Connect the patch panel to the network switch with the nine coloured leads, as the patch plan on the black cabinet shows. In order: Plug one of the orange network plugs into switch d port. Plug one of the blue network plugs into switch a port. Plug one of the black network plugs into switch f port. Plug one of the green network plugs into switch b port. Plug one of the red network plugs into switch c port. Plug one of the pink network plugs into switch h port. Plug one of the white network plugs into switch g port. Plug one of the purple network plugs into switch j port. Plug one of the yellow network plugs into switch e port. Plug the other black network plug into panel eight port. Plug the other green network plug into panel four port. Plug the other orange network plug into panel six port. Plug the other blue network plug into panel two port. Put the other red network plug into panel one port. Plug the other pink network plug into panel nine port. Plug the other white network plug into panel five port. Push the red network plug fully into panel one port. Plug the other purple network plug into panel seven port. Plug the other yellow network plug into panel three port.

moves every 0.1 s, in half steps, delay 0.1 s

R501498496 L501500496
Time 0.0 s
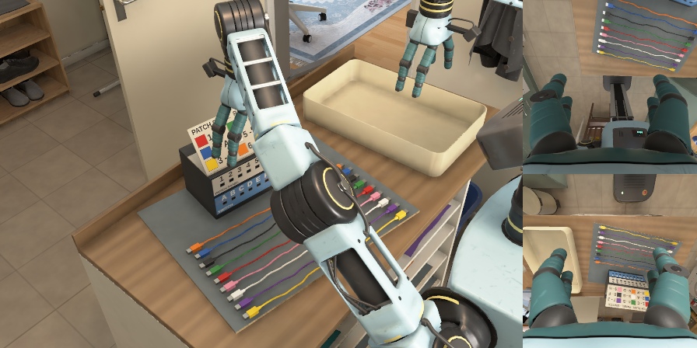C541 R576646497500600500434500425112t519434631i519566631m481566631r481434631e645614473 L487644449500600500566500575112t519566631i519434631m481434631r481566631e511626385

B502504504
B507513513
B514526526
B521538539
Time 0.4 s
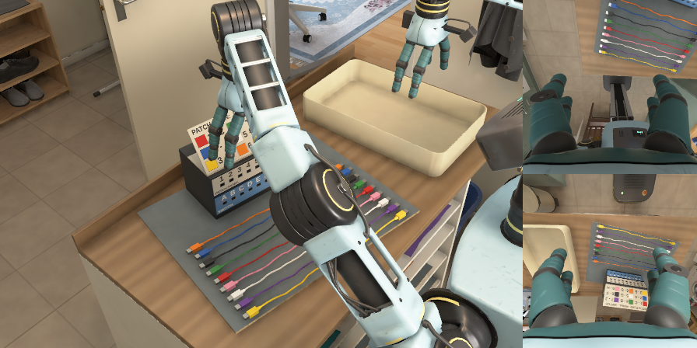C541 R572646495499600499436499423112t519434631i519566631m481566631r481434631e642614473 L484644446499600500565501576112t519566631i519434631m481434631r481566631e509626383

B525548549
B528554554
B529556555
R512498498 B527553553
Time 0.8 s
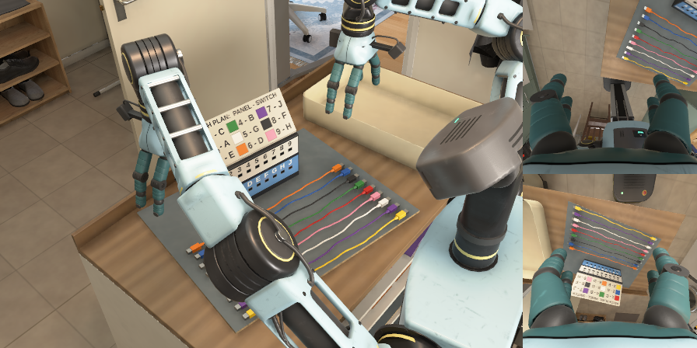C541 R532646480500600500447500415112t519434631i519566631m481566631r481434631e610614469 L453645418500600500553500585112t519566631i519434631m481434631r481566631e491626363

B524547548
B519537538
B513525526
B506511512
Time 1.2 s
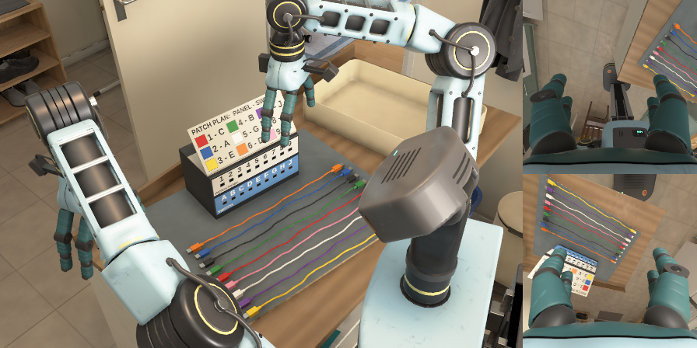C541 R503646462500600500458500409112t519434631i519566631m481566631r481434631e580614462 L432645391500600501542499591112t519566631i519434631m481434631r481566631e475625340

hold
hold
hold
hold
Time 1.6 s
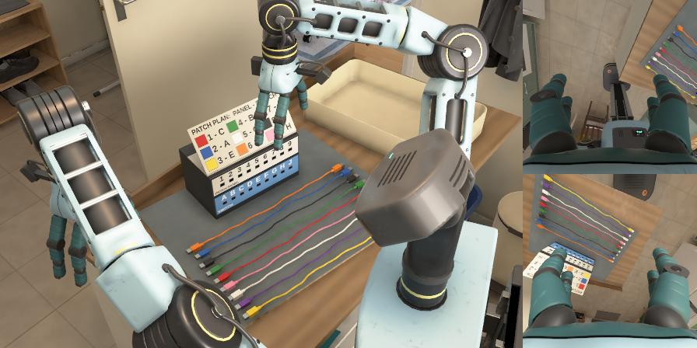C541 R502646462500600500459499409112t519434631i519566631m481566631r481434631e575614460 L432644390500600500541500591112t519566631i519434631m481434631r481566631e473626336

hold
hold
hold
hold
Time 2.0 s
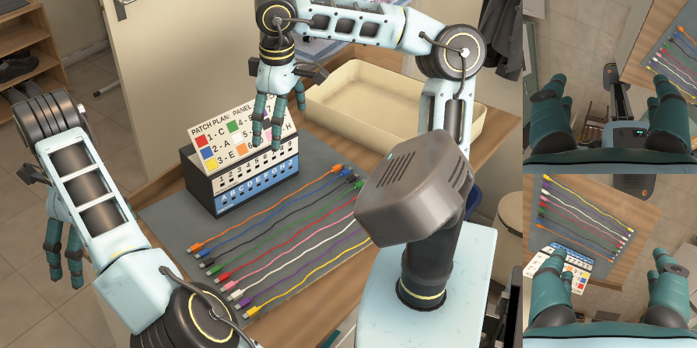C541 R501646461500600500459500409112t519434631i519566631m481566631r481434631e575614460 L430645389500600500541500591112t519566631i519434631m481434631r481566631e473626336

E499500
E484502
E455506
E421510
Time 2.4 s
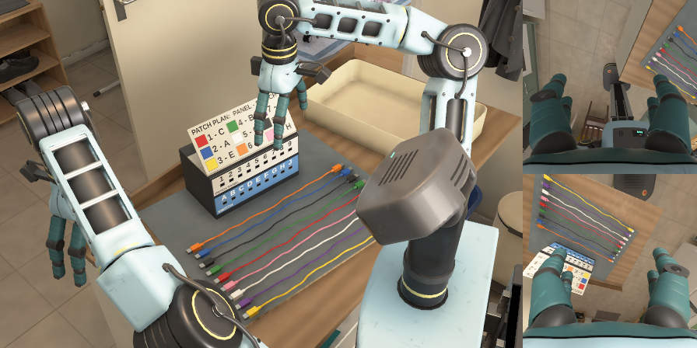C541 R502646462500600500459500409112t519434631i519566631m481566631r481434631e575614460 L431644390500600500541500591112t519566631i519434631m481434631r481566631e473626336

E394513
E384515
E393513
E421510
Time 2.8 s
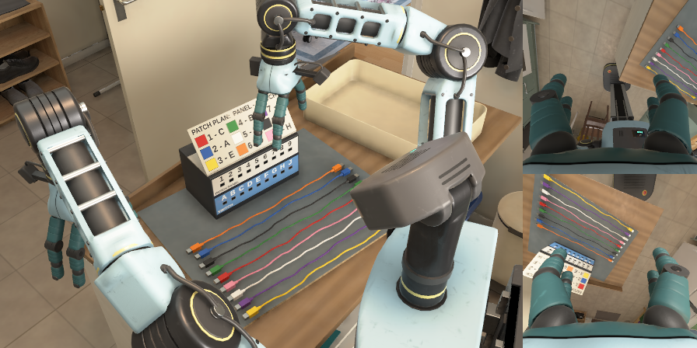C541 R501646462500600500459500409112t519434631i519566631m481566631r481434631e575614460 L431644390500600500541500591112t519566631i519434631m481434631r481566631e473626336

hold
hold
hold
L501500496
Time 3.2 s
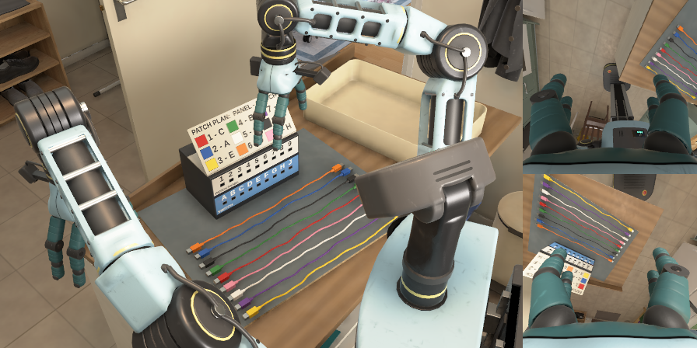C541 R501646462500600500459500409112t519434631i519566631m481566631r481434631e575614460 L431644390500600500541500591112t519566631i519434631m481434631r481566631e473626336

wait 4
R499500497499496502500
R497502497495490507500e503502503
R494504498491482512500e510506506
R493506497486476518500e518508509
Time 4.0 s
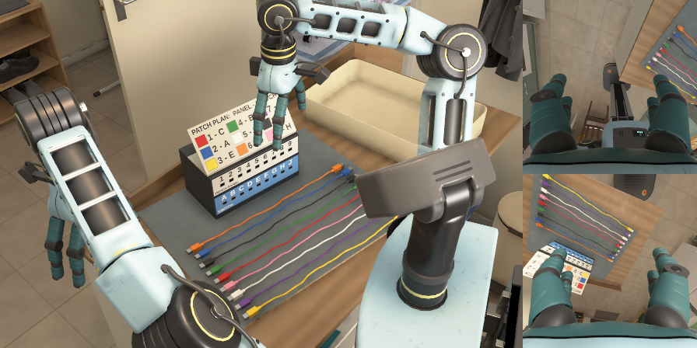C541 R501646462499600499461499408112t519434631i519566631m481566631r481434631e575614461 L431645390500600500541500591112t519566631i519434631m481434631r481566631e473626336

R490506498482468525500e523512511
R484506496479460532500e528514516
R480506496479452541500e534520518
R474502496480448550500e539524522
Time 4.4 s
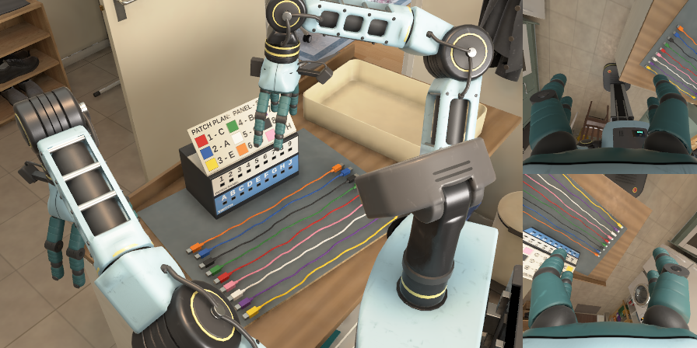C541 R499647461487598488478486403112t519434631i519566631m481566631r481434631e579616462 L431645390500600500541500591112t519566631i519434631m481434631r481566631e473626336

R471498497480444561500e542530523
R467492498483444571500e546534525
R463484500487444581500e547540527
R460476503492448591500e548548530
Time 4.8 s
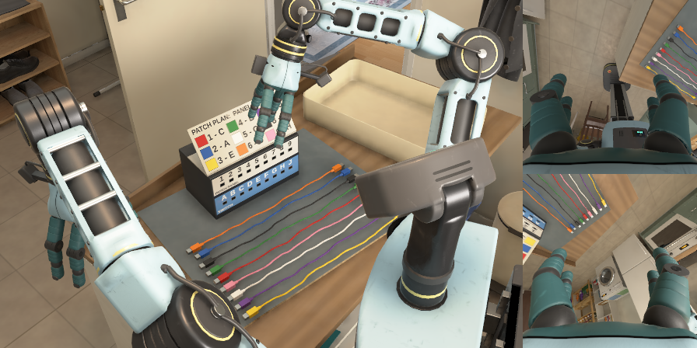C541 R493648461464588469516473405112t519434631i519566631m481566631r481434631e586621466 L431645390500600500541500591112t519566631i519434631m481434631r481566631e473626336

R458468509499454601500e548554532
R458464518505464607500e547560534
R459460529512476610500e544566535
R459460540519490611500e537572536
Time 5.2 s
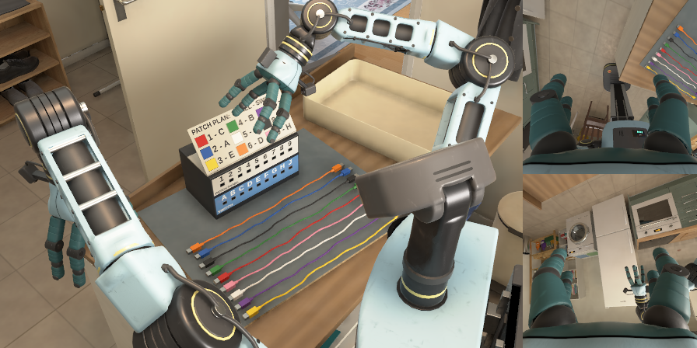C541 R485642462434558451554491416112t519434631i519566631m481566631r481434631e594629471 L431645390500600500541500591112t519566631i519434631m481434631r481566631e473626337

R461466549525506607500e530576538
R462476558529520600500e524580537
R462494563534534587500e518582537
R462516563539544571500e507584537
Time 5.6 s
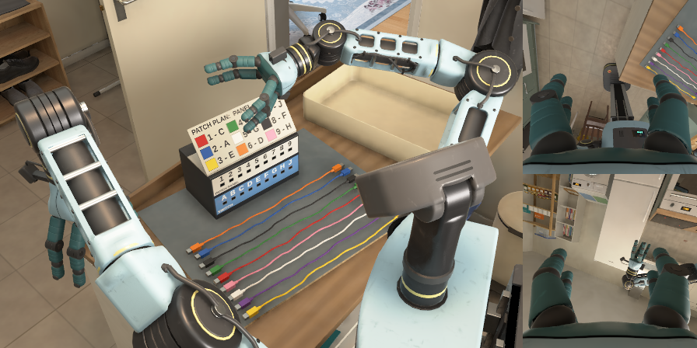C541 R479636469414520453551529419112t519434631i519566631m481566631r481434631e599641477 L431645390500600500541500591112t519566631i519434631m481434631r481566631e473626336

R460542557542552551500e496584537
R459570544547554529500e488584536
R456596524551552507500e478578534
R458618498556544488500e470576533
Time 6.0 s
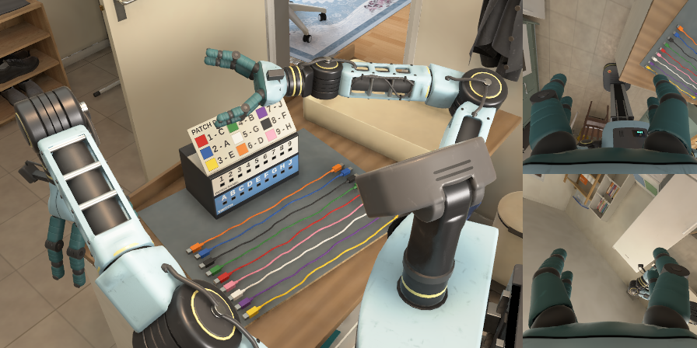C541 R471640481403489479509564424112t519434631i519566631m481566631r481434631e600655483 L431644390500600500541500591112t519566631i519434631m481434631r481566631e473626336

R460636471560532472500e460570531
R467654442565518455500e454564529
R467662435546506443500e439562530
R445666470486510437500e410570531 Le501502503
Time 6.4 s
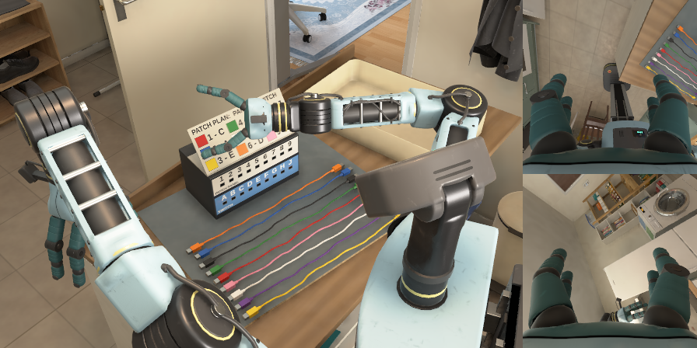C541 R463662480400503499503585448112t519434631i519566631m481566631r481434631e594667489 L431644390500600500541500591112t519566631i519434631m481434631r481566631e473626336

R422672495430522433500e378578531
R409678492399532430500e349570522
R416678467402534422500e346554510
R451664461434530416500e361530499
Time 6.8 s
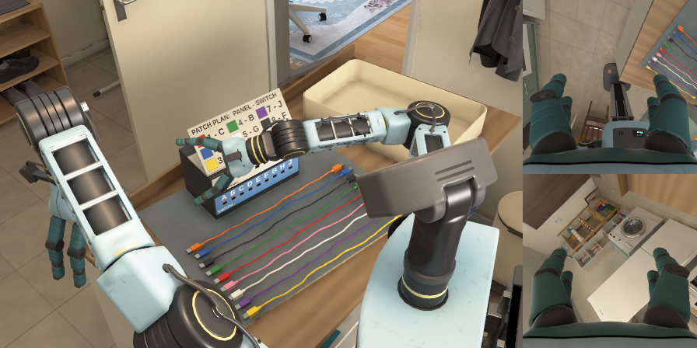C541 R452692477408540501527565429112t519434631i519566631m481566631r481434631e576679493 L431644390500600500541500591112t519566631i519434631m481434631r481566631e473626336

R491640473471518411500e381510492
R527614487497506411500e404496488
R546588492508496415500e415490486
R554562493510490420500e420484484
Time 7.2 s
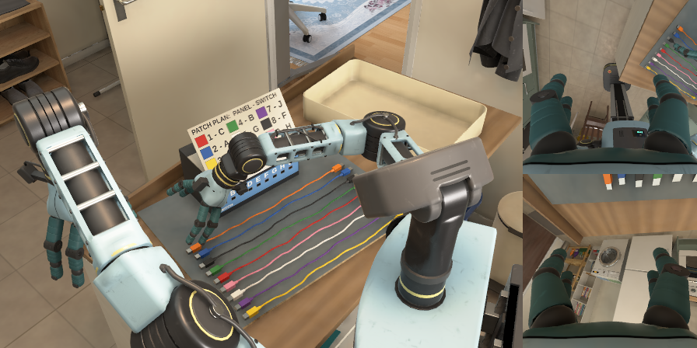C541 R448718472438578496539526412112t519434631i519566631m481566631r481434631e556683493 L431645390500600500541500591112t519566631i519434631m481434631r481566631e473626336

R552542493509488428500e429480483
R550522494508488436500e440482483
R545510494508488447500e446480483
R539502494506490457500e456482485
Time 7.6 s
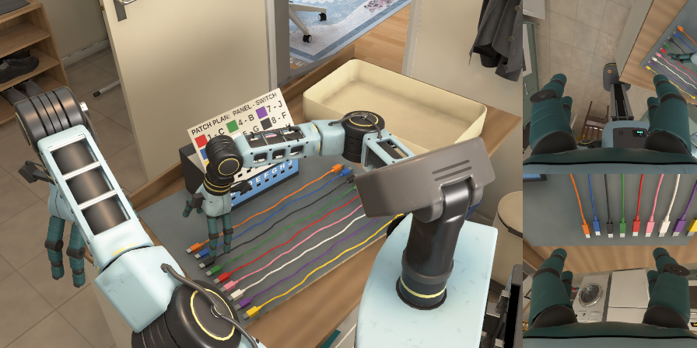C541 R457728471476597497553511416112t519434631i519566631m481566631r481434631e545680490 L431644390500600500541500591112t519566631i519434631m481434631r481566631e473626336

R529496497504492467500
R520496497503496477500
R512496498
hold
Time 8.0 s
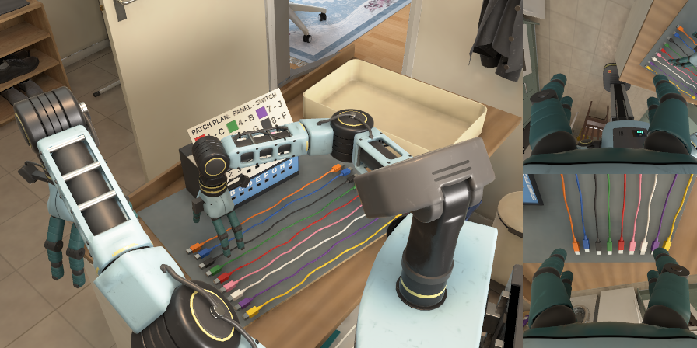C541 R463729470496600499559502419112t519434631i519566631m481566631r481434631e539677488 L431644390500600500541500591112t519566631i519434631m481434631r481566631e473626336

hold
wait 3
R501498496
R502498494
hold
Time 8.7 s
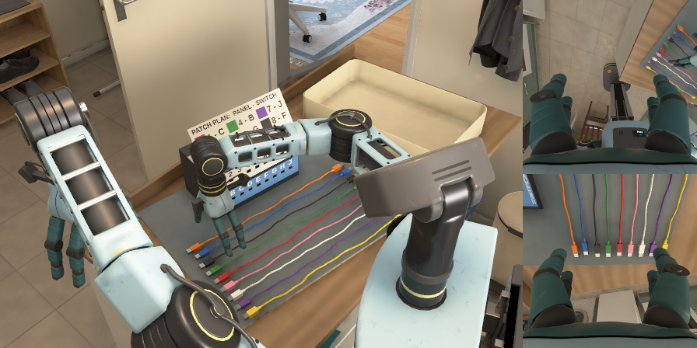C541 R464728470500600500559500419112t519434631i519566631m481566631r481434631e539677488 L431644390500600500541500591112t519566631i519434631m481434631r481566631e473626336

hold
hold
R493502512t500506500i500494500m500494500r500506500
R483508526t500512500i500488500m500488500r500512500
R475518537t500512500i500488500m500488500r500512500
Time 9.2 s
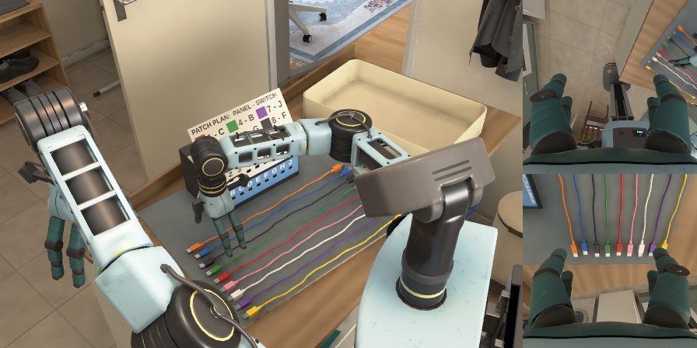C541 R464728470500600500559500419112t519435631i519565631m481565631r481435631e539677488 L431644390500600500541500591112t519566631i519434631m481434631r481566631e473626336

R470528542t500511500i500489500m500489500r500511500
R470538544502498501500t500511500i500489500m500489500r500511500
R469546546t500511500i500489500m500489500r500511500
R470552544t500511500i500489500m500489500r500511500
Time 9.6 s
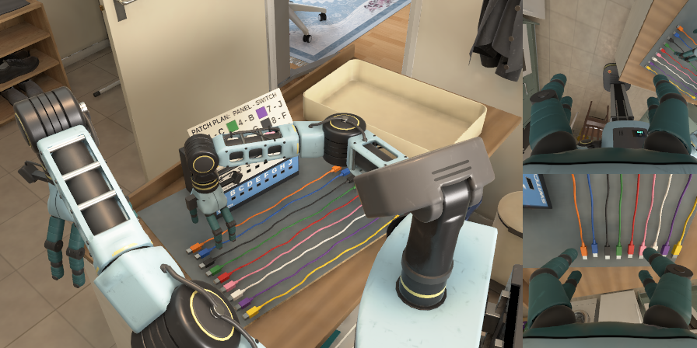C541 R459732477501600499559499419084t519451631i519551631m481551632r481449632e535679486 L431644390500600500541500591112t519566631i519434631m481434631r481566631e473626336

R471554540t500511500i500489500m500489500r500511500
R473554536t500511500i500489500m500489500r500511500
R478552534t500512500i500489500m500489500r500511500
R480546529t500512500i500489500m500489500r500511500
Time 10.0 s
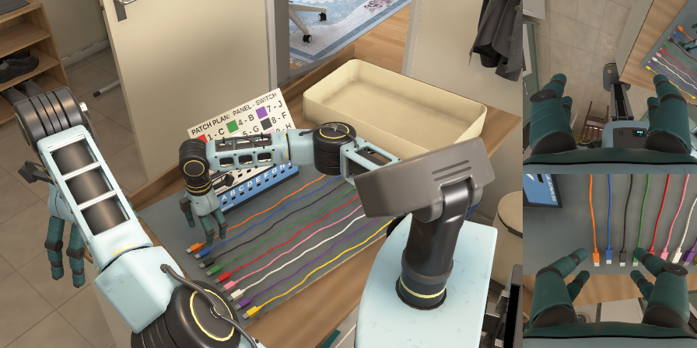C541 R454742485501600499560499420057t519465631i519538632m481538632r481462632e530682483 L431644390500600500541500591112t519566631i519434631m481434631r481566631e473625336

R485540522502498501500t500513500i500488500m500488500r500512500
R490530515t500506499i500487499m500487499r500513499
R494520510t500506499i500494499m500494499r500506499
Ri500494500m500494500r500506500
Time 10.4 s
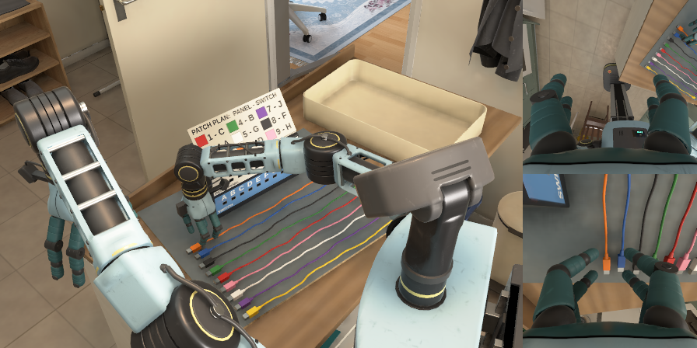C541 R450749489501600499560499420029t519479631i519525632m481525632r481475632e526685479 L431644390500600500541500591112t519566631i519434631m481434631r481566631e473625336

Ri500495499m500495499r500505499
Rt500511497i500482494m500482494r500518494
Rt500504499i500493498m500493498r500507498
Rt500510496i500484494m500484494r500516494
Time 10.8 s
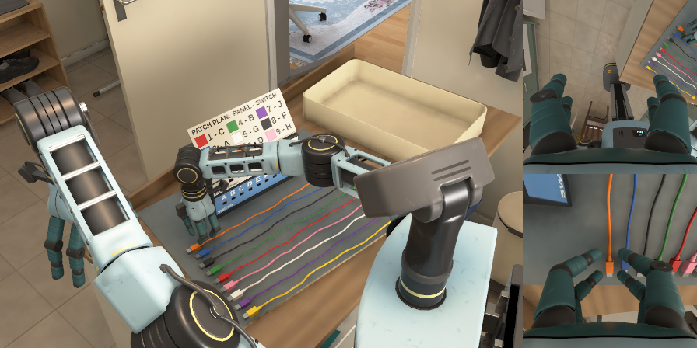C541 R450750490500600500561500420016t519484630i519516630m481516630r481484630e525685478 L431644390500600500541500591112t519566631i519434631m481434631r481566631e473625336

Rt500495502i500507503m500507503r500493503
R503508499
R501522503500502500500
R501534503t500497501
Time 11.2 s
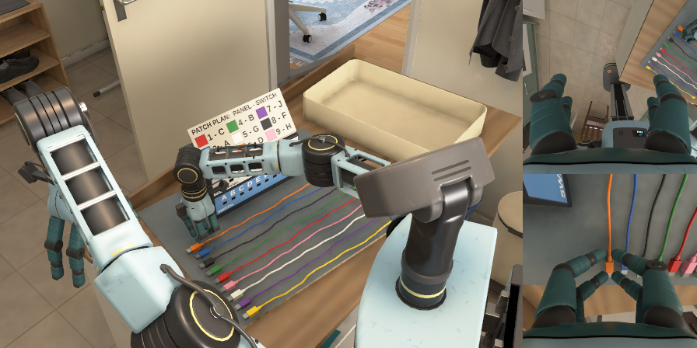C541 R450750490500600500561500420010t519485630i519512629m481512630r481488630e525685478 L431644390500600500541500591112t519566631i519434631m481434631r481566631e473625336

R501536503
R501532503
R499524504
R499516504
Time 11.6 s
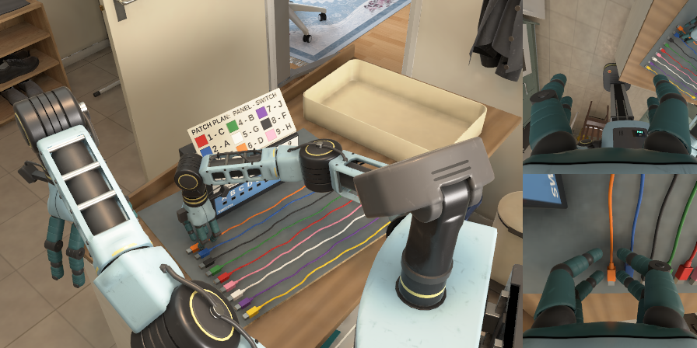C541 R450756491501600500560499420018t519483631i519517631m481517631r481483631e524688477 L431644390500600500541500591112t519566631i519434631m481434631r481566631e473626336

hold
hold
hold
Rr500499500
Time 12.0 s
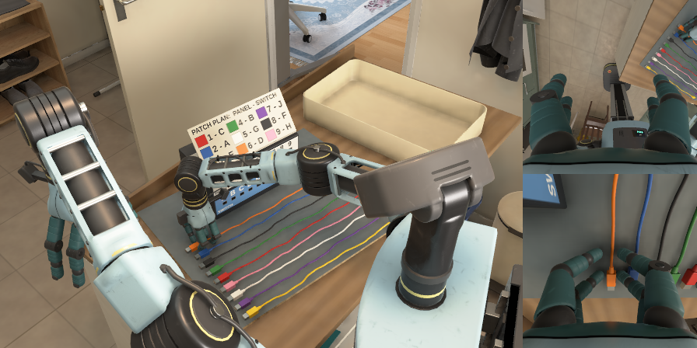C541 R449759492501600500560499420018t519483631i519517631m481517631r481483631e523689475 L431644390500600500541500591112t519566631i519434631m481434631r481566631e473625336

Rt500505500i500495500m500495500r500505500
hold
Rt500505500i500495500m500495500
Rt500505500i500495500m500497500
Rt500505500i500495500m500499500r500500499
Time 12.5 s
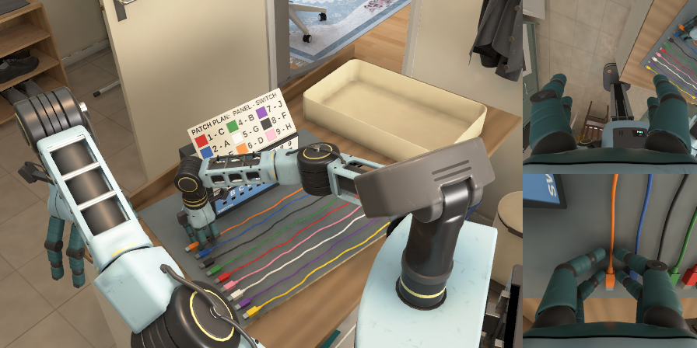C541 R449759492500600500560500420009t519487631i519513631m481515631r481486631e523689475 L431644390500600500541500591112t519566631i519434631m481434631r481566631e473626336

Rt500505500i500495500r500500499
Rt500505500i500495500
Rt500505500i500495500
Rt500506499i500494499r500499500
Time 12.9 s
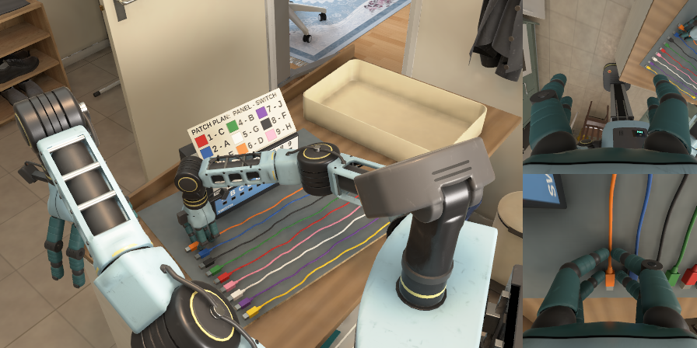C541 R449759492500600500560500420001t519492632i519509632m481515632r481485631e523689475 L431644390500600500541500591112t519566631i519434631m481434631r481566631e473626336

Rt500507499i500493499
Rt500512494i500483491m500483493r500514494
Rt500525484i500465476m500466479r500533481
Rt500534473i500454457m500455463r500545465
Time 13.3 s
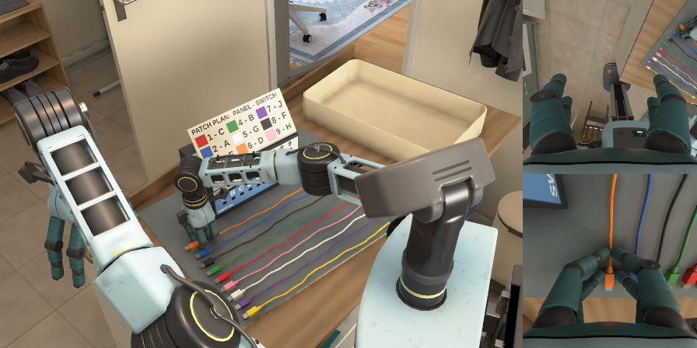C541 R449758492501600500560500420000t519493633i519509633m481514632r481485631e523689475 L431644389500600500541500591112t519566631i519434631m481434631r481566631e473626336

Rt500535473i500454456m500456462r500544464
R503498497t500533474i500455457
R505490493t500531476i500456458
R511480487499506502500
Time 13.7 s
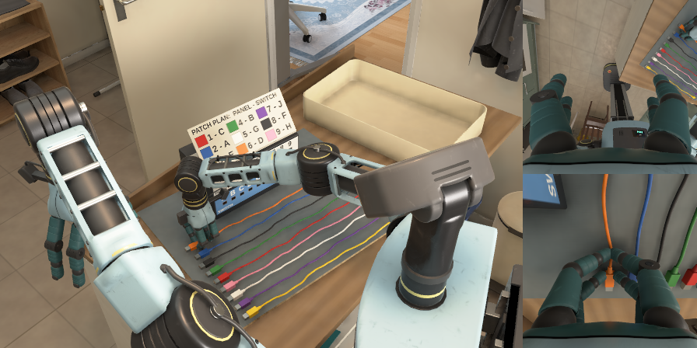C541 R449759492501600500560500420000t519496630i519506631m481511631r481488630e523689475 L431644390500600500541500591112t519566631i519434631m481434631r481566631e473626336

R523466479499520502500e531482530
R546460471500536500500t500532476
R575466467500546500500
R602478465501548498500
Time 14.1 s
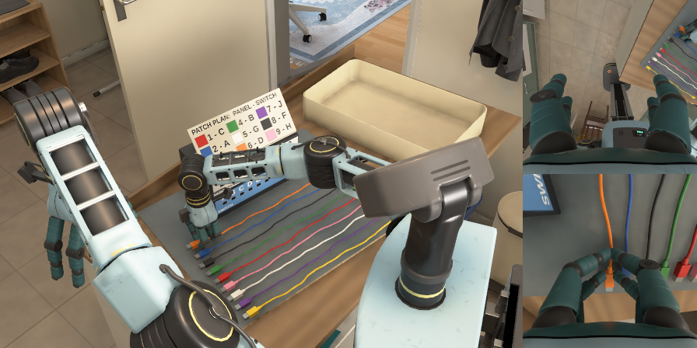C541 R452754489500600500552500415000t519496630i519506631m481511631r481488630e528687480 L431644390500600500541500591112t519566631i519434631m481434631r481566631e473625336

R618488467499548497500
R625494468499550497500
R624498469496550499500
R622498469497550497500
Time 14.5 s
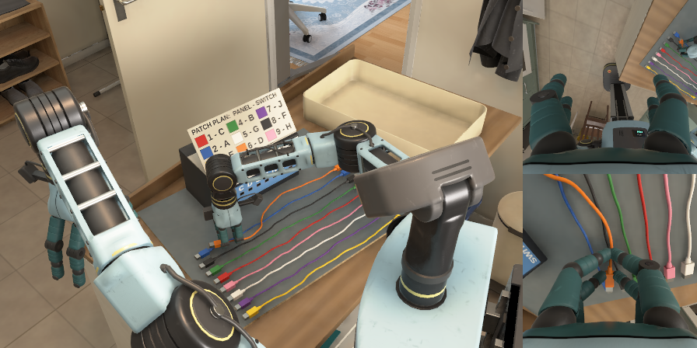C541 R470752484500600501527501404000t519496630i519506631m481511631r481488630e546685490 L431644390500600500541500591112t519566631i519434631m481434631r481566631e473625336

R622498469497548497500
R622498469497550497500
R621498472499550497500
R612496488499550497500
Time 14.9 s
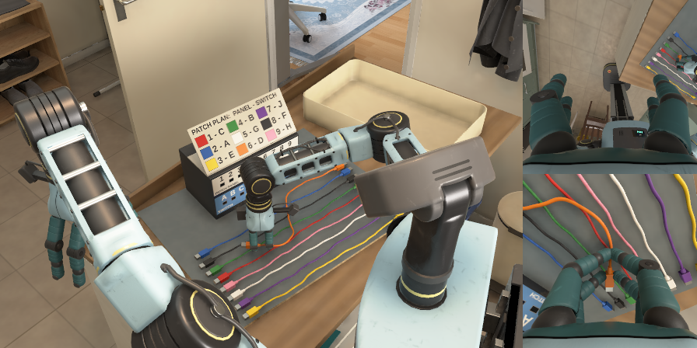C541 R487752480500600501502501400000t519496630i519506631m481511631r481488630e564683493 L431644390500600500541500591112t519566631i519434631m481434631r481566631e473626336

R594488518499548497500
R561480552499548497500
R517474578499550497500
R481472591499550497500
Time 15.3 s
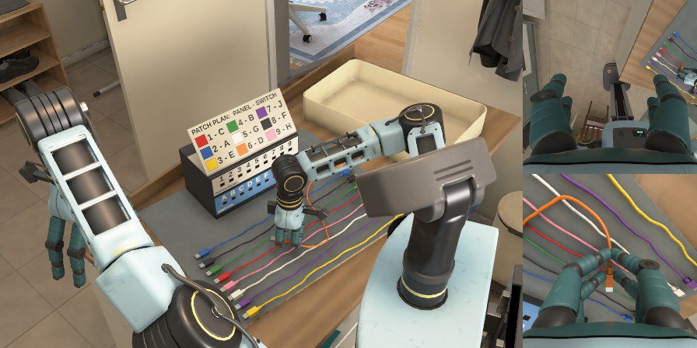C541 R506750482500600500470500405000t519496630i519506631m481511631r481488630e580679493 L431644390500600500541500591112t519566631i519434631m481434631r481566631e473626336

R458472595498550499500
R448474598500548500500e450502508
R445480596500548500500
R445492590503548499500
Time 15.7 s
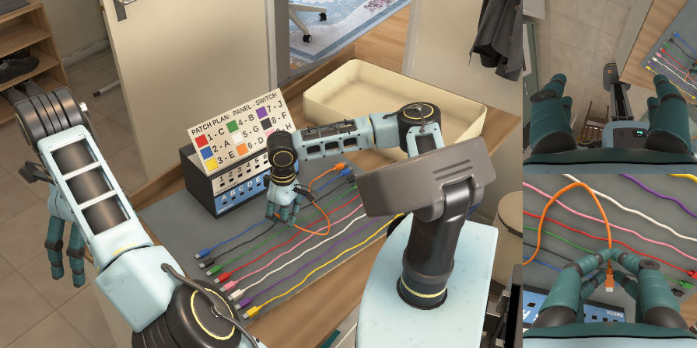C541 R501746498501600498444499417000t519496630i519506631m481511631r481488630e576679493 L431645390500600500541500591112t519566631i519434631m481434631r481566631e473626336

R451508575503550499500
R459518555502544501500
R472522534502528501500
R484518519
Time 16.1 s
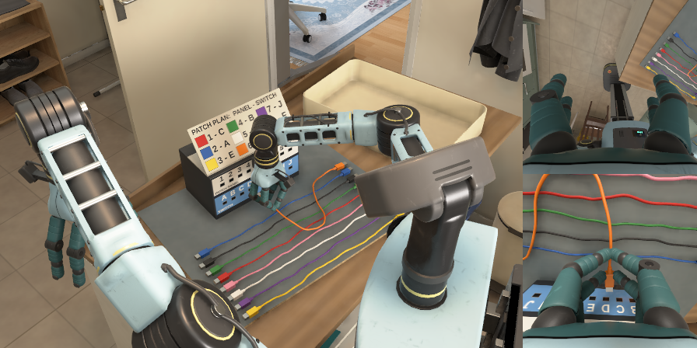C541 R493746511502600497423500436000t519496630i519506631m481511631r481488630e565680494 L431644390500600500541500591112t519566631i519434631m481434631r481566631e473626336

hold
hold
hold
R501498498502500501500
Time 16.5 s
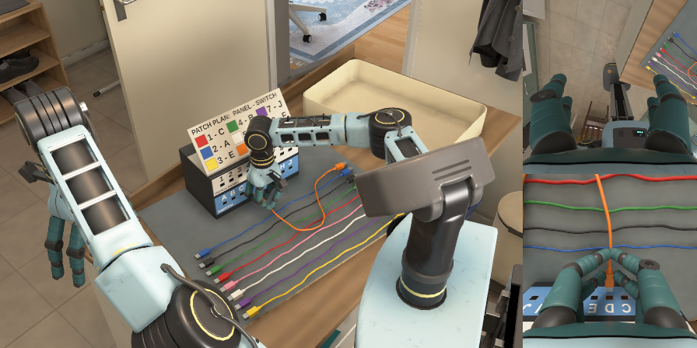C541 R490749514502600498420500440000t519496630i519506631m481511631r481488630e562682494 L431644390500600500541500591112t519566631i519434631m481434631r481566631e473626336

hold
hold
R496498505500500500500
R490498513498498499500
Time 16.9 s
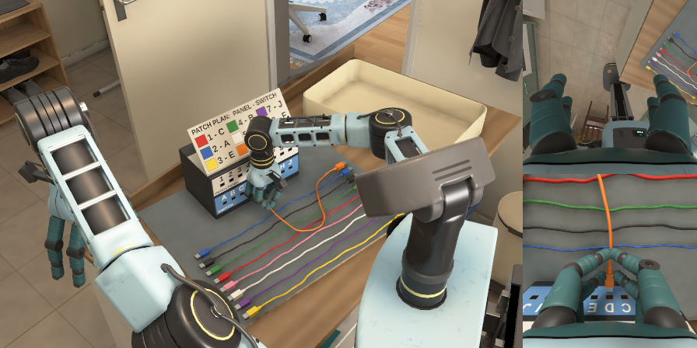C541 R490749514501600498420500440000t519496630i519506631m481511631r481488630e562682494 L431644390500600500541500591112t519566631i519434631m481434631r481566631e473626336

R487498516
R488498515498498499500
R489498513
R490498515
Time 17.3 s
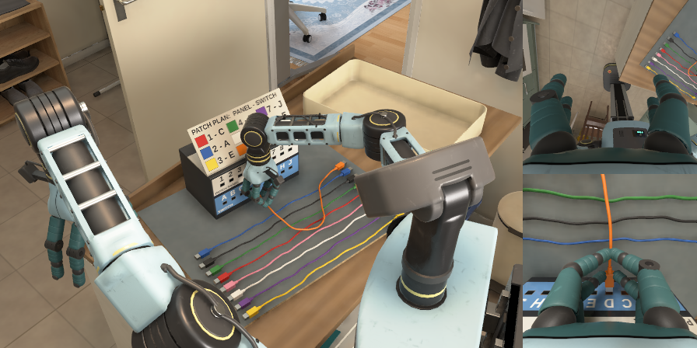C541 R488749517502600497420500440000t519496630i519506631m481511631r481488630e559682493 L431645390500600500541500591112t519566631i519434631m481434631r481566631e473626336

R486498518
R486498520
R483498521
R486498520
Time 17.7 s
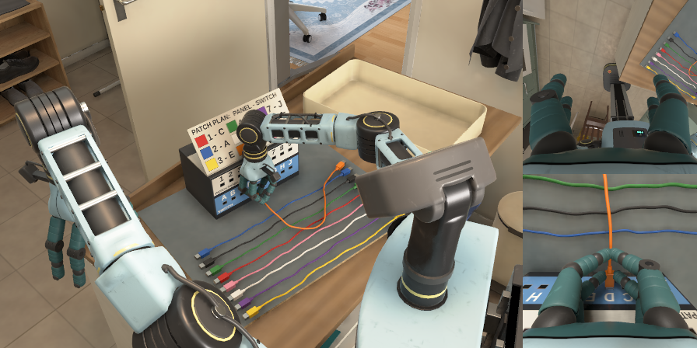C541 R486749520502600496420500439000t519496630i519506631m481511631r481488630e555683492 L431644389500600500541500591112t519566631i519434631m481434631r481566631e473626336

R486500518
R488500515
R487500516
hold
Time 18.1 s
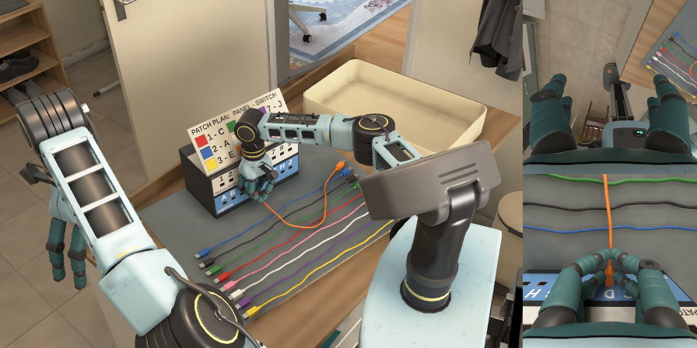C541 R485749521503600496420500439000t519497630i519506631m481511631r481488630e552683492 L432644388500600501541500591112t519566631i519434631m481434631r481566631e473626337

R495500507
R503500497
R505500493
hold
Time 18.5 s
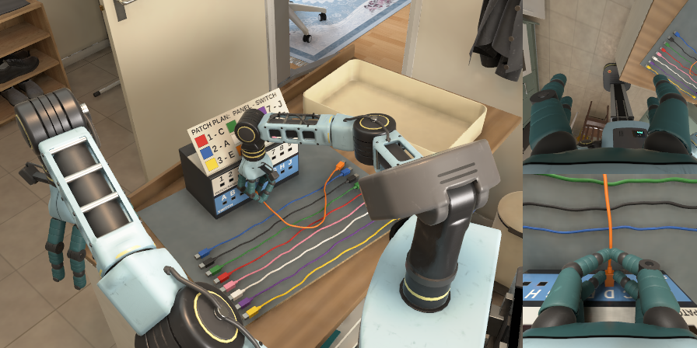C541 R485749521502600497420500439000t519497630i519506631m481511631r481488630e553683492 L431644389500600500541500591112t519566631i519434631m481434631r481566631e473626337

hold
hold
hold
hold
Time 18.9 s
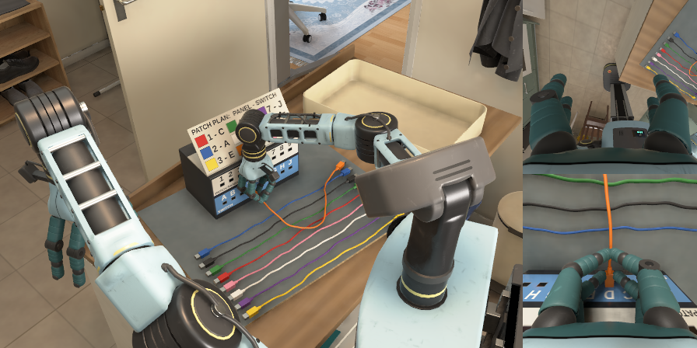C541 R486749521502600497420500440000t519496630i519506631m481511631r481488630e554683492 L431644390500600500541500591112t519566631i519434631m481434631r481566631e473626336

Rt500529478i500458461m500458465r500542467
Rt500517489i500471479m500469481r500530482
Rt500498498i500495495m500491496r500509496
Rt500489501i500509500m500504500r500498501
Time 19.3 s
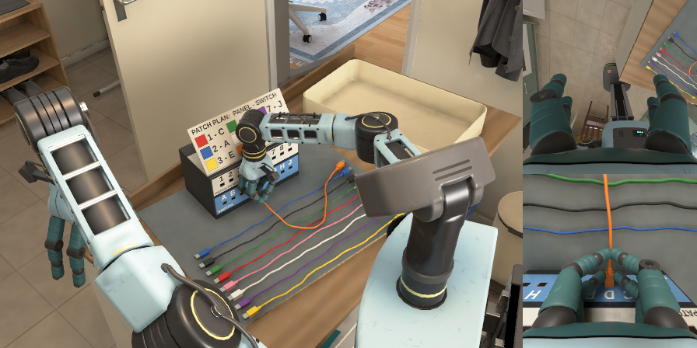C541 R486749521502600497420500440000t519496630i519506631m481511631r481487630e555683492 L431644390500600500541500591112t519566631i519434631m481434631r481566631e473626336

Rt500488501i500511500r500497501
Rt500490502i500511501m500504500
Rt500496501i500505501
Rt500500501i500501500m500501500
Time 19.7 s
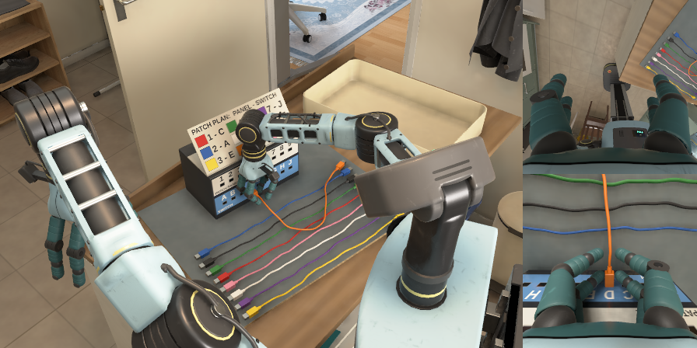C541 R486749521502600497420500440016t519483631i519516631m481516631r481484631e555683492 L431644390500600500541500591112t519566631i519434631m481434631r481566631e473626336

R501496496t500501500i500499500m500499500
R501492496t500501500
R505484493500494500500r500501500
R511472487500480500500
R521464478499464502500
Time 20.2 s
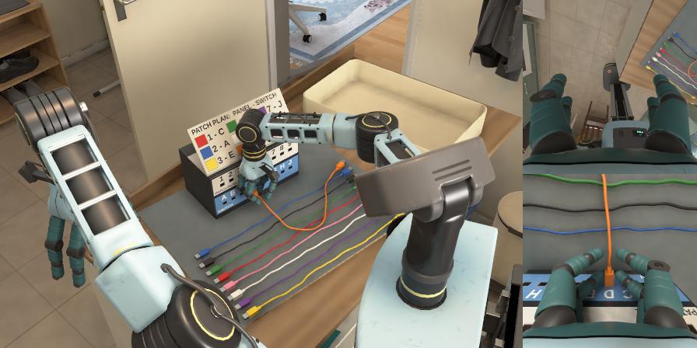C541 R486748520502600497421500439015t519484631i519516631m481515631r481484631e555683492 L431644390500600500541500591112t519566631i519434631m481434631r481566631e473626336

R532460463501454503500
R531462450502452501500
R514468439500450500500
R489478435500450500500
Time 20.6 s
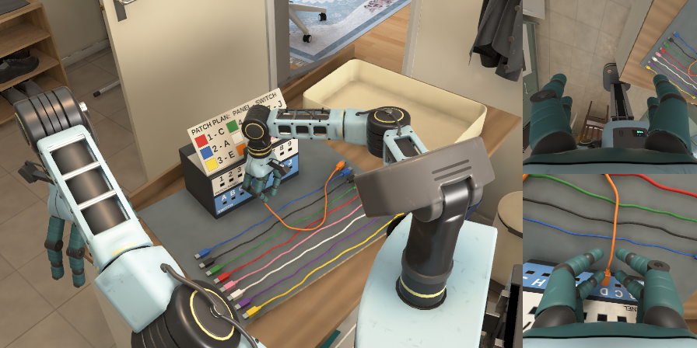C541 R489743517501600498434499425015t519484631i519515631m481515631r481485631e562680494 L431644390500600500541500591112t519566631i519434631m481434631r481566631e473626336

R466490439500450500500
R449498443500450500500e457502496
R443502447500452500500e446502494
R440502450500452500500e439504491
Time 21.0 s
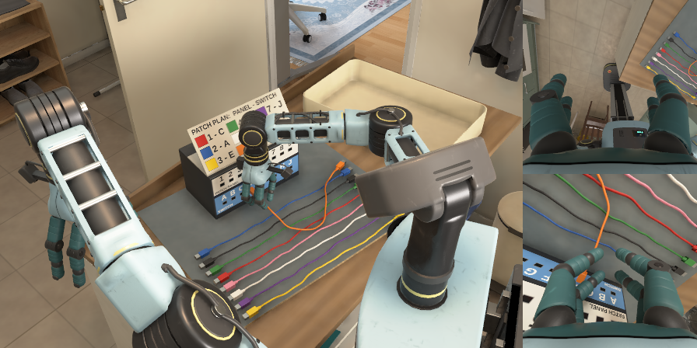C541 R486740506502600499461500408015t519484631i519515631m481515631r481485631e561680494 L431645390500600500541500591112t519566631i519434631m481434631r481566631e473626336

R439502452499452502500e440502489
R437504452499450502500e437506486
R437504452501450503500
R437506452501450503500
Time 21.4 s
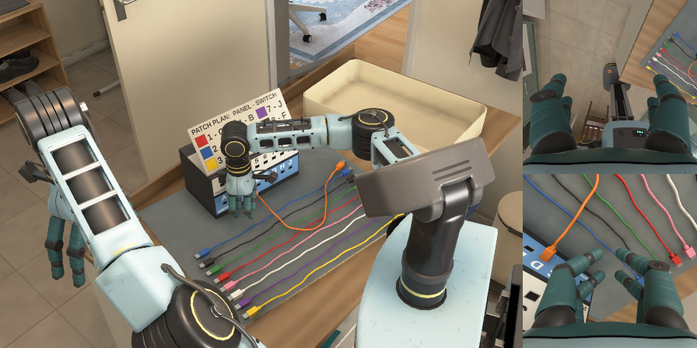C541 R476741498502600499489499401015t519484631i519515631m481515631r481485631e551680492 L431644390500600500541500591112t519566631i519434631m481434631r481566631e473626336

R437508453501452503500
R437512453501452503500
R439518454501452503500
R443526458501450503500
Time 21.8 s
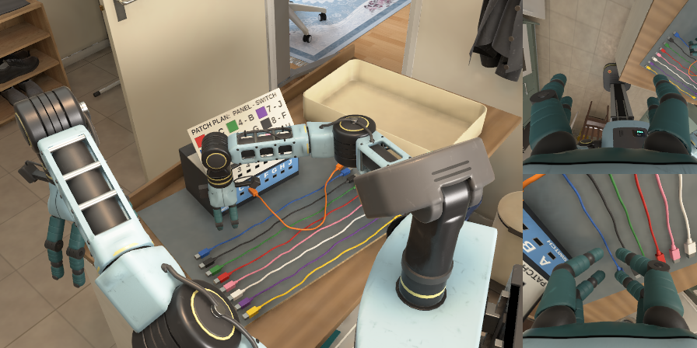C541 R465742491501600500518499402015t519484631i519515631m481515631r481485631e541682488 L431644390500600500541500591112t519566631i519434631m481434631r481566631e473626336

R458534470499450502500
R472536485499452502500
R486530497501452503500
R493520502501458503500
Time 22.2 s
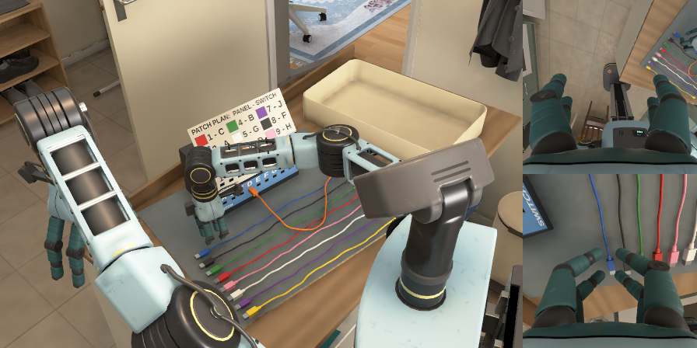C541 R456748485501600499545499411015t519484631i519515631m481515631r481485631e533684484 L431645390500600500541500591112t519566631i519434631m481434631r481566631e473626336

R497510501501472503500
hold
hold
hold
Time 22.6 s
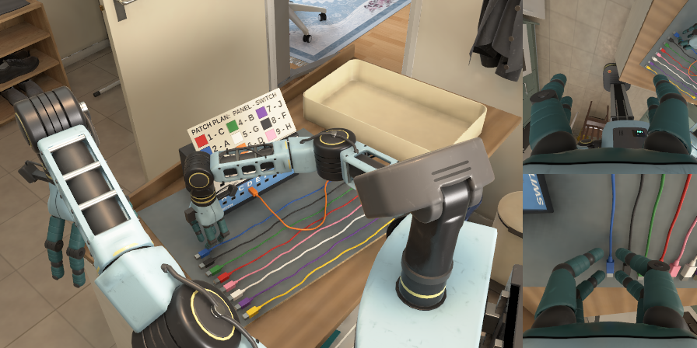C541 R455750486500600500561500421015t519484631i519515631m481515631r481485631e532686483 L431644390500600500541500591112t519566631i519434631m481434631r481566631e473626336

R503512499500502500500t500498499i500502500m500503500r500497500
R503528499500504500500
R503538499t500498500r500498500
R503538499
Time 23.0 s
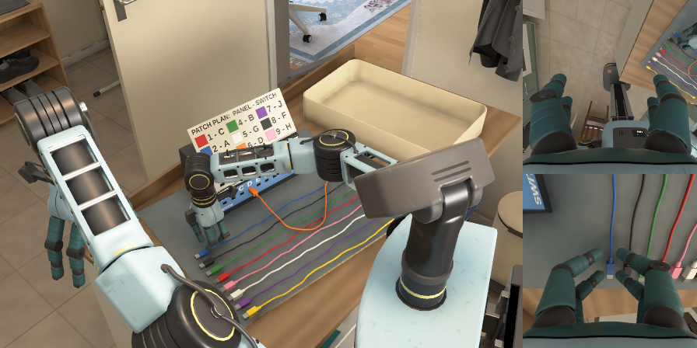C541 R455752486500600500561500421017t519483631i519517631m481517631r481483631e531686483 L431644390500600500541500591112t519566631i519434631m481434631r481566631e473626336

R502530501
R500522500
R500512500
hold
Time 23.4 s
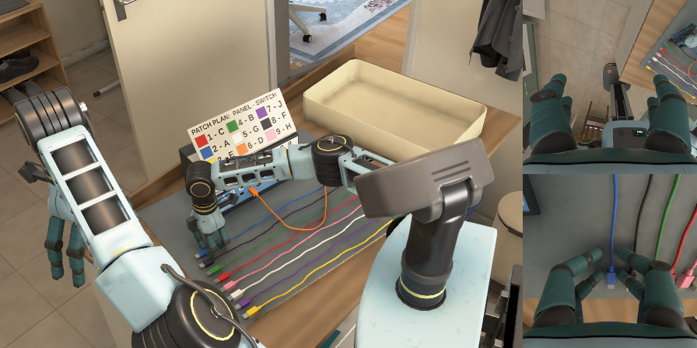C541 R455758486500600500560500420019t519482631i519517631m481518631r481483631e531689482 L431644390500600500541500591112t519566631i519434631m481434631r481566631e473626336

hold
hold
hold
Rt500505500i500496500m500496500r500505500
hold
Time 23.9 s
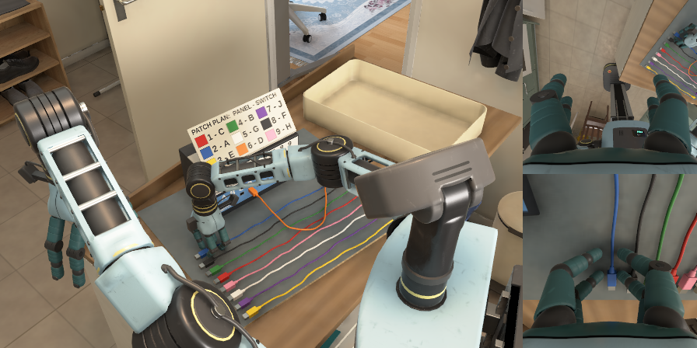C541 R455759486500600500560500420019t519482631i519517631m481518631r481483631e531689481 L431644390500600500541500591112t519566631i519434631m481434631r481566631e473626336

Rt500505500i500496500m500496500r500505500
Rt500506499i500496500m500496500r500505500
Rt500506499i500496500m500501500r500500499
Rt500506500i500496500r500500499
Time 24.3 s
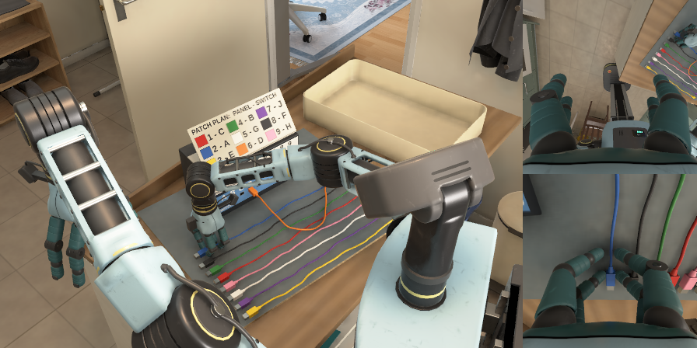C541 R455759487500600500560500420011t519485632i519513631m481515631r481487631e531689481 L431645390500600500541500591112t519566631i519434631m481434631r481566631e473626336

Rt500505500i500496500m500501500
Rt500505500i500495500r500501500
Rt500506500i500495500r500499500
Rt500506499i500495500
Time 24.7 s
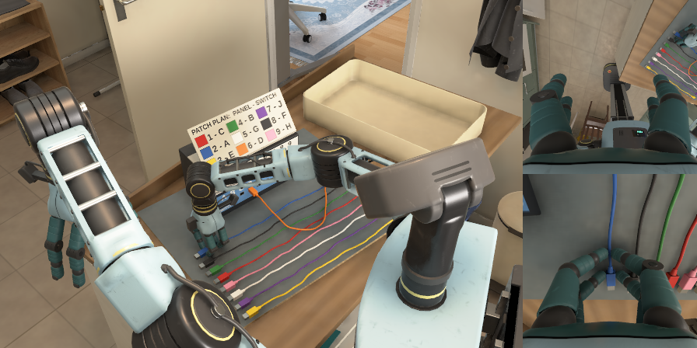C541 R455759486500600500560500420002t519491632i519509631m481516631r481486631e531689481 L431644390500600500541500591112t519566631i519434631m481434631r481566631e473626336

Rt500507499i500494500
Rt500508499i500493499
Rt500504498i500496498m500498499r500501500
Rt500518491i500476487m500478491r500520491
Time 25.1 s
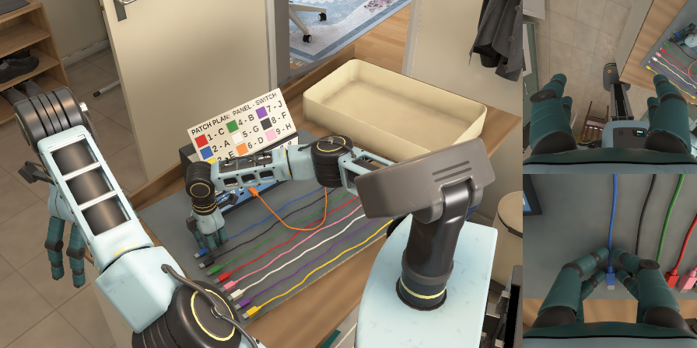C541 R455758487500600500560500420001t519491633i519508633m481516631r481485631e530689481 L431644390500600500541500591112t519566631i519434631m481434631r481566631e473626336

Rt500529481i500460470m500462477r500537477
Rt500537472i500453455m500455463r500544463
R504500495m500457464r500544464
R503494497t500535474i500455456
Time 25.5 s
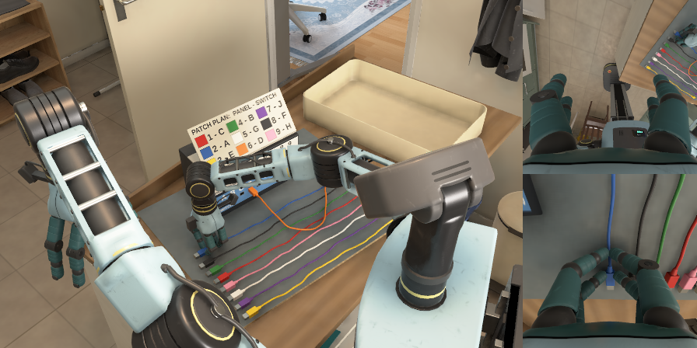C541 R455758487500600500560500420000t519493632i519506632m481512630r481488630e530689481 L431645390500600500541500591112t519566631i519434631m481434631r481566631e473626336

R507482494500510500500
R510468491500524500500i500456457e505480509
R527462481500538500500e520480519
R547466467500546500500
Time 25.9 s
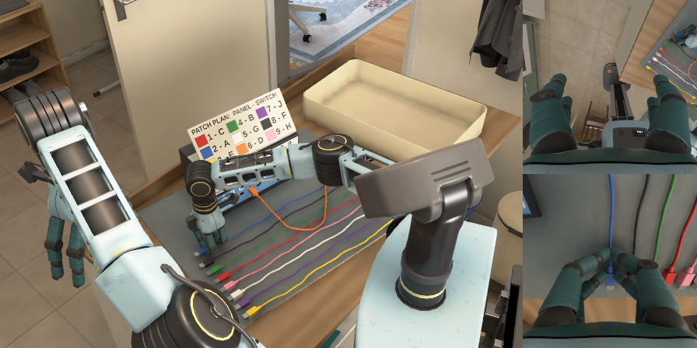C541 R455756486500600500556500417000t519495631i519505631m481512630r481488630e531688482 L431645390500600500541500591112t519566631i519434631m481434631r481566631e473626336

R565478455501548498500
R576486448499550497500
R579494447499550497500
R579498447498550499500
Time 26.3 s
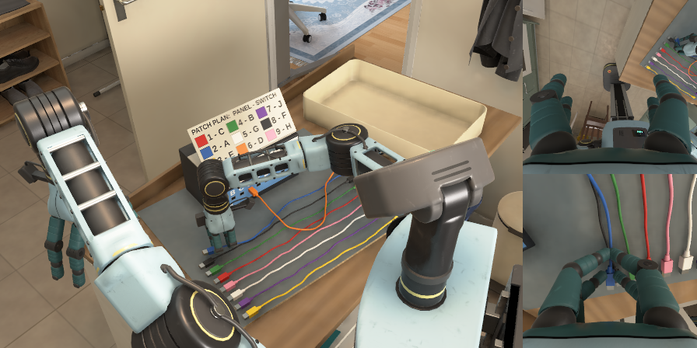C541 R464752480500600501532501405000t519495631i519504631m481512630r481488630e540686487 L431644390500600500541500591112t519566631i519434631m481434631r481566631e473626336

R580498450498550499500
R582496457499550497500
R573490477499550497500
R556484509499548497500
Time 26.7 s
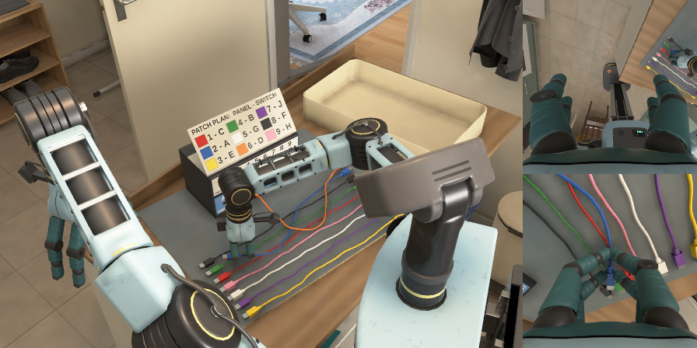C541 R478752472500600501503501400000t519495631i519504631m481512630r481488630e551686491 L431644390500600500541500591112t519566631i519434631m481434631r481566631e473626336

R534478539497548497500
R509476559499550497500
R491476567499550497500e499486502
R478478571500550500500
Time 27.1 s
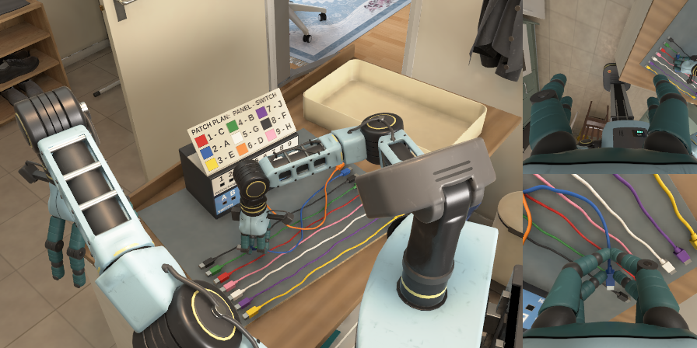C541 R485749476501600500475500403000t519495631i519504631m481512630r481488630e558684493 L431644390500600500541500591112t519566631i519434631m481434631r481566631e473626336

R475480570500548500500
R472480571500548500500
R472486571500550500500
R469494572500550500500
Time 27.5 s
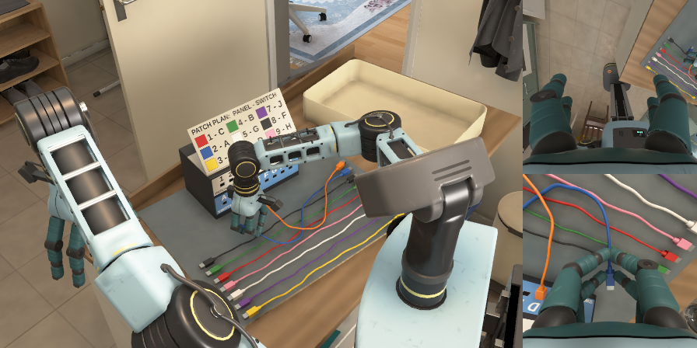C541 R480745489501600499449500414000t519495631i519504631m481512630r481488630e556682493 L431644390500600500541500591112t519566631i519434631m481434631r481566631e473626336

R469506563502550501500
R469516550502548501500
R474520533502540501500
R484518519
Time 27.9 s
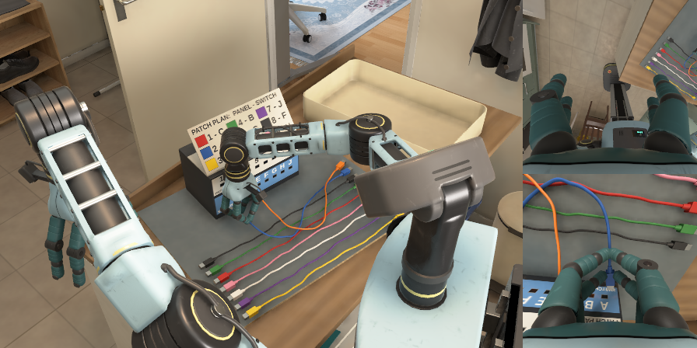C541 R475746500501600497426499433000t519495631i519504631m481512630r481488630e550683491 L431644390500600500541500591112t519566631i519434631m481434631r481566631e473626336

R492512510
R497506503
R500502500502500501500
hold
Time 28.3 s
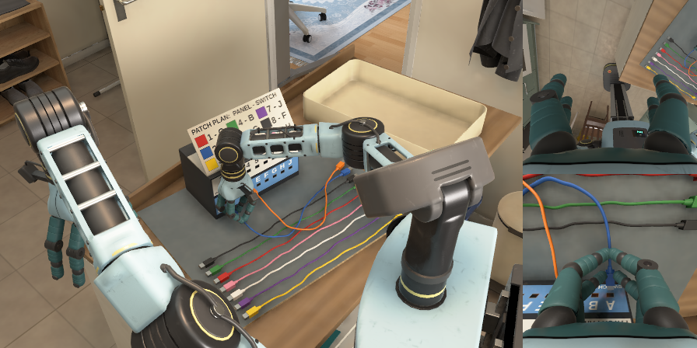C541 R473748503501600498419500441000t519495631i519504631m481512630r481488630e547685490 L431644390500600500541500591112t519566631i519434631m481434631r481566631e473626336

hold
R501498496
hold
R497496501503504499500
R493496506503506499500
R490496509503506499500
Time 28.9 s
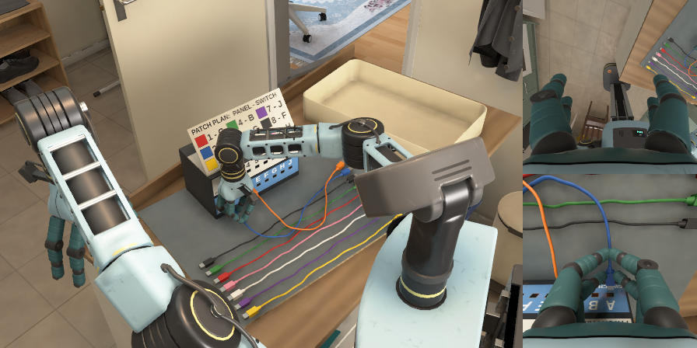C541 R472749503501600499419500442000t519495631i519504631m481512630r481488630e547685490 L431644390500600500541500591112t519566631i519434631m481434631r481566631e473626336

R490498509
R489498511
R488498515
R486498518
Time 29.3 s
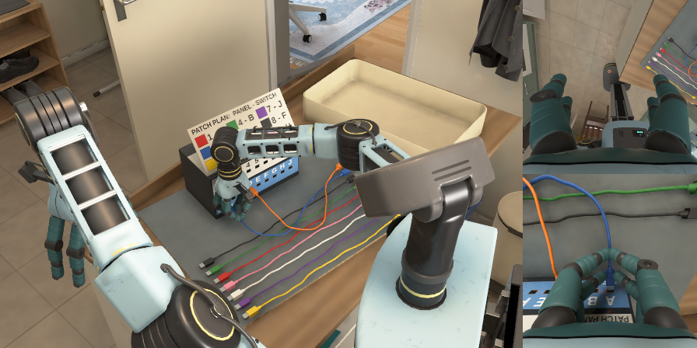C541 R470749506502600499418501443000t519495631i519504631m481512630r481488630e544685489 L431644390500600500541500591112t519566631i519434631m481434631r481566631e473626336

R485498522
R485498522
R486498520
R487500516
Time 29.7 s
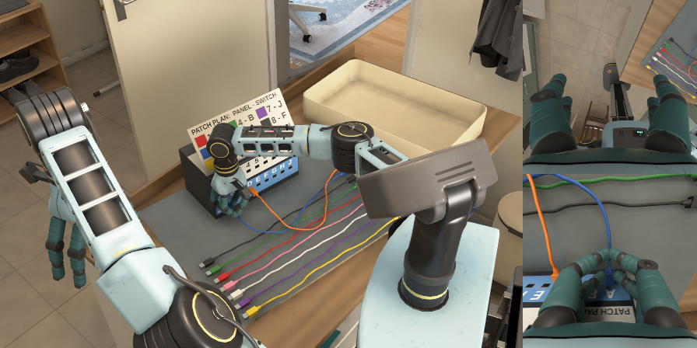C541 R468748508502600499418501443000t519495631i519505631m481512630r481488630e541685488 L431644389500600500541500591112t519566631i519434631m481434631r481566631e473626336

R490500515
R489500517
R490500515
R496502505
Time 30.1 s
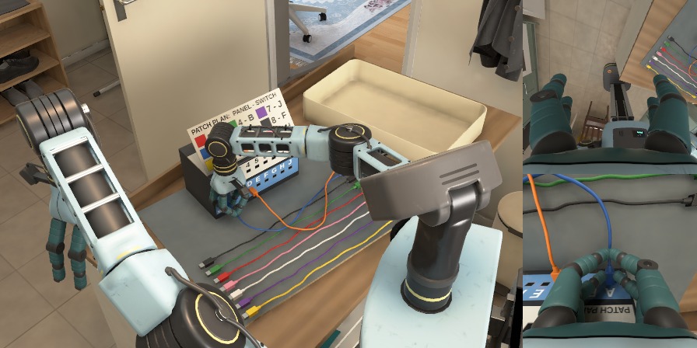C541 R468748509502600499418501443000t519495631i519504631m481512630r481488630e538685486 L432644388500600501541500591112t519566631i519434631m481434631r481566631e473626337

R504502495
R505502493
R504500495
hold
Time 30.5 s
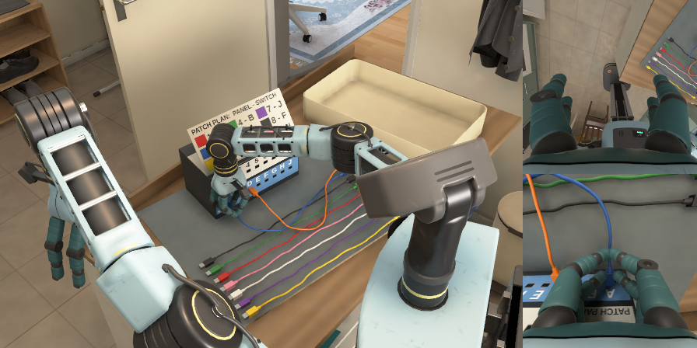C541 R468749508502600499418501443000t519495631i519504631m481512630r481488630e540685488 L431645390500600500541500591112t519566631i519434631m481434631r481566631e473626337

R501498496500500500500
hold
hold
Rt500529479i500459463m500460469r500541469
Rt500515490i500476482m500474485r500526485
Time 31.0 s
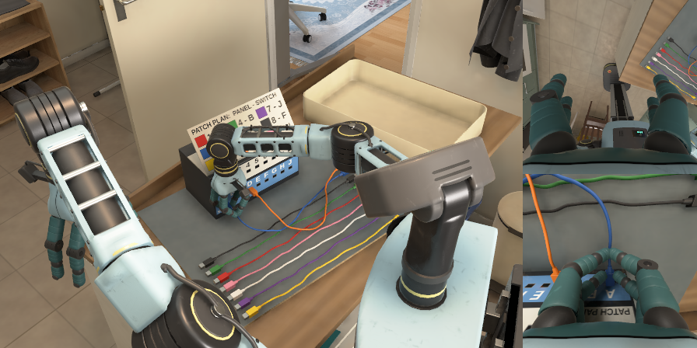C541 R468749508502600499417501444000t519495631i519504631m481512630r481488630e541685488 L431644390500600500541500591112t519566631i519434631m481434631r481566631e473626336

Rt500497499i500501497m500495498r500505498
Rt500490501i500511500m500503501r500497501
Rt500489501i500512501m500504501r500497501
Ri500509501
Rt500497500r500499500
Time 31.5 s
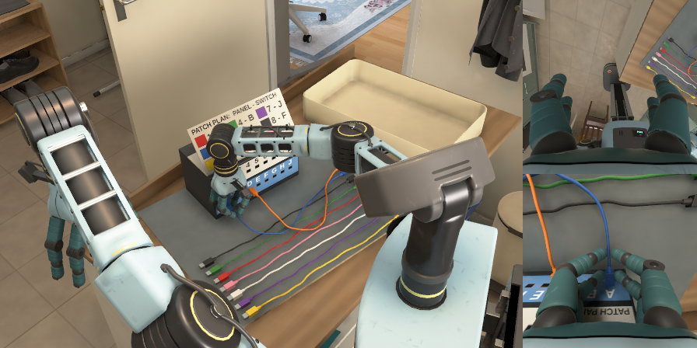C541 R468748508502600499417501444004t519489631i519509630m481514631r481485631e541685488 L431644390500600500541500591112t519566631i519434631m481434631r481566631e473626336

Ri500501500
R503494497t500501500m500499500
R504486495m500499500
R510474487500508500500r500501500
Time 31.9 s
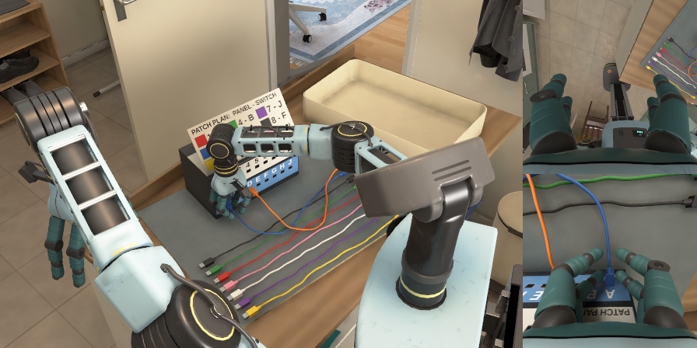C541 R468748508502600499418501443015t519484631i519516631m481515631r481484631e541685488 L431644390500600500541500591112t519566631i519434631m481434631r481566631e473626336

R516462470500524500500e522482511
R537456461500538500500
R564456459500544500500
R589464477500546500500
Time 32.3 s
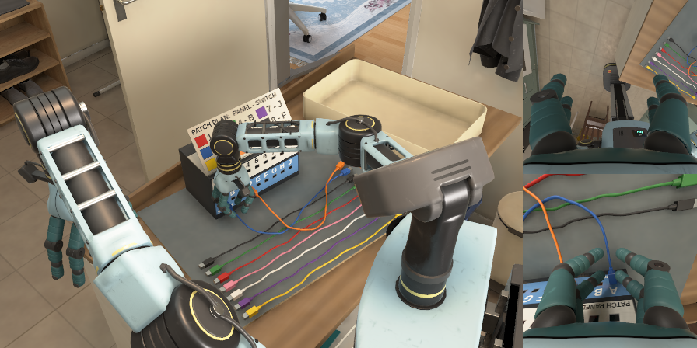C541 R472743504501600500411501455015t519484631i519516631m481515631r481485631e545683490 L431645390500600500541500591112t519566631i519434631m481434631r481566631e473626336

R605478507500548500500
R611492535498548499500
R611500550498548499500
R608504558498548499500
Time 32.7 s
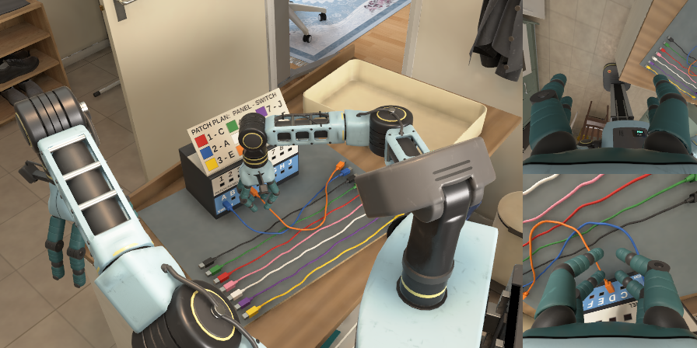C541 R486739505501600500402501478015t519484631i519516631m481515631r481485631e562680494 L431644390500600500541500591112t519566631i519434631m481434631r481566631e473626336

R608504558498548499500
R609504561500548500500
R609502561500548500500
R609502562501548498500
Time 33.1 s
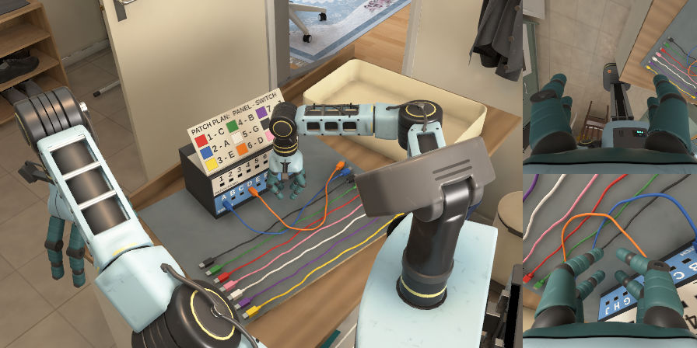C541 R507740516500600499400500509015t519484631i519516631m481515631r481485631e578677493 L431644390500600500541500591112t519566631i519434631m481434631r481566631e473626336

R609502562501546498500
R609504562501546498500
R609504562503548499500
R607508562502548501500
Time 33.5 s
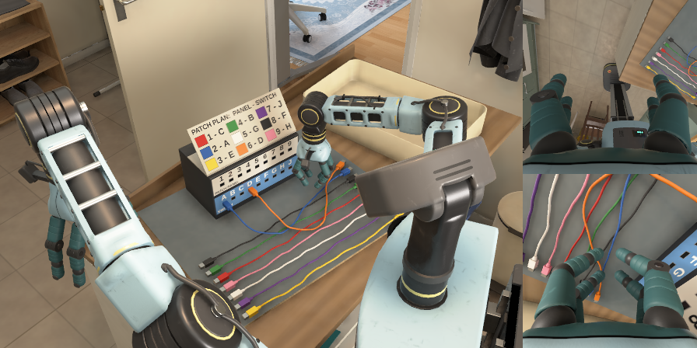C541 R525741527500600499407500536015t519484631i519516631m481515631r481485631e589674491 L431644390500600500541500591112t519566631i519434631m481434631r481566631e473626336

R607512562502548501500
R596522555500546500500
R575534545501546498500
R548540532501546498500
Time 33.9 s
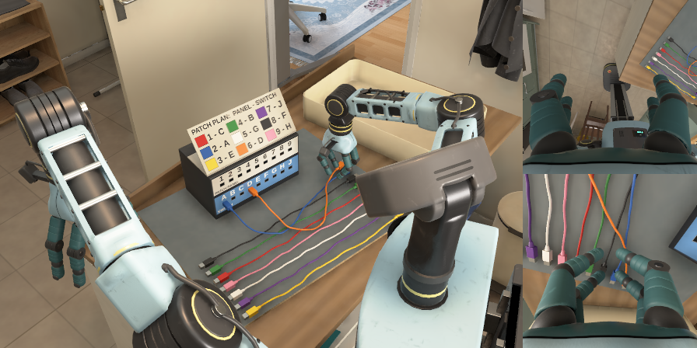C541 R542744538499600499420500560015t519484631i519516631m481515631r481485631e597671488 L431644390500600500541500591112t519566631i519434631m481434631r481566631e473626336

R523538518503548499500
R505524509503540499500
R500512500
hold
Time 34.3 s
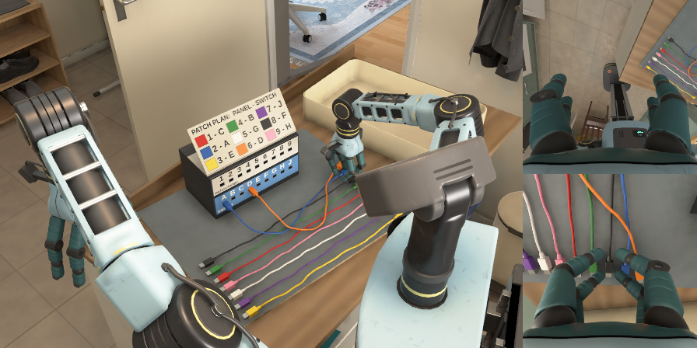C541 R546750542500600500438500579015t519484631i519516631m481515631r481485631e596671488 L431645390500600500541500591112t519566631i519434631m481434631r481566631e473626336

hold
hold
hold
R505514498500494500500t500498500i500502500m500503500r500497500
R507528498500490500500
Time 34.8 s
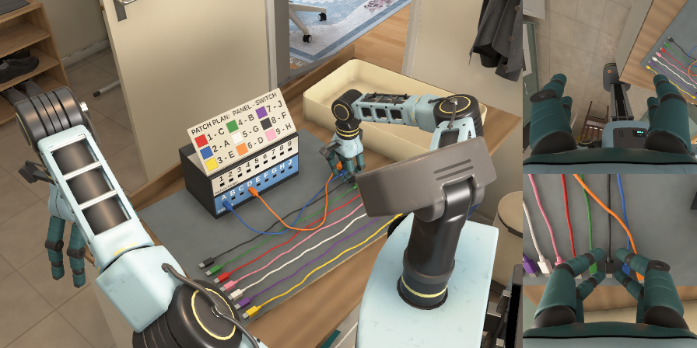C541 R546750542500600500440500580015t519484631i519516631m481515631r481485631e596672488 L431644390500600500541500591112t519566631i519434631m481434631r481566631e473626336

R507538498500490500500r500498500
R504536500
R501530496
R501520496
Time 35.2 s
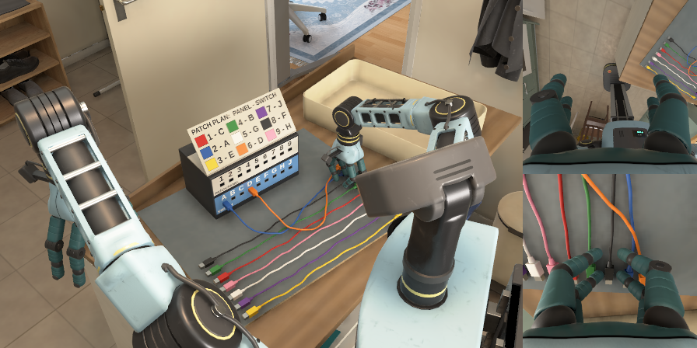C541 R546757542500600500436501577019t519483631i519518631m481518631r481483631e594673489 L431644390500600500541500591112t519566631i519434631m481434631r481566631e473626336

R501510496
R501504498
Rr500499500
hold
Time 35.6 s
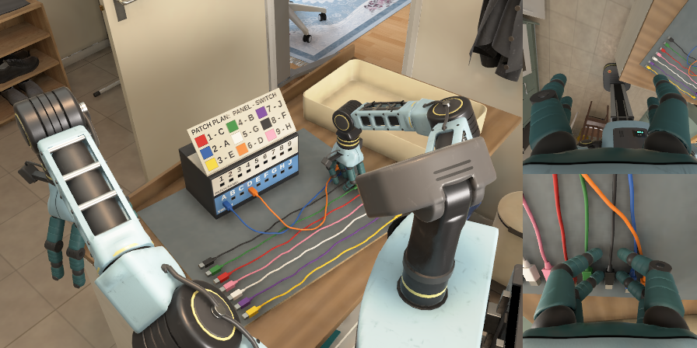C541 R546759542500600500436500577019t519483631i519518631m481517631r481484631e593673489 L431644390500600500541500591112t519566631i519434631m481434631r481566631e473626336

Rr500498500
Rr500499500
hold
hold
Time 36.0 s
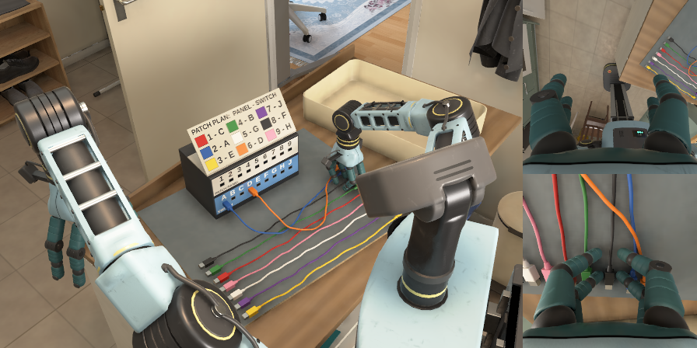C541 R546759542500600500436500577019t519482631i519518631m481517631r481482631e593673489 L431645390500600500541500591112t519566631i519434631m481434631r481566631e473626336

Rt500505500i500496500m500496500r500504500
hold
Rt500505500i500495500m500496500r500504500
R501500498t500506500i500495500m500496500r500505500
Rt500506500i500495500m500501500r500499500
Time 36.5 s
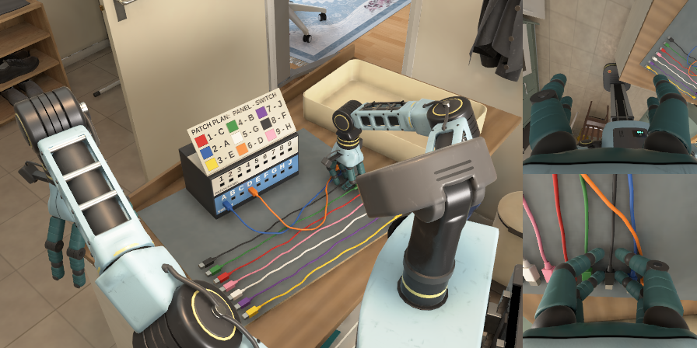C541 R546759542500600500436501577012t519486631i519514631m481514631r481485631e593673489 L431644390500600500541500591112t519566631i519434631m481434631r481566631e473626336

Rt500507499i500495500r500499500
Rt500507499i500495500
Rt500506499i500495500
Rt500506500i500495500
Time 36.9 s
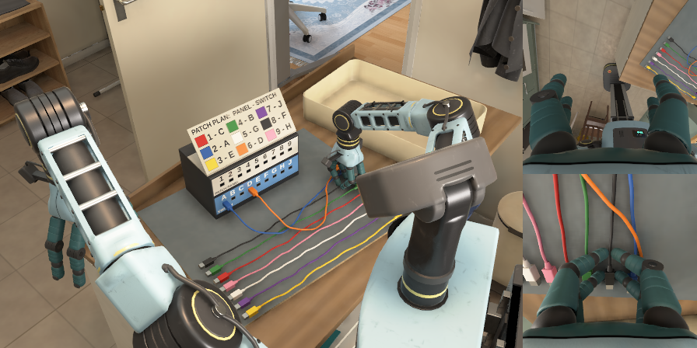C541 R546759542500600500436501577002t519491631i519509631m481515631r481485631e593673489 L431645390500600500541500591112t519566631i519434631m481434631r481566631e473626336

Rt500507499i500494500
Rt500508499i500493499
Rt500509496i500488495m500491497r500510497
Rt500522487i500469480m500471485r500529485
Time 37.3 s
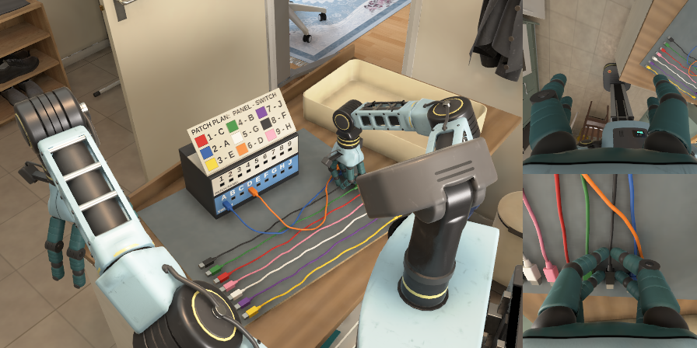C541 R547758542500600500436500577000t519492633i519508633m481515631r481485631e593673489 L431644389500600500541500591112t519566631i519434631m481434631r481566631e473626336

Rt500533476i500456462m500458470r500542469
Rt500537472i500453455m500456463r500544462
R500494500t500536473i500455457r500544463
R500482496502498501500t500533475m500457464
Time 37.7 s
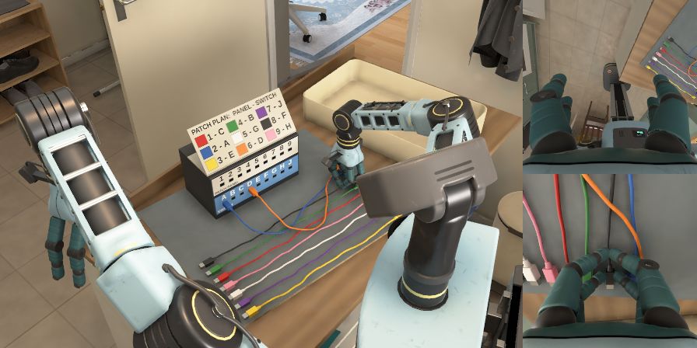C541 R546759542500600499436501577000t519495631i519505631m481512630r481488630e593673489 L431645390500600500541500591112t519566631i519434631m481434631r481566631e473626336

R499468480502486501500
R499458459500472500500e534486485
R494464422499460502500e545484479
R490476390499454502500
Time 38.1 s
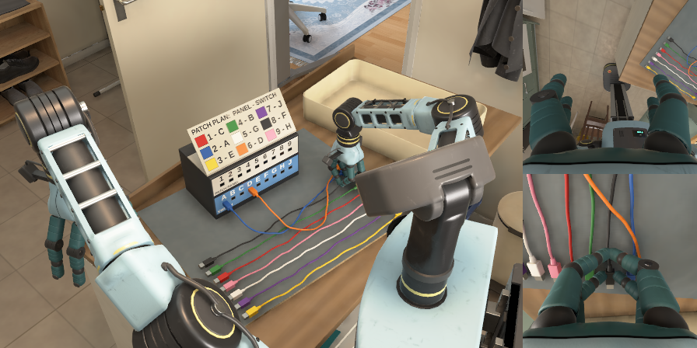C541 R546755540500600500431500572000t519495631i519505631m481512630r481488630e596671488 L431645390500600500541500591112t519566631i519434631m481434631r481566631e473626336

R486488367497454501500
R485496359498454499500
R485498359498454499500
R485498359497452501500
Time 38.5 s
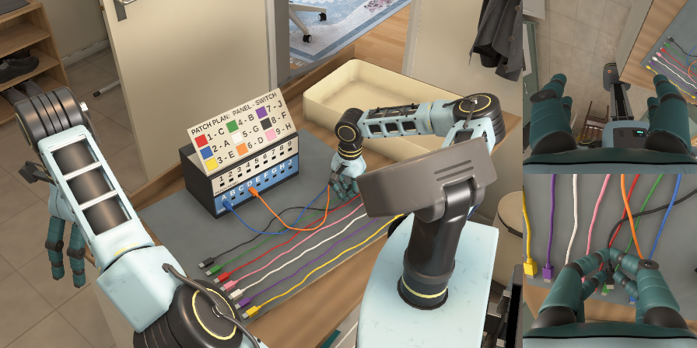C541 R544752520500600501415499552000t519495631i519505631m481512630r481488630e605668483 L431644390500600500541500591112t519566631i519434631m481434631r481566631e473626336

R485498359496452500500
R482498362496452500500e513496490
R465494376496454499500
R442490402498454499500
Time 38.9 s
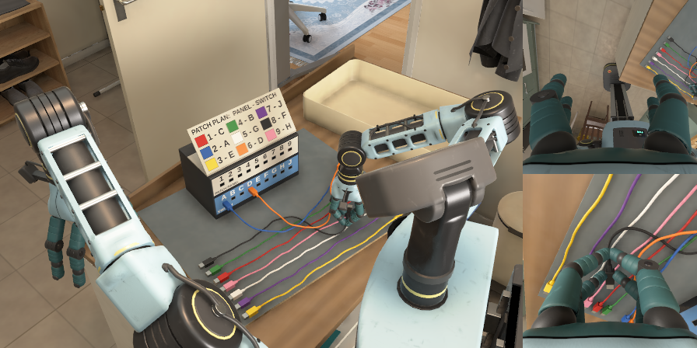C541 R542752497500600500404500527000t519496631i519505631m481512630r481488630e609664479 L431644390500600500541500591112t519566631i519434631m481434631r481566631e473626337

R423484461498454499500
R412480521497452501500
R411476568497452501500
R415476589497452501500
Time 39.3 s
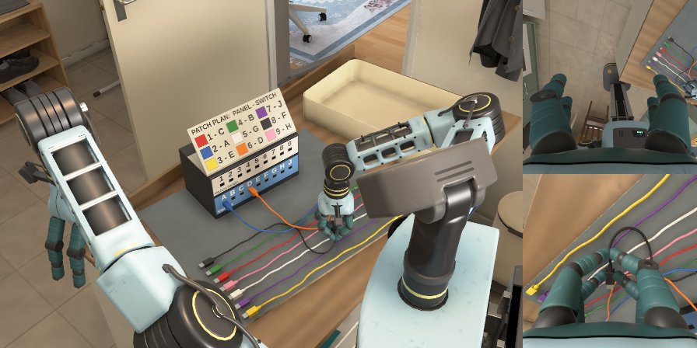C541 R531750488500600499400500500000t519496631i519505631m481512630r481488630e602669484 L431645390500600500541500591112t519566631i519434631m481434631r481566631e473626337

R419476597500454500500
R419476597500454500500
R418480599502454501500
R420486599502454501500
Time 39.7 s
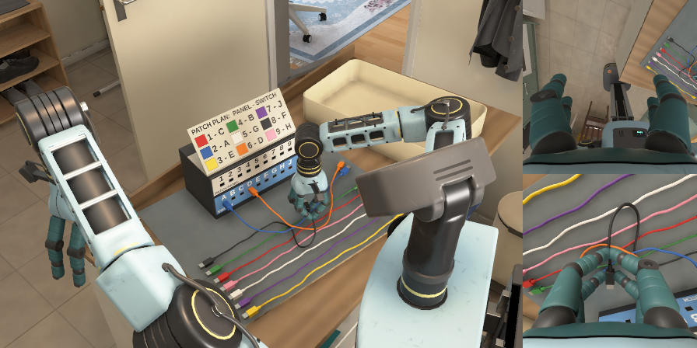C541 R516746504501600497404500472000t519496631i519505631m481512630r481488630e589674491 L431644390500600500541500591112t519566631i519434631m481434631r481566631e473626336

R432502589502454501500
R447516574502456501500
R465524551504468501500e442514505
R481522531504482501500
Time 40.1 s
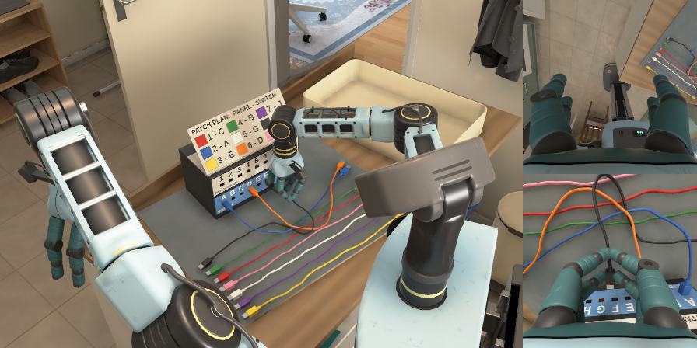C541 R504746519502600496415500448000t519496631i519505631m481512630r481488630e574680494 L431645390500600500541500591112t519566631i519434631m481434631r481566631e473626336

R492514516
hold
hold
hold
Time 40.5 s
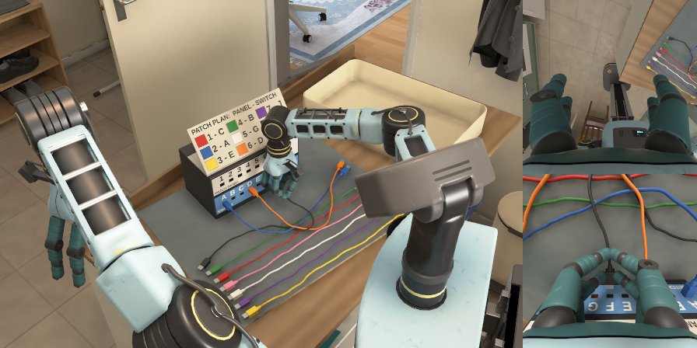C541 R501749523502600497419500441000t519496631i519505631m481512630r481488630e569681494 L431644390500600500541500591112t519566631i519434631m481434631r481566631e473626336

R501498498502500501500
hold
R500496500
R496492505501500498500
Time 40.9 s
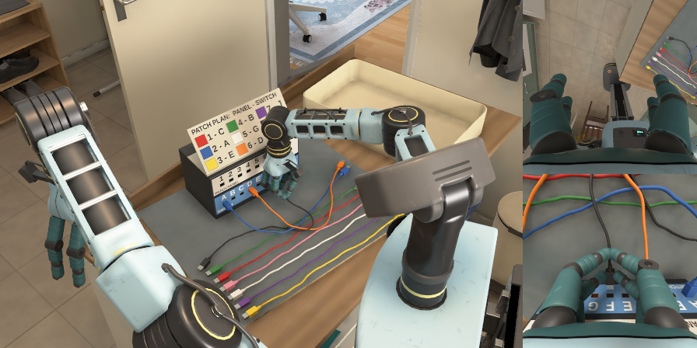C541 R501749524501600498419500441000t519496631i519505631m481512630r481488630e569681494 L431644390500600500541500591112t519566631i519434631m481434631r481566631e473626336

R492490510500500496500
R491492512
R489496511
R490498513
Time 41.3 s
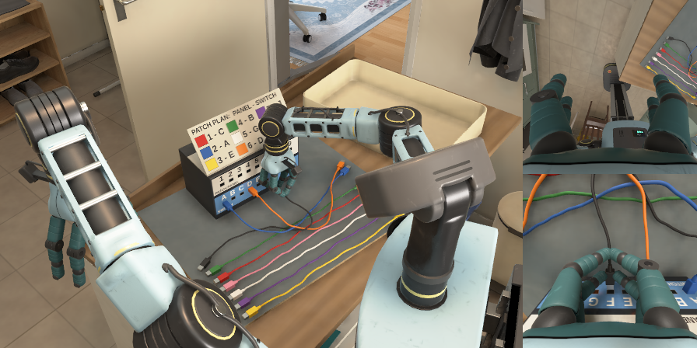C541 R500748525503600498419501441000t519496631i519505631m481512630r481488630e567681494 L431644390500600500541500591112t519566631i519434631m481434631r481566631e473626336

R488498515
R486498520
R484498519
R486498520
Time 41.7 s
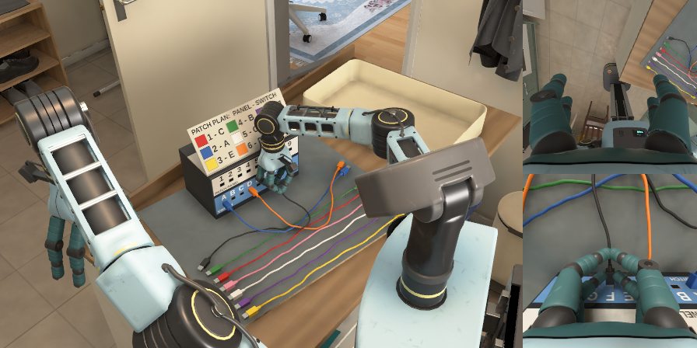C541 R498748528504600498419501441000t519496631i519505631m481512630r481488630e563682494 L431644390500600500541500591112t519566631i519434631m481434631r481566631e473626336

R486498518
R486498518
R486498518
hold
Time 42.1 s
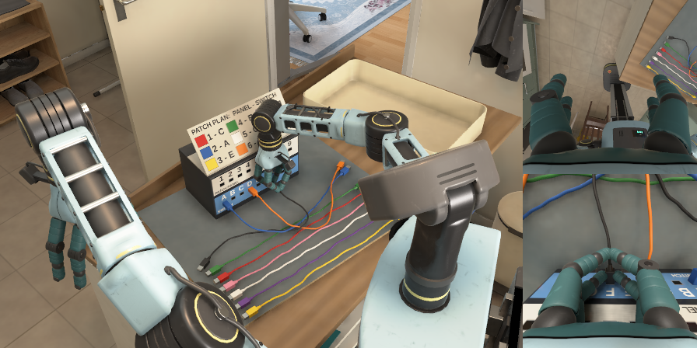C541 R496748530504600497419502441000t519496631i519505631m481512630r481488630e559683493 L432644389500600500541500591112t519566631i519434631m481434631r481566631e473626337

R494498509
R501498498
R506498491
R506498491
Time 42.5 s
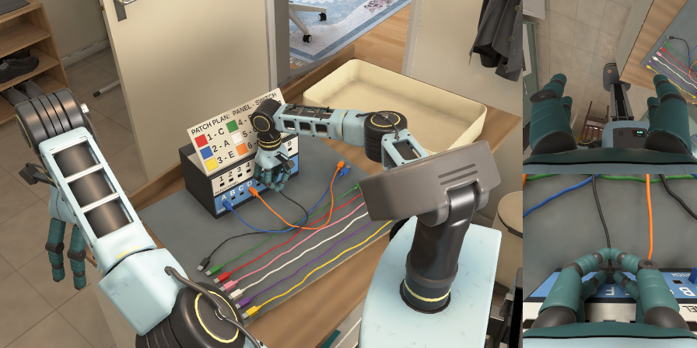C541 R496748530504600497419502441000t519496631i519505631m481512630r481488630e559683493 L431644389500600500541500591112t519566631i519434631m481434631r481566631e473626337

hold
hold
hold
hold
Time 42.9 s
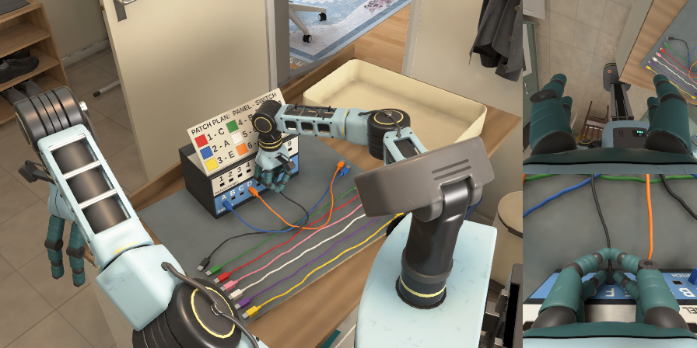C541 R496748530503600498419502441000t519496631i519505631m481512630r481488630e561682494 L431645390500600500541500591112t519566631i519434631m481434631r481566631e473626337

Rt499532476i500457459
Rt499525483i500464470m500463474r500537474
Rt499507494i500486490m500482491r500518491
Rt500492500i500507499m500501500r500499500
Rt500489501i500511501m500503501r500497501
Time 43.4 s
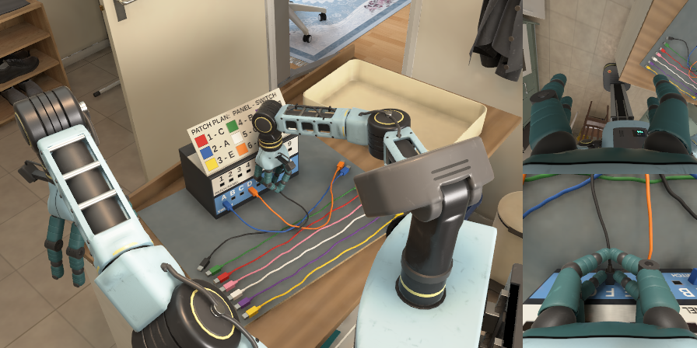C541 R496748530503600498419501441000t519494630i519505630m481512630r481488631e562682493 L431644390500600500541500591112t519566631i519434631m481434631r481566631e473626336

Rt500489502m500503501r500497501
Rt500494501i500507501m500502501r500498500
Rt500499500m500501500
Ri500501500
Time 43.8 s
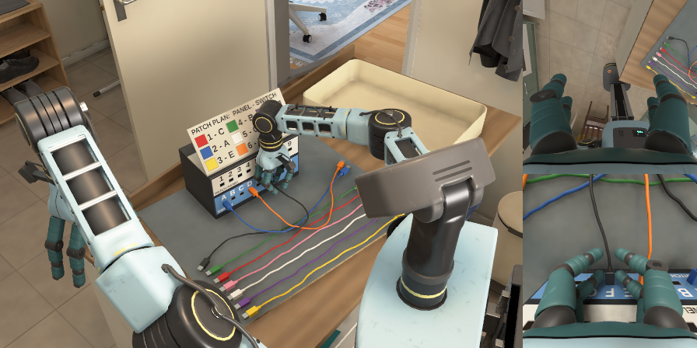C541 R497748529503600498419501441015t519484631i519515631m481515631r481484631e562682493 L431644390500600500541500591112t519566631i519434631m481434631r481566631e473626336

R501492496r500501500
R505484493r500501500
R514472486502486501500
R523462475501470503500
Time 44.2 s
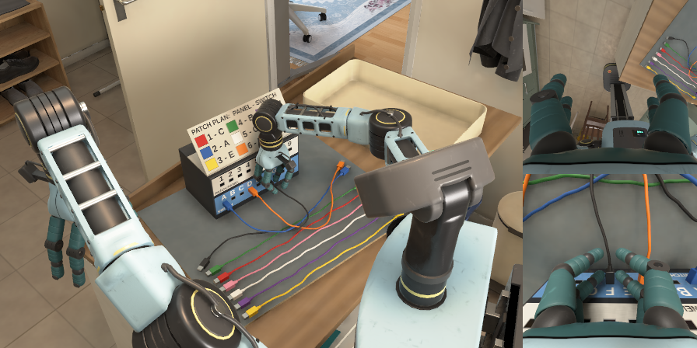C541 R497747529503600498419502441015t519484631i519516631m481516631r481485631e562682493 L431645390500600500541500591112t519566631i519434631m481434631r481566631e473626336

R531456454499458502500
R530456435500452500500
R511468418500450500500
R483480412500450500500
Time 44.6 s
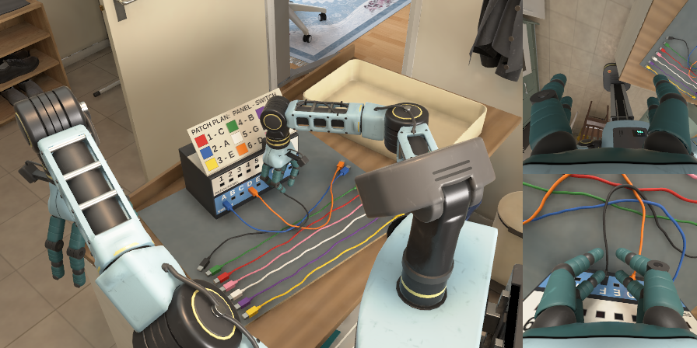C541 R501740522502600500435501424015t519484631i519516631m481516631r481485631e570679494 L431644390500600500541500591112t519566631i519434631m481434631r481566631e473626336

R460494411498450499500
R446500414498450499500
R440504418497450501500
R437504419499452502500e449508499
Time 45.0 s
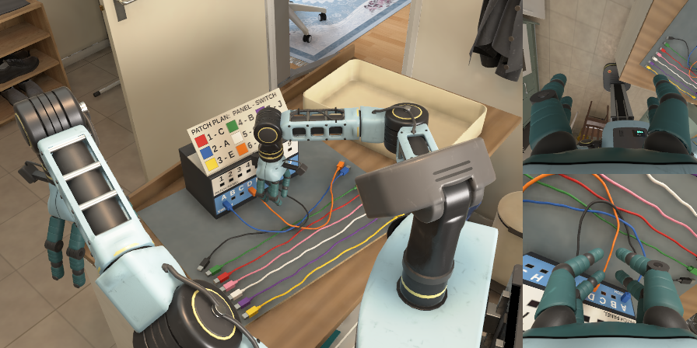C541 R495739507503600501460502408015t519484631i519516631m481516631r481485631e570679494 L431645390500600500541500591112t519566631i519434631m481434631r481566631e473626337

R437504419499452502500e445506498
R437502419499452502500
R437504419499452502500
R435504420499450502500
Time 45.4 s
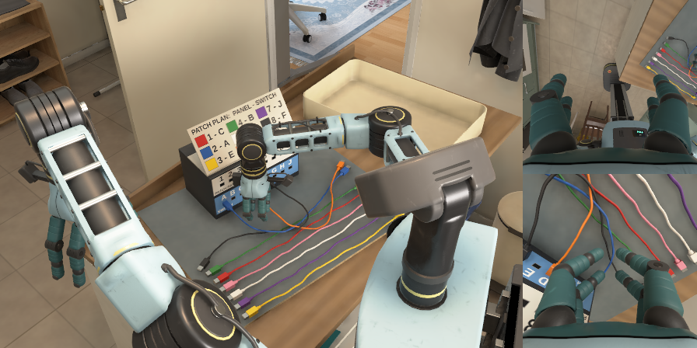C541 R484740494502600501487501401015t519484631i519516631m481516631r481485631e561680494 L431644390500600500541500591112t519566631i519434631m481434631r481566631e473626336

R435506420499450502500
R435508420499452502500
R435514420499452502500
R438522424499452502500
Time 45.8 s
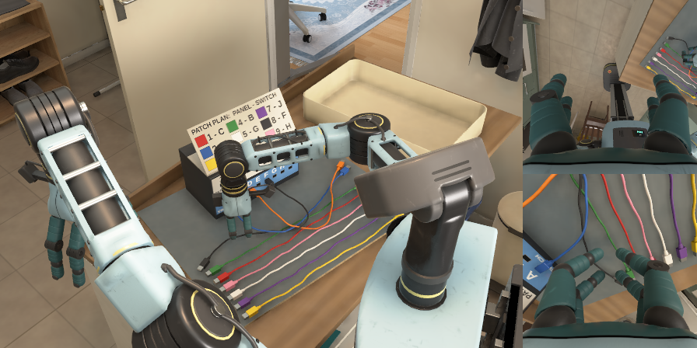C541 R473741481501600501516501401015t519484631i519516631m481516631r481485631e550683491 L431644390500600500541500591112t519566631i519434631m481434631r481566631e473626336

R449532439499452502500
R462540459499450502500
R478538480499450502500e471506486
R491530494499452502500e486506492
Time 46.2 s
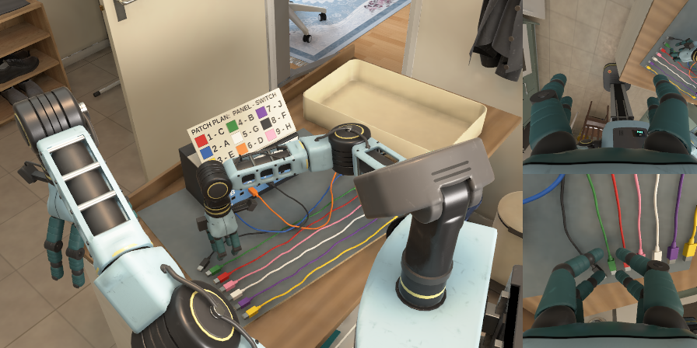C541 R464747472501600500543500410015t519484631i519516631m481516631r481485631e540686487 L431645390500600500541500591112t519566631i519434631m481434631r481566631e473626336

R497518501499466502500e495504496
Re499506497
hold
hold
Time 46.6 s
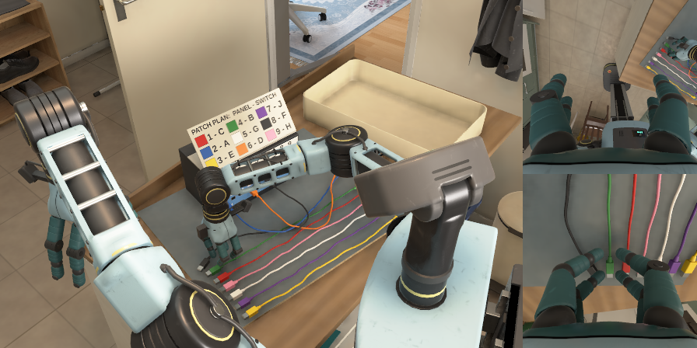C541 R464750472500600500559500420015t519484631i519516631m481516631r481485631e538687486 L431644390500600500541500591112t519566631i519434631m481434631r481566631e473625336

hold
R500514500t500498500i500502500m500502500r500498500
R499528502
R500538500r500498500
R500536500
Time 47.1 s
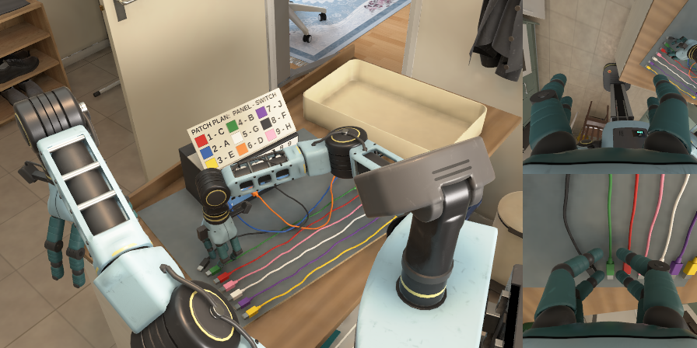C541 R463752472500600500560500420017t519483631i519517631m481517631r481484631e538687486 L431644390500600500541500591112t519566631i519434631m481434631r481566631e473625336

R500530500
R499522502
hold
hold
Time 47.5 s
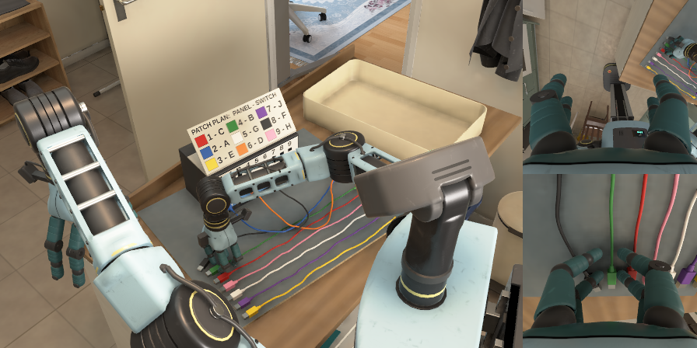C541 R463758473500600500559500420019t519483631i519518631m481518631r481483631e538690485 L431644390500600500541500591112t519566631i519434631m481434631r481566631e473625336

hold
Rt500505500i500494500m500495500r500505500
hold
Rt500505500m500495500r500505500
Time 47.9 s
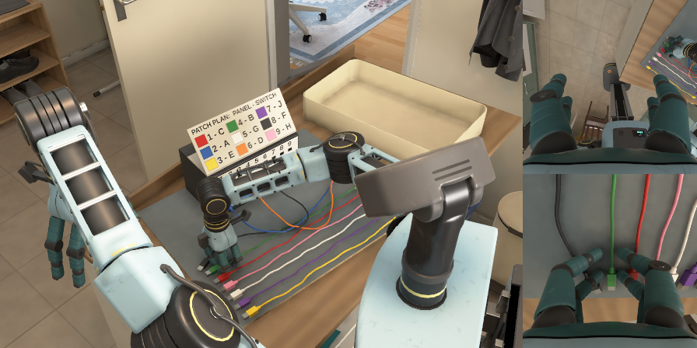C541 R463759473500600500559500420018t519483631i519517631m481517631r481483631e538690485 L431644390500600500541500591112t519566631i519434631m481434631r481566631e473625336

Rt500505500i500494500
Rt500505500i500494500m500500499r500500499
Rt500505500i500494500
Rt500505500i500494500
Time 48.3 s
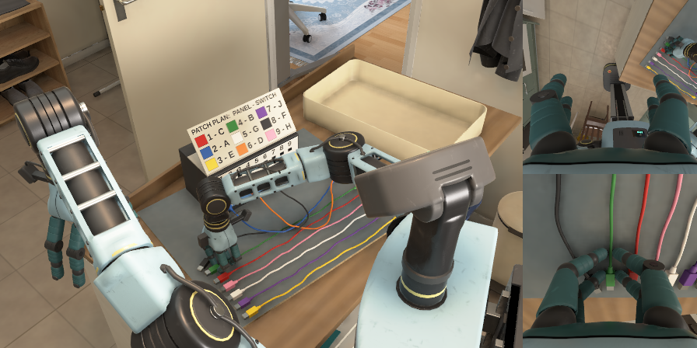C541 R463759473500600500559500420004t519490631i519510632m481515632r481486631e538690485 L431644390500600500541500591112t519566631i519434631m481434631r481566631e473625336

Rt500506500i500493499
Rt500506499i500492499
Rt500503498i500495498
Rt500516491i500476487m500480491r500520491
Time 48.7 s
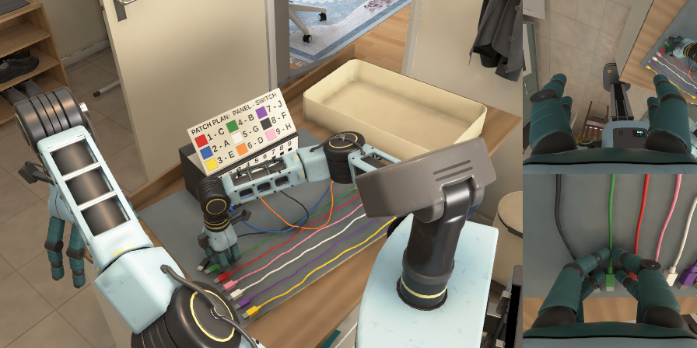C541 R463758473500600500559500420000t519493633i519509633m481515631r481485631e537690485 L431644389500600500541500591112t519566631i519434631m481434631r481566631e473625336

Rt500528482i500460470m500464477r500536477
Rt500535473i500453455m500456464r500544464
R501496498t500535474m500457465
R503488497i500455457
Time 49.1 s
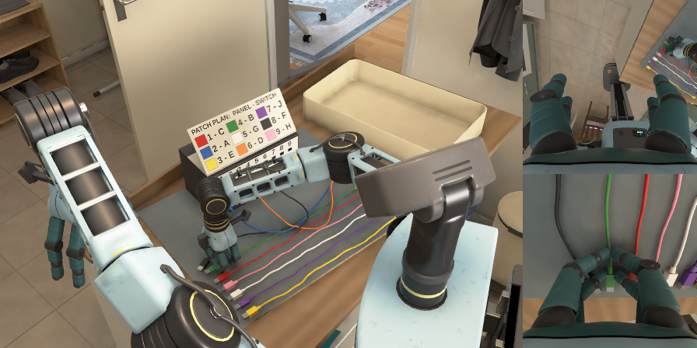C541 R463759473500600500559500420000t519494631i519507632m481512630r481489630e537690485 L431645390500600500541500591112t519566631i519434631m481434631r481566631e473625336

R511472494500514500500t500531476i500456458r500542465
R522462487500530500500
R545462479500544500500
R567472471500548500500e551484524
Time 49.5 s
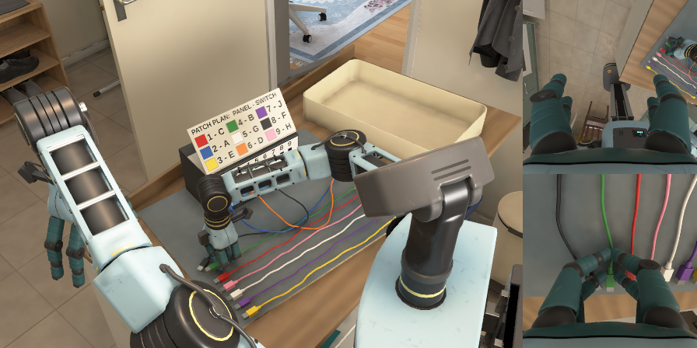C541 R464756472500600500556500417000t519496630i519506631m481512630r481489630e539689486 L431645390500600500541500591112t519566631i519434631m481434631r481566631e473625336

R585484465501550498500
R594492464501550498500
R595496467499550497500
R593496477499550497500
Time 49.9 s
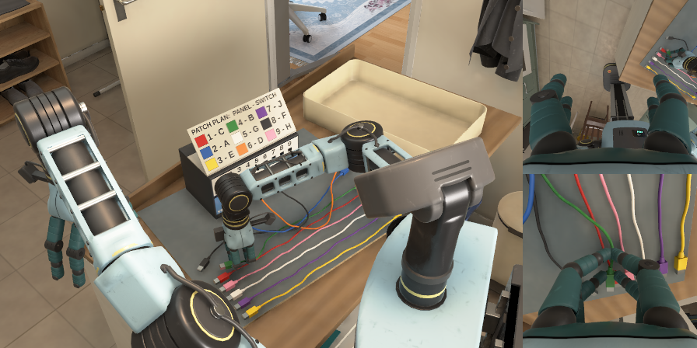C541 R476752467500600501528501404000t519496630i519506631m481512630r481489630e549687490 L431644390500600500541500591112t519566631i519434631m481434631r481566631e473626336

R584492501499548497500
R567488527499548497500
R539484554499550497500
R511482569499550497500
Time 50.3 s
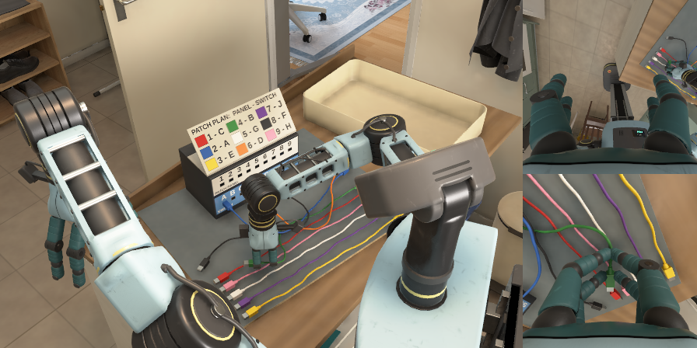C541 R489751466500600501504501400000t519496630i519506631m481512630r481489630e562685493 L431644390500600500541500591112t519566631i519434631m481434631r481566631e473626336

R491480578499550497500
R479480580501548498500
R475480578500548500500
R475480578500548500500
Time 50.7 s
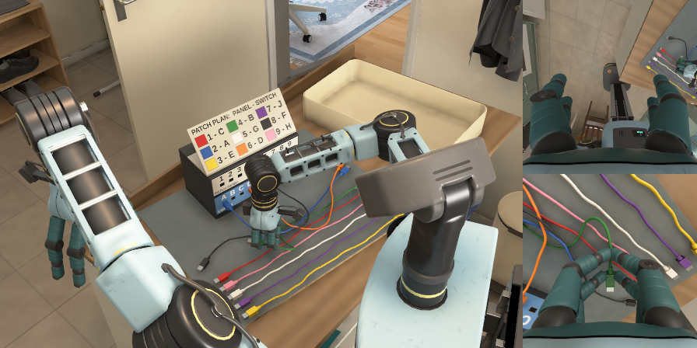C541 R491748479501600499471500404000t519496630i519506631m481512630r481489630e565683493 L431645390500600500541500591112t519566631i519434631m481434631r481566631e473626336

R474480578500550500500
R473484580502550501500
R470492581503550499500
R467502577502548501500
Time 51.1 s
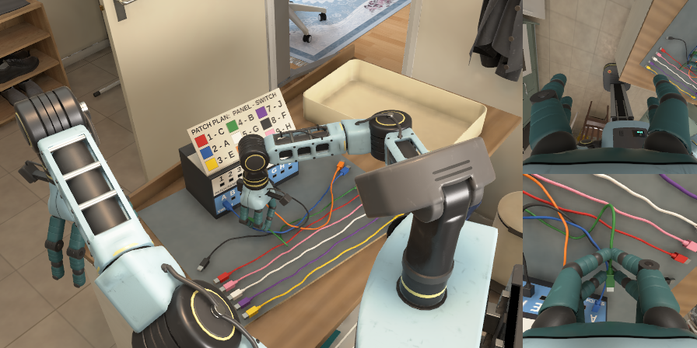C541 R486745493501600498445499416000t519496630i519506631m481512630r481489630e562683493 L431644390500600500541500591112t519566631i519434631m481434631r481566631e473626336

R466512564502548501500e455504493
R471520547502546501500
R478520528502534501500
R487518516
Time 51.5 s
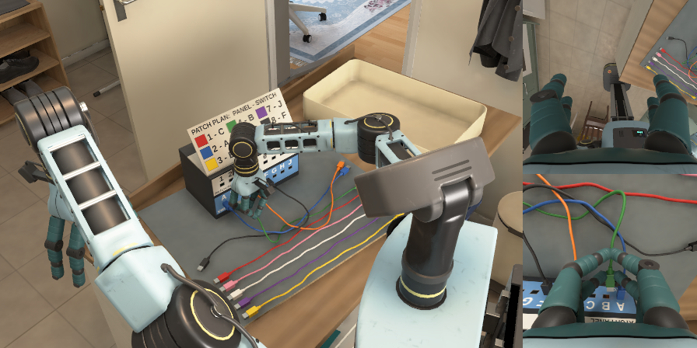C541 R480746505501600498424499435000t519496630i519506631m481512630r481489630e555684492 L431645390500600500541500591112t519566631i519434631m481434631r481566631e473626336

hold
Rt500530477
hold
hold
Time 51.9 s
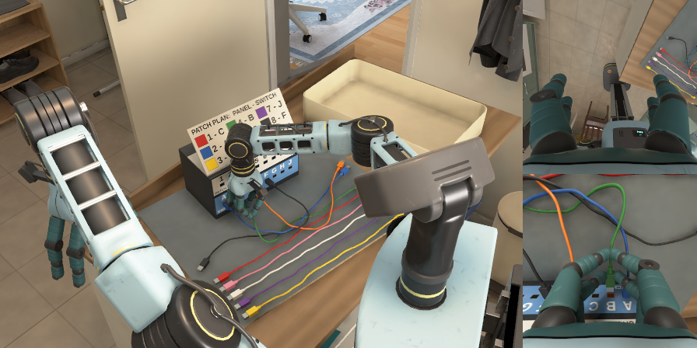C541 R478749507501600498419500441000t519497630i519506631m481512630r481489630e552684492 L431644390500600500541500591112t519566631i519434631m481434631r481566631e473626336

R496500500501500498500
R493500506499498497500
R490500509
R489500511
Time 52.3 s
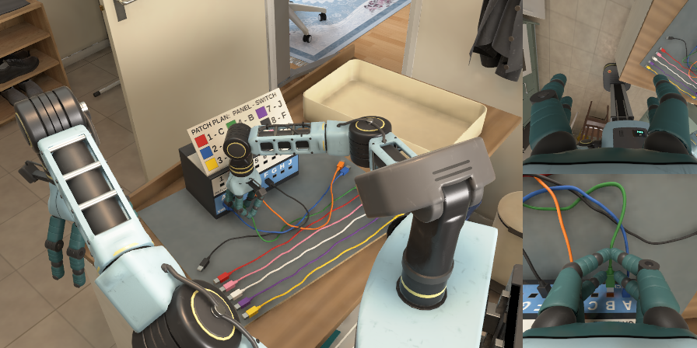C541 R478749508502600498419500441000t519497630i519506631m481512630r481489630e551685491 L431644390500600500541500591112t519566631i519434631m481434631r481566631e473626336

R490498513
R490498515
R486498518
R484498519
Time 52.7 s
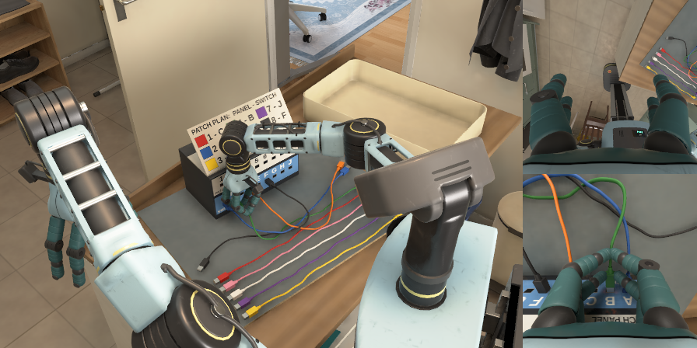C541 R476749510503600497420500441000t519497630i519506631m481512630r481489630e548685490 L431644390500600500541500591112t519566631i519434631m481434631r481566631e473626336

R480500522
R480502522
R484502519
R487502516
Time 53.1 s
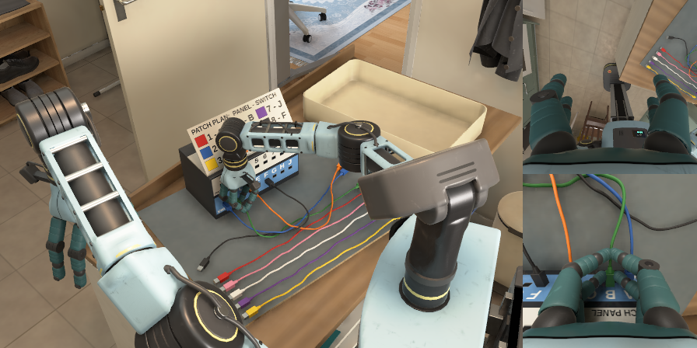C541 R474749513503600497420500441000t519497630i519506631m481512630r481488630e544685489 L432644389500600500541500591112t519566631i519434631m481434631r481566631e473626337

hold
R488502515
R494502504502502501500
R502502494
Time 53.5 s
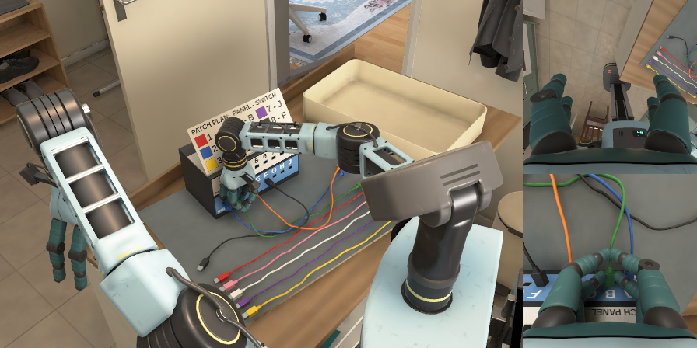C541 R474749513503600497420500441000t519497630i519506631m481512630r481488630e543686488 L432644388500600501541500591112t519566631i519434631m481434631r481566631e473626337

R503502493
hold
hold
hold
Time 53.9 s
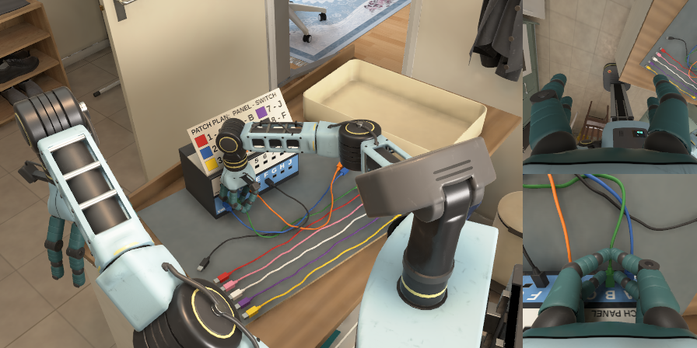C541 R474749513502600497419500441000t519497630i519506631m481512630r481488630e545685489 L431645390500600500541500591112t519566631i519434631m481434631r481566631e473626337

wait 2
Rt500527480i500459463m500460469r500540469
Rt500513491i500475482m500474485r500526485
Rt500495499i500500497m500495498r500505498
Rt500489501i500510500m500503501r500497501
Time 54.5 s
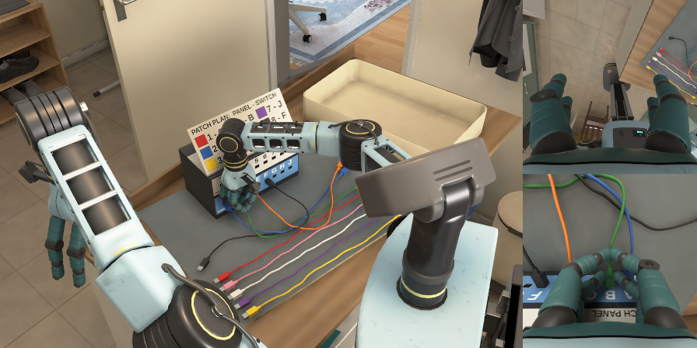C541 R474749513502600497419500441000t519496630i519506631m481512630r481488630e545685490 L431644390500600500541500591112t519566631i519434631m481434631r481566631e473626336

Rt500489502i500511501m500504502r500497501
Ri500511502m500504502r500498501
Rt500497501i500505501m500505502
Ri500501500
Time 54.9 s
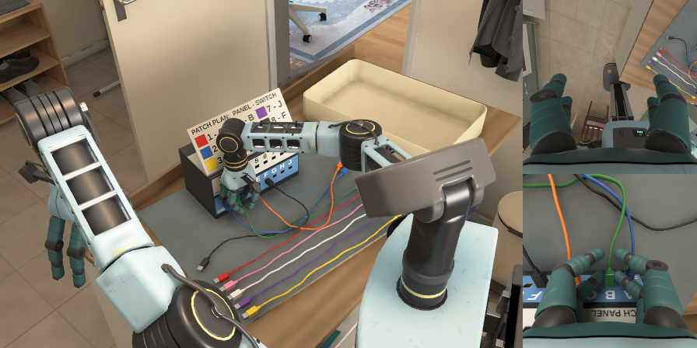C541 R474749512502600497419500441014t519485631i519515631m481513630r481484631e545685490 L431644390500600500541500591112t519566631i519434631m481434631r481566631e473626336

R501498496t500501500i500499500m500506502
R501494496r500501500
R506484491500490500500m500507502
R511474487500474500500
R522464477502460501500m500506501
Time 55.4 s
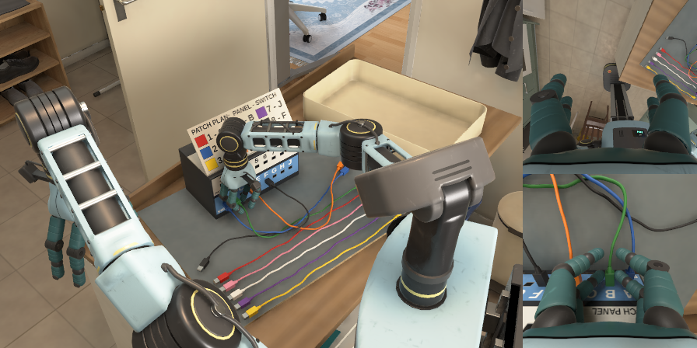C541 R475748512502600497421500439015t519485631i519516631m481515631r481484632e546685490 L431645390500600500541500591112t519566631i519434631m481434631r481566631e473626336

R534460464502454501500
R536464448500452500500m500499500
R530472436500452500500m500497499
R516482431500450500500m500496499e519488506
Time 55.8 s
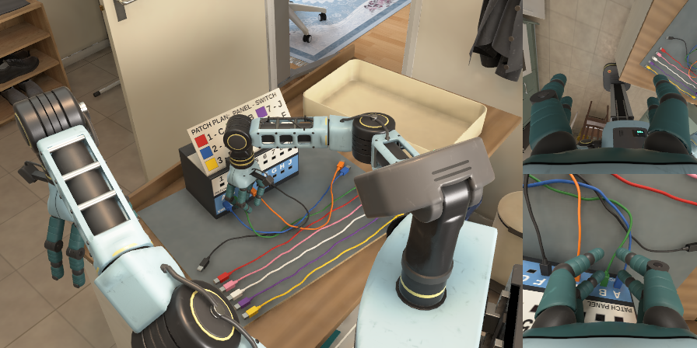C541 R479742508502600499436501423015t519485631i519516631m481519632r481485632e553683492 L431644390500600500541500591112t519566631i519434631m481434631r481566631e473626336

R503490428500450500500
R493496426498450499500
R486500426498450499500
R481502428498450499500
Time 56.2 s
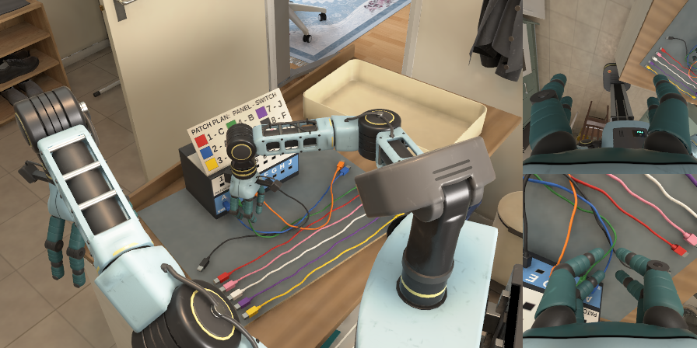C541 R480740495502600500464501407014t519485631i519516631m481516631r481485632e556681493 L431644390500600500541500591112t519566631i519434631m481434631r481566631e473626336

R479504429500450500500
R479504429499452502500
R479504429499452502500
R479506429499452502500
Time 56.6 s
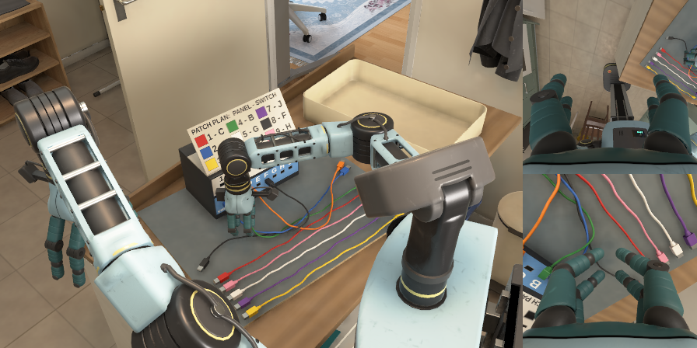C541 R476741483502600500493501400015t519485631i519516631m481516631r481485632e552683492 L431644390500600500541500591112t519566631i519434631m481434631r481566631e473626336

R476508430499450502500
R476514430499450502500
R475520434499450502500
R479528444499452502500
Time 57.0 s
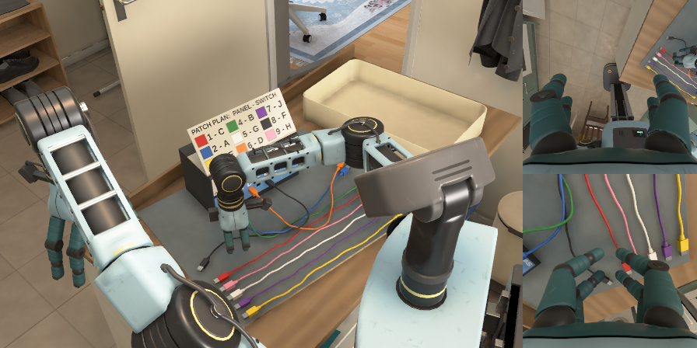C541 R472743472501600500522500402014t519485631i519516631m481516631r481485632e547684490 L431644390500600500541500591112t519566631i519434631m481434631r481566631e473626336

R484534459499452502500
R491534479499452502500e480504492
R494528493499450502500e489502496
R497518501499460502500
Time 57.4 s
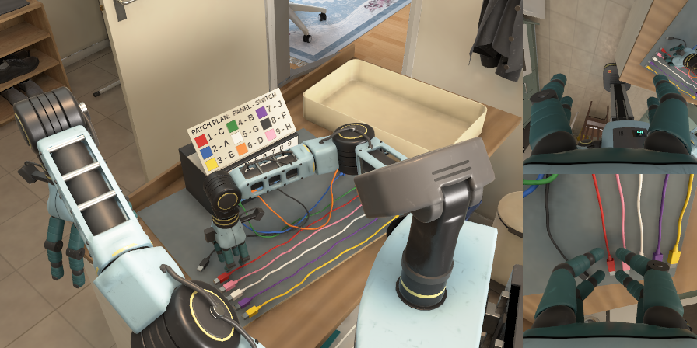C541 R469749466500600500548500412014t519485631i519516631m481516631r481485632e542686488 L431644390500600500541500591112t519566631i519434631m481434631r481566631e473626336

R500508500500474500500
hold
hold
hold
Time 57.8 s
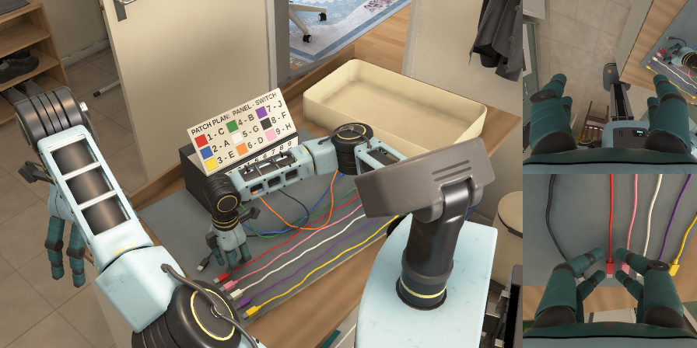C541 R469750466500600500561500421014t519485631i519516631m481516631r481485632e542686488 L431644390500600500541500591112t519566631i519434631m481434631r481566631e473626336

R500514500t500498500i500502500m500502500r500498500
R499528502
R500538500
R500538500
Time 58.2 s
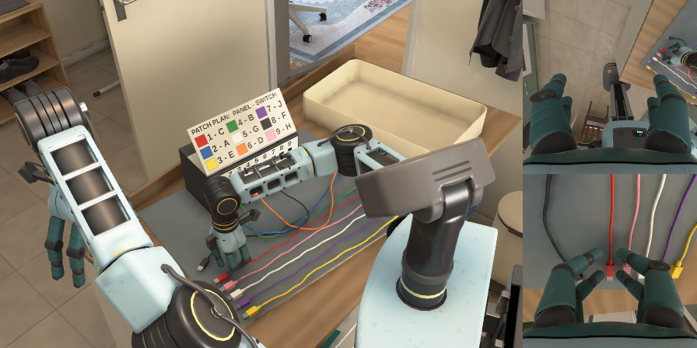C541 R469753466500600500561500421017t519483631i519517631m481517631r481483632e542687488 L431644390500600500541500591112t519566631i519434631m481434631r481566631e473626336

R499530502
R499522504
R497512503
hold
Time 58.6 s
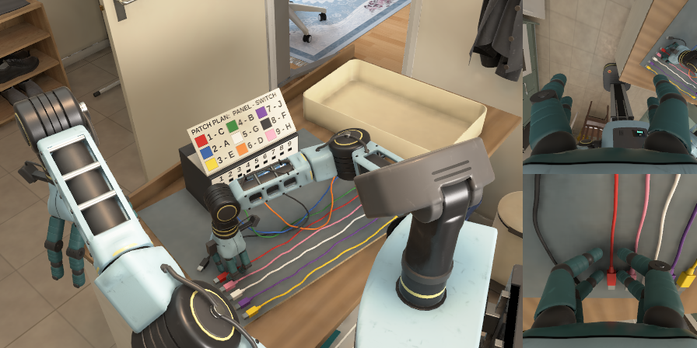C541 R468758467500600500561500421018t519483631i519518631m481517631r481483632e541689487 L431644390500600500541500591112t519566631i519434631m481434631r481566631e473626336

hold
R501500498r500499500
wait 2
Rt500505500i500494500m500495500r500505500
hold
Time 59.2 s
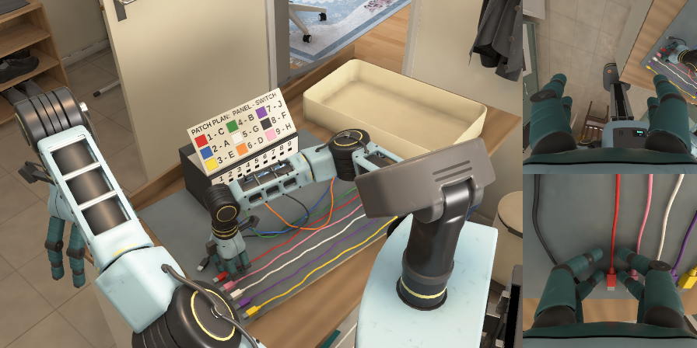C541 R468759467500600500561500421018t519483631i519518631m481517631r481483631e541690487 L431644390500600500541500591112t519566631i519434631m481434631r481566631e473626336

Rt500505500m500495500r500505500
Rt500505500i500493499m500499500r500501500
Rt500505500i500493499
Rt500505500i500493500
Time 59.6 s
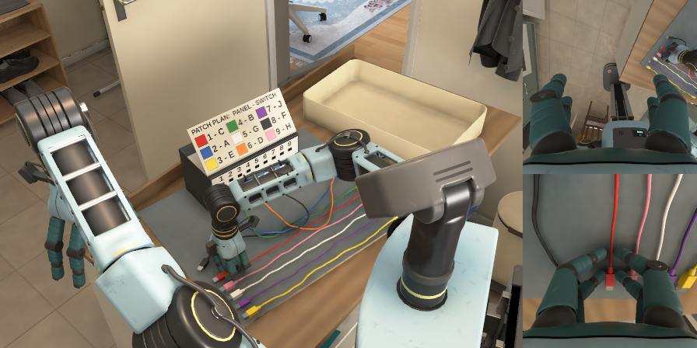C541 R468759467500600500561500421009t519489631i519514632m481515632r481486632e541690487 L431644389500600500541500591112t519566631i519434631m481434631r481566631e473626336

Rt500505500i500494500
Rt500506500i500494500
Rt500507499i500493499
Ri500492499
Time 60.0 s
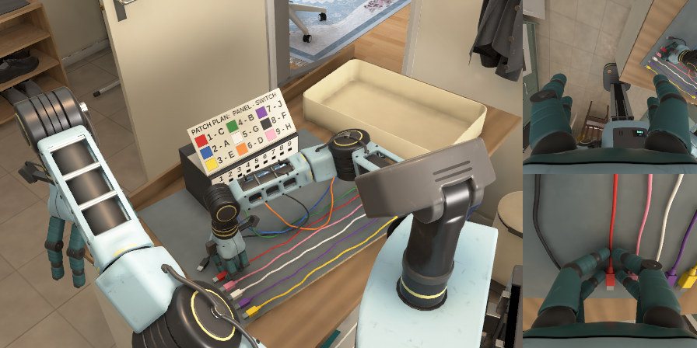C541 R468758467500600500561500421001t519493632i519509632m481515632r481486632e541689487 L431644389500600500541500591112t519566631i519434631m481434631r481566631e473626336

Rt500510495i500486494m500488496r500512496
Rt500523486i500467479m500469483r500530483
Rt500533476i500455461m500456467r500543467
Rt500536472i500453455m500455461r500545461
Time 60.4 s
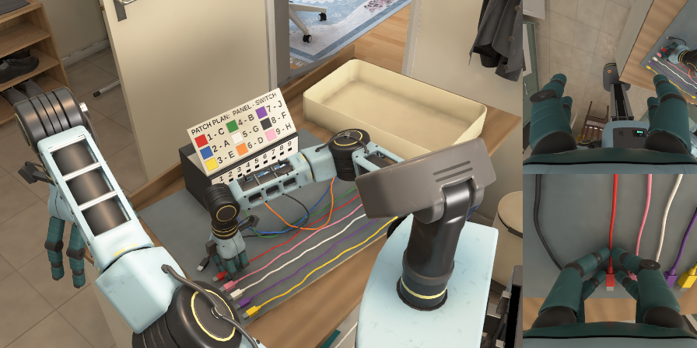C541 R468758467500600500561500421000t519493633i519508633m481513631r481488631e541689487 L431644389500600500541500591112t519566631i519434631m481434631r481566631e473626336

R503498497i500454456m500455462
R503488499t499532475i500455457r500544462
R509476495500510500500
R522462487500526500500
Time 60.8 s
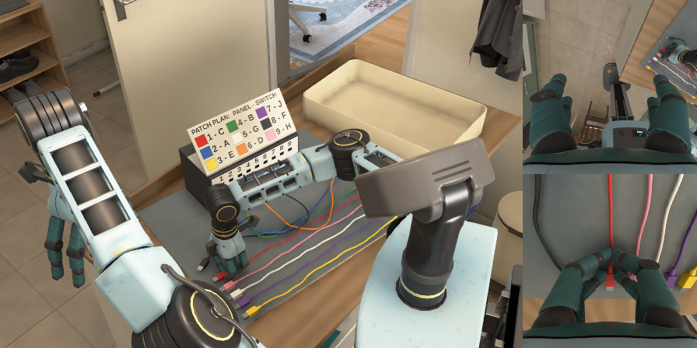C541 R468758467500600500561500421000t519496631i519506632m481512631r481489631e541689487 L431645390500600500541500591112t519566631i519434631m481434631r481566631e473626336

R547462473500538500500
R577470462500546500500
R601482452500548500500
R613492448499550497500
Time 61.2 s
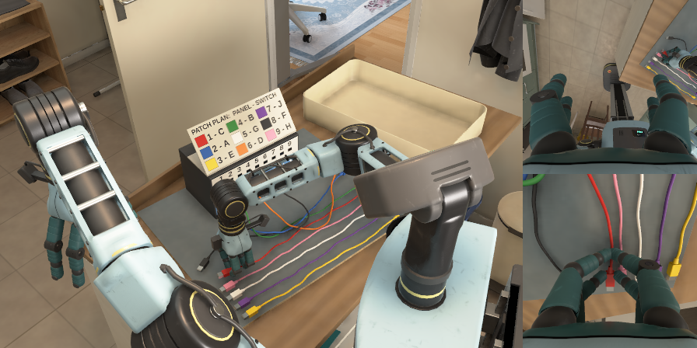C541 R474753464500600500546500411000t519497630i519506631m481512631r481489631e546688489 L431645390500600500541500591112t519566631i519434631m481434631r481566631e473626336

R618496448499550497500
R618498452499550497500
R606494477499550497500
R585488519499550497500
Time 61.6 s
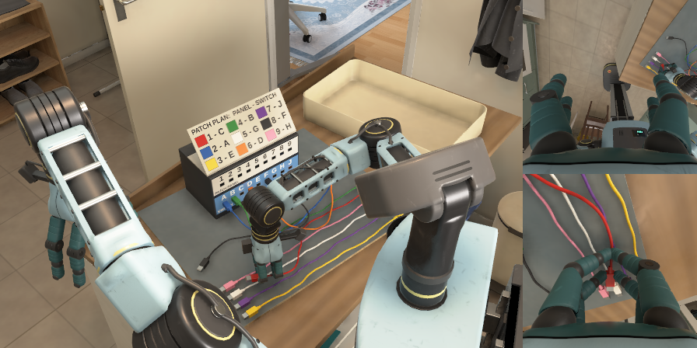C541 R493752456499600501518501402000t519497630i519506631m481512631r481489631e560687492 L431644390500600500541500591112t519566631i519434631m481434631r481566631e473626336

R549484560499550497500
R512482589499550497500
R484482601499550497500
R470482604499550497500
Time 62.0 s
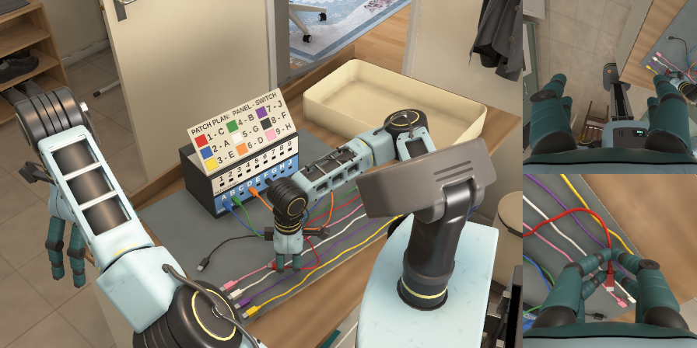C541 R503750461500600500493500400000t519497630i519506631m481512631r481489631e572683493 L431644390500600500541500591112t519566631i519434631m481434631r481566631e473626336

R465482604501550498500e488492502
R465480604500550500500e482494502
R464480606502550501500e478496502
R464480606502548501500e471498502
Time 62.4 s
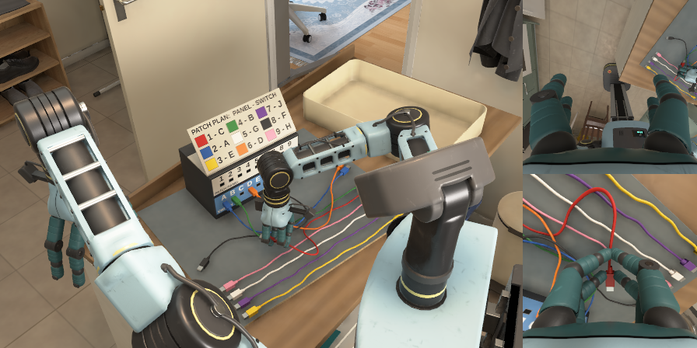C541 R497747481502600499461499408000t519497630i519506631m481512631r481489631e572681494 L431645390500600500541500591112t519566631i519434631m481434631r481566631e473626336

R461484605503548499500
R459490604503548499500
R457502593502550501500
R461516577502550501500
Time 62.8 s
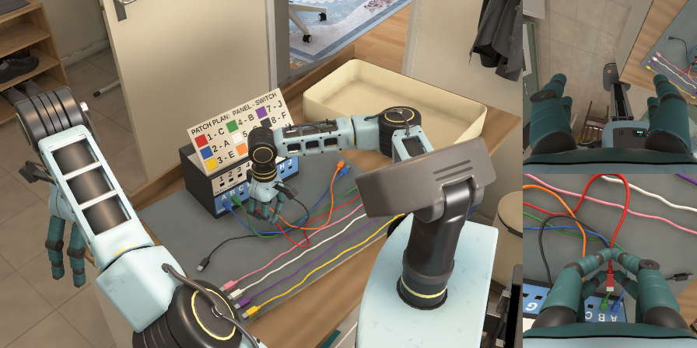C541 R491744499502600498437500423000t518497630i519506631m481512631r481489631e566681494 L431644390500600500541500591112t519566631i519434631m481434631r481566631e473626336

R469524552502540501500
R479524532502524501500
R488516515
R494508504
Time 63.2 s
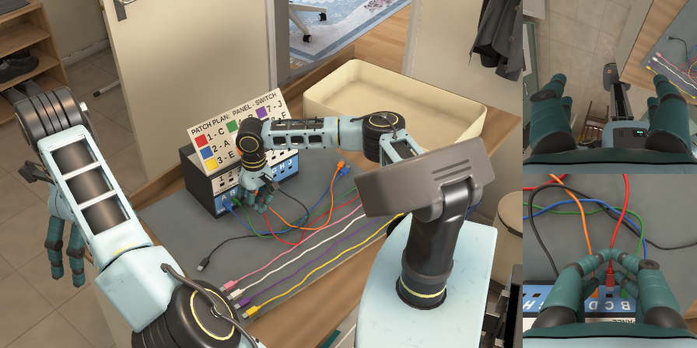C541 R485748510502600497420500440000t518497630i519506631m481512631r481489631e558683493 L431644390500600500541500591112t519566631i519434631m481434631r481566631e473626336

R498502499
hold
R501498498502500501500
hold
hold
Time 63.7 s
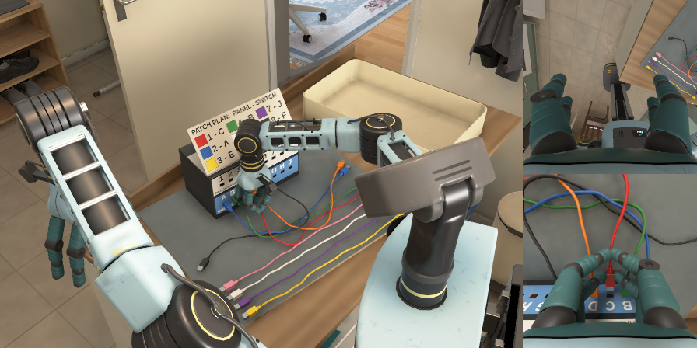C541 R484749511501600498419500441000t518497630i519506631m481512631r481489631e557684493 L431644390500600500541500591112t519566631i519434631m481434631r481566631e473626336

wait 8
R499498502499500497500
R496500505500500496500
R493500508
R490498509
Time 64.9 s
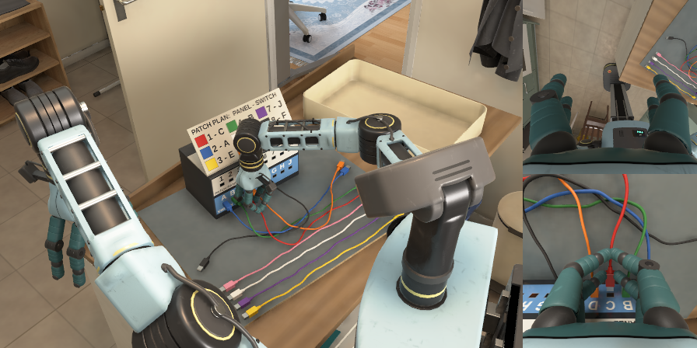C541 R484749512502600498419500441000t518497630i519506631m481512631r481489631e556684492 L431644390500600500541500591112t519566631i519434631m481434631r481566631e473626336

R490498513
R490498515
R486498518
R486498520
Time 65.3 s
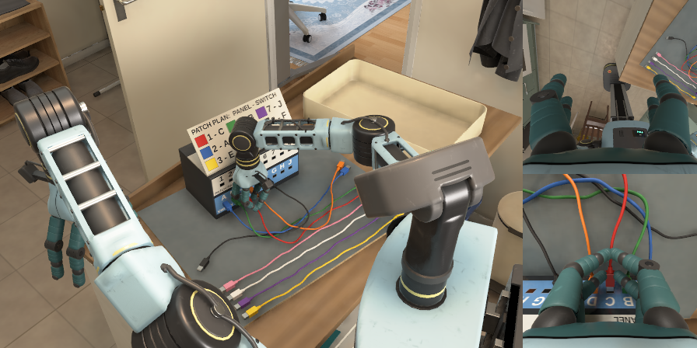C541 R482749514503600498419501441000t518497630i519506631m481512631r481489631e553684492 L431644390500600500541500591112t519566631i519434631m481434631r481566631e473626336

R482498523
R482502525
R485504522
R489504517
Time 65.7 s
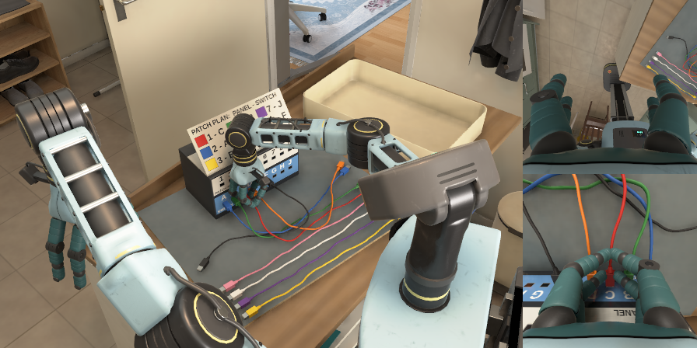C541 R480748517503600497419501441000t518497630i519506631m481512631r481489631e549685490 L432644389500600500541500591112t519566631i519434631m481434631r481566631e473626337

R490502515
hold
R498502506
R504502495
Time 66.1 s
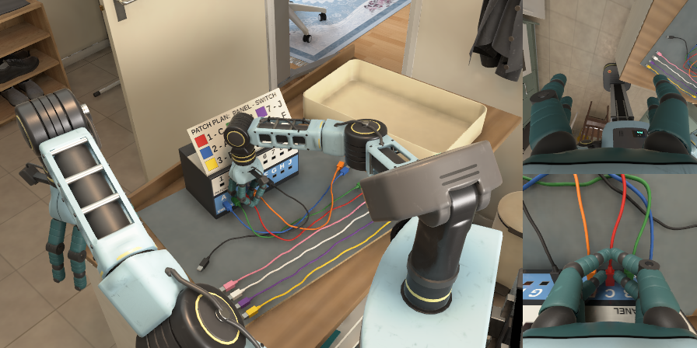C541 R480748517504600497419501441000t518497630i519506631m481512631r481489631e547685490 L432644388500600501541500591112t519566631i519434631m481434631r481566631e473626337

R505502493
hold
hold
hold
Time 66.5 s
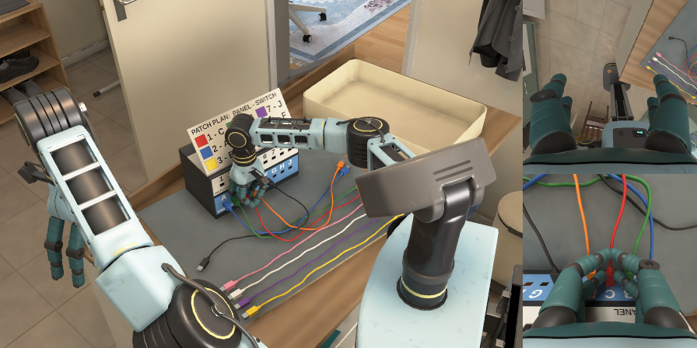C541 R480749517503600498419501441000t518497630i519506631m481512631r481489631e550685491 L431645390500600500541500591112t519566631i519434631m481434631r481566631e473626337

hold
hold
Rt500528479i500458463m500458467r500542467
Rt500514490i500475482m500473484r500527484
Rt500495499i500499497m500494497r500505497
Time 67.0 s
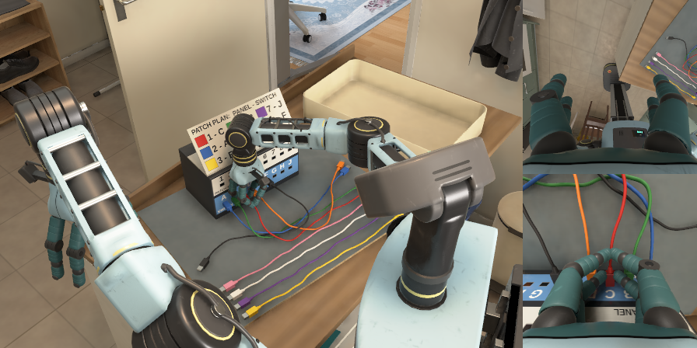C541 R480749517503600498419501441000t518497630i519506631m481512631r481489631e550685491 L431644390500600500541500591112t519566631i519434631m481434631r481566631e473626336

Rt500488501i500509500m500503500r500496500
Rt500488501i500511500m500504500
Ri500511501r500497500
Rt500497501i500505501m500504501r500497501
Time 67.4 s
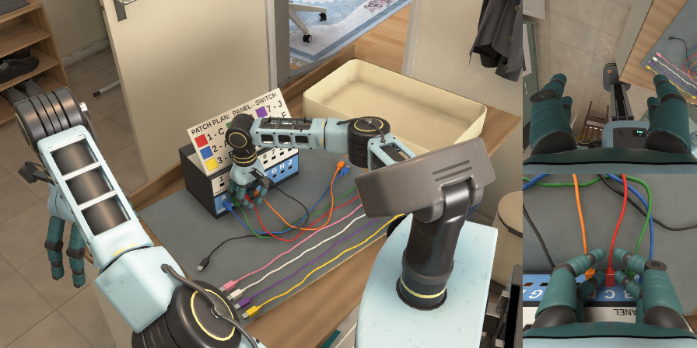C541 R480749517503600498419501441012t519485631i519514631m481513630r481487630e550685491 L431644390500600500541500591112t519566631i519434631m481434631r481566631e473626336

Ri500501500r500496501
R504496495t500501500i500499500m500504501
R504490495r500495502
R508478486500508500500m500505502
R516464472500522500500i500499500
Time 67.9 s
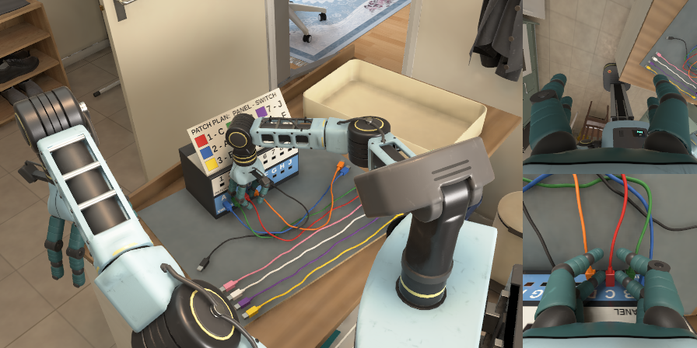C541 R480748516503600498419501441015t519484631i519516631m481515631r481486631e551685491 L431645390500600500541500591112t519566631i519434631m481434631r481566631e473626336

R534456458500536500500r500496501
R557454447500546500500m500499500r500500499e572476513
R583464453500548500500m500498499r500502499
R601478473500550500500
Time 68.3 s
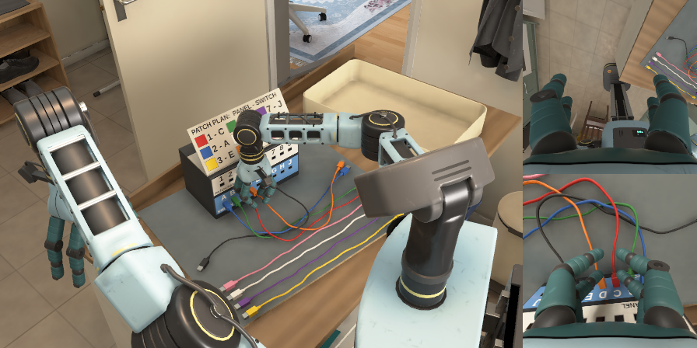C541 R486741510502600498409501459015t519485631i519515631m481517632r481482631e558682493 L431644390500600500541500591112t519566631i519434631m481434631r481566631e473626336

R612490495497548501500
R614498511498548499500r500501500
R616502518498548499500m500499500
R615504520500548500500
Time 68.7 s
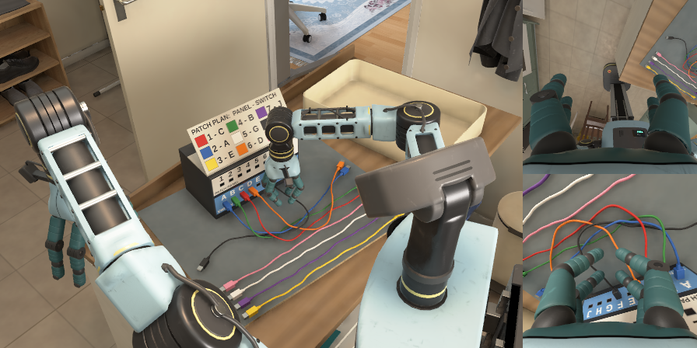C541 R504740510501600498401500485015t519485631i519515631m481516631r481484631e576678493 L431644390500600500541500591112t519566631i519434631m481434631r481566631e473626336

R615504520500550500500
R615504520500550500500
R617504520501548498500
R616504522501548498500
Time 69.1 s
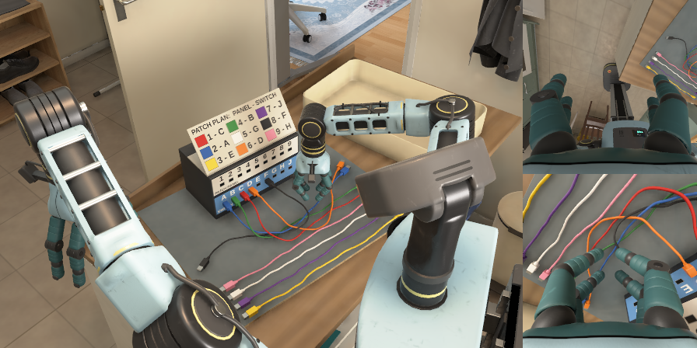C541 R521741513500600498401500510015t519484631i519515631m481515631r481484631e593672489 L431644390500600500541500591112t519566631i519434631m481434631r481566631e473626336

R615504524501548498500e570472459
R613504523500548500500
R613506523500548500500
R613512523501548498500
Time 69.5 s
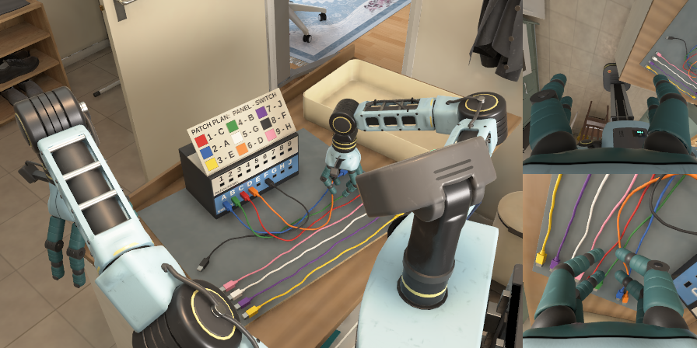C541 R542742518499600499409500541015t519484631i519515631m481515631r481484631e606667482 L431644390500600500541500591112t519566631i519434631m481434631r481566631e473626336

R601522523501548498500
R579534518501548498500
R551540514501548498500
R523536507501548498500
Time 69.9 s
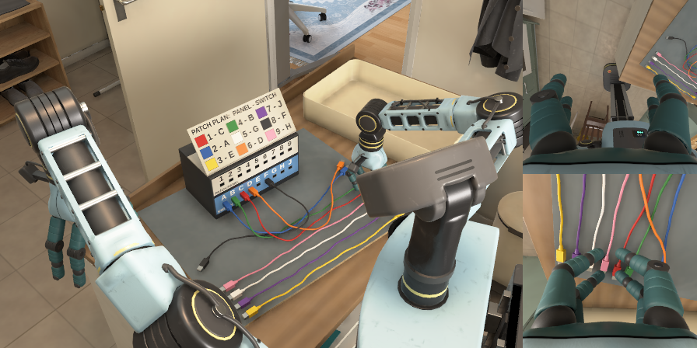C541 R558746522500600499424500565015t519484631i519515631m481515631r481484631e613663476 L431644390500600500541500591112t519566631i519434631m481434631r481566631e473626336

R507524505503540499500
hold
hold
R501500496500502500500
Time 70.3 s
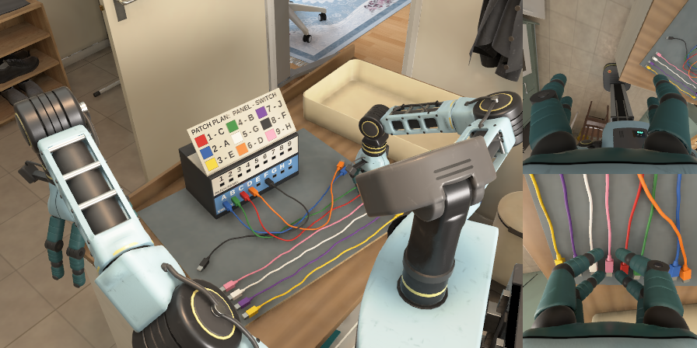C541 R560750523500600500439500579015t519484631i519515631m481515631r481484631e612663477 L431645390500600500541500591112t519566631i519434631m481434631r481566631e473626336

R501498496
hold
R498500495t500498500i500502500m500502500r500498500
R490514487500506500500
R485528479500512500500m500502500
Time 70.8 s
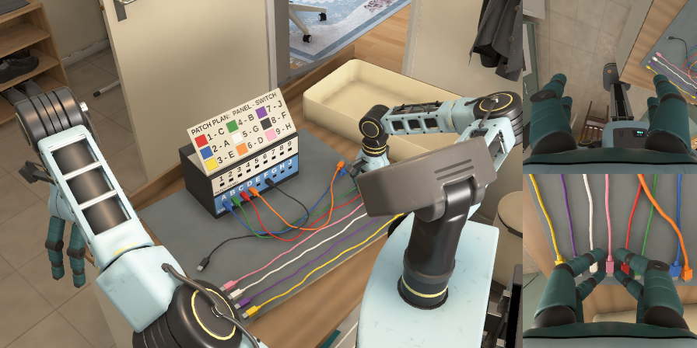C541 R560750523500600500439500579015t519484631i519516631m481515631r481484631e612663477 L431645390500600500541500591112t519566631i519434631m481434631r481566631e473626336

R487536480500512500500
R494536489
R506526502502498501500
R517514511502490501500
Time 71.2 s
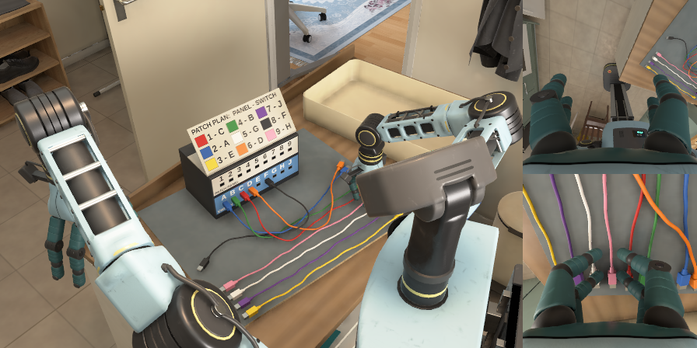C541 R558756521500600499444501583018t519483631i519517631m481517631r481483631e610664479 L431645390500600500541500591112t519566631i519434631m481434631r481566631e473626336

R517508511
R511506504
R504506500500498500500
hold
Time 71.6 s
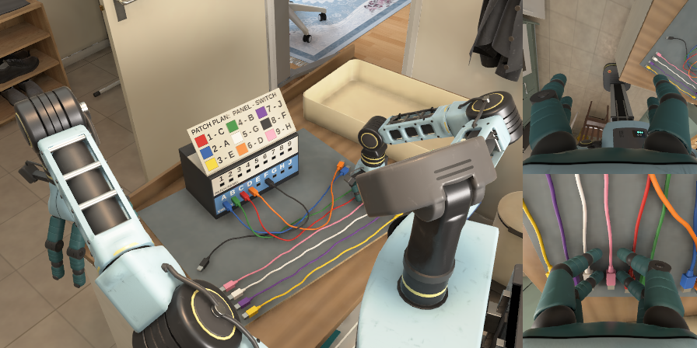C541 R560758523500600500440500580018t519483631i519517631m481517631r481483631e610665479 L431644390500600500541500591112t519566631i519434631m481434631r481566631e473626336

hold
Rm500501500
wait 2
Rt500503500i500497500m500497500r500502500
Rt500505500i500495500m500496500r500504500
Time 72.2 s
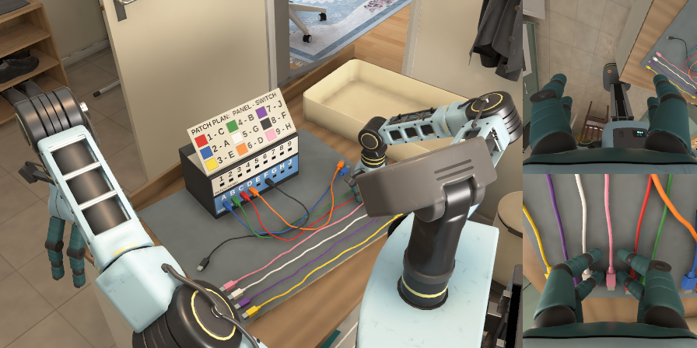C541 R560759523500600500440500580018t519483631i519517631m481517631r481483631e610665479 L431645390500600500541500591112t519566631i519434631m481434631r481566631e473626336

Rm500495500
Rt500505500i500495500m500495500r500504500
Rt500505500i500494500m500500499r500499500
Rt500505500m500501500
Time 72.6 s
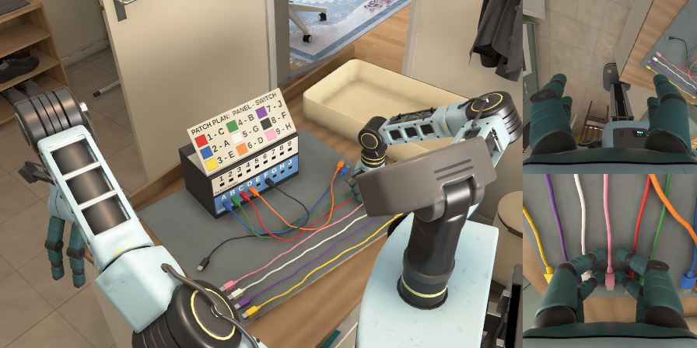C541 R560759523500600500440500580011t519489631i519516632m481514632r481486631e610665479 L431645390500600500541500591112t519566631i519434631m481434631r481566631e473626336

Rt500505500i500493499
Rt500505500i500492499
Rt500505500i500491499
Rt500505500
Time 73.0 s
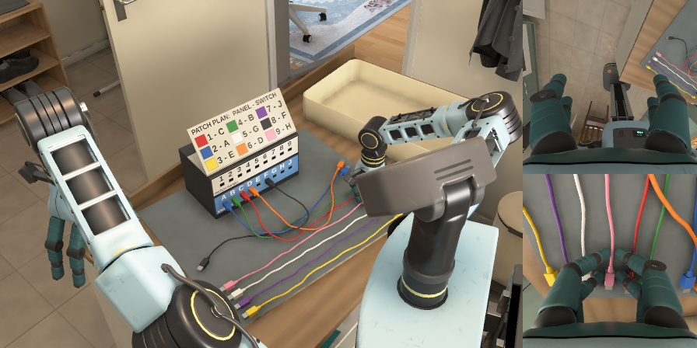C541 R560758523500600500440500580003t519495631i519514632m481515631r481485631e610665479 L431645390500600500541500591112t519566631i519434631m481434631r481566631e473626336

Rt500505500i500491498
R502498494i500490498e503508499
R502490494
R506476485498486499500t500506497i500487495m500492498r500507498
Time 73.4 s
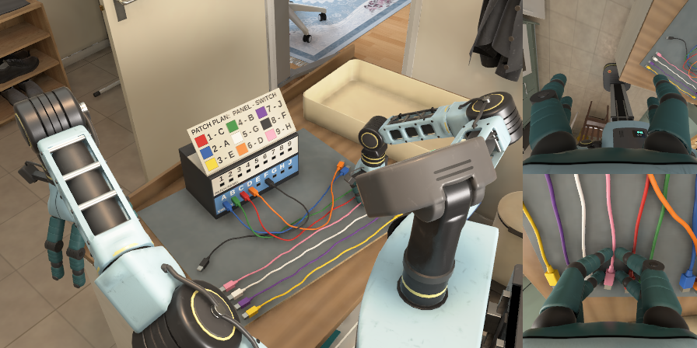C541 R560758523500600500440500580001t518497632i519514634m481515631r481485631e610665479 L431645390500600500541500591112t519566631i519434631m481434631r481566631e473626336

R507462472500472500500t500520488i500468482m500473486r500526487
R513462445500458500500t500531478i500455464m500459471r500540472
R516472416500454500500t500535472i500450455m500455462r500544464
R520484396500452500500m500456463
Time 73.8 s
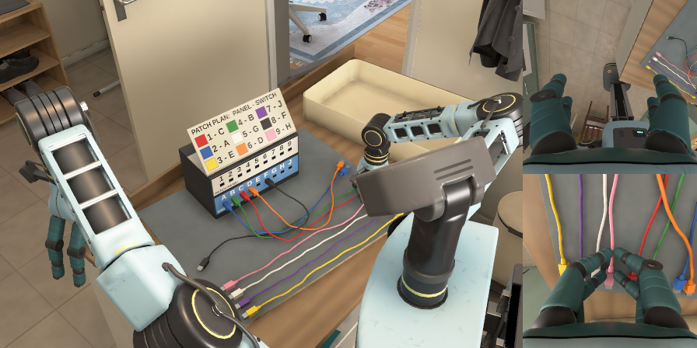C541 R561753517500600500428500570000t518498632i519510632m481512631r481488630e614663475 L431645390500600500541500591112t519566631i519434631m481434631r481566631e473626336

R516492388498452499500t500531474i500454457
R493492405498452499500t500530476i500454458
R463488430497452501500
R436486472497450501500e480518529
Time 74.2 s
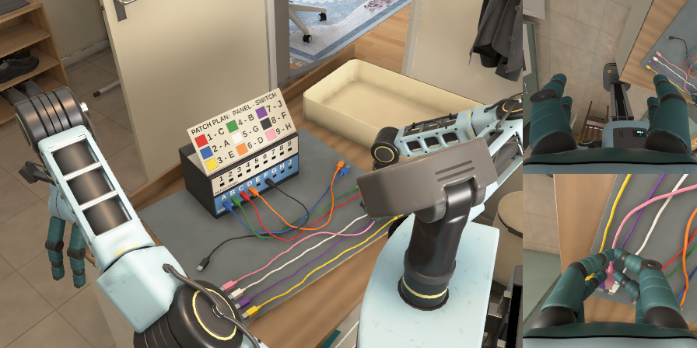C541 R562751501500600500412500547000t518501630i519509632m481512631r481488630e620658468 L431644389500600500541500591112t519566631i519434631m481434631r481566631e473626337

R421484510497450501500e466532549
R416484538498452499500
R417484551498452499500
R418482556499452502500
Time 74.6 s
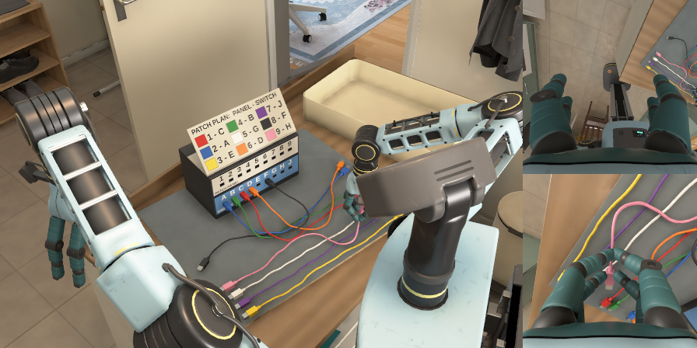C541 R549749502500600499402500520000t518501630i519509632m481512631r481488630e615661474 L431645390500600500541500591112t519566631i519434631m481434631r481566631e473626337

R418482556499452502500
R418482556501452503500
R418484556502452501500
R417484557502452501500
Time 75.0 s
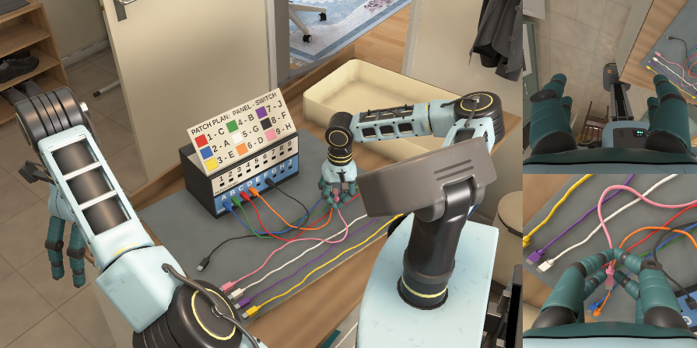C541 R535746512500600498400500492000t518501630i519509632m481512631r481488630e604667483 L431644390500600500541500591112t519566631i519434631m481434631r481566631e473626336

R419484558502452501500
R420490561502452501500
R422498562502452501500
R434510558502452501500
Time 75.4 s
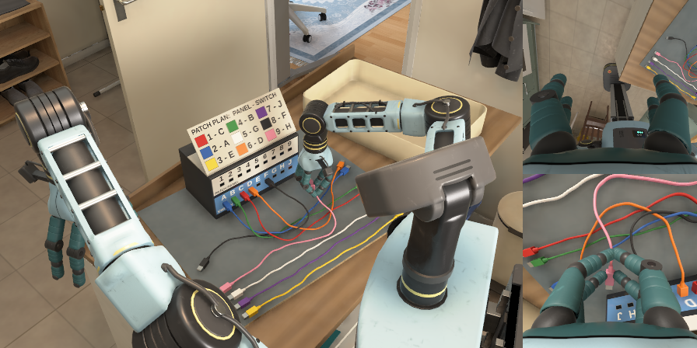C541 R521744522501600497407500464000t518501630i519509632m481512631r481488630e591673490 L431644390500600500541500591112t519566631i519434631m481434631r481566631e473626336

R450520551502454501500
R470524538504466501500
R484520524504480500500
R495512513
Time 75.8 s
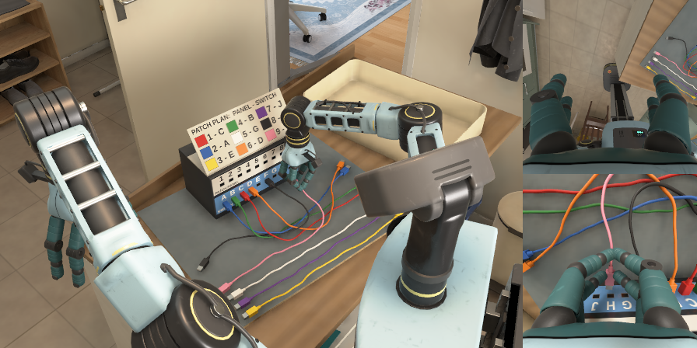C541 R513748530501600497418499443000t518501630i519509632m481512631r481488630e578679493 L431645390500600500541500591112t519566631i519434631m481434631r481566631e473626336

hold
hold
hold
hold
hold
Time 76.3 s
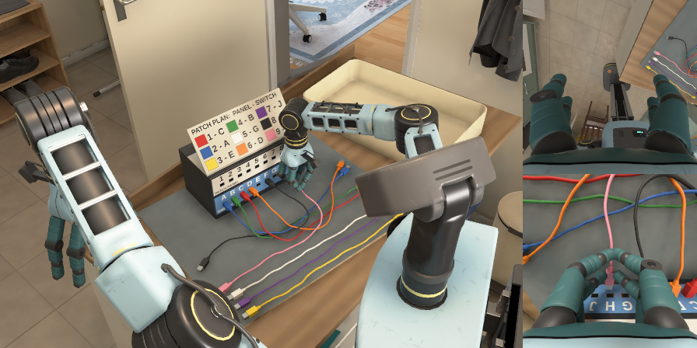C541 R512749532502600498419500441000t518501630i519509632m481512631r481488630e576680493 L431644390500600500541500591112t519566631i519434631m481434631r481566631e473626336

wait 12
R497496503501492498500
R493494508501486496500
R491494512501486496500
R491496512
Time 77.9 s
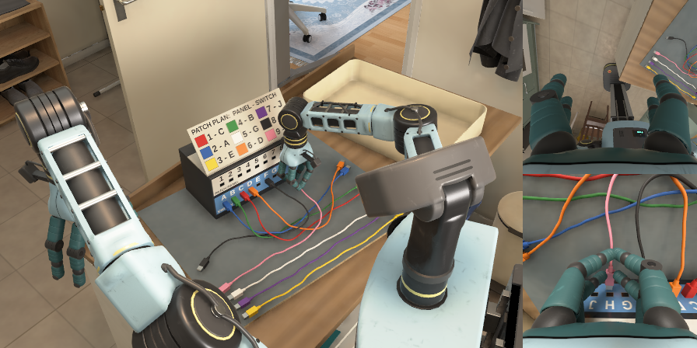C541 R512749533502600499421501439000t518501630i519509632m481512631r481488630e575680493 L431644390500600500541500591112t519566631i519434631m481434631r481566631e473626336

R491498512
R489498513
R484498518
R485496522
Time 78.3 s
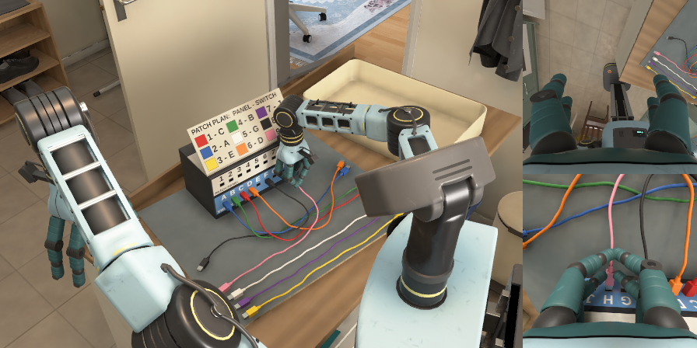C541 R510748535504600499423502436000t518501630i519509632m481512631r481488630e571681494 L431644390500600500541500591112t519566631i519434631m481434631r481566631e473626336

R483498521
R484498519
R487500516
R488500515
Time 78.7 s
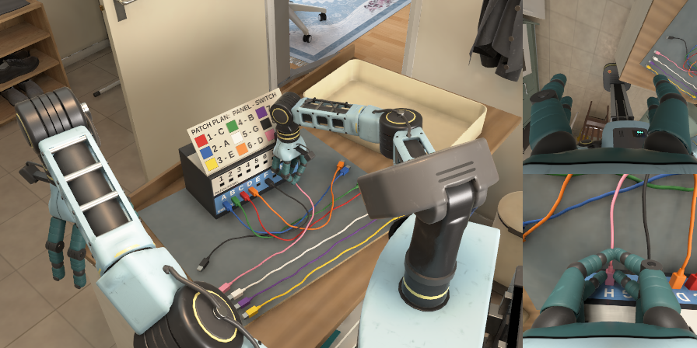C541 R508748538504600499423502436000t518501630i519509632m481512631r481488630e566682494 L432644389500600500541500591112t519566631i519434631m481434631r481566631e473626336

hold
hold
R497500503
R503500493
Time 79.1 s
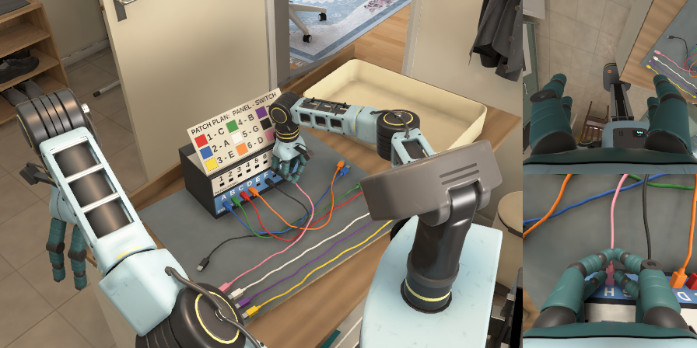C541 R508748538504600499423502436000t518501630i519509632m481512631r481489630e565682493 L432644389500600500541500591112t519566631i519434631m481434631r481566631e473626337

R504500491
R503500493
hold
hold
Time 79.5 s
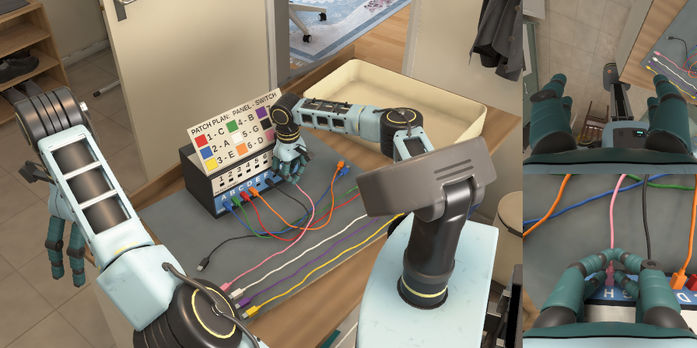C541 R508748538504600499423502436000t518501630i519509632m481512631r481488630e568682494 L431645390500600500541500591112t519566631i519434631m481434631r481566631e473626337

hold
hold
Rt501526479i500457463m500459468r500540469
Rt500511491i500472482m500473485r500526486
Rt500491499i500496496m500495497r500505498
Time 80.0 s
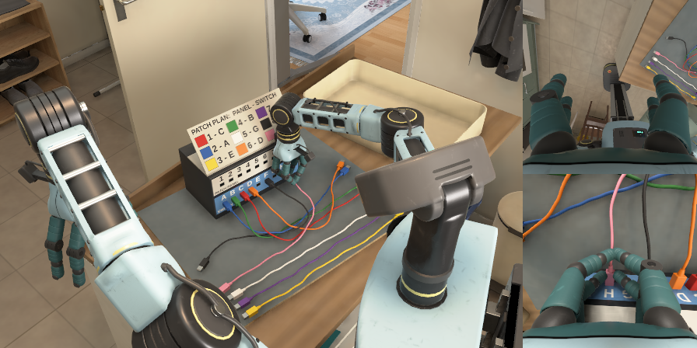C541 R508748538503600499423502436000t518501630i519509632m481512631r481488630e568682494 L431644390500600500541500591112t519566631i519434631m481434631r481566631e473626336

Rt500485501i500506499m500503500r500497501
Rt500487502r500497501
Rt500492502m500503501r500497501
hold
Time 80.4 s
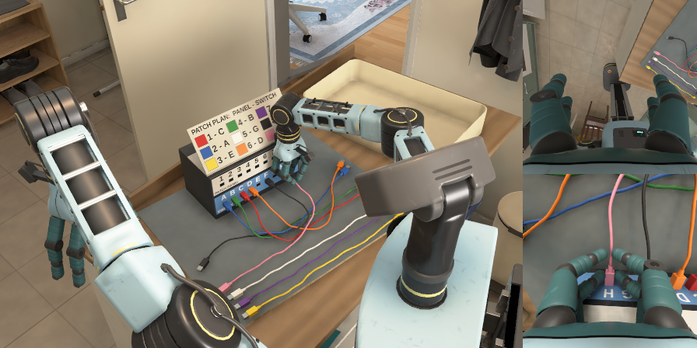C541 R508748537503600499423502436004t518490630i519510630m481514631r481486631e569682494 L431644390500600500541500591112t519566631i519434631m481434631r481566631e473626336

Rm500501500
R501496498r500501500
R501490496m500499500
R504480491500508500500
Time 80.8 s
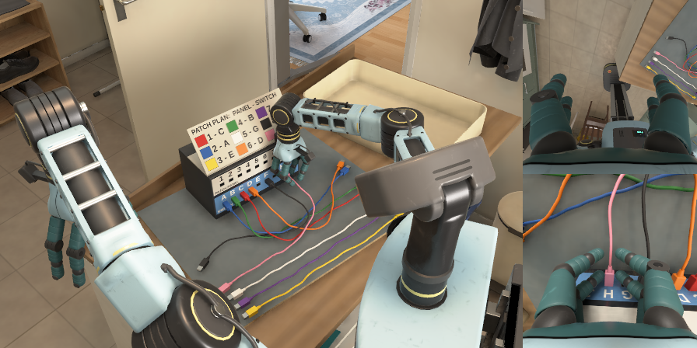C541 R508748537503600499423502436014t518485631i519515631m481516631r481484631e569682494 L431644390500600500541500591112t519566631i519434631m481434631r481566631e473626336

R509468482500522500500
R517462468500536500500
R530460452502544501500
R542464443500546500500
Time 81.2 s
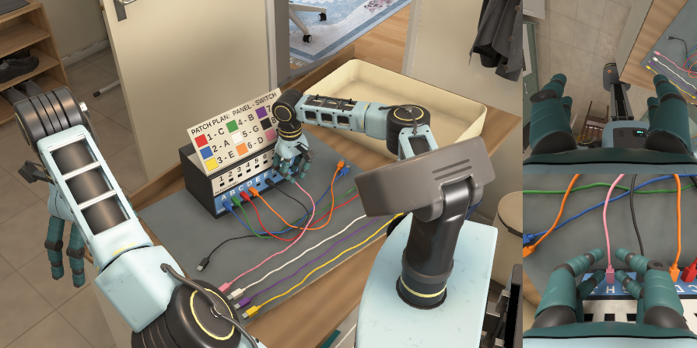C541 R510743534503600499416502446014t518485631i519515631m481515631r481485631e572680494 L431645390500600500541500591112t519566631i519434631m481434631r481566631e473626336

R556472445499546502500
R566480453499546502500
R573490462499548502500
R577498468498548499500
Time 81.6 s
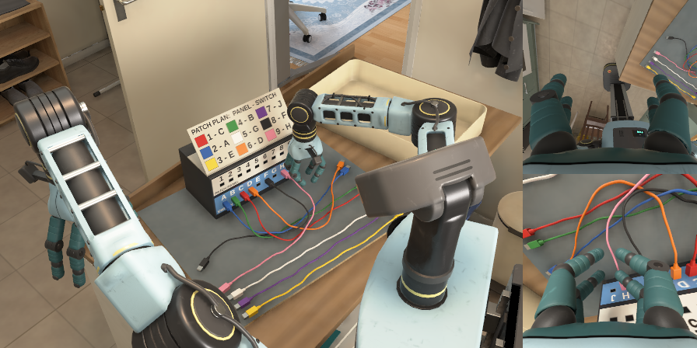C541 R519739526502600500404502471014t518485631i519515631m481515631r481485631e584676492 L431644390500600500541500591112t519566631i519434631m481434631r481566631e473626336

R579502473498548499500
R581504476497546501500e567478473
R580504478499546502500
R580504478499546502500
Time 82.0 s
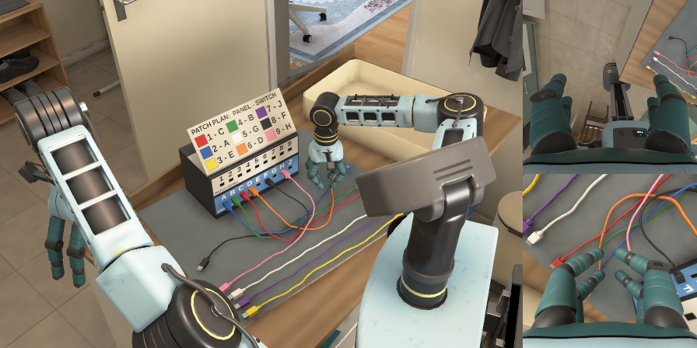C541 R532740522501600499400501498014t518485631i519515631m481515631r481485631e596670488 L431645390500600500541500591112t519566631i519434631m481434631r481566631e473626336

R580504478500546500500
R580504478498546499500
R581504480498546499500
R578504482500546500500
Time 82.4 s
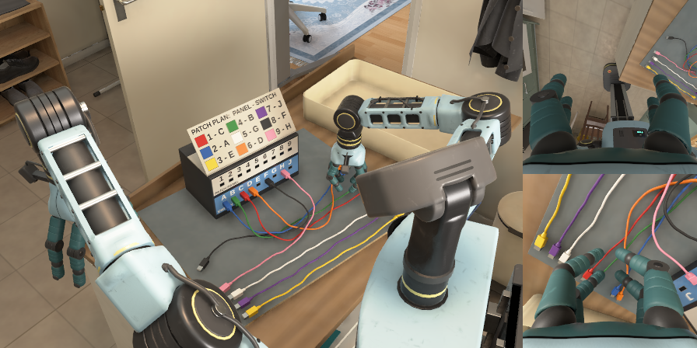C541 R545741519501600499403501525014t518485631i519515631m481515631r481485631e607666481 L431644390500600500541500591112t519566631i519434631m481434631r481566631e473626336

R578506482500546500500
R578512482500546500500
R576522483500546500500e538488459
R566530485500546500500
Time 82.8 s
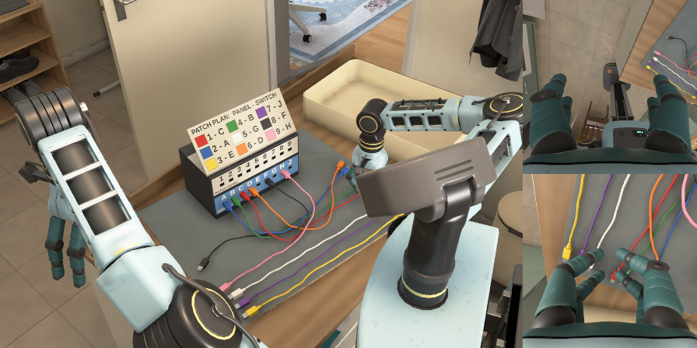C541 R558742516500600499413500550014t518485631i519515631m481515631r481485631e615662474 L431645390500600500541500591112t519566631i519434631m481434631r481566631e473626336

R545538490501546498500
R525536497501546498500
R508530501503546499500
R501518503502538501500
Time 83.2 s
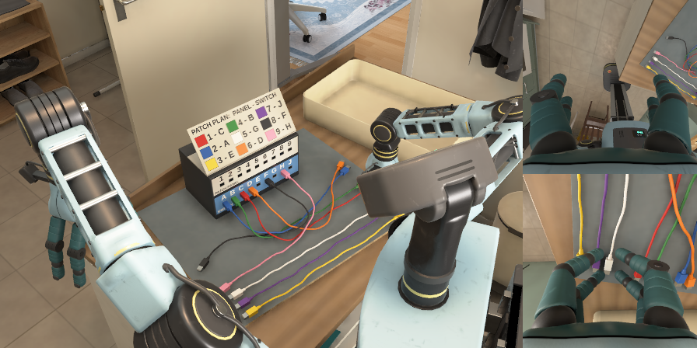C541 R566748515500600499430501571014t518485631i519515631m481515631r481485631e618661470 L431644390500600500541500591112t519566631i519434631m481434631r481566631e473626336

R498508499502524501500
R501502498
hold
hold
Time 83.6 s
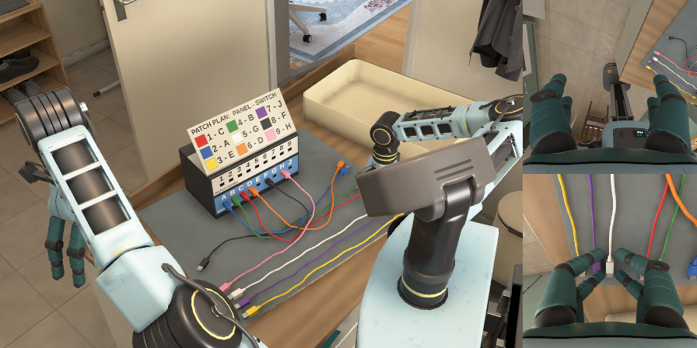C541 R565750516500600500440500580014t518485631i519515631m481515631r481485631e618661471 L431645390500600500541500591112t519566631i519434631m481434631r481566631e473626336

hold
R487514495500508500500t500498500i500503500m500502500r500498500
R478528491500514500500
R478538491500514500500i500502500m500502500
R490536494
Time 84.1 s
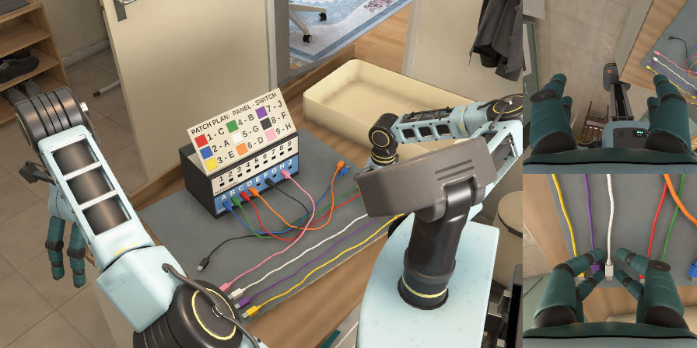C541 R564752516500600500443500582017t518483631i519517631m481516631r481484631e616662472 L431644390500600500541500591112t519566631i519434631m481434631r481566631e473626336

R506524500500498500500
R521514506500490500500
R518508509
R509508510
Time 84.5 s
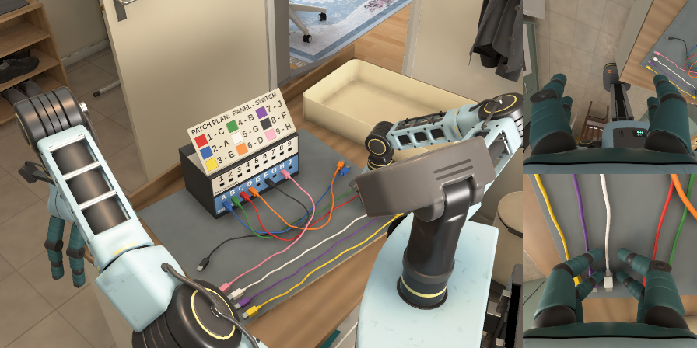C541 R563757515500600500445500584018t518483631i519517631m481517631r481483631e615663474 L431645390500600500541500591112t519566631i519434631m481434631r481566631e473626336

hold
hold
Rm500501500
R499500497
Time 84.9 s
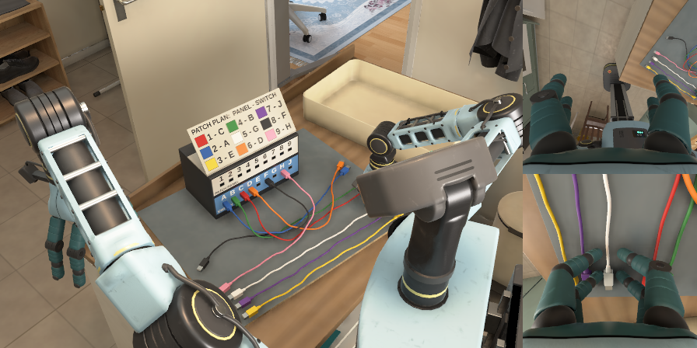C541 R564759517500600500442501582018t518483631i519517631m481517631r481482631e614663475 L431645390500600500541500591112t519566631i519434631m481434631r481566631e473626336

hold
Rr500500499
Rt500506500i500495500m500495500r500506500
hold
Rm500495500
Rt500506499i500495500r500501500
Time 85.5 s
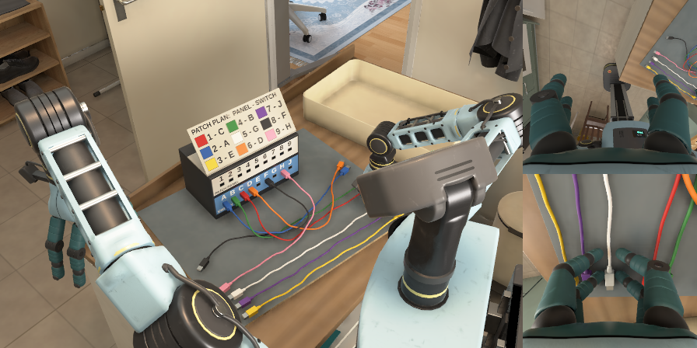C541 R564759517500600500442501582013t518486632i519515631m481515631r481485631e614663475 L431645390500600500541500591112t519566631i519434631m481434631r481566631e473626336

Rt500506499i500495500m500500499
Rt500505500i500495500
Rt500505500i500495500
Rt500505500i500495500
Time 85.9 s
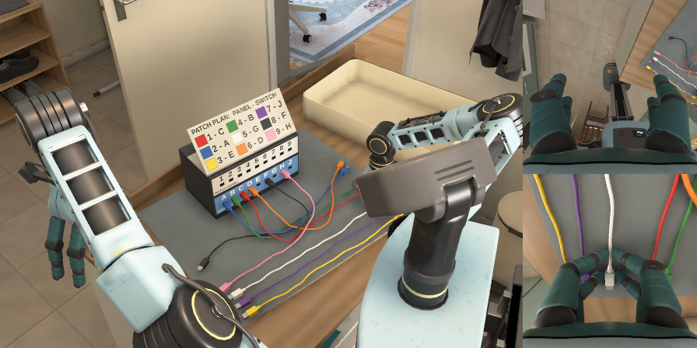C541 R564759517500600500442501582001t518492631i519510631m481514631r481485632e614663475 L431645390500600500541500591112t519566631i519434631m481434631r481566631e473626336

Rt500506499i500494499
Rt500507499i500493499m500501500
Rt500509495i500487494m500490496r500512495
Rt500522487i500468480m500470485r500531483
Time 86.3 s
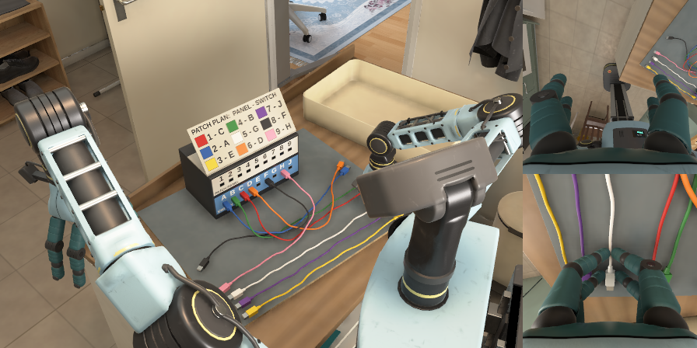C541 R564758517500600500442500582000t518493633i519509632m481515631r481486632e614663475 L431644389500600500541500591112t519566631i519434631m481434631r481566631e473626336

Rt500532476i500455462m500457469r500543467
Rt500535474i500454457m500455464r500544463
R501498496t500534474m500456464
R501492498i500457459
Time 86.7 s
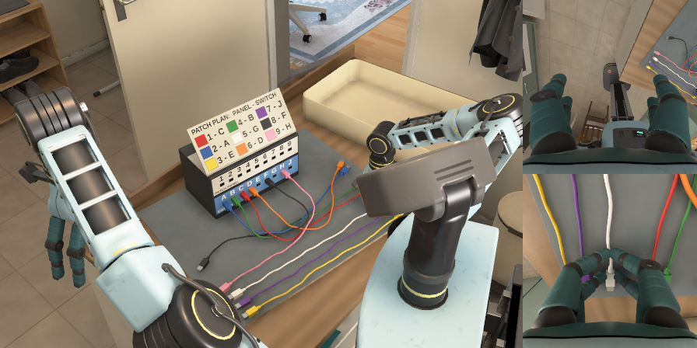C541 R564759517500600500442500582000t518496631i519505631m481512630r481489630e614663475 L431645390500600500541500591112t519566631i519434631m481434631r481566631e473626336

R501478496500490500500t500531476
R504464495500476500500
R498450493500460500500
R485440494502454501500e511498487
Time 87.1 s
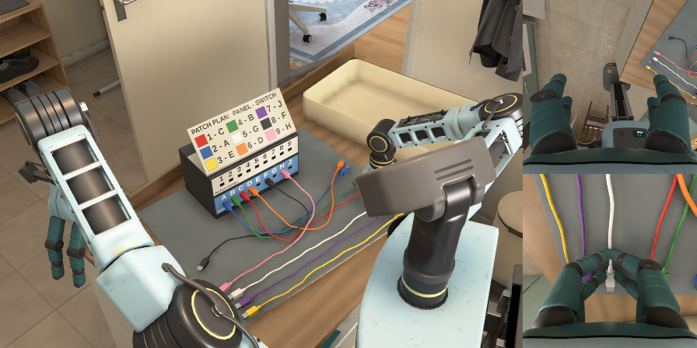C541 R564756517500600499438501579000t518496630i519505631m481512630r481489630e615663474 L431645390500600500541500591112t519566631i519434631m481434631r481566631e473626336

R463442496500450500500
R446452500500452500500
R432468503497450501500
R425480505499452502500
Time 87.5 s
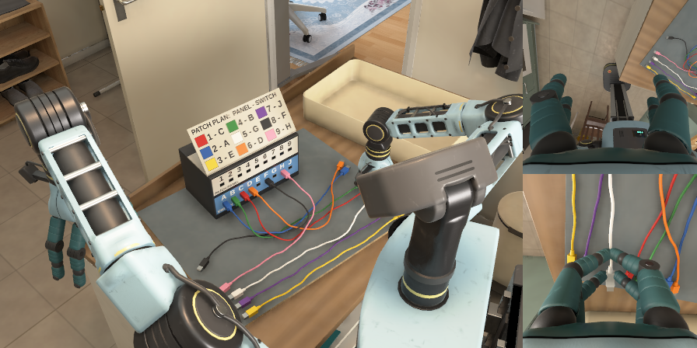C541 R560747517500600500419500559000t518496630i519505631m481512630r481489630e616663473 L431644389500600500541500591112t519566631i519434631m481434631r481566631e473626336

R421488503499452502500
R421492503500452500500
R421494503500450500500
R422494506500450500500
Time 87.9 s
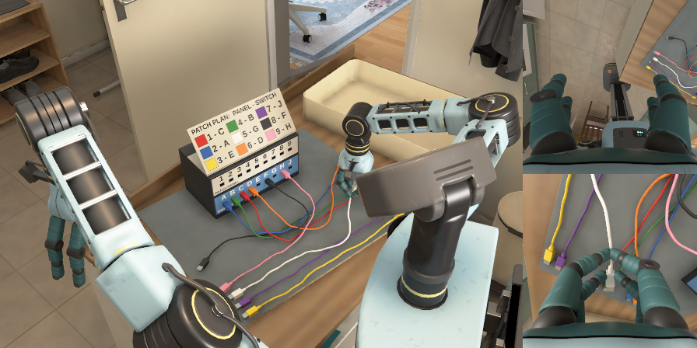C541 R547744518500600499406500534000t518496630i519505631m481512630r481489630e609666480 L431645390500600500541500591112t519566631i519434631m481434631r481566631e473626336

R422494506500452500500
R422494506499452502500
R422494506501452503500
R422494508501450503500
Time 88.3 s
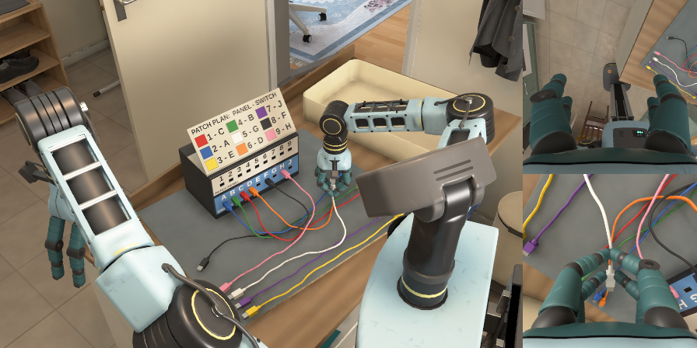C541 R533744519501600498400501506000t518496630i519505631m481512630r481489630e599670486 L431645390500600500541500591112t519566631i519434631m481434631r481566631e473626336

R422496508502452501500
R423498510500452500500
R424502513500452500500
R427508521500452500500
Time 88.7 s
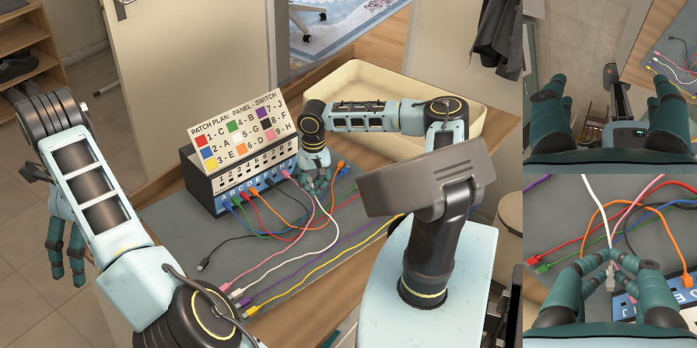C541 R520743521501600498403500477000t518496630i519505631m481512630r481489630e589674491 L431644390500600500541500591112t519566631i519434631m481434631r481566631e473626336

R437516524502450501500
R455524527502450501500
R471524525502460501500
R484520518502476501500
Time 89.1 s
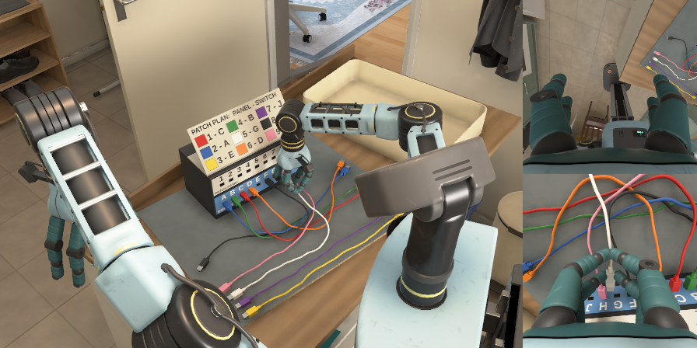C541 R509746525501600497413500450000t518496630i519505631m481512630r481489630e577679493 L431645390500600500541500591112t519566631i519434631m481434631r481566631e473626336

R494512510
R499506504
hold
hold
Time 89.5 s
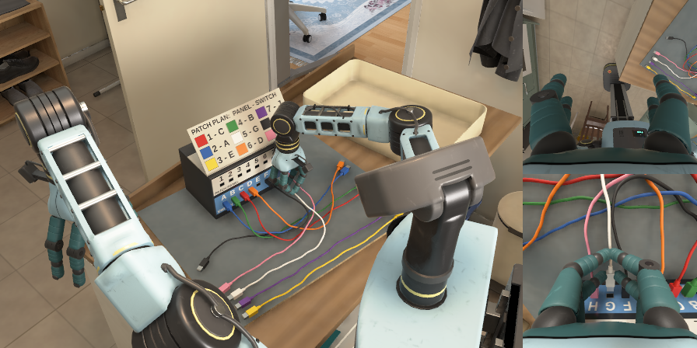C541 R507749528502600498419500441000t518496630i519505631m481512630r481489630e573680494 L431644390500600500541500591112t519566631i519434631m481434631r481566631e473626336

hold
R497498503501500498500
R494500509499498497500
R491500512
R491498512501500498500e473500502
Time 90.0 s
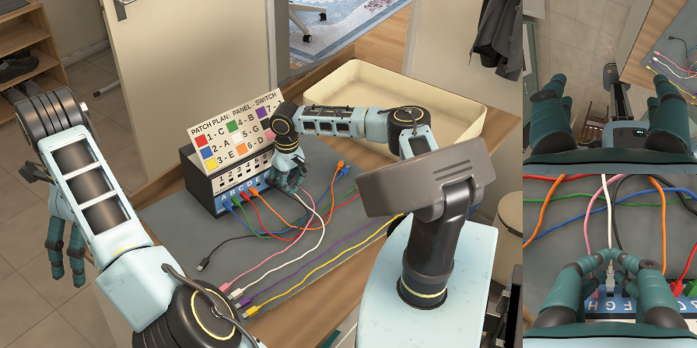C541 R506749528502600498419501441000t518496630i519505631m481512630r481489630e572681494 L431644390500600500541500591112t519566631i519434631m481434631r481566631e473626336

R490498513
R490498515
R486498518
R483498521
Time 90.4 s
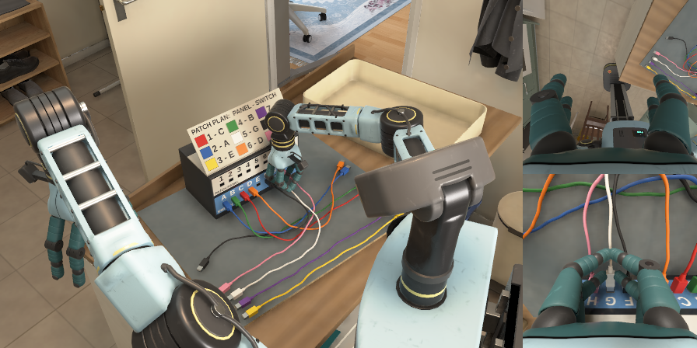C541 R504749531503600498419501441000t518496630i519505631m481512630r481489630e568681494 L431645390500600500541500591112t519566631i519434631m481434631r481566631e473626336

R482500525
R481504527
R485504522
R489502517
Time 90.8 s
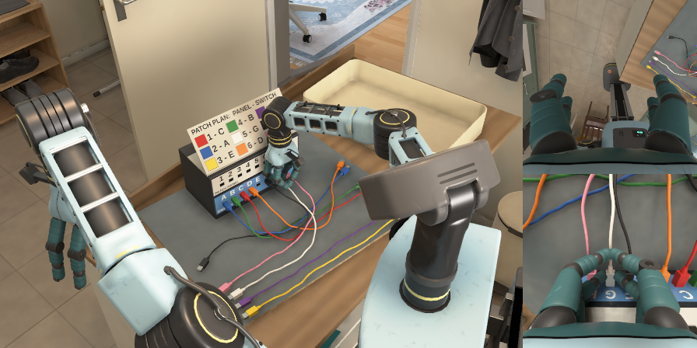C541 R502749534503600498419501441000t518496630i519505631m481512630r481489631e563682493 L431644389500600500541500591112t519566631i519434631m481434631r481566631e473626337

hold
hold
R496504505
R502504494
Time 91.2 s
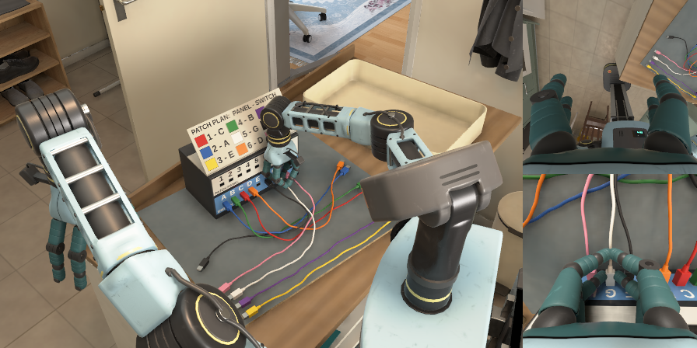C541 R502749534504600498419502441000t518496630i519505631m481512630r481489631e562682493 L432644388500600501541500591112t519566631i519434631m481434631r481566631e473626337

R505502493
hold
hold
hold
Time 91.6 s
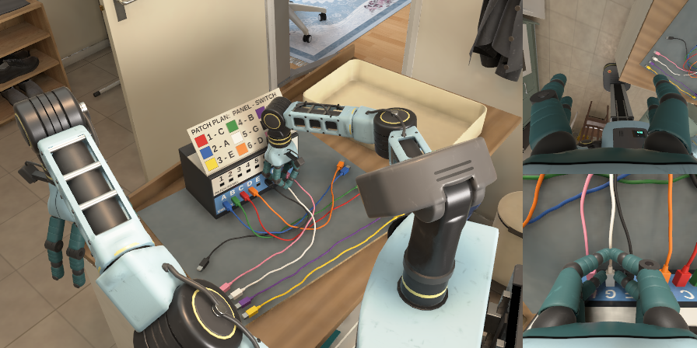C541 R502749534503600498419502441000t518496630i519505631m481512630r481489631e565682494 L431645390500600500541500591112t519566631i519434631m481434631r481566631e473626337

hold
hold
Rt500528479i500460465m500460469r500541467
Rt500514490i500476483m500474485r500527484
R501502496t500496499i500500497m500495498r500505497
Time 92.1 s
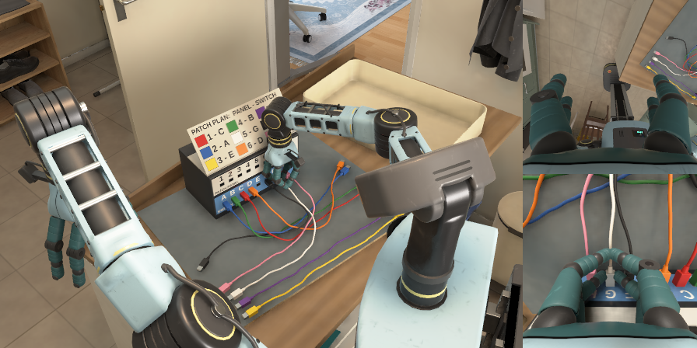C541 R502749534503600498419501441000t518496630i519505631m481512630r481489631e565682494 L431644390500600500541500591112t519566631i519434631m481434631r481566631e473626336

Rt500489501i500510501m500503501r500496501
Rt500488501i500511501m500503501
Rt500492501i500510501m500503501r500496500
Rt500498500i500504500m500504501
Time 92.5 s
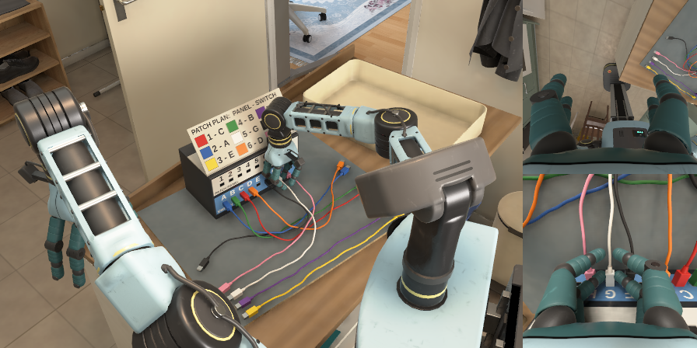C541 R502749533503600498419501441012t518485631i519513631m481513630r481487631e565682494 L431644389500600500541500591112t519566631i519434631m481434631r481566631e473626336

Ri500501500r500496500
R503498497r500495501
R504490495m500505502r500495502
R507480488498508499500m500506502
R512466475500524500500r500495502
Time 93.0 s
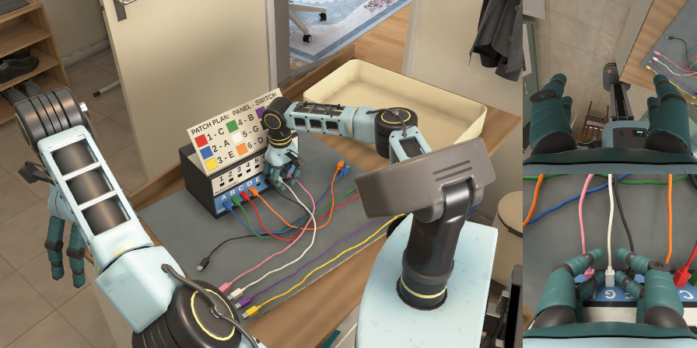C541 R502749533503600498419501441015t518485631i519516631m481513630r481486630e565681494 L431645390500600500541500591112t519566631i519434631m481434631r481566631e473626336

R525458458500538500500
R543456442500546500500m500501500r500499500
R564464437500550500500m500498499r500502499
R581476442500550500500m500497499
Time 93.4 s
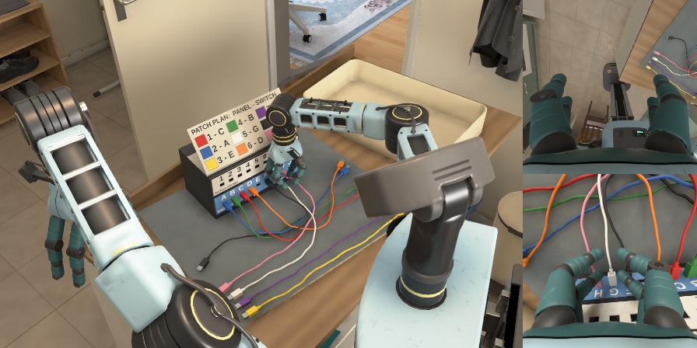C541 R505744529503600498412501453015t518485631i519516631m481518632r481482632e573679494 L431644390500600500541500591112t519566631i519434631m481434631r481566631e473626336

R591486454499550502500
R596496463499550502500
R599500468498550499500r500501500
R600504471498550499500
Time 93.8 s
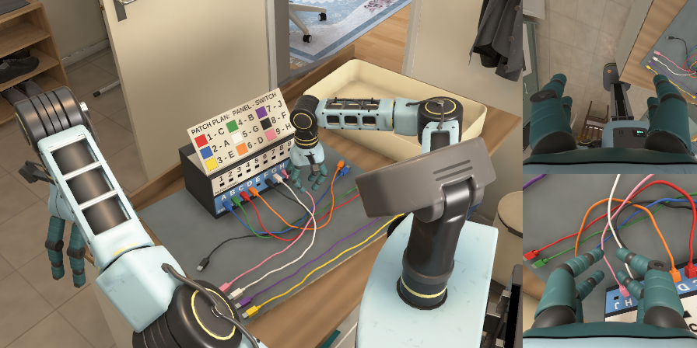C541 R520740520501600499401501483015t518485631i519516631m481516631r481484631e589674491 L431644390500600500541500591112t519566631i519434631m481434631r481566631e473626336

R601504473498550499500e578474460
R603504474500550500500
R601504473500552500500
R601504473500550500500
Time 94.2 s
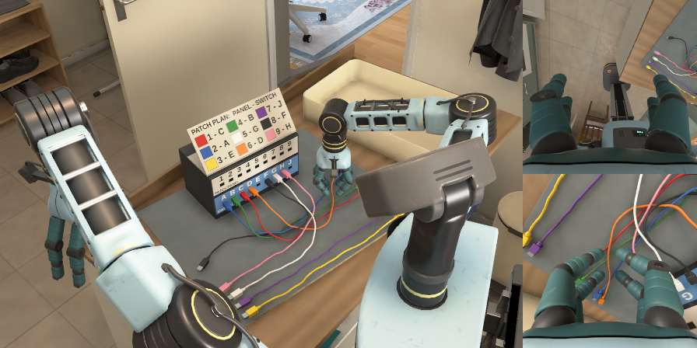C541 R536741516500600499401501512015t518485631i519516631m481516631r481485631e604669484 L431645390500600500541500591112t519566631i519434631m481434631r481566631e473626336

R600504475500550500500
R599504477500550500500
R599508477500550500500
R599516479500550500500e548480439
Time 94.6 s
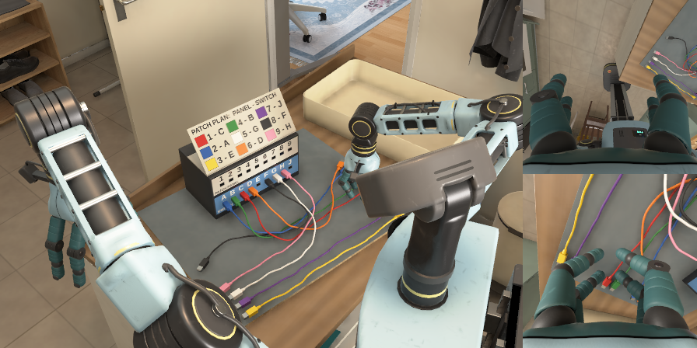C541 R553742512500600499409500541015t518485631i519516631m481516631r481485631e615663474 L431644390500600500541500591112t519566631i519434631m481434631r481566631e473626336

R587526481500550500500
R567536488501550498500
R542538493499548497500
R518532498501548498500
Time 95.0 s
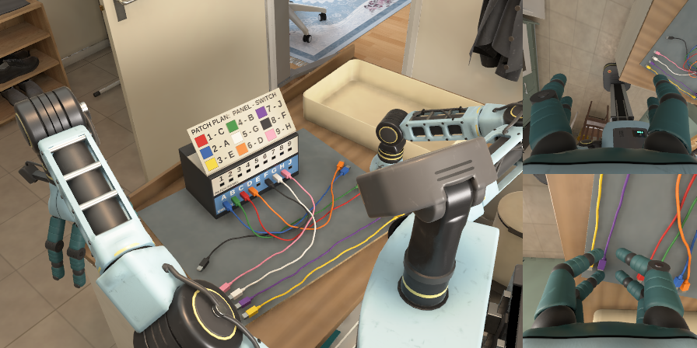C541 R568746510499600500424499565015t518485631i519516631m481516631r481485631e622660465 L431644389500600500541500591112t519566631i519434631m481434631r481566631e473626336

R504522500500540500500
R500510500500526500500
hold
hold
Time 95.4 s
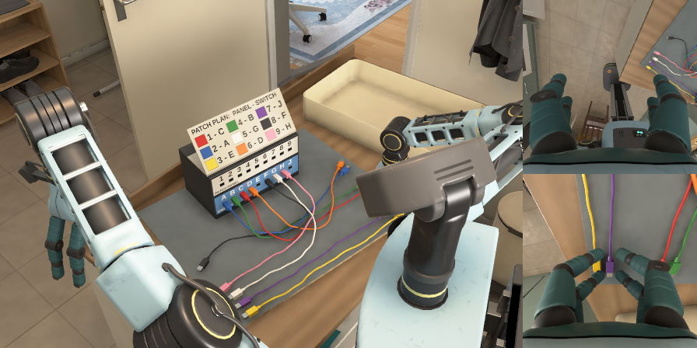C541 R570750510500600500442500582015t518485631i519516631m481516631r481485631e622660465 L431645390500600500541500591112t519566631i519434631m481434631r481566631e473626336

hold
hold
R484514492t500498500i500502500m500502500r500498500
R473528487502498501500
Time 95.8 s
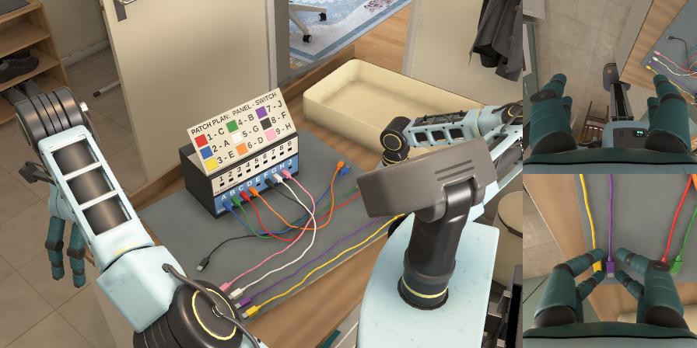C541 R570750510500600499443500582015t518485631i519516631m481516631r481485631e622660466 L431644390500600500541500591112t519566631i519434631m481434631r481566631e473626336

R473538487
R486536492
R503524499
R514512503500500500500
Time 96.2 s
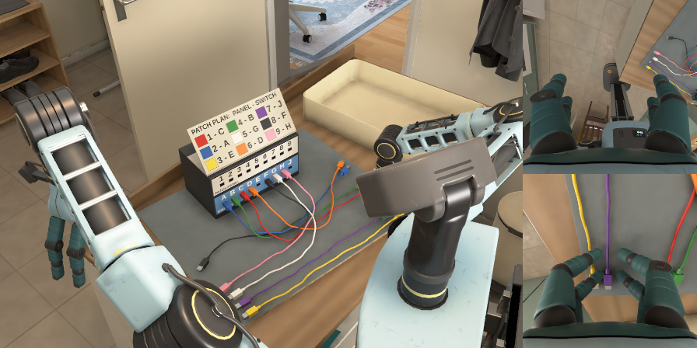C541 R566756509500600500443500582018t518483631i519518631m481517631r481483631e619661469 L431645390500600500541500591112t519566631i519434631m481434631r481566631e473626336

R519504506
R519502506
R512504509
R503506510
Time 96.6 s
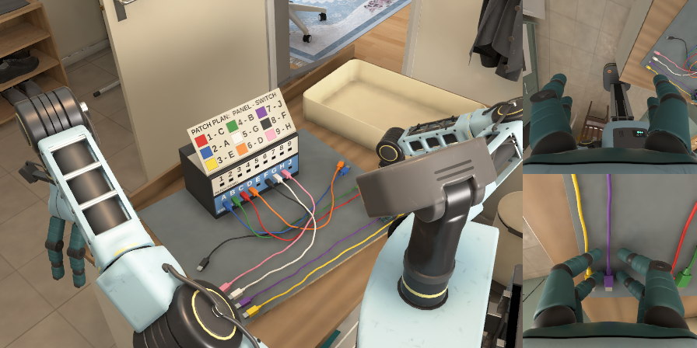C541 R569758510500600500443500582019t518483631i519518631m481517631r481483631e619661469 L431644390500600500541500591112t519566631i519434631m481434631r481566631e473626336

hold
hold
hold
hold
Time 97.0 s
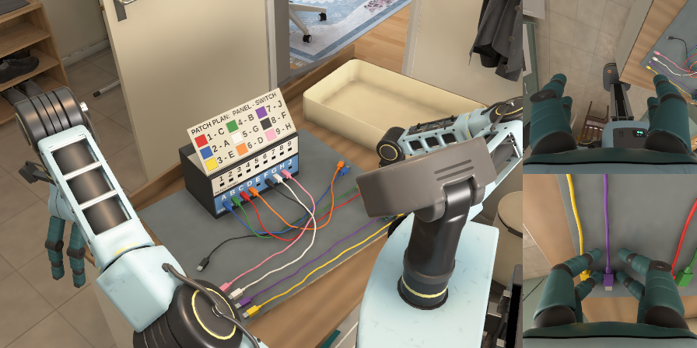C541 R569759511500600500443500582019t518483631i519518631m481517631r481483631e619662470 L431645390500600500541500591112t519566631i519434631m481434631r481566631e473626336

Rt500504500i500496500m500496500r500504500
R501500498
Rt500504500i500496500m500496500r500505500e503508499
Rt500504500i500496500m500496500r500505500
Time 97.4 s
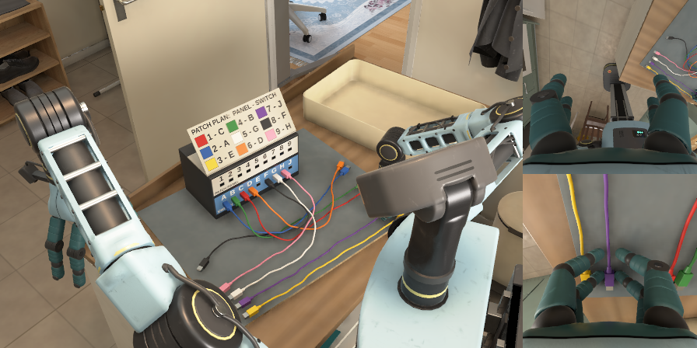C541 R569759511500600500443500582014t518485631i519515631m481515631r481484631e619662470 L431644390500600500541500591112t519566631i519434631m481434631r481566631e473626336

Rt500504500i500496500m500495500r500505500
Rt500504500i500496500m500501500r500501499
Rt500504500i500496500m500501499r500501499
Rt500504500i500496500m500501499
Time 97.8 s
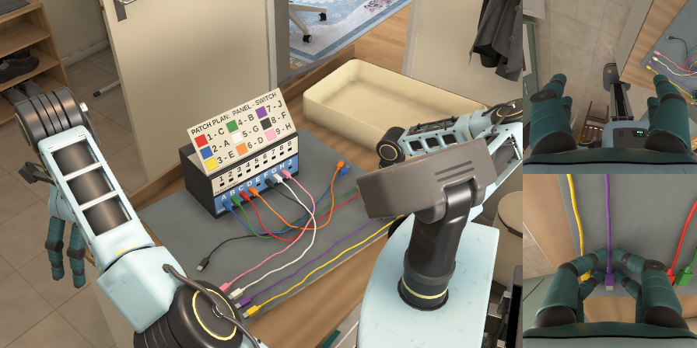C541 R569759511500600500443500582005t518490631i519511631m481513632r481485632e619663470 L431645389500600500541500591112t519566631i519434631m481434631r481566631e473626337

Rt500504500i500496500r500501500
Rt500505500i500495500
Rt500505500i500495500m500501500
Ri500494500
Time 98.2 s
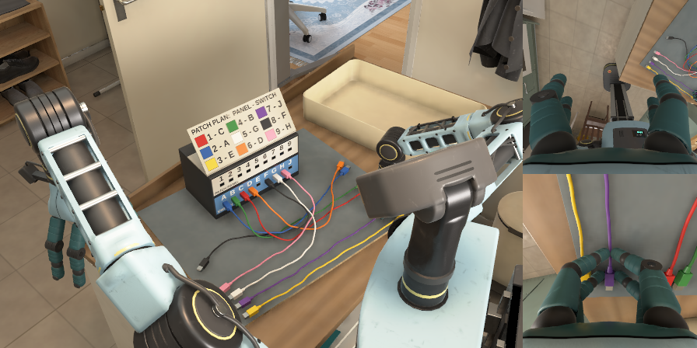C541 R569758511500600500443500582000t518493632i519509632m481515631r481485631e619663470 L431645390500600500541500591112t519566631i519434631m481434631r481566631e473626337

Rt500514492i500479489m500481492r500520491
Rt500526483i500463473m500464478r500537477
R501502498t500535473i500454456m500455463r500545462
R501496496t500534474m500456464r500544463
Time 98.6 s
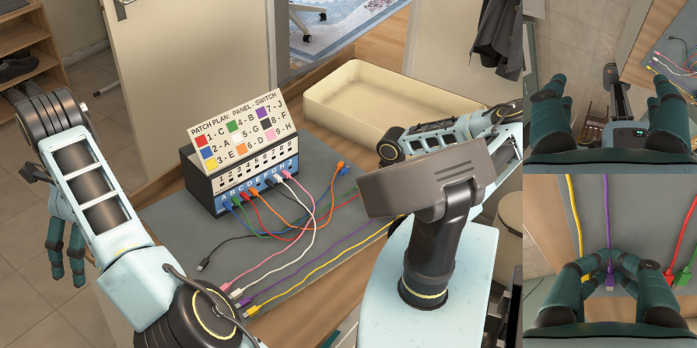C541 R569759511500600500443500582000t519494632i519507632m481512630r481488630e619663470 L431645390500600500541500591112t519566631i519434631m481434631r481566631e473626337

R501488496500496500500i500456458
R502472494500484500500t500531477
R502458494500468500500
R493446497500458500500
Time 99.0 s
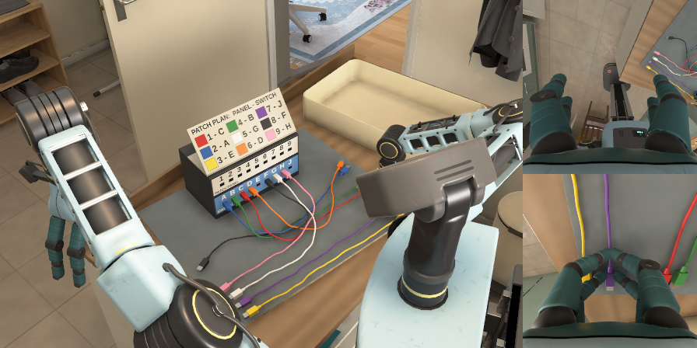C541 R569756511500600500439500579000t519496630i519506631m481512630r481489630e619662469 L431645390500600500541500591112t519566631i519434631m481434631r481566631e473626337

R480440503500452500500
R461446511500452500500
R446458517500450500500
R435474522500450500500i500457459
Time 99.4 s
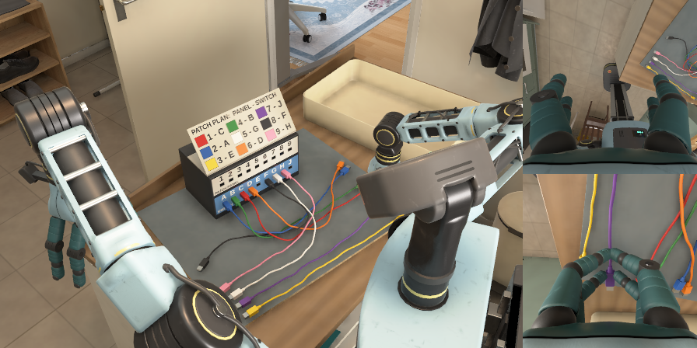C541 R565747512500600500420500560000t519496630i519506631m481512630r481489630e620661468 L431644389500600500541500591112t519566631i519434631m481434631r481566631e473626337

R432484525500450500500
R430490524500452500500
R430492524499452502500
R430494524499452502500
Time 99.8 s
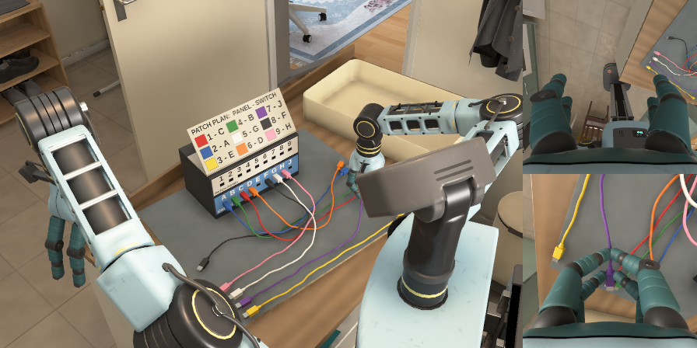C541 R553744517500600499406501534000t519496630i519506631m481512630r481489630e614663475 L431645390500600500541500591112t519566631i519434631m481434631r481566631e473626337

R432494525500450500500
R431494527502450501500
R431496528502450501500
R431496528502452501500
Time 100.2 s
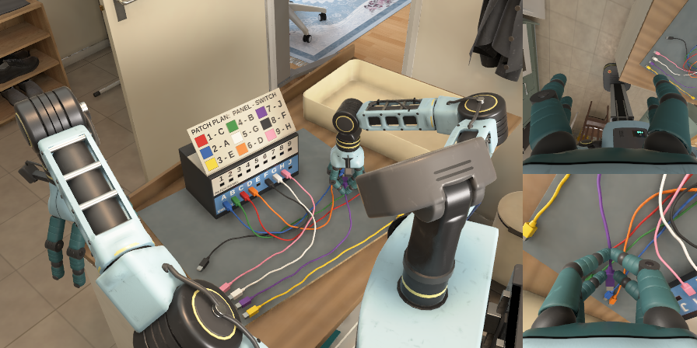C541 R542744521500600498400500506000t519496630i519506631m481512630r481489630e606667482 L431645390500600500541500591112t519566631i519434631m481434631r481566631e473626336

R431496528500452500500
R431496528500452500500
R432498531500452500500
R435506534502452501500
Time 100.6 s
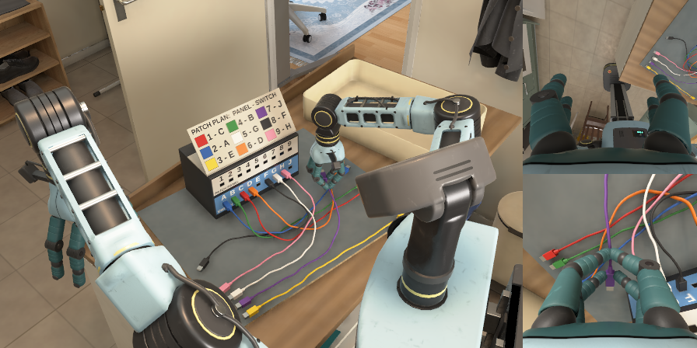C541 R530743526501600498403500477000t519496630i519506631m481512630r481489630e595672488 L431644390500600500541500591112t519566631i519434631m481434631r481566631e473626336

R440514538502452501500
R453520537502450501500
R467524534502452501500
R482522525502466501500
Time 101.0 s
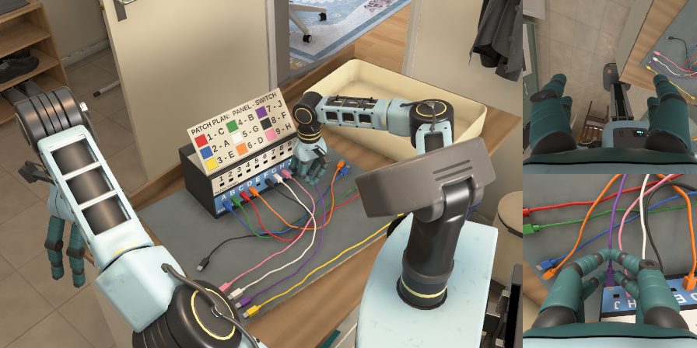C541 R520746533501600498413500450000t519496630i519506631m481512630r481489630e583676492 L431645390500600500541500591112t519566631i519434631m481434631r481566631e473626336

R490516515
hold
R500502500
hold
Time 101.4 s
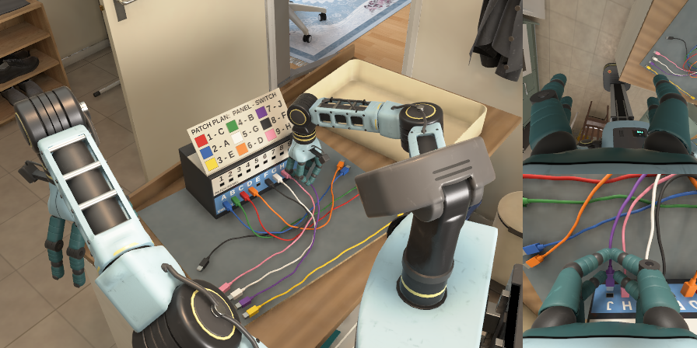C541 R518749536501600498419500441000t519496630i519506631m481512630r481489630e579679493 L431644390500600500541500591112t519566631i519434631m481434631r481566631e473626336

hold
R499498502500498500500
R495498507498498499500
R492498510
R491498512
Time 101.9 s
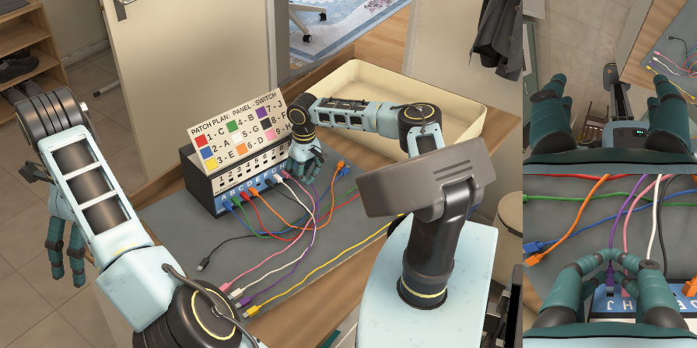C541 R517749537502600498420500440000t519496630i519506631m481512630r481489630e578679493 L431644390500600500541500591112t519566631i519434631m481434631r481566631e473626336

R490498513e475500503
R490496515
R486496518
R484496519
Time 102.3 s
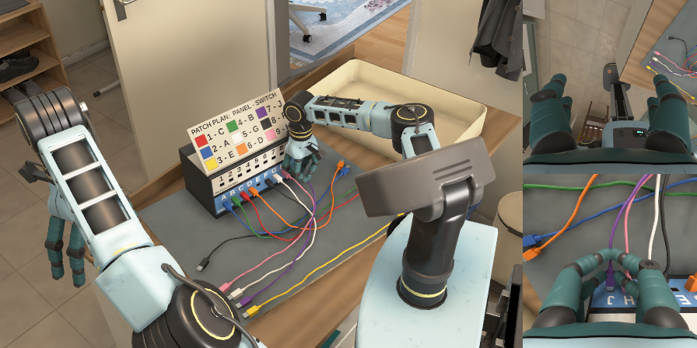C541 R515749540502600497420500440000t519496630i519506631m481512630r481488630e574679494 L431644390500600500541500591112t519566631i519434631m481434631r481566631e473626336

R483498521
R485500522
R486502518
R490500515
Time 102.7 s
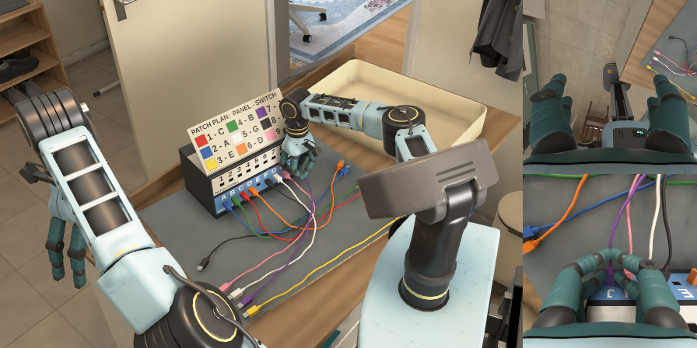C541 R514748542502600496420500440000t519496630i519506631m481512630r481489630e569680494 L431644389500600500541500591112t519566631i519434631m481434631r481566631e473626336

R490500515502500501500
R490502513
R497502503
R505502493
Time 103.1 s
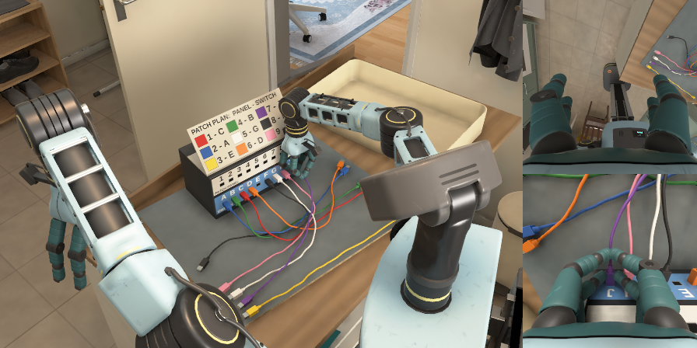C541 R514748542503600496420500440000t519496630i519506631m481512630r481489630e567681494 L432644388500600501541500591112t519566631i519434631m481434631r481566631e473626337

R506502491
hold
hold
hold
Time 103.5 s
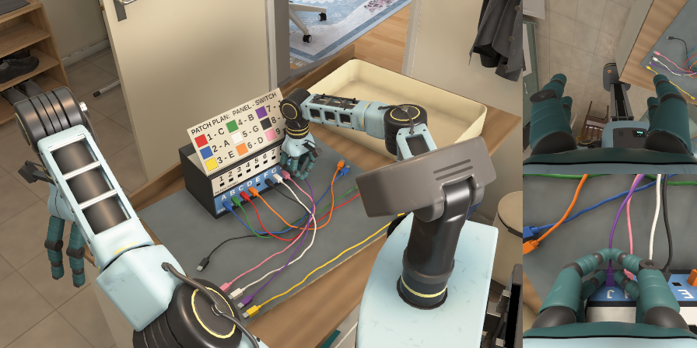C541 R514749542502600497420500440000t519496630i519506631m481512630r481489630e570680494 L431645390500600500541500591112t519566631i519434631m481434631r481566631e473626337

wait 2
Rt500527480i500460465m500459469r500541468
Rt500513491i500476483m500473485r500526485
Rt500495499i500500497m500495498r500505498
Rt500489501i500510500m500503501r500496501
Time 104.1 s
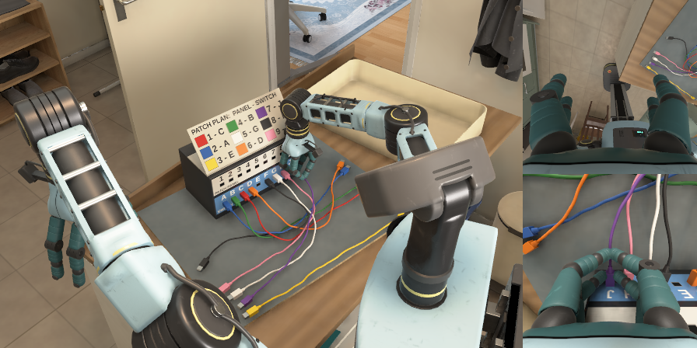C541 R514749542502600497420500440000t519496630i519506631m481512630r481488630e571680494 L431644390500600500541500591112t519566631i519434631m481434631r481566631e473626336

Rt500489502i500511501m500504501
Rr500497500
Rt500497501i500504501m500504501
Rr500499500
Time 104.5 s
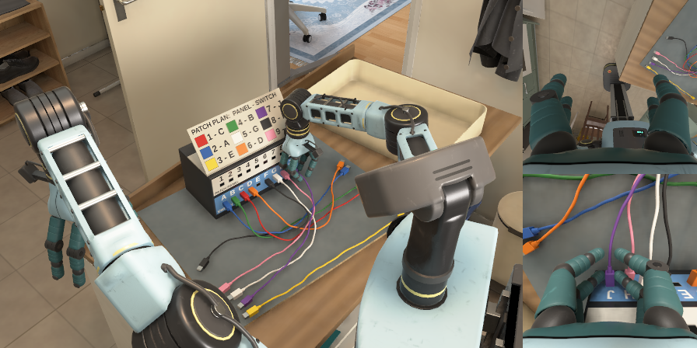C541 R514749542502600497420500440014t519484631i519515631m481514630r481484631e571680494 L431644390500600500541500591112t519566631i519434631m481434631r481566631e473626336

R501496496r500501500
R502490494t500501499i500499500
R504482491500508500500m500504502
R507470481500522500500
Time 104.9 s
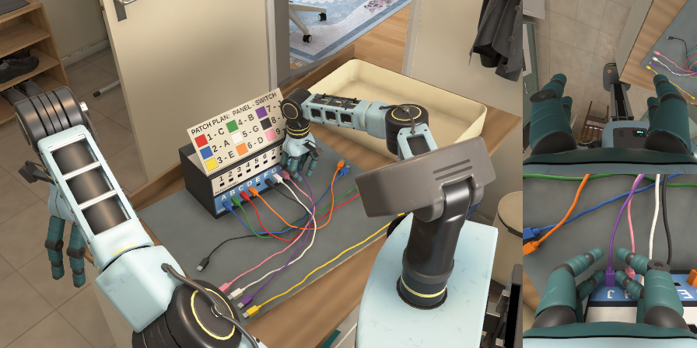C541 R514748541502600497420500440015t519484631i519516631m481515631r481484631e571680494 L431644390500600500541500591112t519566631i519434631m481434631r481566631e473626336

R514464469500538500500m500503501
R525460454500546500500m500500499
R537464444500548500500m500498499
R548470439500548500500
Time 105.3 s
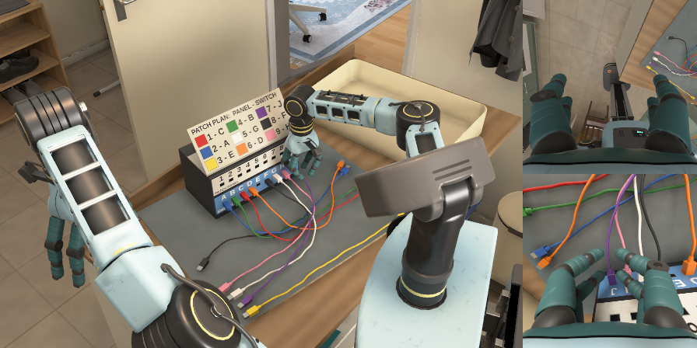C541 R516743536501600498409500458014t519485631i519515631m481517632r481485631e577678493 L431645390500600500541500591112t519566631i519434631m481434631r481566631e473626336

R556480440500548500500
R561488444500550500500
R563496450500550500500
R564500452498550499500
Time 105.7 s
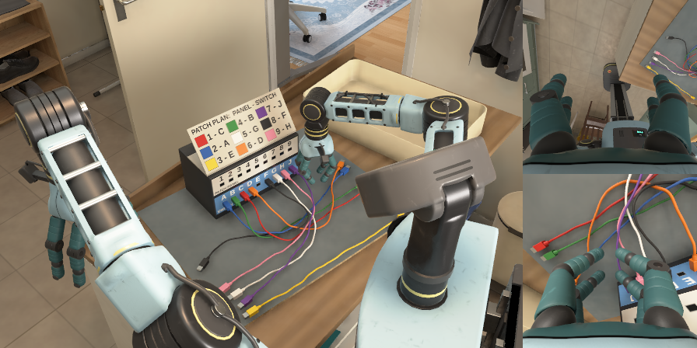C541 R526739527500600499401500485014t519485631i519515631m481516631r481485631e590674490 L431644390500600500541500591112t519566631i519434631m481434631r481566631e473626336

R565502455498550499500
R567502456498548499500e560484468
R567504456500548500500
R567504456500548500500
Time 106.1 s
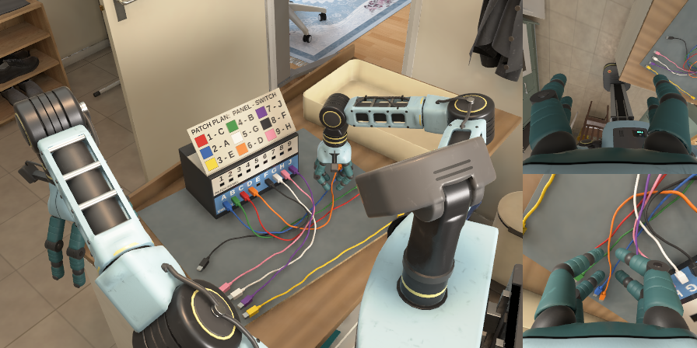C541 R536740520500600499401500514014t519485631i519515631m481516631r481485631e601669485 L431645390500600500541500591112t519566631i519434631m481434631r481566631e473626336

R567504456500550500500
R566502457498550499500
R566504459500548500500
R567504460500548500500
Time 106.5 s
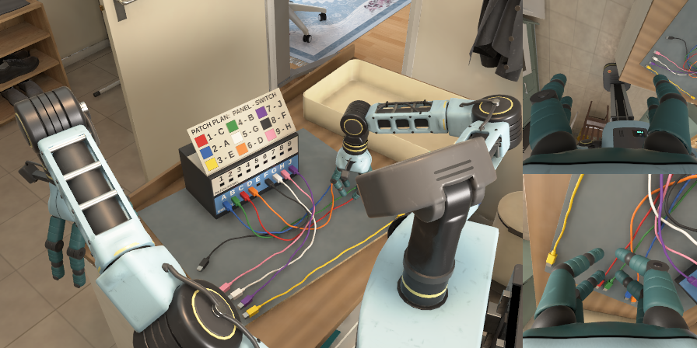C541 R547741513499600499409500541014t519485631i519515631m481516631r481485631e611666478 L431644390500600500541500591112t519566631i519434631m481434631r481566631e473626336

R567504460500548500500
R567506460498548499500
R565512461498548499500e537484450
R564520463500548500500e535492449
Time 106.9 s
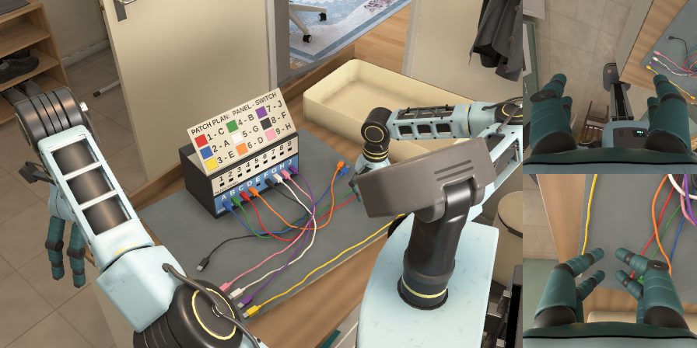C541 R559742507499600500424500565014t519485631i519515631m481516631r481485631e619662469 L431644390500600500541500591112t519566631i519434631m481434631r481566631e473626336

R555528470500548500500e524492462
R539536479501548498500e512496481
R522536489499550497500
R508528497501550498500
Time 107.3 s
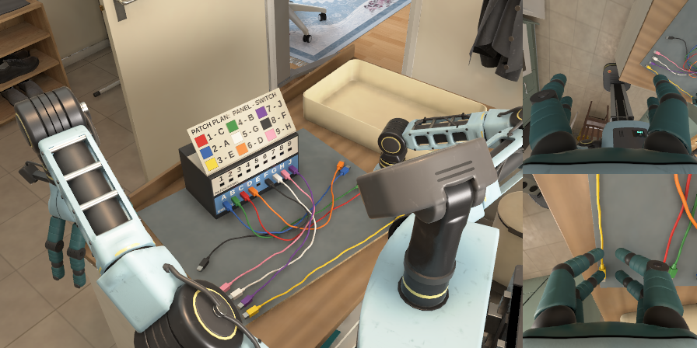C541 R567747503500600500445500584014t519485631i519515631m481516631r481485631e624660462 L431644389500600500541500591112t519566631i519434631m481434631r481566631e473626337

R502518501500540500500
R500508500500524500500
hold
hold
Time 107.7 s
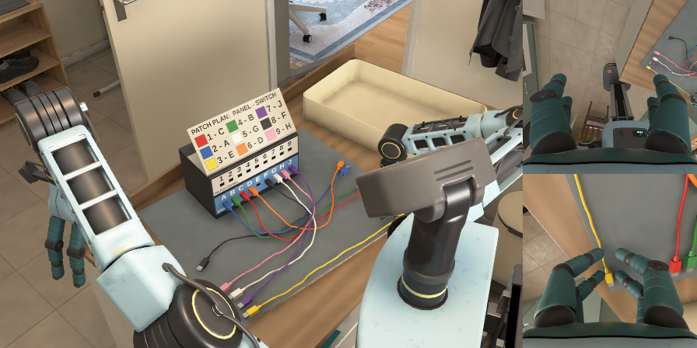C541 R567750503500600500464500593014t519485631i519515631m481516631r481485631e623660463 L431645390500600500541500591112t519566631i519434631m481434631r481566631e473626337

R501498498
hold
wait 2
R514498497500486500500t500498500i500503500m500502500r500498500
R527498498500474500500
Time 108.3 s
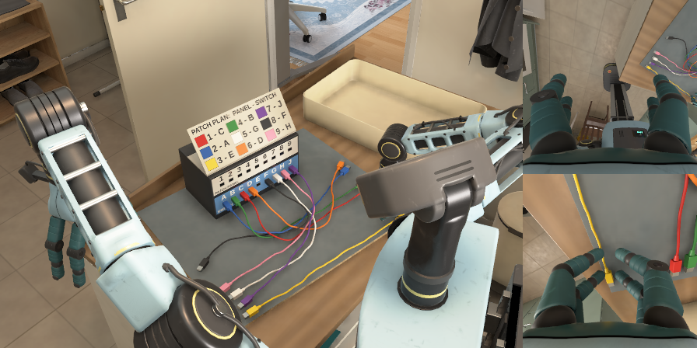C541 R567750503500600500465500594014t519485631i519515631m481516631r481485631e623660464 L431645390500600500541500591112t519566631i519434631m481434631r481566631e473626337

R537498500500462500500i500502500r500498500
R537498499500462500500
R528498500500472500500
hold
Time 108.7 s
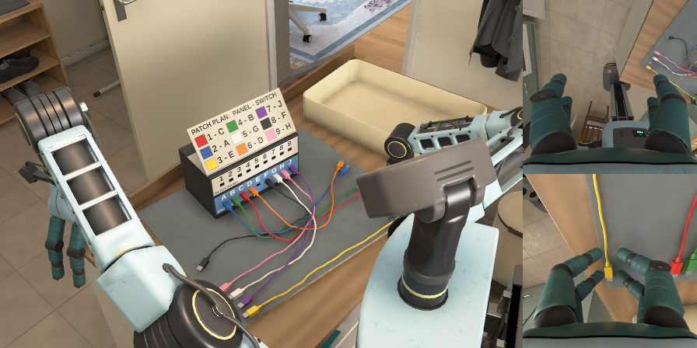C541 R571750503500600500451500587018t519483631i519517631m481517631r481483631e625659461 L431645390500600500541500591112t519566631i519434631m481434631r481566631e473626337

hold
hold
hold
hold
R501514496
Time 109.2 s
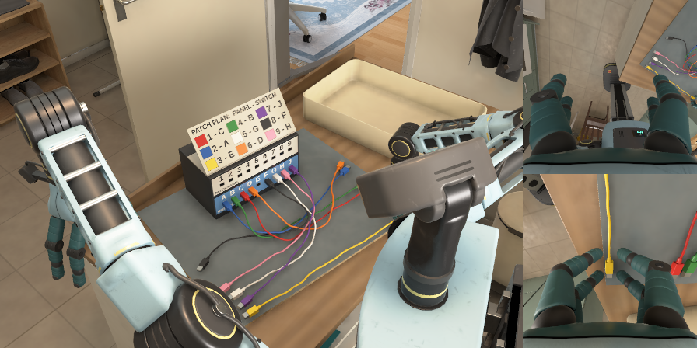C541 R574750504500600499443501582018t519483631i519517631m481517631r481483631e625659460 L431645390500600500541500591112t519566631i519434631m481434631r481566631e473626337

R503530497e498512510
R503538497
R501538496
R501530496
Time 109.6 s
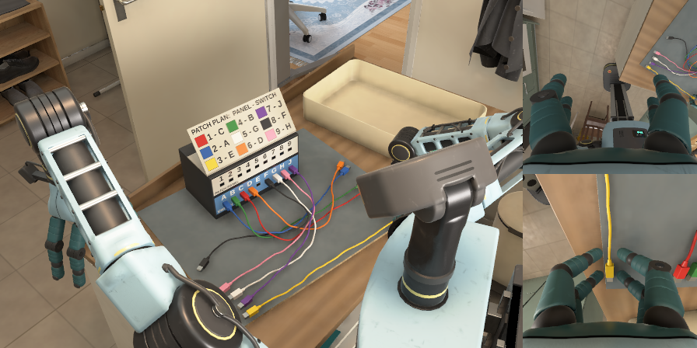C541 R574754504500600499443501582018t519483631i519517631m481518631r481483631e625660461 L431645390500600500541500591112t519566631i519434631m481434631r481566631e473626336

R501522496
hold
hold
hold
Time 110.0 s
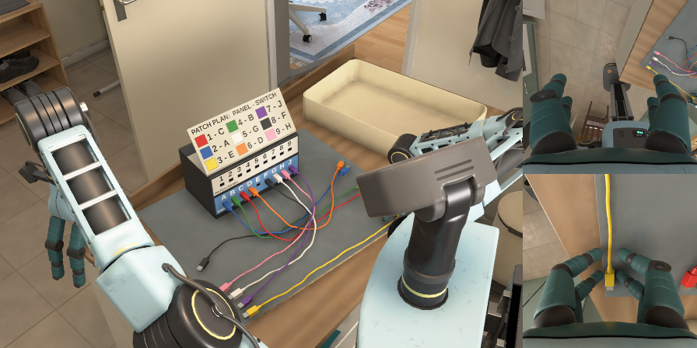C541 R574759504500600499443500582018t519483631i519517631m481517631r481483631e624661463 L431645390500600500541500591112t519566631i519434631m481434631r481566631e473626336

Rt500504500i500495500m500495500r500505500
hold
Rt500504500i500495500r500505500
Rt500504501i500495500m500494500r500505500
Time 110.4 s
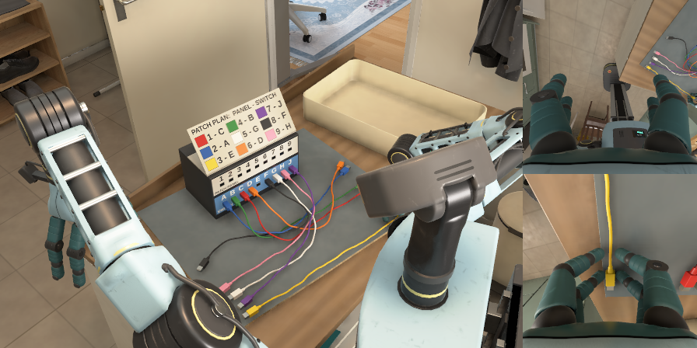C541 R574759504500600500443500582011t519486631i519514631m481517632r481486631e624661463 L431645390500600500541500591112t519566631i519434631m481434631r481566631e473626336

Rt500504500i500495500m500493499r500505500
R501502496500500500500t500505500i500495500m500498499r500500499
R501502496t500505500i500495500r500500499
Rt500505500i500495500
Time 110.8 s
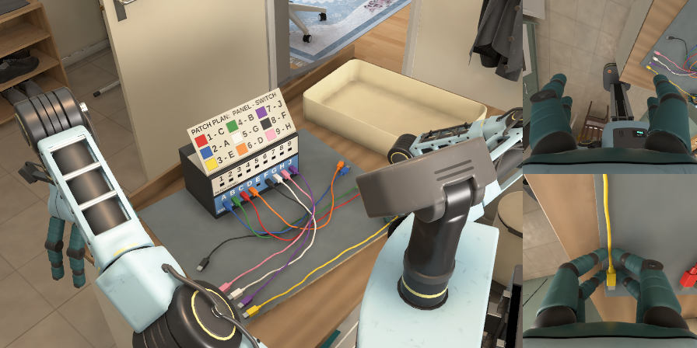C541 R574759504500600500443500582002t519491631i519509631m481516632r481487631e624661463 L431645390500600500541500591112t519566631i519434631m481434631r481566631e473626336

Rt500505500i500494500
Rt500506499i500493499
Rt500504499i500496499
Rt500516492i500477488m500479491r500520491
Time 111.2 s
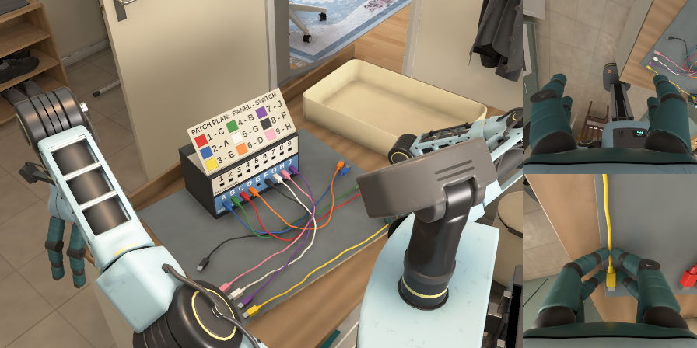C541 R574758504500600500443500582000t519493633i519509633m481516631r481487631e624661463 L431645390500600500541500591112t519566631i519434631m481434631r481566631e473626336

Rt500527482i500461471m500462476r500536476
Rt500535473i500453455m500454462r500545462
R501500496i500454456m500455463
R501494496t499531476i500456458
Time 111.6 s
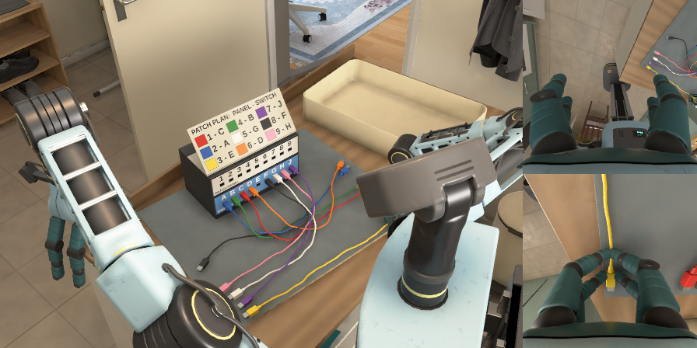C541 R574759504500600500443500582000t519496630i519506631m481513631r481489630e624661463 L431645390500600500541500591112t519566631i519434631m481434631r481566631e473626336

R501482496500496500500r500543463
R501464496500484500500
R498448495500468500500t500530477
R475438497500456500500
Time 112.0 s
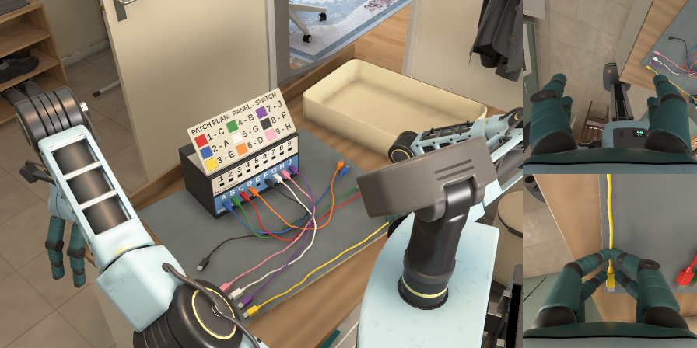C541 R574755503500600500439500580000t519496630i519506631m481513631r481489630e624660462 L431645390500600500541500591112t519566631i519434631m481434631r481566631e473626336

R451438500500452500500e494502510
R424450507500450500500e479516537
R408468509500450500500
R399482511499450502500
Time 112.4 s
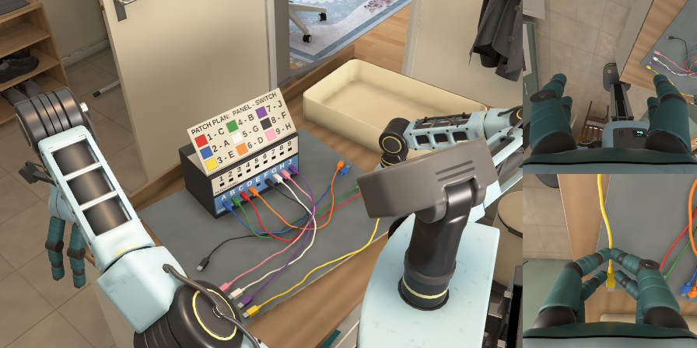C541 R566746504500600500420500560000t519496630i519506631m481513631r481489630e624660462 L431644389500600500541500591112t519566631i519434631m481434631r481566631e473626337

R397490511499450502500
R397492511499450502500
R398494509500450500500
R397496511499452502500
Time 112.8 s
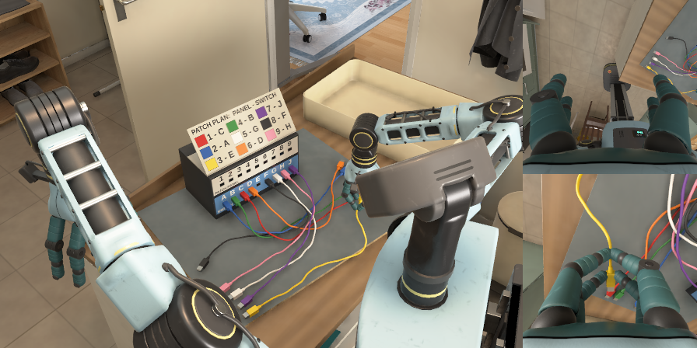C541 R549744506500600499406500534000t519496630i519506631m481513631r481489630e615664474 L431645390500600500541500591112t519566631i519434631m481434631r481566631e473626336

R399496512499452502500
R398496513499452502500
R398494513502450501500
R398494513502450501500
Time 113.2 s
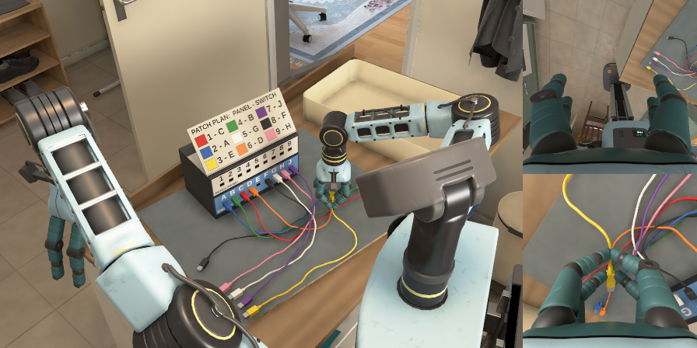C541 R533744508500600498401500510000t519496630i519506631m481513631r481489630e603669484 L431645390500600500541500591112t519566631i519434631m481434631r481566631e473626336

R398494513502450501500
R399496516501450503500
R398496518501452503500
R401502521502452501500
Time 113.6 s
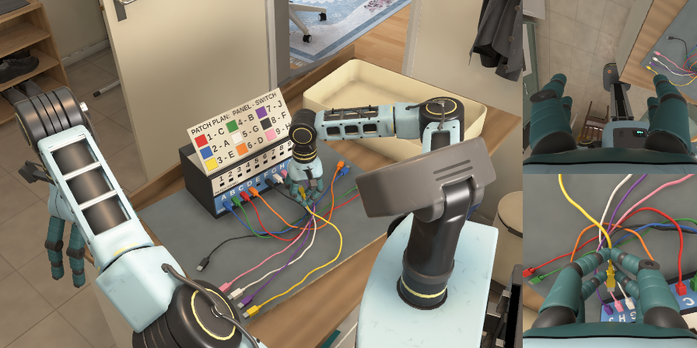C541 R514743511501600498403500477000t519496630i519506631m481513631r481489630e588674491 L431644390500600500541500591112t519566631i519434631m481434631r481566631e473626336

R405508527502452501500e402524515
R423520532502450501500
R446526534502452501500
R468526526502466501500
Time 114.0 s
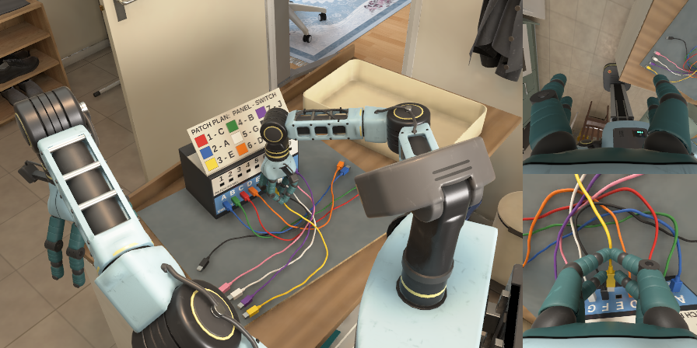C541 R498745516502600497413500451000t519496630i519506631m481513631r481489630e572679494 L431645390500600500541500591112t519566631i519434631m481434631r481566631e473626336

R484520519
hold
hold
hold
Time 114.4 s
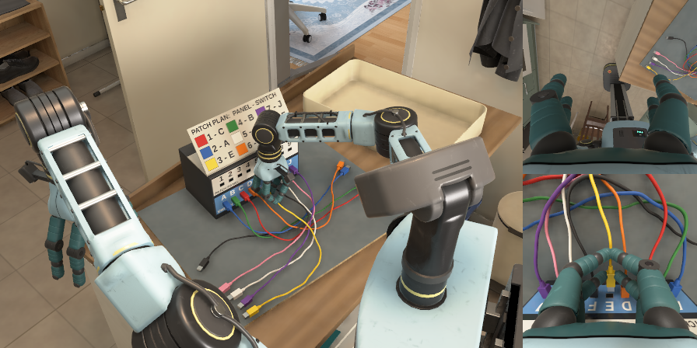C541 R495749519502600498419500441000t519496630i519506631m481513631r481489630e565681494 L431644390500600500541500591112t519566631i519434631m481434631r481566631e473626336

hold
R500500504499500502500
R497502512497502501500
R494502515
R492500514
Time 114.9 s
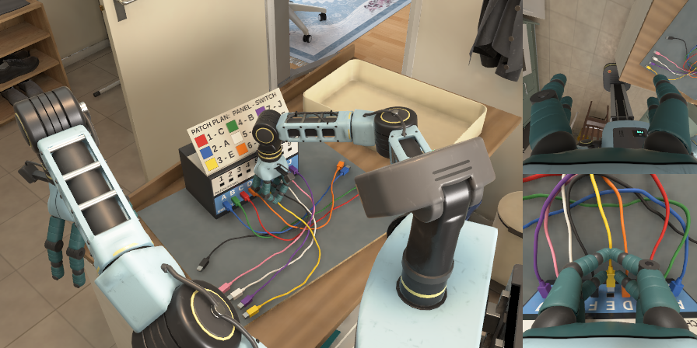C541 R495749520501600497419499441000t519496630i519506631m481513631r481489630e565681494 L431644390500600500541500591112t519566631i519434631m481434631r481566631e473626336

R489498513500500500500
R488496515
R486496518
R482498523
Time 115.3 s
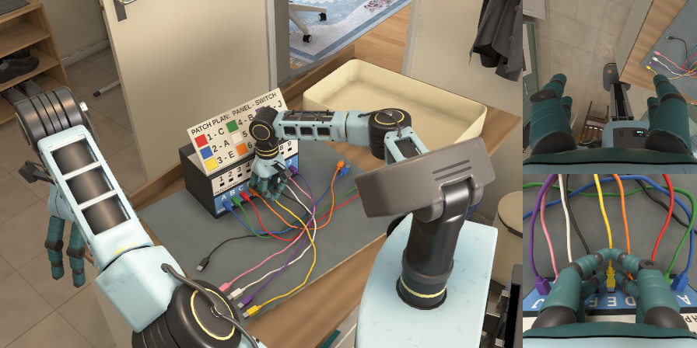C541 R493749523501600496419499442000t519496630i519506631m481513631r481489630e562682493 L431644390500600500541500591112t519566631i519434631m481434631r481566631e473626336

R481500527
R479502531
R483504526
R489502517
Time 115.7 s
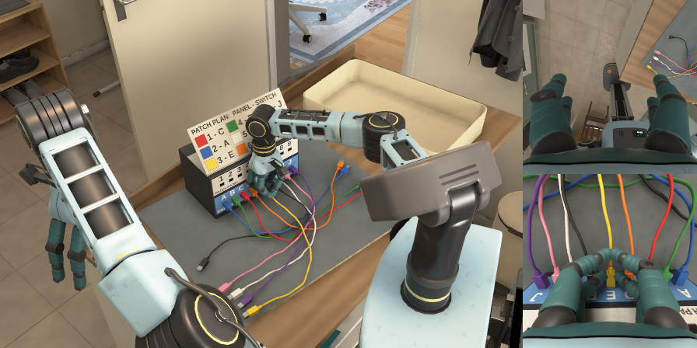C541 R491749525501600496419499442000t519496630i519506631m481513631r481490630e557683493 L431644389500600500541500591112t519566631i519434631m481434631r481566631e473626337

R491502518
hold
R497504507
R503504497
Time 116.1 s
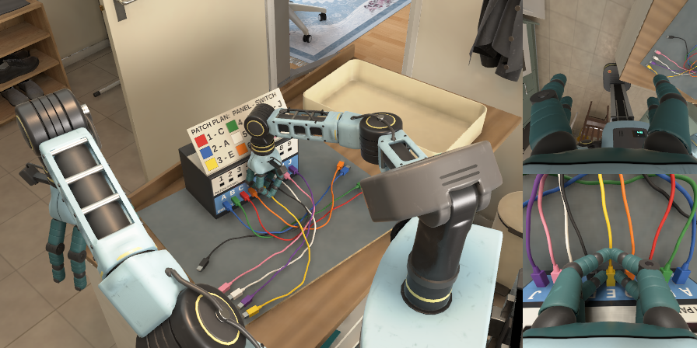C541 R491749526502600496419499442000t519496630i519506631m481513631r481490630e556683492 L432644388500600501541500591112t519566631i519434631m481434631r481566631e473626337

R504504495
R503502497
hold
hold
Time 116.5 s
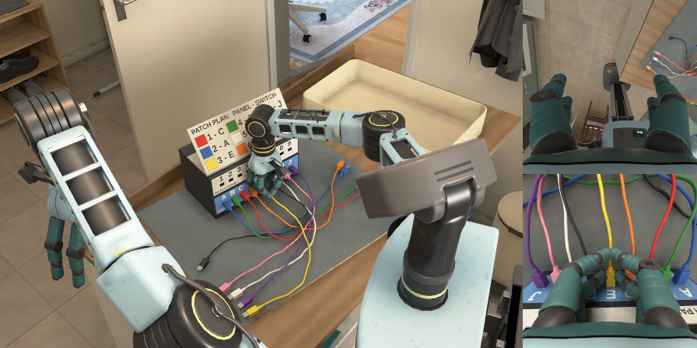C541 R491749525501600497419499442000t519496630i519506631m481513631r481490630e558682493 L431645390500600500541500591112t519566631i519434631m481434631r481566631e473626337

hold
hold
Rt499527480i500459464m500459468r500540468
Rt499513491i500475483m500473485r500526485
Rt500495499i500500497m500494497r500504498
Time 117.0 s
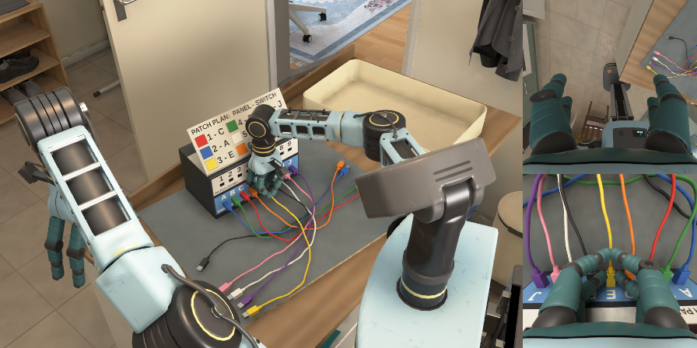C541 R491749525501600497419499442000t519496630i519506631m481513631r481490630e559682493 L431644390500600500541500591112t519566631i519434631m481434631r481566631e473626336

Rt500489501i500510500m500502500r500495501
Rt500489502i500511501r500495501
Rt500491502i500510501m500502501r500495501
Rt500497501i500504501r500494501
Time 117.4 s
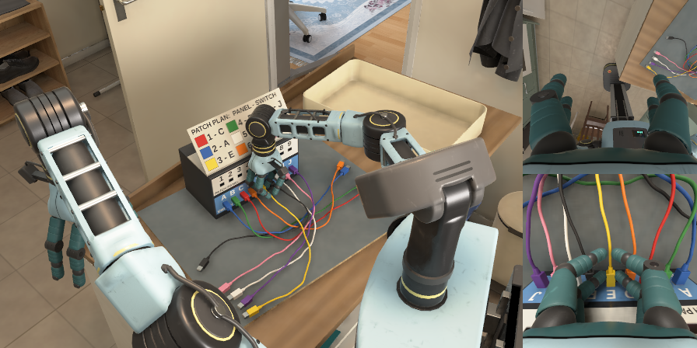C541 R491749525501600497419499442009t519487631i519512631m481514631r481488630e559682493 L431644389500600500541500591112t519566631i519434631m481434631r481566631e473626336

hold
R503500499t500501500i500499500m500503501r500493502
R503496497
R507486494500492500500r500493502
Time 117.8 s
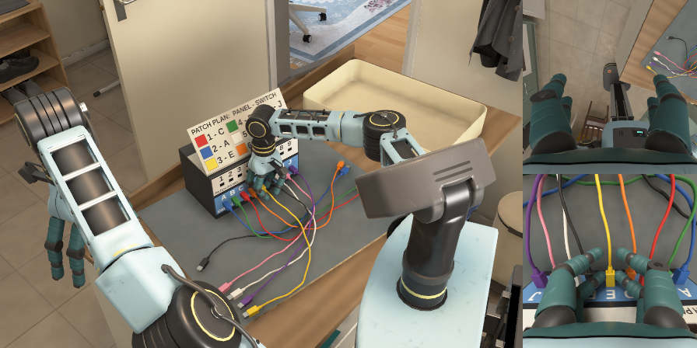C541 R491749525501600497419499442015t519484632i519516631m481514631r481487630e559682493 L431644389500600500541500591112t519566631i519434631m481434631r481566631e473626336

R512476492500478500500m500504501r500492502
R522466483500464500500
R531464469500456500500
R532466457500452500500m500499500r500499500
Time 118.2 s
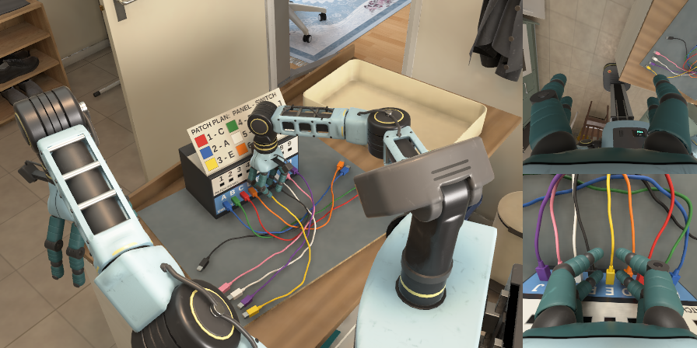C541 R493745524501600497427499431015t519484632i519515631m481517632r481481632e561681493 L431644390500600500541500591112t519566631i519434631m481434631r481566631e473626336

R523470447500452500500r500503500
R507476445500454500500r500504499
R488484444500454500500r500504499
R472490446500454500500
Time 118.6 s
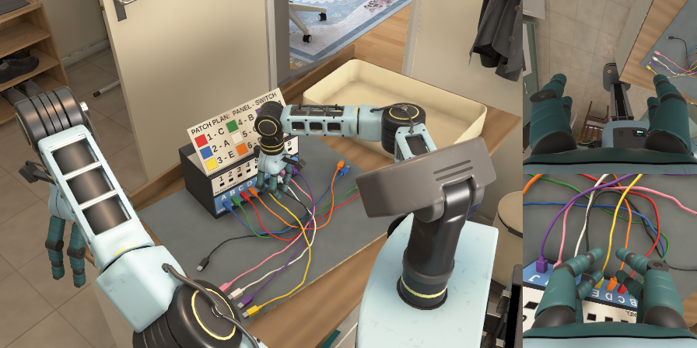C541 R497740516502600498449499414015t519484632i519515631m481516632r481483632e569679494 L431644390500600500541500591112t519566631i519434631m481434631r481566631e473626336

R462496449500452500500
R457500451500452500500e461500500
R456502454500452500500
R453502456500454500500
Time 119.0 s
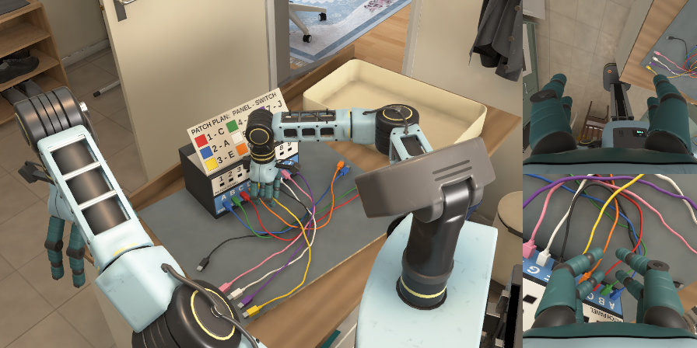C541 R490740508502600499474499403015t519484632i519515631m481516632r481484631e565680494 L431645390500600500541500591112t519566631i519434631m481434631r481566631e473626336

R453502456499454502500
R451502455499454502500
R451502455499454502500
R451502455500454500500
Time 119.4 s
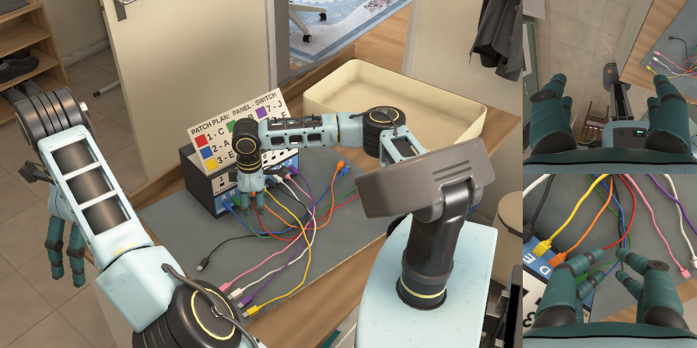C541 R482741501502600499501499400015t519484632i519515631m481516632r481484631e558680493 L431644390500600500541500591112t519566631i519434631m481434631r481566631e473626336

R451502455501454503500
R449502456501452503500
R449502456501452503500
R449502456499452502500
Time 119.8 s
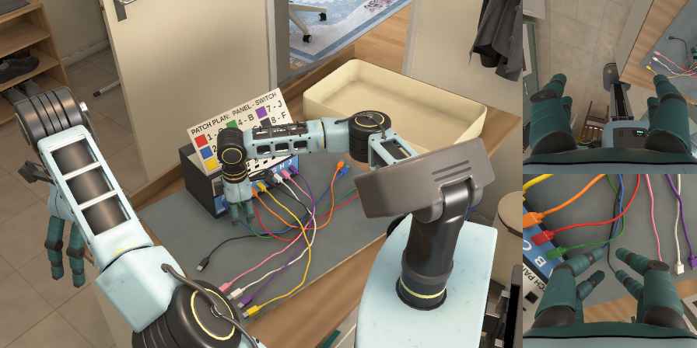C541 R475741495502600500525499403015t519484632i519515631m481516632r481484631e551681492 L431644390500600500541500591112t519566631i519434631m481434631r481566631e473626336

R449502454499454502500
R447504453499454502500
R447506453501454503500
R449512456501454503500
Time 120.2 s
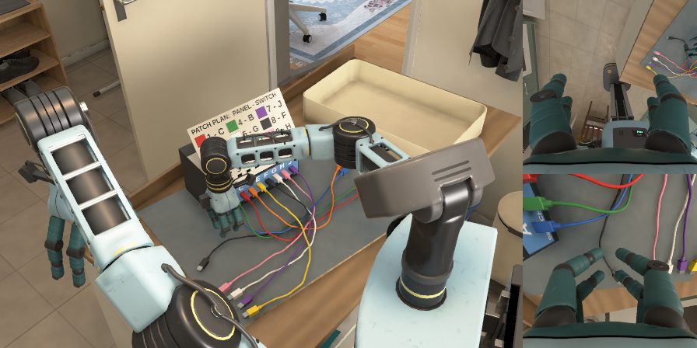C541 R465742486501600500553499415015t519484632i519515631m481516632r481484631e542683489 L431644390500600500541500591112t519566631i519434631m481434631r481566631e473626336

R450520457501454503500
R458528466501454503500e455508473
R468532477501454503500e466508478
R481530488499454502500e474506483
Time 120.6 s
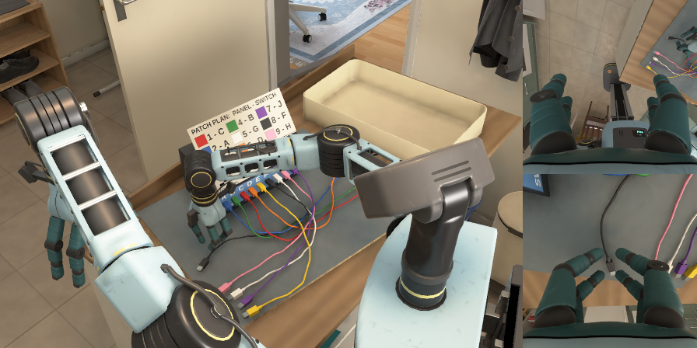C541 R456746480501600500574499433015t519484632i519515631m481516632r481484631e533684484 L431644390500600500541500591112t519566631i519434631m481434631r481566631e473626336

R491524496500454500500
R494516498499462502500
R498508499502476501500
hold
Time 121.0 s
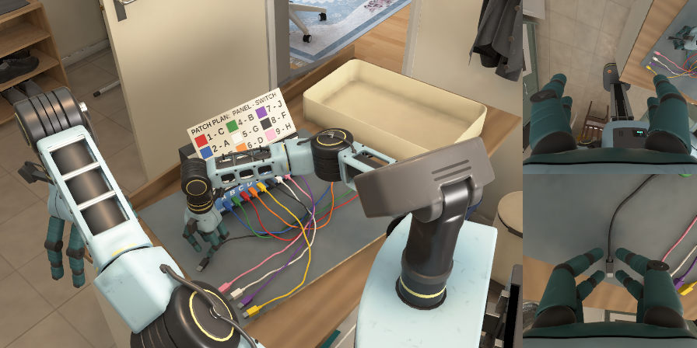C541 R454750479500600499588499453015t519484632i519515631m481516632r481484631e530685482 L431644390500600500541500591112t519566631i519434631m481434631r481566631e473625336

hold
hold
R503512499t500498500i500502500m500502500r500498500
R503528499499502502500
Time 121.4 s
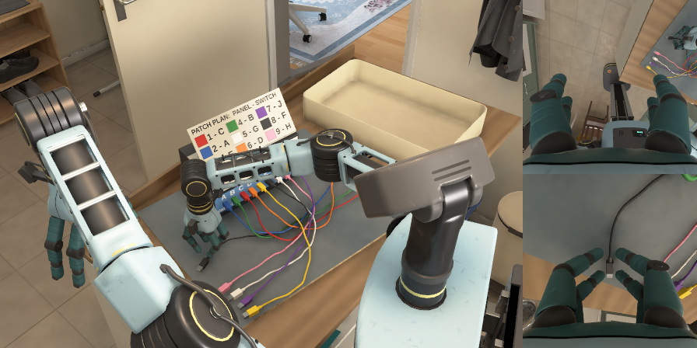C541 R454751479500600500590500456015t519484632i519515631m481516632r481484631e530685482 L431644390500600500541500591112t519566631i519434631m481434631r481566631e473625336

R503538499
R501536498
R501530498
R501520498
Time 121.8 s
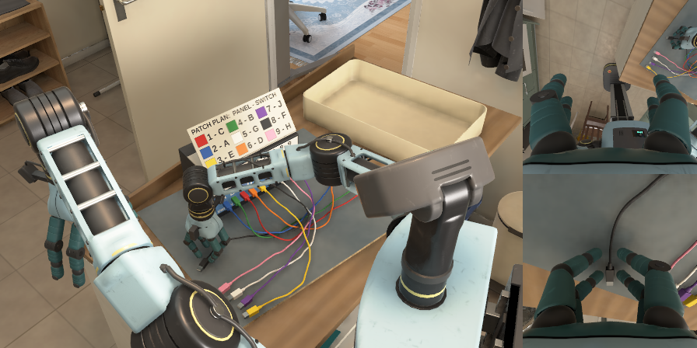C541 R454757480500600500589500455019t519482632i519517631m481518632r481483631e530688481 L431644390500600500541500591112t519566631i519434631m481434631r481566631e473625336

R503512499
hold
hold
hold
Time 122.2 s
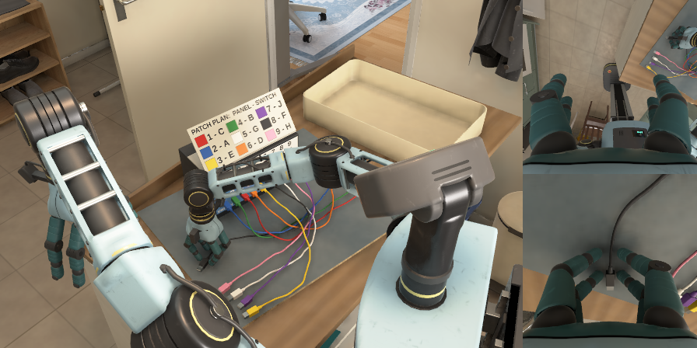C541 R454759480500600500589500455019t519482631i519517631m481518631r481482631e530689481 L431644390500600500541500591112t519566631i519434631m481434631r481566631e473625336

Rt499500499m500500499
hold
Rt500506500i500495500m500494500r500505500
Rt500504500m500496500
Rt500504500i500495500m500496500r500505500
R501500498500500500500t500505500i500494500m500495500r500501500
Ri500493499m500499500
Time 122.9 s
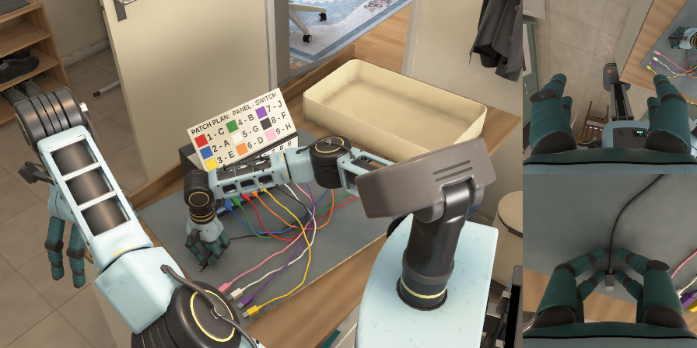C541 R454759479500600500589500455013t518486631i519516632m481515631r481486631e530689481 L431644389500600500541500591112t519566631i519434631m481434631r481566631e473625336

Rt500505500i500493499
Rt500505500i500492499m500501499r500500499
Rt500505500i500493499
Rt500505500
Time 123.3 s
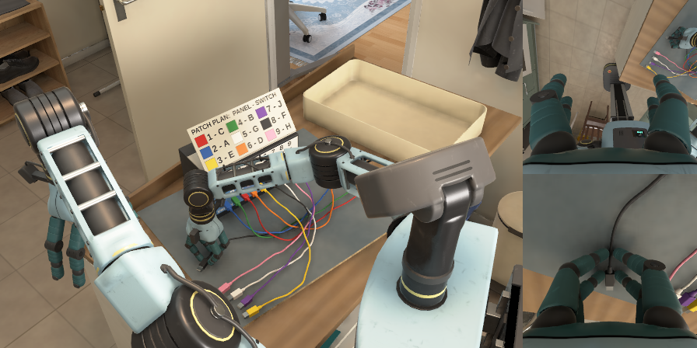C541 R454759479500600500589500455003t518492631i519512632m481514631r481485631e529689481 L431644390500600500541500591112t519566631i519434631m481434631r481566631e473626336

Rt500506500i500493499
Ri500492499
Rt500507496i500488495m500492497r500508497
Rt500521487i500468481m500472486r500528486
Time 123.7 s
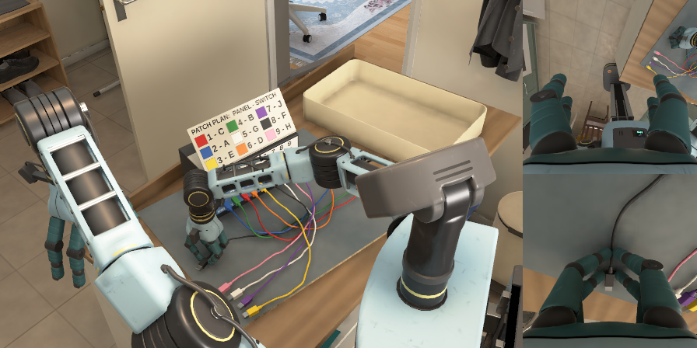C541 R454758479500600500589500455000t518495633i519512633m481515631r481485631e529689481 L431644389500600500541500591112t519566631i519434631m481434631r481566631e473626336

Rt500531477i500455463m500458471r500541471
R500498500t500534473i500452456m500456464r500544464
R500492500i500453457
R503478499500508500500t500531476i500455459r500543465
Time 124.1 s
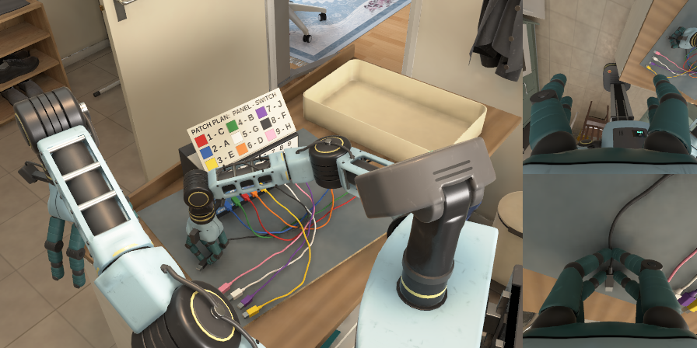C541 R454759479500600500589500455000t518498630i519508631m481512630r481488630e529689481 L431644390500600500541500591112t519566631i519434631m481434631r481566631e473626336

R506460496500524500500
R509442493500540500500
R509424493500548500500
R514412497500550500500
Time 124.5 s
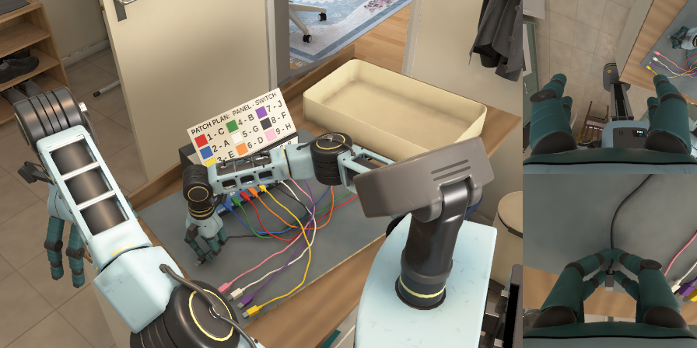C541 R454755480500600500586500448000t518498630i519508631m481512630r481488630e531687482 L431645390500600500541500591112t519566631i519434631m481434631r481566631e473625336

R520408504501550498500
R531412514501550498500e522462520
R545424527501550498500
R558440538501550498500
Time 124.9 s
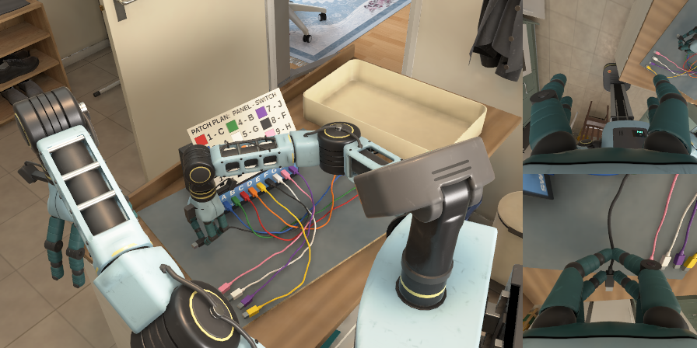C541 R457739480500600500564501424000t518498630i519508631m481512630r481488630e534682485 L431644390500600500541500591112t519566631i519434631m481434631r481566631e473626336

R568456544498548499500
R573472550498548499500
R574484553499550497500
R576490554499550497500
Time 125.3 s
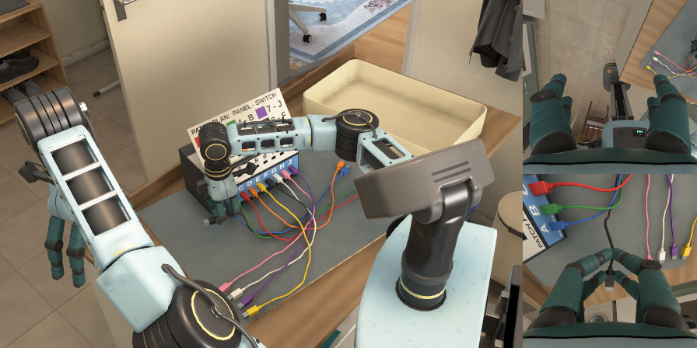C541 R467730487500600500540501408000t518498630i519508631m481512630r481488630e544678490 L431644390500600500541500591112t519566631i519434631m481434631r481566631e473626337

R576492554499550497500
R576492554501550498500
R574492553501550498500
R572492552501550498500
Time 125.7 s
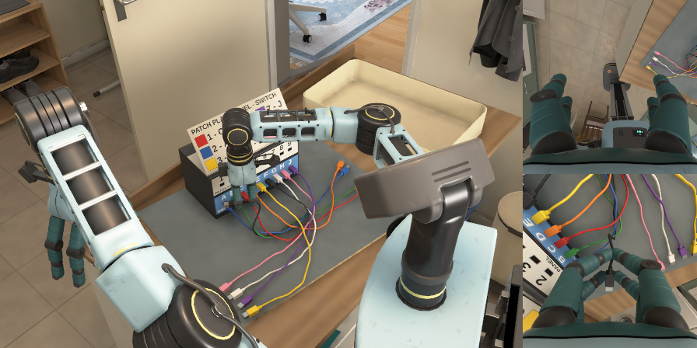C541 R480729497500600500512500401000t518498630i519508631m481512630r481488630e556678493 L431644390500600500541500591112t519566631i519434631m481434631r481566631e473626337

R572494552499550497500
R572494552499550497500
R572494552500548500500
R569492553500548500500
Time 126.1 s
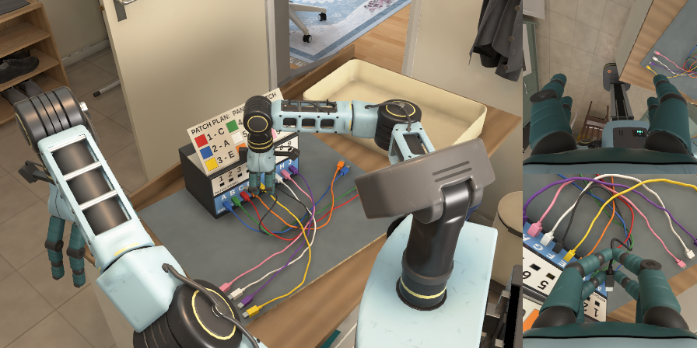C541 R492728506501600499482500402000t518498630i519508631m481512630r481488630e567677494 L431644390500600500541500591112t519566631i519434631m481434631r481566631e473626337

R569492553501550498500
R569492553501550498500
R569492553501550498500
R563496557500550500500
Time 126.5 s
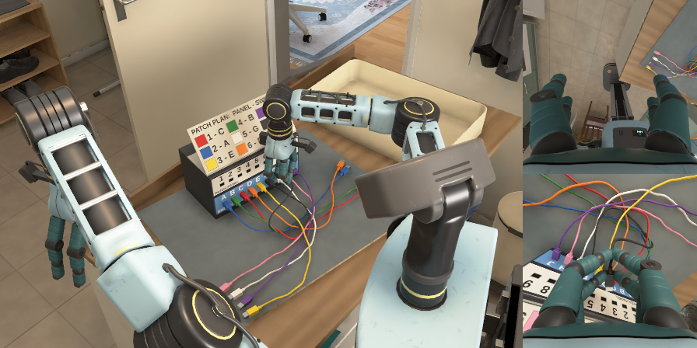C541 R502727515501600499458500409000t518498630i519508631m481512630r481488630e576676494 L431644390500600500541500591112t519566631i519434631m481434631r481566631e473626337

R557504561500550500500
R541514559501550498500
R519524550501548498500
R500526537501540498500
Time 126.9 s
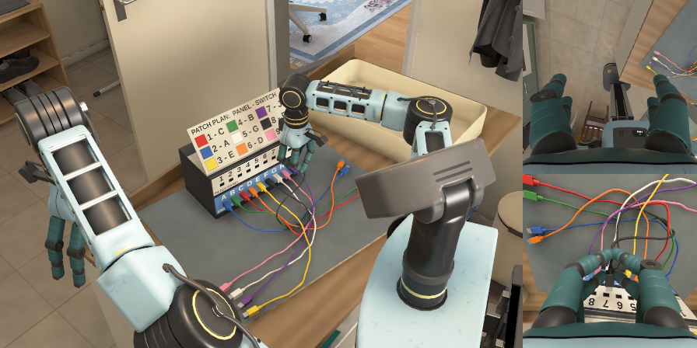C541 R513728526501600498431499428000t518498630i519508631m481512630r481488630e581675493 L431644390500600500541500591112t519566631i519434631m481434631r481566631e473626337

R491522522e479500505
R494514510502512501500
hold
R501500498
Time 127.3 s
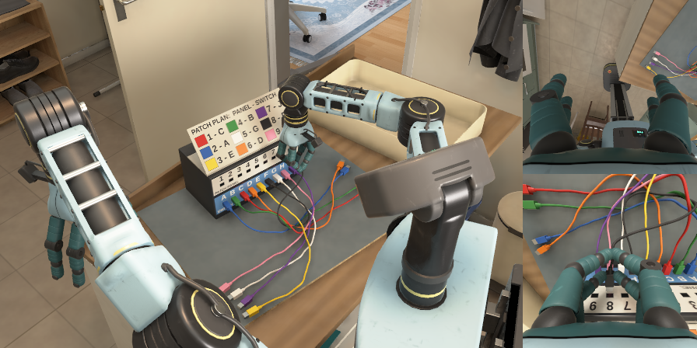C541 R512732532501600498419500441000t518498630i519508631m481512630r481488630e578675493 L431645390500600500541500591112t519566631i519434631m481434631r481566631e473626336

hold
hold
hold
hold
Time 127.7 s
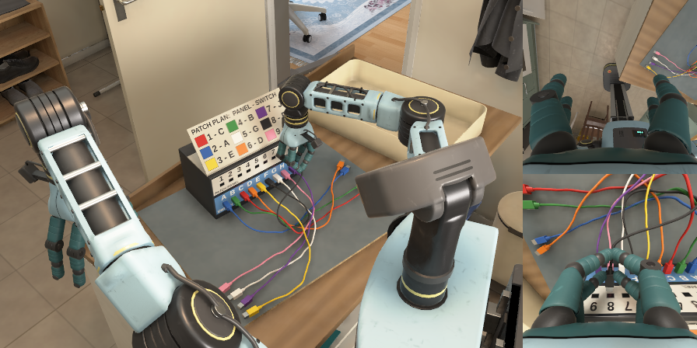C541 R512732532501600498419500442000t518498630i519508631m481512630r481488630e578675493 L431644390500600500541500591112t519566631i519434631m481434631r481566631e473626336

hold
hold
hold
R499496502499494497500
R496496505500490496500
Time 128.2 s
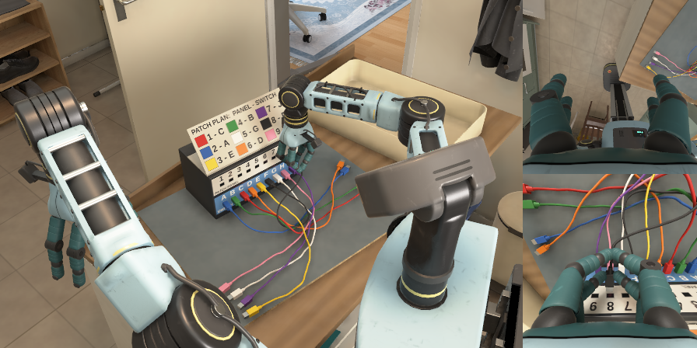C541 R512732532501600498419500441000t518498630i519508631m481512630r481488630e578675493 L431644390500600500541500591112t519566631i519434631m481434631r481566631e473626336

R493496508500490496500
R492498510
R491498512
R490498513
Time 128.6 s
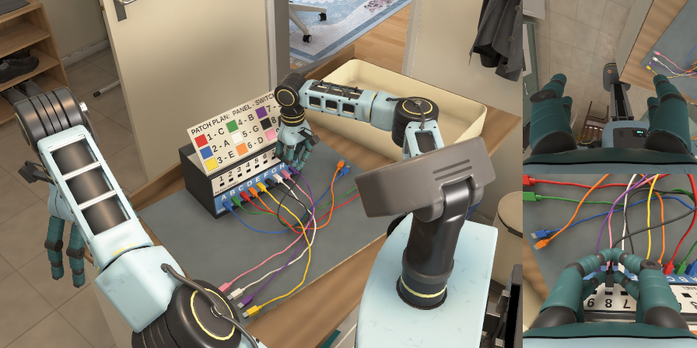C541 R511732534503600498422501437000t518498630i519508631m481512630r481488630e575676494 L431645390500600500541500591112t519566631i519434631m481434631r481566631e473626336

R486498518
R486498520
R484498519
R486498518
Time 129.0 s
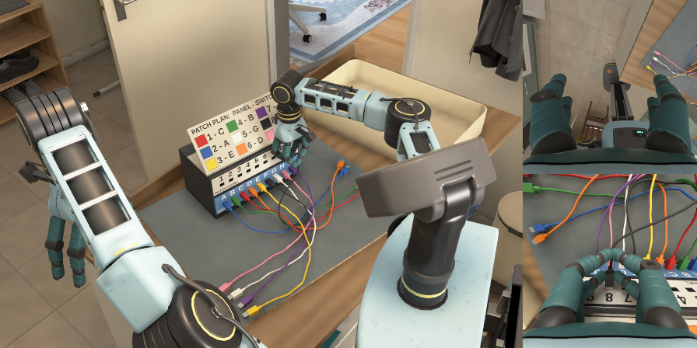C541 R509732537504600497422501437000t518498630i519508631m481512630r481488630e570676494 L431644389500600500541500591112t519566631i519434631m481434631r481566631e473626336

R487498516
R488500515
hold
R491500512
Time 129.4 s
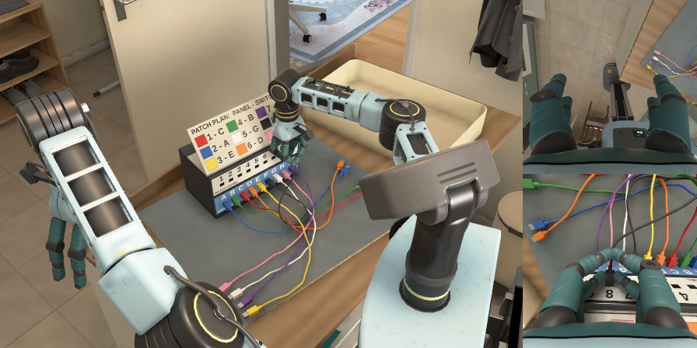C541 R508732538504600497422501437000t518499630i519508631m481512630r481488630e567677494 L432644389500600500541500591112t519566631i519434631m481434631r481566631e473626337

R497500501
R506500491
R506500491
R506498491
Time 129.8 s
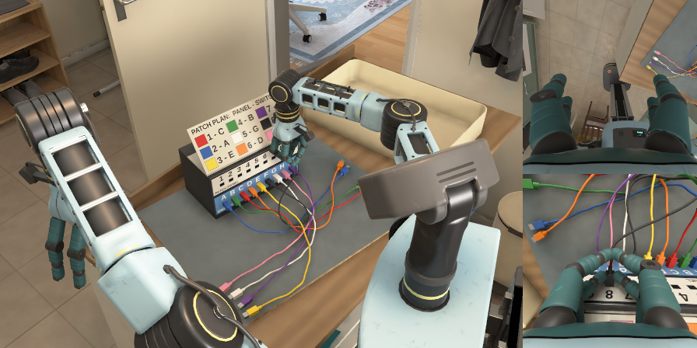C541 R508732538504600498422501437000t518498630i519508631m481512630r481488630e568676494 L431645390500600500541500591112t519566631i519434631m481434631r481566631e473626337

R503496493
hold
hold
hold
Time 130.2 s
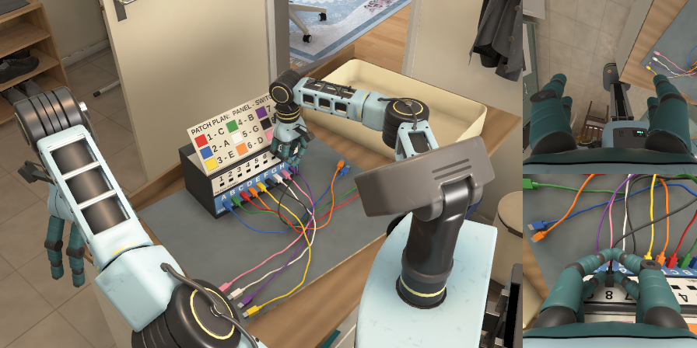C541 R508732537503600498422501438000t518498630i519508631m481512630r481488630e570676494 L431645390500600500541500591112t519566631i519434631m481434631r481566631e473626336

Rt500527479i500458464m500460469r500540469
Rt500512491i500474483m500474486r500526486
Rt500494499i500498497m500495498r500505498
Rt500487501i500508500m500503501r500497501
Rt500487502i500510500m500503501r500497501
Ri500510501m500503501r500498501
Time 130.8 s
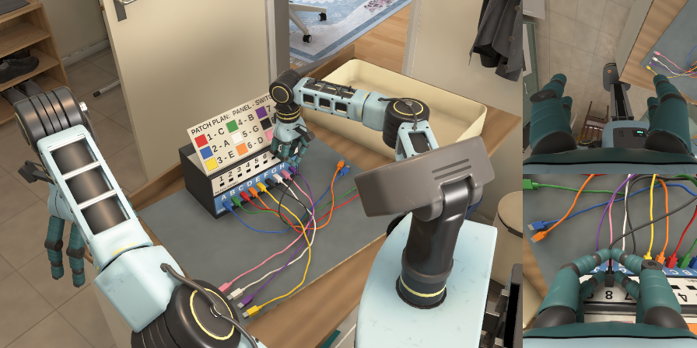C541 R508732537503600498422501438000t518494629i519508630m481513630r481487630e570676494 L431644390500600500541500591112t519566631i519434631m481434631r481566631e473626336

Rt500497501i500505501
Ri500501500m500501500
R501496496i500499500
R501490496i500498500r500501500
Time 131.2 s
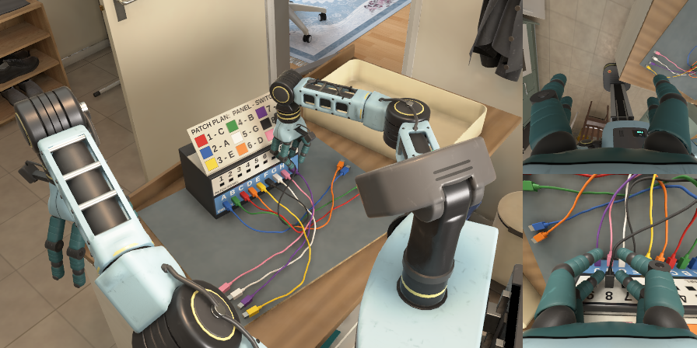C541 R509732537503600498422501437017t518484631i519517631m481516631r481484632e570676494 L431644390500600500541500591112t519566631i519434631m481434631r481566631e473626336

R506480490500508500500
R510468480499524502500m500499500
R520460467499538502500
R533458450502546501500
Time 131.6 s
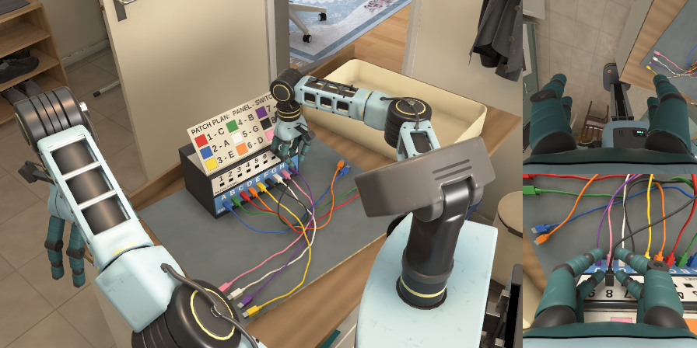C541 R509730536503600498419501441015t518484631i519515631m481516631r481485631e572676494 L431645390500600500541500591112t519566631i519434631m481434631r481566631e473626336

R548466448502550501500
R566478457500550500500
R576492476497550501500
R583504492498550499500
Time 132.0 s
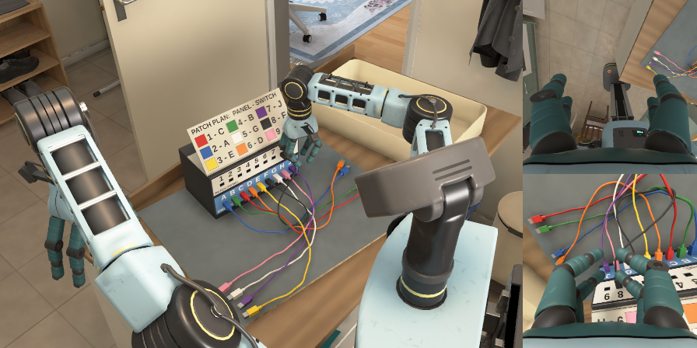C541 R516724529501600499406501465015t518484631i519515631m481515631r481485631e583674493 L431644390500600500541500591112t519566631i519434631m481434631r481566631e473626336

R585510503498550499500
R584514510500550500500
R584514512500550500500
R584516512500550500500
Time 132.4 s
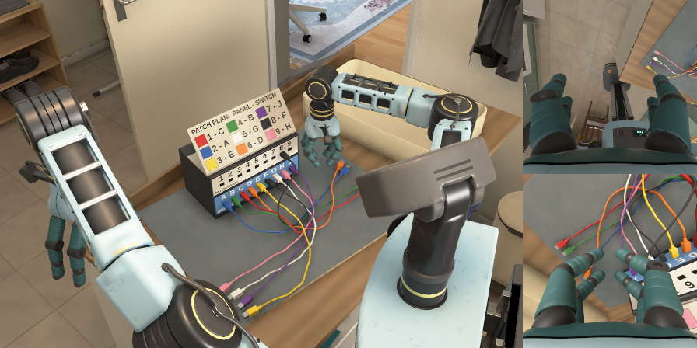C541 R530725529501600498400501494015t518484631i519515631m481515631r481485631e594672489 L431645390500600500541500591112t519566631i519434631m481434631r481566631e473626336

R583520513500550500500e549496474
R581524513502550501500
R575534512502548501500
R568546512501548498500
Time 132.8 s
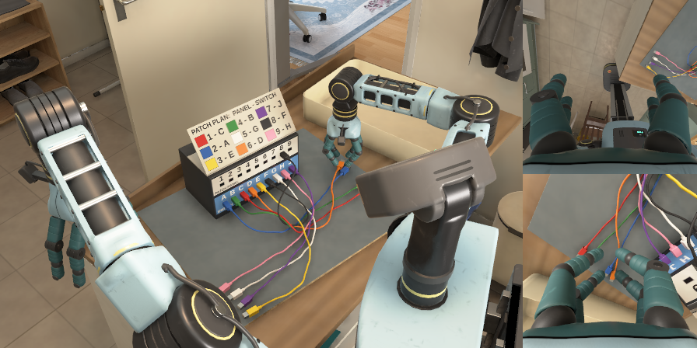C541 R543729532500600498403500523015t518484631i519515631m481515631r481485631e603670484 L431644390500600500541500591112t519566631i519434631m481434631r481566631e473626336

R552560510501550498500
R531572508501550498500
R515576506503550499500
R503570503503550499500
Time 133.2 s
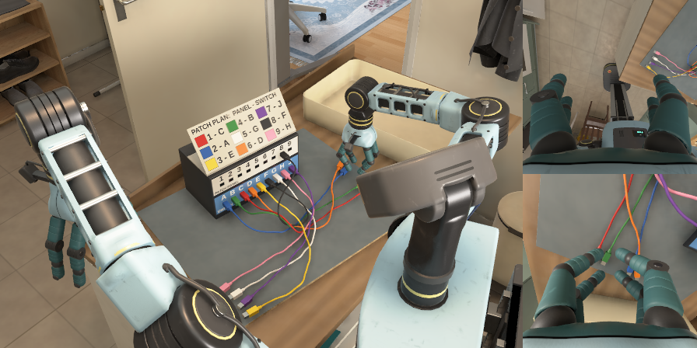C541 R553739534500600499413501550015t518484631i519515631m481515631r481485631e607670482 L431644390500600500541500591112t519566631i519434631m481434631r481566631e473626336

R497554501502548501500
R495536502502548501500
R497520501502540501500
R498508499502526501500
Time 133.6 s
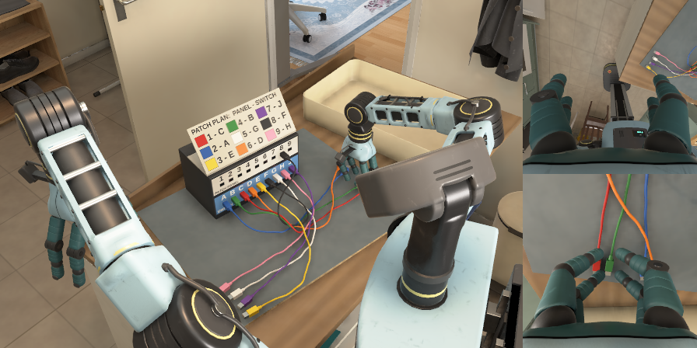C541 R553749535500600499431501572015t518484631i519515631m481515631r481485631e604670483 L431645390500600500541500591112t519566631i519434631m481434631r481566631e473626336

R501502498
hold
hold
R491514494500502500500t500498500i500502500m500503500r500497500
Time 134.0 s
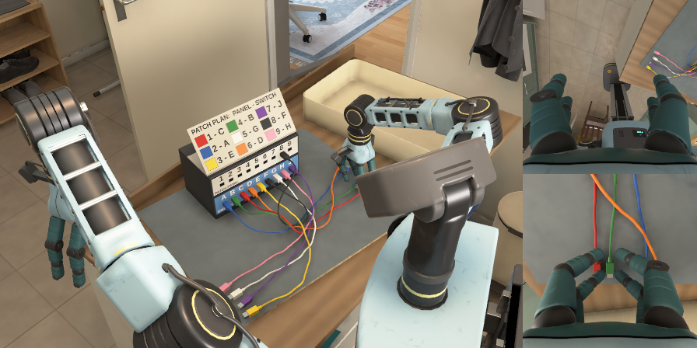C541 R552750535500600500440500580015t518484631i519515631m481515631r481485631e604670484 L431644390500600500541500591112t519566631i519434631m481434631r481566631e473626336

R483528493500504500500
R485538494i500502500
R493536497m500501500
R506524500
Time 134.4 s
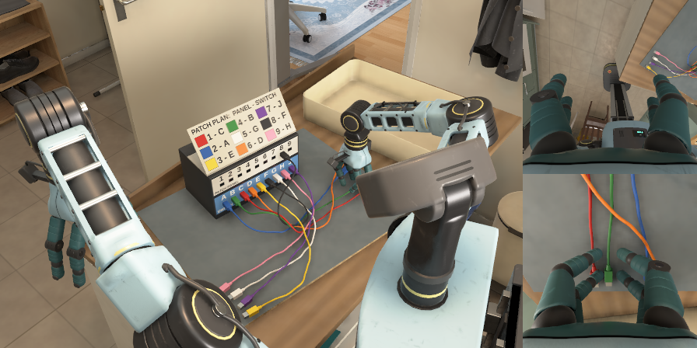C541 R550755535500600500441500581018t518482631i519517631m481518631r481482632e602671485 L431645390500600500541500591112t519566631i519434631m481434631r481566631e473626336

R514514503
R512508507
R505506509
R500506506
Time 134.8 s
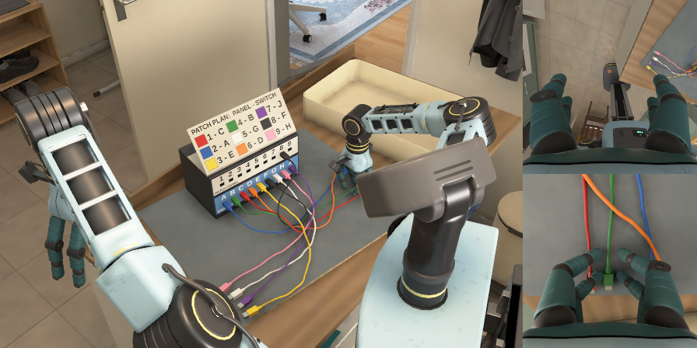C541 R552758536500600500441500581019t518482631i519517631m481518631r481482631e601672486 L431644390500600500541500591112t519566631i519434631m481434631r481566631e473626336

hold
R500500500
hold
Rr500501500
Rr500502499
Rt500506500i500495500m500495500r500506500
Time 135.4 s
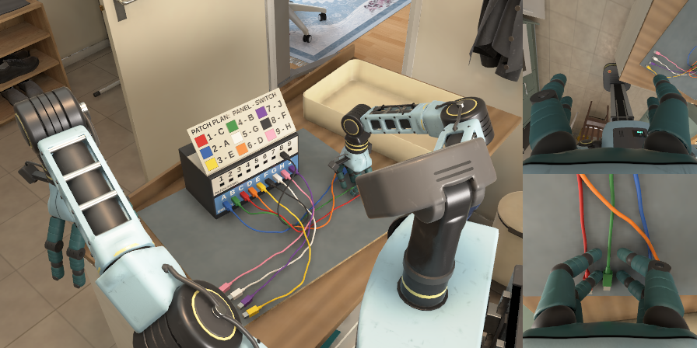C541 R551759537500600500441500581019t518482631i519517631m481518631r481481631e600672486 L431645390500600500541500591112t519566631i519434631m481434631r481566631e473626336

hold
Ri500495500m500495500r500505500
Rt500507499i500495500m500495500r500506500
Rt500507500i500495500m500499500r500501500
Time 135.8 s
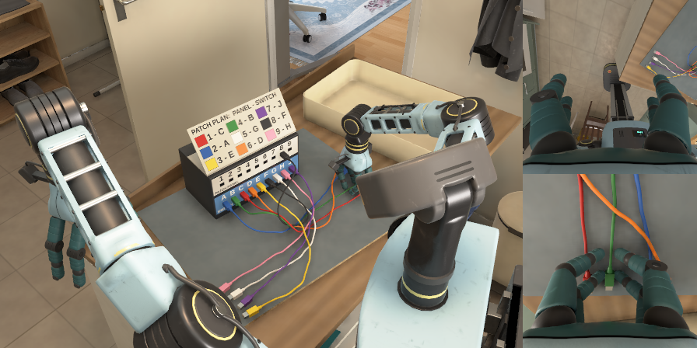C541 R551759537500600499441500581010t518486632i519513631m481514631r481485632e600672486 L431644389500600500541500591112t519566631i519434631m481434631r481566631e473626337

Rt500506500i500495500
Rt500505500i500495500m500500499r500501499
Rt500506499i500494499
Rt500507499i500493499
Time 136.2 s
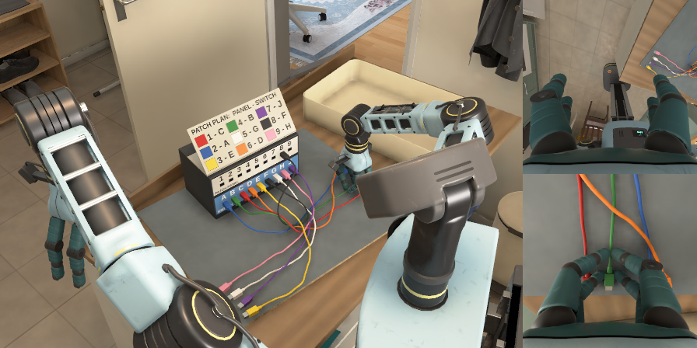C541 R551758537500600500441500581000t518493632i519509632m481514632r481485632e600672486 L431645390500600500541500591112t519566631i519434631m481434631r481566631e473626337

Ri500492499
Rt500510496i500487494m500489496r500512496
Rt500523486i500468479m500469483r500531483
Rt500533475i500455461m500457467r500544467
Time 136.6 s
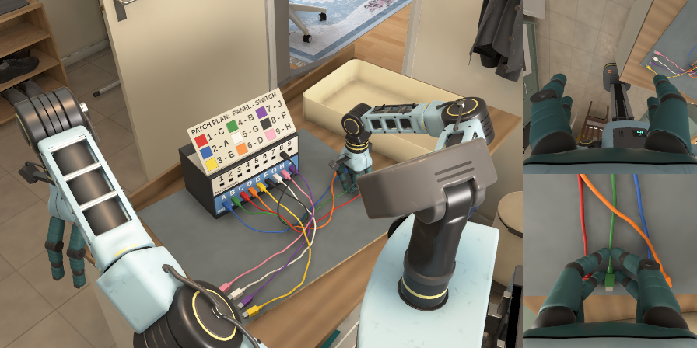C541 R551758537500600500441500581000t518493633i519509633m481514631r481486631e600672486 L431644389500600500541500591112t519566631i519434631m481434631r481566631e473626337

Rt500535472i500453455m500455462r500545461
R501498498t500534473i500454456m500455462
R501490496t500532475i500455458r500544462
R501474496501492498500
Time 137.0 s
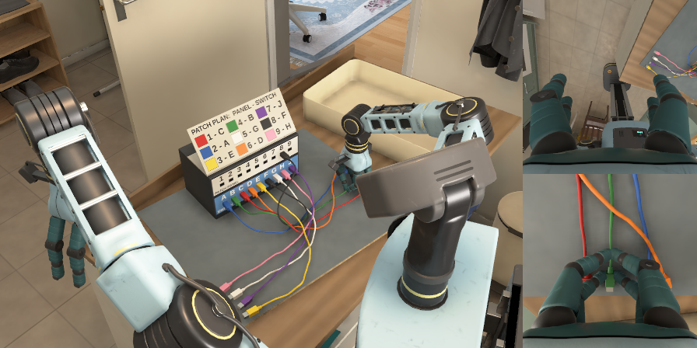C541 R551759537500600500441500581000t518497630i519506631m481512631r481489631e600672486 L431645390500600500541500591112t519566631i519434631m481434631r481566631e473626337

R502454494500478500500
R503434493500462500500
R504414491500454500500e527498485
R494402487500452500500e524498484
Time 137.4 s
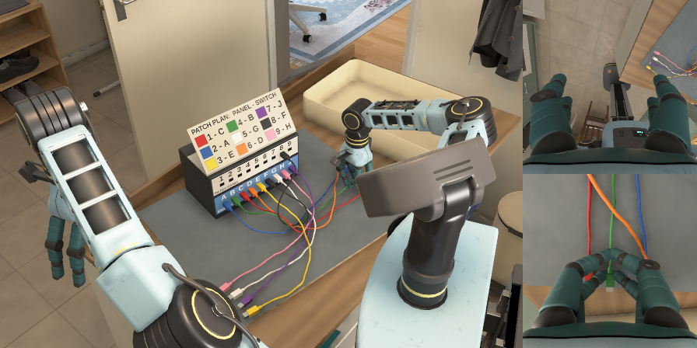C541 R551753537500600500433500574000t518497630i519506631m481512631r481489631e602671485 L431644390500600500541500591112t519566631i519434631m481434631r481566631e473626336

R481398482500452500500
R461410474498452499500
R442426468498450499500
R422448463498450499500
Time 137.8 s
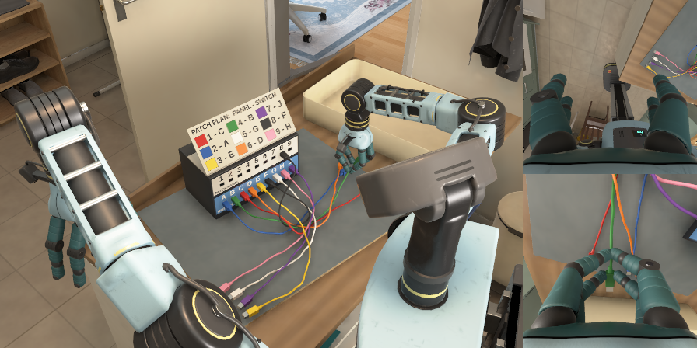C541 R549737534500600500415500553000t518497630i519506631m481512631r481489631e605670483 L431644390500600500541500591112t519566631i519434631m481434631r481566631e473626336

R413466459500450500500
R408480455499452502500
R406486454499452502500
R408490455497452501500
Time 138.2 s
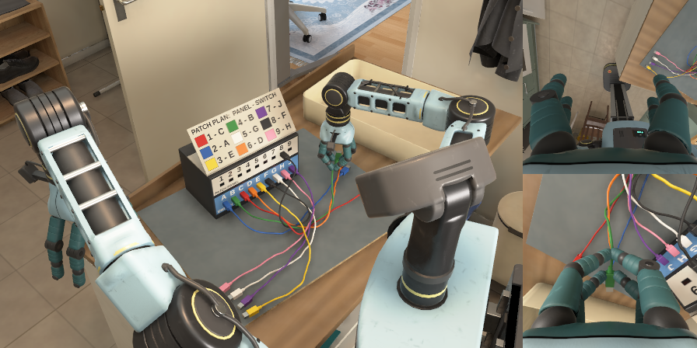C541 R535730528500600500404500527000t518497630i519506631m481512631r481489631e600671486 L431645390500600500541500591112t519566631i519434631m481434631r481566631e473626336

R407490457498450499500
R407490457500450500500
R407490459500450500500
R407490459499452502500
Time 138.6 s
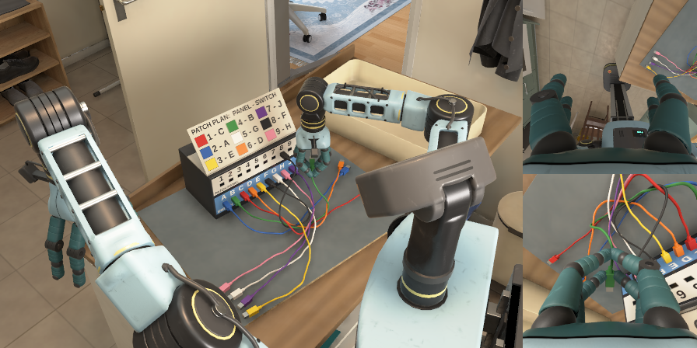C541 R520728521501600499400501498000t518497630i519506631m481512631r481489631e590673491 L431644390500600500541500591112t519566631i519434631m481434631r481566631e473626336

R407490459499452502500
R407494463499452502500
R407500470500452500500
R414510483500452500500
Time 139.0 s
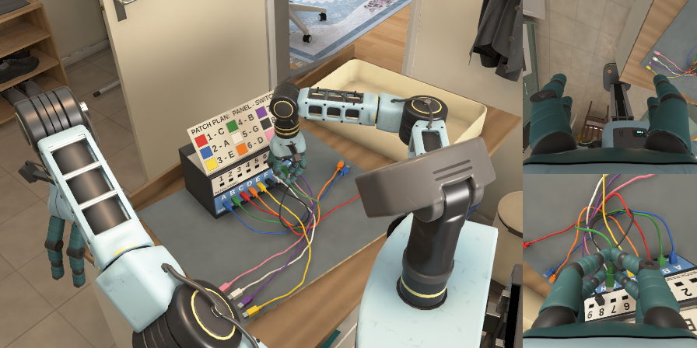C541 R504727515501600498405500470000t518497630i519506631m481512631r481489631e577675494 L431644390500600500541500591112t519566631i519434631m481434631r481566631e473626336

R432522499500452500500e428506502
R454526512499460502500
R476522516501474503500
R491516512
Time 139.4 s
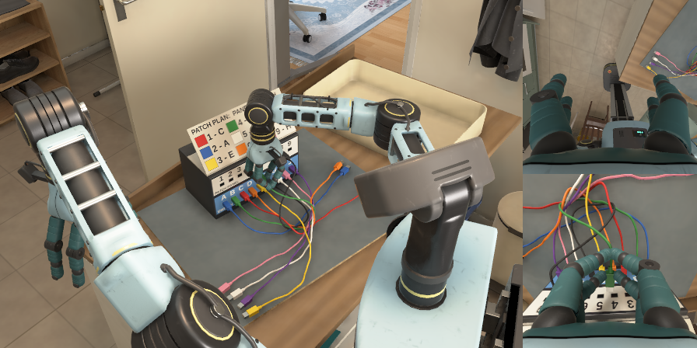C541 R491730514502600498416500445000t518497630i519506631m481512631r481489631e564676494 L431645390500600500541500591112t519566631i519434631m481434631r481566631e473626336

hold
R500502500
hold
hold
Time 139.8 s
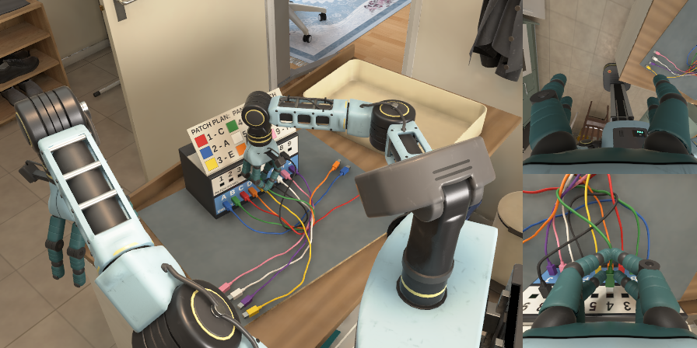C541 R489732515501600498419500441000t518497630i519506631m481512631r481489631e563677494 L431644390500600500541500591112t519566631i519434631m481434631r481566631e473626336

hold
R499498502498498499500
R498498506496496499500
R494498509
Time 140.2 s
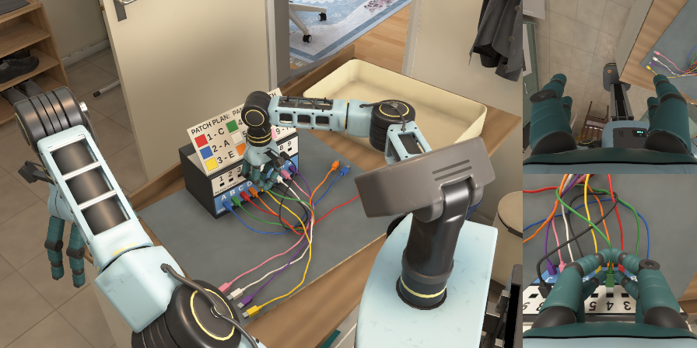C541 R489732516501600498419500441000t518497630i519506631m481512631r481489631e562677494 L431644390500600500541500591112t519566631i519434631m481434631r481566631e473626336

R492498510
R489498511
R488498515
R486498518
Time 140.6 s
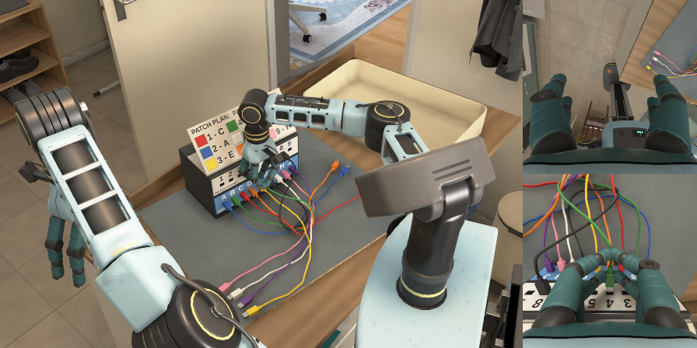C541 R488732518502600496420499439000t518497630i519506631m481512631r481489631e559677494 L431644390500600500541500591112t519566631i519434631m481434631r481566631e473626336

R486498520
R486498520
R486498520
R486498518
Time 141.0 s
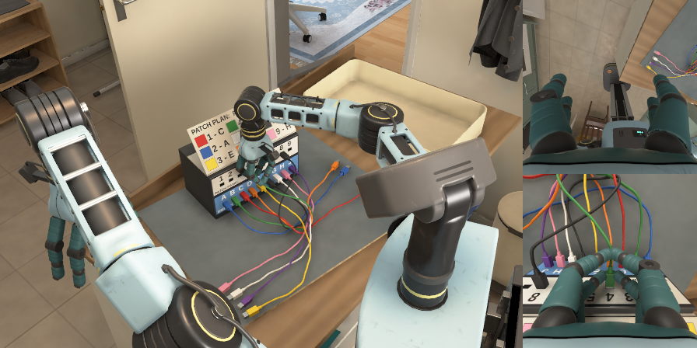C541 R486732520502600496421499439000t518497630i519506631m481512631r481489631e555677493 L431644389500600500541500591112t519566631i519434631m481434631r481566631e473626336

R488500515
hold
R491500512
R499500502
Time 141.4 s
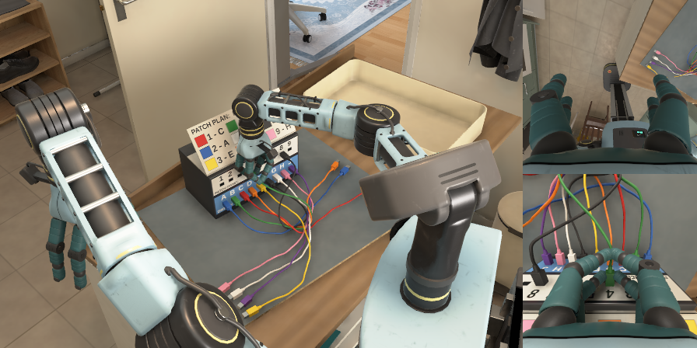C541 R485732521503600496421500439000t518497630i519506631m481512631r481488631e553678492 L432644389500600500541500591112t519566631i519434631m481434631r481566631e473626337

R505500493
R506500491
hold
hold
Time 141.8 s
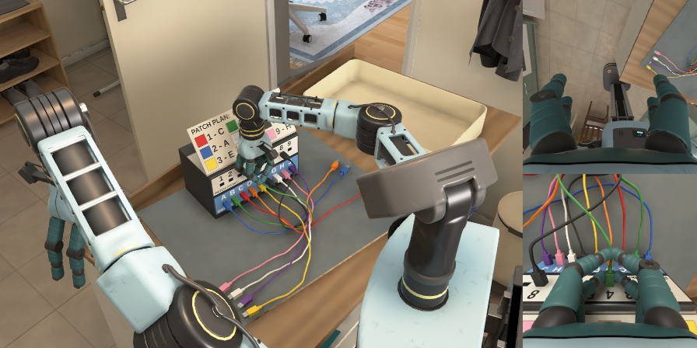C541 R485732521502600497420500439000t518497630i519506631m481512631r481488631e555677493 L431645390500600500541500591112t519566631i519434631m481434631r481566631e473626337

hold
hold
R502498494
Rt500528479i500458463m500458467r500542467
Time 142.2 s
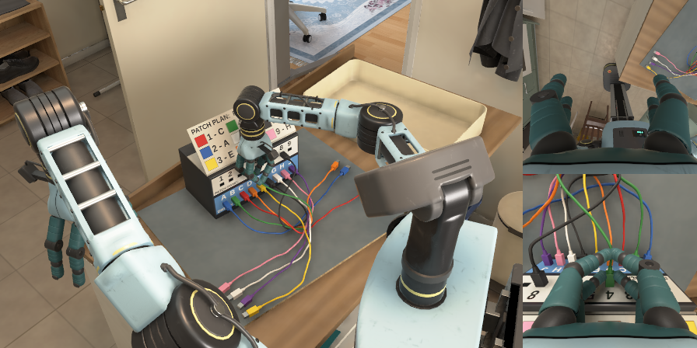C541 R485732521502600497420499439000t518497630i519506631m481512631r481488631e556677493 L431645390500600500541500591112t519566631i519434631m481434631r481566631e473626336

Rt500513490i500475482m500473484r500527484
Rt500495499i500499497m500494497r500505497
Rt500488501i500509500m500503500r500497500
Rt500488501i500511500m500504500r500497500
Rt500492501i500509501r500498500
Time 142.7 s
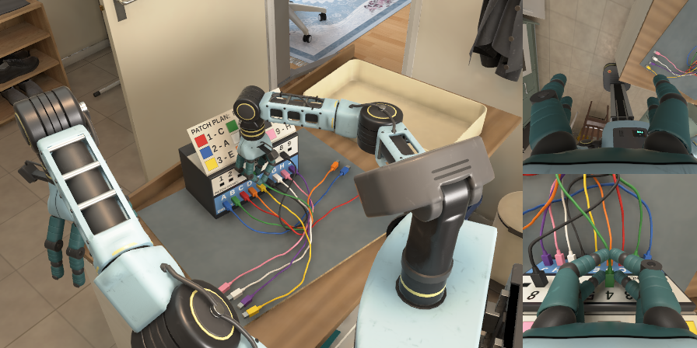C541 R485732521502600497420499439000t518492630i519507630m481513631r481486631e556677493 L431644390500600500541500591112t519566631i519434631m481434631r481566631e473626336

Ri500504501
Rt500500501m500500501
R501494496t500501500m500499500
R504486495
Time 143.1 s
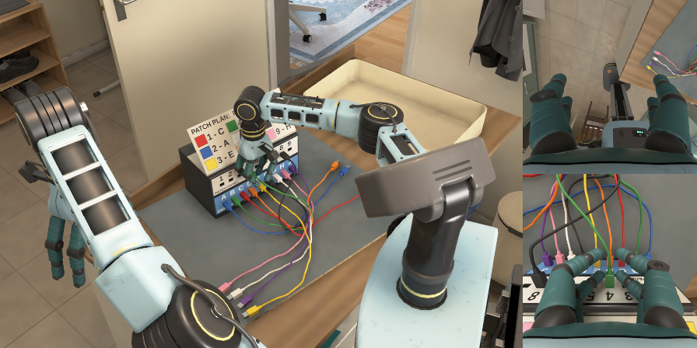C541 R486732521502600497420499439016t518484631i519516631m481516631r481484631e556677493 L431644390500600500541500591112t519566631i519434631m481434631r481566631e473626336

R510474485500506500500r500501500
R519462469502520501500
R537456461502532501500
R566458464502540501500
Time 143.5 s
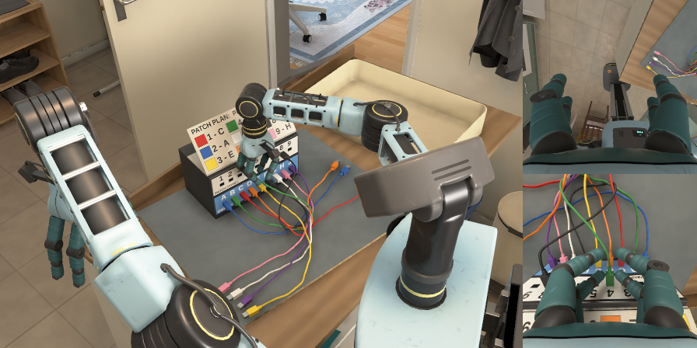C541 R487728518501600497417500444015t518485631i519516631m481515631r481485631e558676494 L431645390500600500541500591112t519566631i519434631m481434631r481566631e473626336

R589470486500542500500
R602488519500542500500
R605504550498542499500
R603512566498542499500
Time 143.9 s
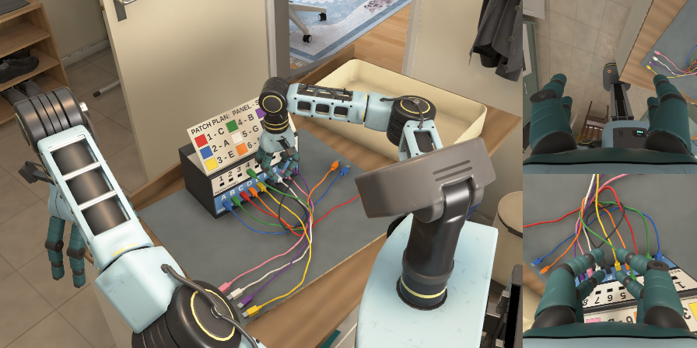C541 R501724517500600498406499466015t518485631i519516631m481515631r481485631e572675494 L431644390500600500541500591112t519566631i519434631m481434631r481566631e473626336

R602516573500542500500
R601514572501542498500
R602514573503542499500
R601514572503542499500
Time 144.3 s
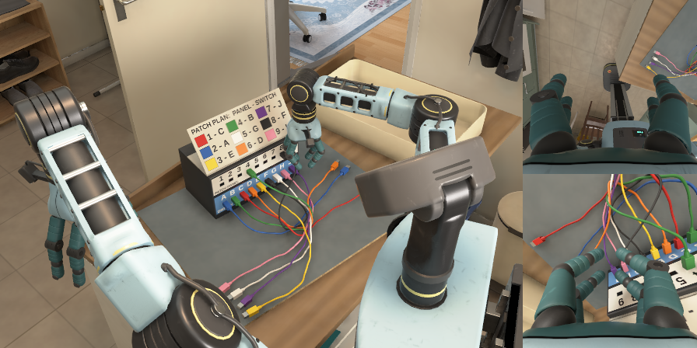C541 R518727530500600497401499489015t518485631i519516631m481515631r481485631e584674492 L431645390500600500541500591112t519566631i519434631m481434631r481566631e473626336

R600520574503540499500
R595528576503540499500
R579546572503542499500
R555572567503542499500
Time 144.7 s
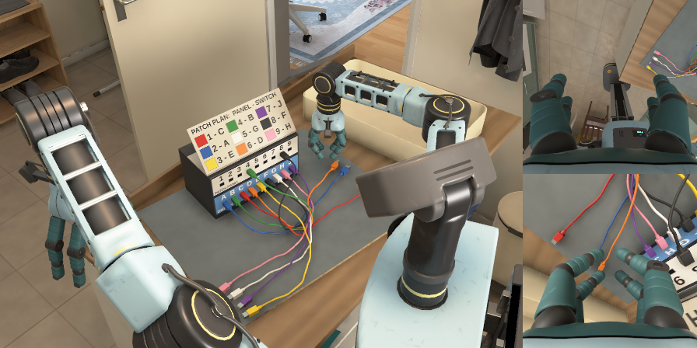C541 R534731543499600498401499513015t518485631i519516631m481515631r481485631e590673490 L431644390500600500541500591112t519566631i519434631m481434631r481566631e473626336

R526586553503542499500
R503588540503542499500
R490572524503542499500
R486552514503542499500
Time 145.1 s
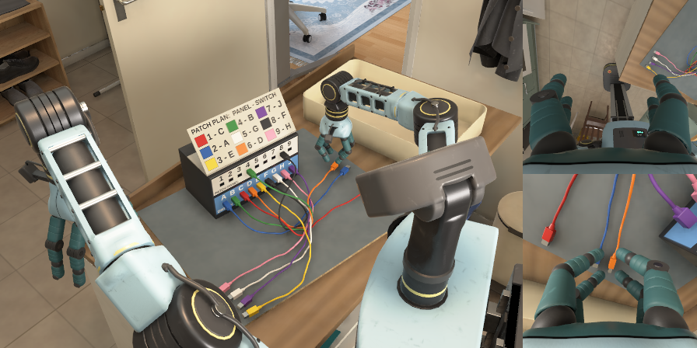C541 R539745553499600498407500537015t518485631i519516631m481515631r481485631e585676492 L431645390500600500541500591112t519566631i519434631m481434631r481566631e473626336

R489530506503534499500
hold
hold
hold
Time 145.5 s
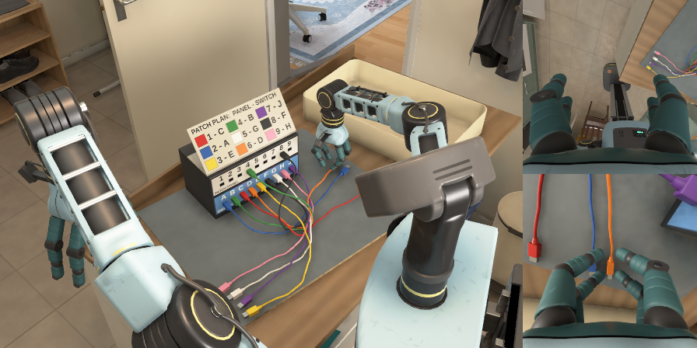C541 R537750554500600499415500553015t518485631i519516631m481515631r481485631e580678493 L431644390500600500541500591112t519566631i519434631m481434631r481566631e473626336

hold
R507510494502506501500
R512522492502512501500
R512530492
R507528494500506500500
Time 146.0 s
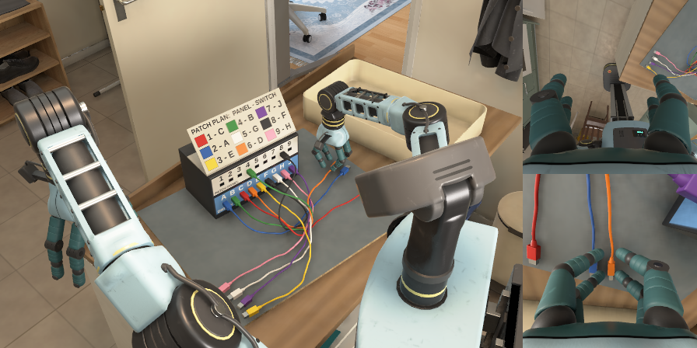C541 R538751554500600500416500555015t518485631i519516631m481515631r481485631e581678493 L431645390500600500541500591112t519566631i519434631m481434631r481566631e473626336

R500520500
R495510502
R492506503
R492506503m500502501
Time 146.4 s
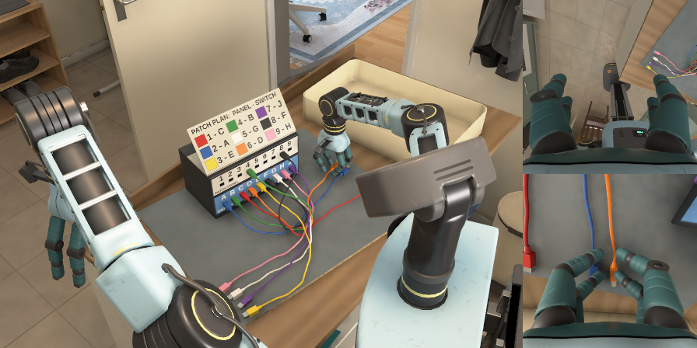C541 R538756554500600500419500558015t518485631i519516631m481513630r481485631e580679493 L431644390500600500541500591112t519566631i519434631m481434631r481566631e473626336

Rm500503502
hold
Rm500503502
hold
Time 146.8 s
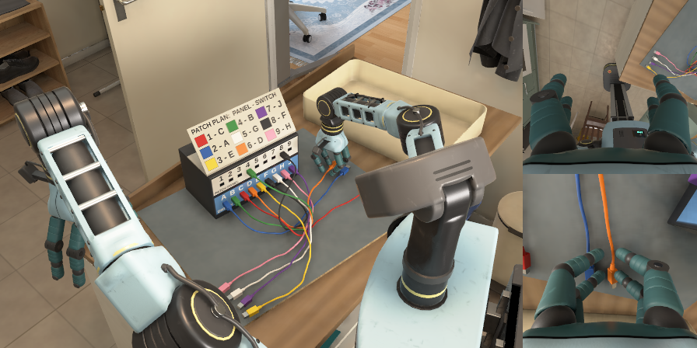C541 R537756555500600500419500558015t518485631i519516631m481514630r481485631e578680493 L431645390500600500541500591112t519566631i519434631m481434631r481566631e473626336

Rm500501501
hold
Rm500499500
Rm500498499
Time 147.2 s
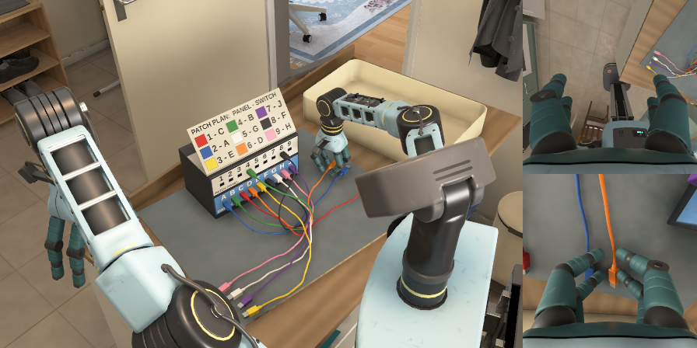C541 R537757555500600500418500558015t518485631i519516631m481518632r481485631e578680493 L431644390500600500541500591112t519566631i519434631m481434631r481566631e473626336

Rm500497499
Rm500496499
R501502498
R497504501m500496499
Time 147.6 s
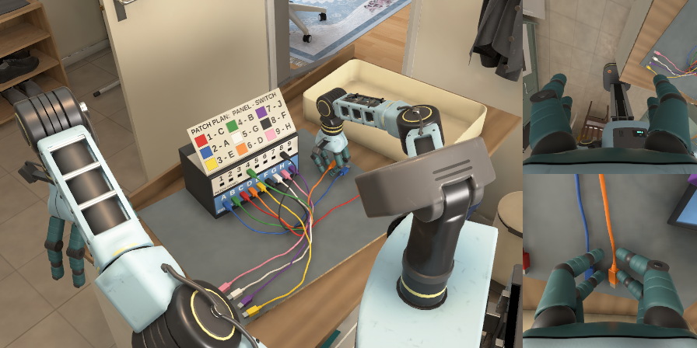C541 R537757555500600500418500558015t518485631i519516631m481518632r481485631e578680493 L431645390500600500541500591112t519566631i519434631m481434631r481566631e473626336

R495506502
R493508502m500496499
R493508502
R495508502m500496500
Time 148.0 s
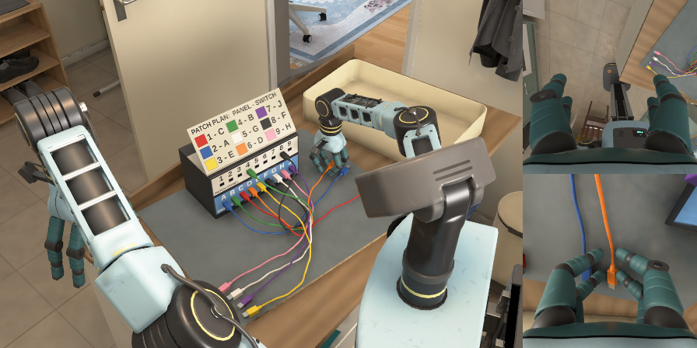C541 R536758556500600500418500558015t518485631i519516631m481516631r481485631e576681493 L431645390500600500541500591112t519566631i519434631m481434631r481566631e473626336

hold
Rm500498500
Rm500499500
hold
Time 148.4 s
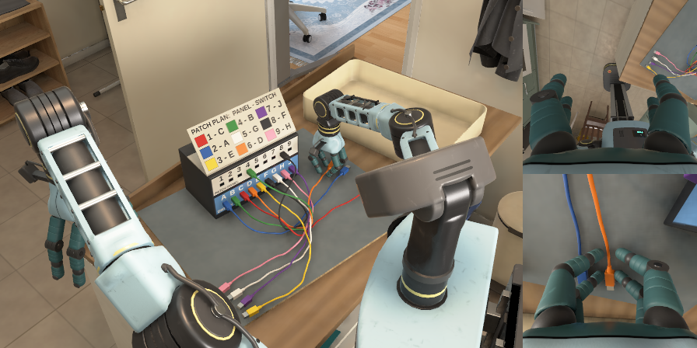C541 R535759556500600500419500558014t518485631i519515631m481514631r481485631e574682493 L431644390500600500541500591112t519566631i519434631m481434631r481566631e473626336

hold
Rt500504500i500495500r500505500
hold
Rt500504501i500494500r500501500
Rt500504501i500494500
Rt500505500i500494500r500500499
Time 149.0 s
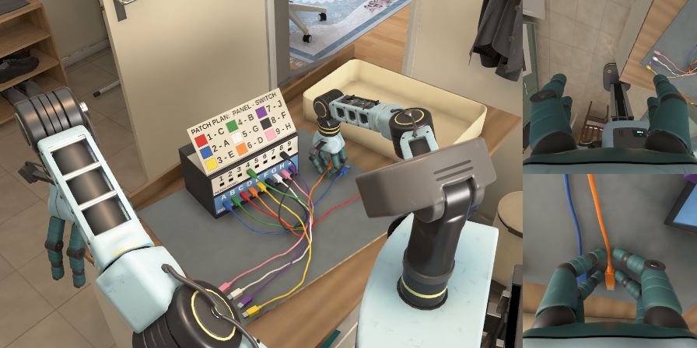C541 R535758556500600500419500558006t518489631i519511631m481514631r481485632e574682493 L431644390500600500541500591112t519566631i519434631m481434631r481566631e473626336

Rt500506500i500494500
Rt500507499i500494499
Rt500508499i500493499
Rt500509496i500488495m500490497r500510497
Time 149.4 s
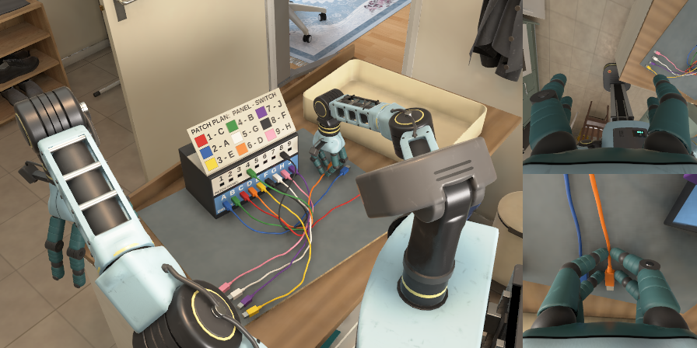C541 R535758556500600500418500558001t518491633i519508633m481514631r481485631e574682493 L431644390500600500541500591112t519566631i519434631m481434631r481566631e473626336

Rt500522487i500469480m500471484r500529485
Rt500533477i500456462m500457468r500543469
Rt500536473i500453455m500455461r500545462
R499498497i500454456m500455462r500544463
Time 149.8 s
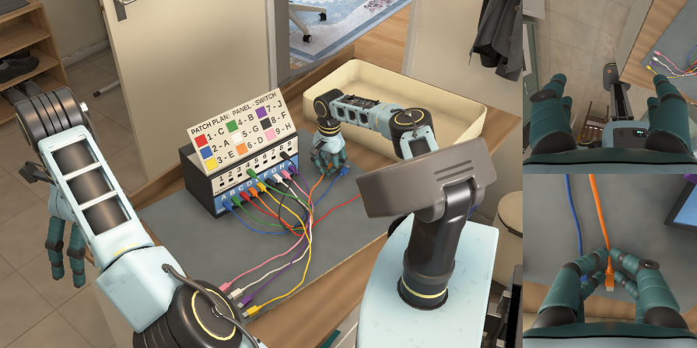C541 R535758556500600500418500558000t518492632i519507632m481512631r481488631e574682493 L431644390500600500541500591112t519566631i519434631m481434631r481566631e473626336

R501490496
R505476493500494500500
R510456487500480500500
R514436482500464500500
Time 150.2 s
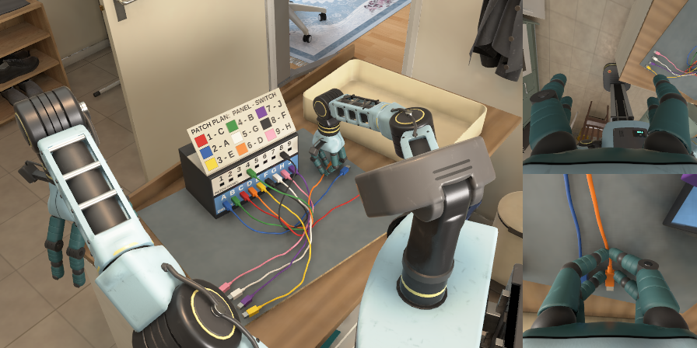C541 R535758556500600500418500557000t518493631i519505631m481512631r481488631e575682493 L431645390500600500541500591112t519566631i519434631m481434631r481566631e473626336

R516416476500456500500t500534475
R512402470499452502500
R502400462500452500500i500456457
R487406452498452499500
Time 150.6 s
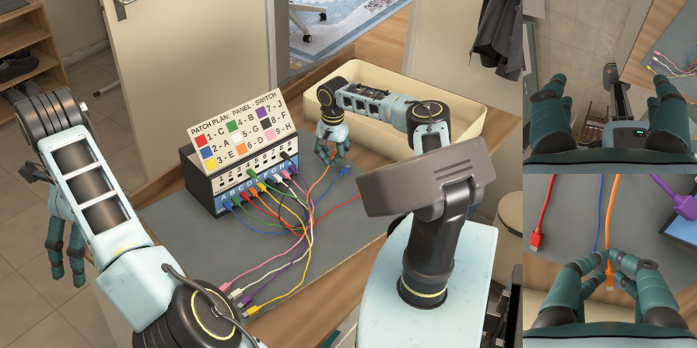C541 R537745553500600500407500538000t518495631i519504631m481512631r481488631e583677492 L431644390500600500541500591112t519566631i519434631m481434631r481566631e473626336

R467422442498452499500
R449440433497454501500
R436460429497452501500
R428476426498452499500
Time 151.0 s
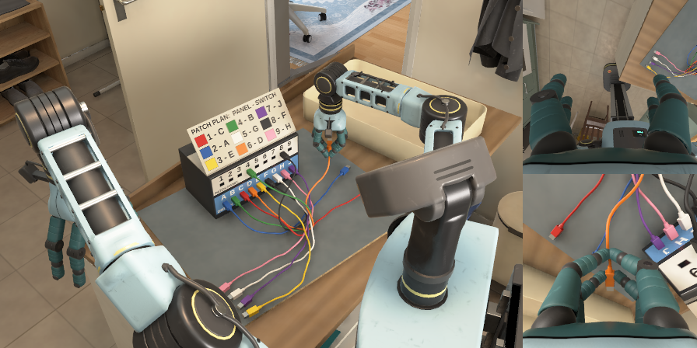C541 R533732545500600500401500511000t518495630i519504631m481512631r481488631e589673491 L431644390500600500541500591112t519566631i519434631m481434631r481566631e473626336

R424484427498452499500
R423488429498452499500
R422488430497452501500
R421490432498452499500
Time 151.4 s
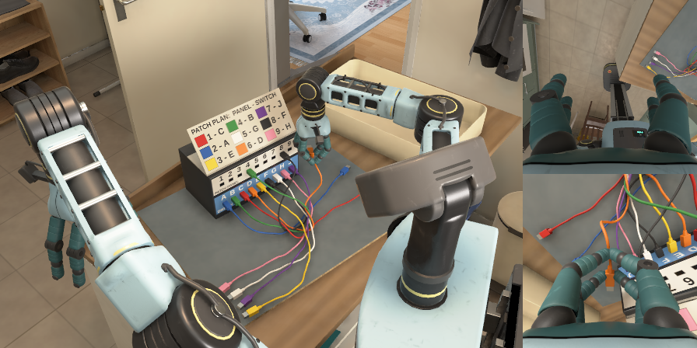C541 R521728533500600500401500483000t518495630i519504631m481512631r481488631e586674492 L431645390500600500541500591112t519566631i519434631m481434631r481566631e473626336

R418496435498454499500
R423506450498454499500
R436518477497454501500e445508508
R455524499499460502500
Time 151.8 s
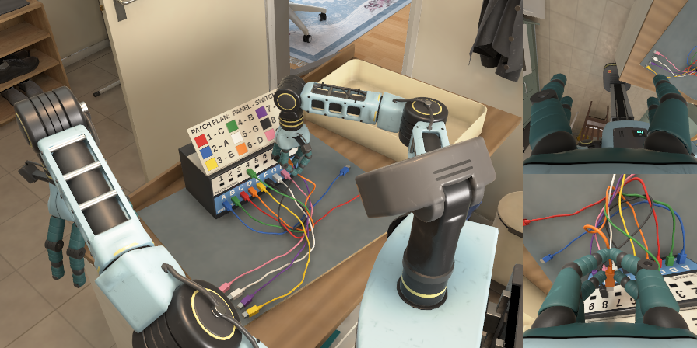C541 R507728522501600499410501457000t519495630i519504631m481512631r481488631e577676493 L431644390500600500541500591112t519566631i519434631m481434631r481566631e473626336

R474524511499474502500
R487516510
R496508505
R500502500502500501500
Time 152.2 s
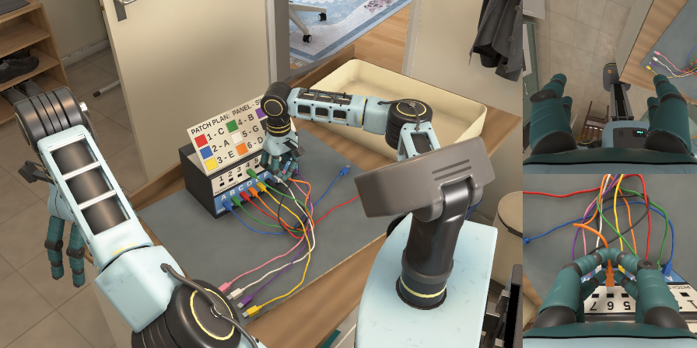C541 R501732523501600498419500441000t519495630i519504631m481512631r481488631e571677494 L431645390500600500541500591112t519566631i519434631m481434631r481566631e473626336

hold
hold
hold
R497498503502500494500
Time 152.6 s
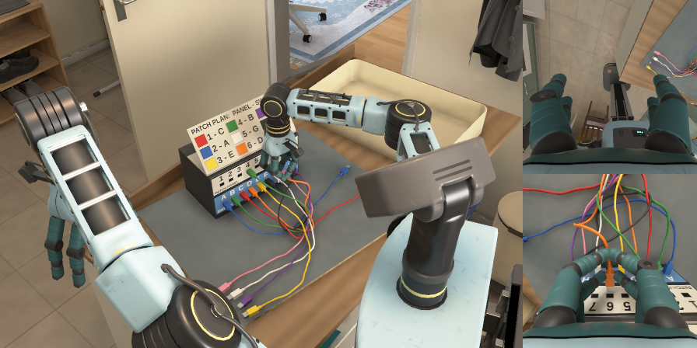C541 R501732523501600498419500441000t519495630i519504631m481512631r481488631e571677494 L431644390500600500541500591112t519566631i519434631m481434631r481566631e473626336

R493498508504502491500
R489498511
R489498511
R489498513501500498500
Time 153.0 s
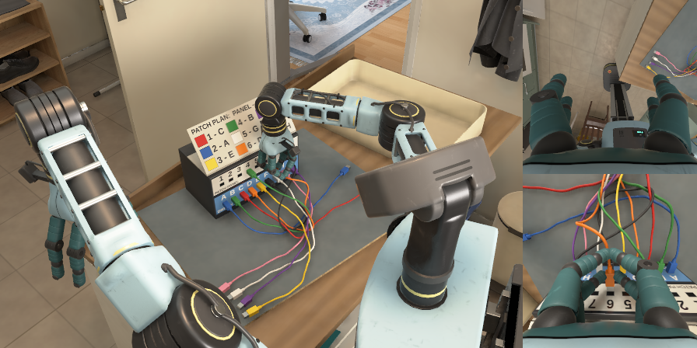C541 R500732525505600499419504442000t519495630i519504631m481512631r481488631e568677494 L431645390500600500541500591112t519566631i519434631m481434631r481566631e473626336

R490496515
R486498518
R486498520
R484498519t500531477
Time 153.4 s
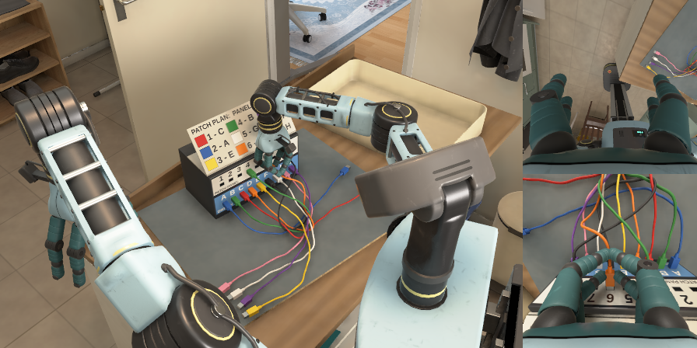C541 R498732528506600499419504442000t518495630i519504631m481512631r481488631e564678494 L431644390500600500541500591112t519566631i519434631m481434631r481566631e473626336

R486498518
R487498516
R490498513
R490498513
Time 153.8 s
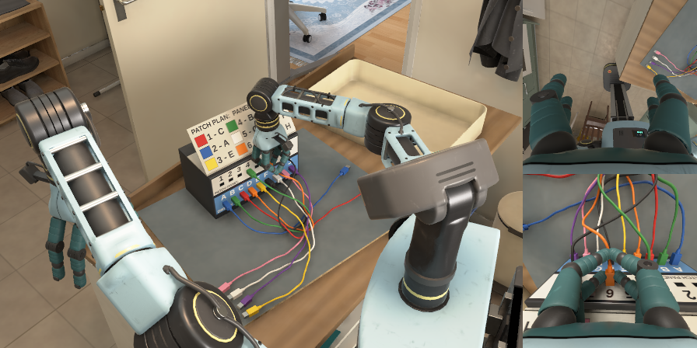C541 R496732530506600499419504442000t518495630i519504631m481512631r481488631e559678494 L432644389500600500541500591112t519566631i519434631m481434631r481566631e473626336

R491498512
R497498501
R505500493
R506500491
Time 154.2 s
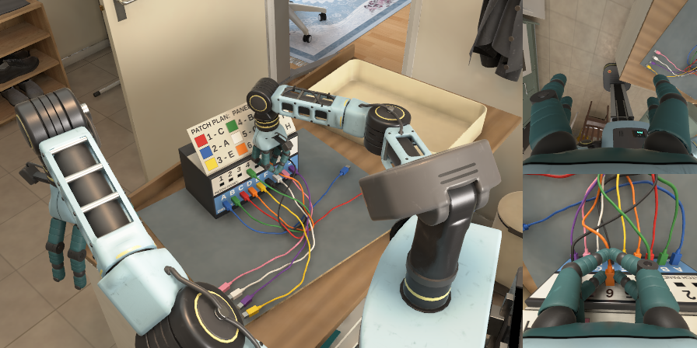C541 R496732530506600499419505442000t518495630i519504631m481512631r481488631e559678493 L432644389500600500541500591112t519566631i519434631m481434631r481566631e473626337

hold
hold
R502496494
R502496494
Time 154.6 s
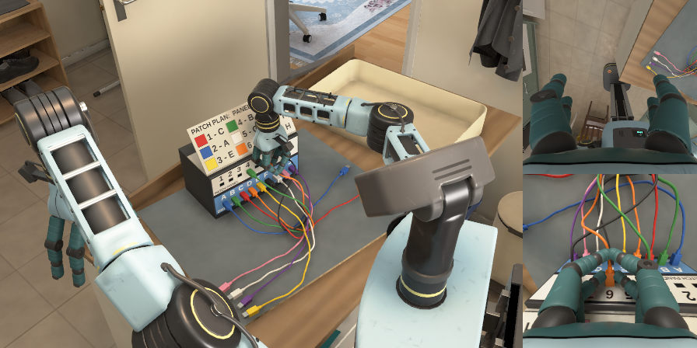C541 R496732529506600500419504442000t518495630i519504631m481511631r481488631e561678494 L431645390500600500541500591112t519566631i519434631m481434631r481566631e473626336

hold
Rt500528480i500459463m500458467r500541468
Rt500514491i500476483m500473484r500527485
Rt500496499i500501497m500495497r500506497
Rt501490501i500511500m500503500r500497500
Rt501489501m500503500r500497500
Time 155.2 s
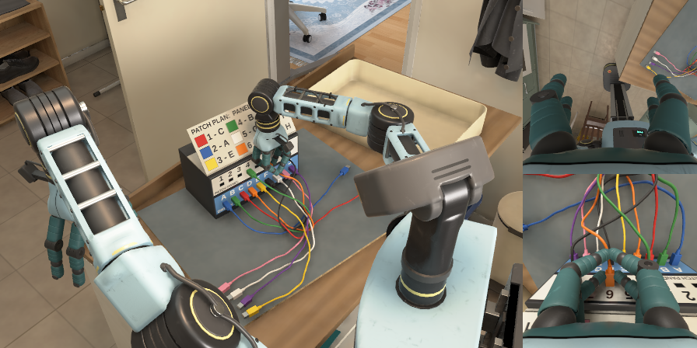C541 R496732529506600499419504442000t518494630i519505630m481512631r481487631e562678494 L431644390500600500541500591112t519566631i519434631m481434631r481566631e473626336

Rt501490501m500503500
Rt500496500r500499500
Rt500500501m500501500
R501494496t500502500m500499500
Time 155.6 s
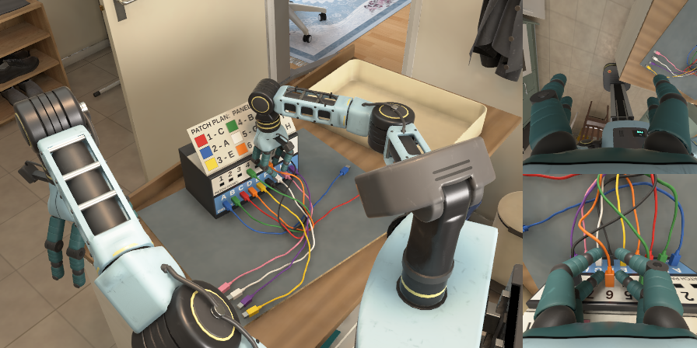C541 R497732529506600500419504442016t519483631i519515631m481516631r481484631e562678494 L431644390500600500541500591112t519566631i519434631m481434631r481566631e473626336

R504486495m500499500
R508474486500508500500r500501500
R516462470499524502500
R535456460501538503500
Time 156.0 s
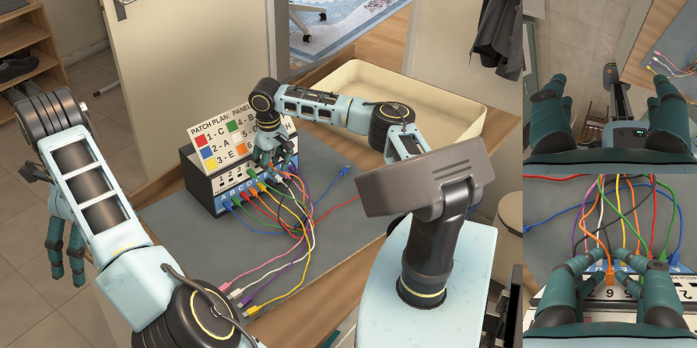C541 R497731529506600499418504442015t519484631i519515631m481515631r481484631e563678494 L431645390500600500541500591112t519566631i519434631m481434631r481566631e473626336

R563460460501546503500
R589472481499550502500
R602490514499550502500
R605506544499550502500
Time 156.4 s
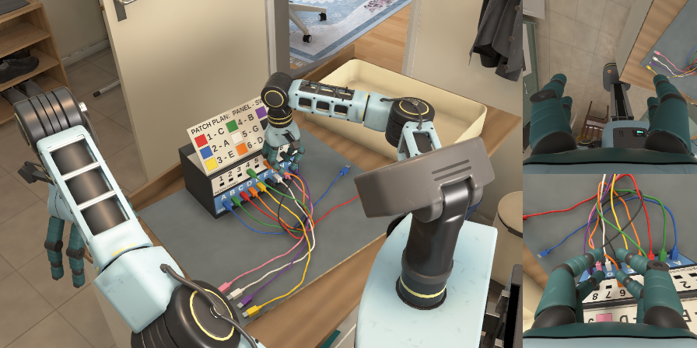C541 R503725524504600500408503460015t519484631i519515631m481515631r481485631e574675494 L431645390500600500541500591112t519566631i519434631m481434631r481566631e473626336

R603516560500550500500
R601518566500550500500
R600518568500550500500
R600522568502548501500
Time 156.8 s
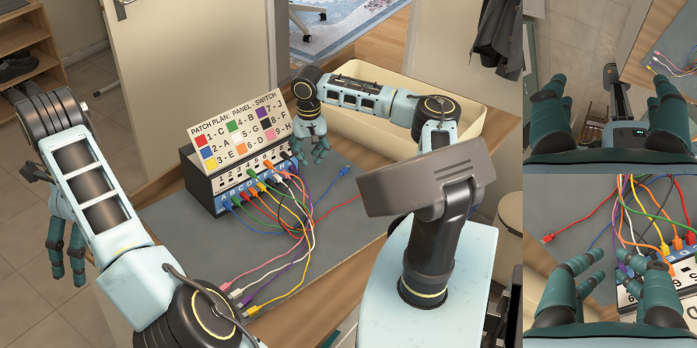C541 R522726532502600498400502492015t519484631i519515631m481515631r481485631e586673492 L431644390500600500541500591112t519566631i519434631m481434631r481566631e473626336

R598530567502548501500
R588550561502548501500
R569574549504550501500
R545588533504550501500
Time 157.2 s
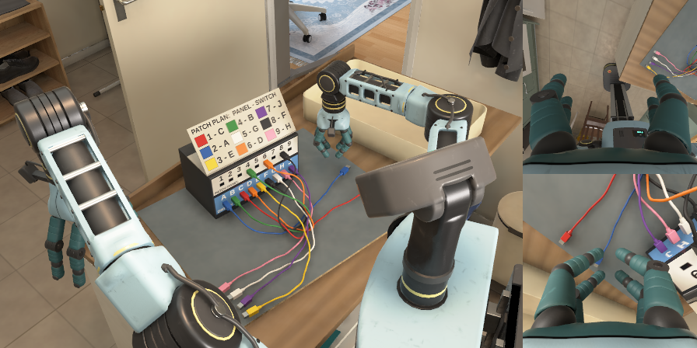C541 R538732544501600498402502520015t519484631i519515631m481515631r481485631e591672490 L431644390500600500541500591112t519566631i519434631m481434631r481566631e473626336

R520588519504550500500
R503574508504548500500
R493552502504548501500
R494532500504540501500
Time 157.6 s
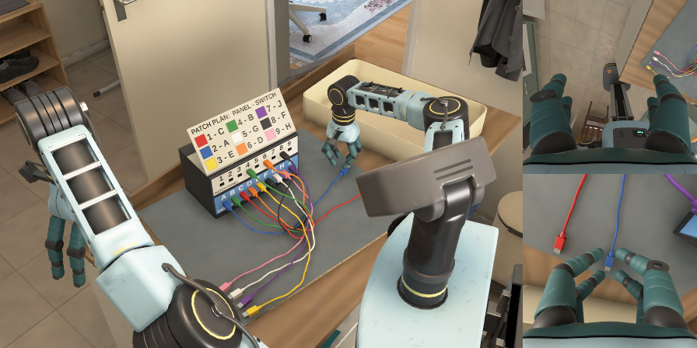C541 R544746549501600499412501547015t519484631i519515631m481515631r481485631e590674490 L431644390500600500541500591112t519566631i519434631m481434631r481566631e473626336

R497514497502526501500
hold
hold
hold
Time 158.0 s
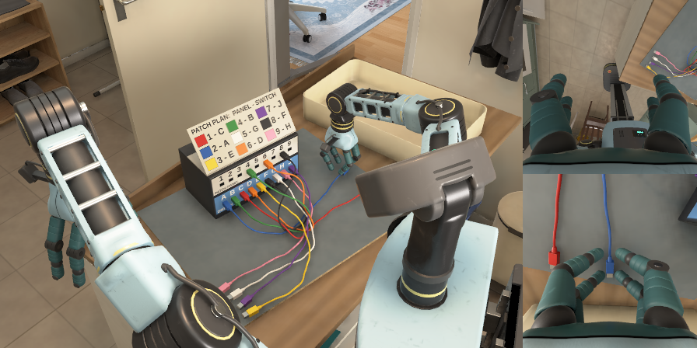C541 R543751549500600500422500563015t519484631i519515631m481515631r481485631e589675491 L431644390500600500541500591112t519566631i519434631m481434631r481566631e473626336

R501512498500502500500t500498500i500502500m500502500r500497500
R501528496500504500500
R501538496m500502500r500498500
R501536496
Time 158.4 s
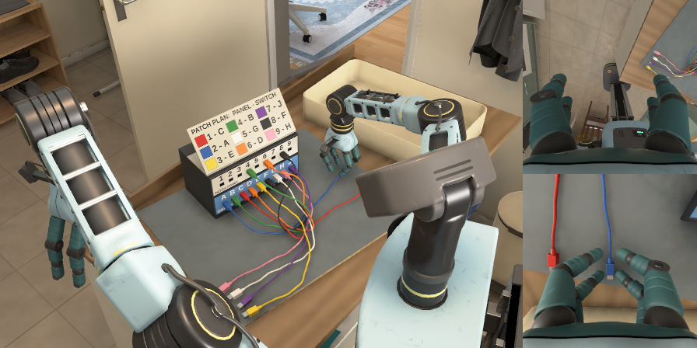C541 R543753549500600500423501563017t519483631i519517631m481516631r481483631e588676491 L431644390500600500541500591112t519566631i519434631m481434631r481566631e473626336

R501528496
R501520496
hold
R501504496
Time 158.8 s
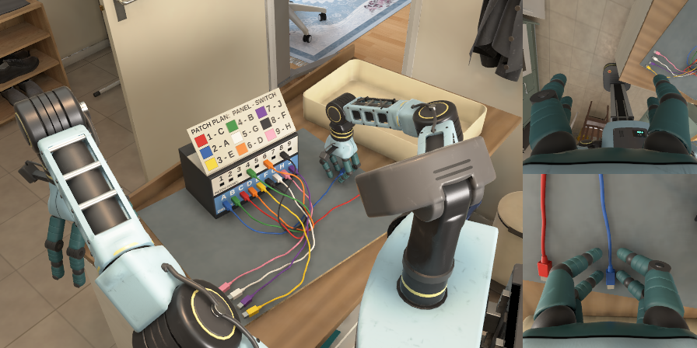C541 R543758549500600499423501564018t519483631i519517631m481517631r481483631e587677491 L431645390500600500541500591112t519566631i519434631m481434631r481566631e473626336

hold
hold
R501500498t500504500i500495500m500495500r500505500
hold
Rt500504500i500495500m500495500
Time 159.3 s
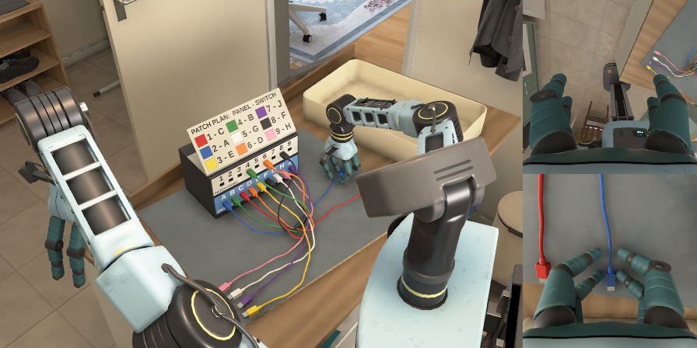C541 R543759549500600500423500564017t519483631i519517631m481517631r481483631e586677491 L431644390500600500541500591112t519566631i519434631m481434631r481566631e473626336

Rt500504500i500494500m500495500r500505500
Rt500504501i500494500m500500499r500500499
Rt500504500i500493499m500500499r500500499
Rt500505500i500492499
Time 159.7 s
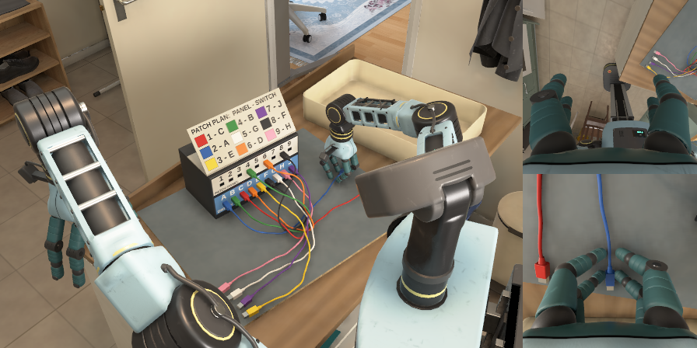C541 R543758549500600500423500564011t519488631i519515632m481514632r481486632e586677491 L431645390500600500541500591112t519566631i519434631m481434631r481566631e473626336

Rt500506500i500491499
Rr500499500
Rt500505500i500491498
R504498495t500505499i500490498
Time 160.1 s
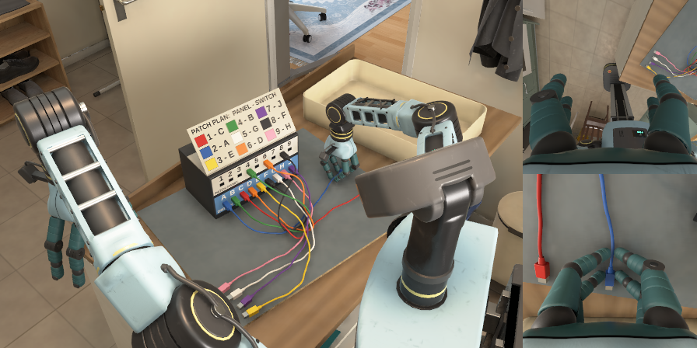C541 R543758550499600500423500564003t519494631i519513633m481515631r481485631e586677491 L431645390500600500541500591112t519566631i519434631m481434631r481566631e473626336

R504490495501500498500i500489498
R504472495501492498500t500504499
R505448493500478500500t500509495i500484492m500490496r500510496
R502418490500464500500t500523487i500466478m500471485r500529485
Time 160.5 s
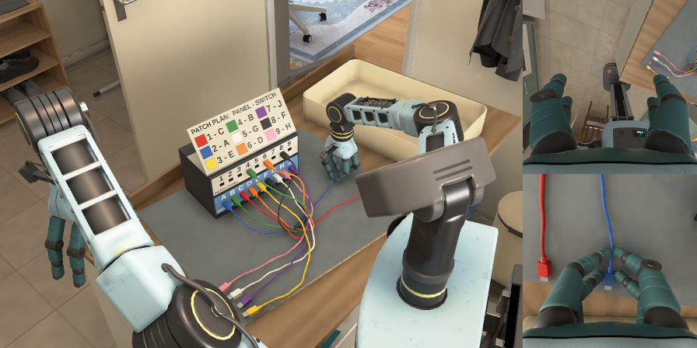C541 R543757549500600500423500564001t519495633i519512634m481515631r481484631e587677491 L431645390500600500541500591112t519566631i519434631m481434631r481566631e473626336

R499392487500458500500t500533476i500453460m500458469r500542469
R482384476500456500500t500535473i500451455m500457465r500543465
R460390460498454499500t500534473
R436414445498454499500
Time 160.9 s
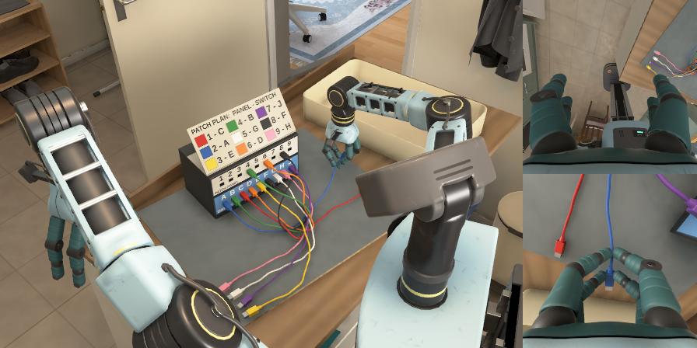C541 R543742548500600500411500546000t519496632i519511633m481512630r481488630e592673490 L431644390500600500541500591112t519566631i519434631m481434631r481566631e473626336

R415442432498454499500t499531476i500454458
R403466425497454501500
R396480420497454501500
R396486420497454501500
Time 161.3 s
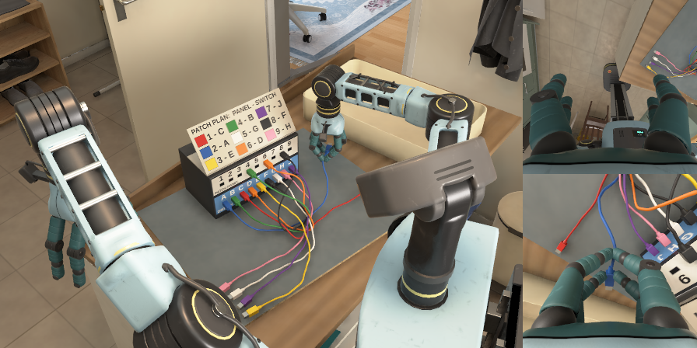C541 R530730538500600500402500520000t519499630i519508632m481512630r481488630e591672490 L431644390500600500541500591112t519566631i519434631m481434631r481566631e473626336

R397488418498454499500
R398490421500454500500e438510514 Le501502503
R398490421500456500500
R397490423499456502500
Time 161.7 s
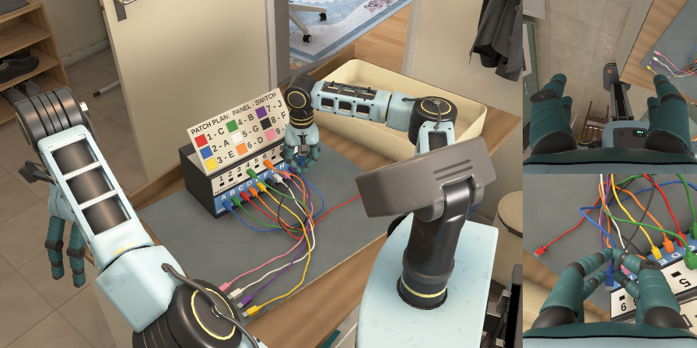C541 R513728525501600499400501494000t519498630i519508632m481512630r481488630e582675493 L431644390500600500541500591112t519566631i519434631m481434631r481566631e473626336

R398490421497456501500
R397492423497454501500
R394496426499454502500
R402506444500454500500
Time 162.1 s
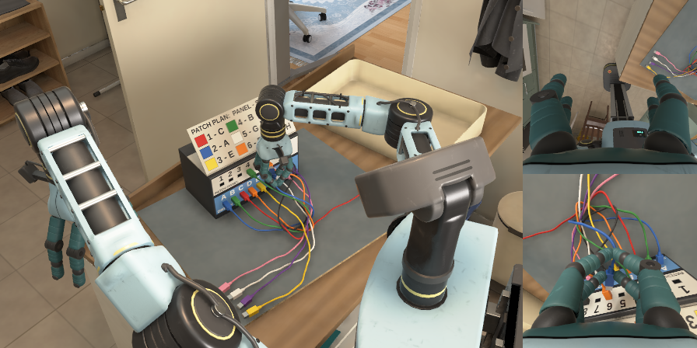C541 R495727512501600498405500468000t519499630i519508632m481512630r481488630e569676494 L431644390500600500541500591112t519566631i519434631m481434631r481566631e473626336

R417518469500454500500
R442526494500464500500
R467526508499478502500
R485518511
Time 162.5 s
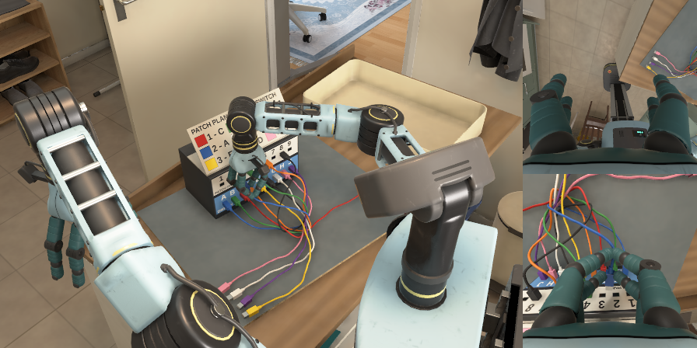C541 R480730505502600498417501445000t519498630i519508632m481512630r481488630e555679493 L431645390500600500541500591112t519566631i519434631m481434631r481566631e473626336

R495510507
hold
R501500498502500501500
hold
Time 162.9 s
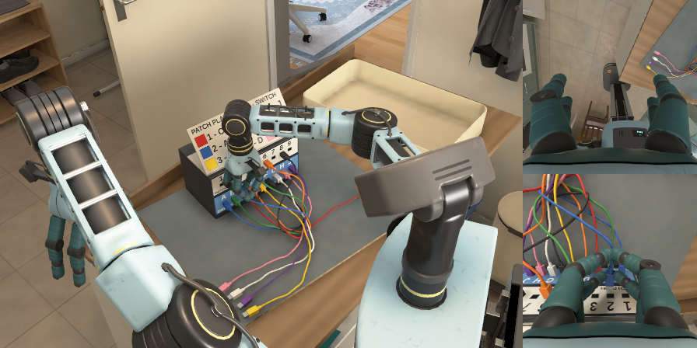C541 R478732507501600498419500441000t519498630i519508632m481512630r481488630e553680492 L431644390500600500541500591112t519566631i519434631m481434631r481566631e473625336

hold
R497496501504492501500
R495496507508486501500
R493496508
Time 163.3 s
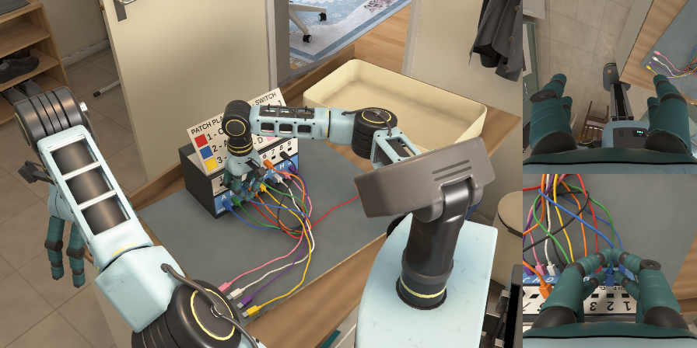C541 R478732507501600499420500441000t519498630i519508632m481512630r481488630e553680492 L431644390500600500541500591112t519566631i519434631m481434631r481566631e473626336

R492496510
R491496512
R490498515
R486498518
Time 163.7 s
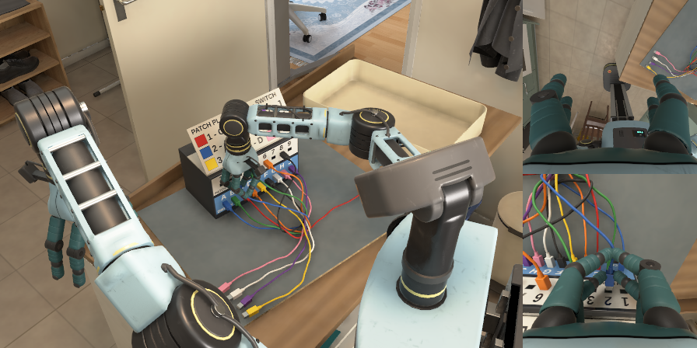C541 R477732509501600502423502436000t519498630i519508632m481512630r481488630e551680492 L431644390500600500541500591112t519566631i519434631m481434631r481566631e473626336

R484498519
R484496519
R484498518
R486498518
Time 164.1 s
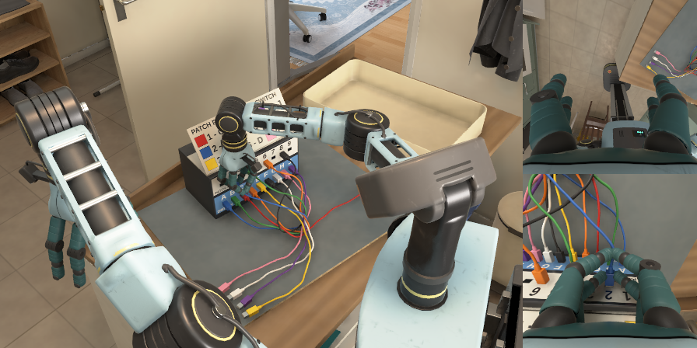C541 R475732512502600501423502436000t519498630i519508632m481512630r481488630e548680491 L431644389500600500541500591112t519566631i519434631m481434631r481566631e473626336

R486500520
hold
R489500517
R499500504
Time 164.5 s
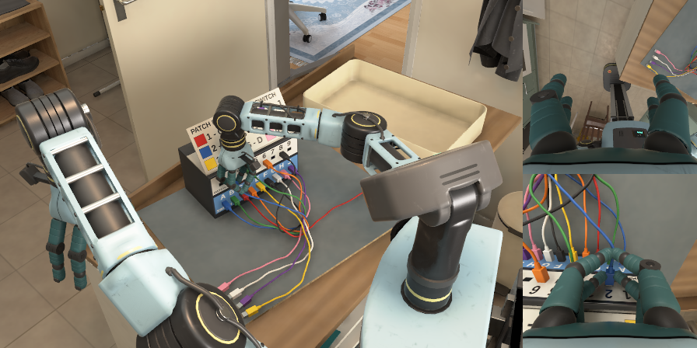C541 R474732513502600501423502436000t519498630i519508632m481512630r481488630e545680490 L432644388500600501541500591112t519566631i519434631m481434631r481566631e473626337

R508498490
R509498488
hold
hold
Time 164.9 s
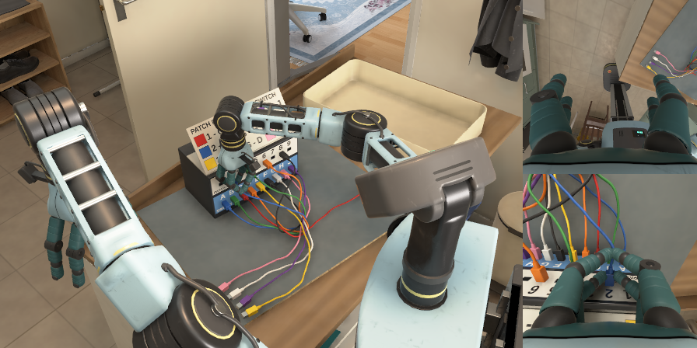C541 R474732513501600502423502436000t519498630i519508632m481512630r481488630e547680491 L431645390500600500541500591112t519566631i519434631m481434631r481566631e473626337

hold
hold
R506496491
hold
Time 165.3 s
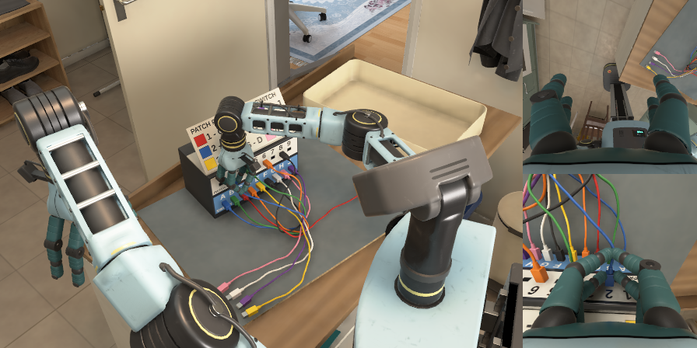C541 R474732513501600502423502436000t519498630i519508632m481512630r481488630e548680491 L431645390500600500541500591112t519566631i519434631m481434631r481566631e473625336

hold
Rt499528479i500458463m500460469r500539470
Rt499513490i500474482m500474485r500525486
Rt499494498i500498496m500495498r500505498
Rt500487500i500507499m500503501r500497501
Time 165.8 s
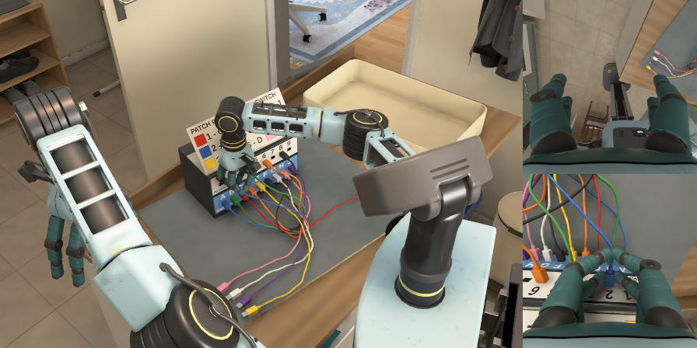C541 R474732513501600502423502436000t519497630i519508631m481512630r481488630e548680491 L431644390500600500541500591112t519566631i519434631m481434631r481566631e473625336

Rt500487501i500509500m500503501r500496501
Ri500510501r500497501
Rt500497501i500508502m500502501
Rt500501500i500507501r500500501
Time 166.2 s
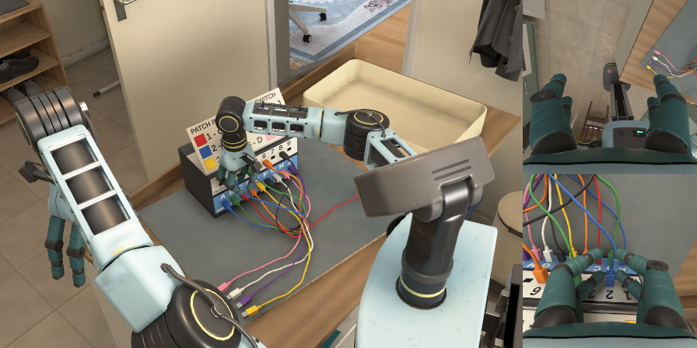C541 R474732513501600502423502436014t519483631i519514630m481516631r481484631e548680491 L431644390500600500541500591112t519566631i519434631m481434631r481566631e473625336

R502494494i500506501r500501500
R504484491t500501500i500505501m500499499r500501500
R508472484500508500500i500499500e506486502
R516462470500522500500i500496500
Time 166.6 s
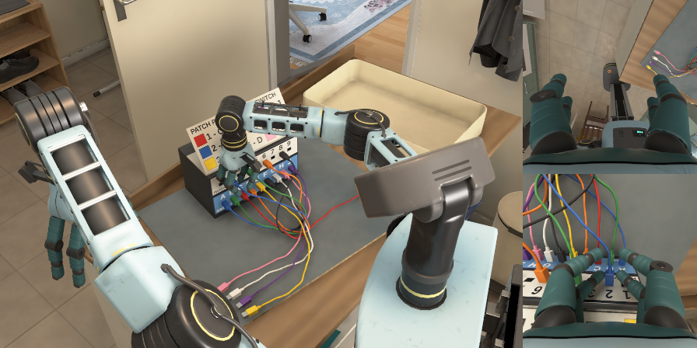C541 R475731512501600502423502436019t519484631i519519631m481516631r481484631e548680491 L431644390500600500541500591112t519566631i519434631m481434631r481566631e473625336

R538458457500536500500m500499500
R566458453498544499500
R594470464498548499500
R612486488498548499500
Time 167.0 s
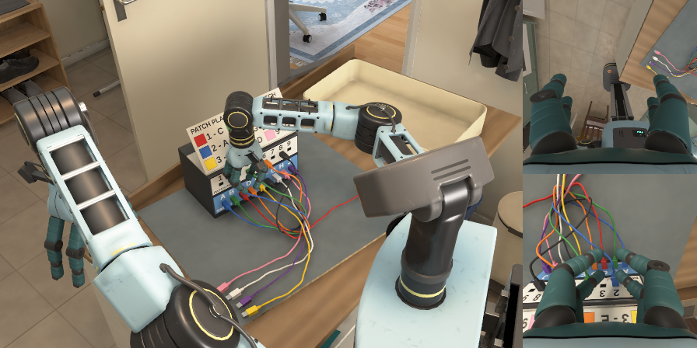C541 R481724506501600502412502453015t519484631i519516631m481515631r481485631e555677493 L431645390500600500541500591112t519566631i519434631m481434631r481566631e473625336

R620500513498548499500
R622508529498548499500
R622510535498548499500
R621510537498548499500
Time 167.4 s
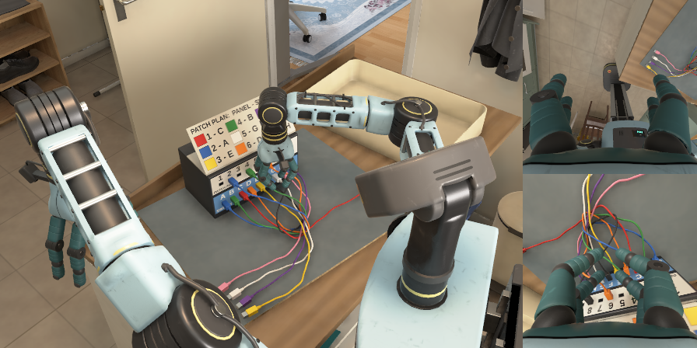C541 R501724508501600502402501479015t519484631i519515631m481515631r481485631e573676494 L431644390500600500541500591112t519566631i519434631m481434631r481566631e473625336

R621510537498548499500
R619510536498548499500
R621510537498548499500
R620512539498548499500e579480463
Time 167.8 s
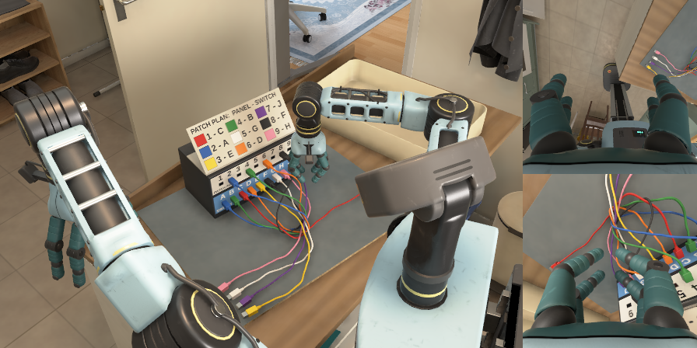C541 R518726514500600501400500503015t519484631i519515631m481515631r481485631e591672490 L431644390500600500541500591112t519566631i519434631m481434631r481566631e473625336

R619510541500548500500e571486462
R617510540500548500500
R618516538501546498500
R618524538501546498500
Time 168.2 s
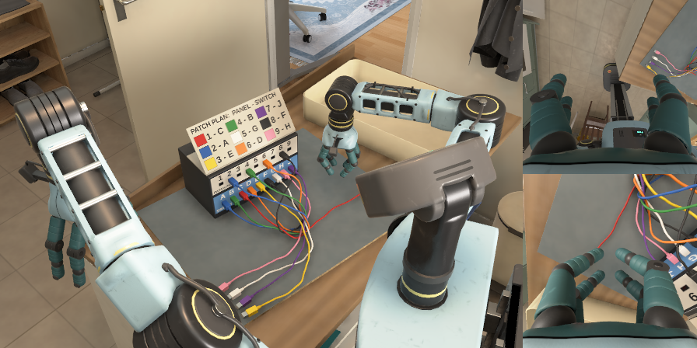C541 R540728523500600500406500534015t519484631i519515631m481515631r481485631e604669483 L431644390500600500541500591112t519566631i519434631m481434631r481566631e473626336

R606544536501548498500
R583568531500548500500
R554586521500548500500
R527588513500546500500
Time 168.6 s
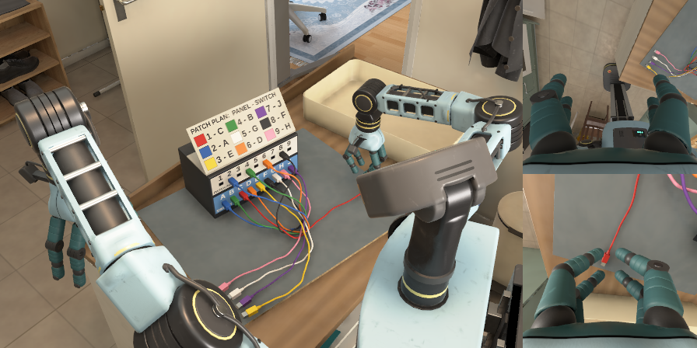C541 R557737529500600499419501559015t519485631i519515631m481515631r481485631e612666478 L431644390500600500541500591112t519566631i519434631m481434631r481566631e473626336

R508574507502546501500
R499554504502548501500
R496530500502540501500
hold
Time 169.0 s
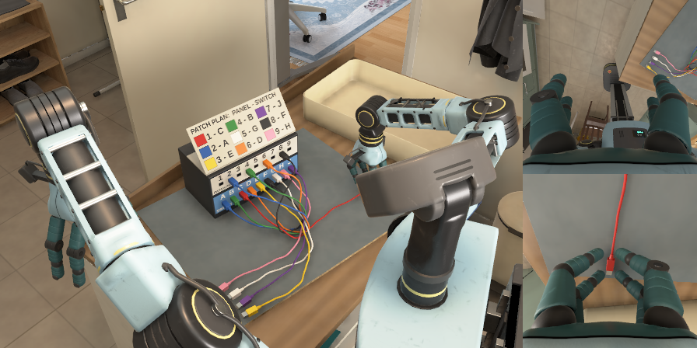C541 R559749531500600499438501579015t519485631i519515631m481515631r481485631e610667479 L431645390500600500541500591112t519566631i519434631m481434631r481566631e473626336

hold
R501500498
hold
hold
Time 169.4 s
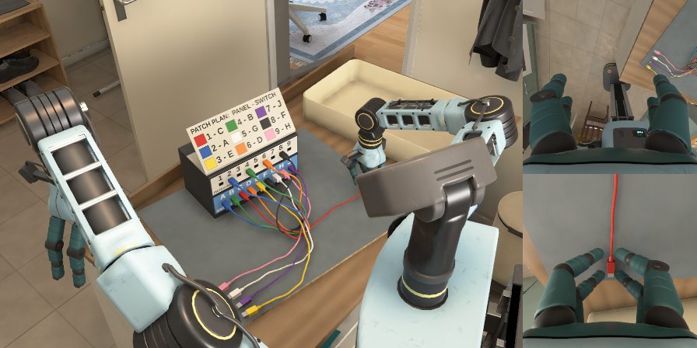C541 R559750531500600500444500583015t519485631i519515631m481515631r481485631e609667480 L431644390500600500541500591112t519566631i519434631m481434631r481566631e473626336

R498514499500502500500t500498500i500502500m500502500r500498500
R498528499500506500500
R498538499m500502500
R498536499
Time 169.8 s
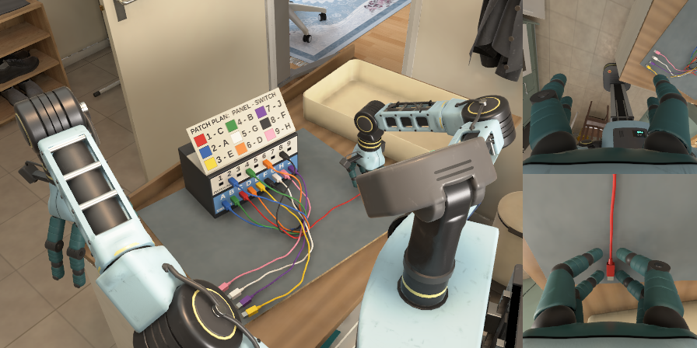C541 R558753531500600499445501584018t519483631i519517631m481517631r481483631e608668481 L431645390500600500541500591112t519566631i519434631m481434631r481566631e473626336

R501528498
R501520498502500501500
hold
R501504496
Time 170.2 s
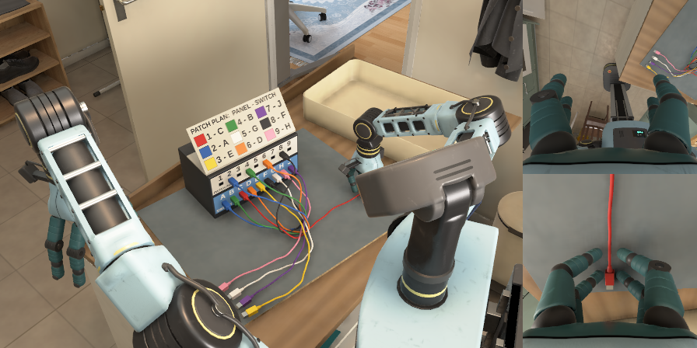C541 R558759531500600499446500584018t519483631i519517631m481517631r481483631e606669482 L431645390500600500541500591112t519566631i519434631m481434631r481566631e473626336

hold
hold
Rt500505500i500495500m500495500r500505500
hold
Rt500505500i500495500m500494500
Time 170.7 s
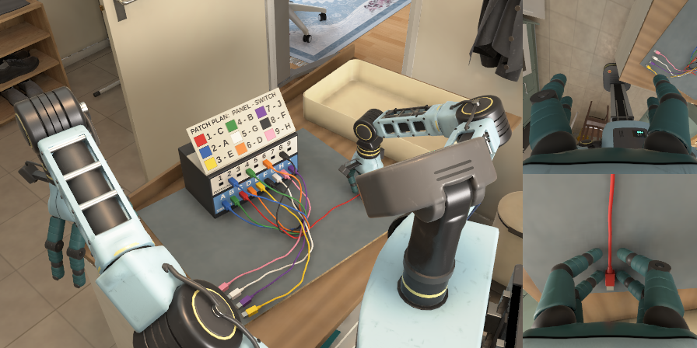C541 R558759531500600500446500584017t519484631i519517631m481518631r481483631e606669482 L431645390500600500541500591112t519566631i519434631m481434631r481566631e473626336

Rt500505500i500495500m500494500r500506500
Rt500505500i500495500m500499500r500507500
Rt500505500i500495500r500502499
Rt500505500i500495500
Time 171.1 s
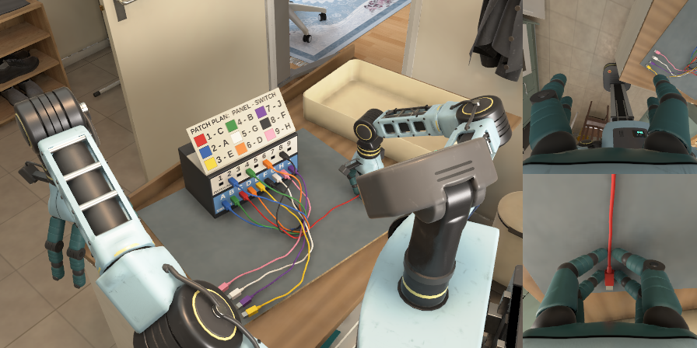C541 R558758531500600500446500584004t519490631i519510631m481513632r481485632e606669482 L431645389500600500541500591112t519566631i519434631m481434631r481566631e473626336

Rt500505500i500495500
Rt500506499i500494499
Rt500503499i500497499m500497499
Rt500515492i500478488m500478490r500522491
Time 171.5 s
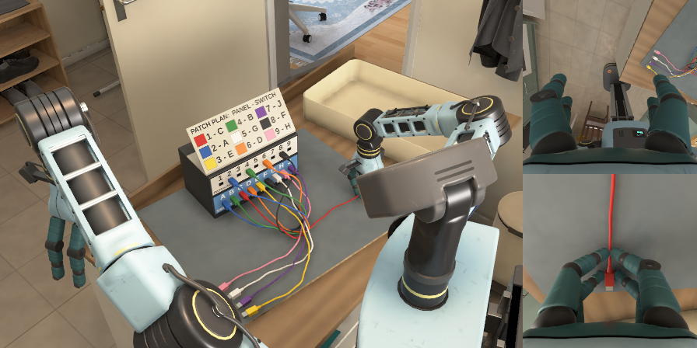C541 R558758531500600500446500584000t519492632i519508632m481514632r481485631e606669482 L431645390500600500541500591112t519566631i519434631m481434631r481566631e473626337

Rt500527483i500462472m500462475r500538476
R500500500t500534474i500454457m500454461r500546462
R500492500
R501482498500498500500i500456458
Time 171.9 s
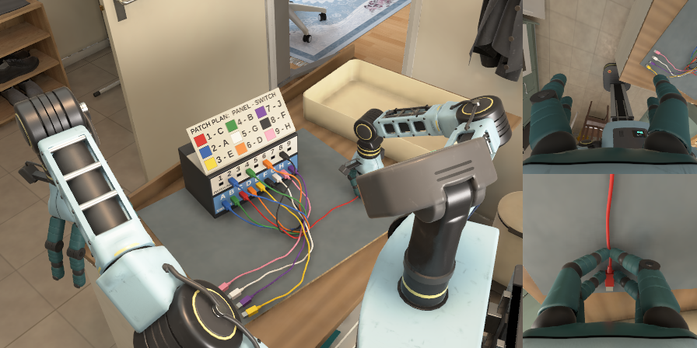C541 R558759531500600500446500584000t519494631i519506631m481511631r481488631e606669482 L431645390500600500541500591112t519566631i519434631m481434631r481566631e473626337

R502460494500484500500t500531476i500458459e515498489
R503438493500470500500e521500485
R500412489500458500500i500458460e525494480
R494394487500456500500
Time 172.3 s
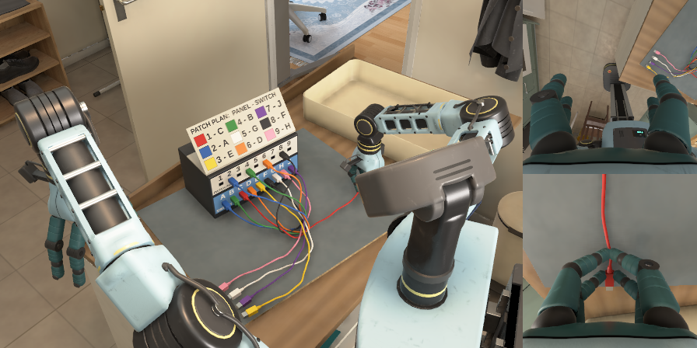C541 R558754531500600500440500580000t519495630i519505631m481511631r481488631e608668481 L431645390500600500541500591112t519566631i519434631m481434631r481566631e473626336

R473392481500454500500
R450400474500454500500t500531477
R425424466498452499500
R407448459498452499500
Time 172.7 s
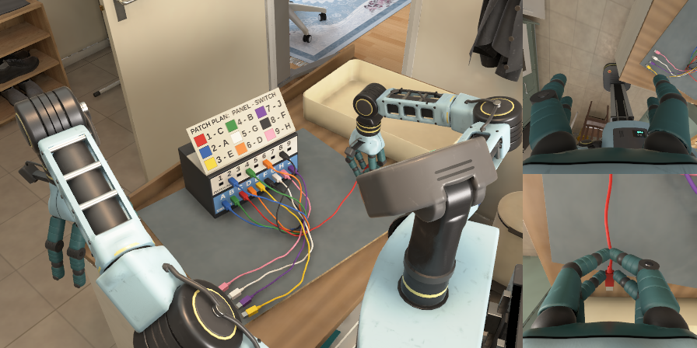C541 R555736528499600500422500562000t519495630i519505631m481511631r481488631e611667478 L431644390500600500541500591112t519566631i519434631m481434631r481566631e473626336

R395470454498452499500
R390482452500454500500
R390490452499454502500
R390492452499454502500
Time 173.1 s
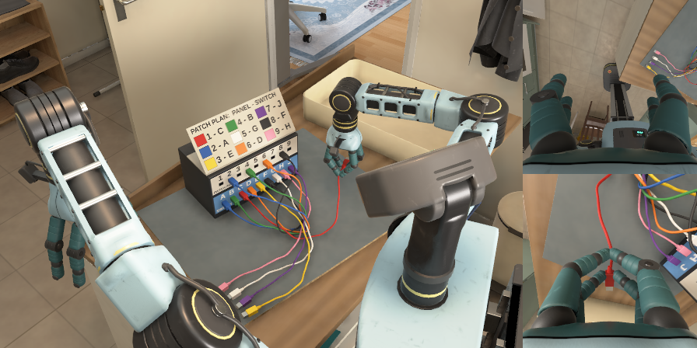C541 R541730523500600499409500541000t519495630i519505631m481511631r481488631e604668483 L431645390500600500541500591112t519566631i519434631m481434631r481566631e473626336

R392492453499454502500
R390492452499454502500
R389492454500454500500
R391492455500454500500
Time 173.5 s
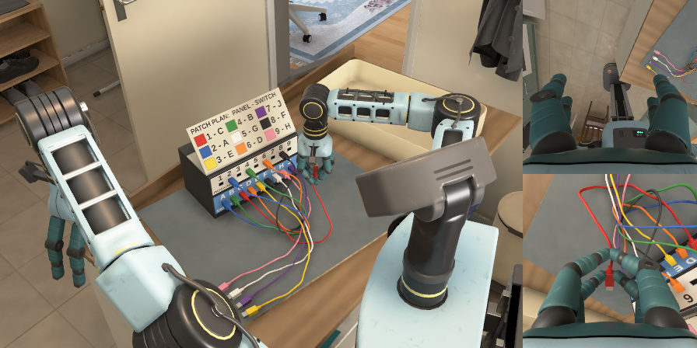C541 R520729514500600499401500512000t519495630i519505631m481511631r481488631e592672489 L431644390500600500541500591112t519566631i519434631m481434631r481566631e473626336

R391490455500454500500
R391490455499454502500
R390490457499454502500e397512511
R390492457499454502500
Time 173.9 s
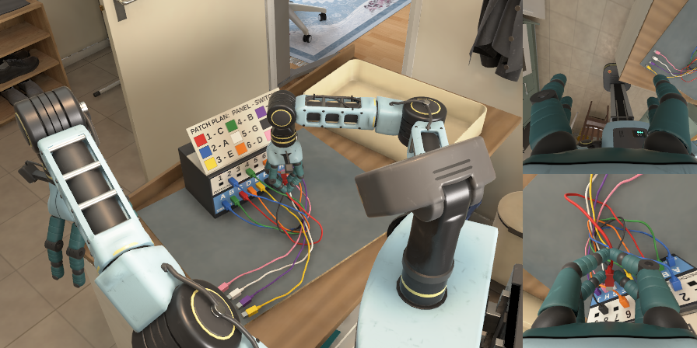C541 R501727507501600498401501485000t519495630i519505631m481511631r481488631e576676494 L431645390500600500541500591112t519566631i519434631m481434631r481566631e473625336

R390496463499454502500
R392504468502454501500
R408516487502454501500
R432526503501456503500
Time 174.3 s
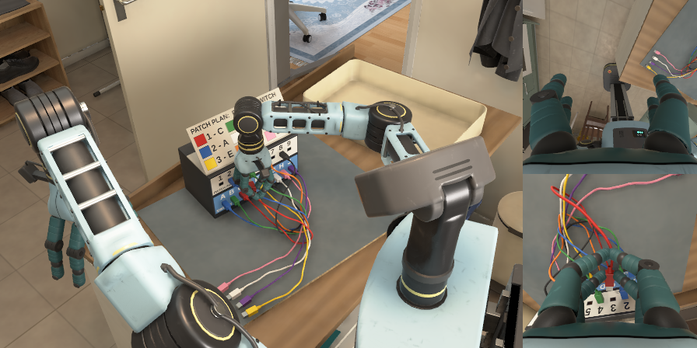C541 R482727501501600498409500459000t519495630i519505631m481511631r481488631e558677493 L431644390500600500541500591112t519566631i519434631m481434631r481566631e473625336

R460528514501468503500
R479522515
R494514510
hold
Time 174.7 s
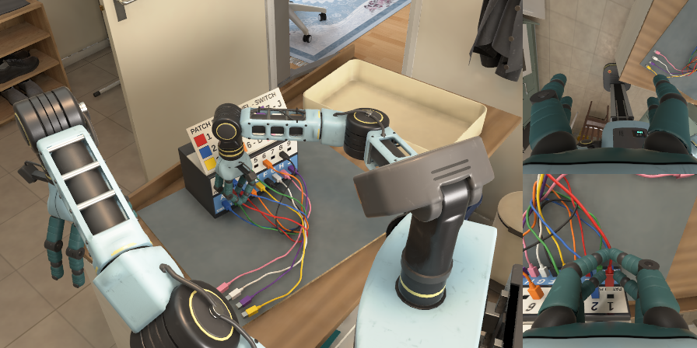C541 R473731502502600498419500441000t519495630i519505631m481511631r481488631e548679491 L431645390500600500541500591112t519566631i519434631m481434631r481566631e473625336

hold
R501498498
hold
hold
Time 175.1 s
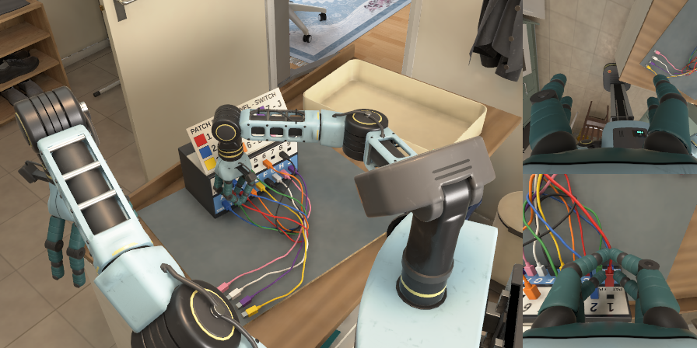C541 R473732503501600498419500441000t519495630i519505631m481511631r481488631e548680491 L431644390500600500541500591112t519566631i519434631m481434631r481566631e473625336

R497496503498498499500
R493494508
R489494511498496499500
R489496511
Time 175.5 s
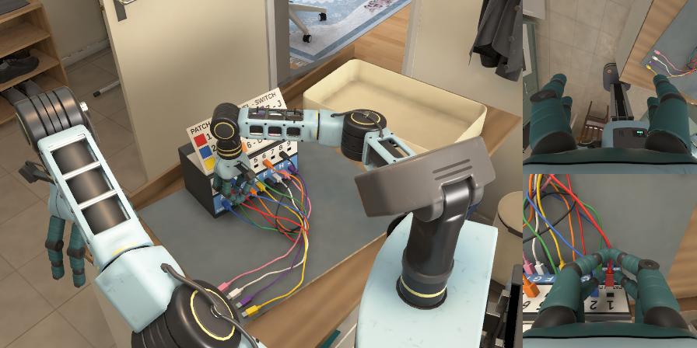C541 R472732504501600498420500441000t519495630i519505631m481511631r481488631e547680491 L431644390500600500541500591112t519566631i519434631m481434631r481566631e473625336

R489496513
R488498515
R486498518
R486498520
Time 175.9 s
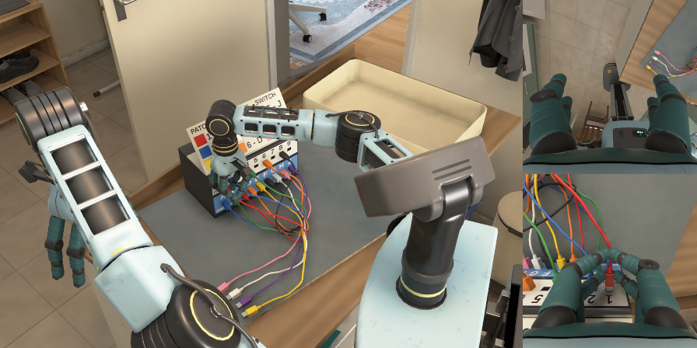C541 R469732507502600497420500439000t519495630i519505631m481511631r481488631e544679490 L431644390500600500541500591112t519566631i519434631m481434631r481566631e473625336

R486496520
R486496518
R486498518
R486498518
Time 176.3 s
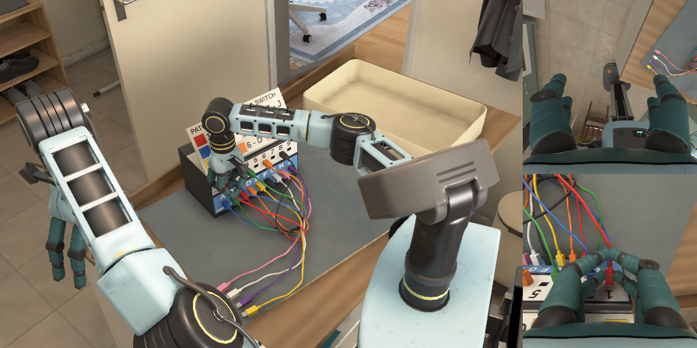C541 R468731508503600496420500439000t519495630i519505631m481511631r481488631e540679488 L432644389500600501541500591112t519566631i519434631m481434631r481566631e473625336

R486500518
R490500515
R500498504
R509498493
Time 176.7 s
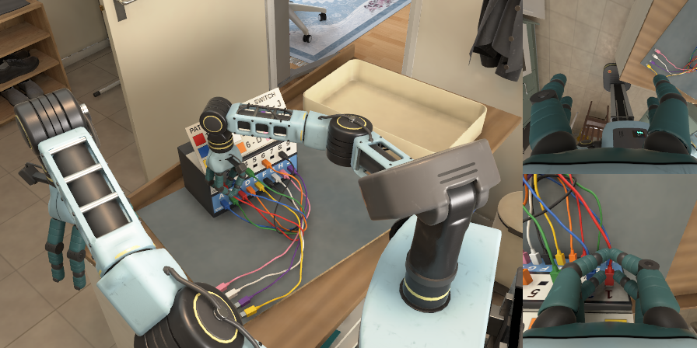C541 R467732509503600496420500439000t519495630i519505631m481511631r481488631e538679487 L431644389500600500541500591112t519566631i519434631m481434631r481566631e473626337

R510498491
hold
hold
hold
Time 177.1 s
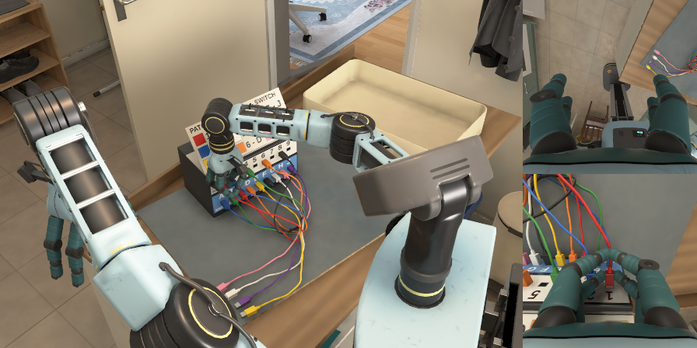C541 R468732509502600497420500439000t519495630i519505631m481511631r481488631e541679489 L430645390500600500541500591112t519566631i519434631m481434631r481566631e473625336

hold
hold
hold
hold
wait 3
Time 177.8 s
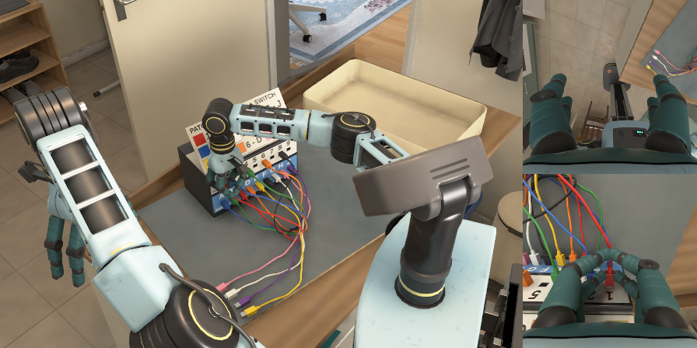C541 R468732509502600497420500439000t519495630i519505631m481511631r481488631e541679489 L431645390500600500541500591112t519566631i519434631m481434631r481566631e473625336

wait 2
Rt500529478i500459462m500456463r500543464
Rt500519488i500470478m500467478r500533479
Rt500501498i500494495m500489495r500512495
Rt500490501i500510500m500503500r500498500
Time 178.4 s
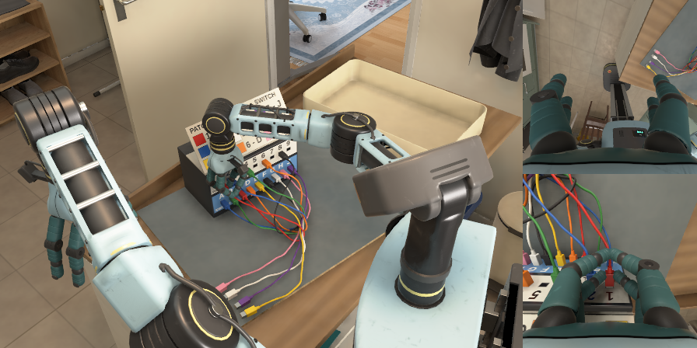C541 R468732509502600497420500439000t519496630i519505631m481511631r481488631e541679489 L431645390500600500541500591112t519566631i519434631m481434631r481566631e473625336

Rt500489501i500511501m500504500r500497500
Ri500509501r500497500
Rt500496501r500497500
hold
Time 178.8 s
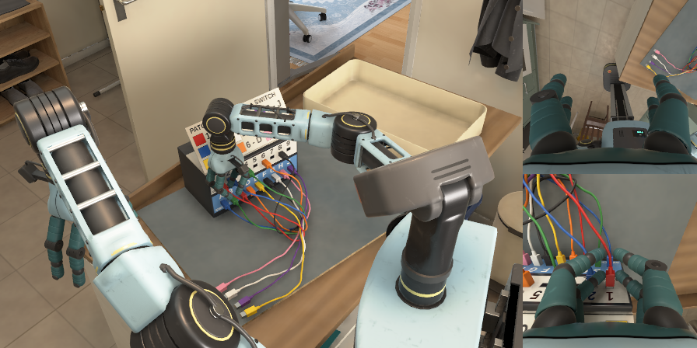C541 R468731508502600497420500439012t519485631i519514631m481516631r481486631e541679489 L431644390500600500541500591112t519566631i519434631m481434631r481566631e473625336

R501498498
R503492497t500501500m500499500r500497501
R507482494500496500500
R515470484500482500500r500497501
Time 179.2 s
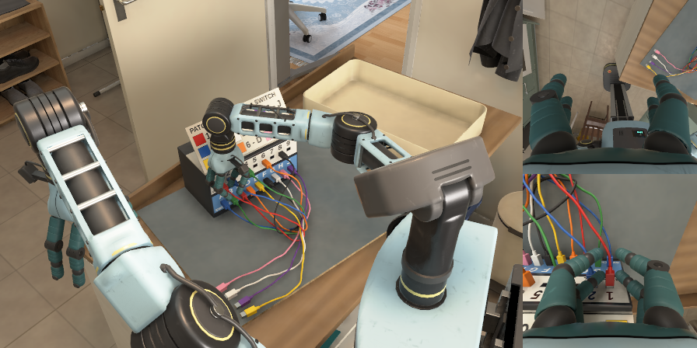C541 R468731508502600497420500439014t519484631i519515631m481516631r481485631e541679489 L431645390500600500541500591112t519566631i519434631m481434631r481566631e473625336

R524462473500466500500
R534458453500456500500r500501500e535482514
R538462436500452500500
R532476420500450500500
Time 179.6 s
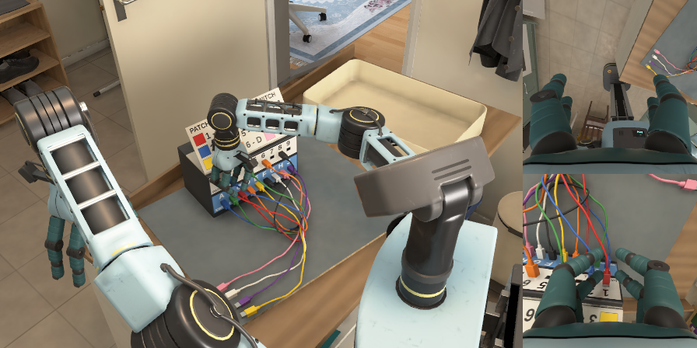C541 R472725504502600498433500426014t519485631i519515631m481515631r481483631e545678490 L431644390500600500541500591112t519566631i519434631m481434631r481566631e473625336

R518490412500450500500
R502502408500450500500
R492510406500450500500
R487514407498450499500
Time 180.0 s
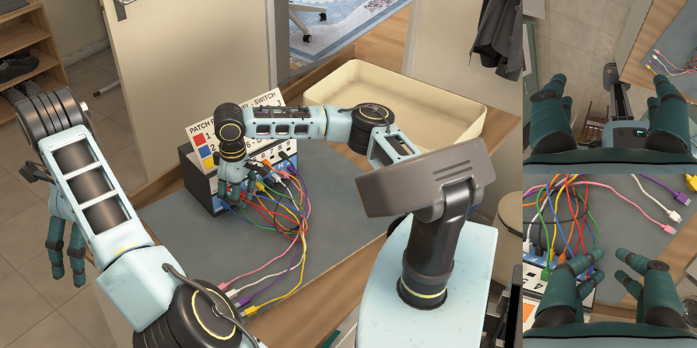C541 R475724490502600500457500410014t519485631i519515631m481515631r481484631e550677492 L431644390500600500541500591112t519566631i519434631m481434631r481566631e473626336

R487516409498450499500
R487516409500450500500
R487518409499450502500
R484522410499450502500
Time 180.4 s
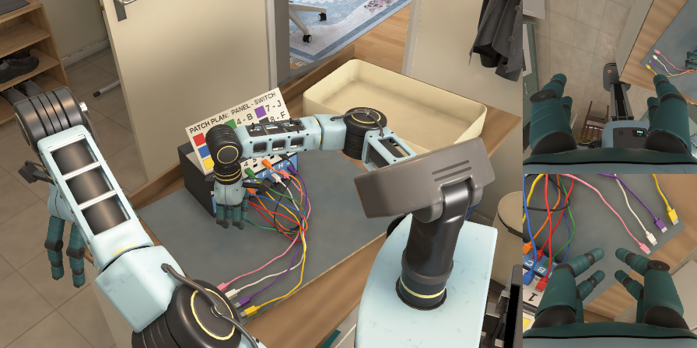C541 R472726475502600500485501401014t519485631i519515631m481515631r481484631e547678491 L431644390500600500541500591112t519566631i519434631m481434631r481566631e473626336

R484528414499450502500e463510485
R484542421499450502500e464514483
R487556435499452502500e469516486
R492572456499452502500
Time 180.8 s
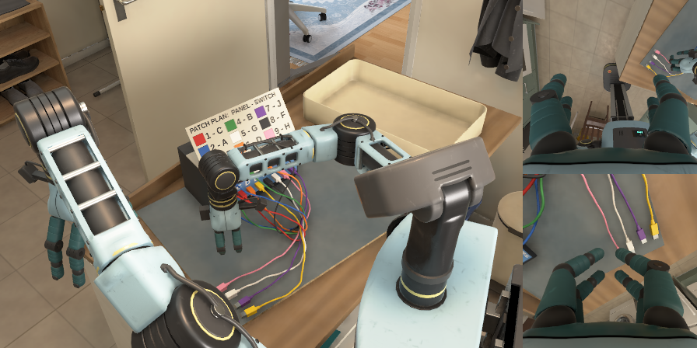C541 R470732461501600501514500401014t519485631i519515631m481515631r481484631e541680489 L431644390500600500541500591112t519566631i519434631m481434631r481566631e473625336

R494582476499452502500
R496576494499450502500
R497564501499450502500
R498546506499450502500
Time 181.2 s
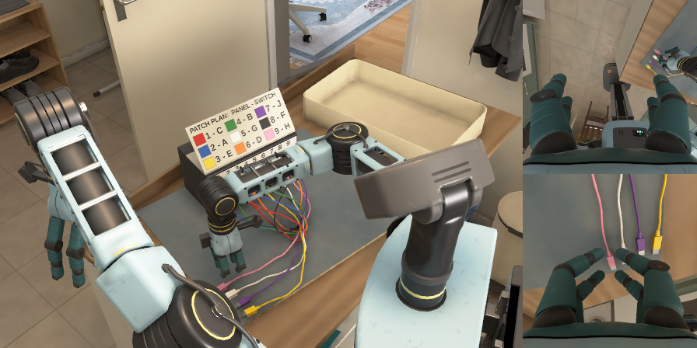C541 R468745457501600500541500409014t519485631i519515631m481515631r481484631e538685487 L431644390500600500541500591112t519566631i519434631m481434631r481566631e473626337

R500528504499456502500
R499514502499470502500
hold
hold
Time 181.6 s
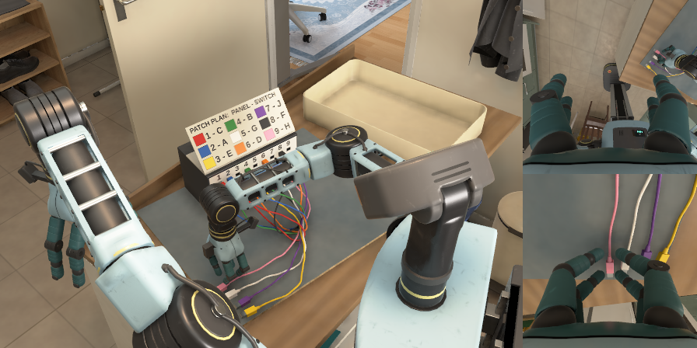C541 R468750458500600500561500421014t519485631i519515631m481515631r481484631e539687486 L431644390500600500541500591112t519566631i519434631m481434631r481566631e473626337

hold
R500514500t500498500i500502500m500502500r500498500
R499528502500498500500m500503500
R499538502t500498500
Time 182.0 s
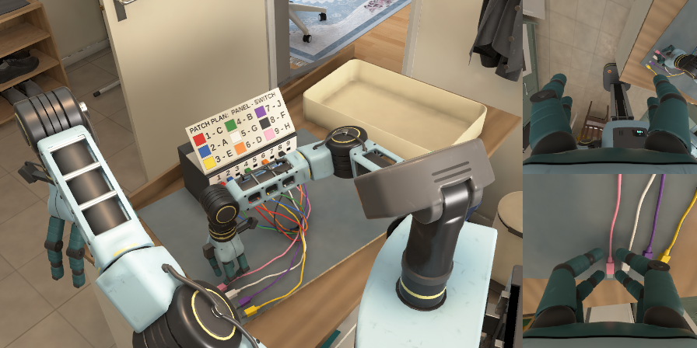C541 R468752458500600500562500422016t519484631i519516631m481516631r481484631e539687486 L431644390500600500541500591112t519566631i519434631m481434631r481566631e473626337

R500536500
R497530501
R497522503
hold
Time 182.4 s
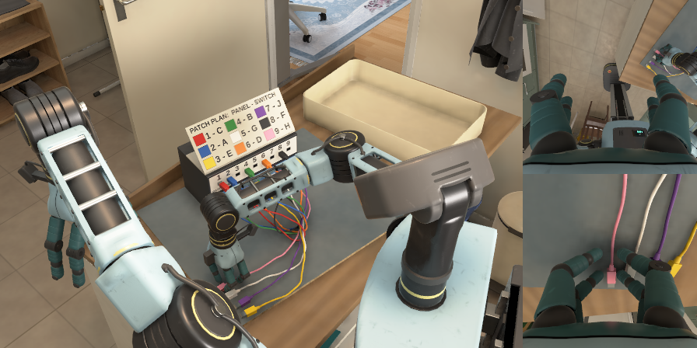C541 R467758459500600499563499422018t519483631i519517631m481518631r481483631e538690486 L431644390500600500541500591112t519566631i519434631m481434631r481566631e473626337

R499504502
hold
hold
hold
Rt500505500i500495500m500495500r500505500
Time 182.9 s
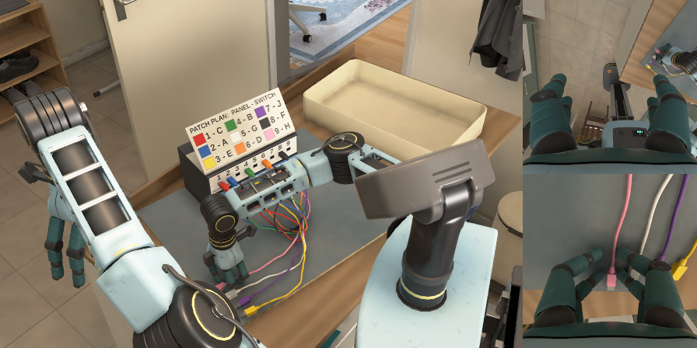C541 R467759459500600500563500422018t519483631i519517631m481518631r481483631e538690485 L431644389500600500541500591112t519566631i519434631m481434631r481566631e473626337

hold
Rt500505500m500494500r500505500
Rt500506500i500495500m500494500r500505500
Rt500506499i500495500m500499499r500500499
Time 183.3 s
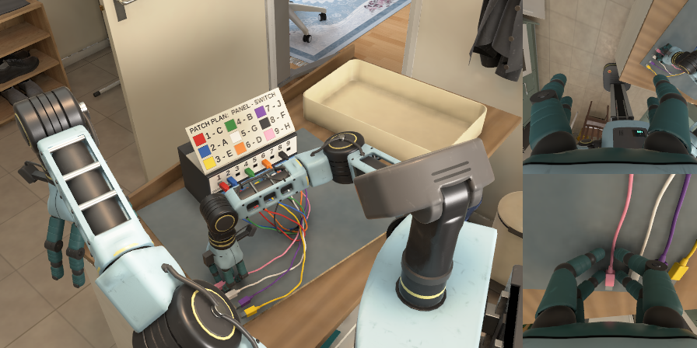C541 R467759460500600500563500422010t519487631i519513631m481514632r481486632e538690485 L431645390500600500541500591112t519566631i519434631m481434631r481566631e473626337

Rt500506500i500495500m500500499
Rt500505500i500495500r500501499
Rt500505500i500495500r500501500
Rt500506500i500494500
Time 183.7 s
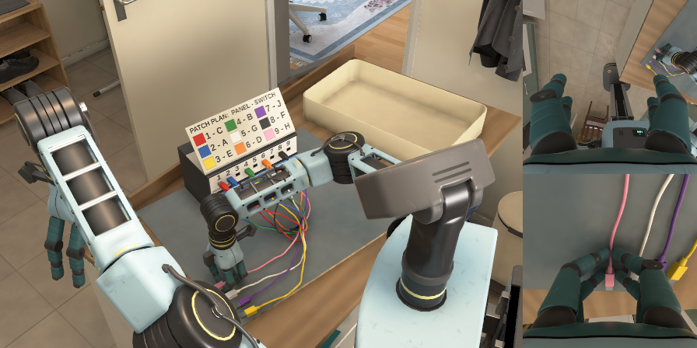C541 R467758459500600500563500422001t519493632i519510632m481515631r481485631e538690485 L431644390500600500541500591112t519566631i519434631m481434631r481566631e473626337

Rt500507499i500493499
Rt500504498i500496498m500499499r500502499
Rt500517491i500476487m500479491r500522490
Rt500528481i500460470m500463476r500538475
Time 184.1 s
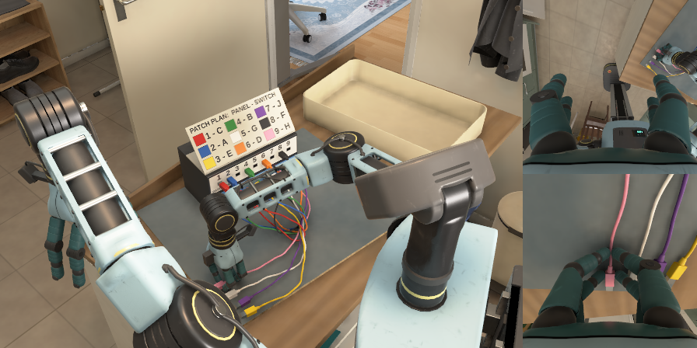C541 R467758459500600500563500422000t519493633i519510633m481514631r481486631e538690485 L431644390500600500541500591112t519566631i519434631m481434631r481566631e473626337

Rt500535473i500452456m500455463r500545463
R501498496t500535473
R501488496
R501470496500508500500t500532476i500455458
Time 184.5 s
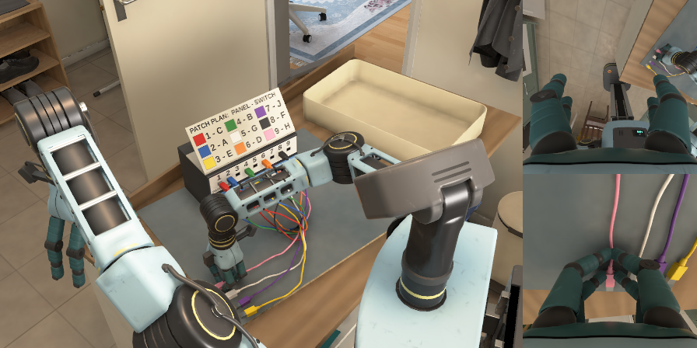C541 R467759459500600500563500422000t519497631i519506631m481512630r481489630e538690485 L431645390500600500541500591112t519566631i519434631m481434631r481566631e473626337

R504448495502522501500
R506424496502536501500
R510402497500544500500e504460510
R518390509501546498500e514456514
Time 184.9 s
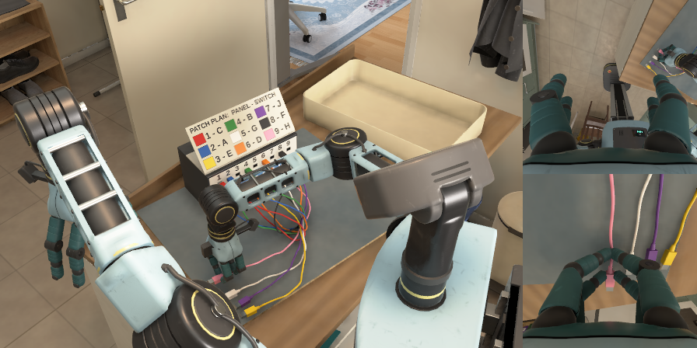C541 R467750459499600500552501415000t519497631i519506631m481512630r481489630e538688486 L431644390500600500541500591112t519566631i519434631m481434631r481566631e473626337

R533392530499546497500
R548412551499546497500
R562436572499546497500
R572462584501546498500
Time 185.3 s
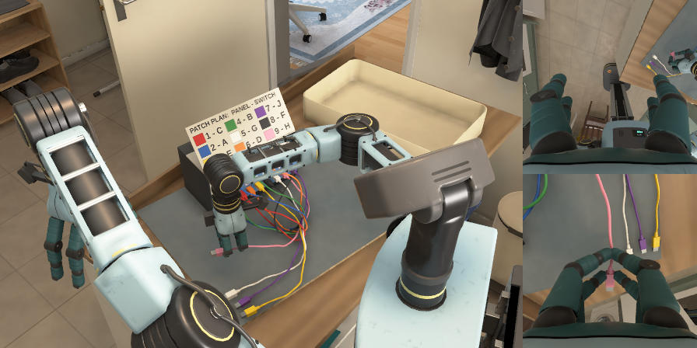C541 R472733465500600500527500404000t519497631i519506631m481512630r481489630e543681489 L431645389500600500541500591112t519566631i519434631m481434631r481566631e473626336

R575478592501546498500
R577488593501546498500
R577492593499546497500
R575492592501546498500
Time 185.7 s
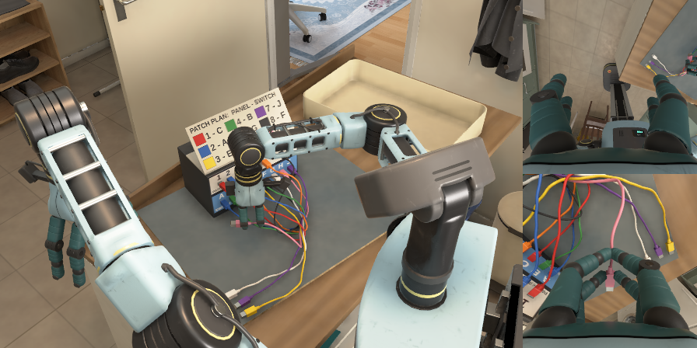C541 R485729480500600500501500400000t519497631i519506631m481512630r481489630e558679493 L431644390500600500541500591112t519566631i519434631m481434631r481566631e473626336

R575492592501546498500
R575492594501546498500
R575492594501546498500
R573490593501546498500
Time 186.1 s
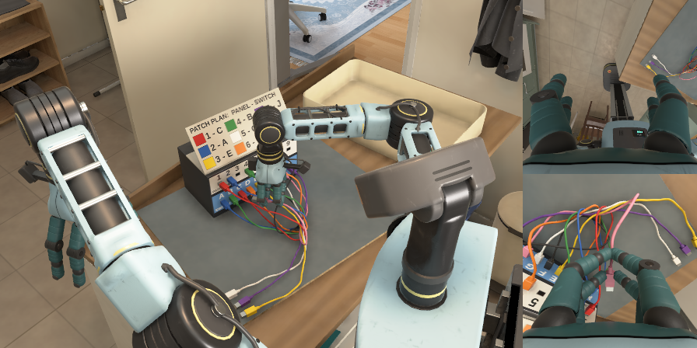C541 R497728497501600499474499403000t519497631i519506631m481512630r481489630e572677494 L431644390500600500541500591112t519566631i519434631m481434631r481566631e473626336

R573492591501546498500
R571492593501546498500
R573492593501546498500
R568494594501546498500
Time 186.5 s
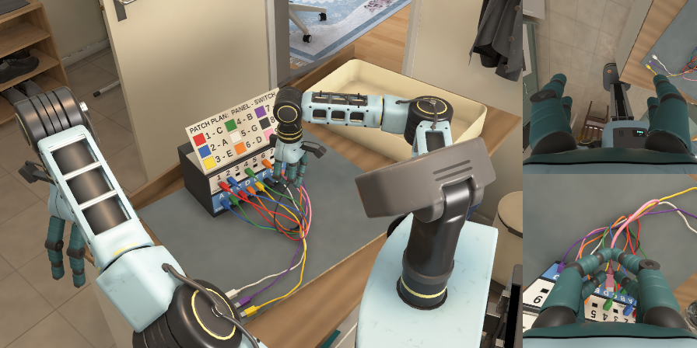C541 R509727513501600499449499414000t519497630i519506631m481512630r481489630e581675493 L431644390500600500541500591112t519566631i519434631m481434631r481566631e473626336

R565498597503546499500
R550508591503546499500
R526522577502546501500
R506528556500538500500
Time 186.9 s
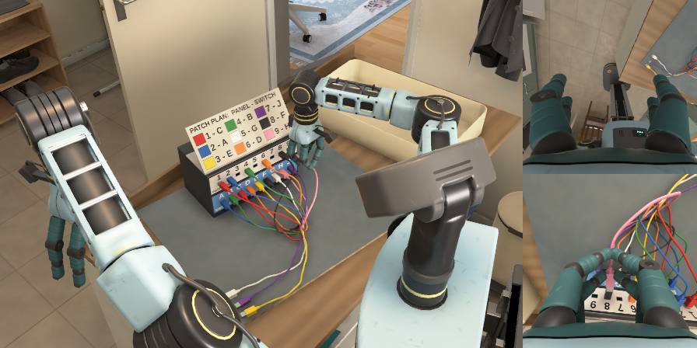C541 R519727529501600498428500431000t519497630i519506631m481512630r481489630e585674492 L431644390500600500541500591112t519566631i519434631m481434631r481566631e473626336

R492526536
R491518518503510499500
hold
hold
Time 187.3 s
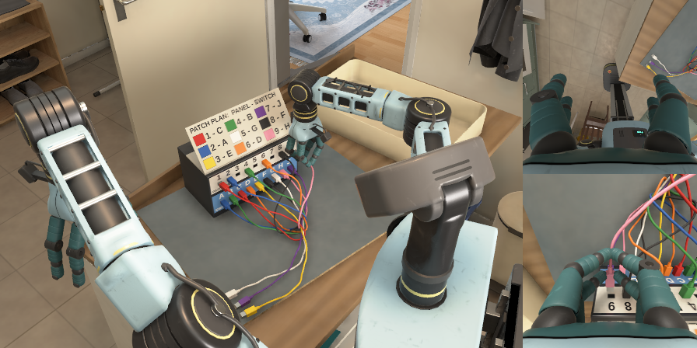C541 R518732536501600498419500441000t519497630i519506631m481512630r481489630e581676493 L431645390500600500541500591112t519566631i519434631m481434631r481566631e473626336

hold
hold
hold
R495498502498498499500
R489498506498496499500e476498508
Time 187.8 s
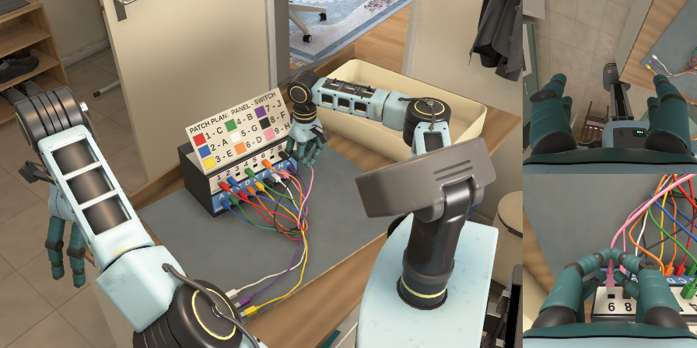C541 R518732536501600498419500441000t519497630i519506631m481512630r481489630e581676493 L431644390500600500541500591112t519566631i519434631m481434631r481566631e473626336

R487498510
R489498513
R490498513500500500500
R490498515
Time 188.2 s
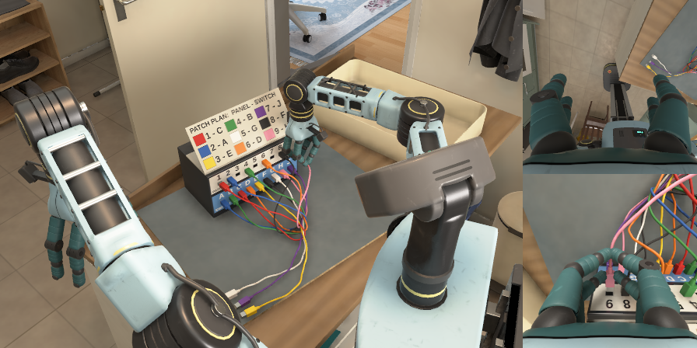C541 R516732537502600497420500440000t519497630i519506631m481512630r481489630e577675494 L431645390500600500541500591112t519566631i519434631m481434631r481566631e473626336

R486498518
R484498519
R484498519
R484498518
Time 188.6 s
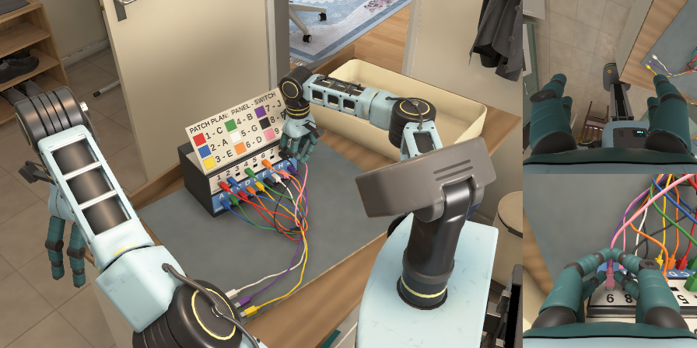C541 R514732541502600496420499440000t519497630i519506631m481512630r481488630e572676494 L431644390500600500541500591112t519566631i519434631m481434631r481566631e473626336

R485498516
R488500515
hold
R492500510
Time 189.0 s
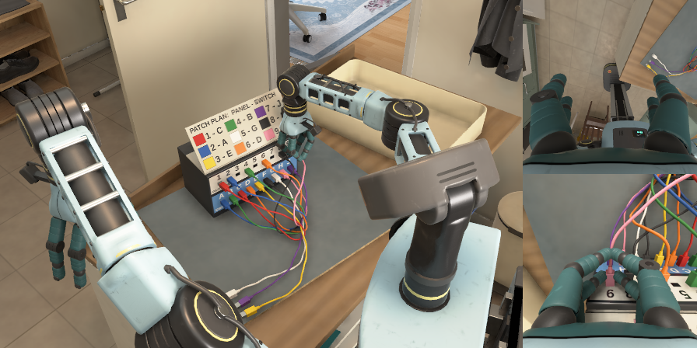C541 R513732542502600496420500440000t519497630i519506631m481512630r481489630e568677494 L432644389500600500541500591112t519566631i519434631m481434631r481566631e473626337

R498500499
R504500491
R506500490
hold
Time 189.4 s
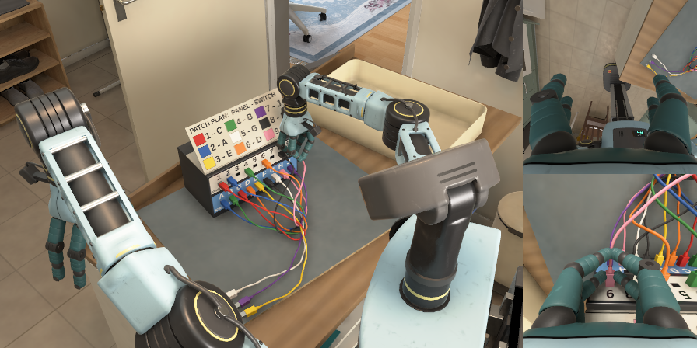C541 R513732542502600497420500440000t519497630i519506631m481512630r481488631e569677494 L431644389500600500541500591112t519566631i519434631m481434631r481566631e473626337

hold
hold
hold
hold
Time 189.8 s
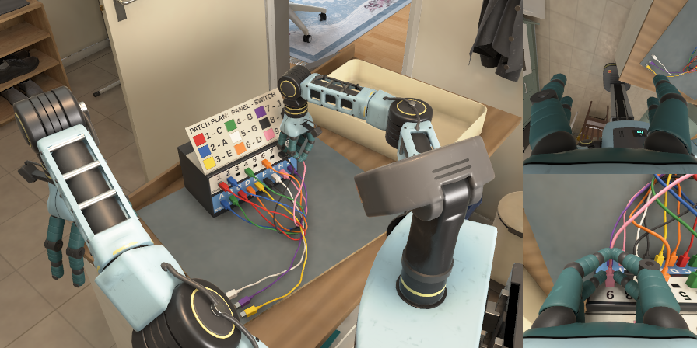C541 R513732542502600497420500440000t519497630i519506631m481512630r481488631e572676494 L431645390500600500541500591112t519566631i519434631m481434631r481566631e473626336

Rt499528479i500458463m500459468r500541468
Rt500514490i500474482m500473485r500527484
Rt500495499i500499497m500495498r500505498
Rt500488501i500509500m500503501r500497501
Rt500488501i500511500m500504501r500497500
Rt500491501i500510501m500504501r500498500
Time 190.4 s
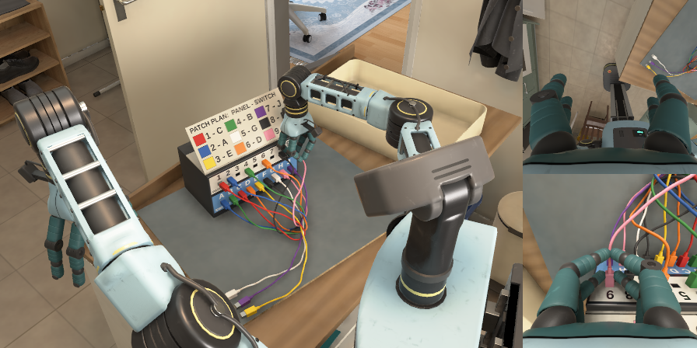C541 R513732542502600497420500440000t519494630i519507630m481512630r481487631e572676494 L431644390500600500541500591112t519566631i519434631m481434631r481566631e473626336

Rt500497501i500504501m500504501
hold
R500494494t500501500i500499500m500504501
R502486494r500501500
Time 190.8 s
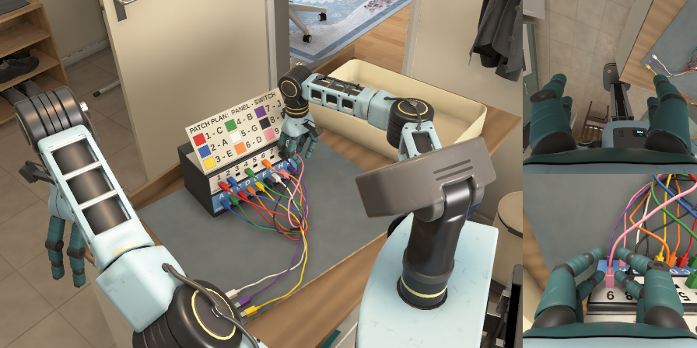C541 R513732541502600497420500440016t519484632i519516632m481514631r481484631e572676494 L431644390500600500541500591112t519566631i519434631m481434631r481566631e473626336

R510474487500492500500
R521462474500480500500m500504501
R529456449500470500500m500501500
R529456421500464500500m500499500
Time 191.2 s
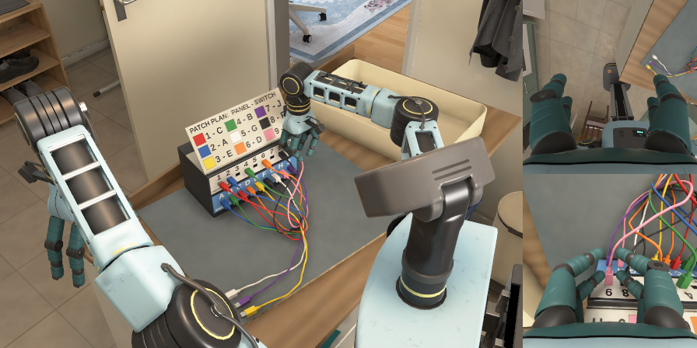C541 R515728539502600497424500435015t519485631i519516631m481517632r481485631e574675494 L431645390500600500541500591112t519566631i519434631m481434631r481566631e473626336

R512468399500462500500
R487484387500462500500m500498500
R461498386500462500500
R446506386497462501500
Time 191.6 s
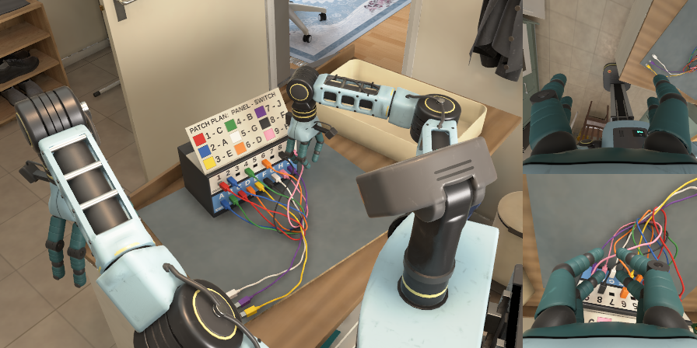C541 R516723523502600499439501420015t519485631i519516631m481516632r481485631e584673492 L431644390500600500541500591112t519566631i519434631m481434631r481566631e473626336

R439510388497460501500
R439510388497460501500
R442510387498460499500
R442510387498462499500
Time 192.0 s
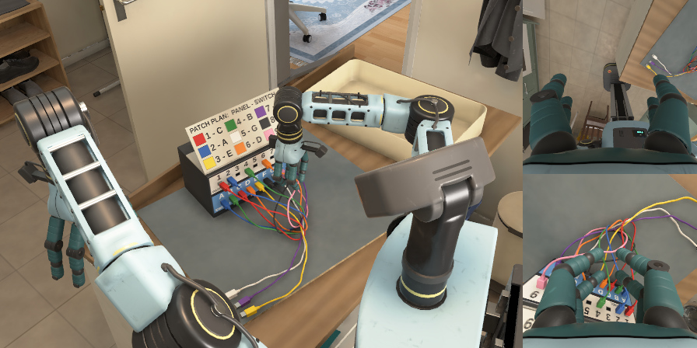C541 R506725505502600500459500409015t519485631i519516631m481515631r481485631e582674493 L431645390500600500541500591112t519566631i519434631m481434631r481566631e473626336

R439510388499462502500e441508509
R436510389499462502500e437506507
R436510391499460502500
R438510390499462502500
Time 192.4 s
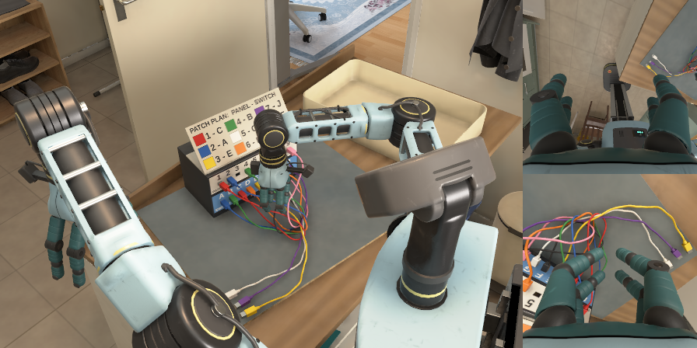C541 R496727487502600500480500402015t519485631i519516631m481515631r481485631e573676494 L431644390500600500541500591112t519566631i519434631m481434631r481566631e473626336

R438510390499462502500
R438510390499462502500
R438514391499460502500
R439522394499462502500
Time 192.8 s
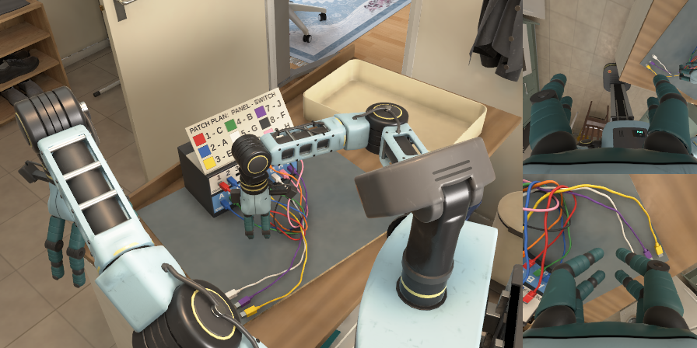C541 R485729469502600501503501400015t519485631i519516631m481515631r481485631e559678494 L431644390500600500541500591112t519566631i519434631m481434631r481566631e473626336

R445542405499462502500
R455570424499462502500
R470586450499462502500e456530480
R484590474499462504500
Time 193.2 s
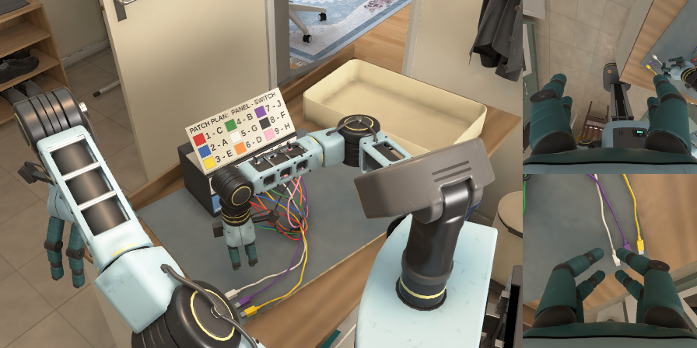C541 R477735455501600501522500403015t519485631i519516631m481515631r481485631e544682490 L431645390500600500541500591112t519566631i519434631m481434631r481566631e473626336

R494574493499462504500
R500554504499462504500
R500532504499468502500
R501516503
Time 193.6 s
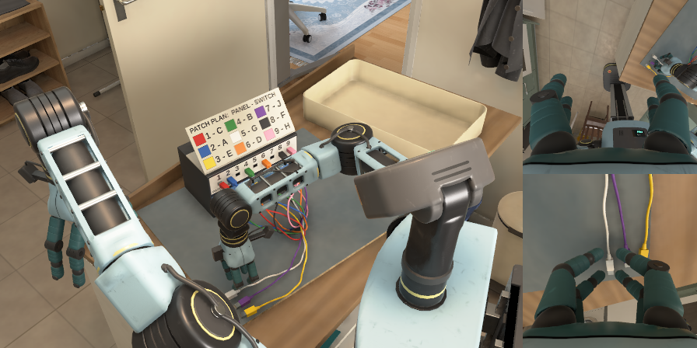C541 R474749452500600500546500411015t519485631i519516631m481515631r481485631e542686488 L431644390500600500541500591112t519566631i519434631m481434631r481566631e473626336

hold
hold
hold
hold
R500514500500494500500t500498500i500502500m500502500r500497500
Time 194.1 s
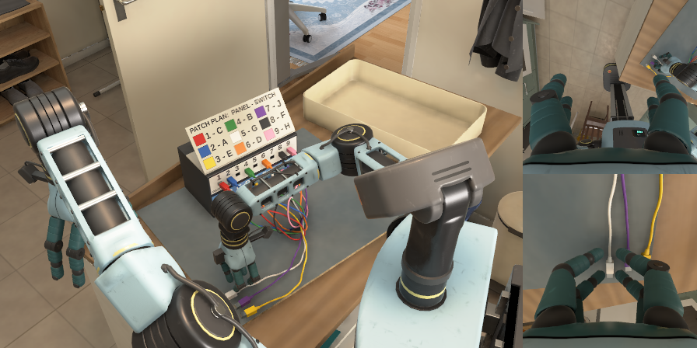C541 R474750453500600500551500414015t519485631i519516631m481515631r481485631e542687488 L431644390500600500541500591112t519566631i519434631m481434631r481566631e473626336

R500528500500488500500
R500538500r500498500
R501536498
R500530500
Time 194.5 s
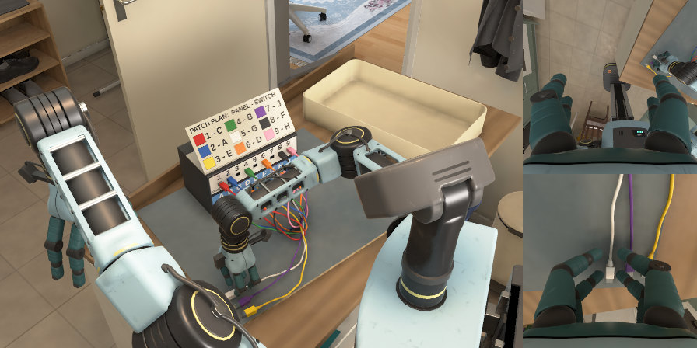C541 R474755453500600500555500417019t519483631i519518631m481517632r481483631e542688487 L431644390500600500541500591112t519566631i519434631m481434631r481566631e473626336

R500522500
hold
hold
R503500499
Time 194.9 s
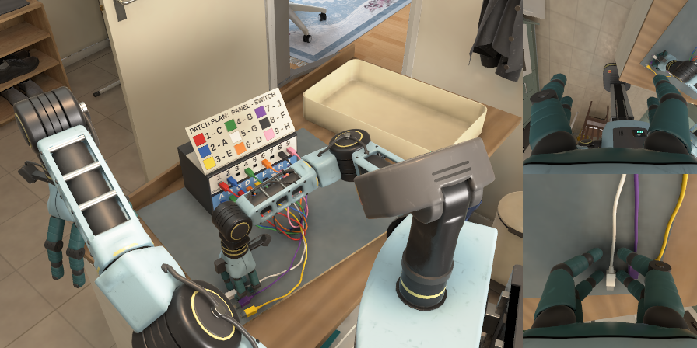C541 R474759453500600500555500417019t519483631i519518631m481517631r481483631e541690487 L431644390500600500541500591112t519566631i519434631m481434631r481566631e473626336

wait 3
Rt500505500i500495500m500494500r500505500
hold
Rt500505500i500495500r500505500
Rt500505500i500494500m500493499r500505500
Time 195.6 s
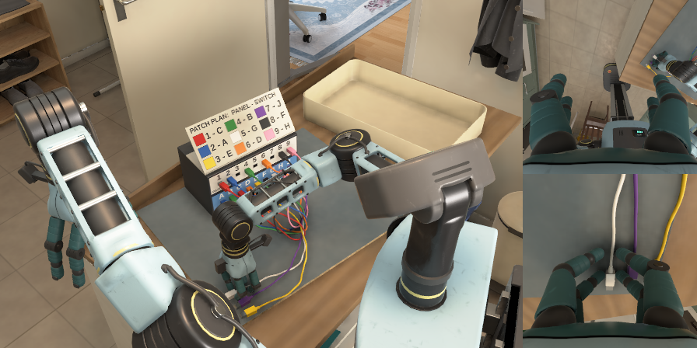C541 R474759453500600500555500417012t519486631i519515631m481515632r481486631e542690487 L431644389500600500541500591112t519566631i519434631m481434631r481566631e473626336

Rt500505500i500495500m500498499r500501500
Rt500505500i500494500
Rt500505500i500494500r500500499
Rt500505500i500494499
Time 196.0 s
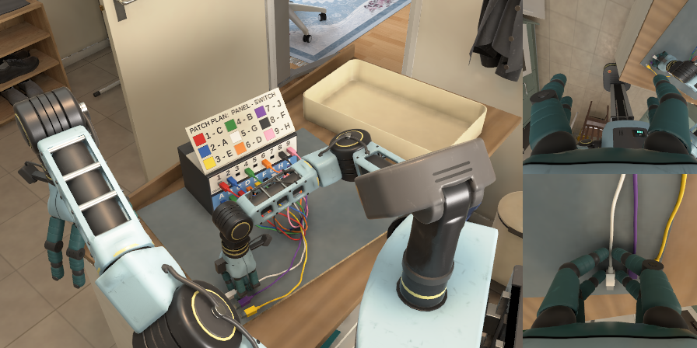C541 R474758453500600500555500417001t519492631i519509632m481515632r481487632e542690487 L431644389500600500541500591112t519566631i519434631m481434631r481566631e473626337

Rt500506499i500493499
Rt500507499i500492499
Rt500509496i500486494m500488496r500512496
Rt500522487i500468479m500469483r500531483
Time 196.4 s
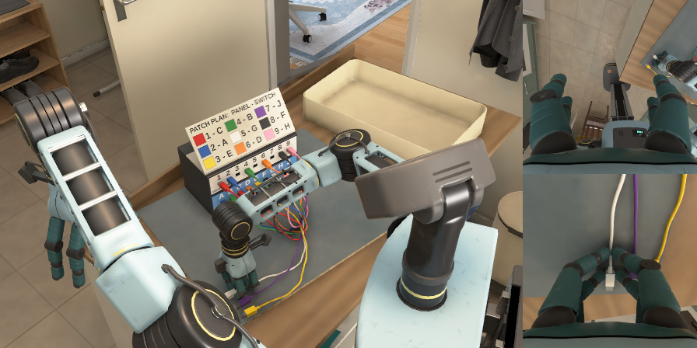C541 R474758453500600500555500417000t519493633i519509633m481515632r481486631e541690487 L431644389500600500541500591112t519566631i519434631m481434631r481566631e473626337

Rt500533475i500455460m500456466r500544466
Rt500535473i500453455m500454461r500545462
Ri500454456
R501494498i500455457
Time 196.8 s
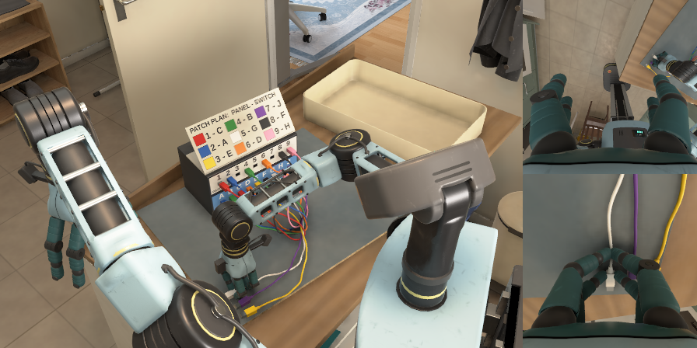C541 R474759453500600500555500417000t519496631i519506632m481512631r481489631e541690487 L431645389500600500541500591112t519566631i519434631m481434631r481566631e473626337

R501484498t499531476
R501464496500514500500
R504444495500530500500
R507420494500542500500
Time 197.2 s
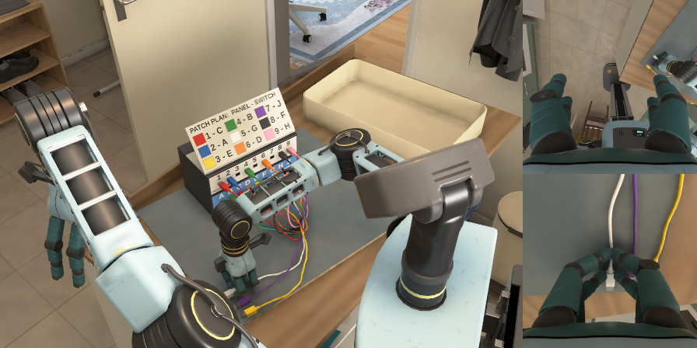C541 R474756453500600500554500416000t519496631i519506632m481512631r481489631e542689487 L431645390500600500541500591112t519566631i519434631m481434631r481566631e473626337

R508402497500546500500
R513396511501548498500e507462509
R518400531501548498500e522456515
R526418553501548498500e536464517
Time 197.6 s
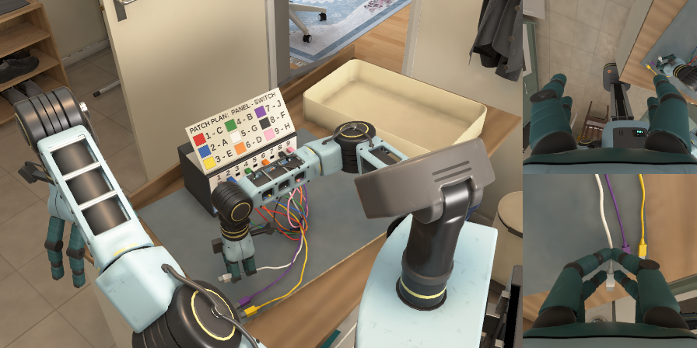C541 R475742453500600500531500405000t519497631i519506632m481512631r481489631e543685489 L431644390500600500541500591112t519566631i519434631m481434631r481566631e473626336

R534438572501548498500e549472517 Le498504506
R538460584499548497500
R541476592501548498500
R542486594501548498500
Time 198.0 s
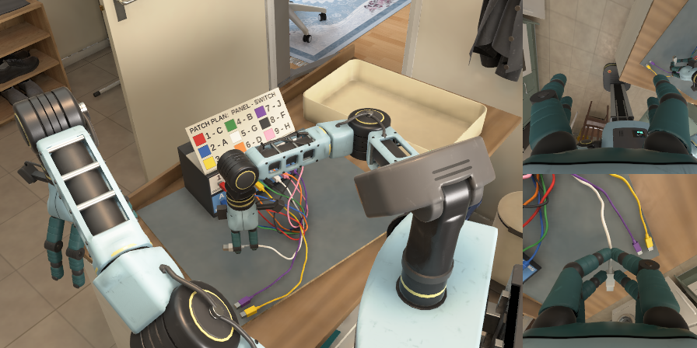C541 R480730464500600500504500400000t519497631i519506632m481512631r481489631e551679492 L431644389500600500541500591112t519566631i519434631m481434631r481566631e473625336

R542488596501548498500
R542490596501548498500
R540490595500546500500
R540490595500546500500
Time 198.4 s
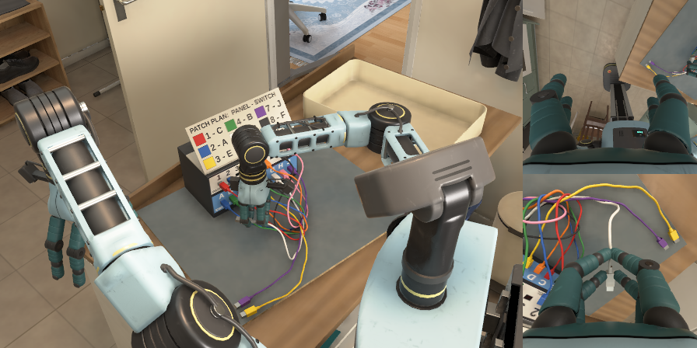C541 R486728480501600499476499403000t519497631i519506632m481512631r481489631e561678494 L431644390500600500541500591112t519566631i519434631m481434631r481566631e473626336

R540490595501546498500
R540492595501548498500
R537492596503548499500
R533498597503548499500
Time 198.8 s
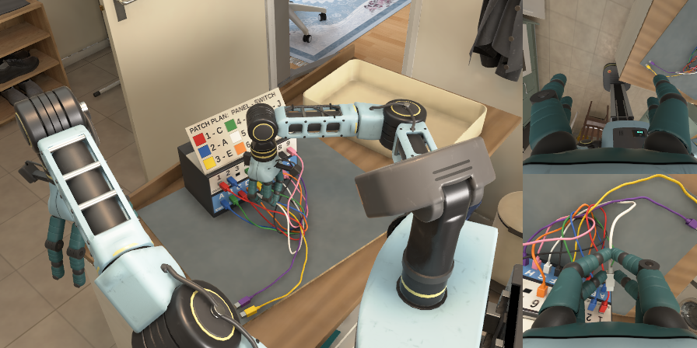C541 R493727497501600498450499413000t519497631i519506632m481512631r481489631e569677494 L431644390500600500541500591112t519566631i519434631m481434631r481566631e473626336

R524504596503548499500
R511516582501548498500
R497526563500544500500
R489526539502532501500
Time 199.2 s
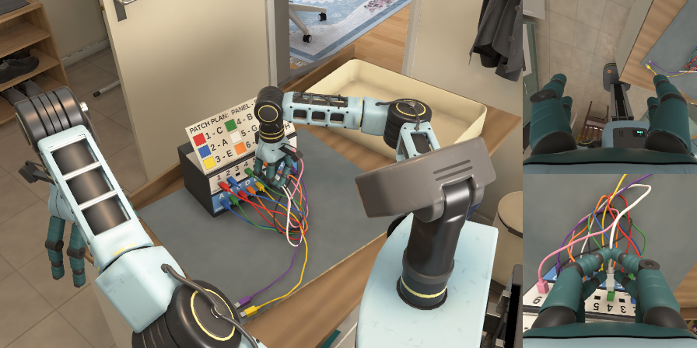C541 R497728513501600498428500431000t519497631i519506632m481512631r481489631e570677494 L431644390500600500541500591112t519566631i519434631m481434631r481566631e473626336

R487520521e480498501
R493510508e482498502
Rt500531476
hold
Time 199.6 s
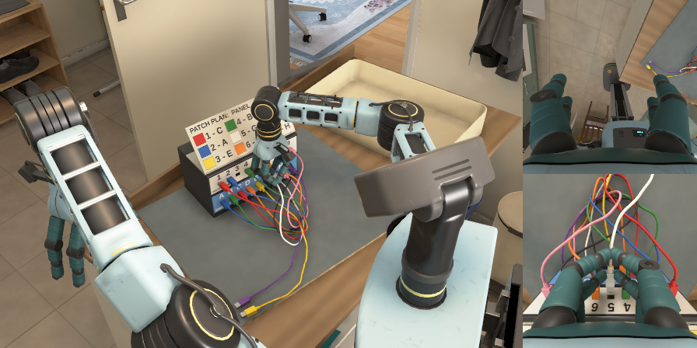C541 R495732519501600498419500441000t518497630i519506632m481512631r481489631e567677494 L431645390500600500541500591112t519566631i519434631m481434631r481566631e473626336

hold
hold
R495498502498496499500
R493496508498494499500
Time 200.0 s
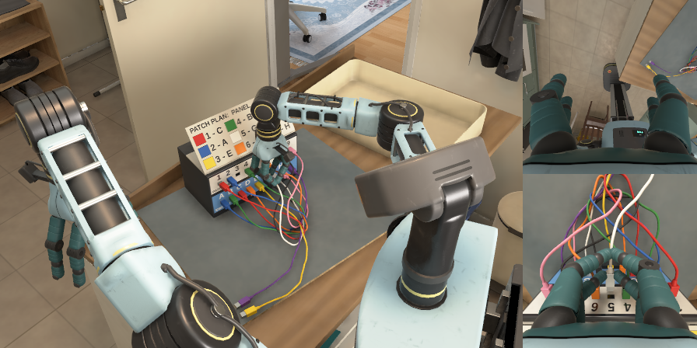C541 R495732519501600498419500441000t518497630i519506632m481512631r481489631e567677494 L431644390500600500541500591112t519566631i519434631m481434631r481566631e473626336

R489496513
R489496513
R490498513500500500500
R490498515
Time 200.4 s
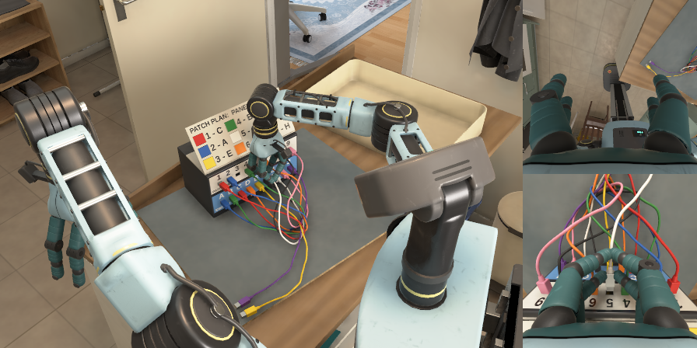C541 R493732522502600497421500439000t518497630i519506632m481512631r481489631e564677494 L431645390500600500541500591112t519566631i519434631m481434631r481566631e473626336

R487498516
R484498519
R484498519
R486498518
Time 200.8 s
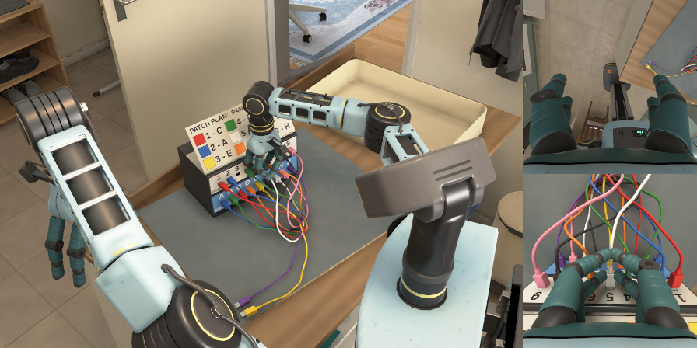C541 R491731525502600496420499439000t518497630i519506632m481512631r481489631e560678494 L431644389500600500541500591112t519566631i519434631m481434631r481566631e473626336

R487498516
R486500518
hold
R490500515
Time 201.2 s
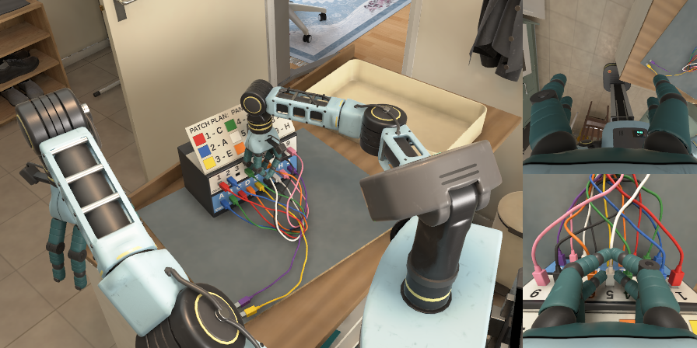C541 R490731525503600496420500439000t518497630i519506632m481512631r481489631e556678493 L432644388500600501541500591112t519566631i519434631m481434631r481566631e473626337

R498500506
R503500497
R504500495
hold
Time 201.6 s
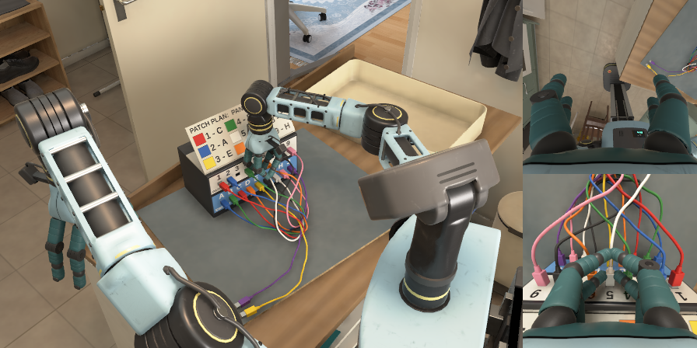C541 R491732525502600497420500439000t518497630i519506632m481512631r481489631e557678493 L431645389500600500541500591112t519566631i519434631m481434631r481566631e473626337

hold
hold
hold
hold
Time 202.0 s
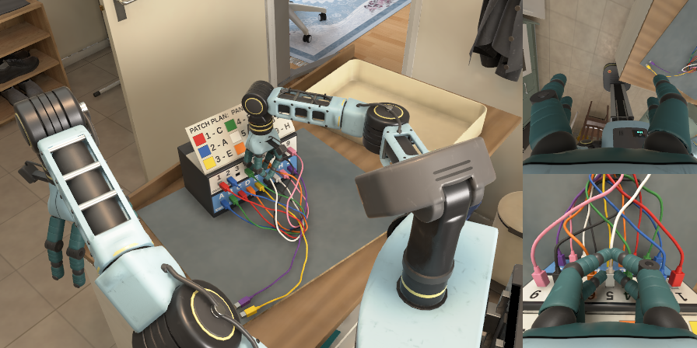C541 R491732525502600497420500439000t518497630i519506632m481512631r481489631e559678494 L431644390500600500541500591112t519566631i519434631m481434631r481566631e473626336

R496498505
R491498512
R487498516
R486498518
R486498518
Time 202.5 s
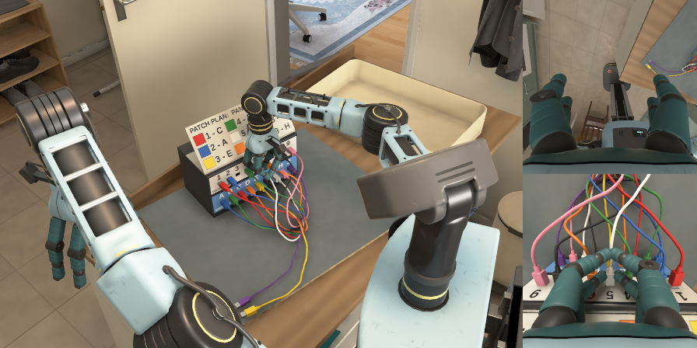C541 R491731525502600496420500439000t518497630i519506632m481512631r481489631e557678493 L432644389500600500541500591112t519566631i519434631m481434631r481566631e473626336

hold
R495500507
R503500497
R504500495
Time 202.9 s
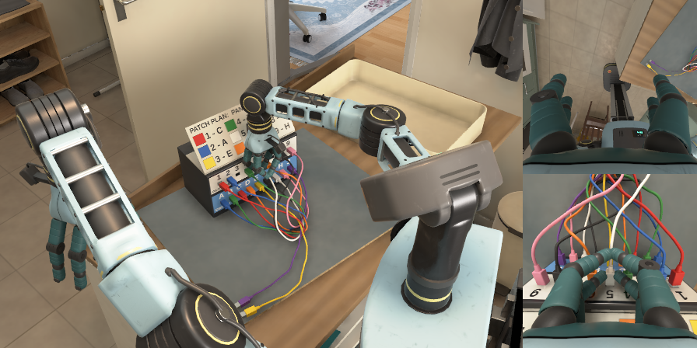C541 R490731525503600496421500439000t518497630i519506632m481512631r481489631e556678493 L432644388500600501541500591112t519566631i519434631m481434631r481566631e473626337

hold
hold
hold
hold
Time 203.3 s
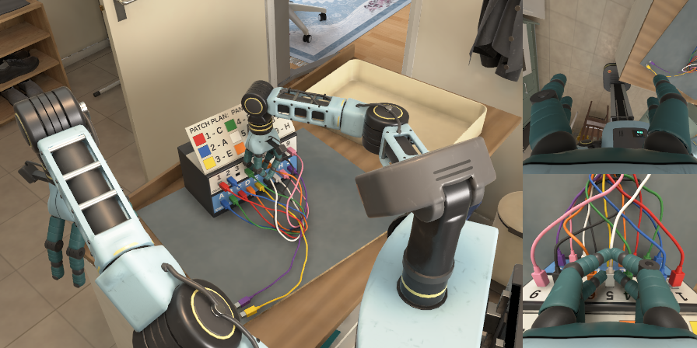C541 R491732525502600497420500439000t518497630i519506632m481512631r481489631e559678494 L431645390500600500541500591112t519566631i519434631m481434631r481566631e473626337

hold
R496498505
R492498510
R487498516
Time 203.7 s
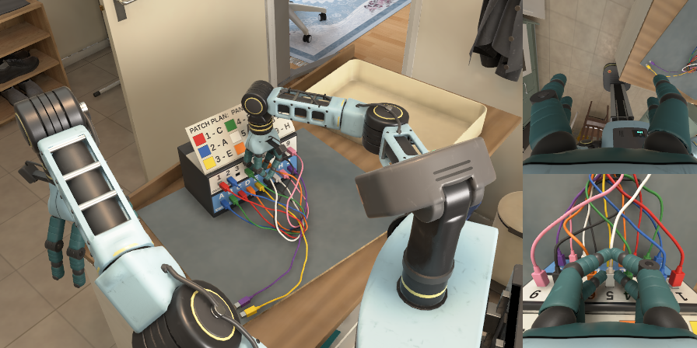C541 R491732525502600497420500439000t518497630i519506632m481512631r481489631e559678494 L431644390500600500541500591112t519566631i519434631m481434631r481566631e473626336

R485498522
R485498522
R486498518
R497498503
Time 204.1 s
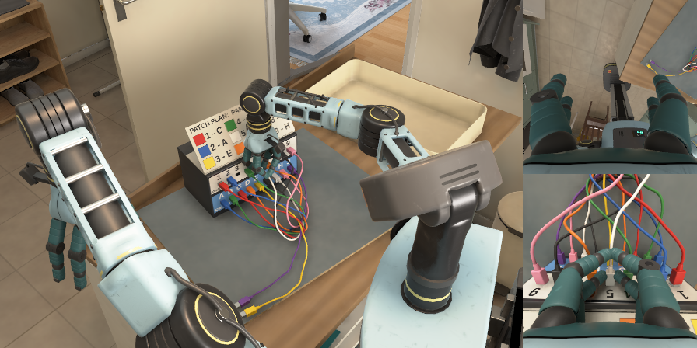C541 R490731526503600496420500439000t518497630i519506632m481512631r481489631e555679493 L432644388500600501541500591112t519566631i519434631m481434631r481566631e473626337

R508500490
R509500488
hold
hold
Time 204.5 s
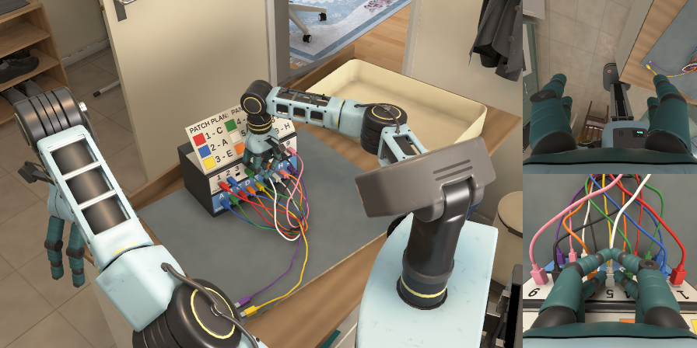C541 R490732526502600497420500439000t518497630i519506632m481512631r481489631e558678493 L431645390500600500541500591112t519566631i519434631m481434631r481566631e473626337

R506496491
hold
hold
Rt500528480i500458463m500457466r500542467
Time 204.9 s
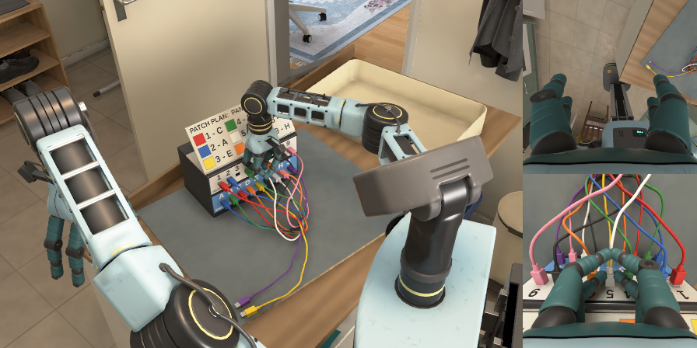C541 R490732526502600497420500440000t518497630i519506632m481512631r481489631e559678494 L431645390500600500541500591112t519566631i519434631m481434631r481566631e473626336

Rt500513491i500474482m500472483r500527484
Rt500495499i500499496m500494497r500505497
Rt500488501i500509499m500503500r500496500
Rt500488501i500511500m500503500r500496500
Ri500511501m500503500
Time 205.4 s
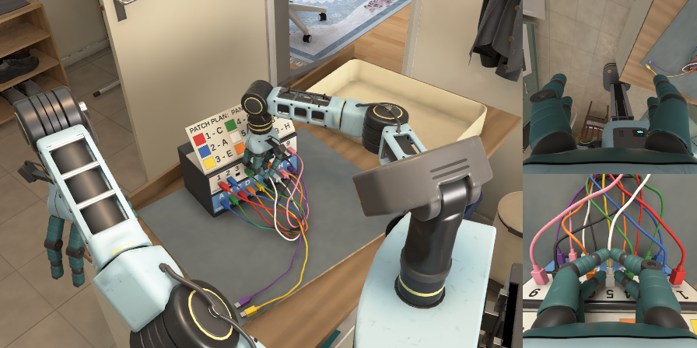C541 R490732526502600497420500439000t518492630i519508630m481513631r481487631e559678494 L431644390500600500541500591112t519566631i519434631m481434631r481566631e473625336

Rt500497501i500504501r500497501
Rm500502500r500497501
R501496496t500501500i500499500r500496501
R501490496i500499500
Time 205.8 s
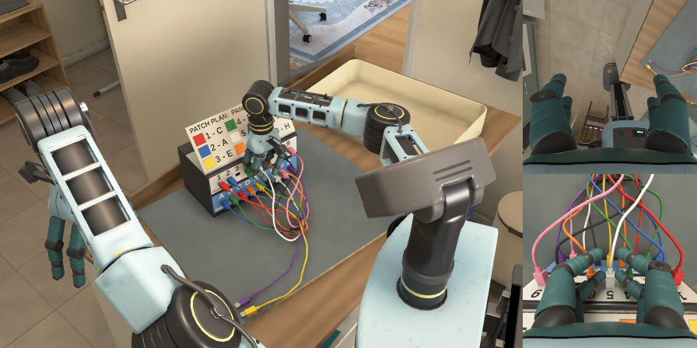C541 R491731525502600497420500439017t518484631i519517631m481515631r481486630e559678494 L431644389500600500541500591112t519566631i519434631m481434631r481566631e473626336

R502478490i500499500
R504462480r500496501
R491458464502502501500r500499501
R467464448502504501500m500499500r500501500e484488498
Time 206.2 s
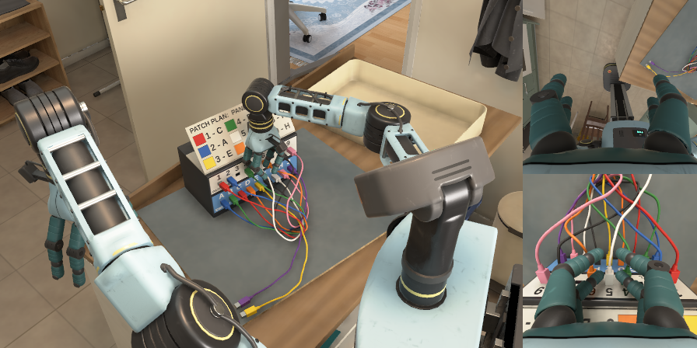C541 R491729524502600497420499439015t518485631i519516631m481516631r481483631e560677494 L431645390500600500541500591112t519566631i519434631m481434631r481566631e473626336

R441478438r500502500
R423492433502504501500
R420502436
R426506443
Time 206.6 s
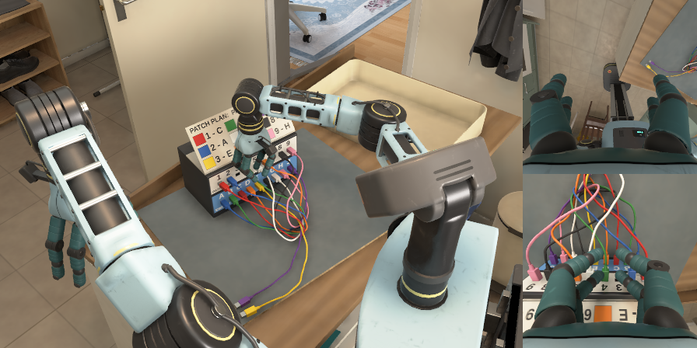C541 R483724515501600498419500441015t518485631i519515631m481515631r481484631e555676493 L431644390500600500541500591112t519566631i519434631m481434631r481566631e473626336

R441504453501502503500
R458502464503504503500
R475500477
hold
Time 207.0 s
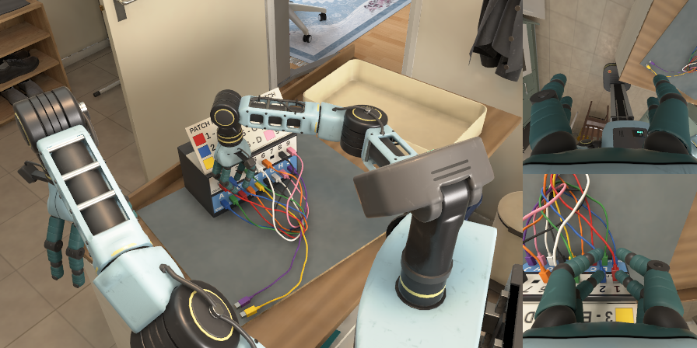C541 R472725507501600499418500442015t518485631i519515631m481515631r481484631e547677491 L431645390500600500541500591112t519566631i519434631m481434631r481566631e473626336

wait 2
R501498496
hold
R501500496
R503510499495500496500
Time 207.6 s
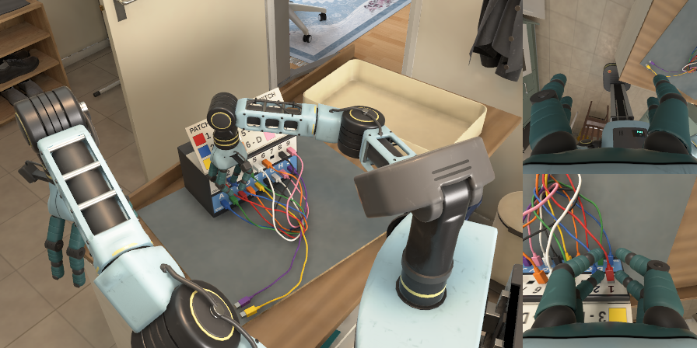C541 R470725506500600500418500443015t518485631i519515631m481515631r481484631e545677490 L431644390500600500541500591112t519566631i519434631m481434631r481566631e473626336

R502522501490500494500
R502530501490500494500
R500532500
R503526499
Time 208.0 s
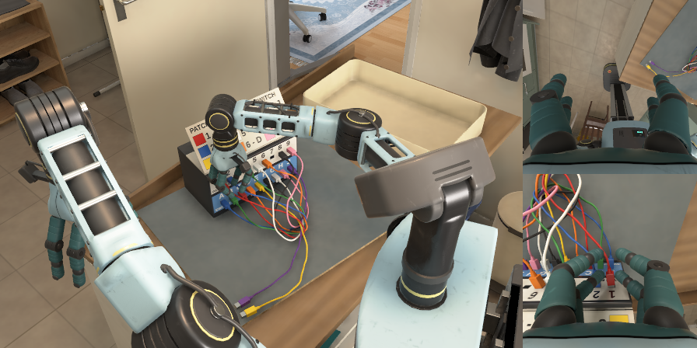C541 R470728506503600496418500443015t518485631i519515631m481515631r481484631e543678490 L431644390500600500541500591112t519566631i519434631m481434631r481566631e473626336

R501520496
R501510496
hold
hold
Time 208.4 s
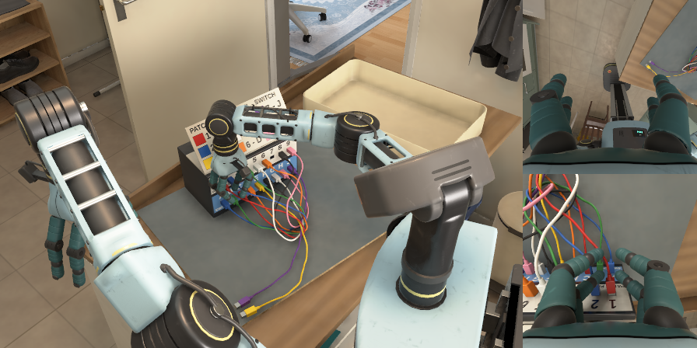C541 R470733506503600495418500443015t518485631i519515631m481515631r481484631e543680489 L431644390500600500541500591112t519566631i519434631m481434631r481566631e473626336

hold
Rt500505500i500495500m500496500r500506500
hold
Rt500505500i500495500m500495500r500506500
Rt500505500i500495500m500495500r500506500
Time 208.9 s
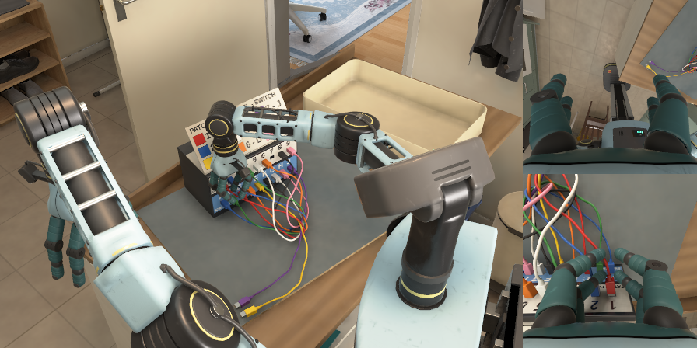C541 R470733506503600495418500443010t518487631i519514631m481514631r481487631e543680489 L431644390500600500541500591112t519566631i519434631m481434631r481566631e473626336

Rt500505500i500495500m500495500r500506499
Rt500505500i500495500m500501500r500501499
R501498498t500505500i500495500m500501500
R496498500t500505500i500495500
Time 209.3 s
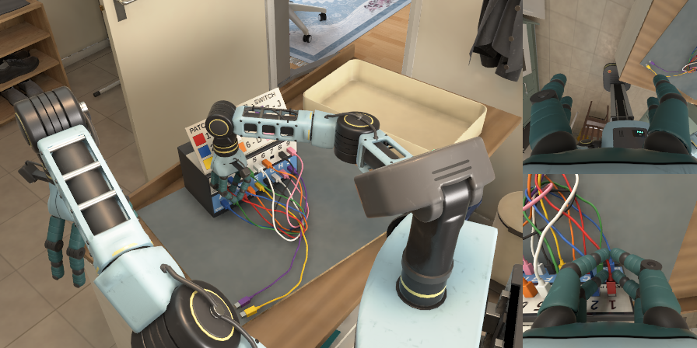C541 R470733506503600495418500443000t518493631i519508631m481511632r481491632e543680489 L431644390500600500541500591112t519566631i519434631m481434631r481566631e473626336

R492498503t500506499i500493499
R490498504t500505498i500493497m500494498r500506498
R491498507t500516491i500476486m500477489r500522489
R489498511t500526482i500462470m500462474r500537474
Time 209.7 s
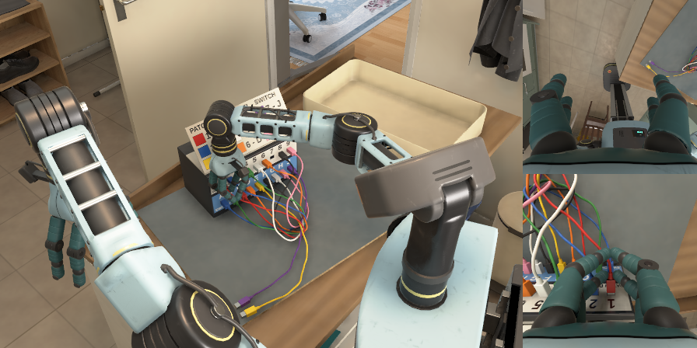C541 R469733507503600495418500443000t518495632i519507633m481512632r481490631e541680489 L431644390500600500541500591112t519566631i519434631m481434631r481566631e473626336

R490498513t500533474i500454456m500455460r500545460
R490500513
R494500510
R494500509502500501500
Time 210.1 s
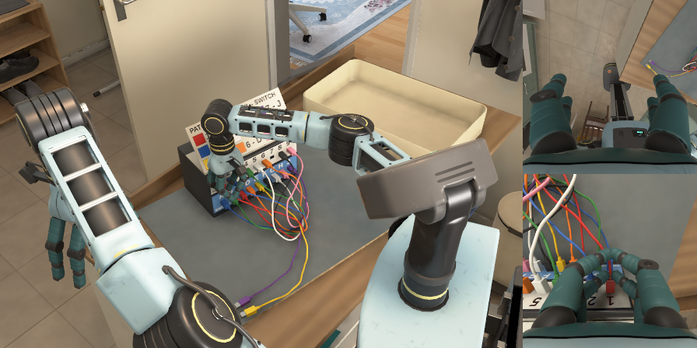C541 R468733508504600494418500443000t518498631i519506632m481509631r481492631e539680488 L431644389500600500541500591112t519566631i519434631m481434631r481566631e473626336

R496500505
R501500498
R504500495
hold
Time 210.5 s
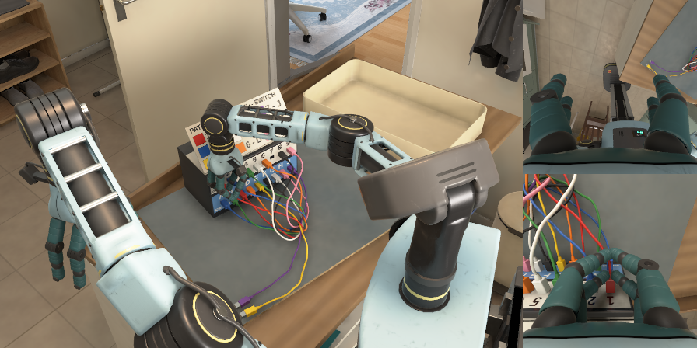C541 R468733508504600495418500443000t518498630i519506632m481509631r481492631e539680488 L431644389500600500541500591112t519566631i519434631m481434631r481566631e473626337

hold
hold
hold
hold
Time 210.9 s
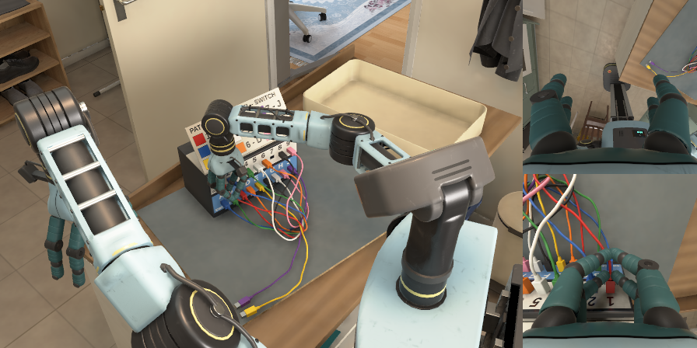C541 R468733508503600495418500443000t518498630i519506632m481509631r481493631e540680488 L431645390500600500541500591112t519566631i519434631m481434631r481566631e473626336

Rt500529478i500457461m500459465r500541465
Rt500521485i500465473m500467476r500533476
Rt500503496i500487491m500487493r500512493
Rt500490501i500506499m500503500r500495500
Rt500490501i500508499m500506500r500493500
Rt500492501m500506500r500493500
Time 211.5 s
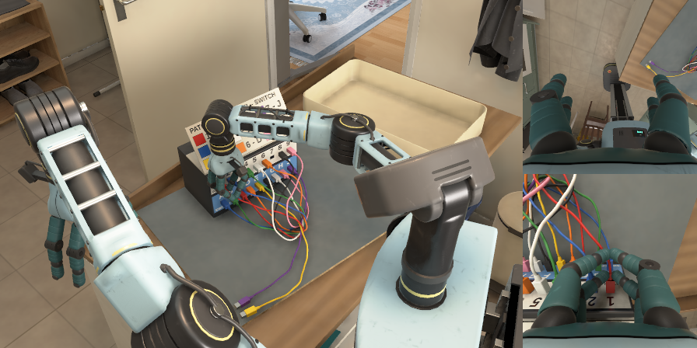C541 R468733508503600495418500443000t518494630i519506631m481510631r481491631e540680488 L431644390500600500541500591112t519566631i519434631m481434631r481566631e473626336

Rr500494500
Rm500501500r500494501
hold
R503490497r500495502
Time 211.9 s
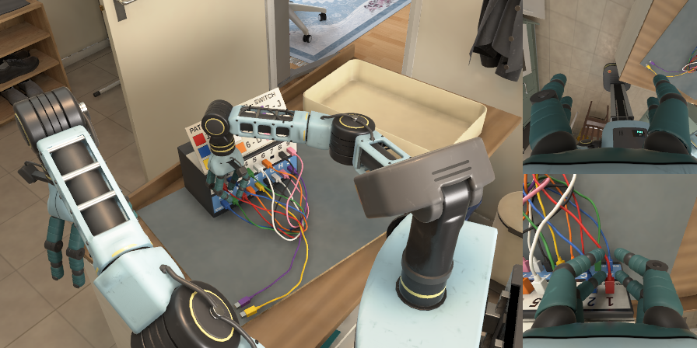C541 R468733507503600495418500443011t518486631i519514631m481515631r481487630e540680488 L431644389500600500541500591112t519566631i519434631m481434631r481566631e473626336

R506480496
R512468498498500499500
R517464500496500499500
R527472508r500502500e510486506
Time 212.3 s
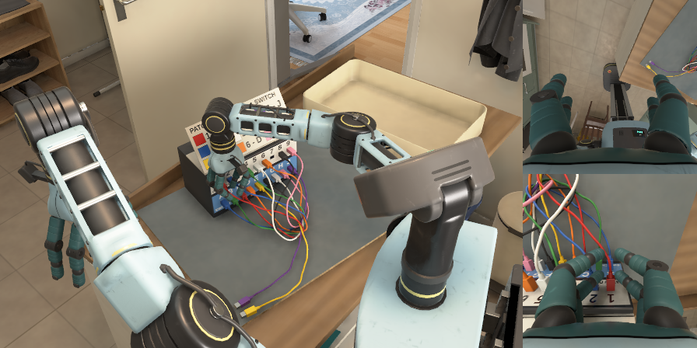C541 R469730507503600495418500443012t518486631i519514631m481515631r481483632e541679489 L431644390500600500541500591112t519566631i519434631m481434631r481566631e473626336

R531484514e519490507
R530502516r500503499e519494507
R523516513
R512524507
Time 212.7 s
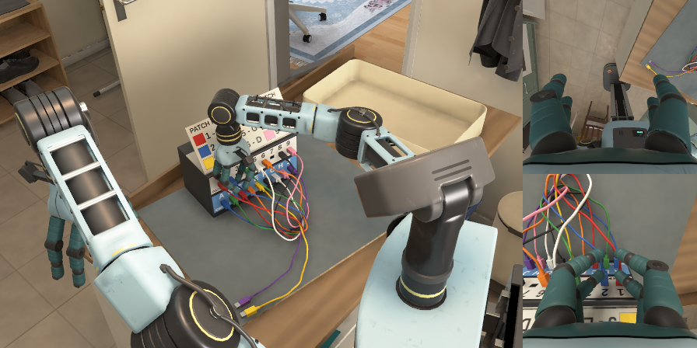C541 R473727510504600493418500443012t518486631i519514631m481515631r481484631e545677490 L431644390500600500541500591112t519566631i519434631m481434631r481566631e473626336

R506526502
R502520501
R501516498
hold
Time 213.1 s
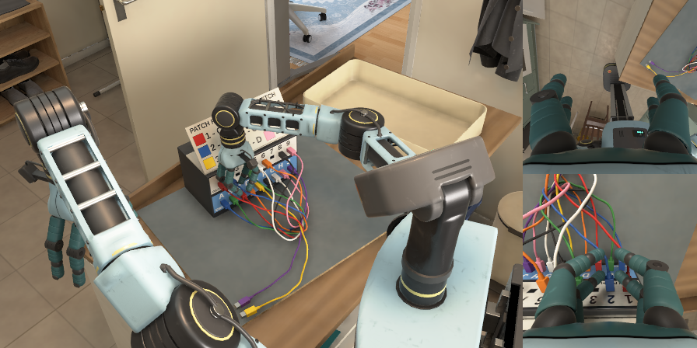C541 R475731511504600493418500443012t518486631i519514631m481515631r481485631e545678490 L431644390500600500541500591112t519566631i519434631m481434631r481566631e473626336

hold
hold
hold
Rt500505500i500496500m500495500r500504500
hold
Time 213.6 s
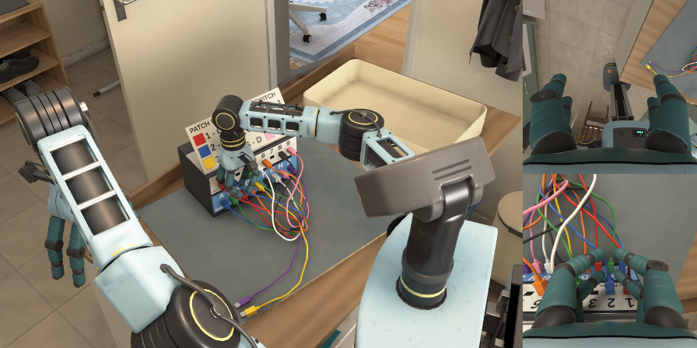C541 R475733511504600493418500443012t518486631i519514631m481515631r481485631e545679490 L431644390500600500541500591112t519566631i519434631m481434631r481566631e473625336

Rt500505500r500504500
Rt500505500i500496500m500495500r500505500
Rt500505500i500496500m500495500r500499500
Rt500504500i500496500m500498500r500499500
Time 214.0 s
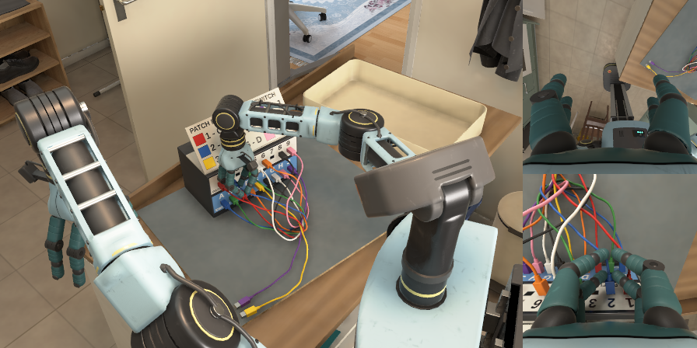C541 R475733511504600493418500443000t518493631i519509631m481510631r481489631e545679490 L431644390500600500541500591112t519566631i519434631m481434631r481566631e473625336

R501498498i500496501m500501500
R497498501t500504498i500495498m500493497r500508497
R496498505t500507496i500490495m500488495r500513495
R493498508t500503498i500496497m500494498r500507498
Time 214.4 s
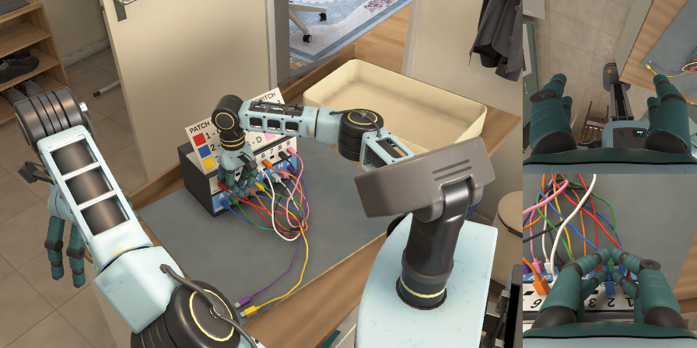C541 R474733511504600493418500443000t518495631i519507631m481509631r481489631e545679490 L431644390500600500541500591112t519566631i519434631m481434631r481566631e473626336

R492498510t500508496i500488494m500486494r500514494
R492498510t500520488i500471481m500468480r500532481
R493500508t500530478i500459464m500457462r500544464
R494500509t500530477i500458461m500456459r500545461
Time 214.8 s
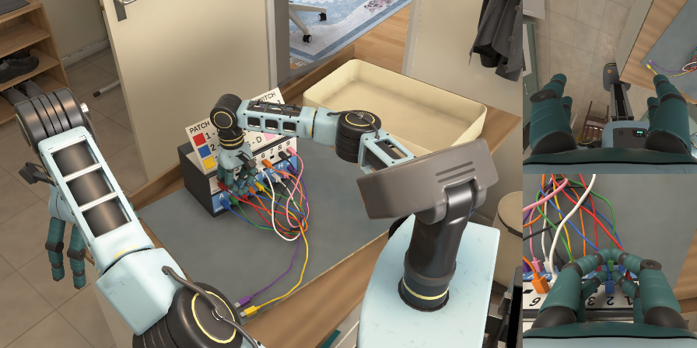C541 R474732512505600493418500443000t518497630i519506630m481508631r481490631e543679489 L431644389500600500541500591112t519566631i519434631m481434631r481566631e473626336

R498500506502500501500
R503500499
R504500495
hold
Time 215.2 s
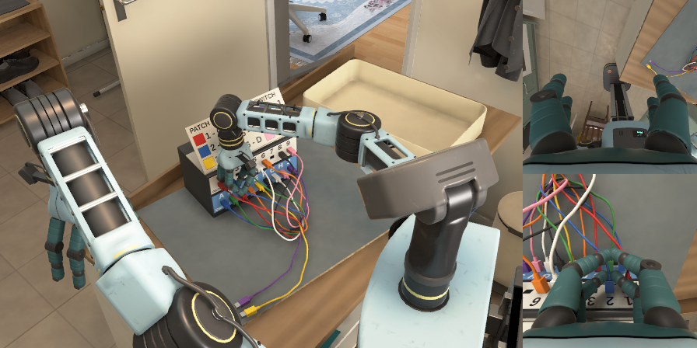C541 R474733512505600493418500443000t518497629i519506630m481507631r481491631e543679489 L431645389500600500541500591112t519566631i519434631m481434631r481566631e473626336

Rm500457460
R503498497
hold
hold
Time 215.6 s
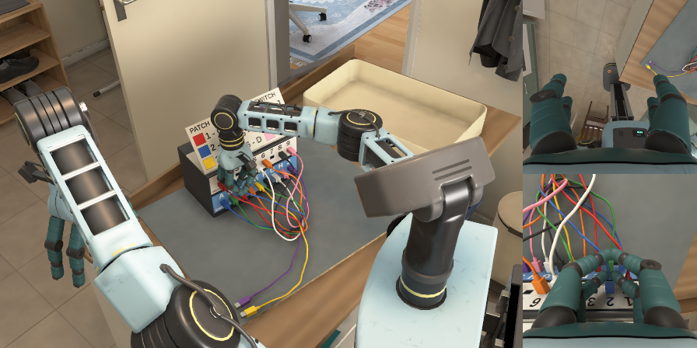C541 R474733512504600493418500443000t518497629i519506630m481507631r481491631e544679490 L431644390500600500541500591112t519566631i519434631m481434631r481566631e473626336

Rt500528479i500459462r500543462
Rt500520486i500467474m500465473r500535474
Rt500502497i500488493m500487492r500514492
Rt501489501i500507500m500506499r500496499
Rt501489502i500509501m500508500r500493500
Rm500508501r500493501
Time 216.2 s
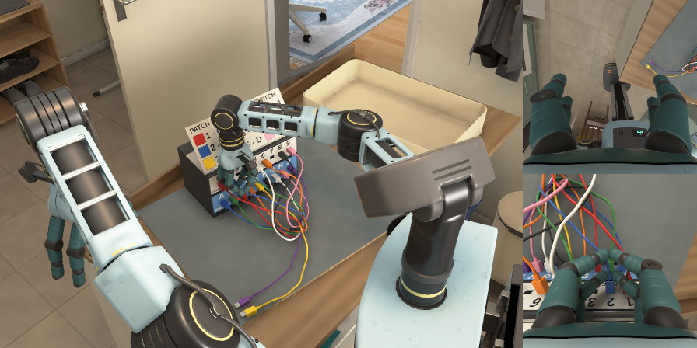C541 R474733512505600493418500443000t518491629i519508630m481510630r481489630e545679490 L431644390500600500541500591112t519566631i519434631m481434631r481566631e473625336

Rt500496501m500507501
Rm500507501r500499501
hold
R500492496r500501500
R503484493500498500500
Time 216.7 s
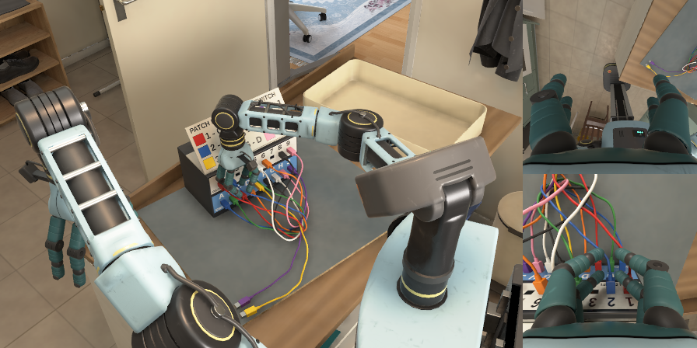C541 R474733512504600493418500443013t519485631i519515631m481515630r481484631e545679490 L431644390500600500541500591112t519566631i519434631m481434631r481566631e473626336

R511470483500484500500m500504501
R524460471502468501500m500501501
R538456448502456501500m500498500
R544460427502452501500m500497500
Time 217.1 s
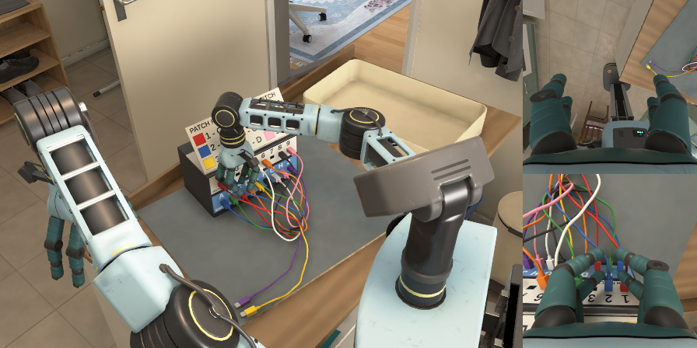C541 R476729510505600494422500437013t519485631i519515631m481519631r481485631e547678491 L431645390500600500541500591112t519566631i519434631m481434631r481566631e473626336

R539474408501452503500
R528490397499450502500m500498500
R515502392500450500500
R507510391500450500500
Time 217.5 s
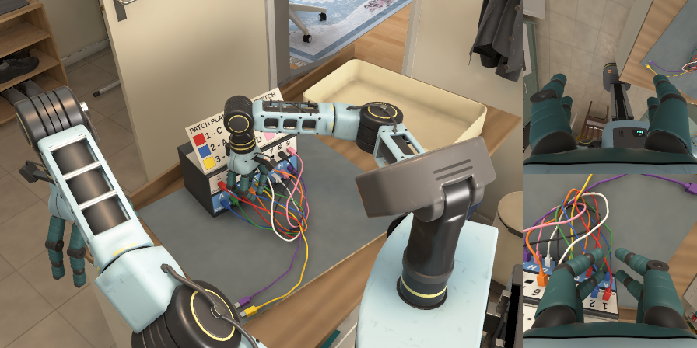C541 R482724497504600497443500418013t519485631i519515631m481516631r481485631e556677493 L431644390500600500541500591112t519566631i519434631m481434631r481566631e473626336

R504512392500450500500e492502499
R504514392499450502500
R504514392497450501500
R502514391497452501500
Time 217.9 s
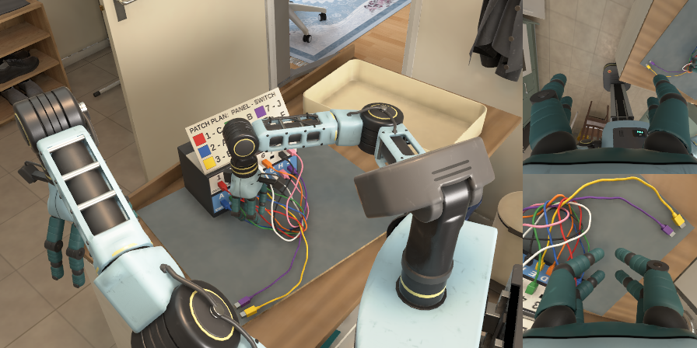C541 R483726479504600500469501405013t519485631i519515631m481516631r481485631e556678493 L431645390500600500541500591112t519566631i519434631m481434631r481566631e473626336

R500516390497452501500
R500520392499452502500
R500528397499450502500
R502540404499450502500
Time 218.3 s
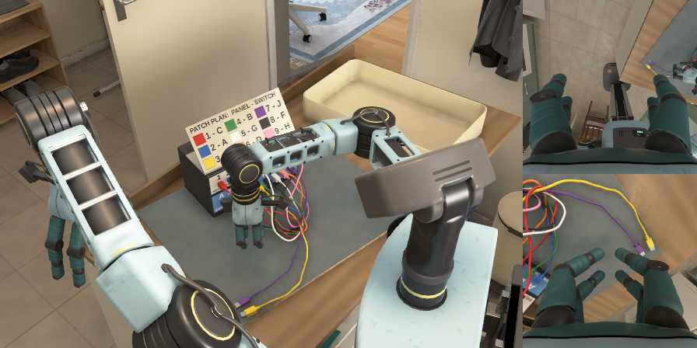C541 R483729464503600500493500400013t519485631i519515631m481516631r481485631e551679492 L431644390500600500541500591112t519566631i519434631m481434631r481566631e473626336

R500562425499450504500
R499580448499450504500e478524489
R500584474499452504500e490524492
R498574493499452504500
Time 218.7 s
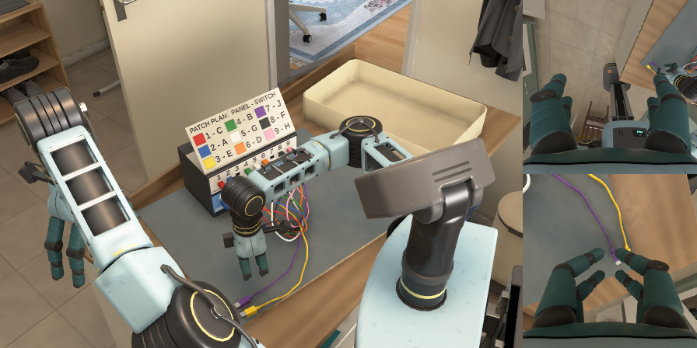C541 R483738448502600501525500403013t519485631i519515631m481516631r481485631e545684490 L431644389500600500541500591112t519566631i519434631m481434631r481566631e473626336

R499556502497452503500
R500538506499454504500
R500520504499466502500
hold
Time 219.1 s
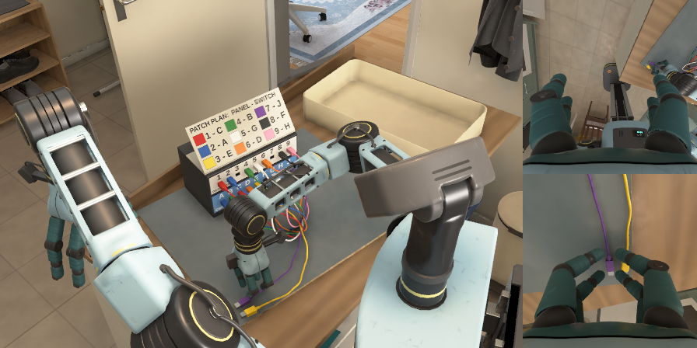C541 R482749447501600500551500414013t519485631i519515631m481516631r481485631e546687489 L431644390500600500541500591112t519566631i519434631m481434631r481566631e473625336

hold
hold
hold
R501514498t500497500i500503500m500502500r500498500
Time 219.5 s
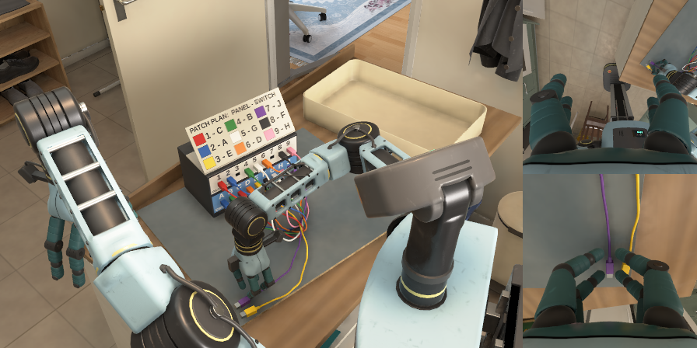C541 R482750448500600500558500419013t519485631i519515631m481516631r481485631e546687489 L431644390500600500541500591112t519566631i519434631m481434631r481566631e473625336

R500528500500498500500
R500538500t500498500
R500536500
R499530502
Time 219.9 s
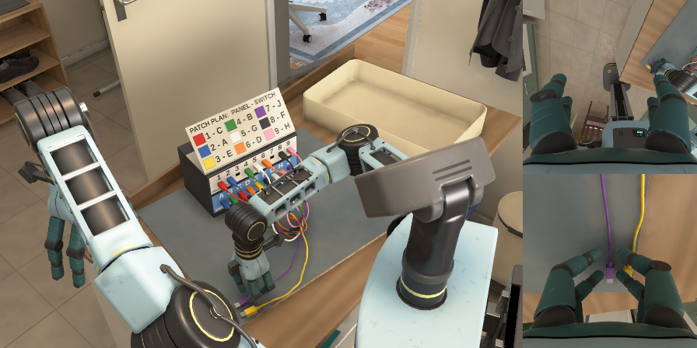C541 R482754448500600500559500419018t519482631i519517631m481517631r481483631e546688489 L431644390500600500541500591112t519566631i519434631m481434631r481566631e473625336

R497522503
hold
hold
R501500498
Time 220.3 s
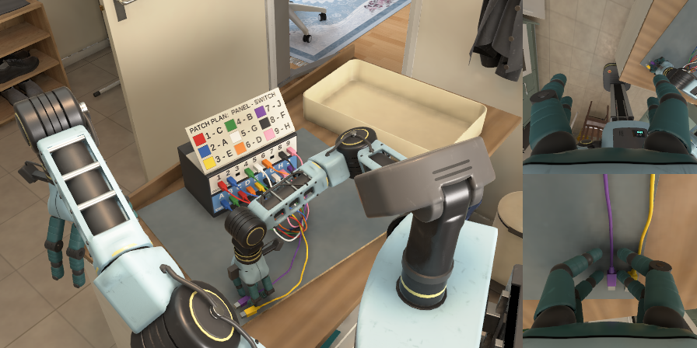C541 R481759449500600500559500419019t519482631i519518631m481518631r481483631e545690488 L431644390500600500541500591112t519566631i519434631m481434631r481566631e473625336

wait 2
Rt500505500i500495500m500494500r500505500
hold
Rt500505500r500506500
Rt500505500i500495500m500493499r500506500
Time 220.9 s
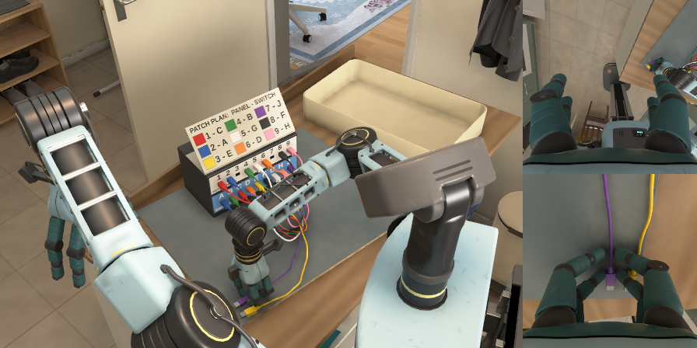C541 R481759448500600500559500419011t519487631i519514631m481515632r481486631e545690488 L431644389500600500541500591112t519566631i519434631m481434631r481566631e473626336

Rt500505500i500495500m500498499r500501500
Rt500505500i500495500r500500499
Rt500505500i500495500
Rt500505500i500495500
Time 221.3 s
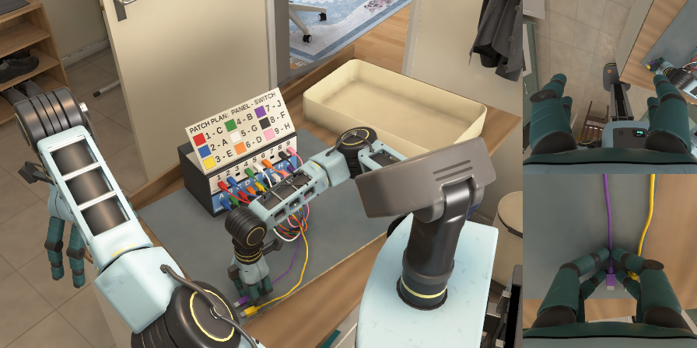C541 R481759449500600500559500419001t519492631i519509631m481515632r481487632e545690488 L431645390500600500541500591112t519566631i519434631m481434631r481566631e473626336

R501496498t500506500i500494500
R501488498t500507499i500493499
R503472497500508500500t500508496i500488495m500489496r500510497
R504450495500524500500t500522487i500469480m500469484r500530484
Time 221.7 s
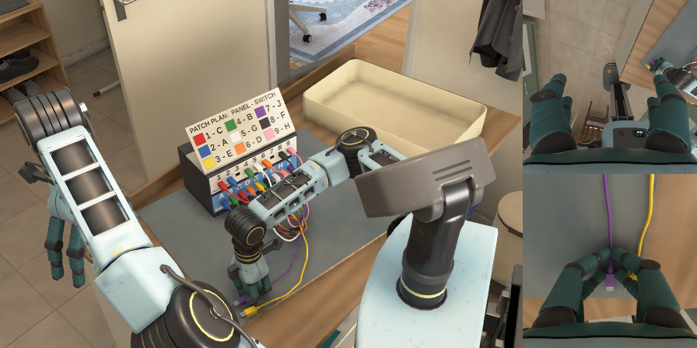C541 R481758449500600500559500419000t519494633i519509633m481515632r481486631e545690488 L431645390500600500541500591112t519566631i519434631m481434631r481566631e473626336

R506424496500538500500t500532476i500456462m500457468r500543468
R507400498500546500500t500535473i500453456m500454462r500545462
R513390516500548500500i500454457
R519394538501550498500
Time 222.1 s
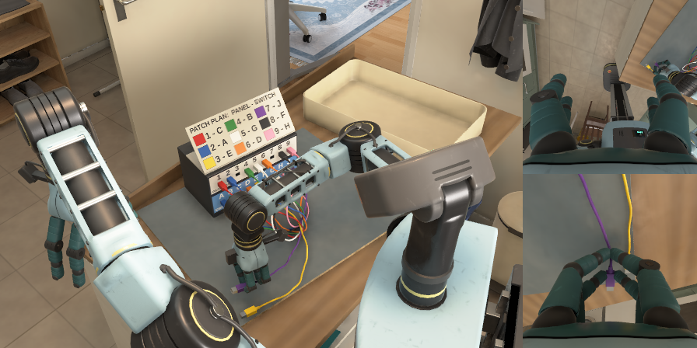C541 R482745449500600500541500409000t519495632i519506631m481512631r481489631e546686489 L431644390500600500541500591112t519566631i519434631m481434631r481566631e473625336

R530414566501550498500i500456458
R537438586501550498500
R544462601501550498500t500532475e573470516
R545478608501550498500
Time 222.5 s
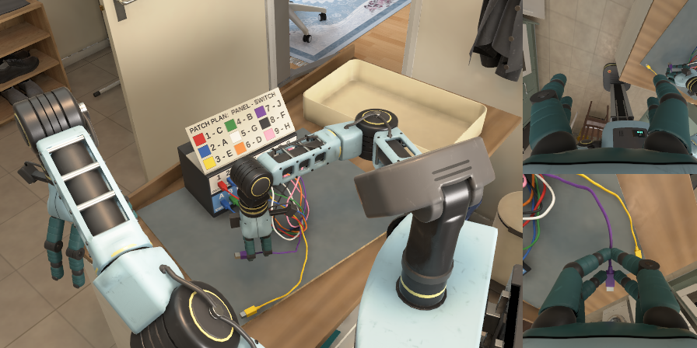C541 R487731460500600500513500401000t519496631i519506631m481512631r481489631e554681492 L431645390500600500541500591112t519566631i519434631m481434631r481566631e473626336

R545488610501550498500
R545490610499550497500
R545492610501550498500
R545492610501550498500
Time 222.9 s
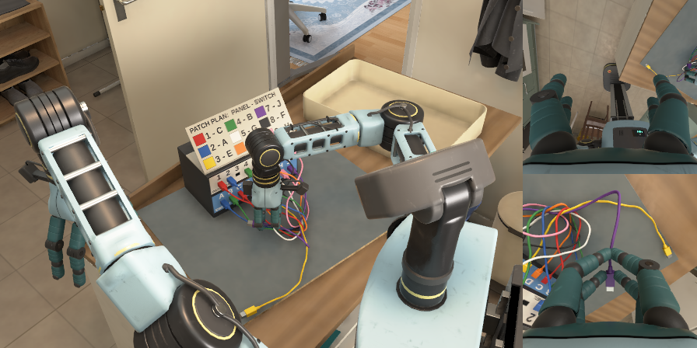C541 R494729479501600499484499401000t519497630i519506631m481512631r481489631e567677494 L431644390500600500541500591112t519566631i519434631m481434631r481566631e473626337

R543492609501548498500
R542490611501548498500
R540490611503550499500t500532476
R540490611503550499500
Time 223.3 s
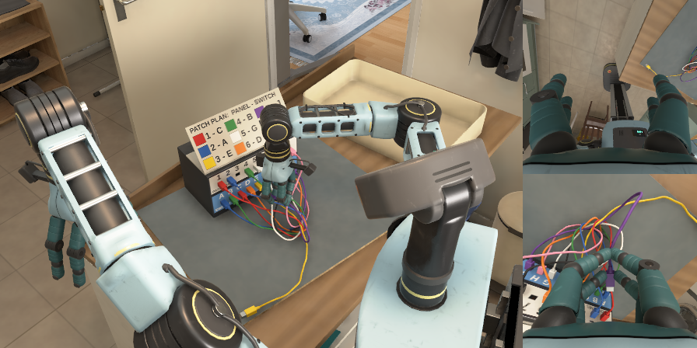C541 R500728495501600498460499408000t519496631i519506631m481512631r481489631e576676494 L431644390500600500541500591112t519566631i519434631m481434631r481566631e473626337

R538494612503550499500
R535498613502548501500
R522510603502548501500
R505522584502550501500
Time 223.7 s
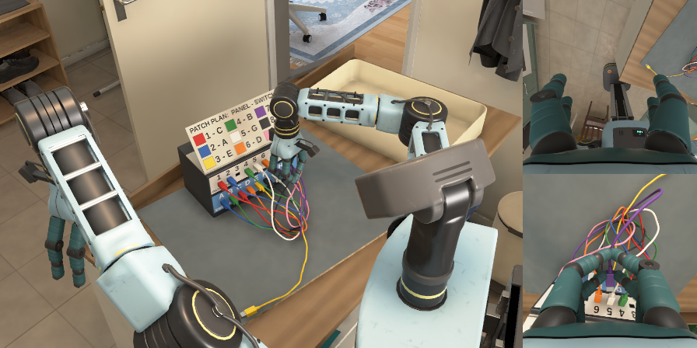C541 R507727517501600498432499426000t519497631i519506631m481512631r481489631e579675493 L431644390500600500541500591112t519566631i519434631m481434631r481566631e473626337

R492528559503542499500e464504505
R488526536
R489516517
R493508506
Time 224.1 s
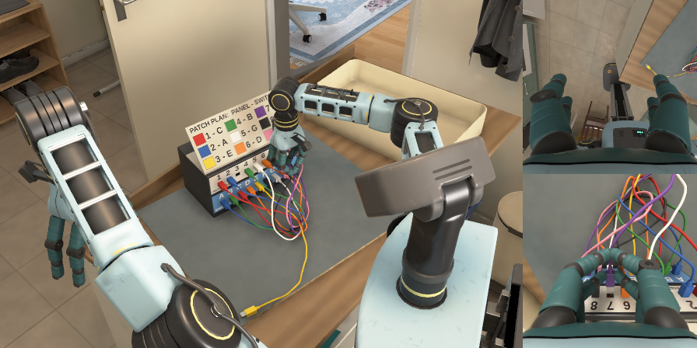C541 R506732528501600498418500443000t519497631i519506631m481512631r481489631e574676494 L431645390500600500541500591112t519566631i519434631m481434631r481566631e473626336

hold
hold
hold
hold
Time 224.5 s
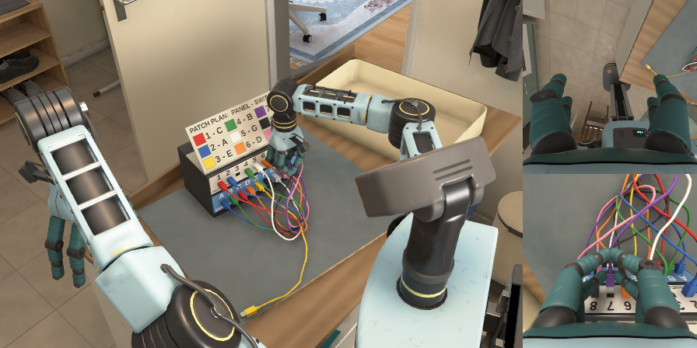C541 R505732528501600498418500443000t519497631i519506631m481512631r481489631e573676494 L431644390500600500541500591112t519566631i519434631m481434631r481566631e473626336

hold
R501498496
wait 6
R497498501498500499500
R496498505499500497500
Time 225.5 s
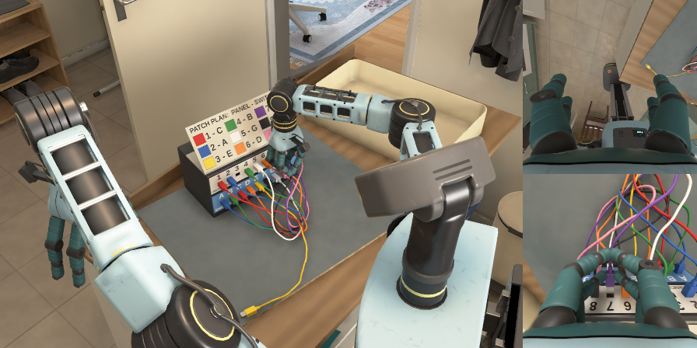C541 R505732528501600499418500443000t519497631i519506631m481512631r481489631e573676494 L431644390500600500541500591112t519566631i519434631m481434631r481566631e473626336

R493498508
R492498510
R490498513
R490498515500500500500
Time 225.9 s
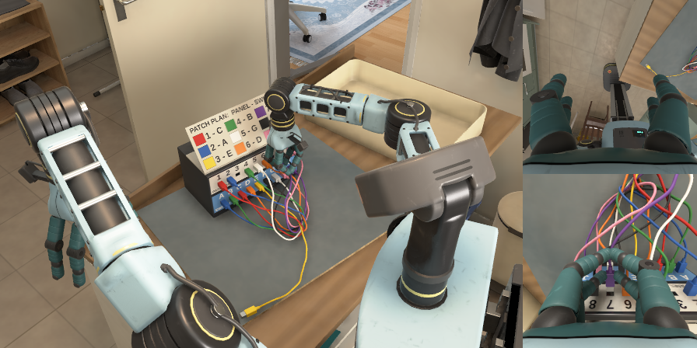C541 R504732529502600498418501443000t519497631i519506631m481512631r481489631e570677494 L431644390500600500541500591112t519566631i519434631m481434631r481566631e473626336

R486498518
R486498520
R485498522
R485502522
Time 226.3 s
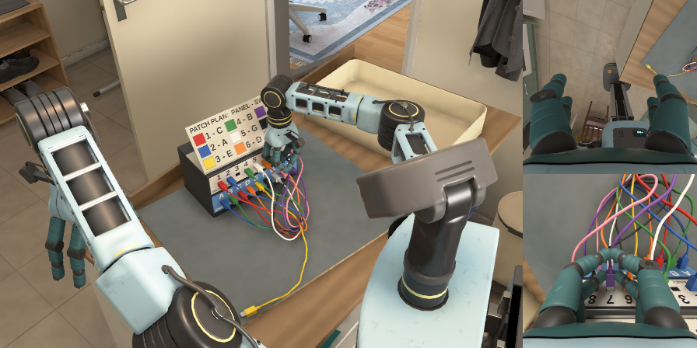C541 R502732532503600497418501443000t519497631i519506631m481512631r481489631e566677494 L431644389500600500541500591112t519566631i519434631m481434631r481566631e473626336

R487502516
R490502513
hold
hold
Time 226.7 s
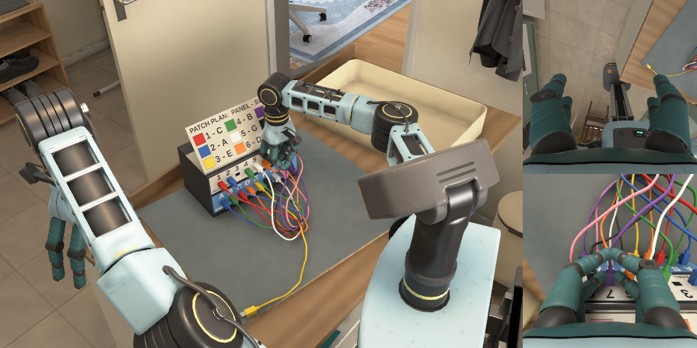C541 R501732534503600497418501443000t519497631i519506631m481512631r481489631e563678494 L432644389500600500541500591112t519566631i519434631m481434631r481566631e473626337

R499502502
R504502495
R505502493
hold
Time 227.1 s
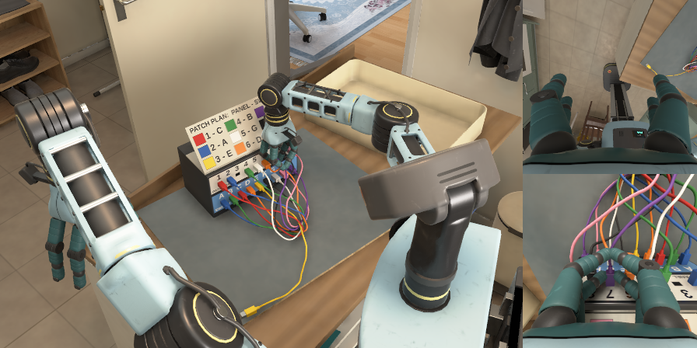C541 R501732534503600497418501443000t519497631i519506631m481512631r481489631e564677494 L431644389500600500541500591112t519566631i519434631m481434631r481566631e473626337

hold
hold
hold
hold
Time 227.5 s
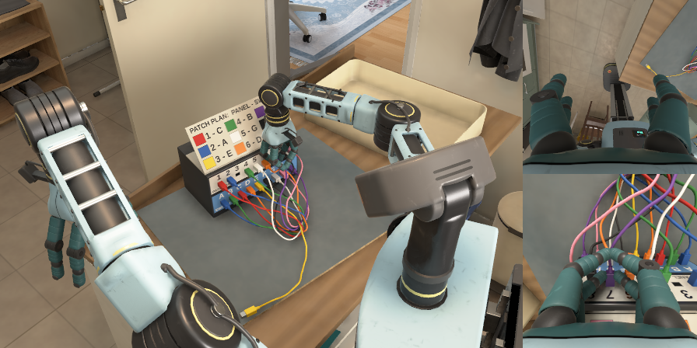C541 R501732534502600498418501443000t519497631i519506631m481512631r481489631e565677494 L431645390500600500541500591112t519566631i519434631m481434631r481566631e473626336

Rt500528479i500459464m500458467r500542467
Rt500514490i500475483m500472484r500527484
Rt500495499i500499497m500494497r500505497
Rt500488501i500509500m500503500r500496500
Rt500488501i500511500m500503500r500496500
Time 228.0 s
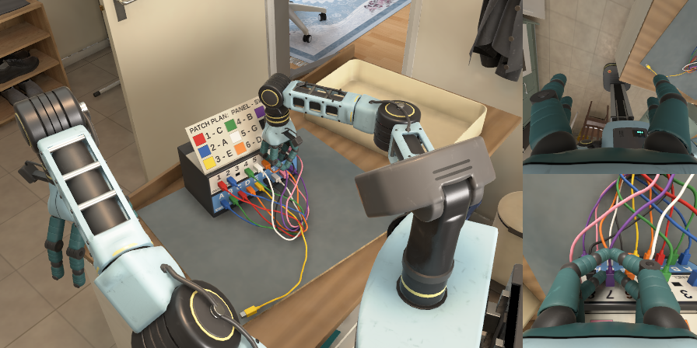C541 R501732534502600498418501443000t519493630i519506630m481513631r481487631e565677494 L431644390500600500541500591112t519566631i519434631m481434631r481566631e473626336

Rt500493501i500512501m500504500
Ri500510501r500496501
Ri500508501
R502496494m500504501r500495501
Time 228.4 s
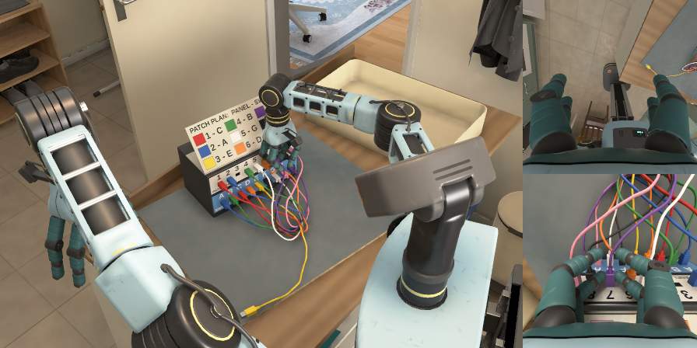C541 R501732534502600498418501443015t519484631i519516630m481514630r481487630e565677494 L431644390500600500541500591112t519566631i519434631m481434631r481566631e473626336

R503488493i500505501r500494502
R510476485500492500500i500503501
R521462474500482500500
R530456452500470500500i500502501m500501500r500496501
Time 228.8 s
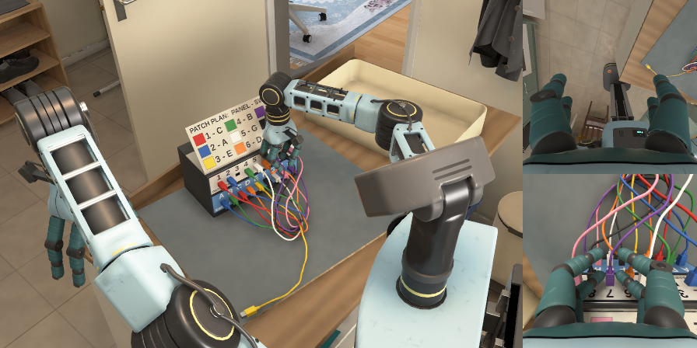C541 R502730533503600498419501441018t519484631i519519631m481517631r481483631e566677494 L431645390500600500541500591112t519566631i519434631m481434631r481566631e473626336

R534456425500464500500i500498500m500499500r500501500
R526468401500462500500i500496500m500498500r500502499
R509482385500462500500r500503499
R491496380498462499500
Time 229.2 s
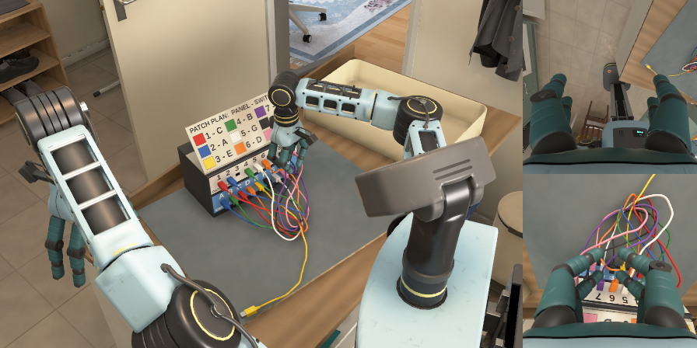C541 R507724521502600500433501426017t519484631i519517631m481516631r481483631e576675494 L431644390500600500541500591112t519566631i519434631m481434631r481566631e473626336

R479504380497462501500
R472510379497462501500
R472510381497462501500
R470510381497460501500
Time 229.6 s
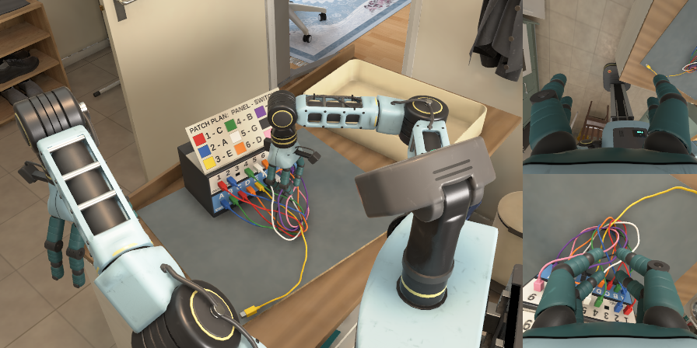C541 R503725501502600500450501413015t519484631i519516631m481515631r481484631e579675493 L431645390500600500541500591112t519566631i519434631m481434631r481566631e473626336

R470510381497460501500e465506506
R470510381497462501500e457506505
R470510381498462499500e447506505
R470510381500462500500
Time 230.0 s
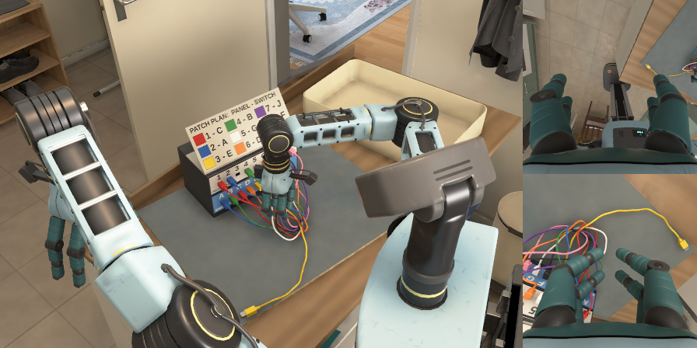C541 R498726482502600500471501404015t519484631i519516631m481515631r481484631e574676494 L431644390500600500541500591112t519566631i519434631m481434631r481566631e473626336

R468510380499462502500
R468510380499462502500
R469512382497462501500
R468516384497462501500
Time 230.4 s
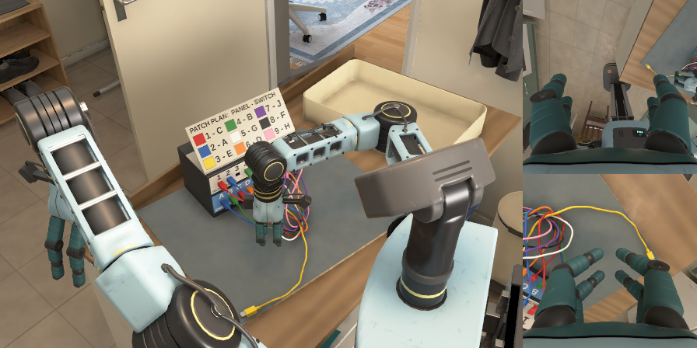C541 R493728462501600501493501400015t519484631i519516631m481515631r481484631e563678494 L431644390500600500541500591112t519566631i519434631m481434631r481566631e473626337

R470524387497462501500
R471544398499462502500
R478570420499462502500e439526480
R486586447499462502500e462530483
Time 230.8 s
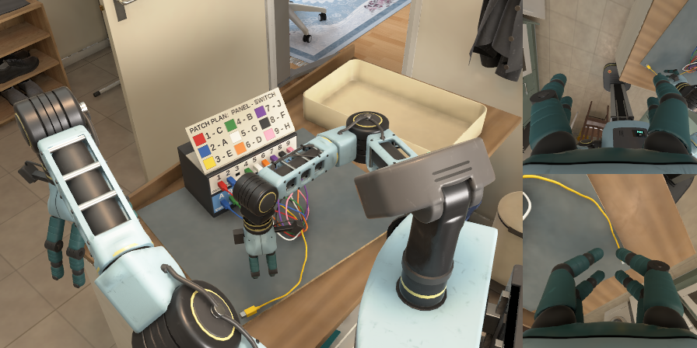C541 R488734444501600501515501401015t519484631i519516631m481515631r481484631e549681491 L431645390500600500541500591112t519566631i519434631m481434631r481566631e473626336

R493586474497462501500
R498572493497460501500
R499552504499462502500
R500530504499468504500
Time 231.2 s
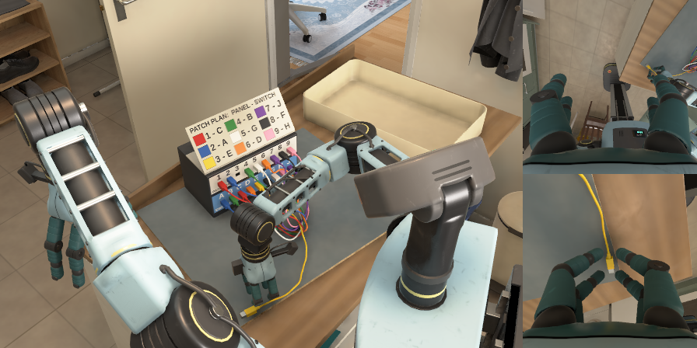C541 R486747440501600500537500407015t519484631i519516631m481515631r481484631e544686489 L431644390500600500541500591112t519566631i519434631m481434631r481566631e473625336

R501514503
R500504500499492502500
hold
hold
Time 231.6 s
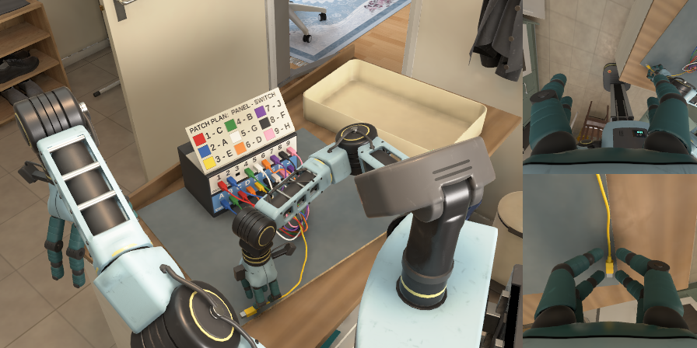C541 R486750440500600500547500412015t519484631i519516631m481515631r481484631e545687489 L431644390500600500541500591112t519566631i519434631m481434631r481566631e473625336

hold
R501514498t500498500i500502500m500502500r500498500
R501530498
R501540498
R501538498
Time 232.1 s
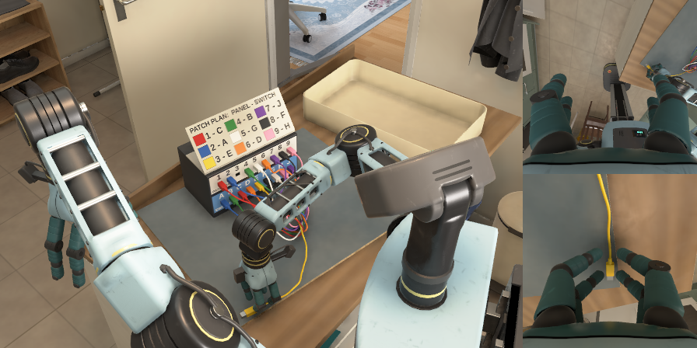C541 R486752440500600500547500412018t519483631i519517631m481516631r481483631e545688488 L431644390500600500541500591112t519566631i519434631m481434631r481566631e473625336

R503530499
R503522499
hold
hold
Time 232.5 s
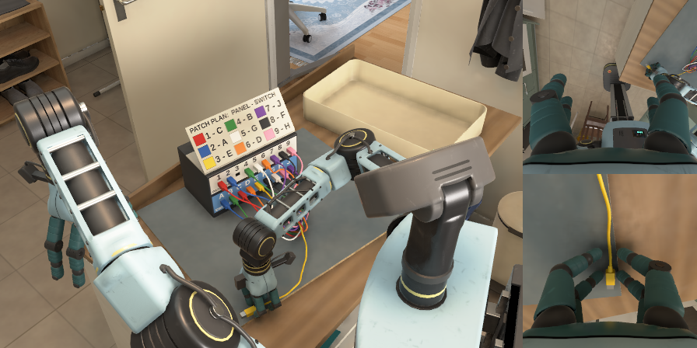C541 R486758440500600500547500412019t519482631i519518631m481517631r481482631e545691488 L431645390500600500541500591112t519566631i519434631m481434631r481566631e473625336

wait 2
Rt500505500i500495500m500495500r500505500
hold
Ri500495500m500495500
Rt500505500i500495500m500499500
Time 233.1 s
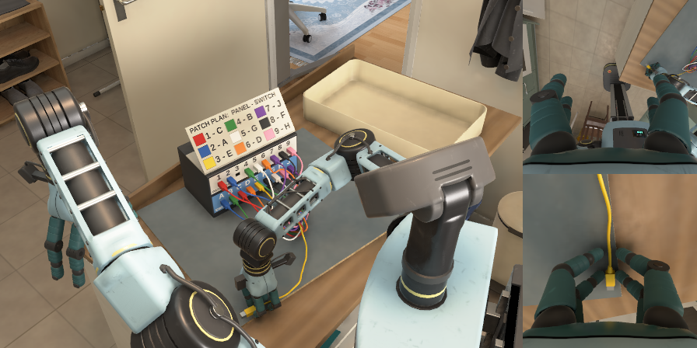C541 R486759440500600500547500412013t519485631i519515631m481515631r481485631e545691488 L431644390500600500541500591112t519566631i519434631m481434631r481566631e473625336

Rt500505500i500495500r500500499
Rt500505500i500495500r500500499
Rt500505500i500495500
Rt500505500i500499500
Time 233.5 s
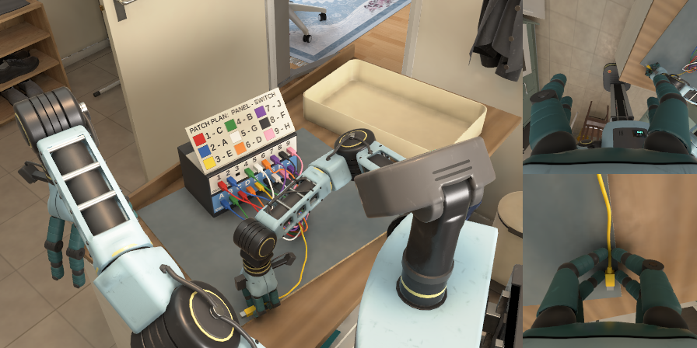C541 R486759440500600500547500412002t519491631i519509631m481514632r481485631e545691488 L431644390500600500541500591112t519566631i519434631m481434631r481566631e473625336

Rt500506500r500499501
Rt500507499
R501502496t500507499
Rt500514492i500477489m500479491r500520491
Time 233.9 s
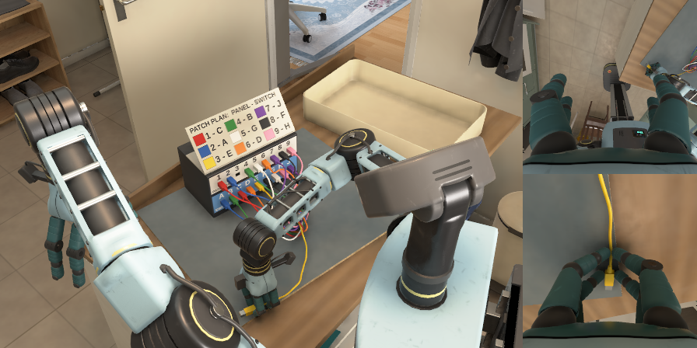C541 R486758441500600500547500412001t519494632i519511632m481514631r481484631e545691488 L431645390500600500541500591112t519566631i519434631m481434631r481566631e473625336

Rt500526483i500461473m500463476r500537477
Rt500534473i500451457m500455462r500545463
R501498496i500453457
R501488496i500454458
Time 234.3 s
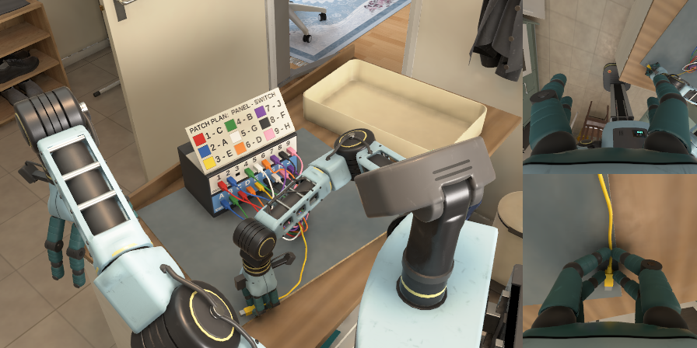C541 R486758440500600500547500412000t519495632i519508632m481511630r481487630e544691488 L431644390500600500541500591112t519566631i519434631m481434631r481566631e473625336

R501470496500508500500t499531476
R504450495500524500500
R504426495500538500500
R505402498501546498500
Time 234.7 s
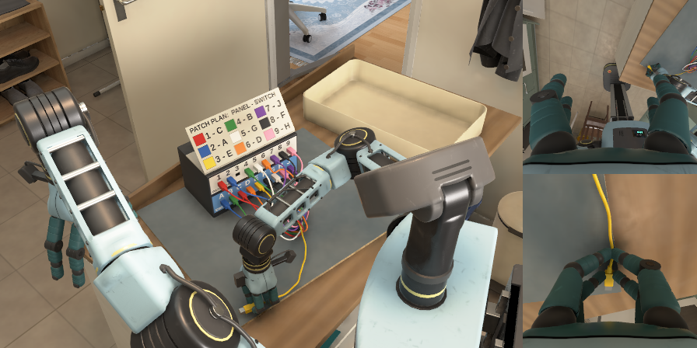C541 R486755440500600500543500410000t519497630i519507631m481511630r481487630e545690488 L431645390500600500541500591112t519566631i519434631m481434631r481566631e473625336

R503392514501550498500
R504394538501550498500
R504412566501550498500
R503436589501550498500e546464518
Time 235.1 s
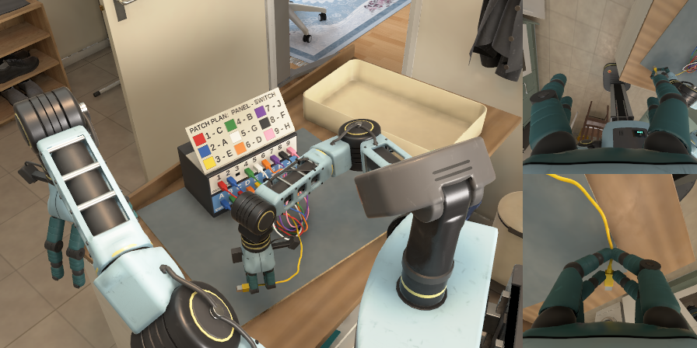C541 R486738442500600500517500401000t519497630i519507631m481511630r481487630e546684490 L431644389500600500541500591112t519566631i519434631m481434631r481566631e473625336

R504460605501550498500
R503476613501550498500
R504486615500550500500
R503488617500550500500
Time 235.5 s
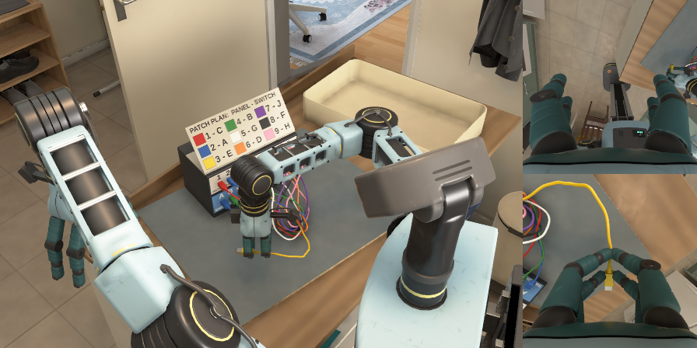C541 R487730458501600500488500401000t519497630i519507631m481511630r481487630e555679493 L431644390500600500541500591112t519566631i519434631m481434631r481566631e473626336

R503490617501550498500
R501490617503550499500
R501490617503550499500
R501490617503550499500
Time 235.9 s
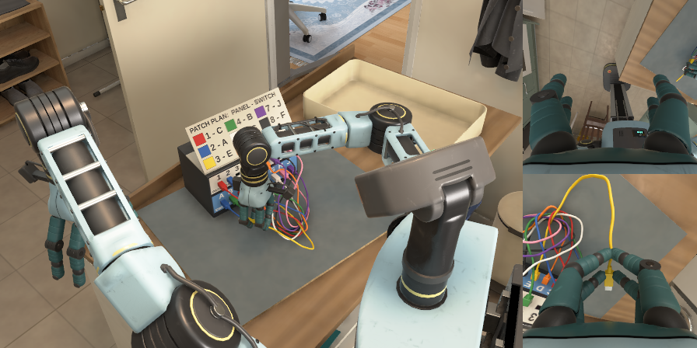C541 R487728478501600498460499408000t519497630i519507631m481511630r481487630e561678494 L431644390500600500541500591112t519566631i519434631m481434631r481566631e473626336

R499494618502550501500
R494500618502550501500
R488510605502550501500
R481520585503550499500e463504496
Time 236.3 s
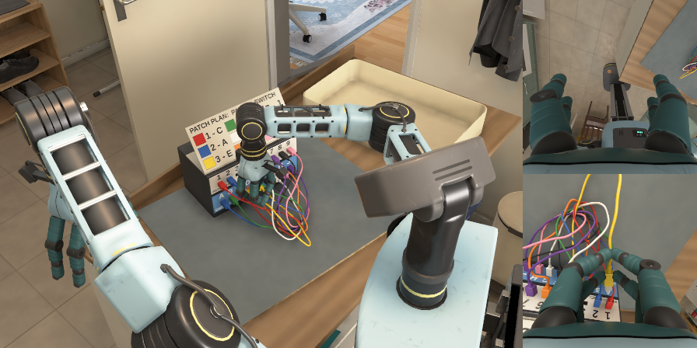C541 R486727499501600498435499424000t519497630i519507631m481511630r481487630e562678494 L431644390500600500541500591112t519566631i519434631m481434631r481566631e473626336

R479526558503540499500e465502495
R482524536503526499500
R489518517
hold
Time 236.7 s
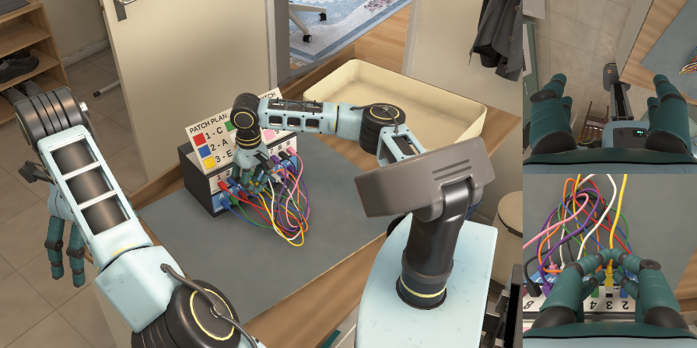C541 R483731511502600497419500442000t518497630i519507631m481511630r481487630e557678493 L431645390500600500541500591112t519566631i519434631m481434631r481566631e473626336

hold
hold
R501498498
hold
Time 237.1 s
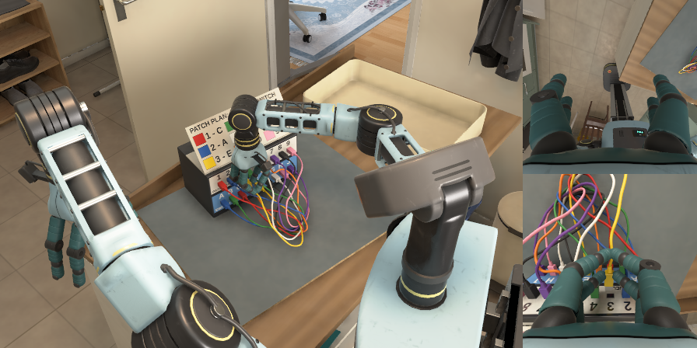C541 R482732512502600498418500443000t518497630i519507631m481511630r481487630e556678493 L431644390500600500541500591112t519566631i519434631m481434631r481566631e473626336

hold
hold
R498496499500492500500
R494494504500486500500
R493494508
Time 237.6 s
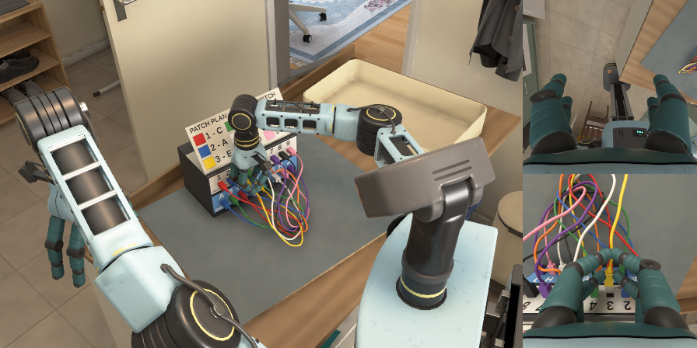C541 R482732512502600498418500443000t518497630i519507631m481511630r481487630e555678493 L431644390500600500541500591112t519566631i519434631m481434631r481566631e473626336

R492496510
R490498513500498500500
R490498515
R487498516
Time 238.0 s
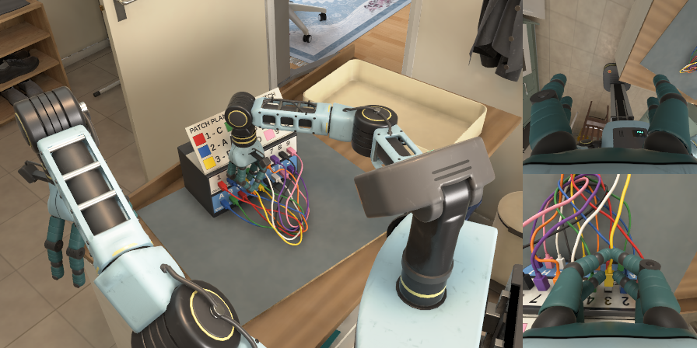C541 R480732515502600498421500438000t519497630i519507631m481511630r481487630e553678492 L431644390500600500541500591112t519566631i519434631m481434631r481566631e473626336

R486498518
R486498518
R486500518
R487500516
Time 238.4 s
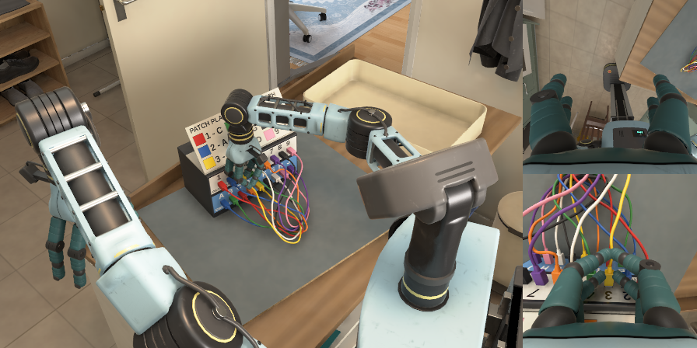C541 R479732517502600497421500438000t519497630i519507631m481511630r481487630e549679491 L432644389500600500541500591112t519566631i519434631m481434631r481566631e473626336

R487500516
R487500516
hold
R493502506
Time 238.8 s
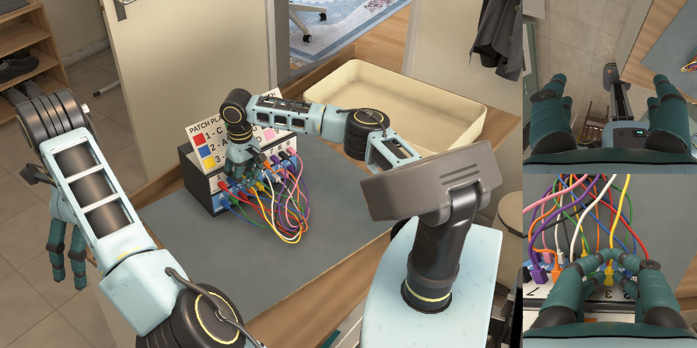C541 R478731517503600497421500438000t519497630i519507631m481510630r481487630e547679491 L432644388500600501541500591112t519566631i519434631m481434631r481566631e473626337

R498502499
R501500498
hold
hold
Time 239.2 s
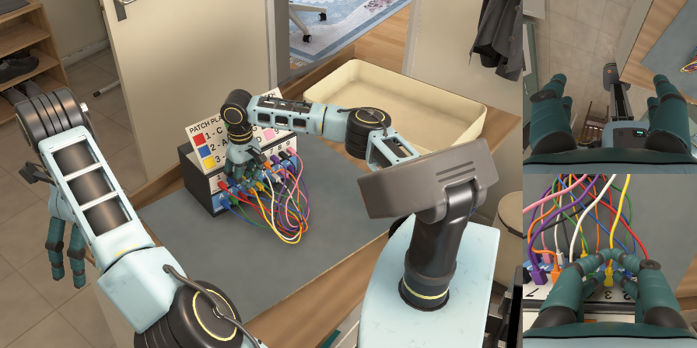C541 R479732517502600497421500438000t519497630i519507631m481510630r481487630e548679491 L431645390500600500541500591112t519566631i519434631m481434631r481566631e473626337

hold
R493498508
R489498513
R486498518
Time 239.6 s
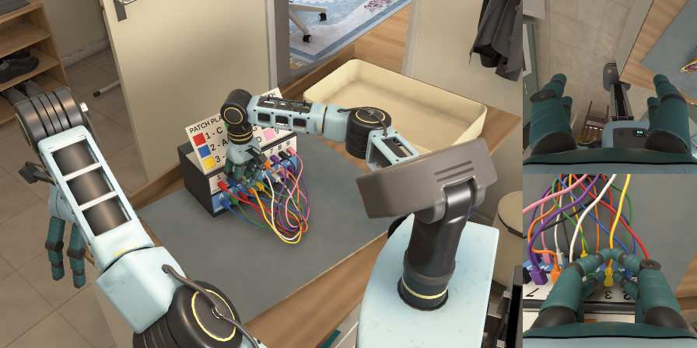C541 R478732517503600497421500438000t519497630i519507631m481510630r481487630e549679492 L431644389500600500541500591112t519566631i519434631m481434631r481566631e473626337

R486500520
R486500518
hold
R497500503
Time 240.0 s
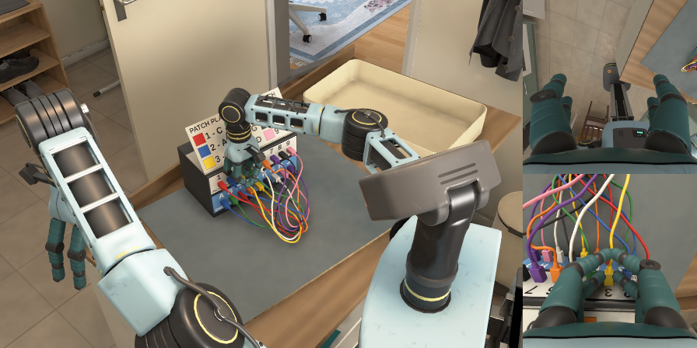C541 R478732518503600497421500438000t519497630i519507631m481510630r481487630e546679491 L432644389500600500541500591112t519566631i519434631m481434631r481566631e473626337

R502500494
R505500493
hold
R502498494
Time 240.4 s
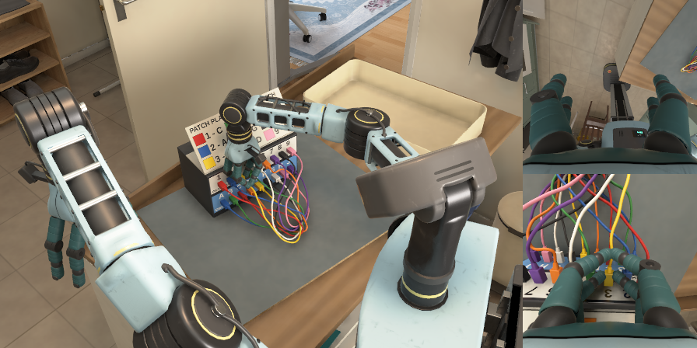C541 R478732518502600498421500438000t519497630i519507631m481510630r481487630e548679491 L431645390500600500541500591112t519566631i519434631m481434631r481566631e473626337

hold
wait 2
Rt500527479i500459464m500460467r500541468
Rt500513491i500475483m500474485r500527485
Rt500495499i500499497m500496498r500506498
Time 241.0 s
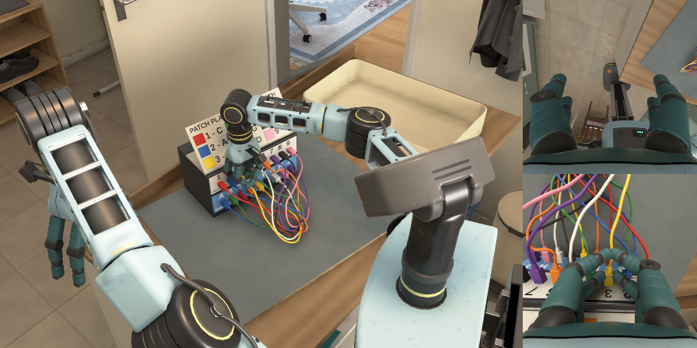C541 R478732518502600498421500438000t519497630i519507631m481510630r481487630e549679492 L431644390500600500541500591112t519566631i519434631m481434631r481566631e473626336

Rt500488501i500509500m500505501r500498501
Rt500488501i500511501m500505501
Rt500492501i500511501m500505500r500499500
Rt500498500i500504500m500506500r500499500
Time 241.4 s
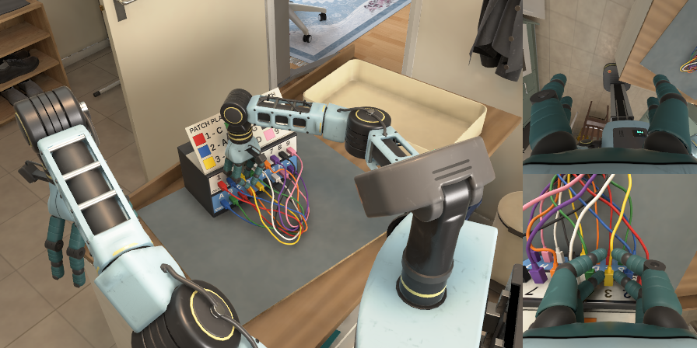C541 R478732518502600498421500438009t518487631i519512630m481512631r481485631e549679492 L431644390500600500541500591112t519566631i519434631m481434631r481566631e473626336

Rm500506501
R502494494t500501500i500499500
R503486493m500507502
R509472482500502500500r500498500
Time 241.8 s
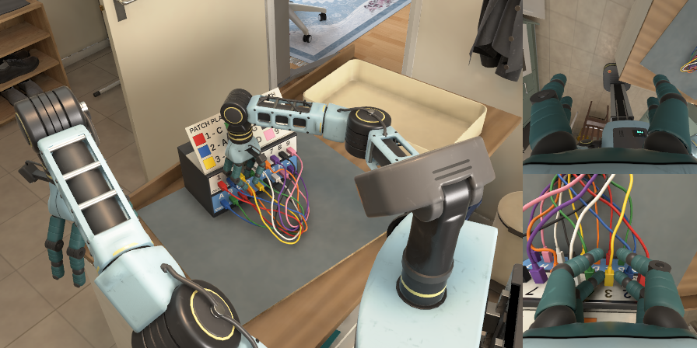C541 R478732518502600498421500438015t518485631i519516631m481513630r481485631e549679492 L431644390500600500541500591112t519566631i519434631m481434631r481566631e473626336

R520460467502504501500r500499500
R533454450504508501500i500499500
R541456441503510503500m500499500r500501500
R537464446503508503500m500497499
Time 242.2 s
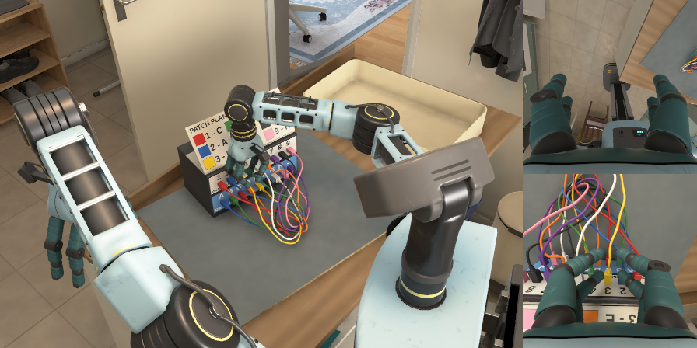C541 R481725512501600500420500440015t518485631i519516631m481519632r481484631e554677493 L431645390500600500541500591112t519566631i519434631m481434631r481566631e473626336

R525478465
hold
Rm500498500
hold
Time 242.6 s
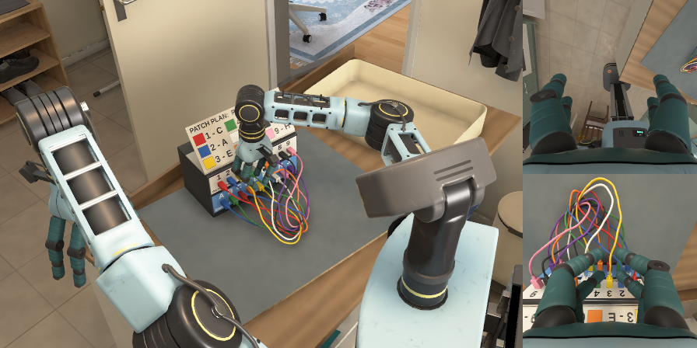C541 R485722507499600501418500443014t518485631i519515631m481516631r481485631e560676494 L431644390500600500541500591112t519566631i519434631m481434631r481566631e473626336

hold
R506492491t500493500i500507500m500506500r500493500
R510486487t500481500i500519500m500519500r500482500
R515474478t500471500i500529500m500530500r500471500
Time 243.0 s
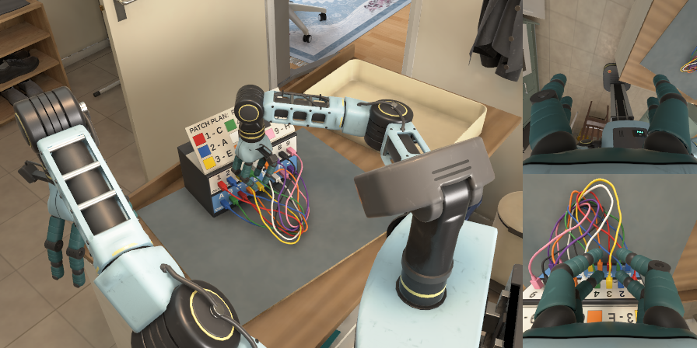C541 R485722507500600500418500443021t518481631i519518631m481518631r481482631e561676494 L431644390500600500541500591112t519566631i519434631m481434631r481566631e473626336

R523462470t500465500i500536500m500537500r500464500
R537442467t500469501i500536500m500536500r500464500
R551428469t500480500r500475499
R564416480t500489499
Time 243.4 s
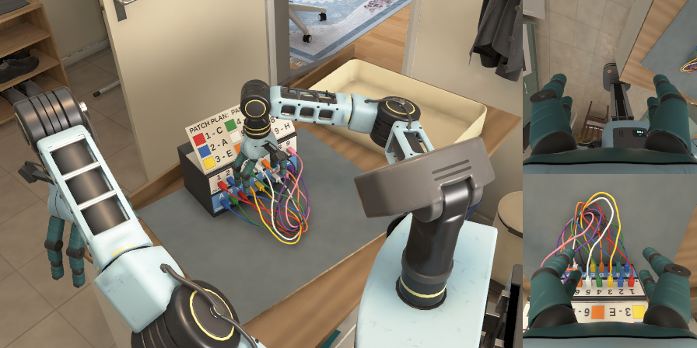C541 R489715503499600501418500443101t518441632i519558632m481558632r481442632e564675494 L431645390500600500541500591112t519566631i519434631m481434631r481566631e473626336

R571412489
R571416500
R566426507
R556436509
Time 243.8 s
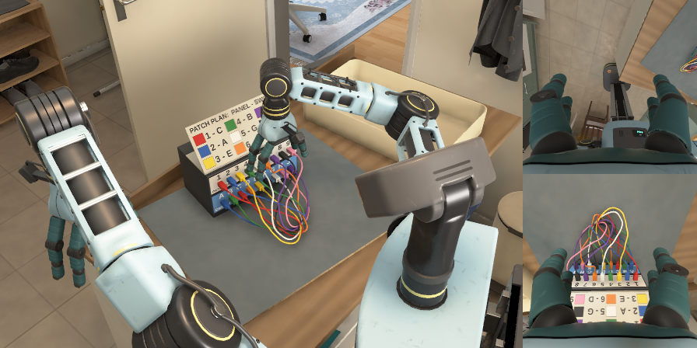C541 R501701501499600501418499443112t518434631i519566631m481566631r481435631e572672494 L431644390500600500541500591112t519566631i519434631m481434631r481566631e473626336

R548444508
R540454507e517488496
R533464504e515482495
R525474503e512482496
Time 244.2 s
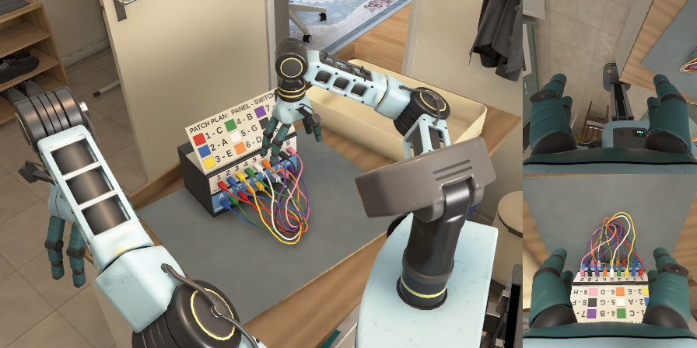C541 R508692503499600500418500443112t518434631i519566631m481566631r481434631e577670493 L431645390500600500541500591112t519566631i519434631m481434631r481566631e473626336

R517482500e505486498
Re503492499
hold
hold
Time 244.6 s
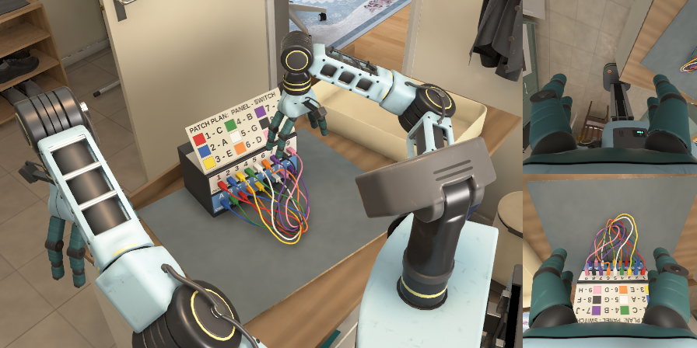C541 R511689504500600500418500443112t518434631i519566631m481566631r481434631e579668493 L431644390500600500541500591112t519566631i519434631m481434631r481566631e473626336

hold
hold
hold
hold
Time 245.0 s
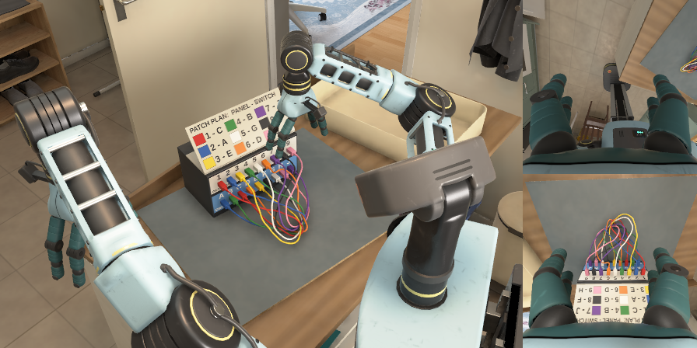C541 R511689504500600500418500443112t518434631i519566631m481566631r481434631e580667493 L431645390500600500541500591112t519566631i519434631m481434631r481566631e473626336

hold
hold
hold
hold
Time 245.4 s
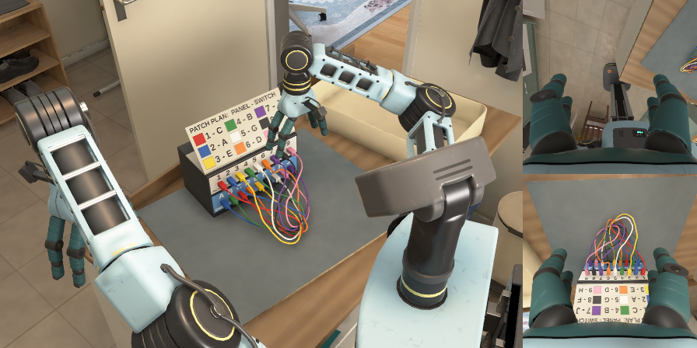C541 R511689504500600500418500443112t518434631i519566631m481566631r481434631e579667493 L431644390500600500541500591112t519566631i519434631m481434631r481566631e473626336

done
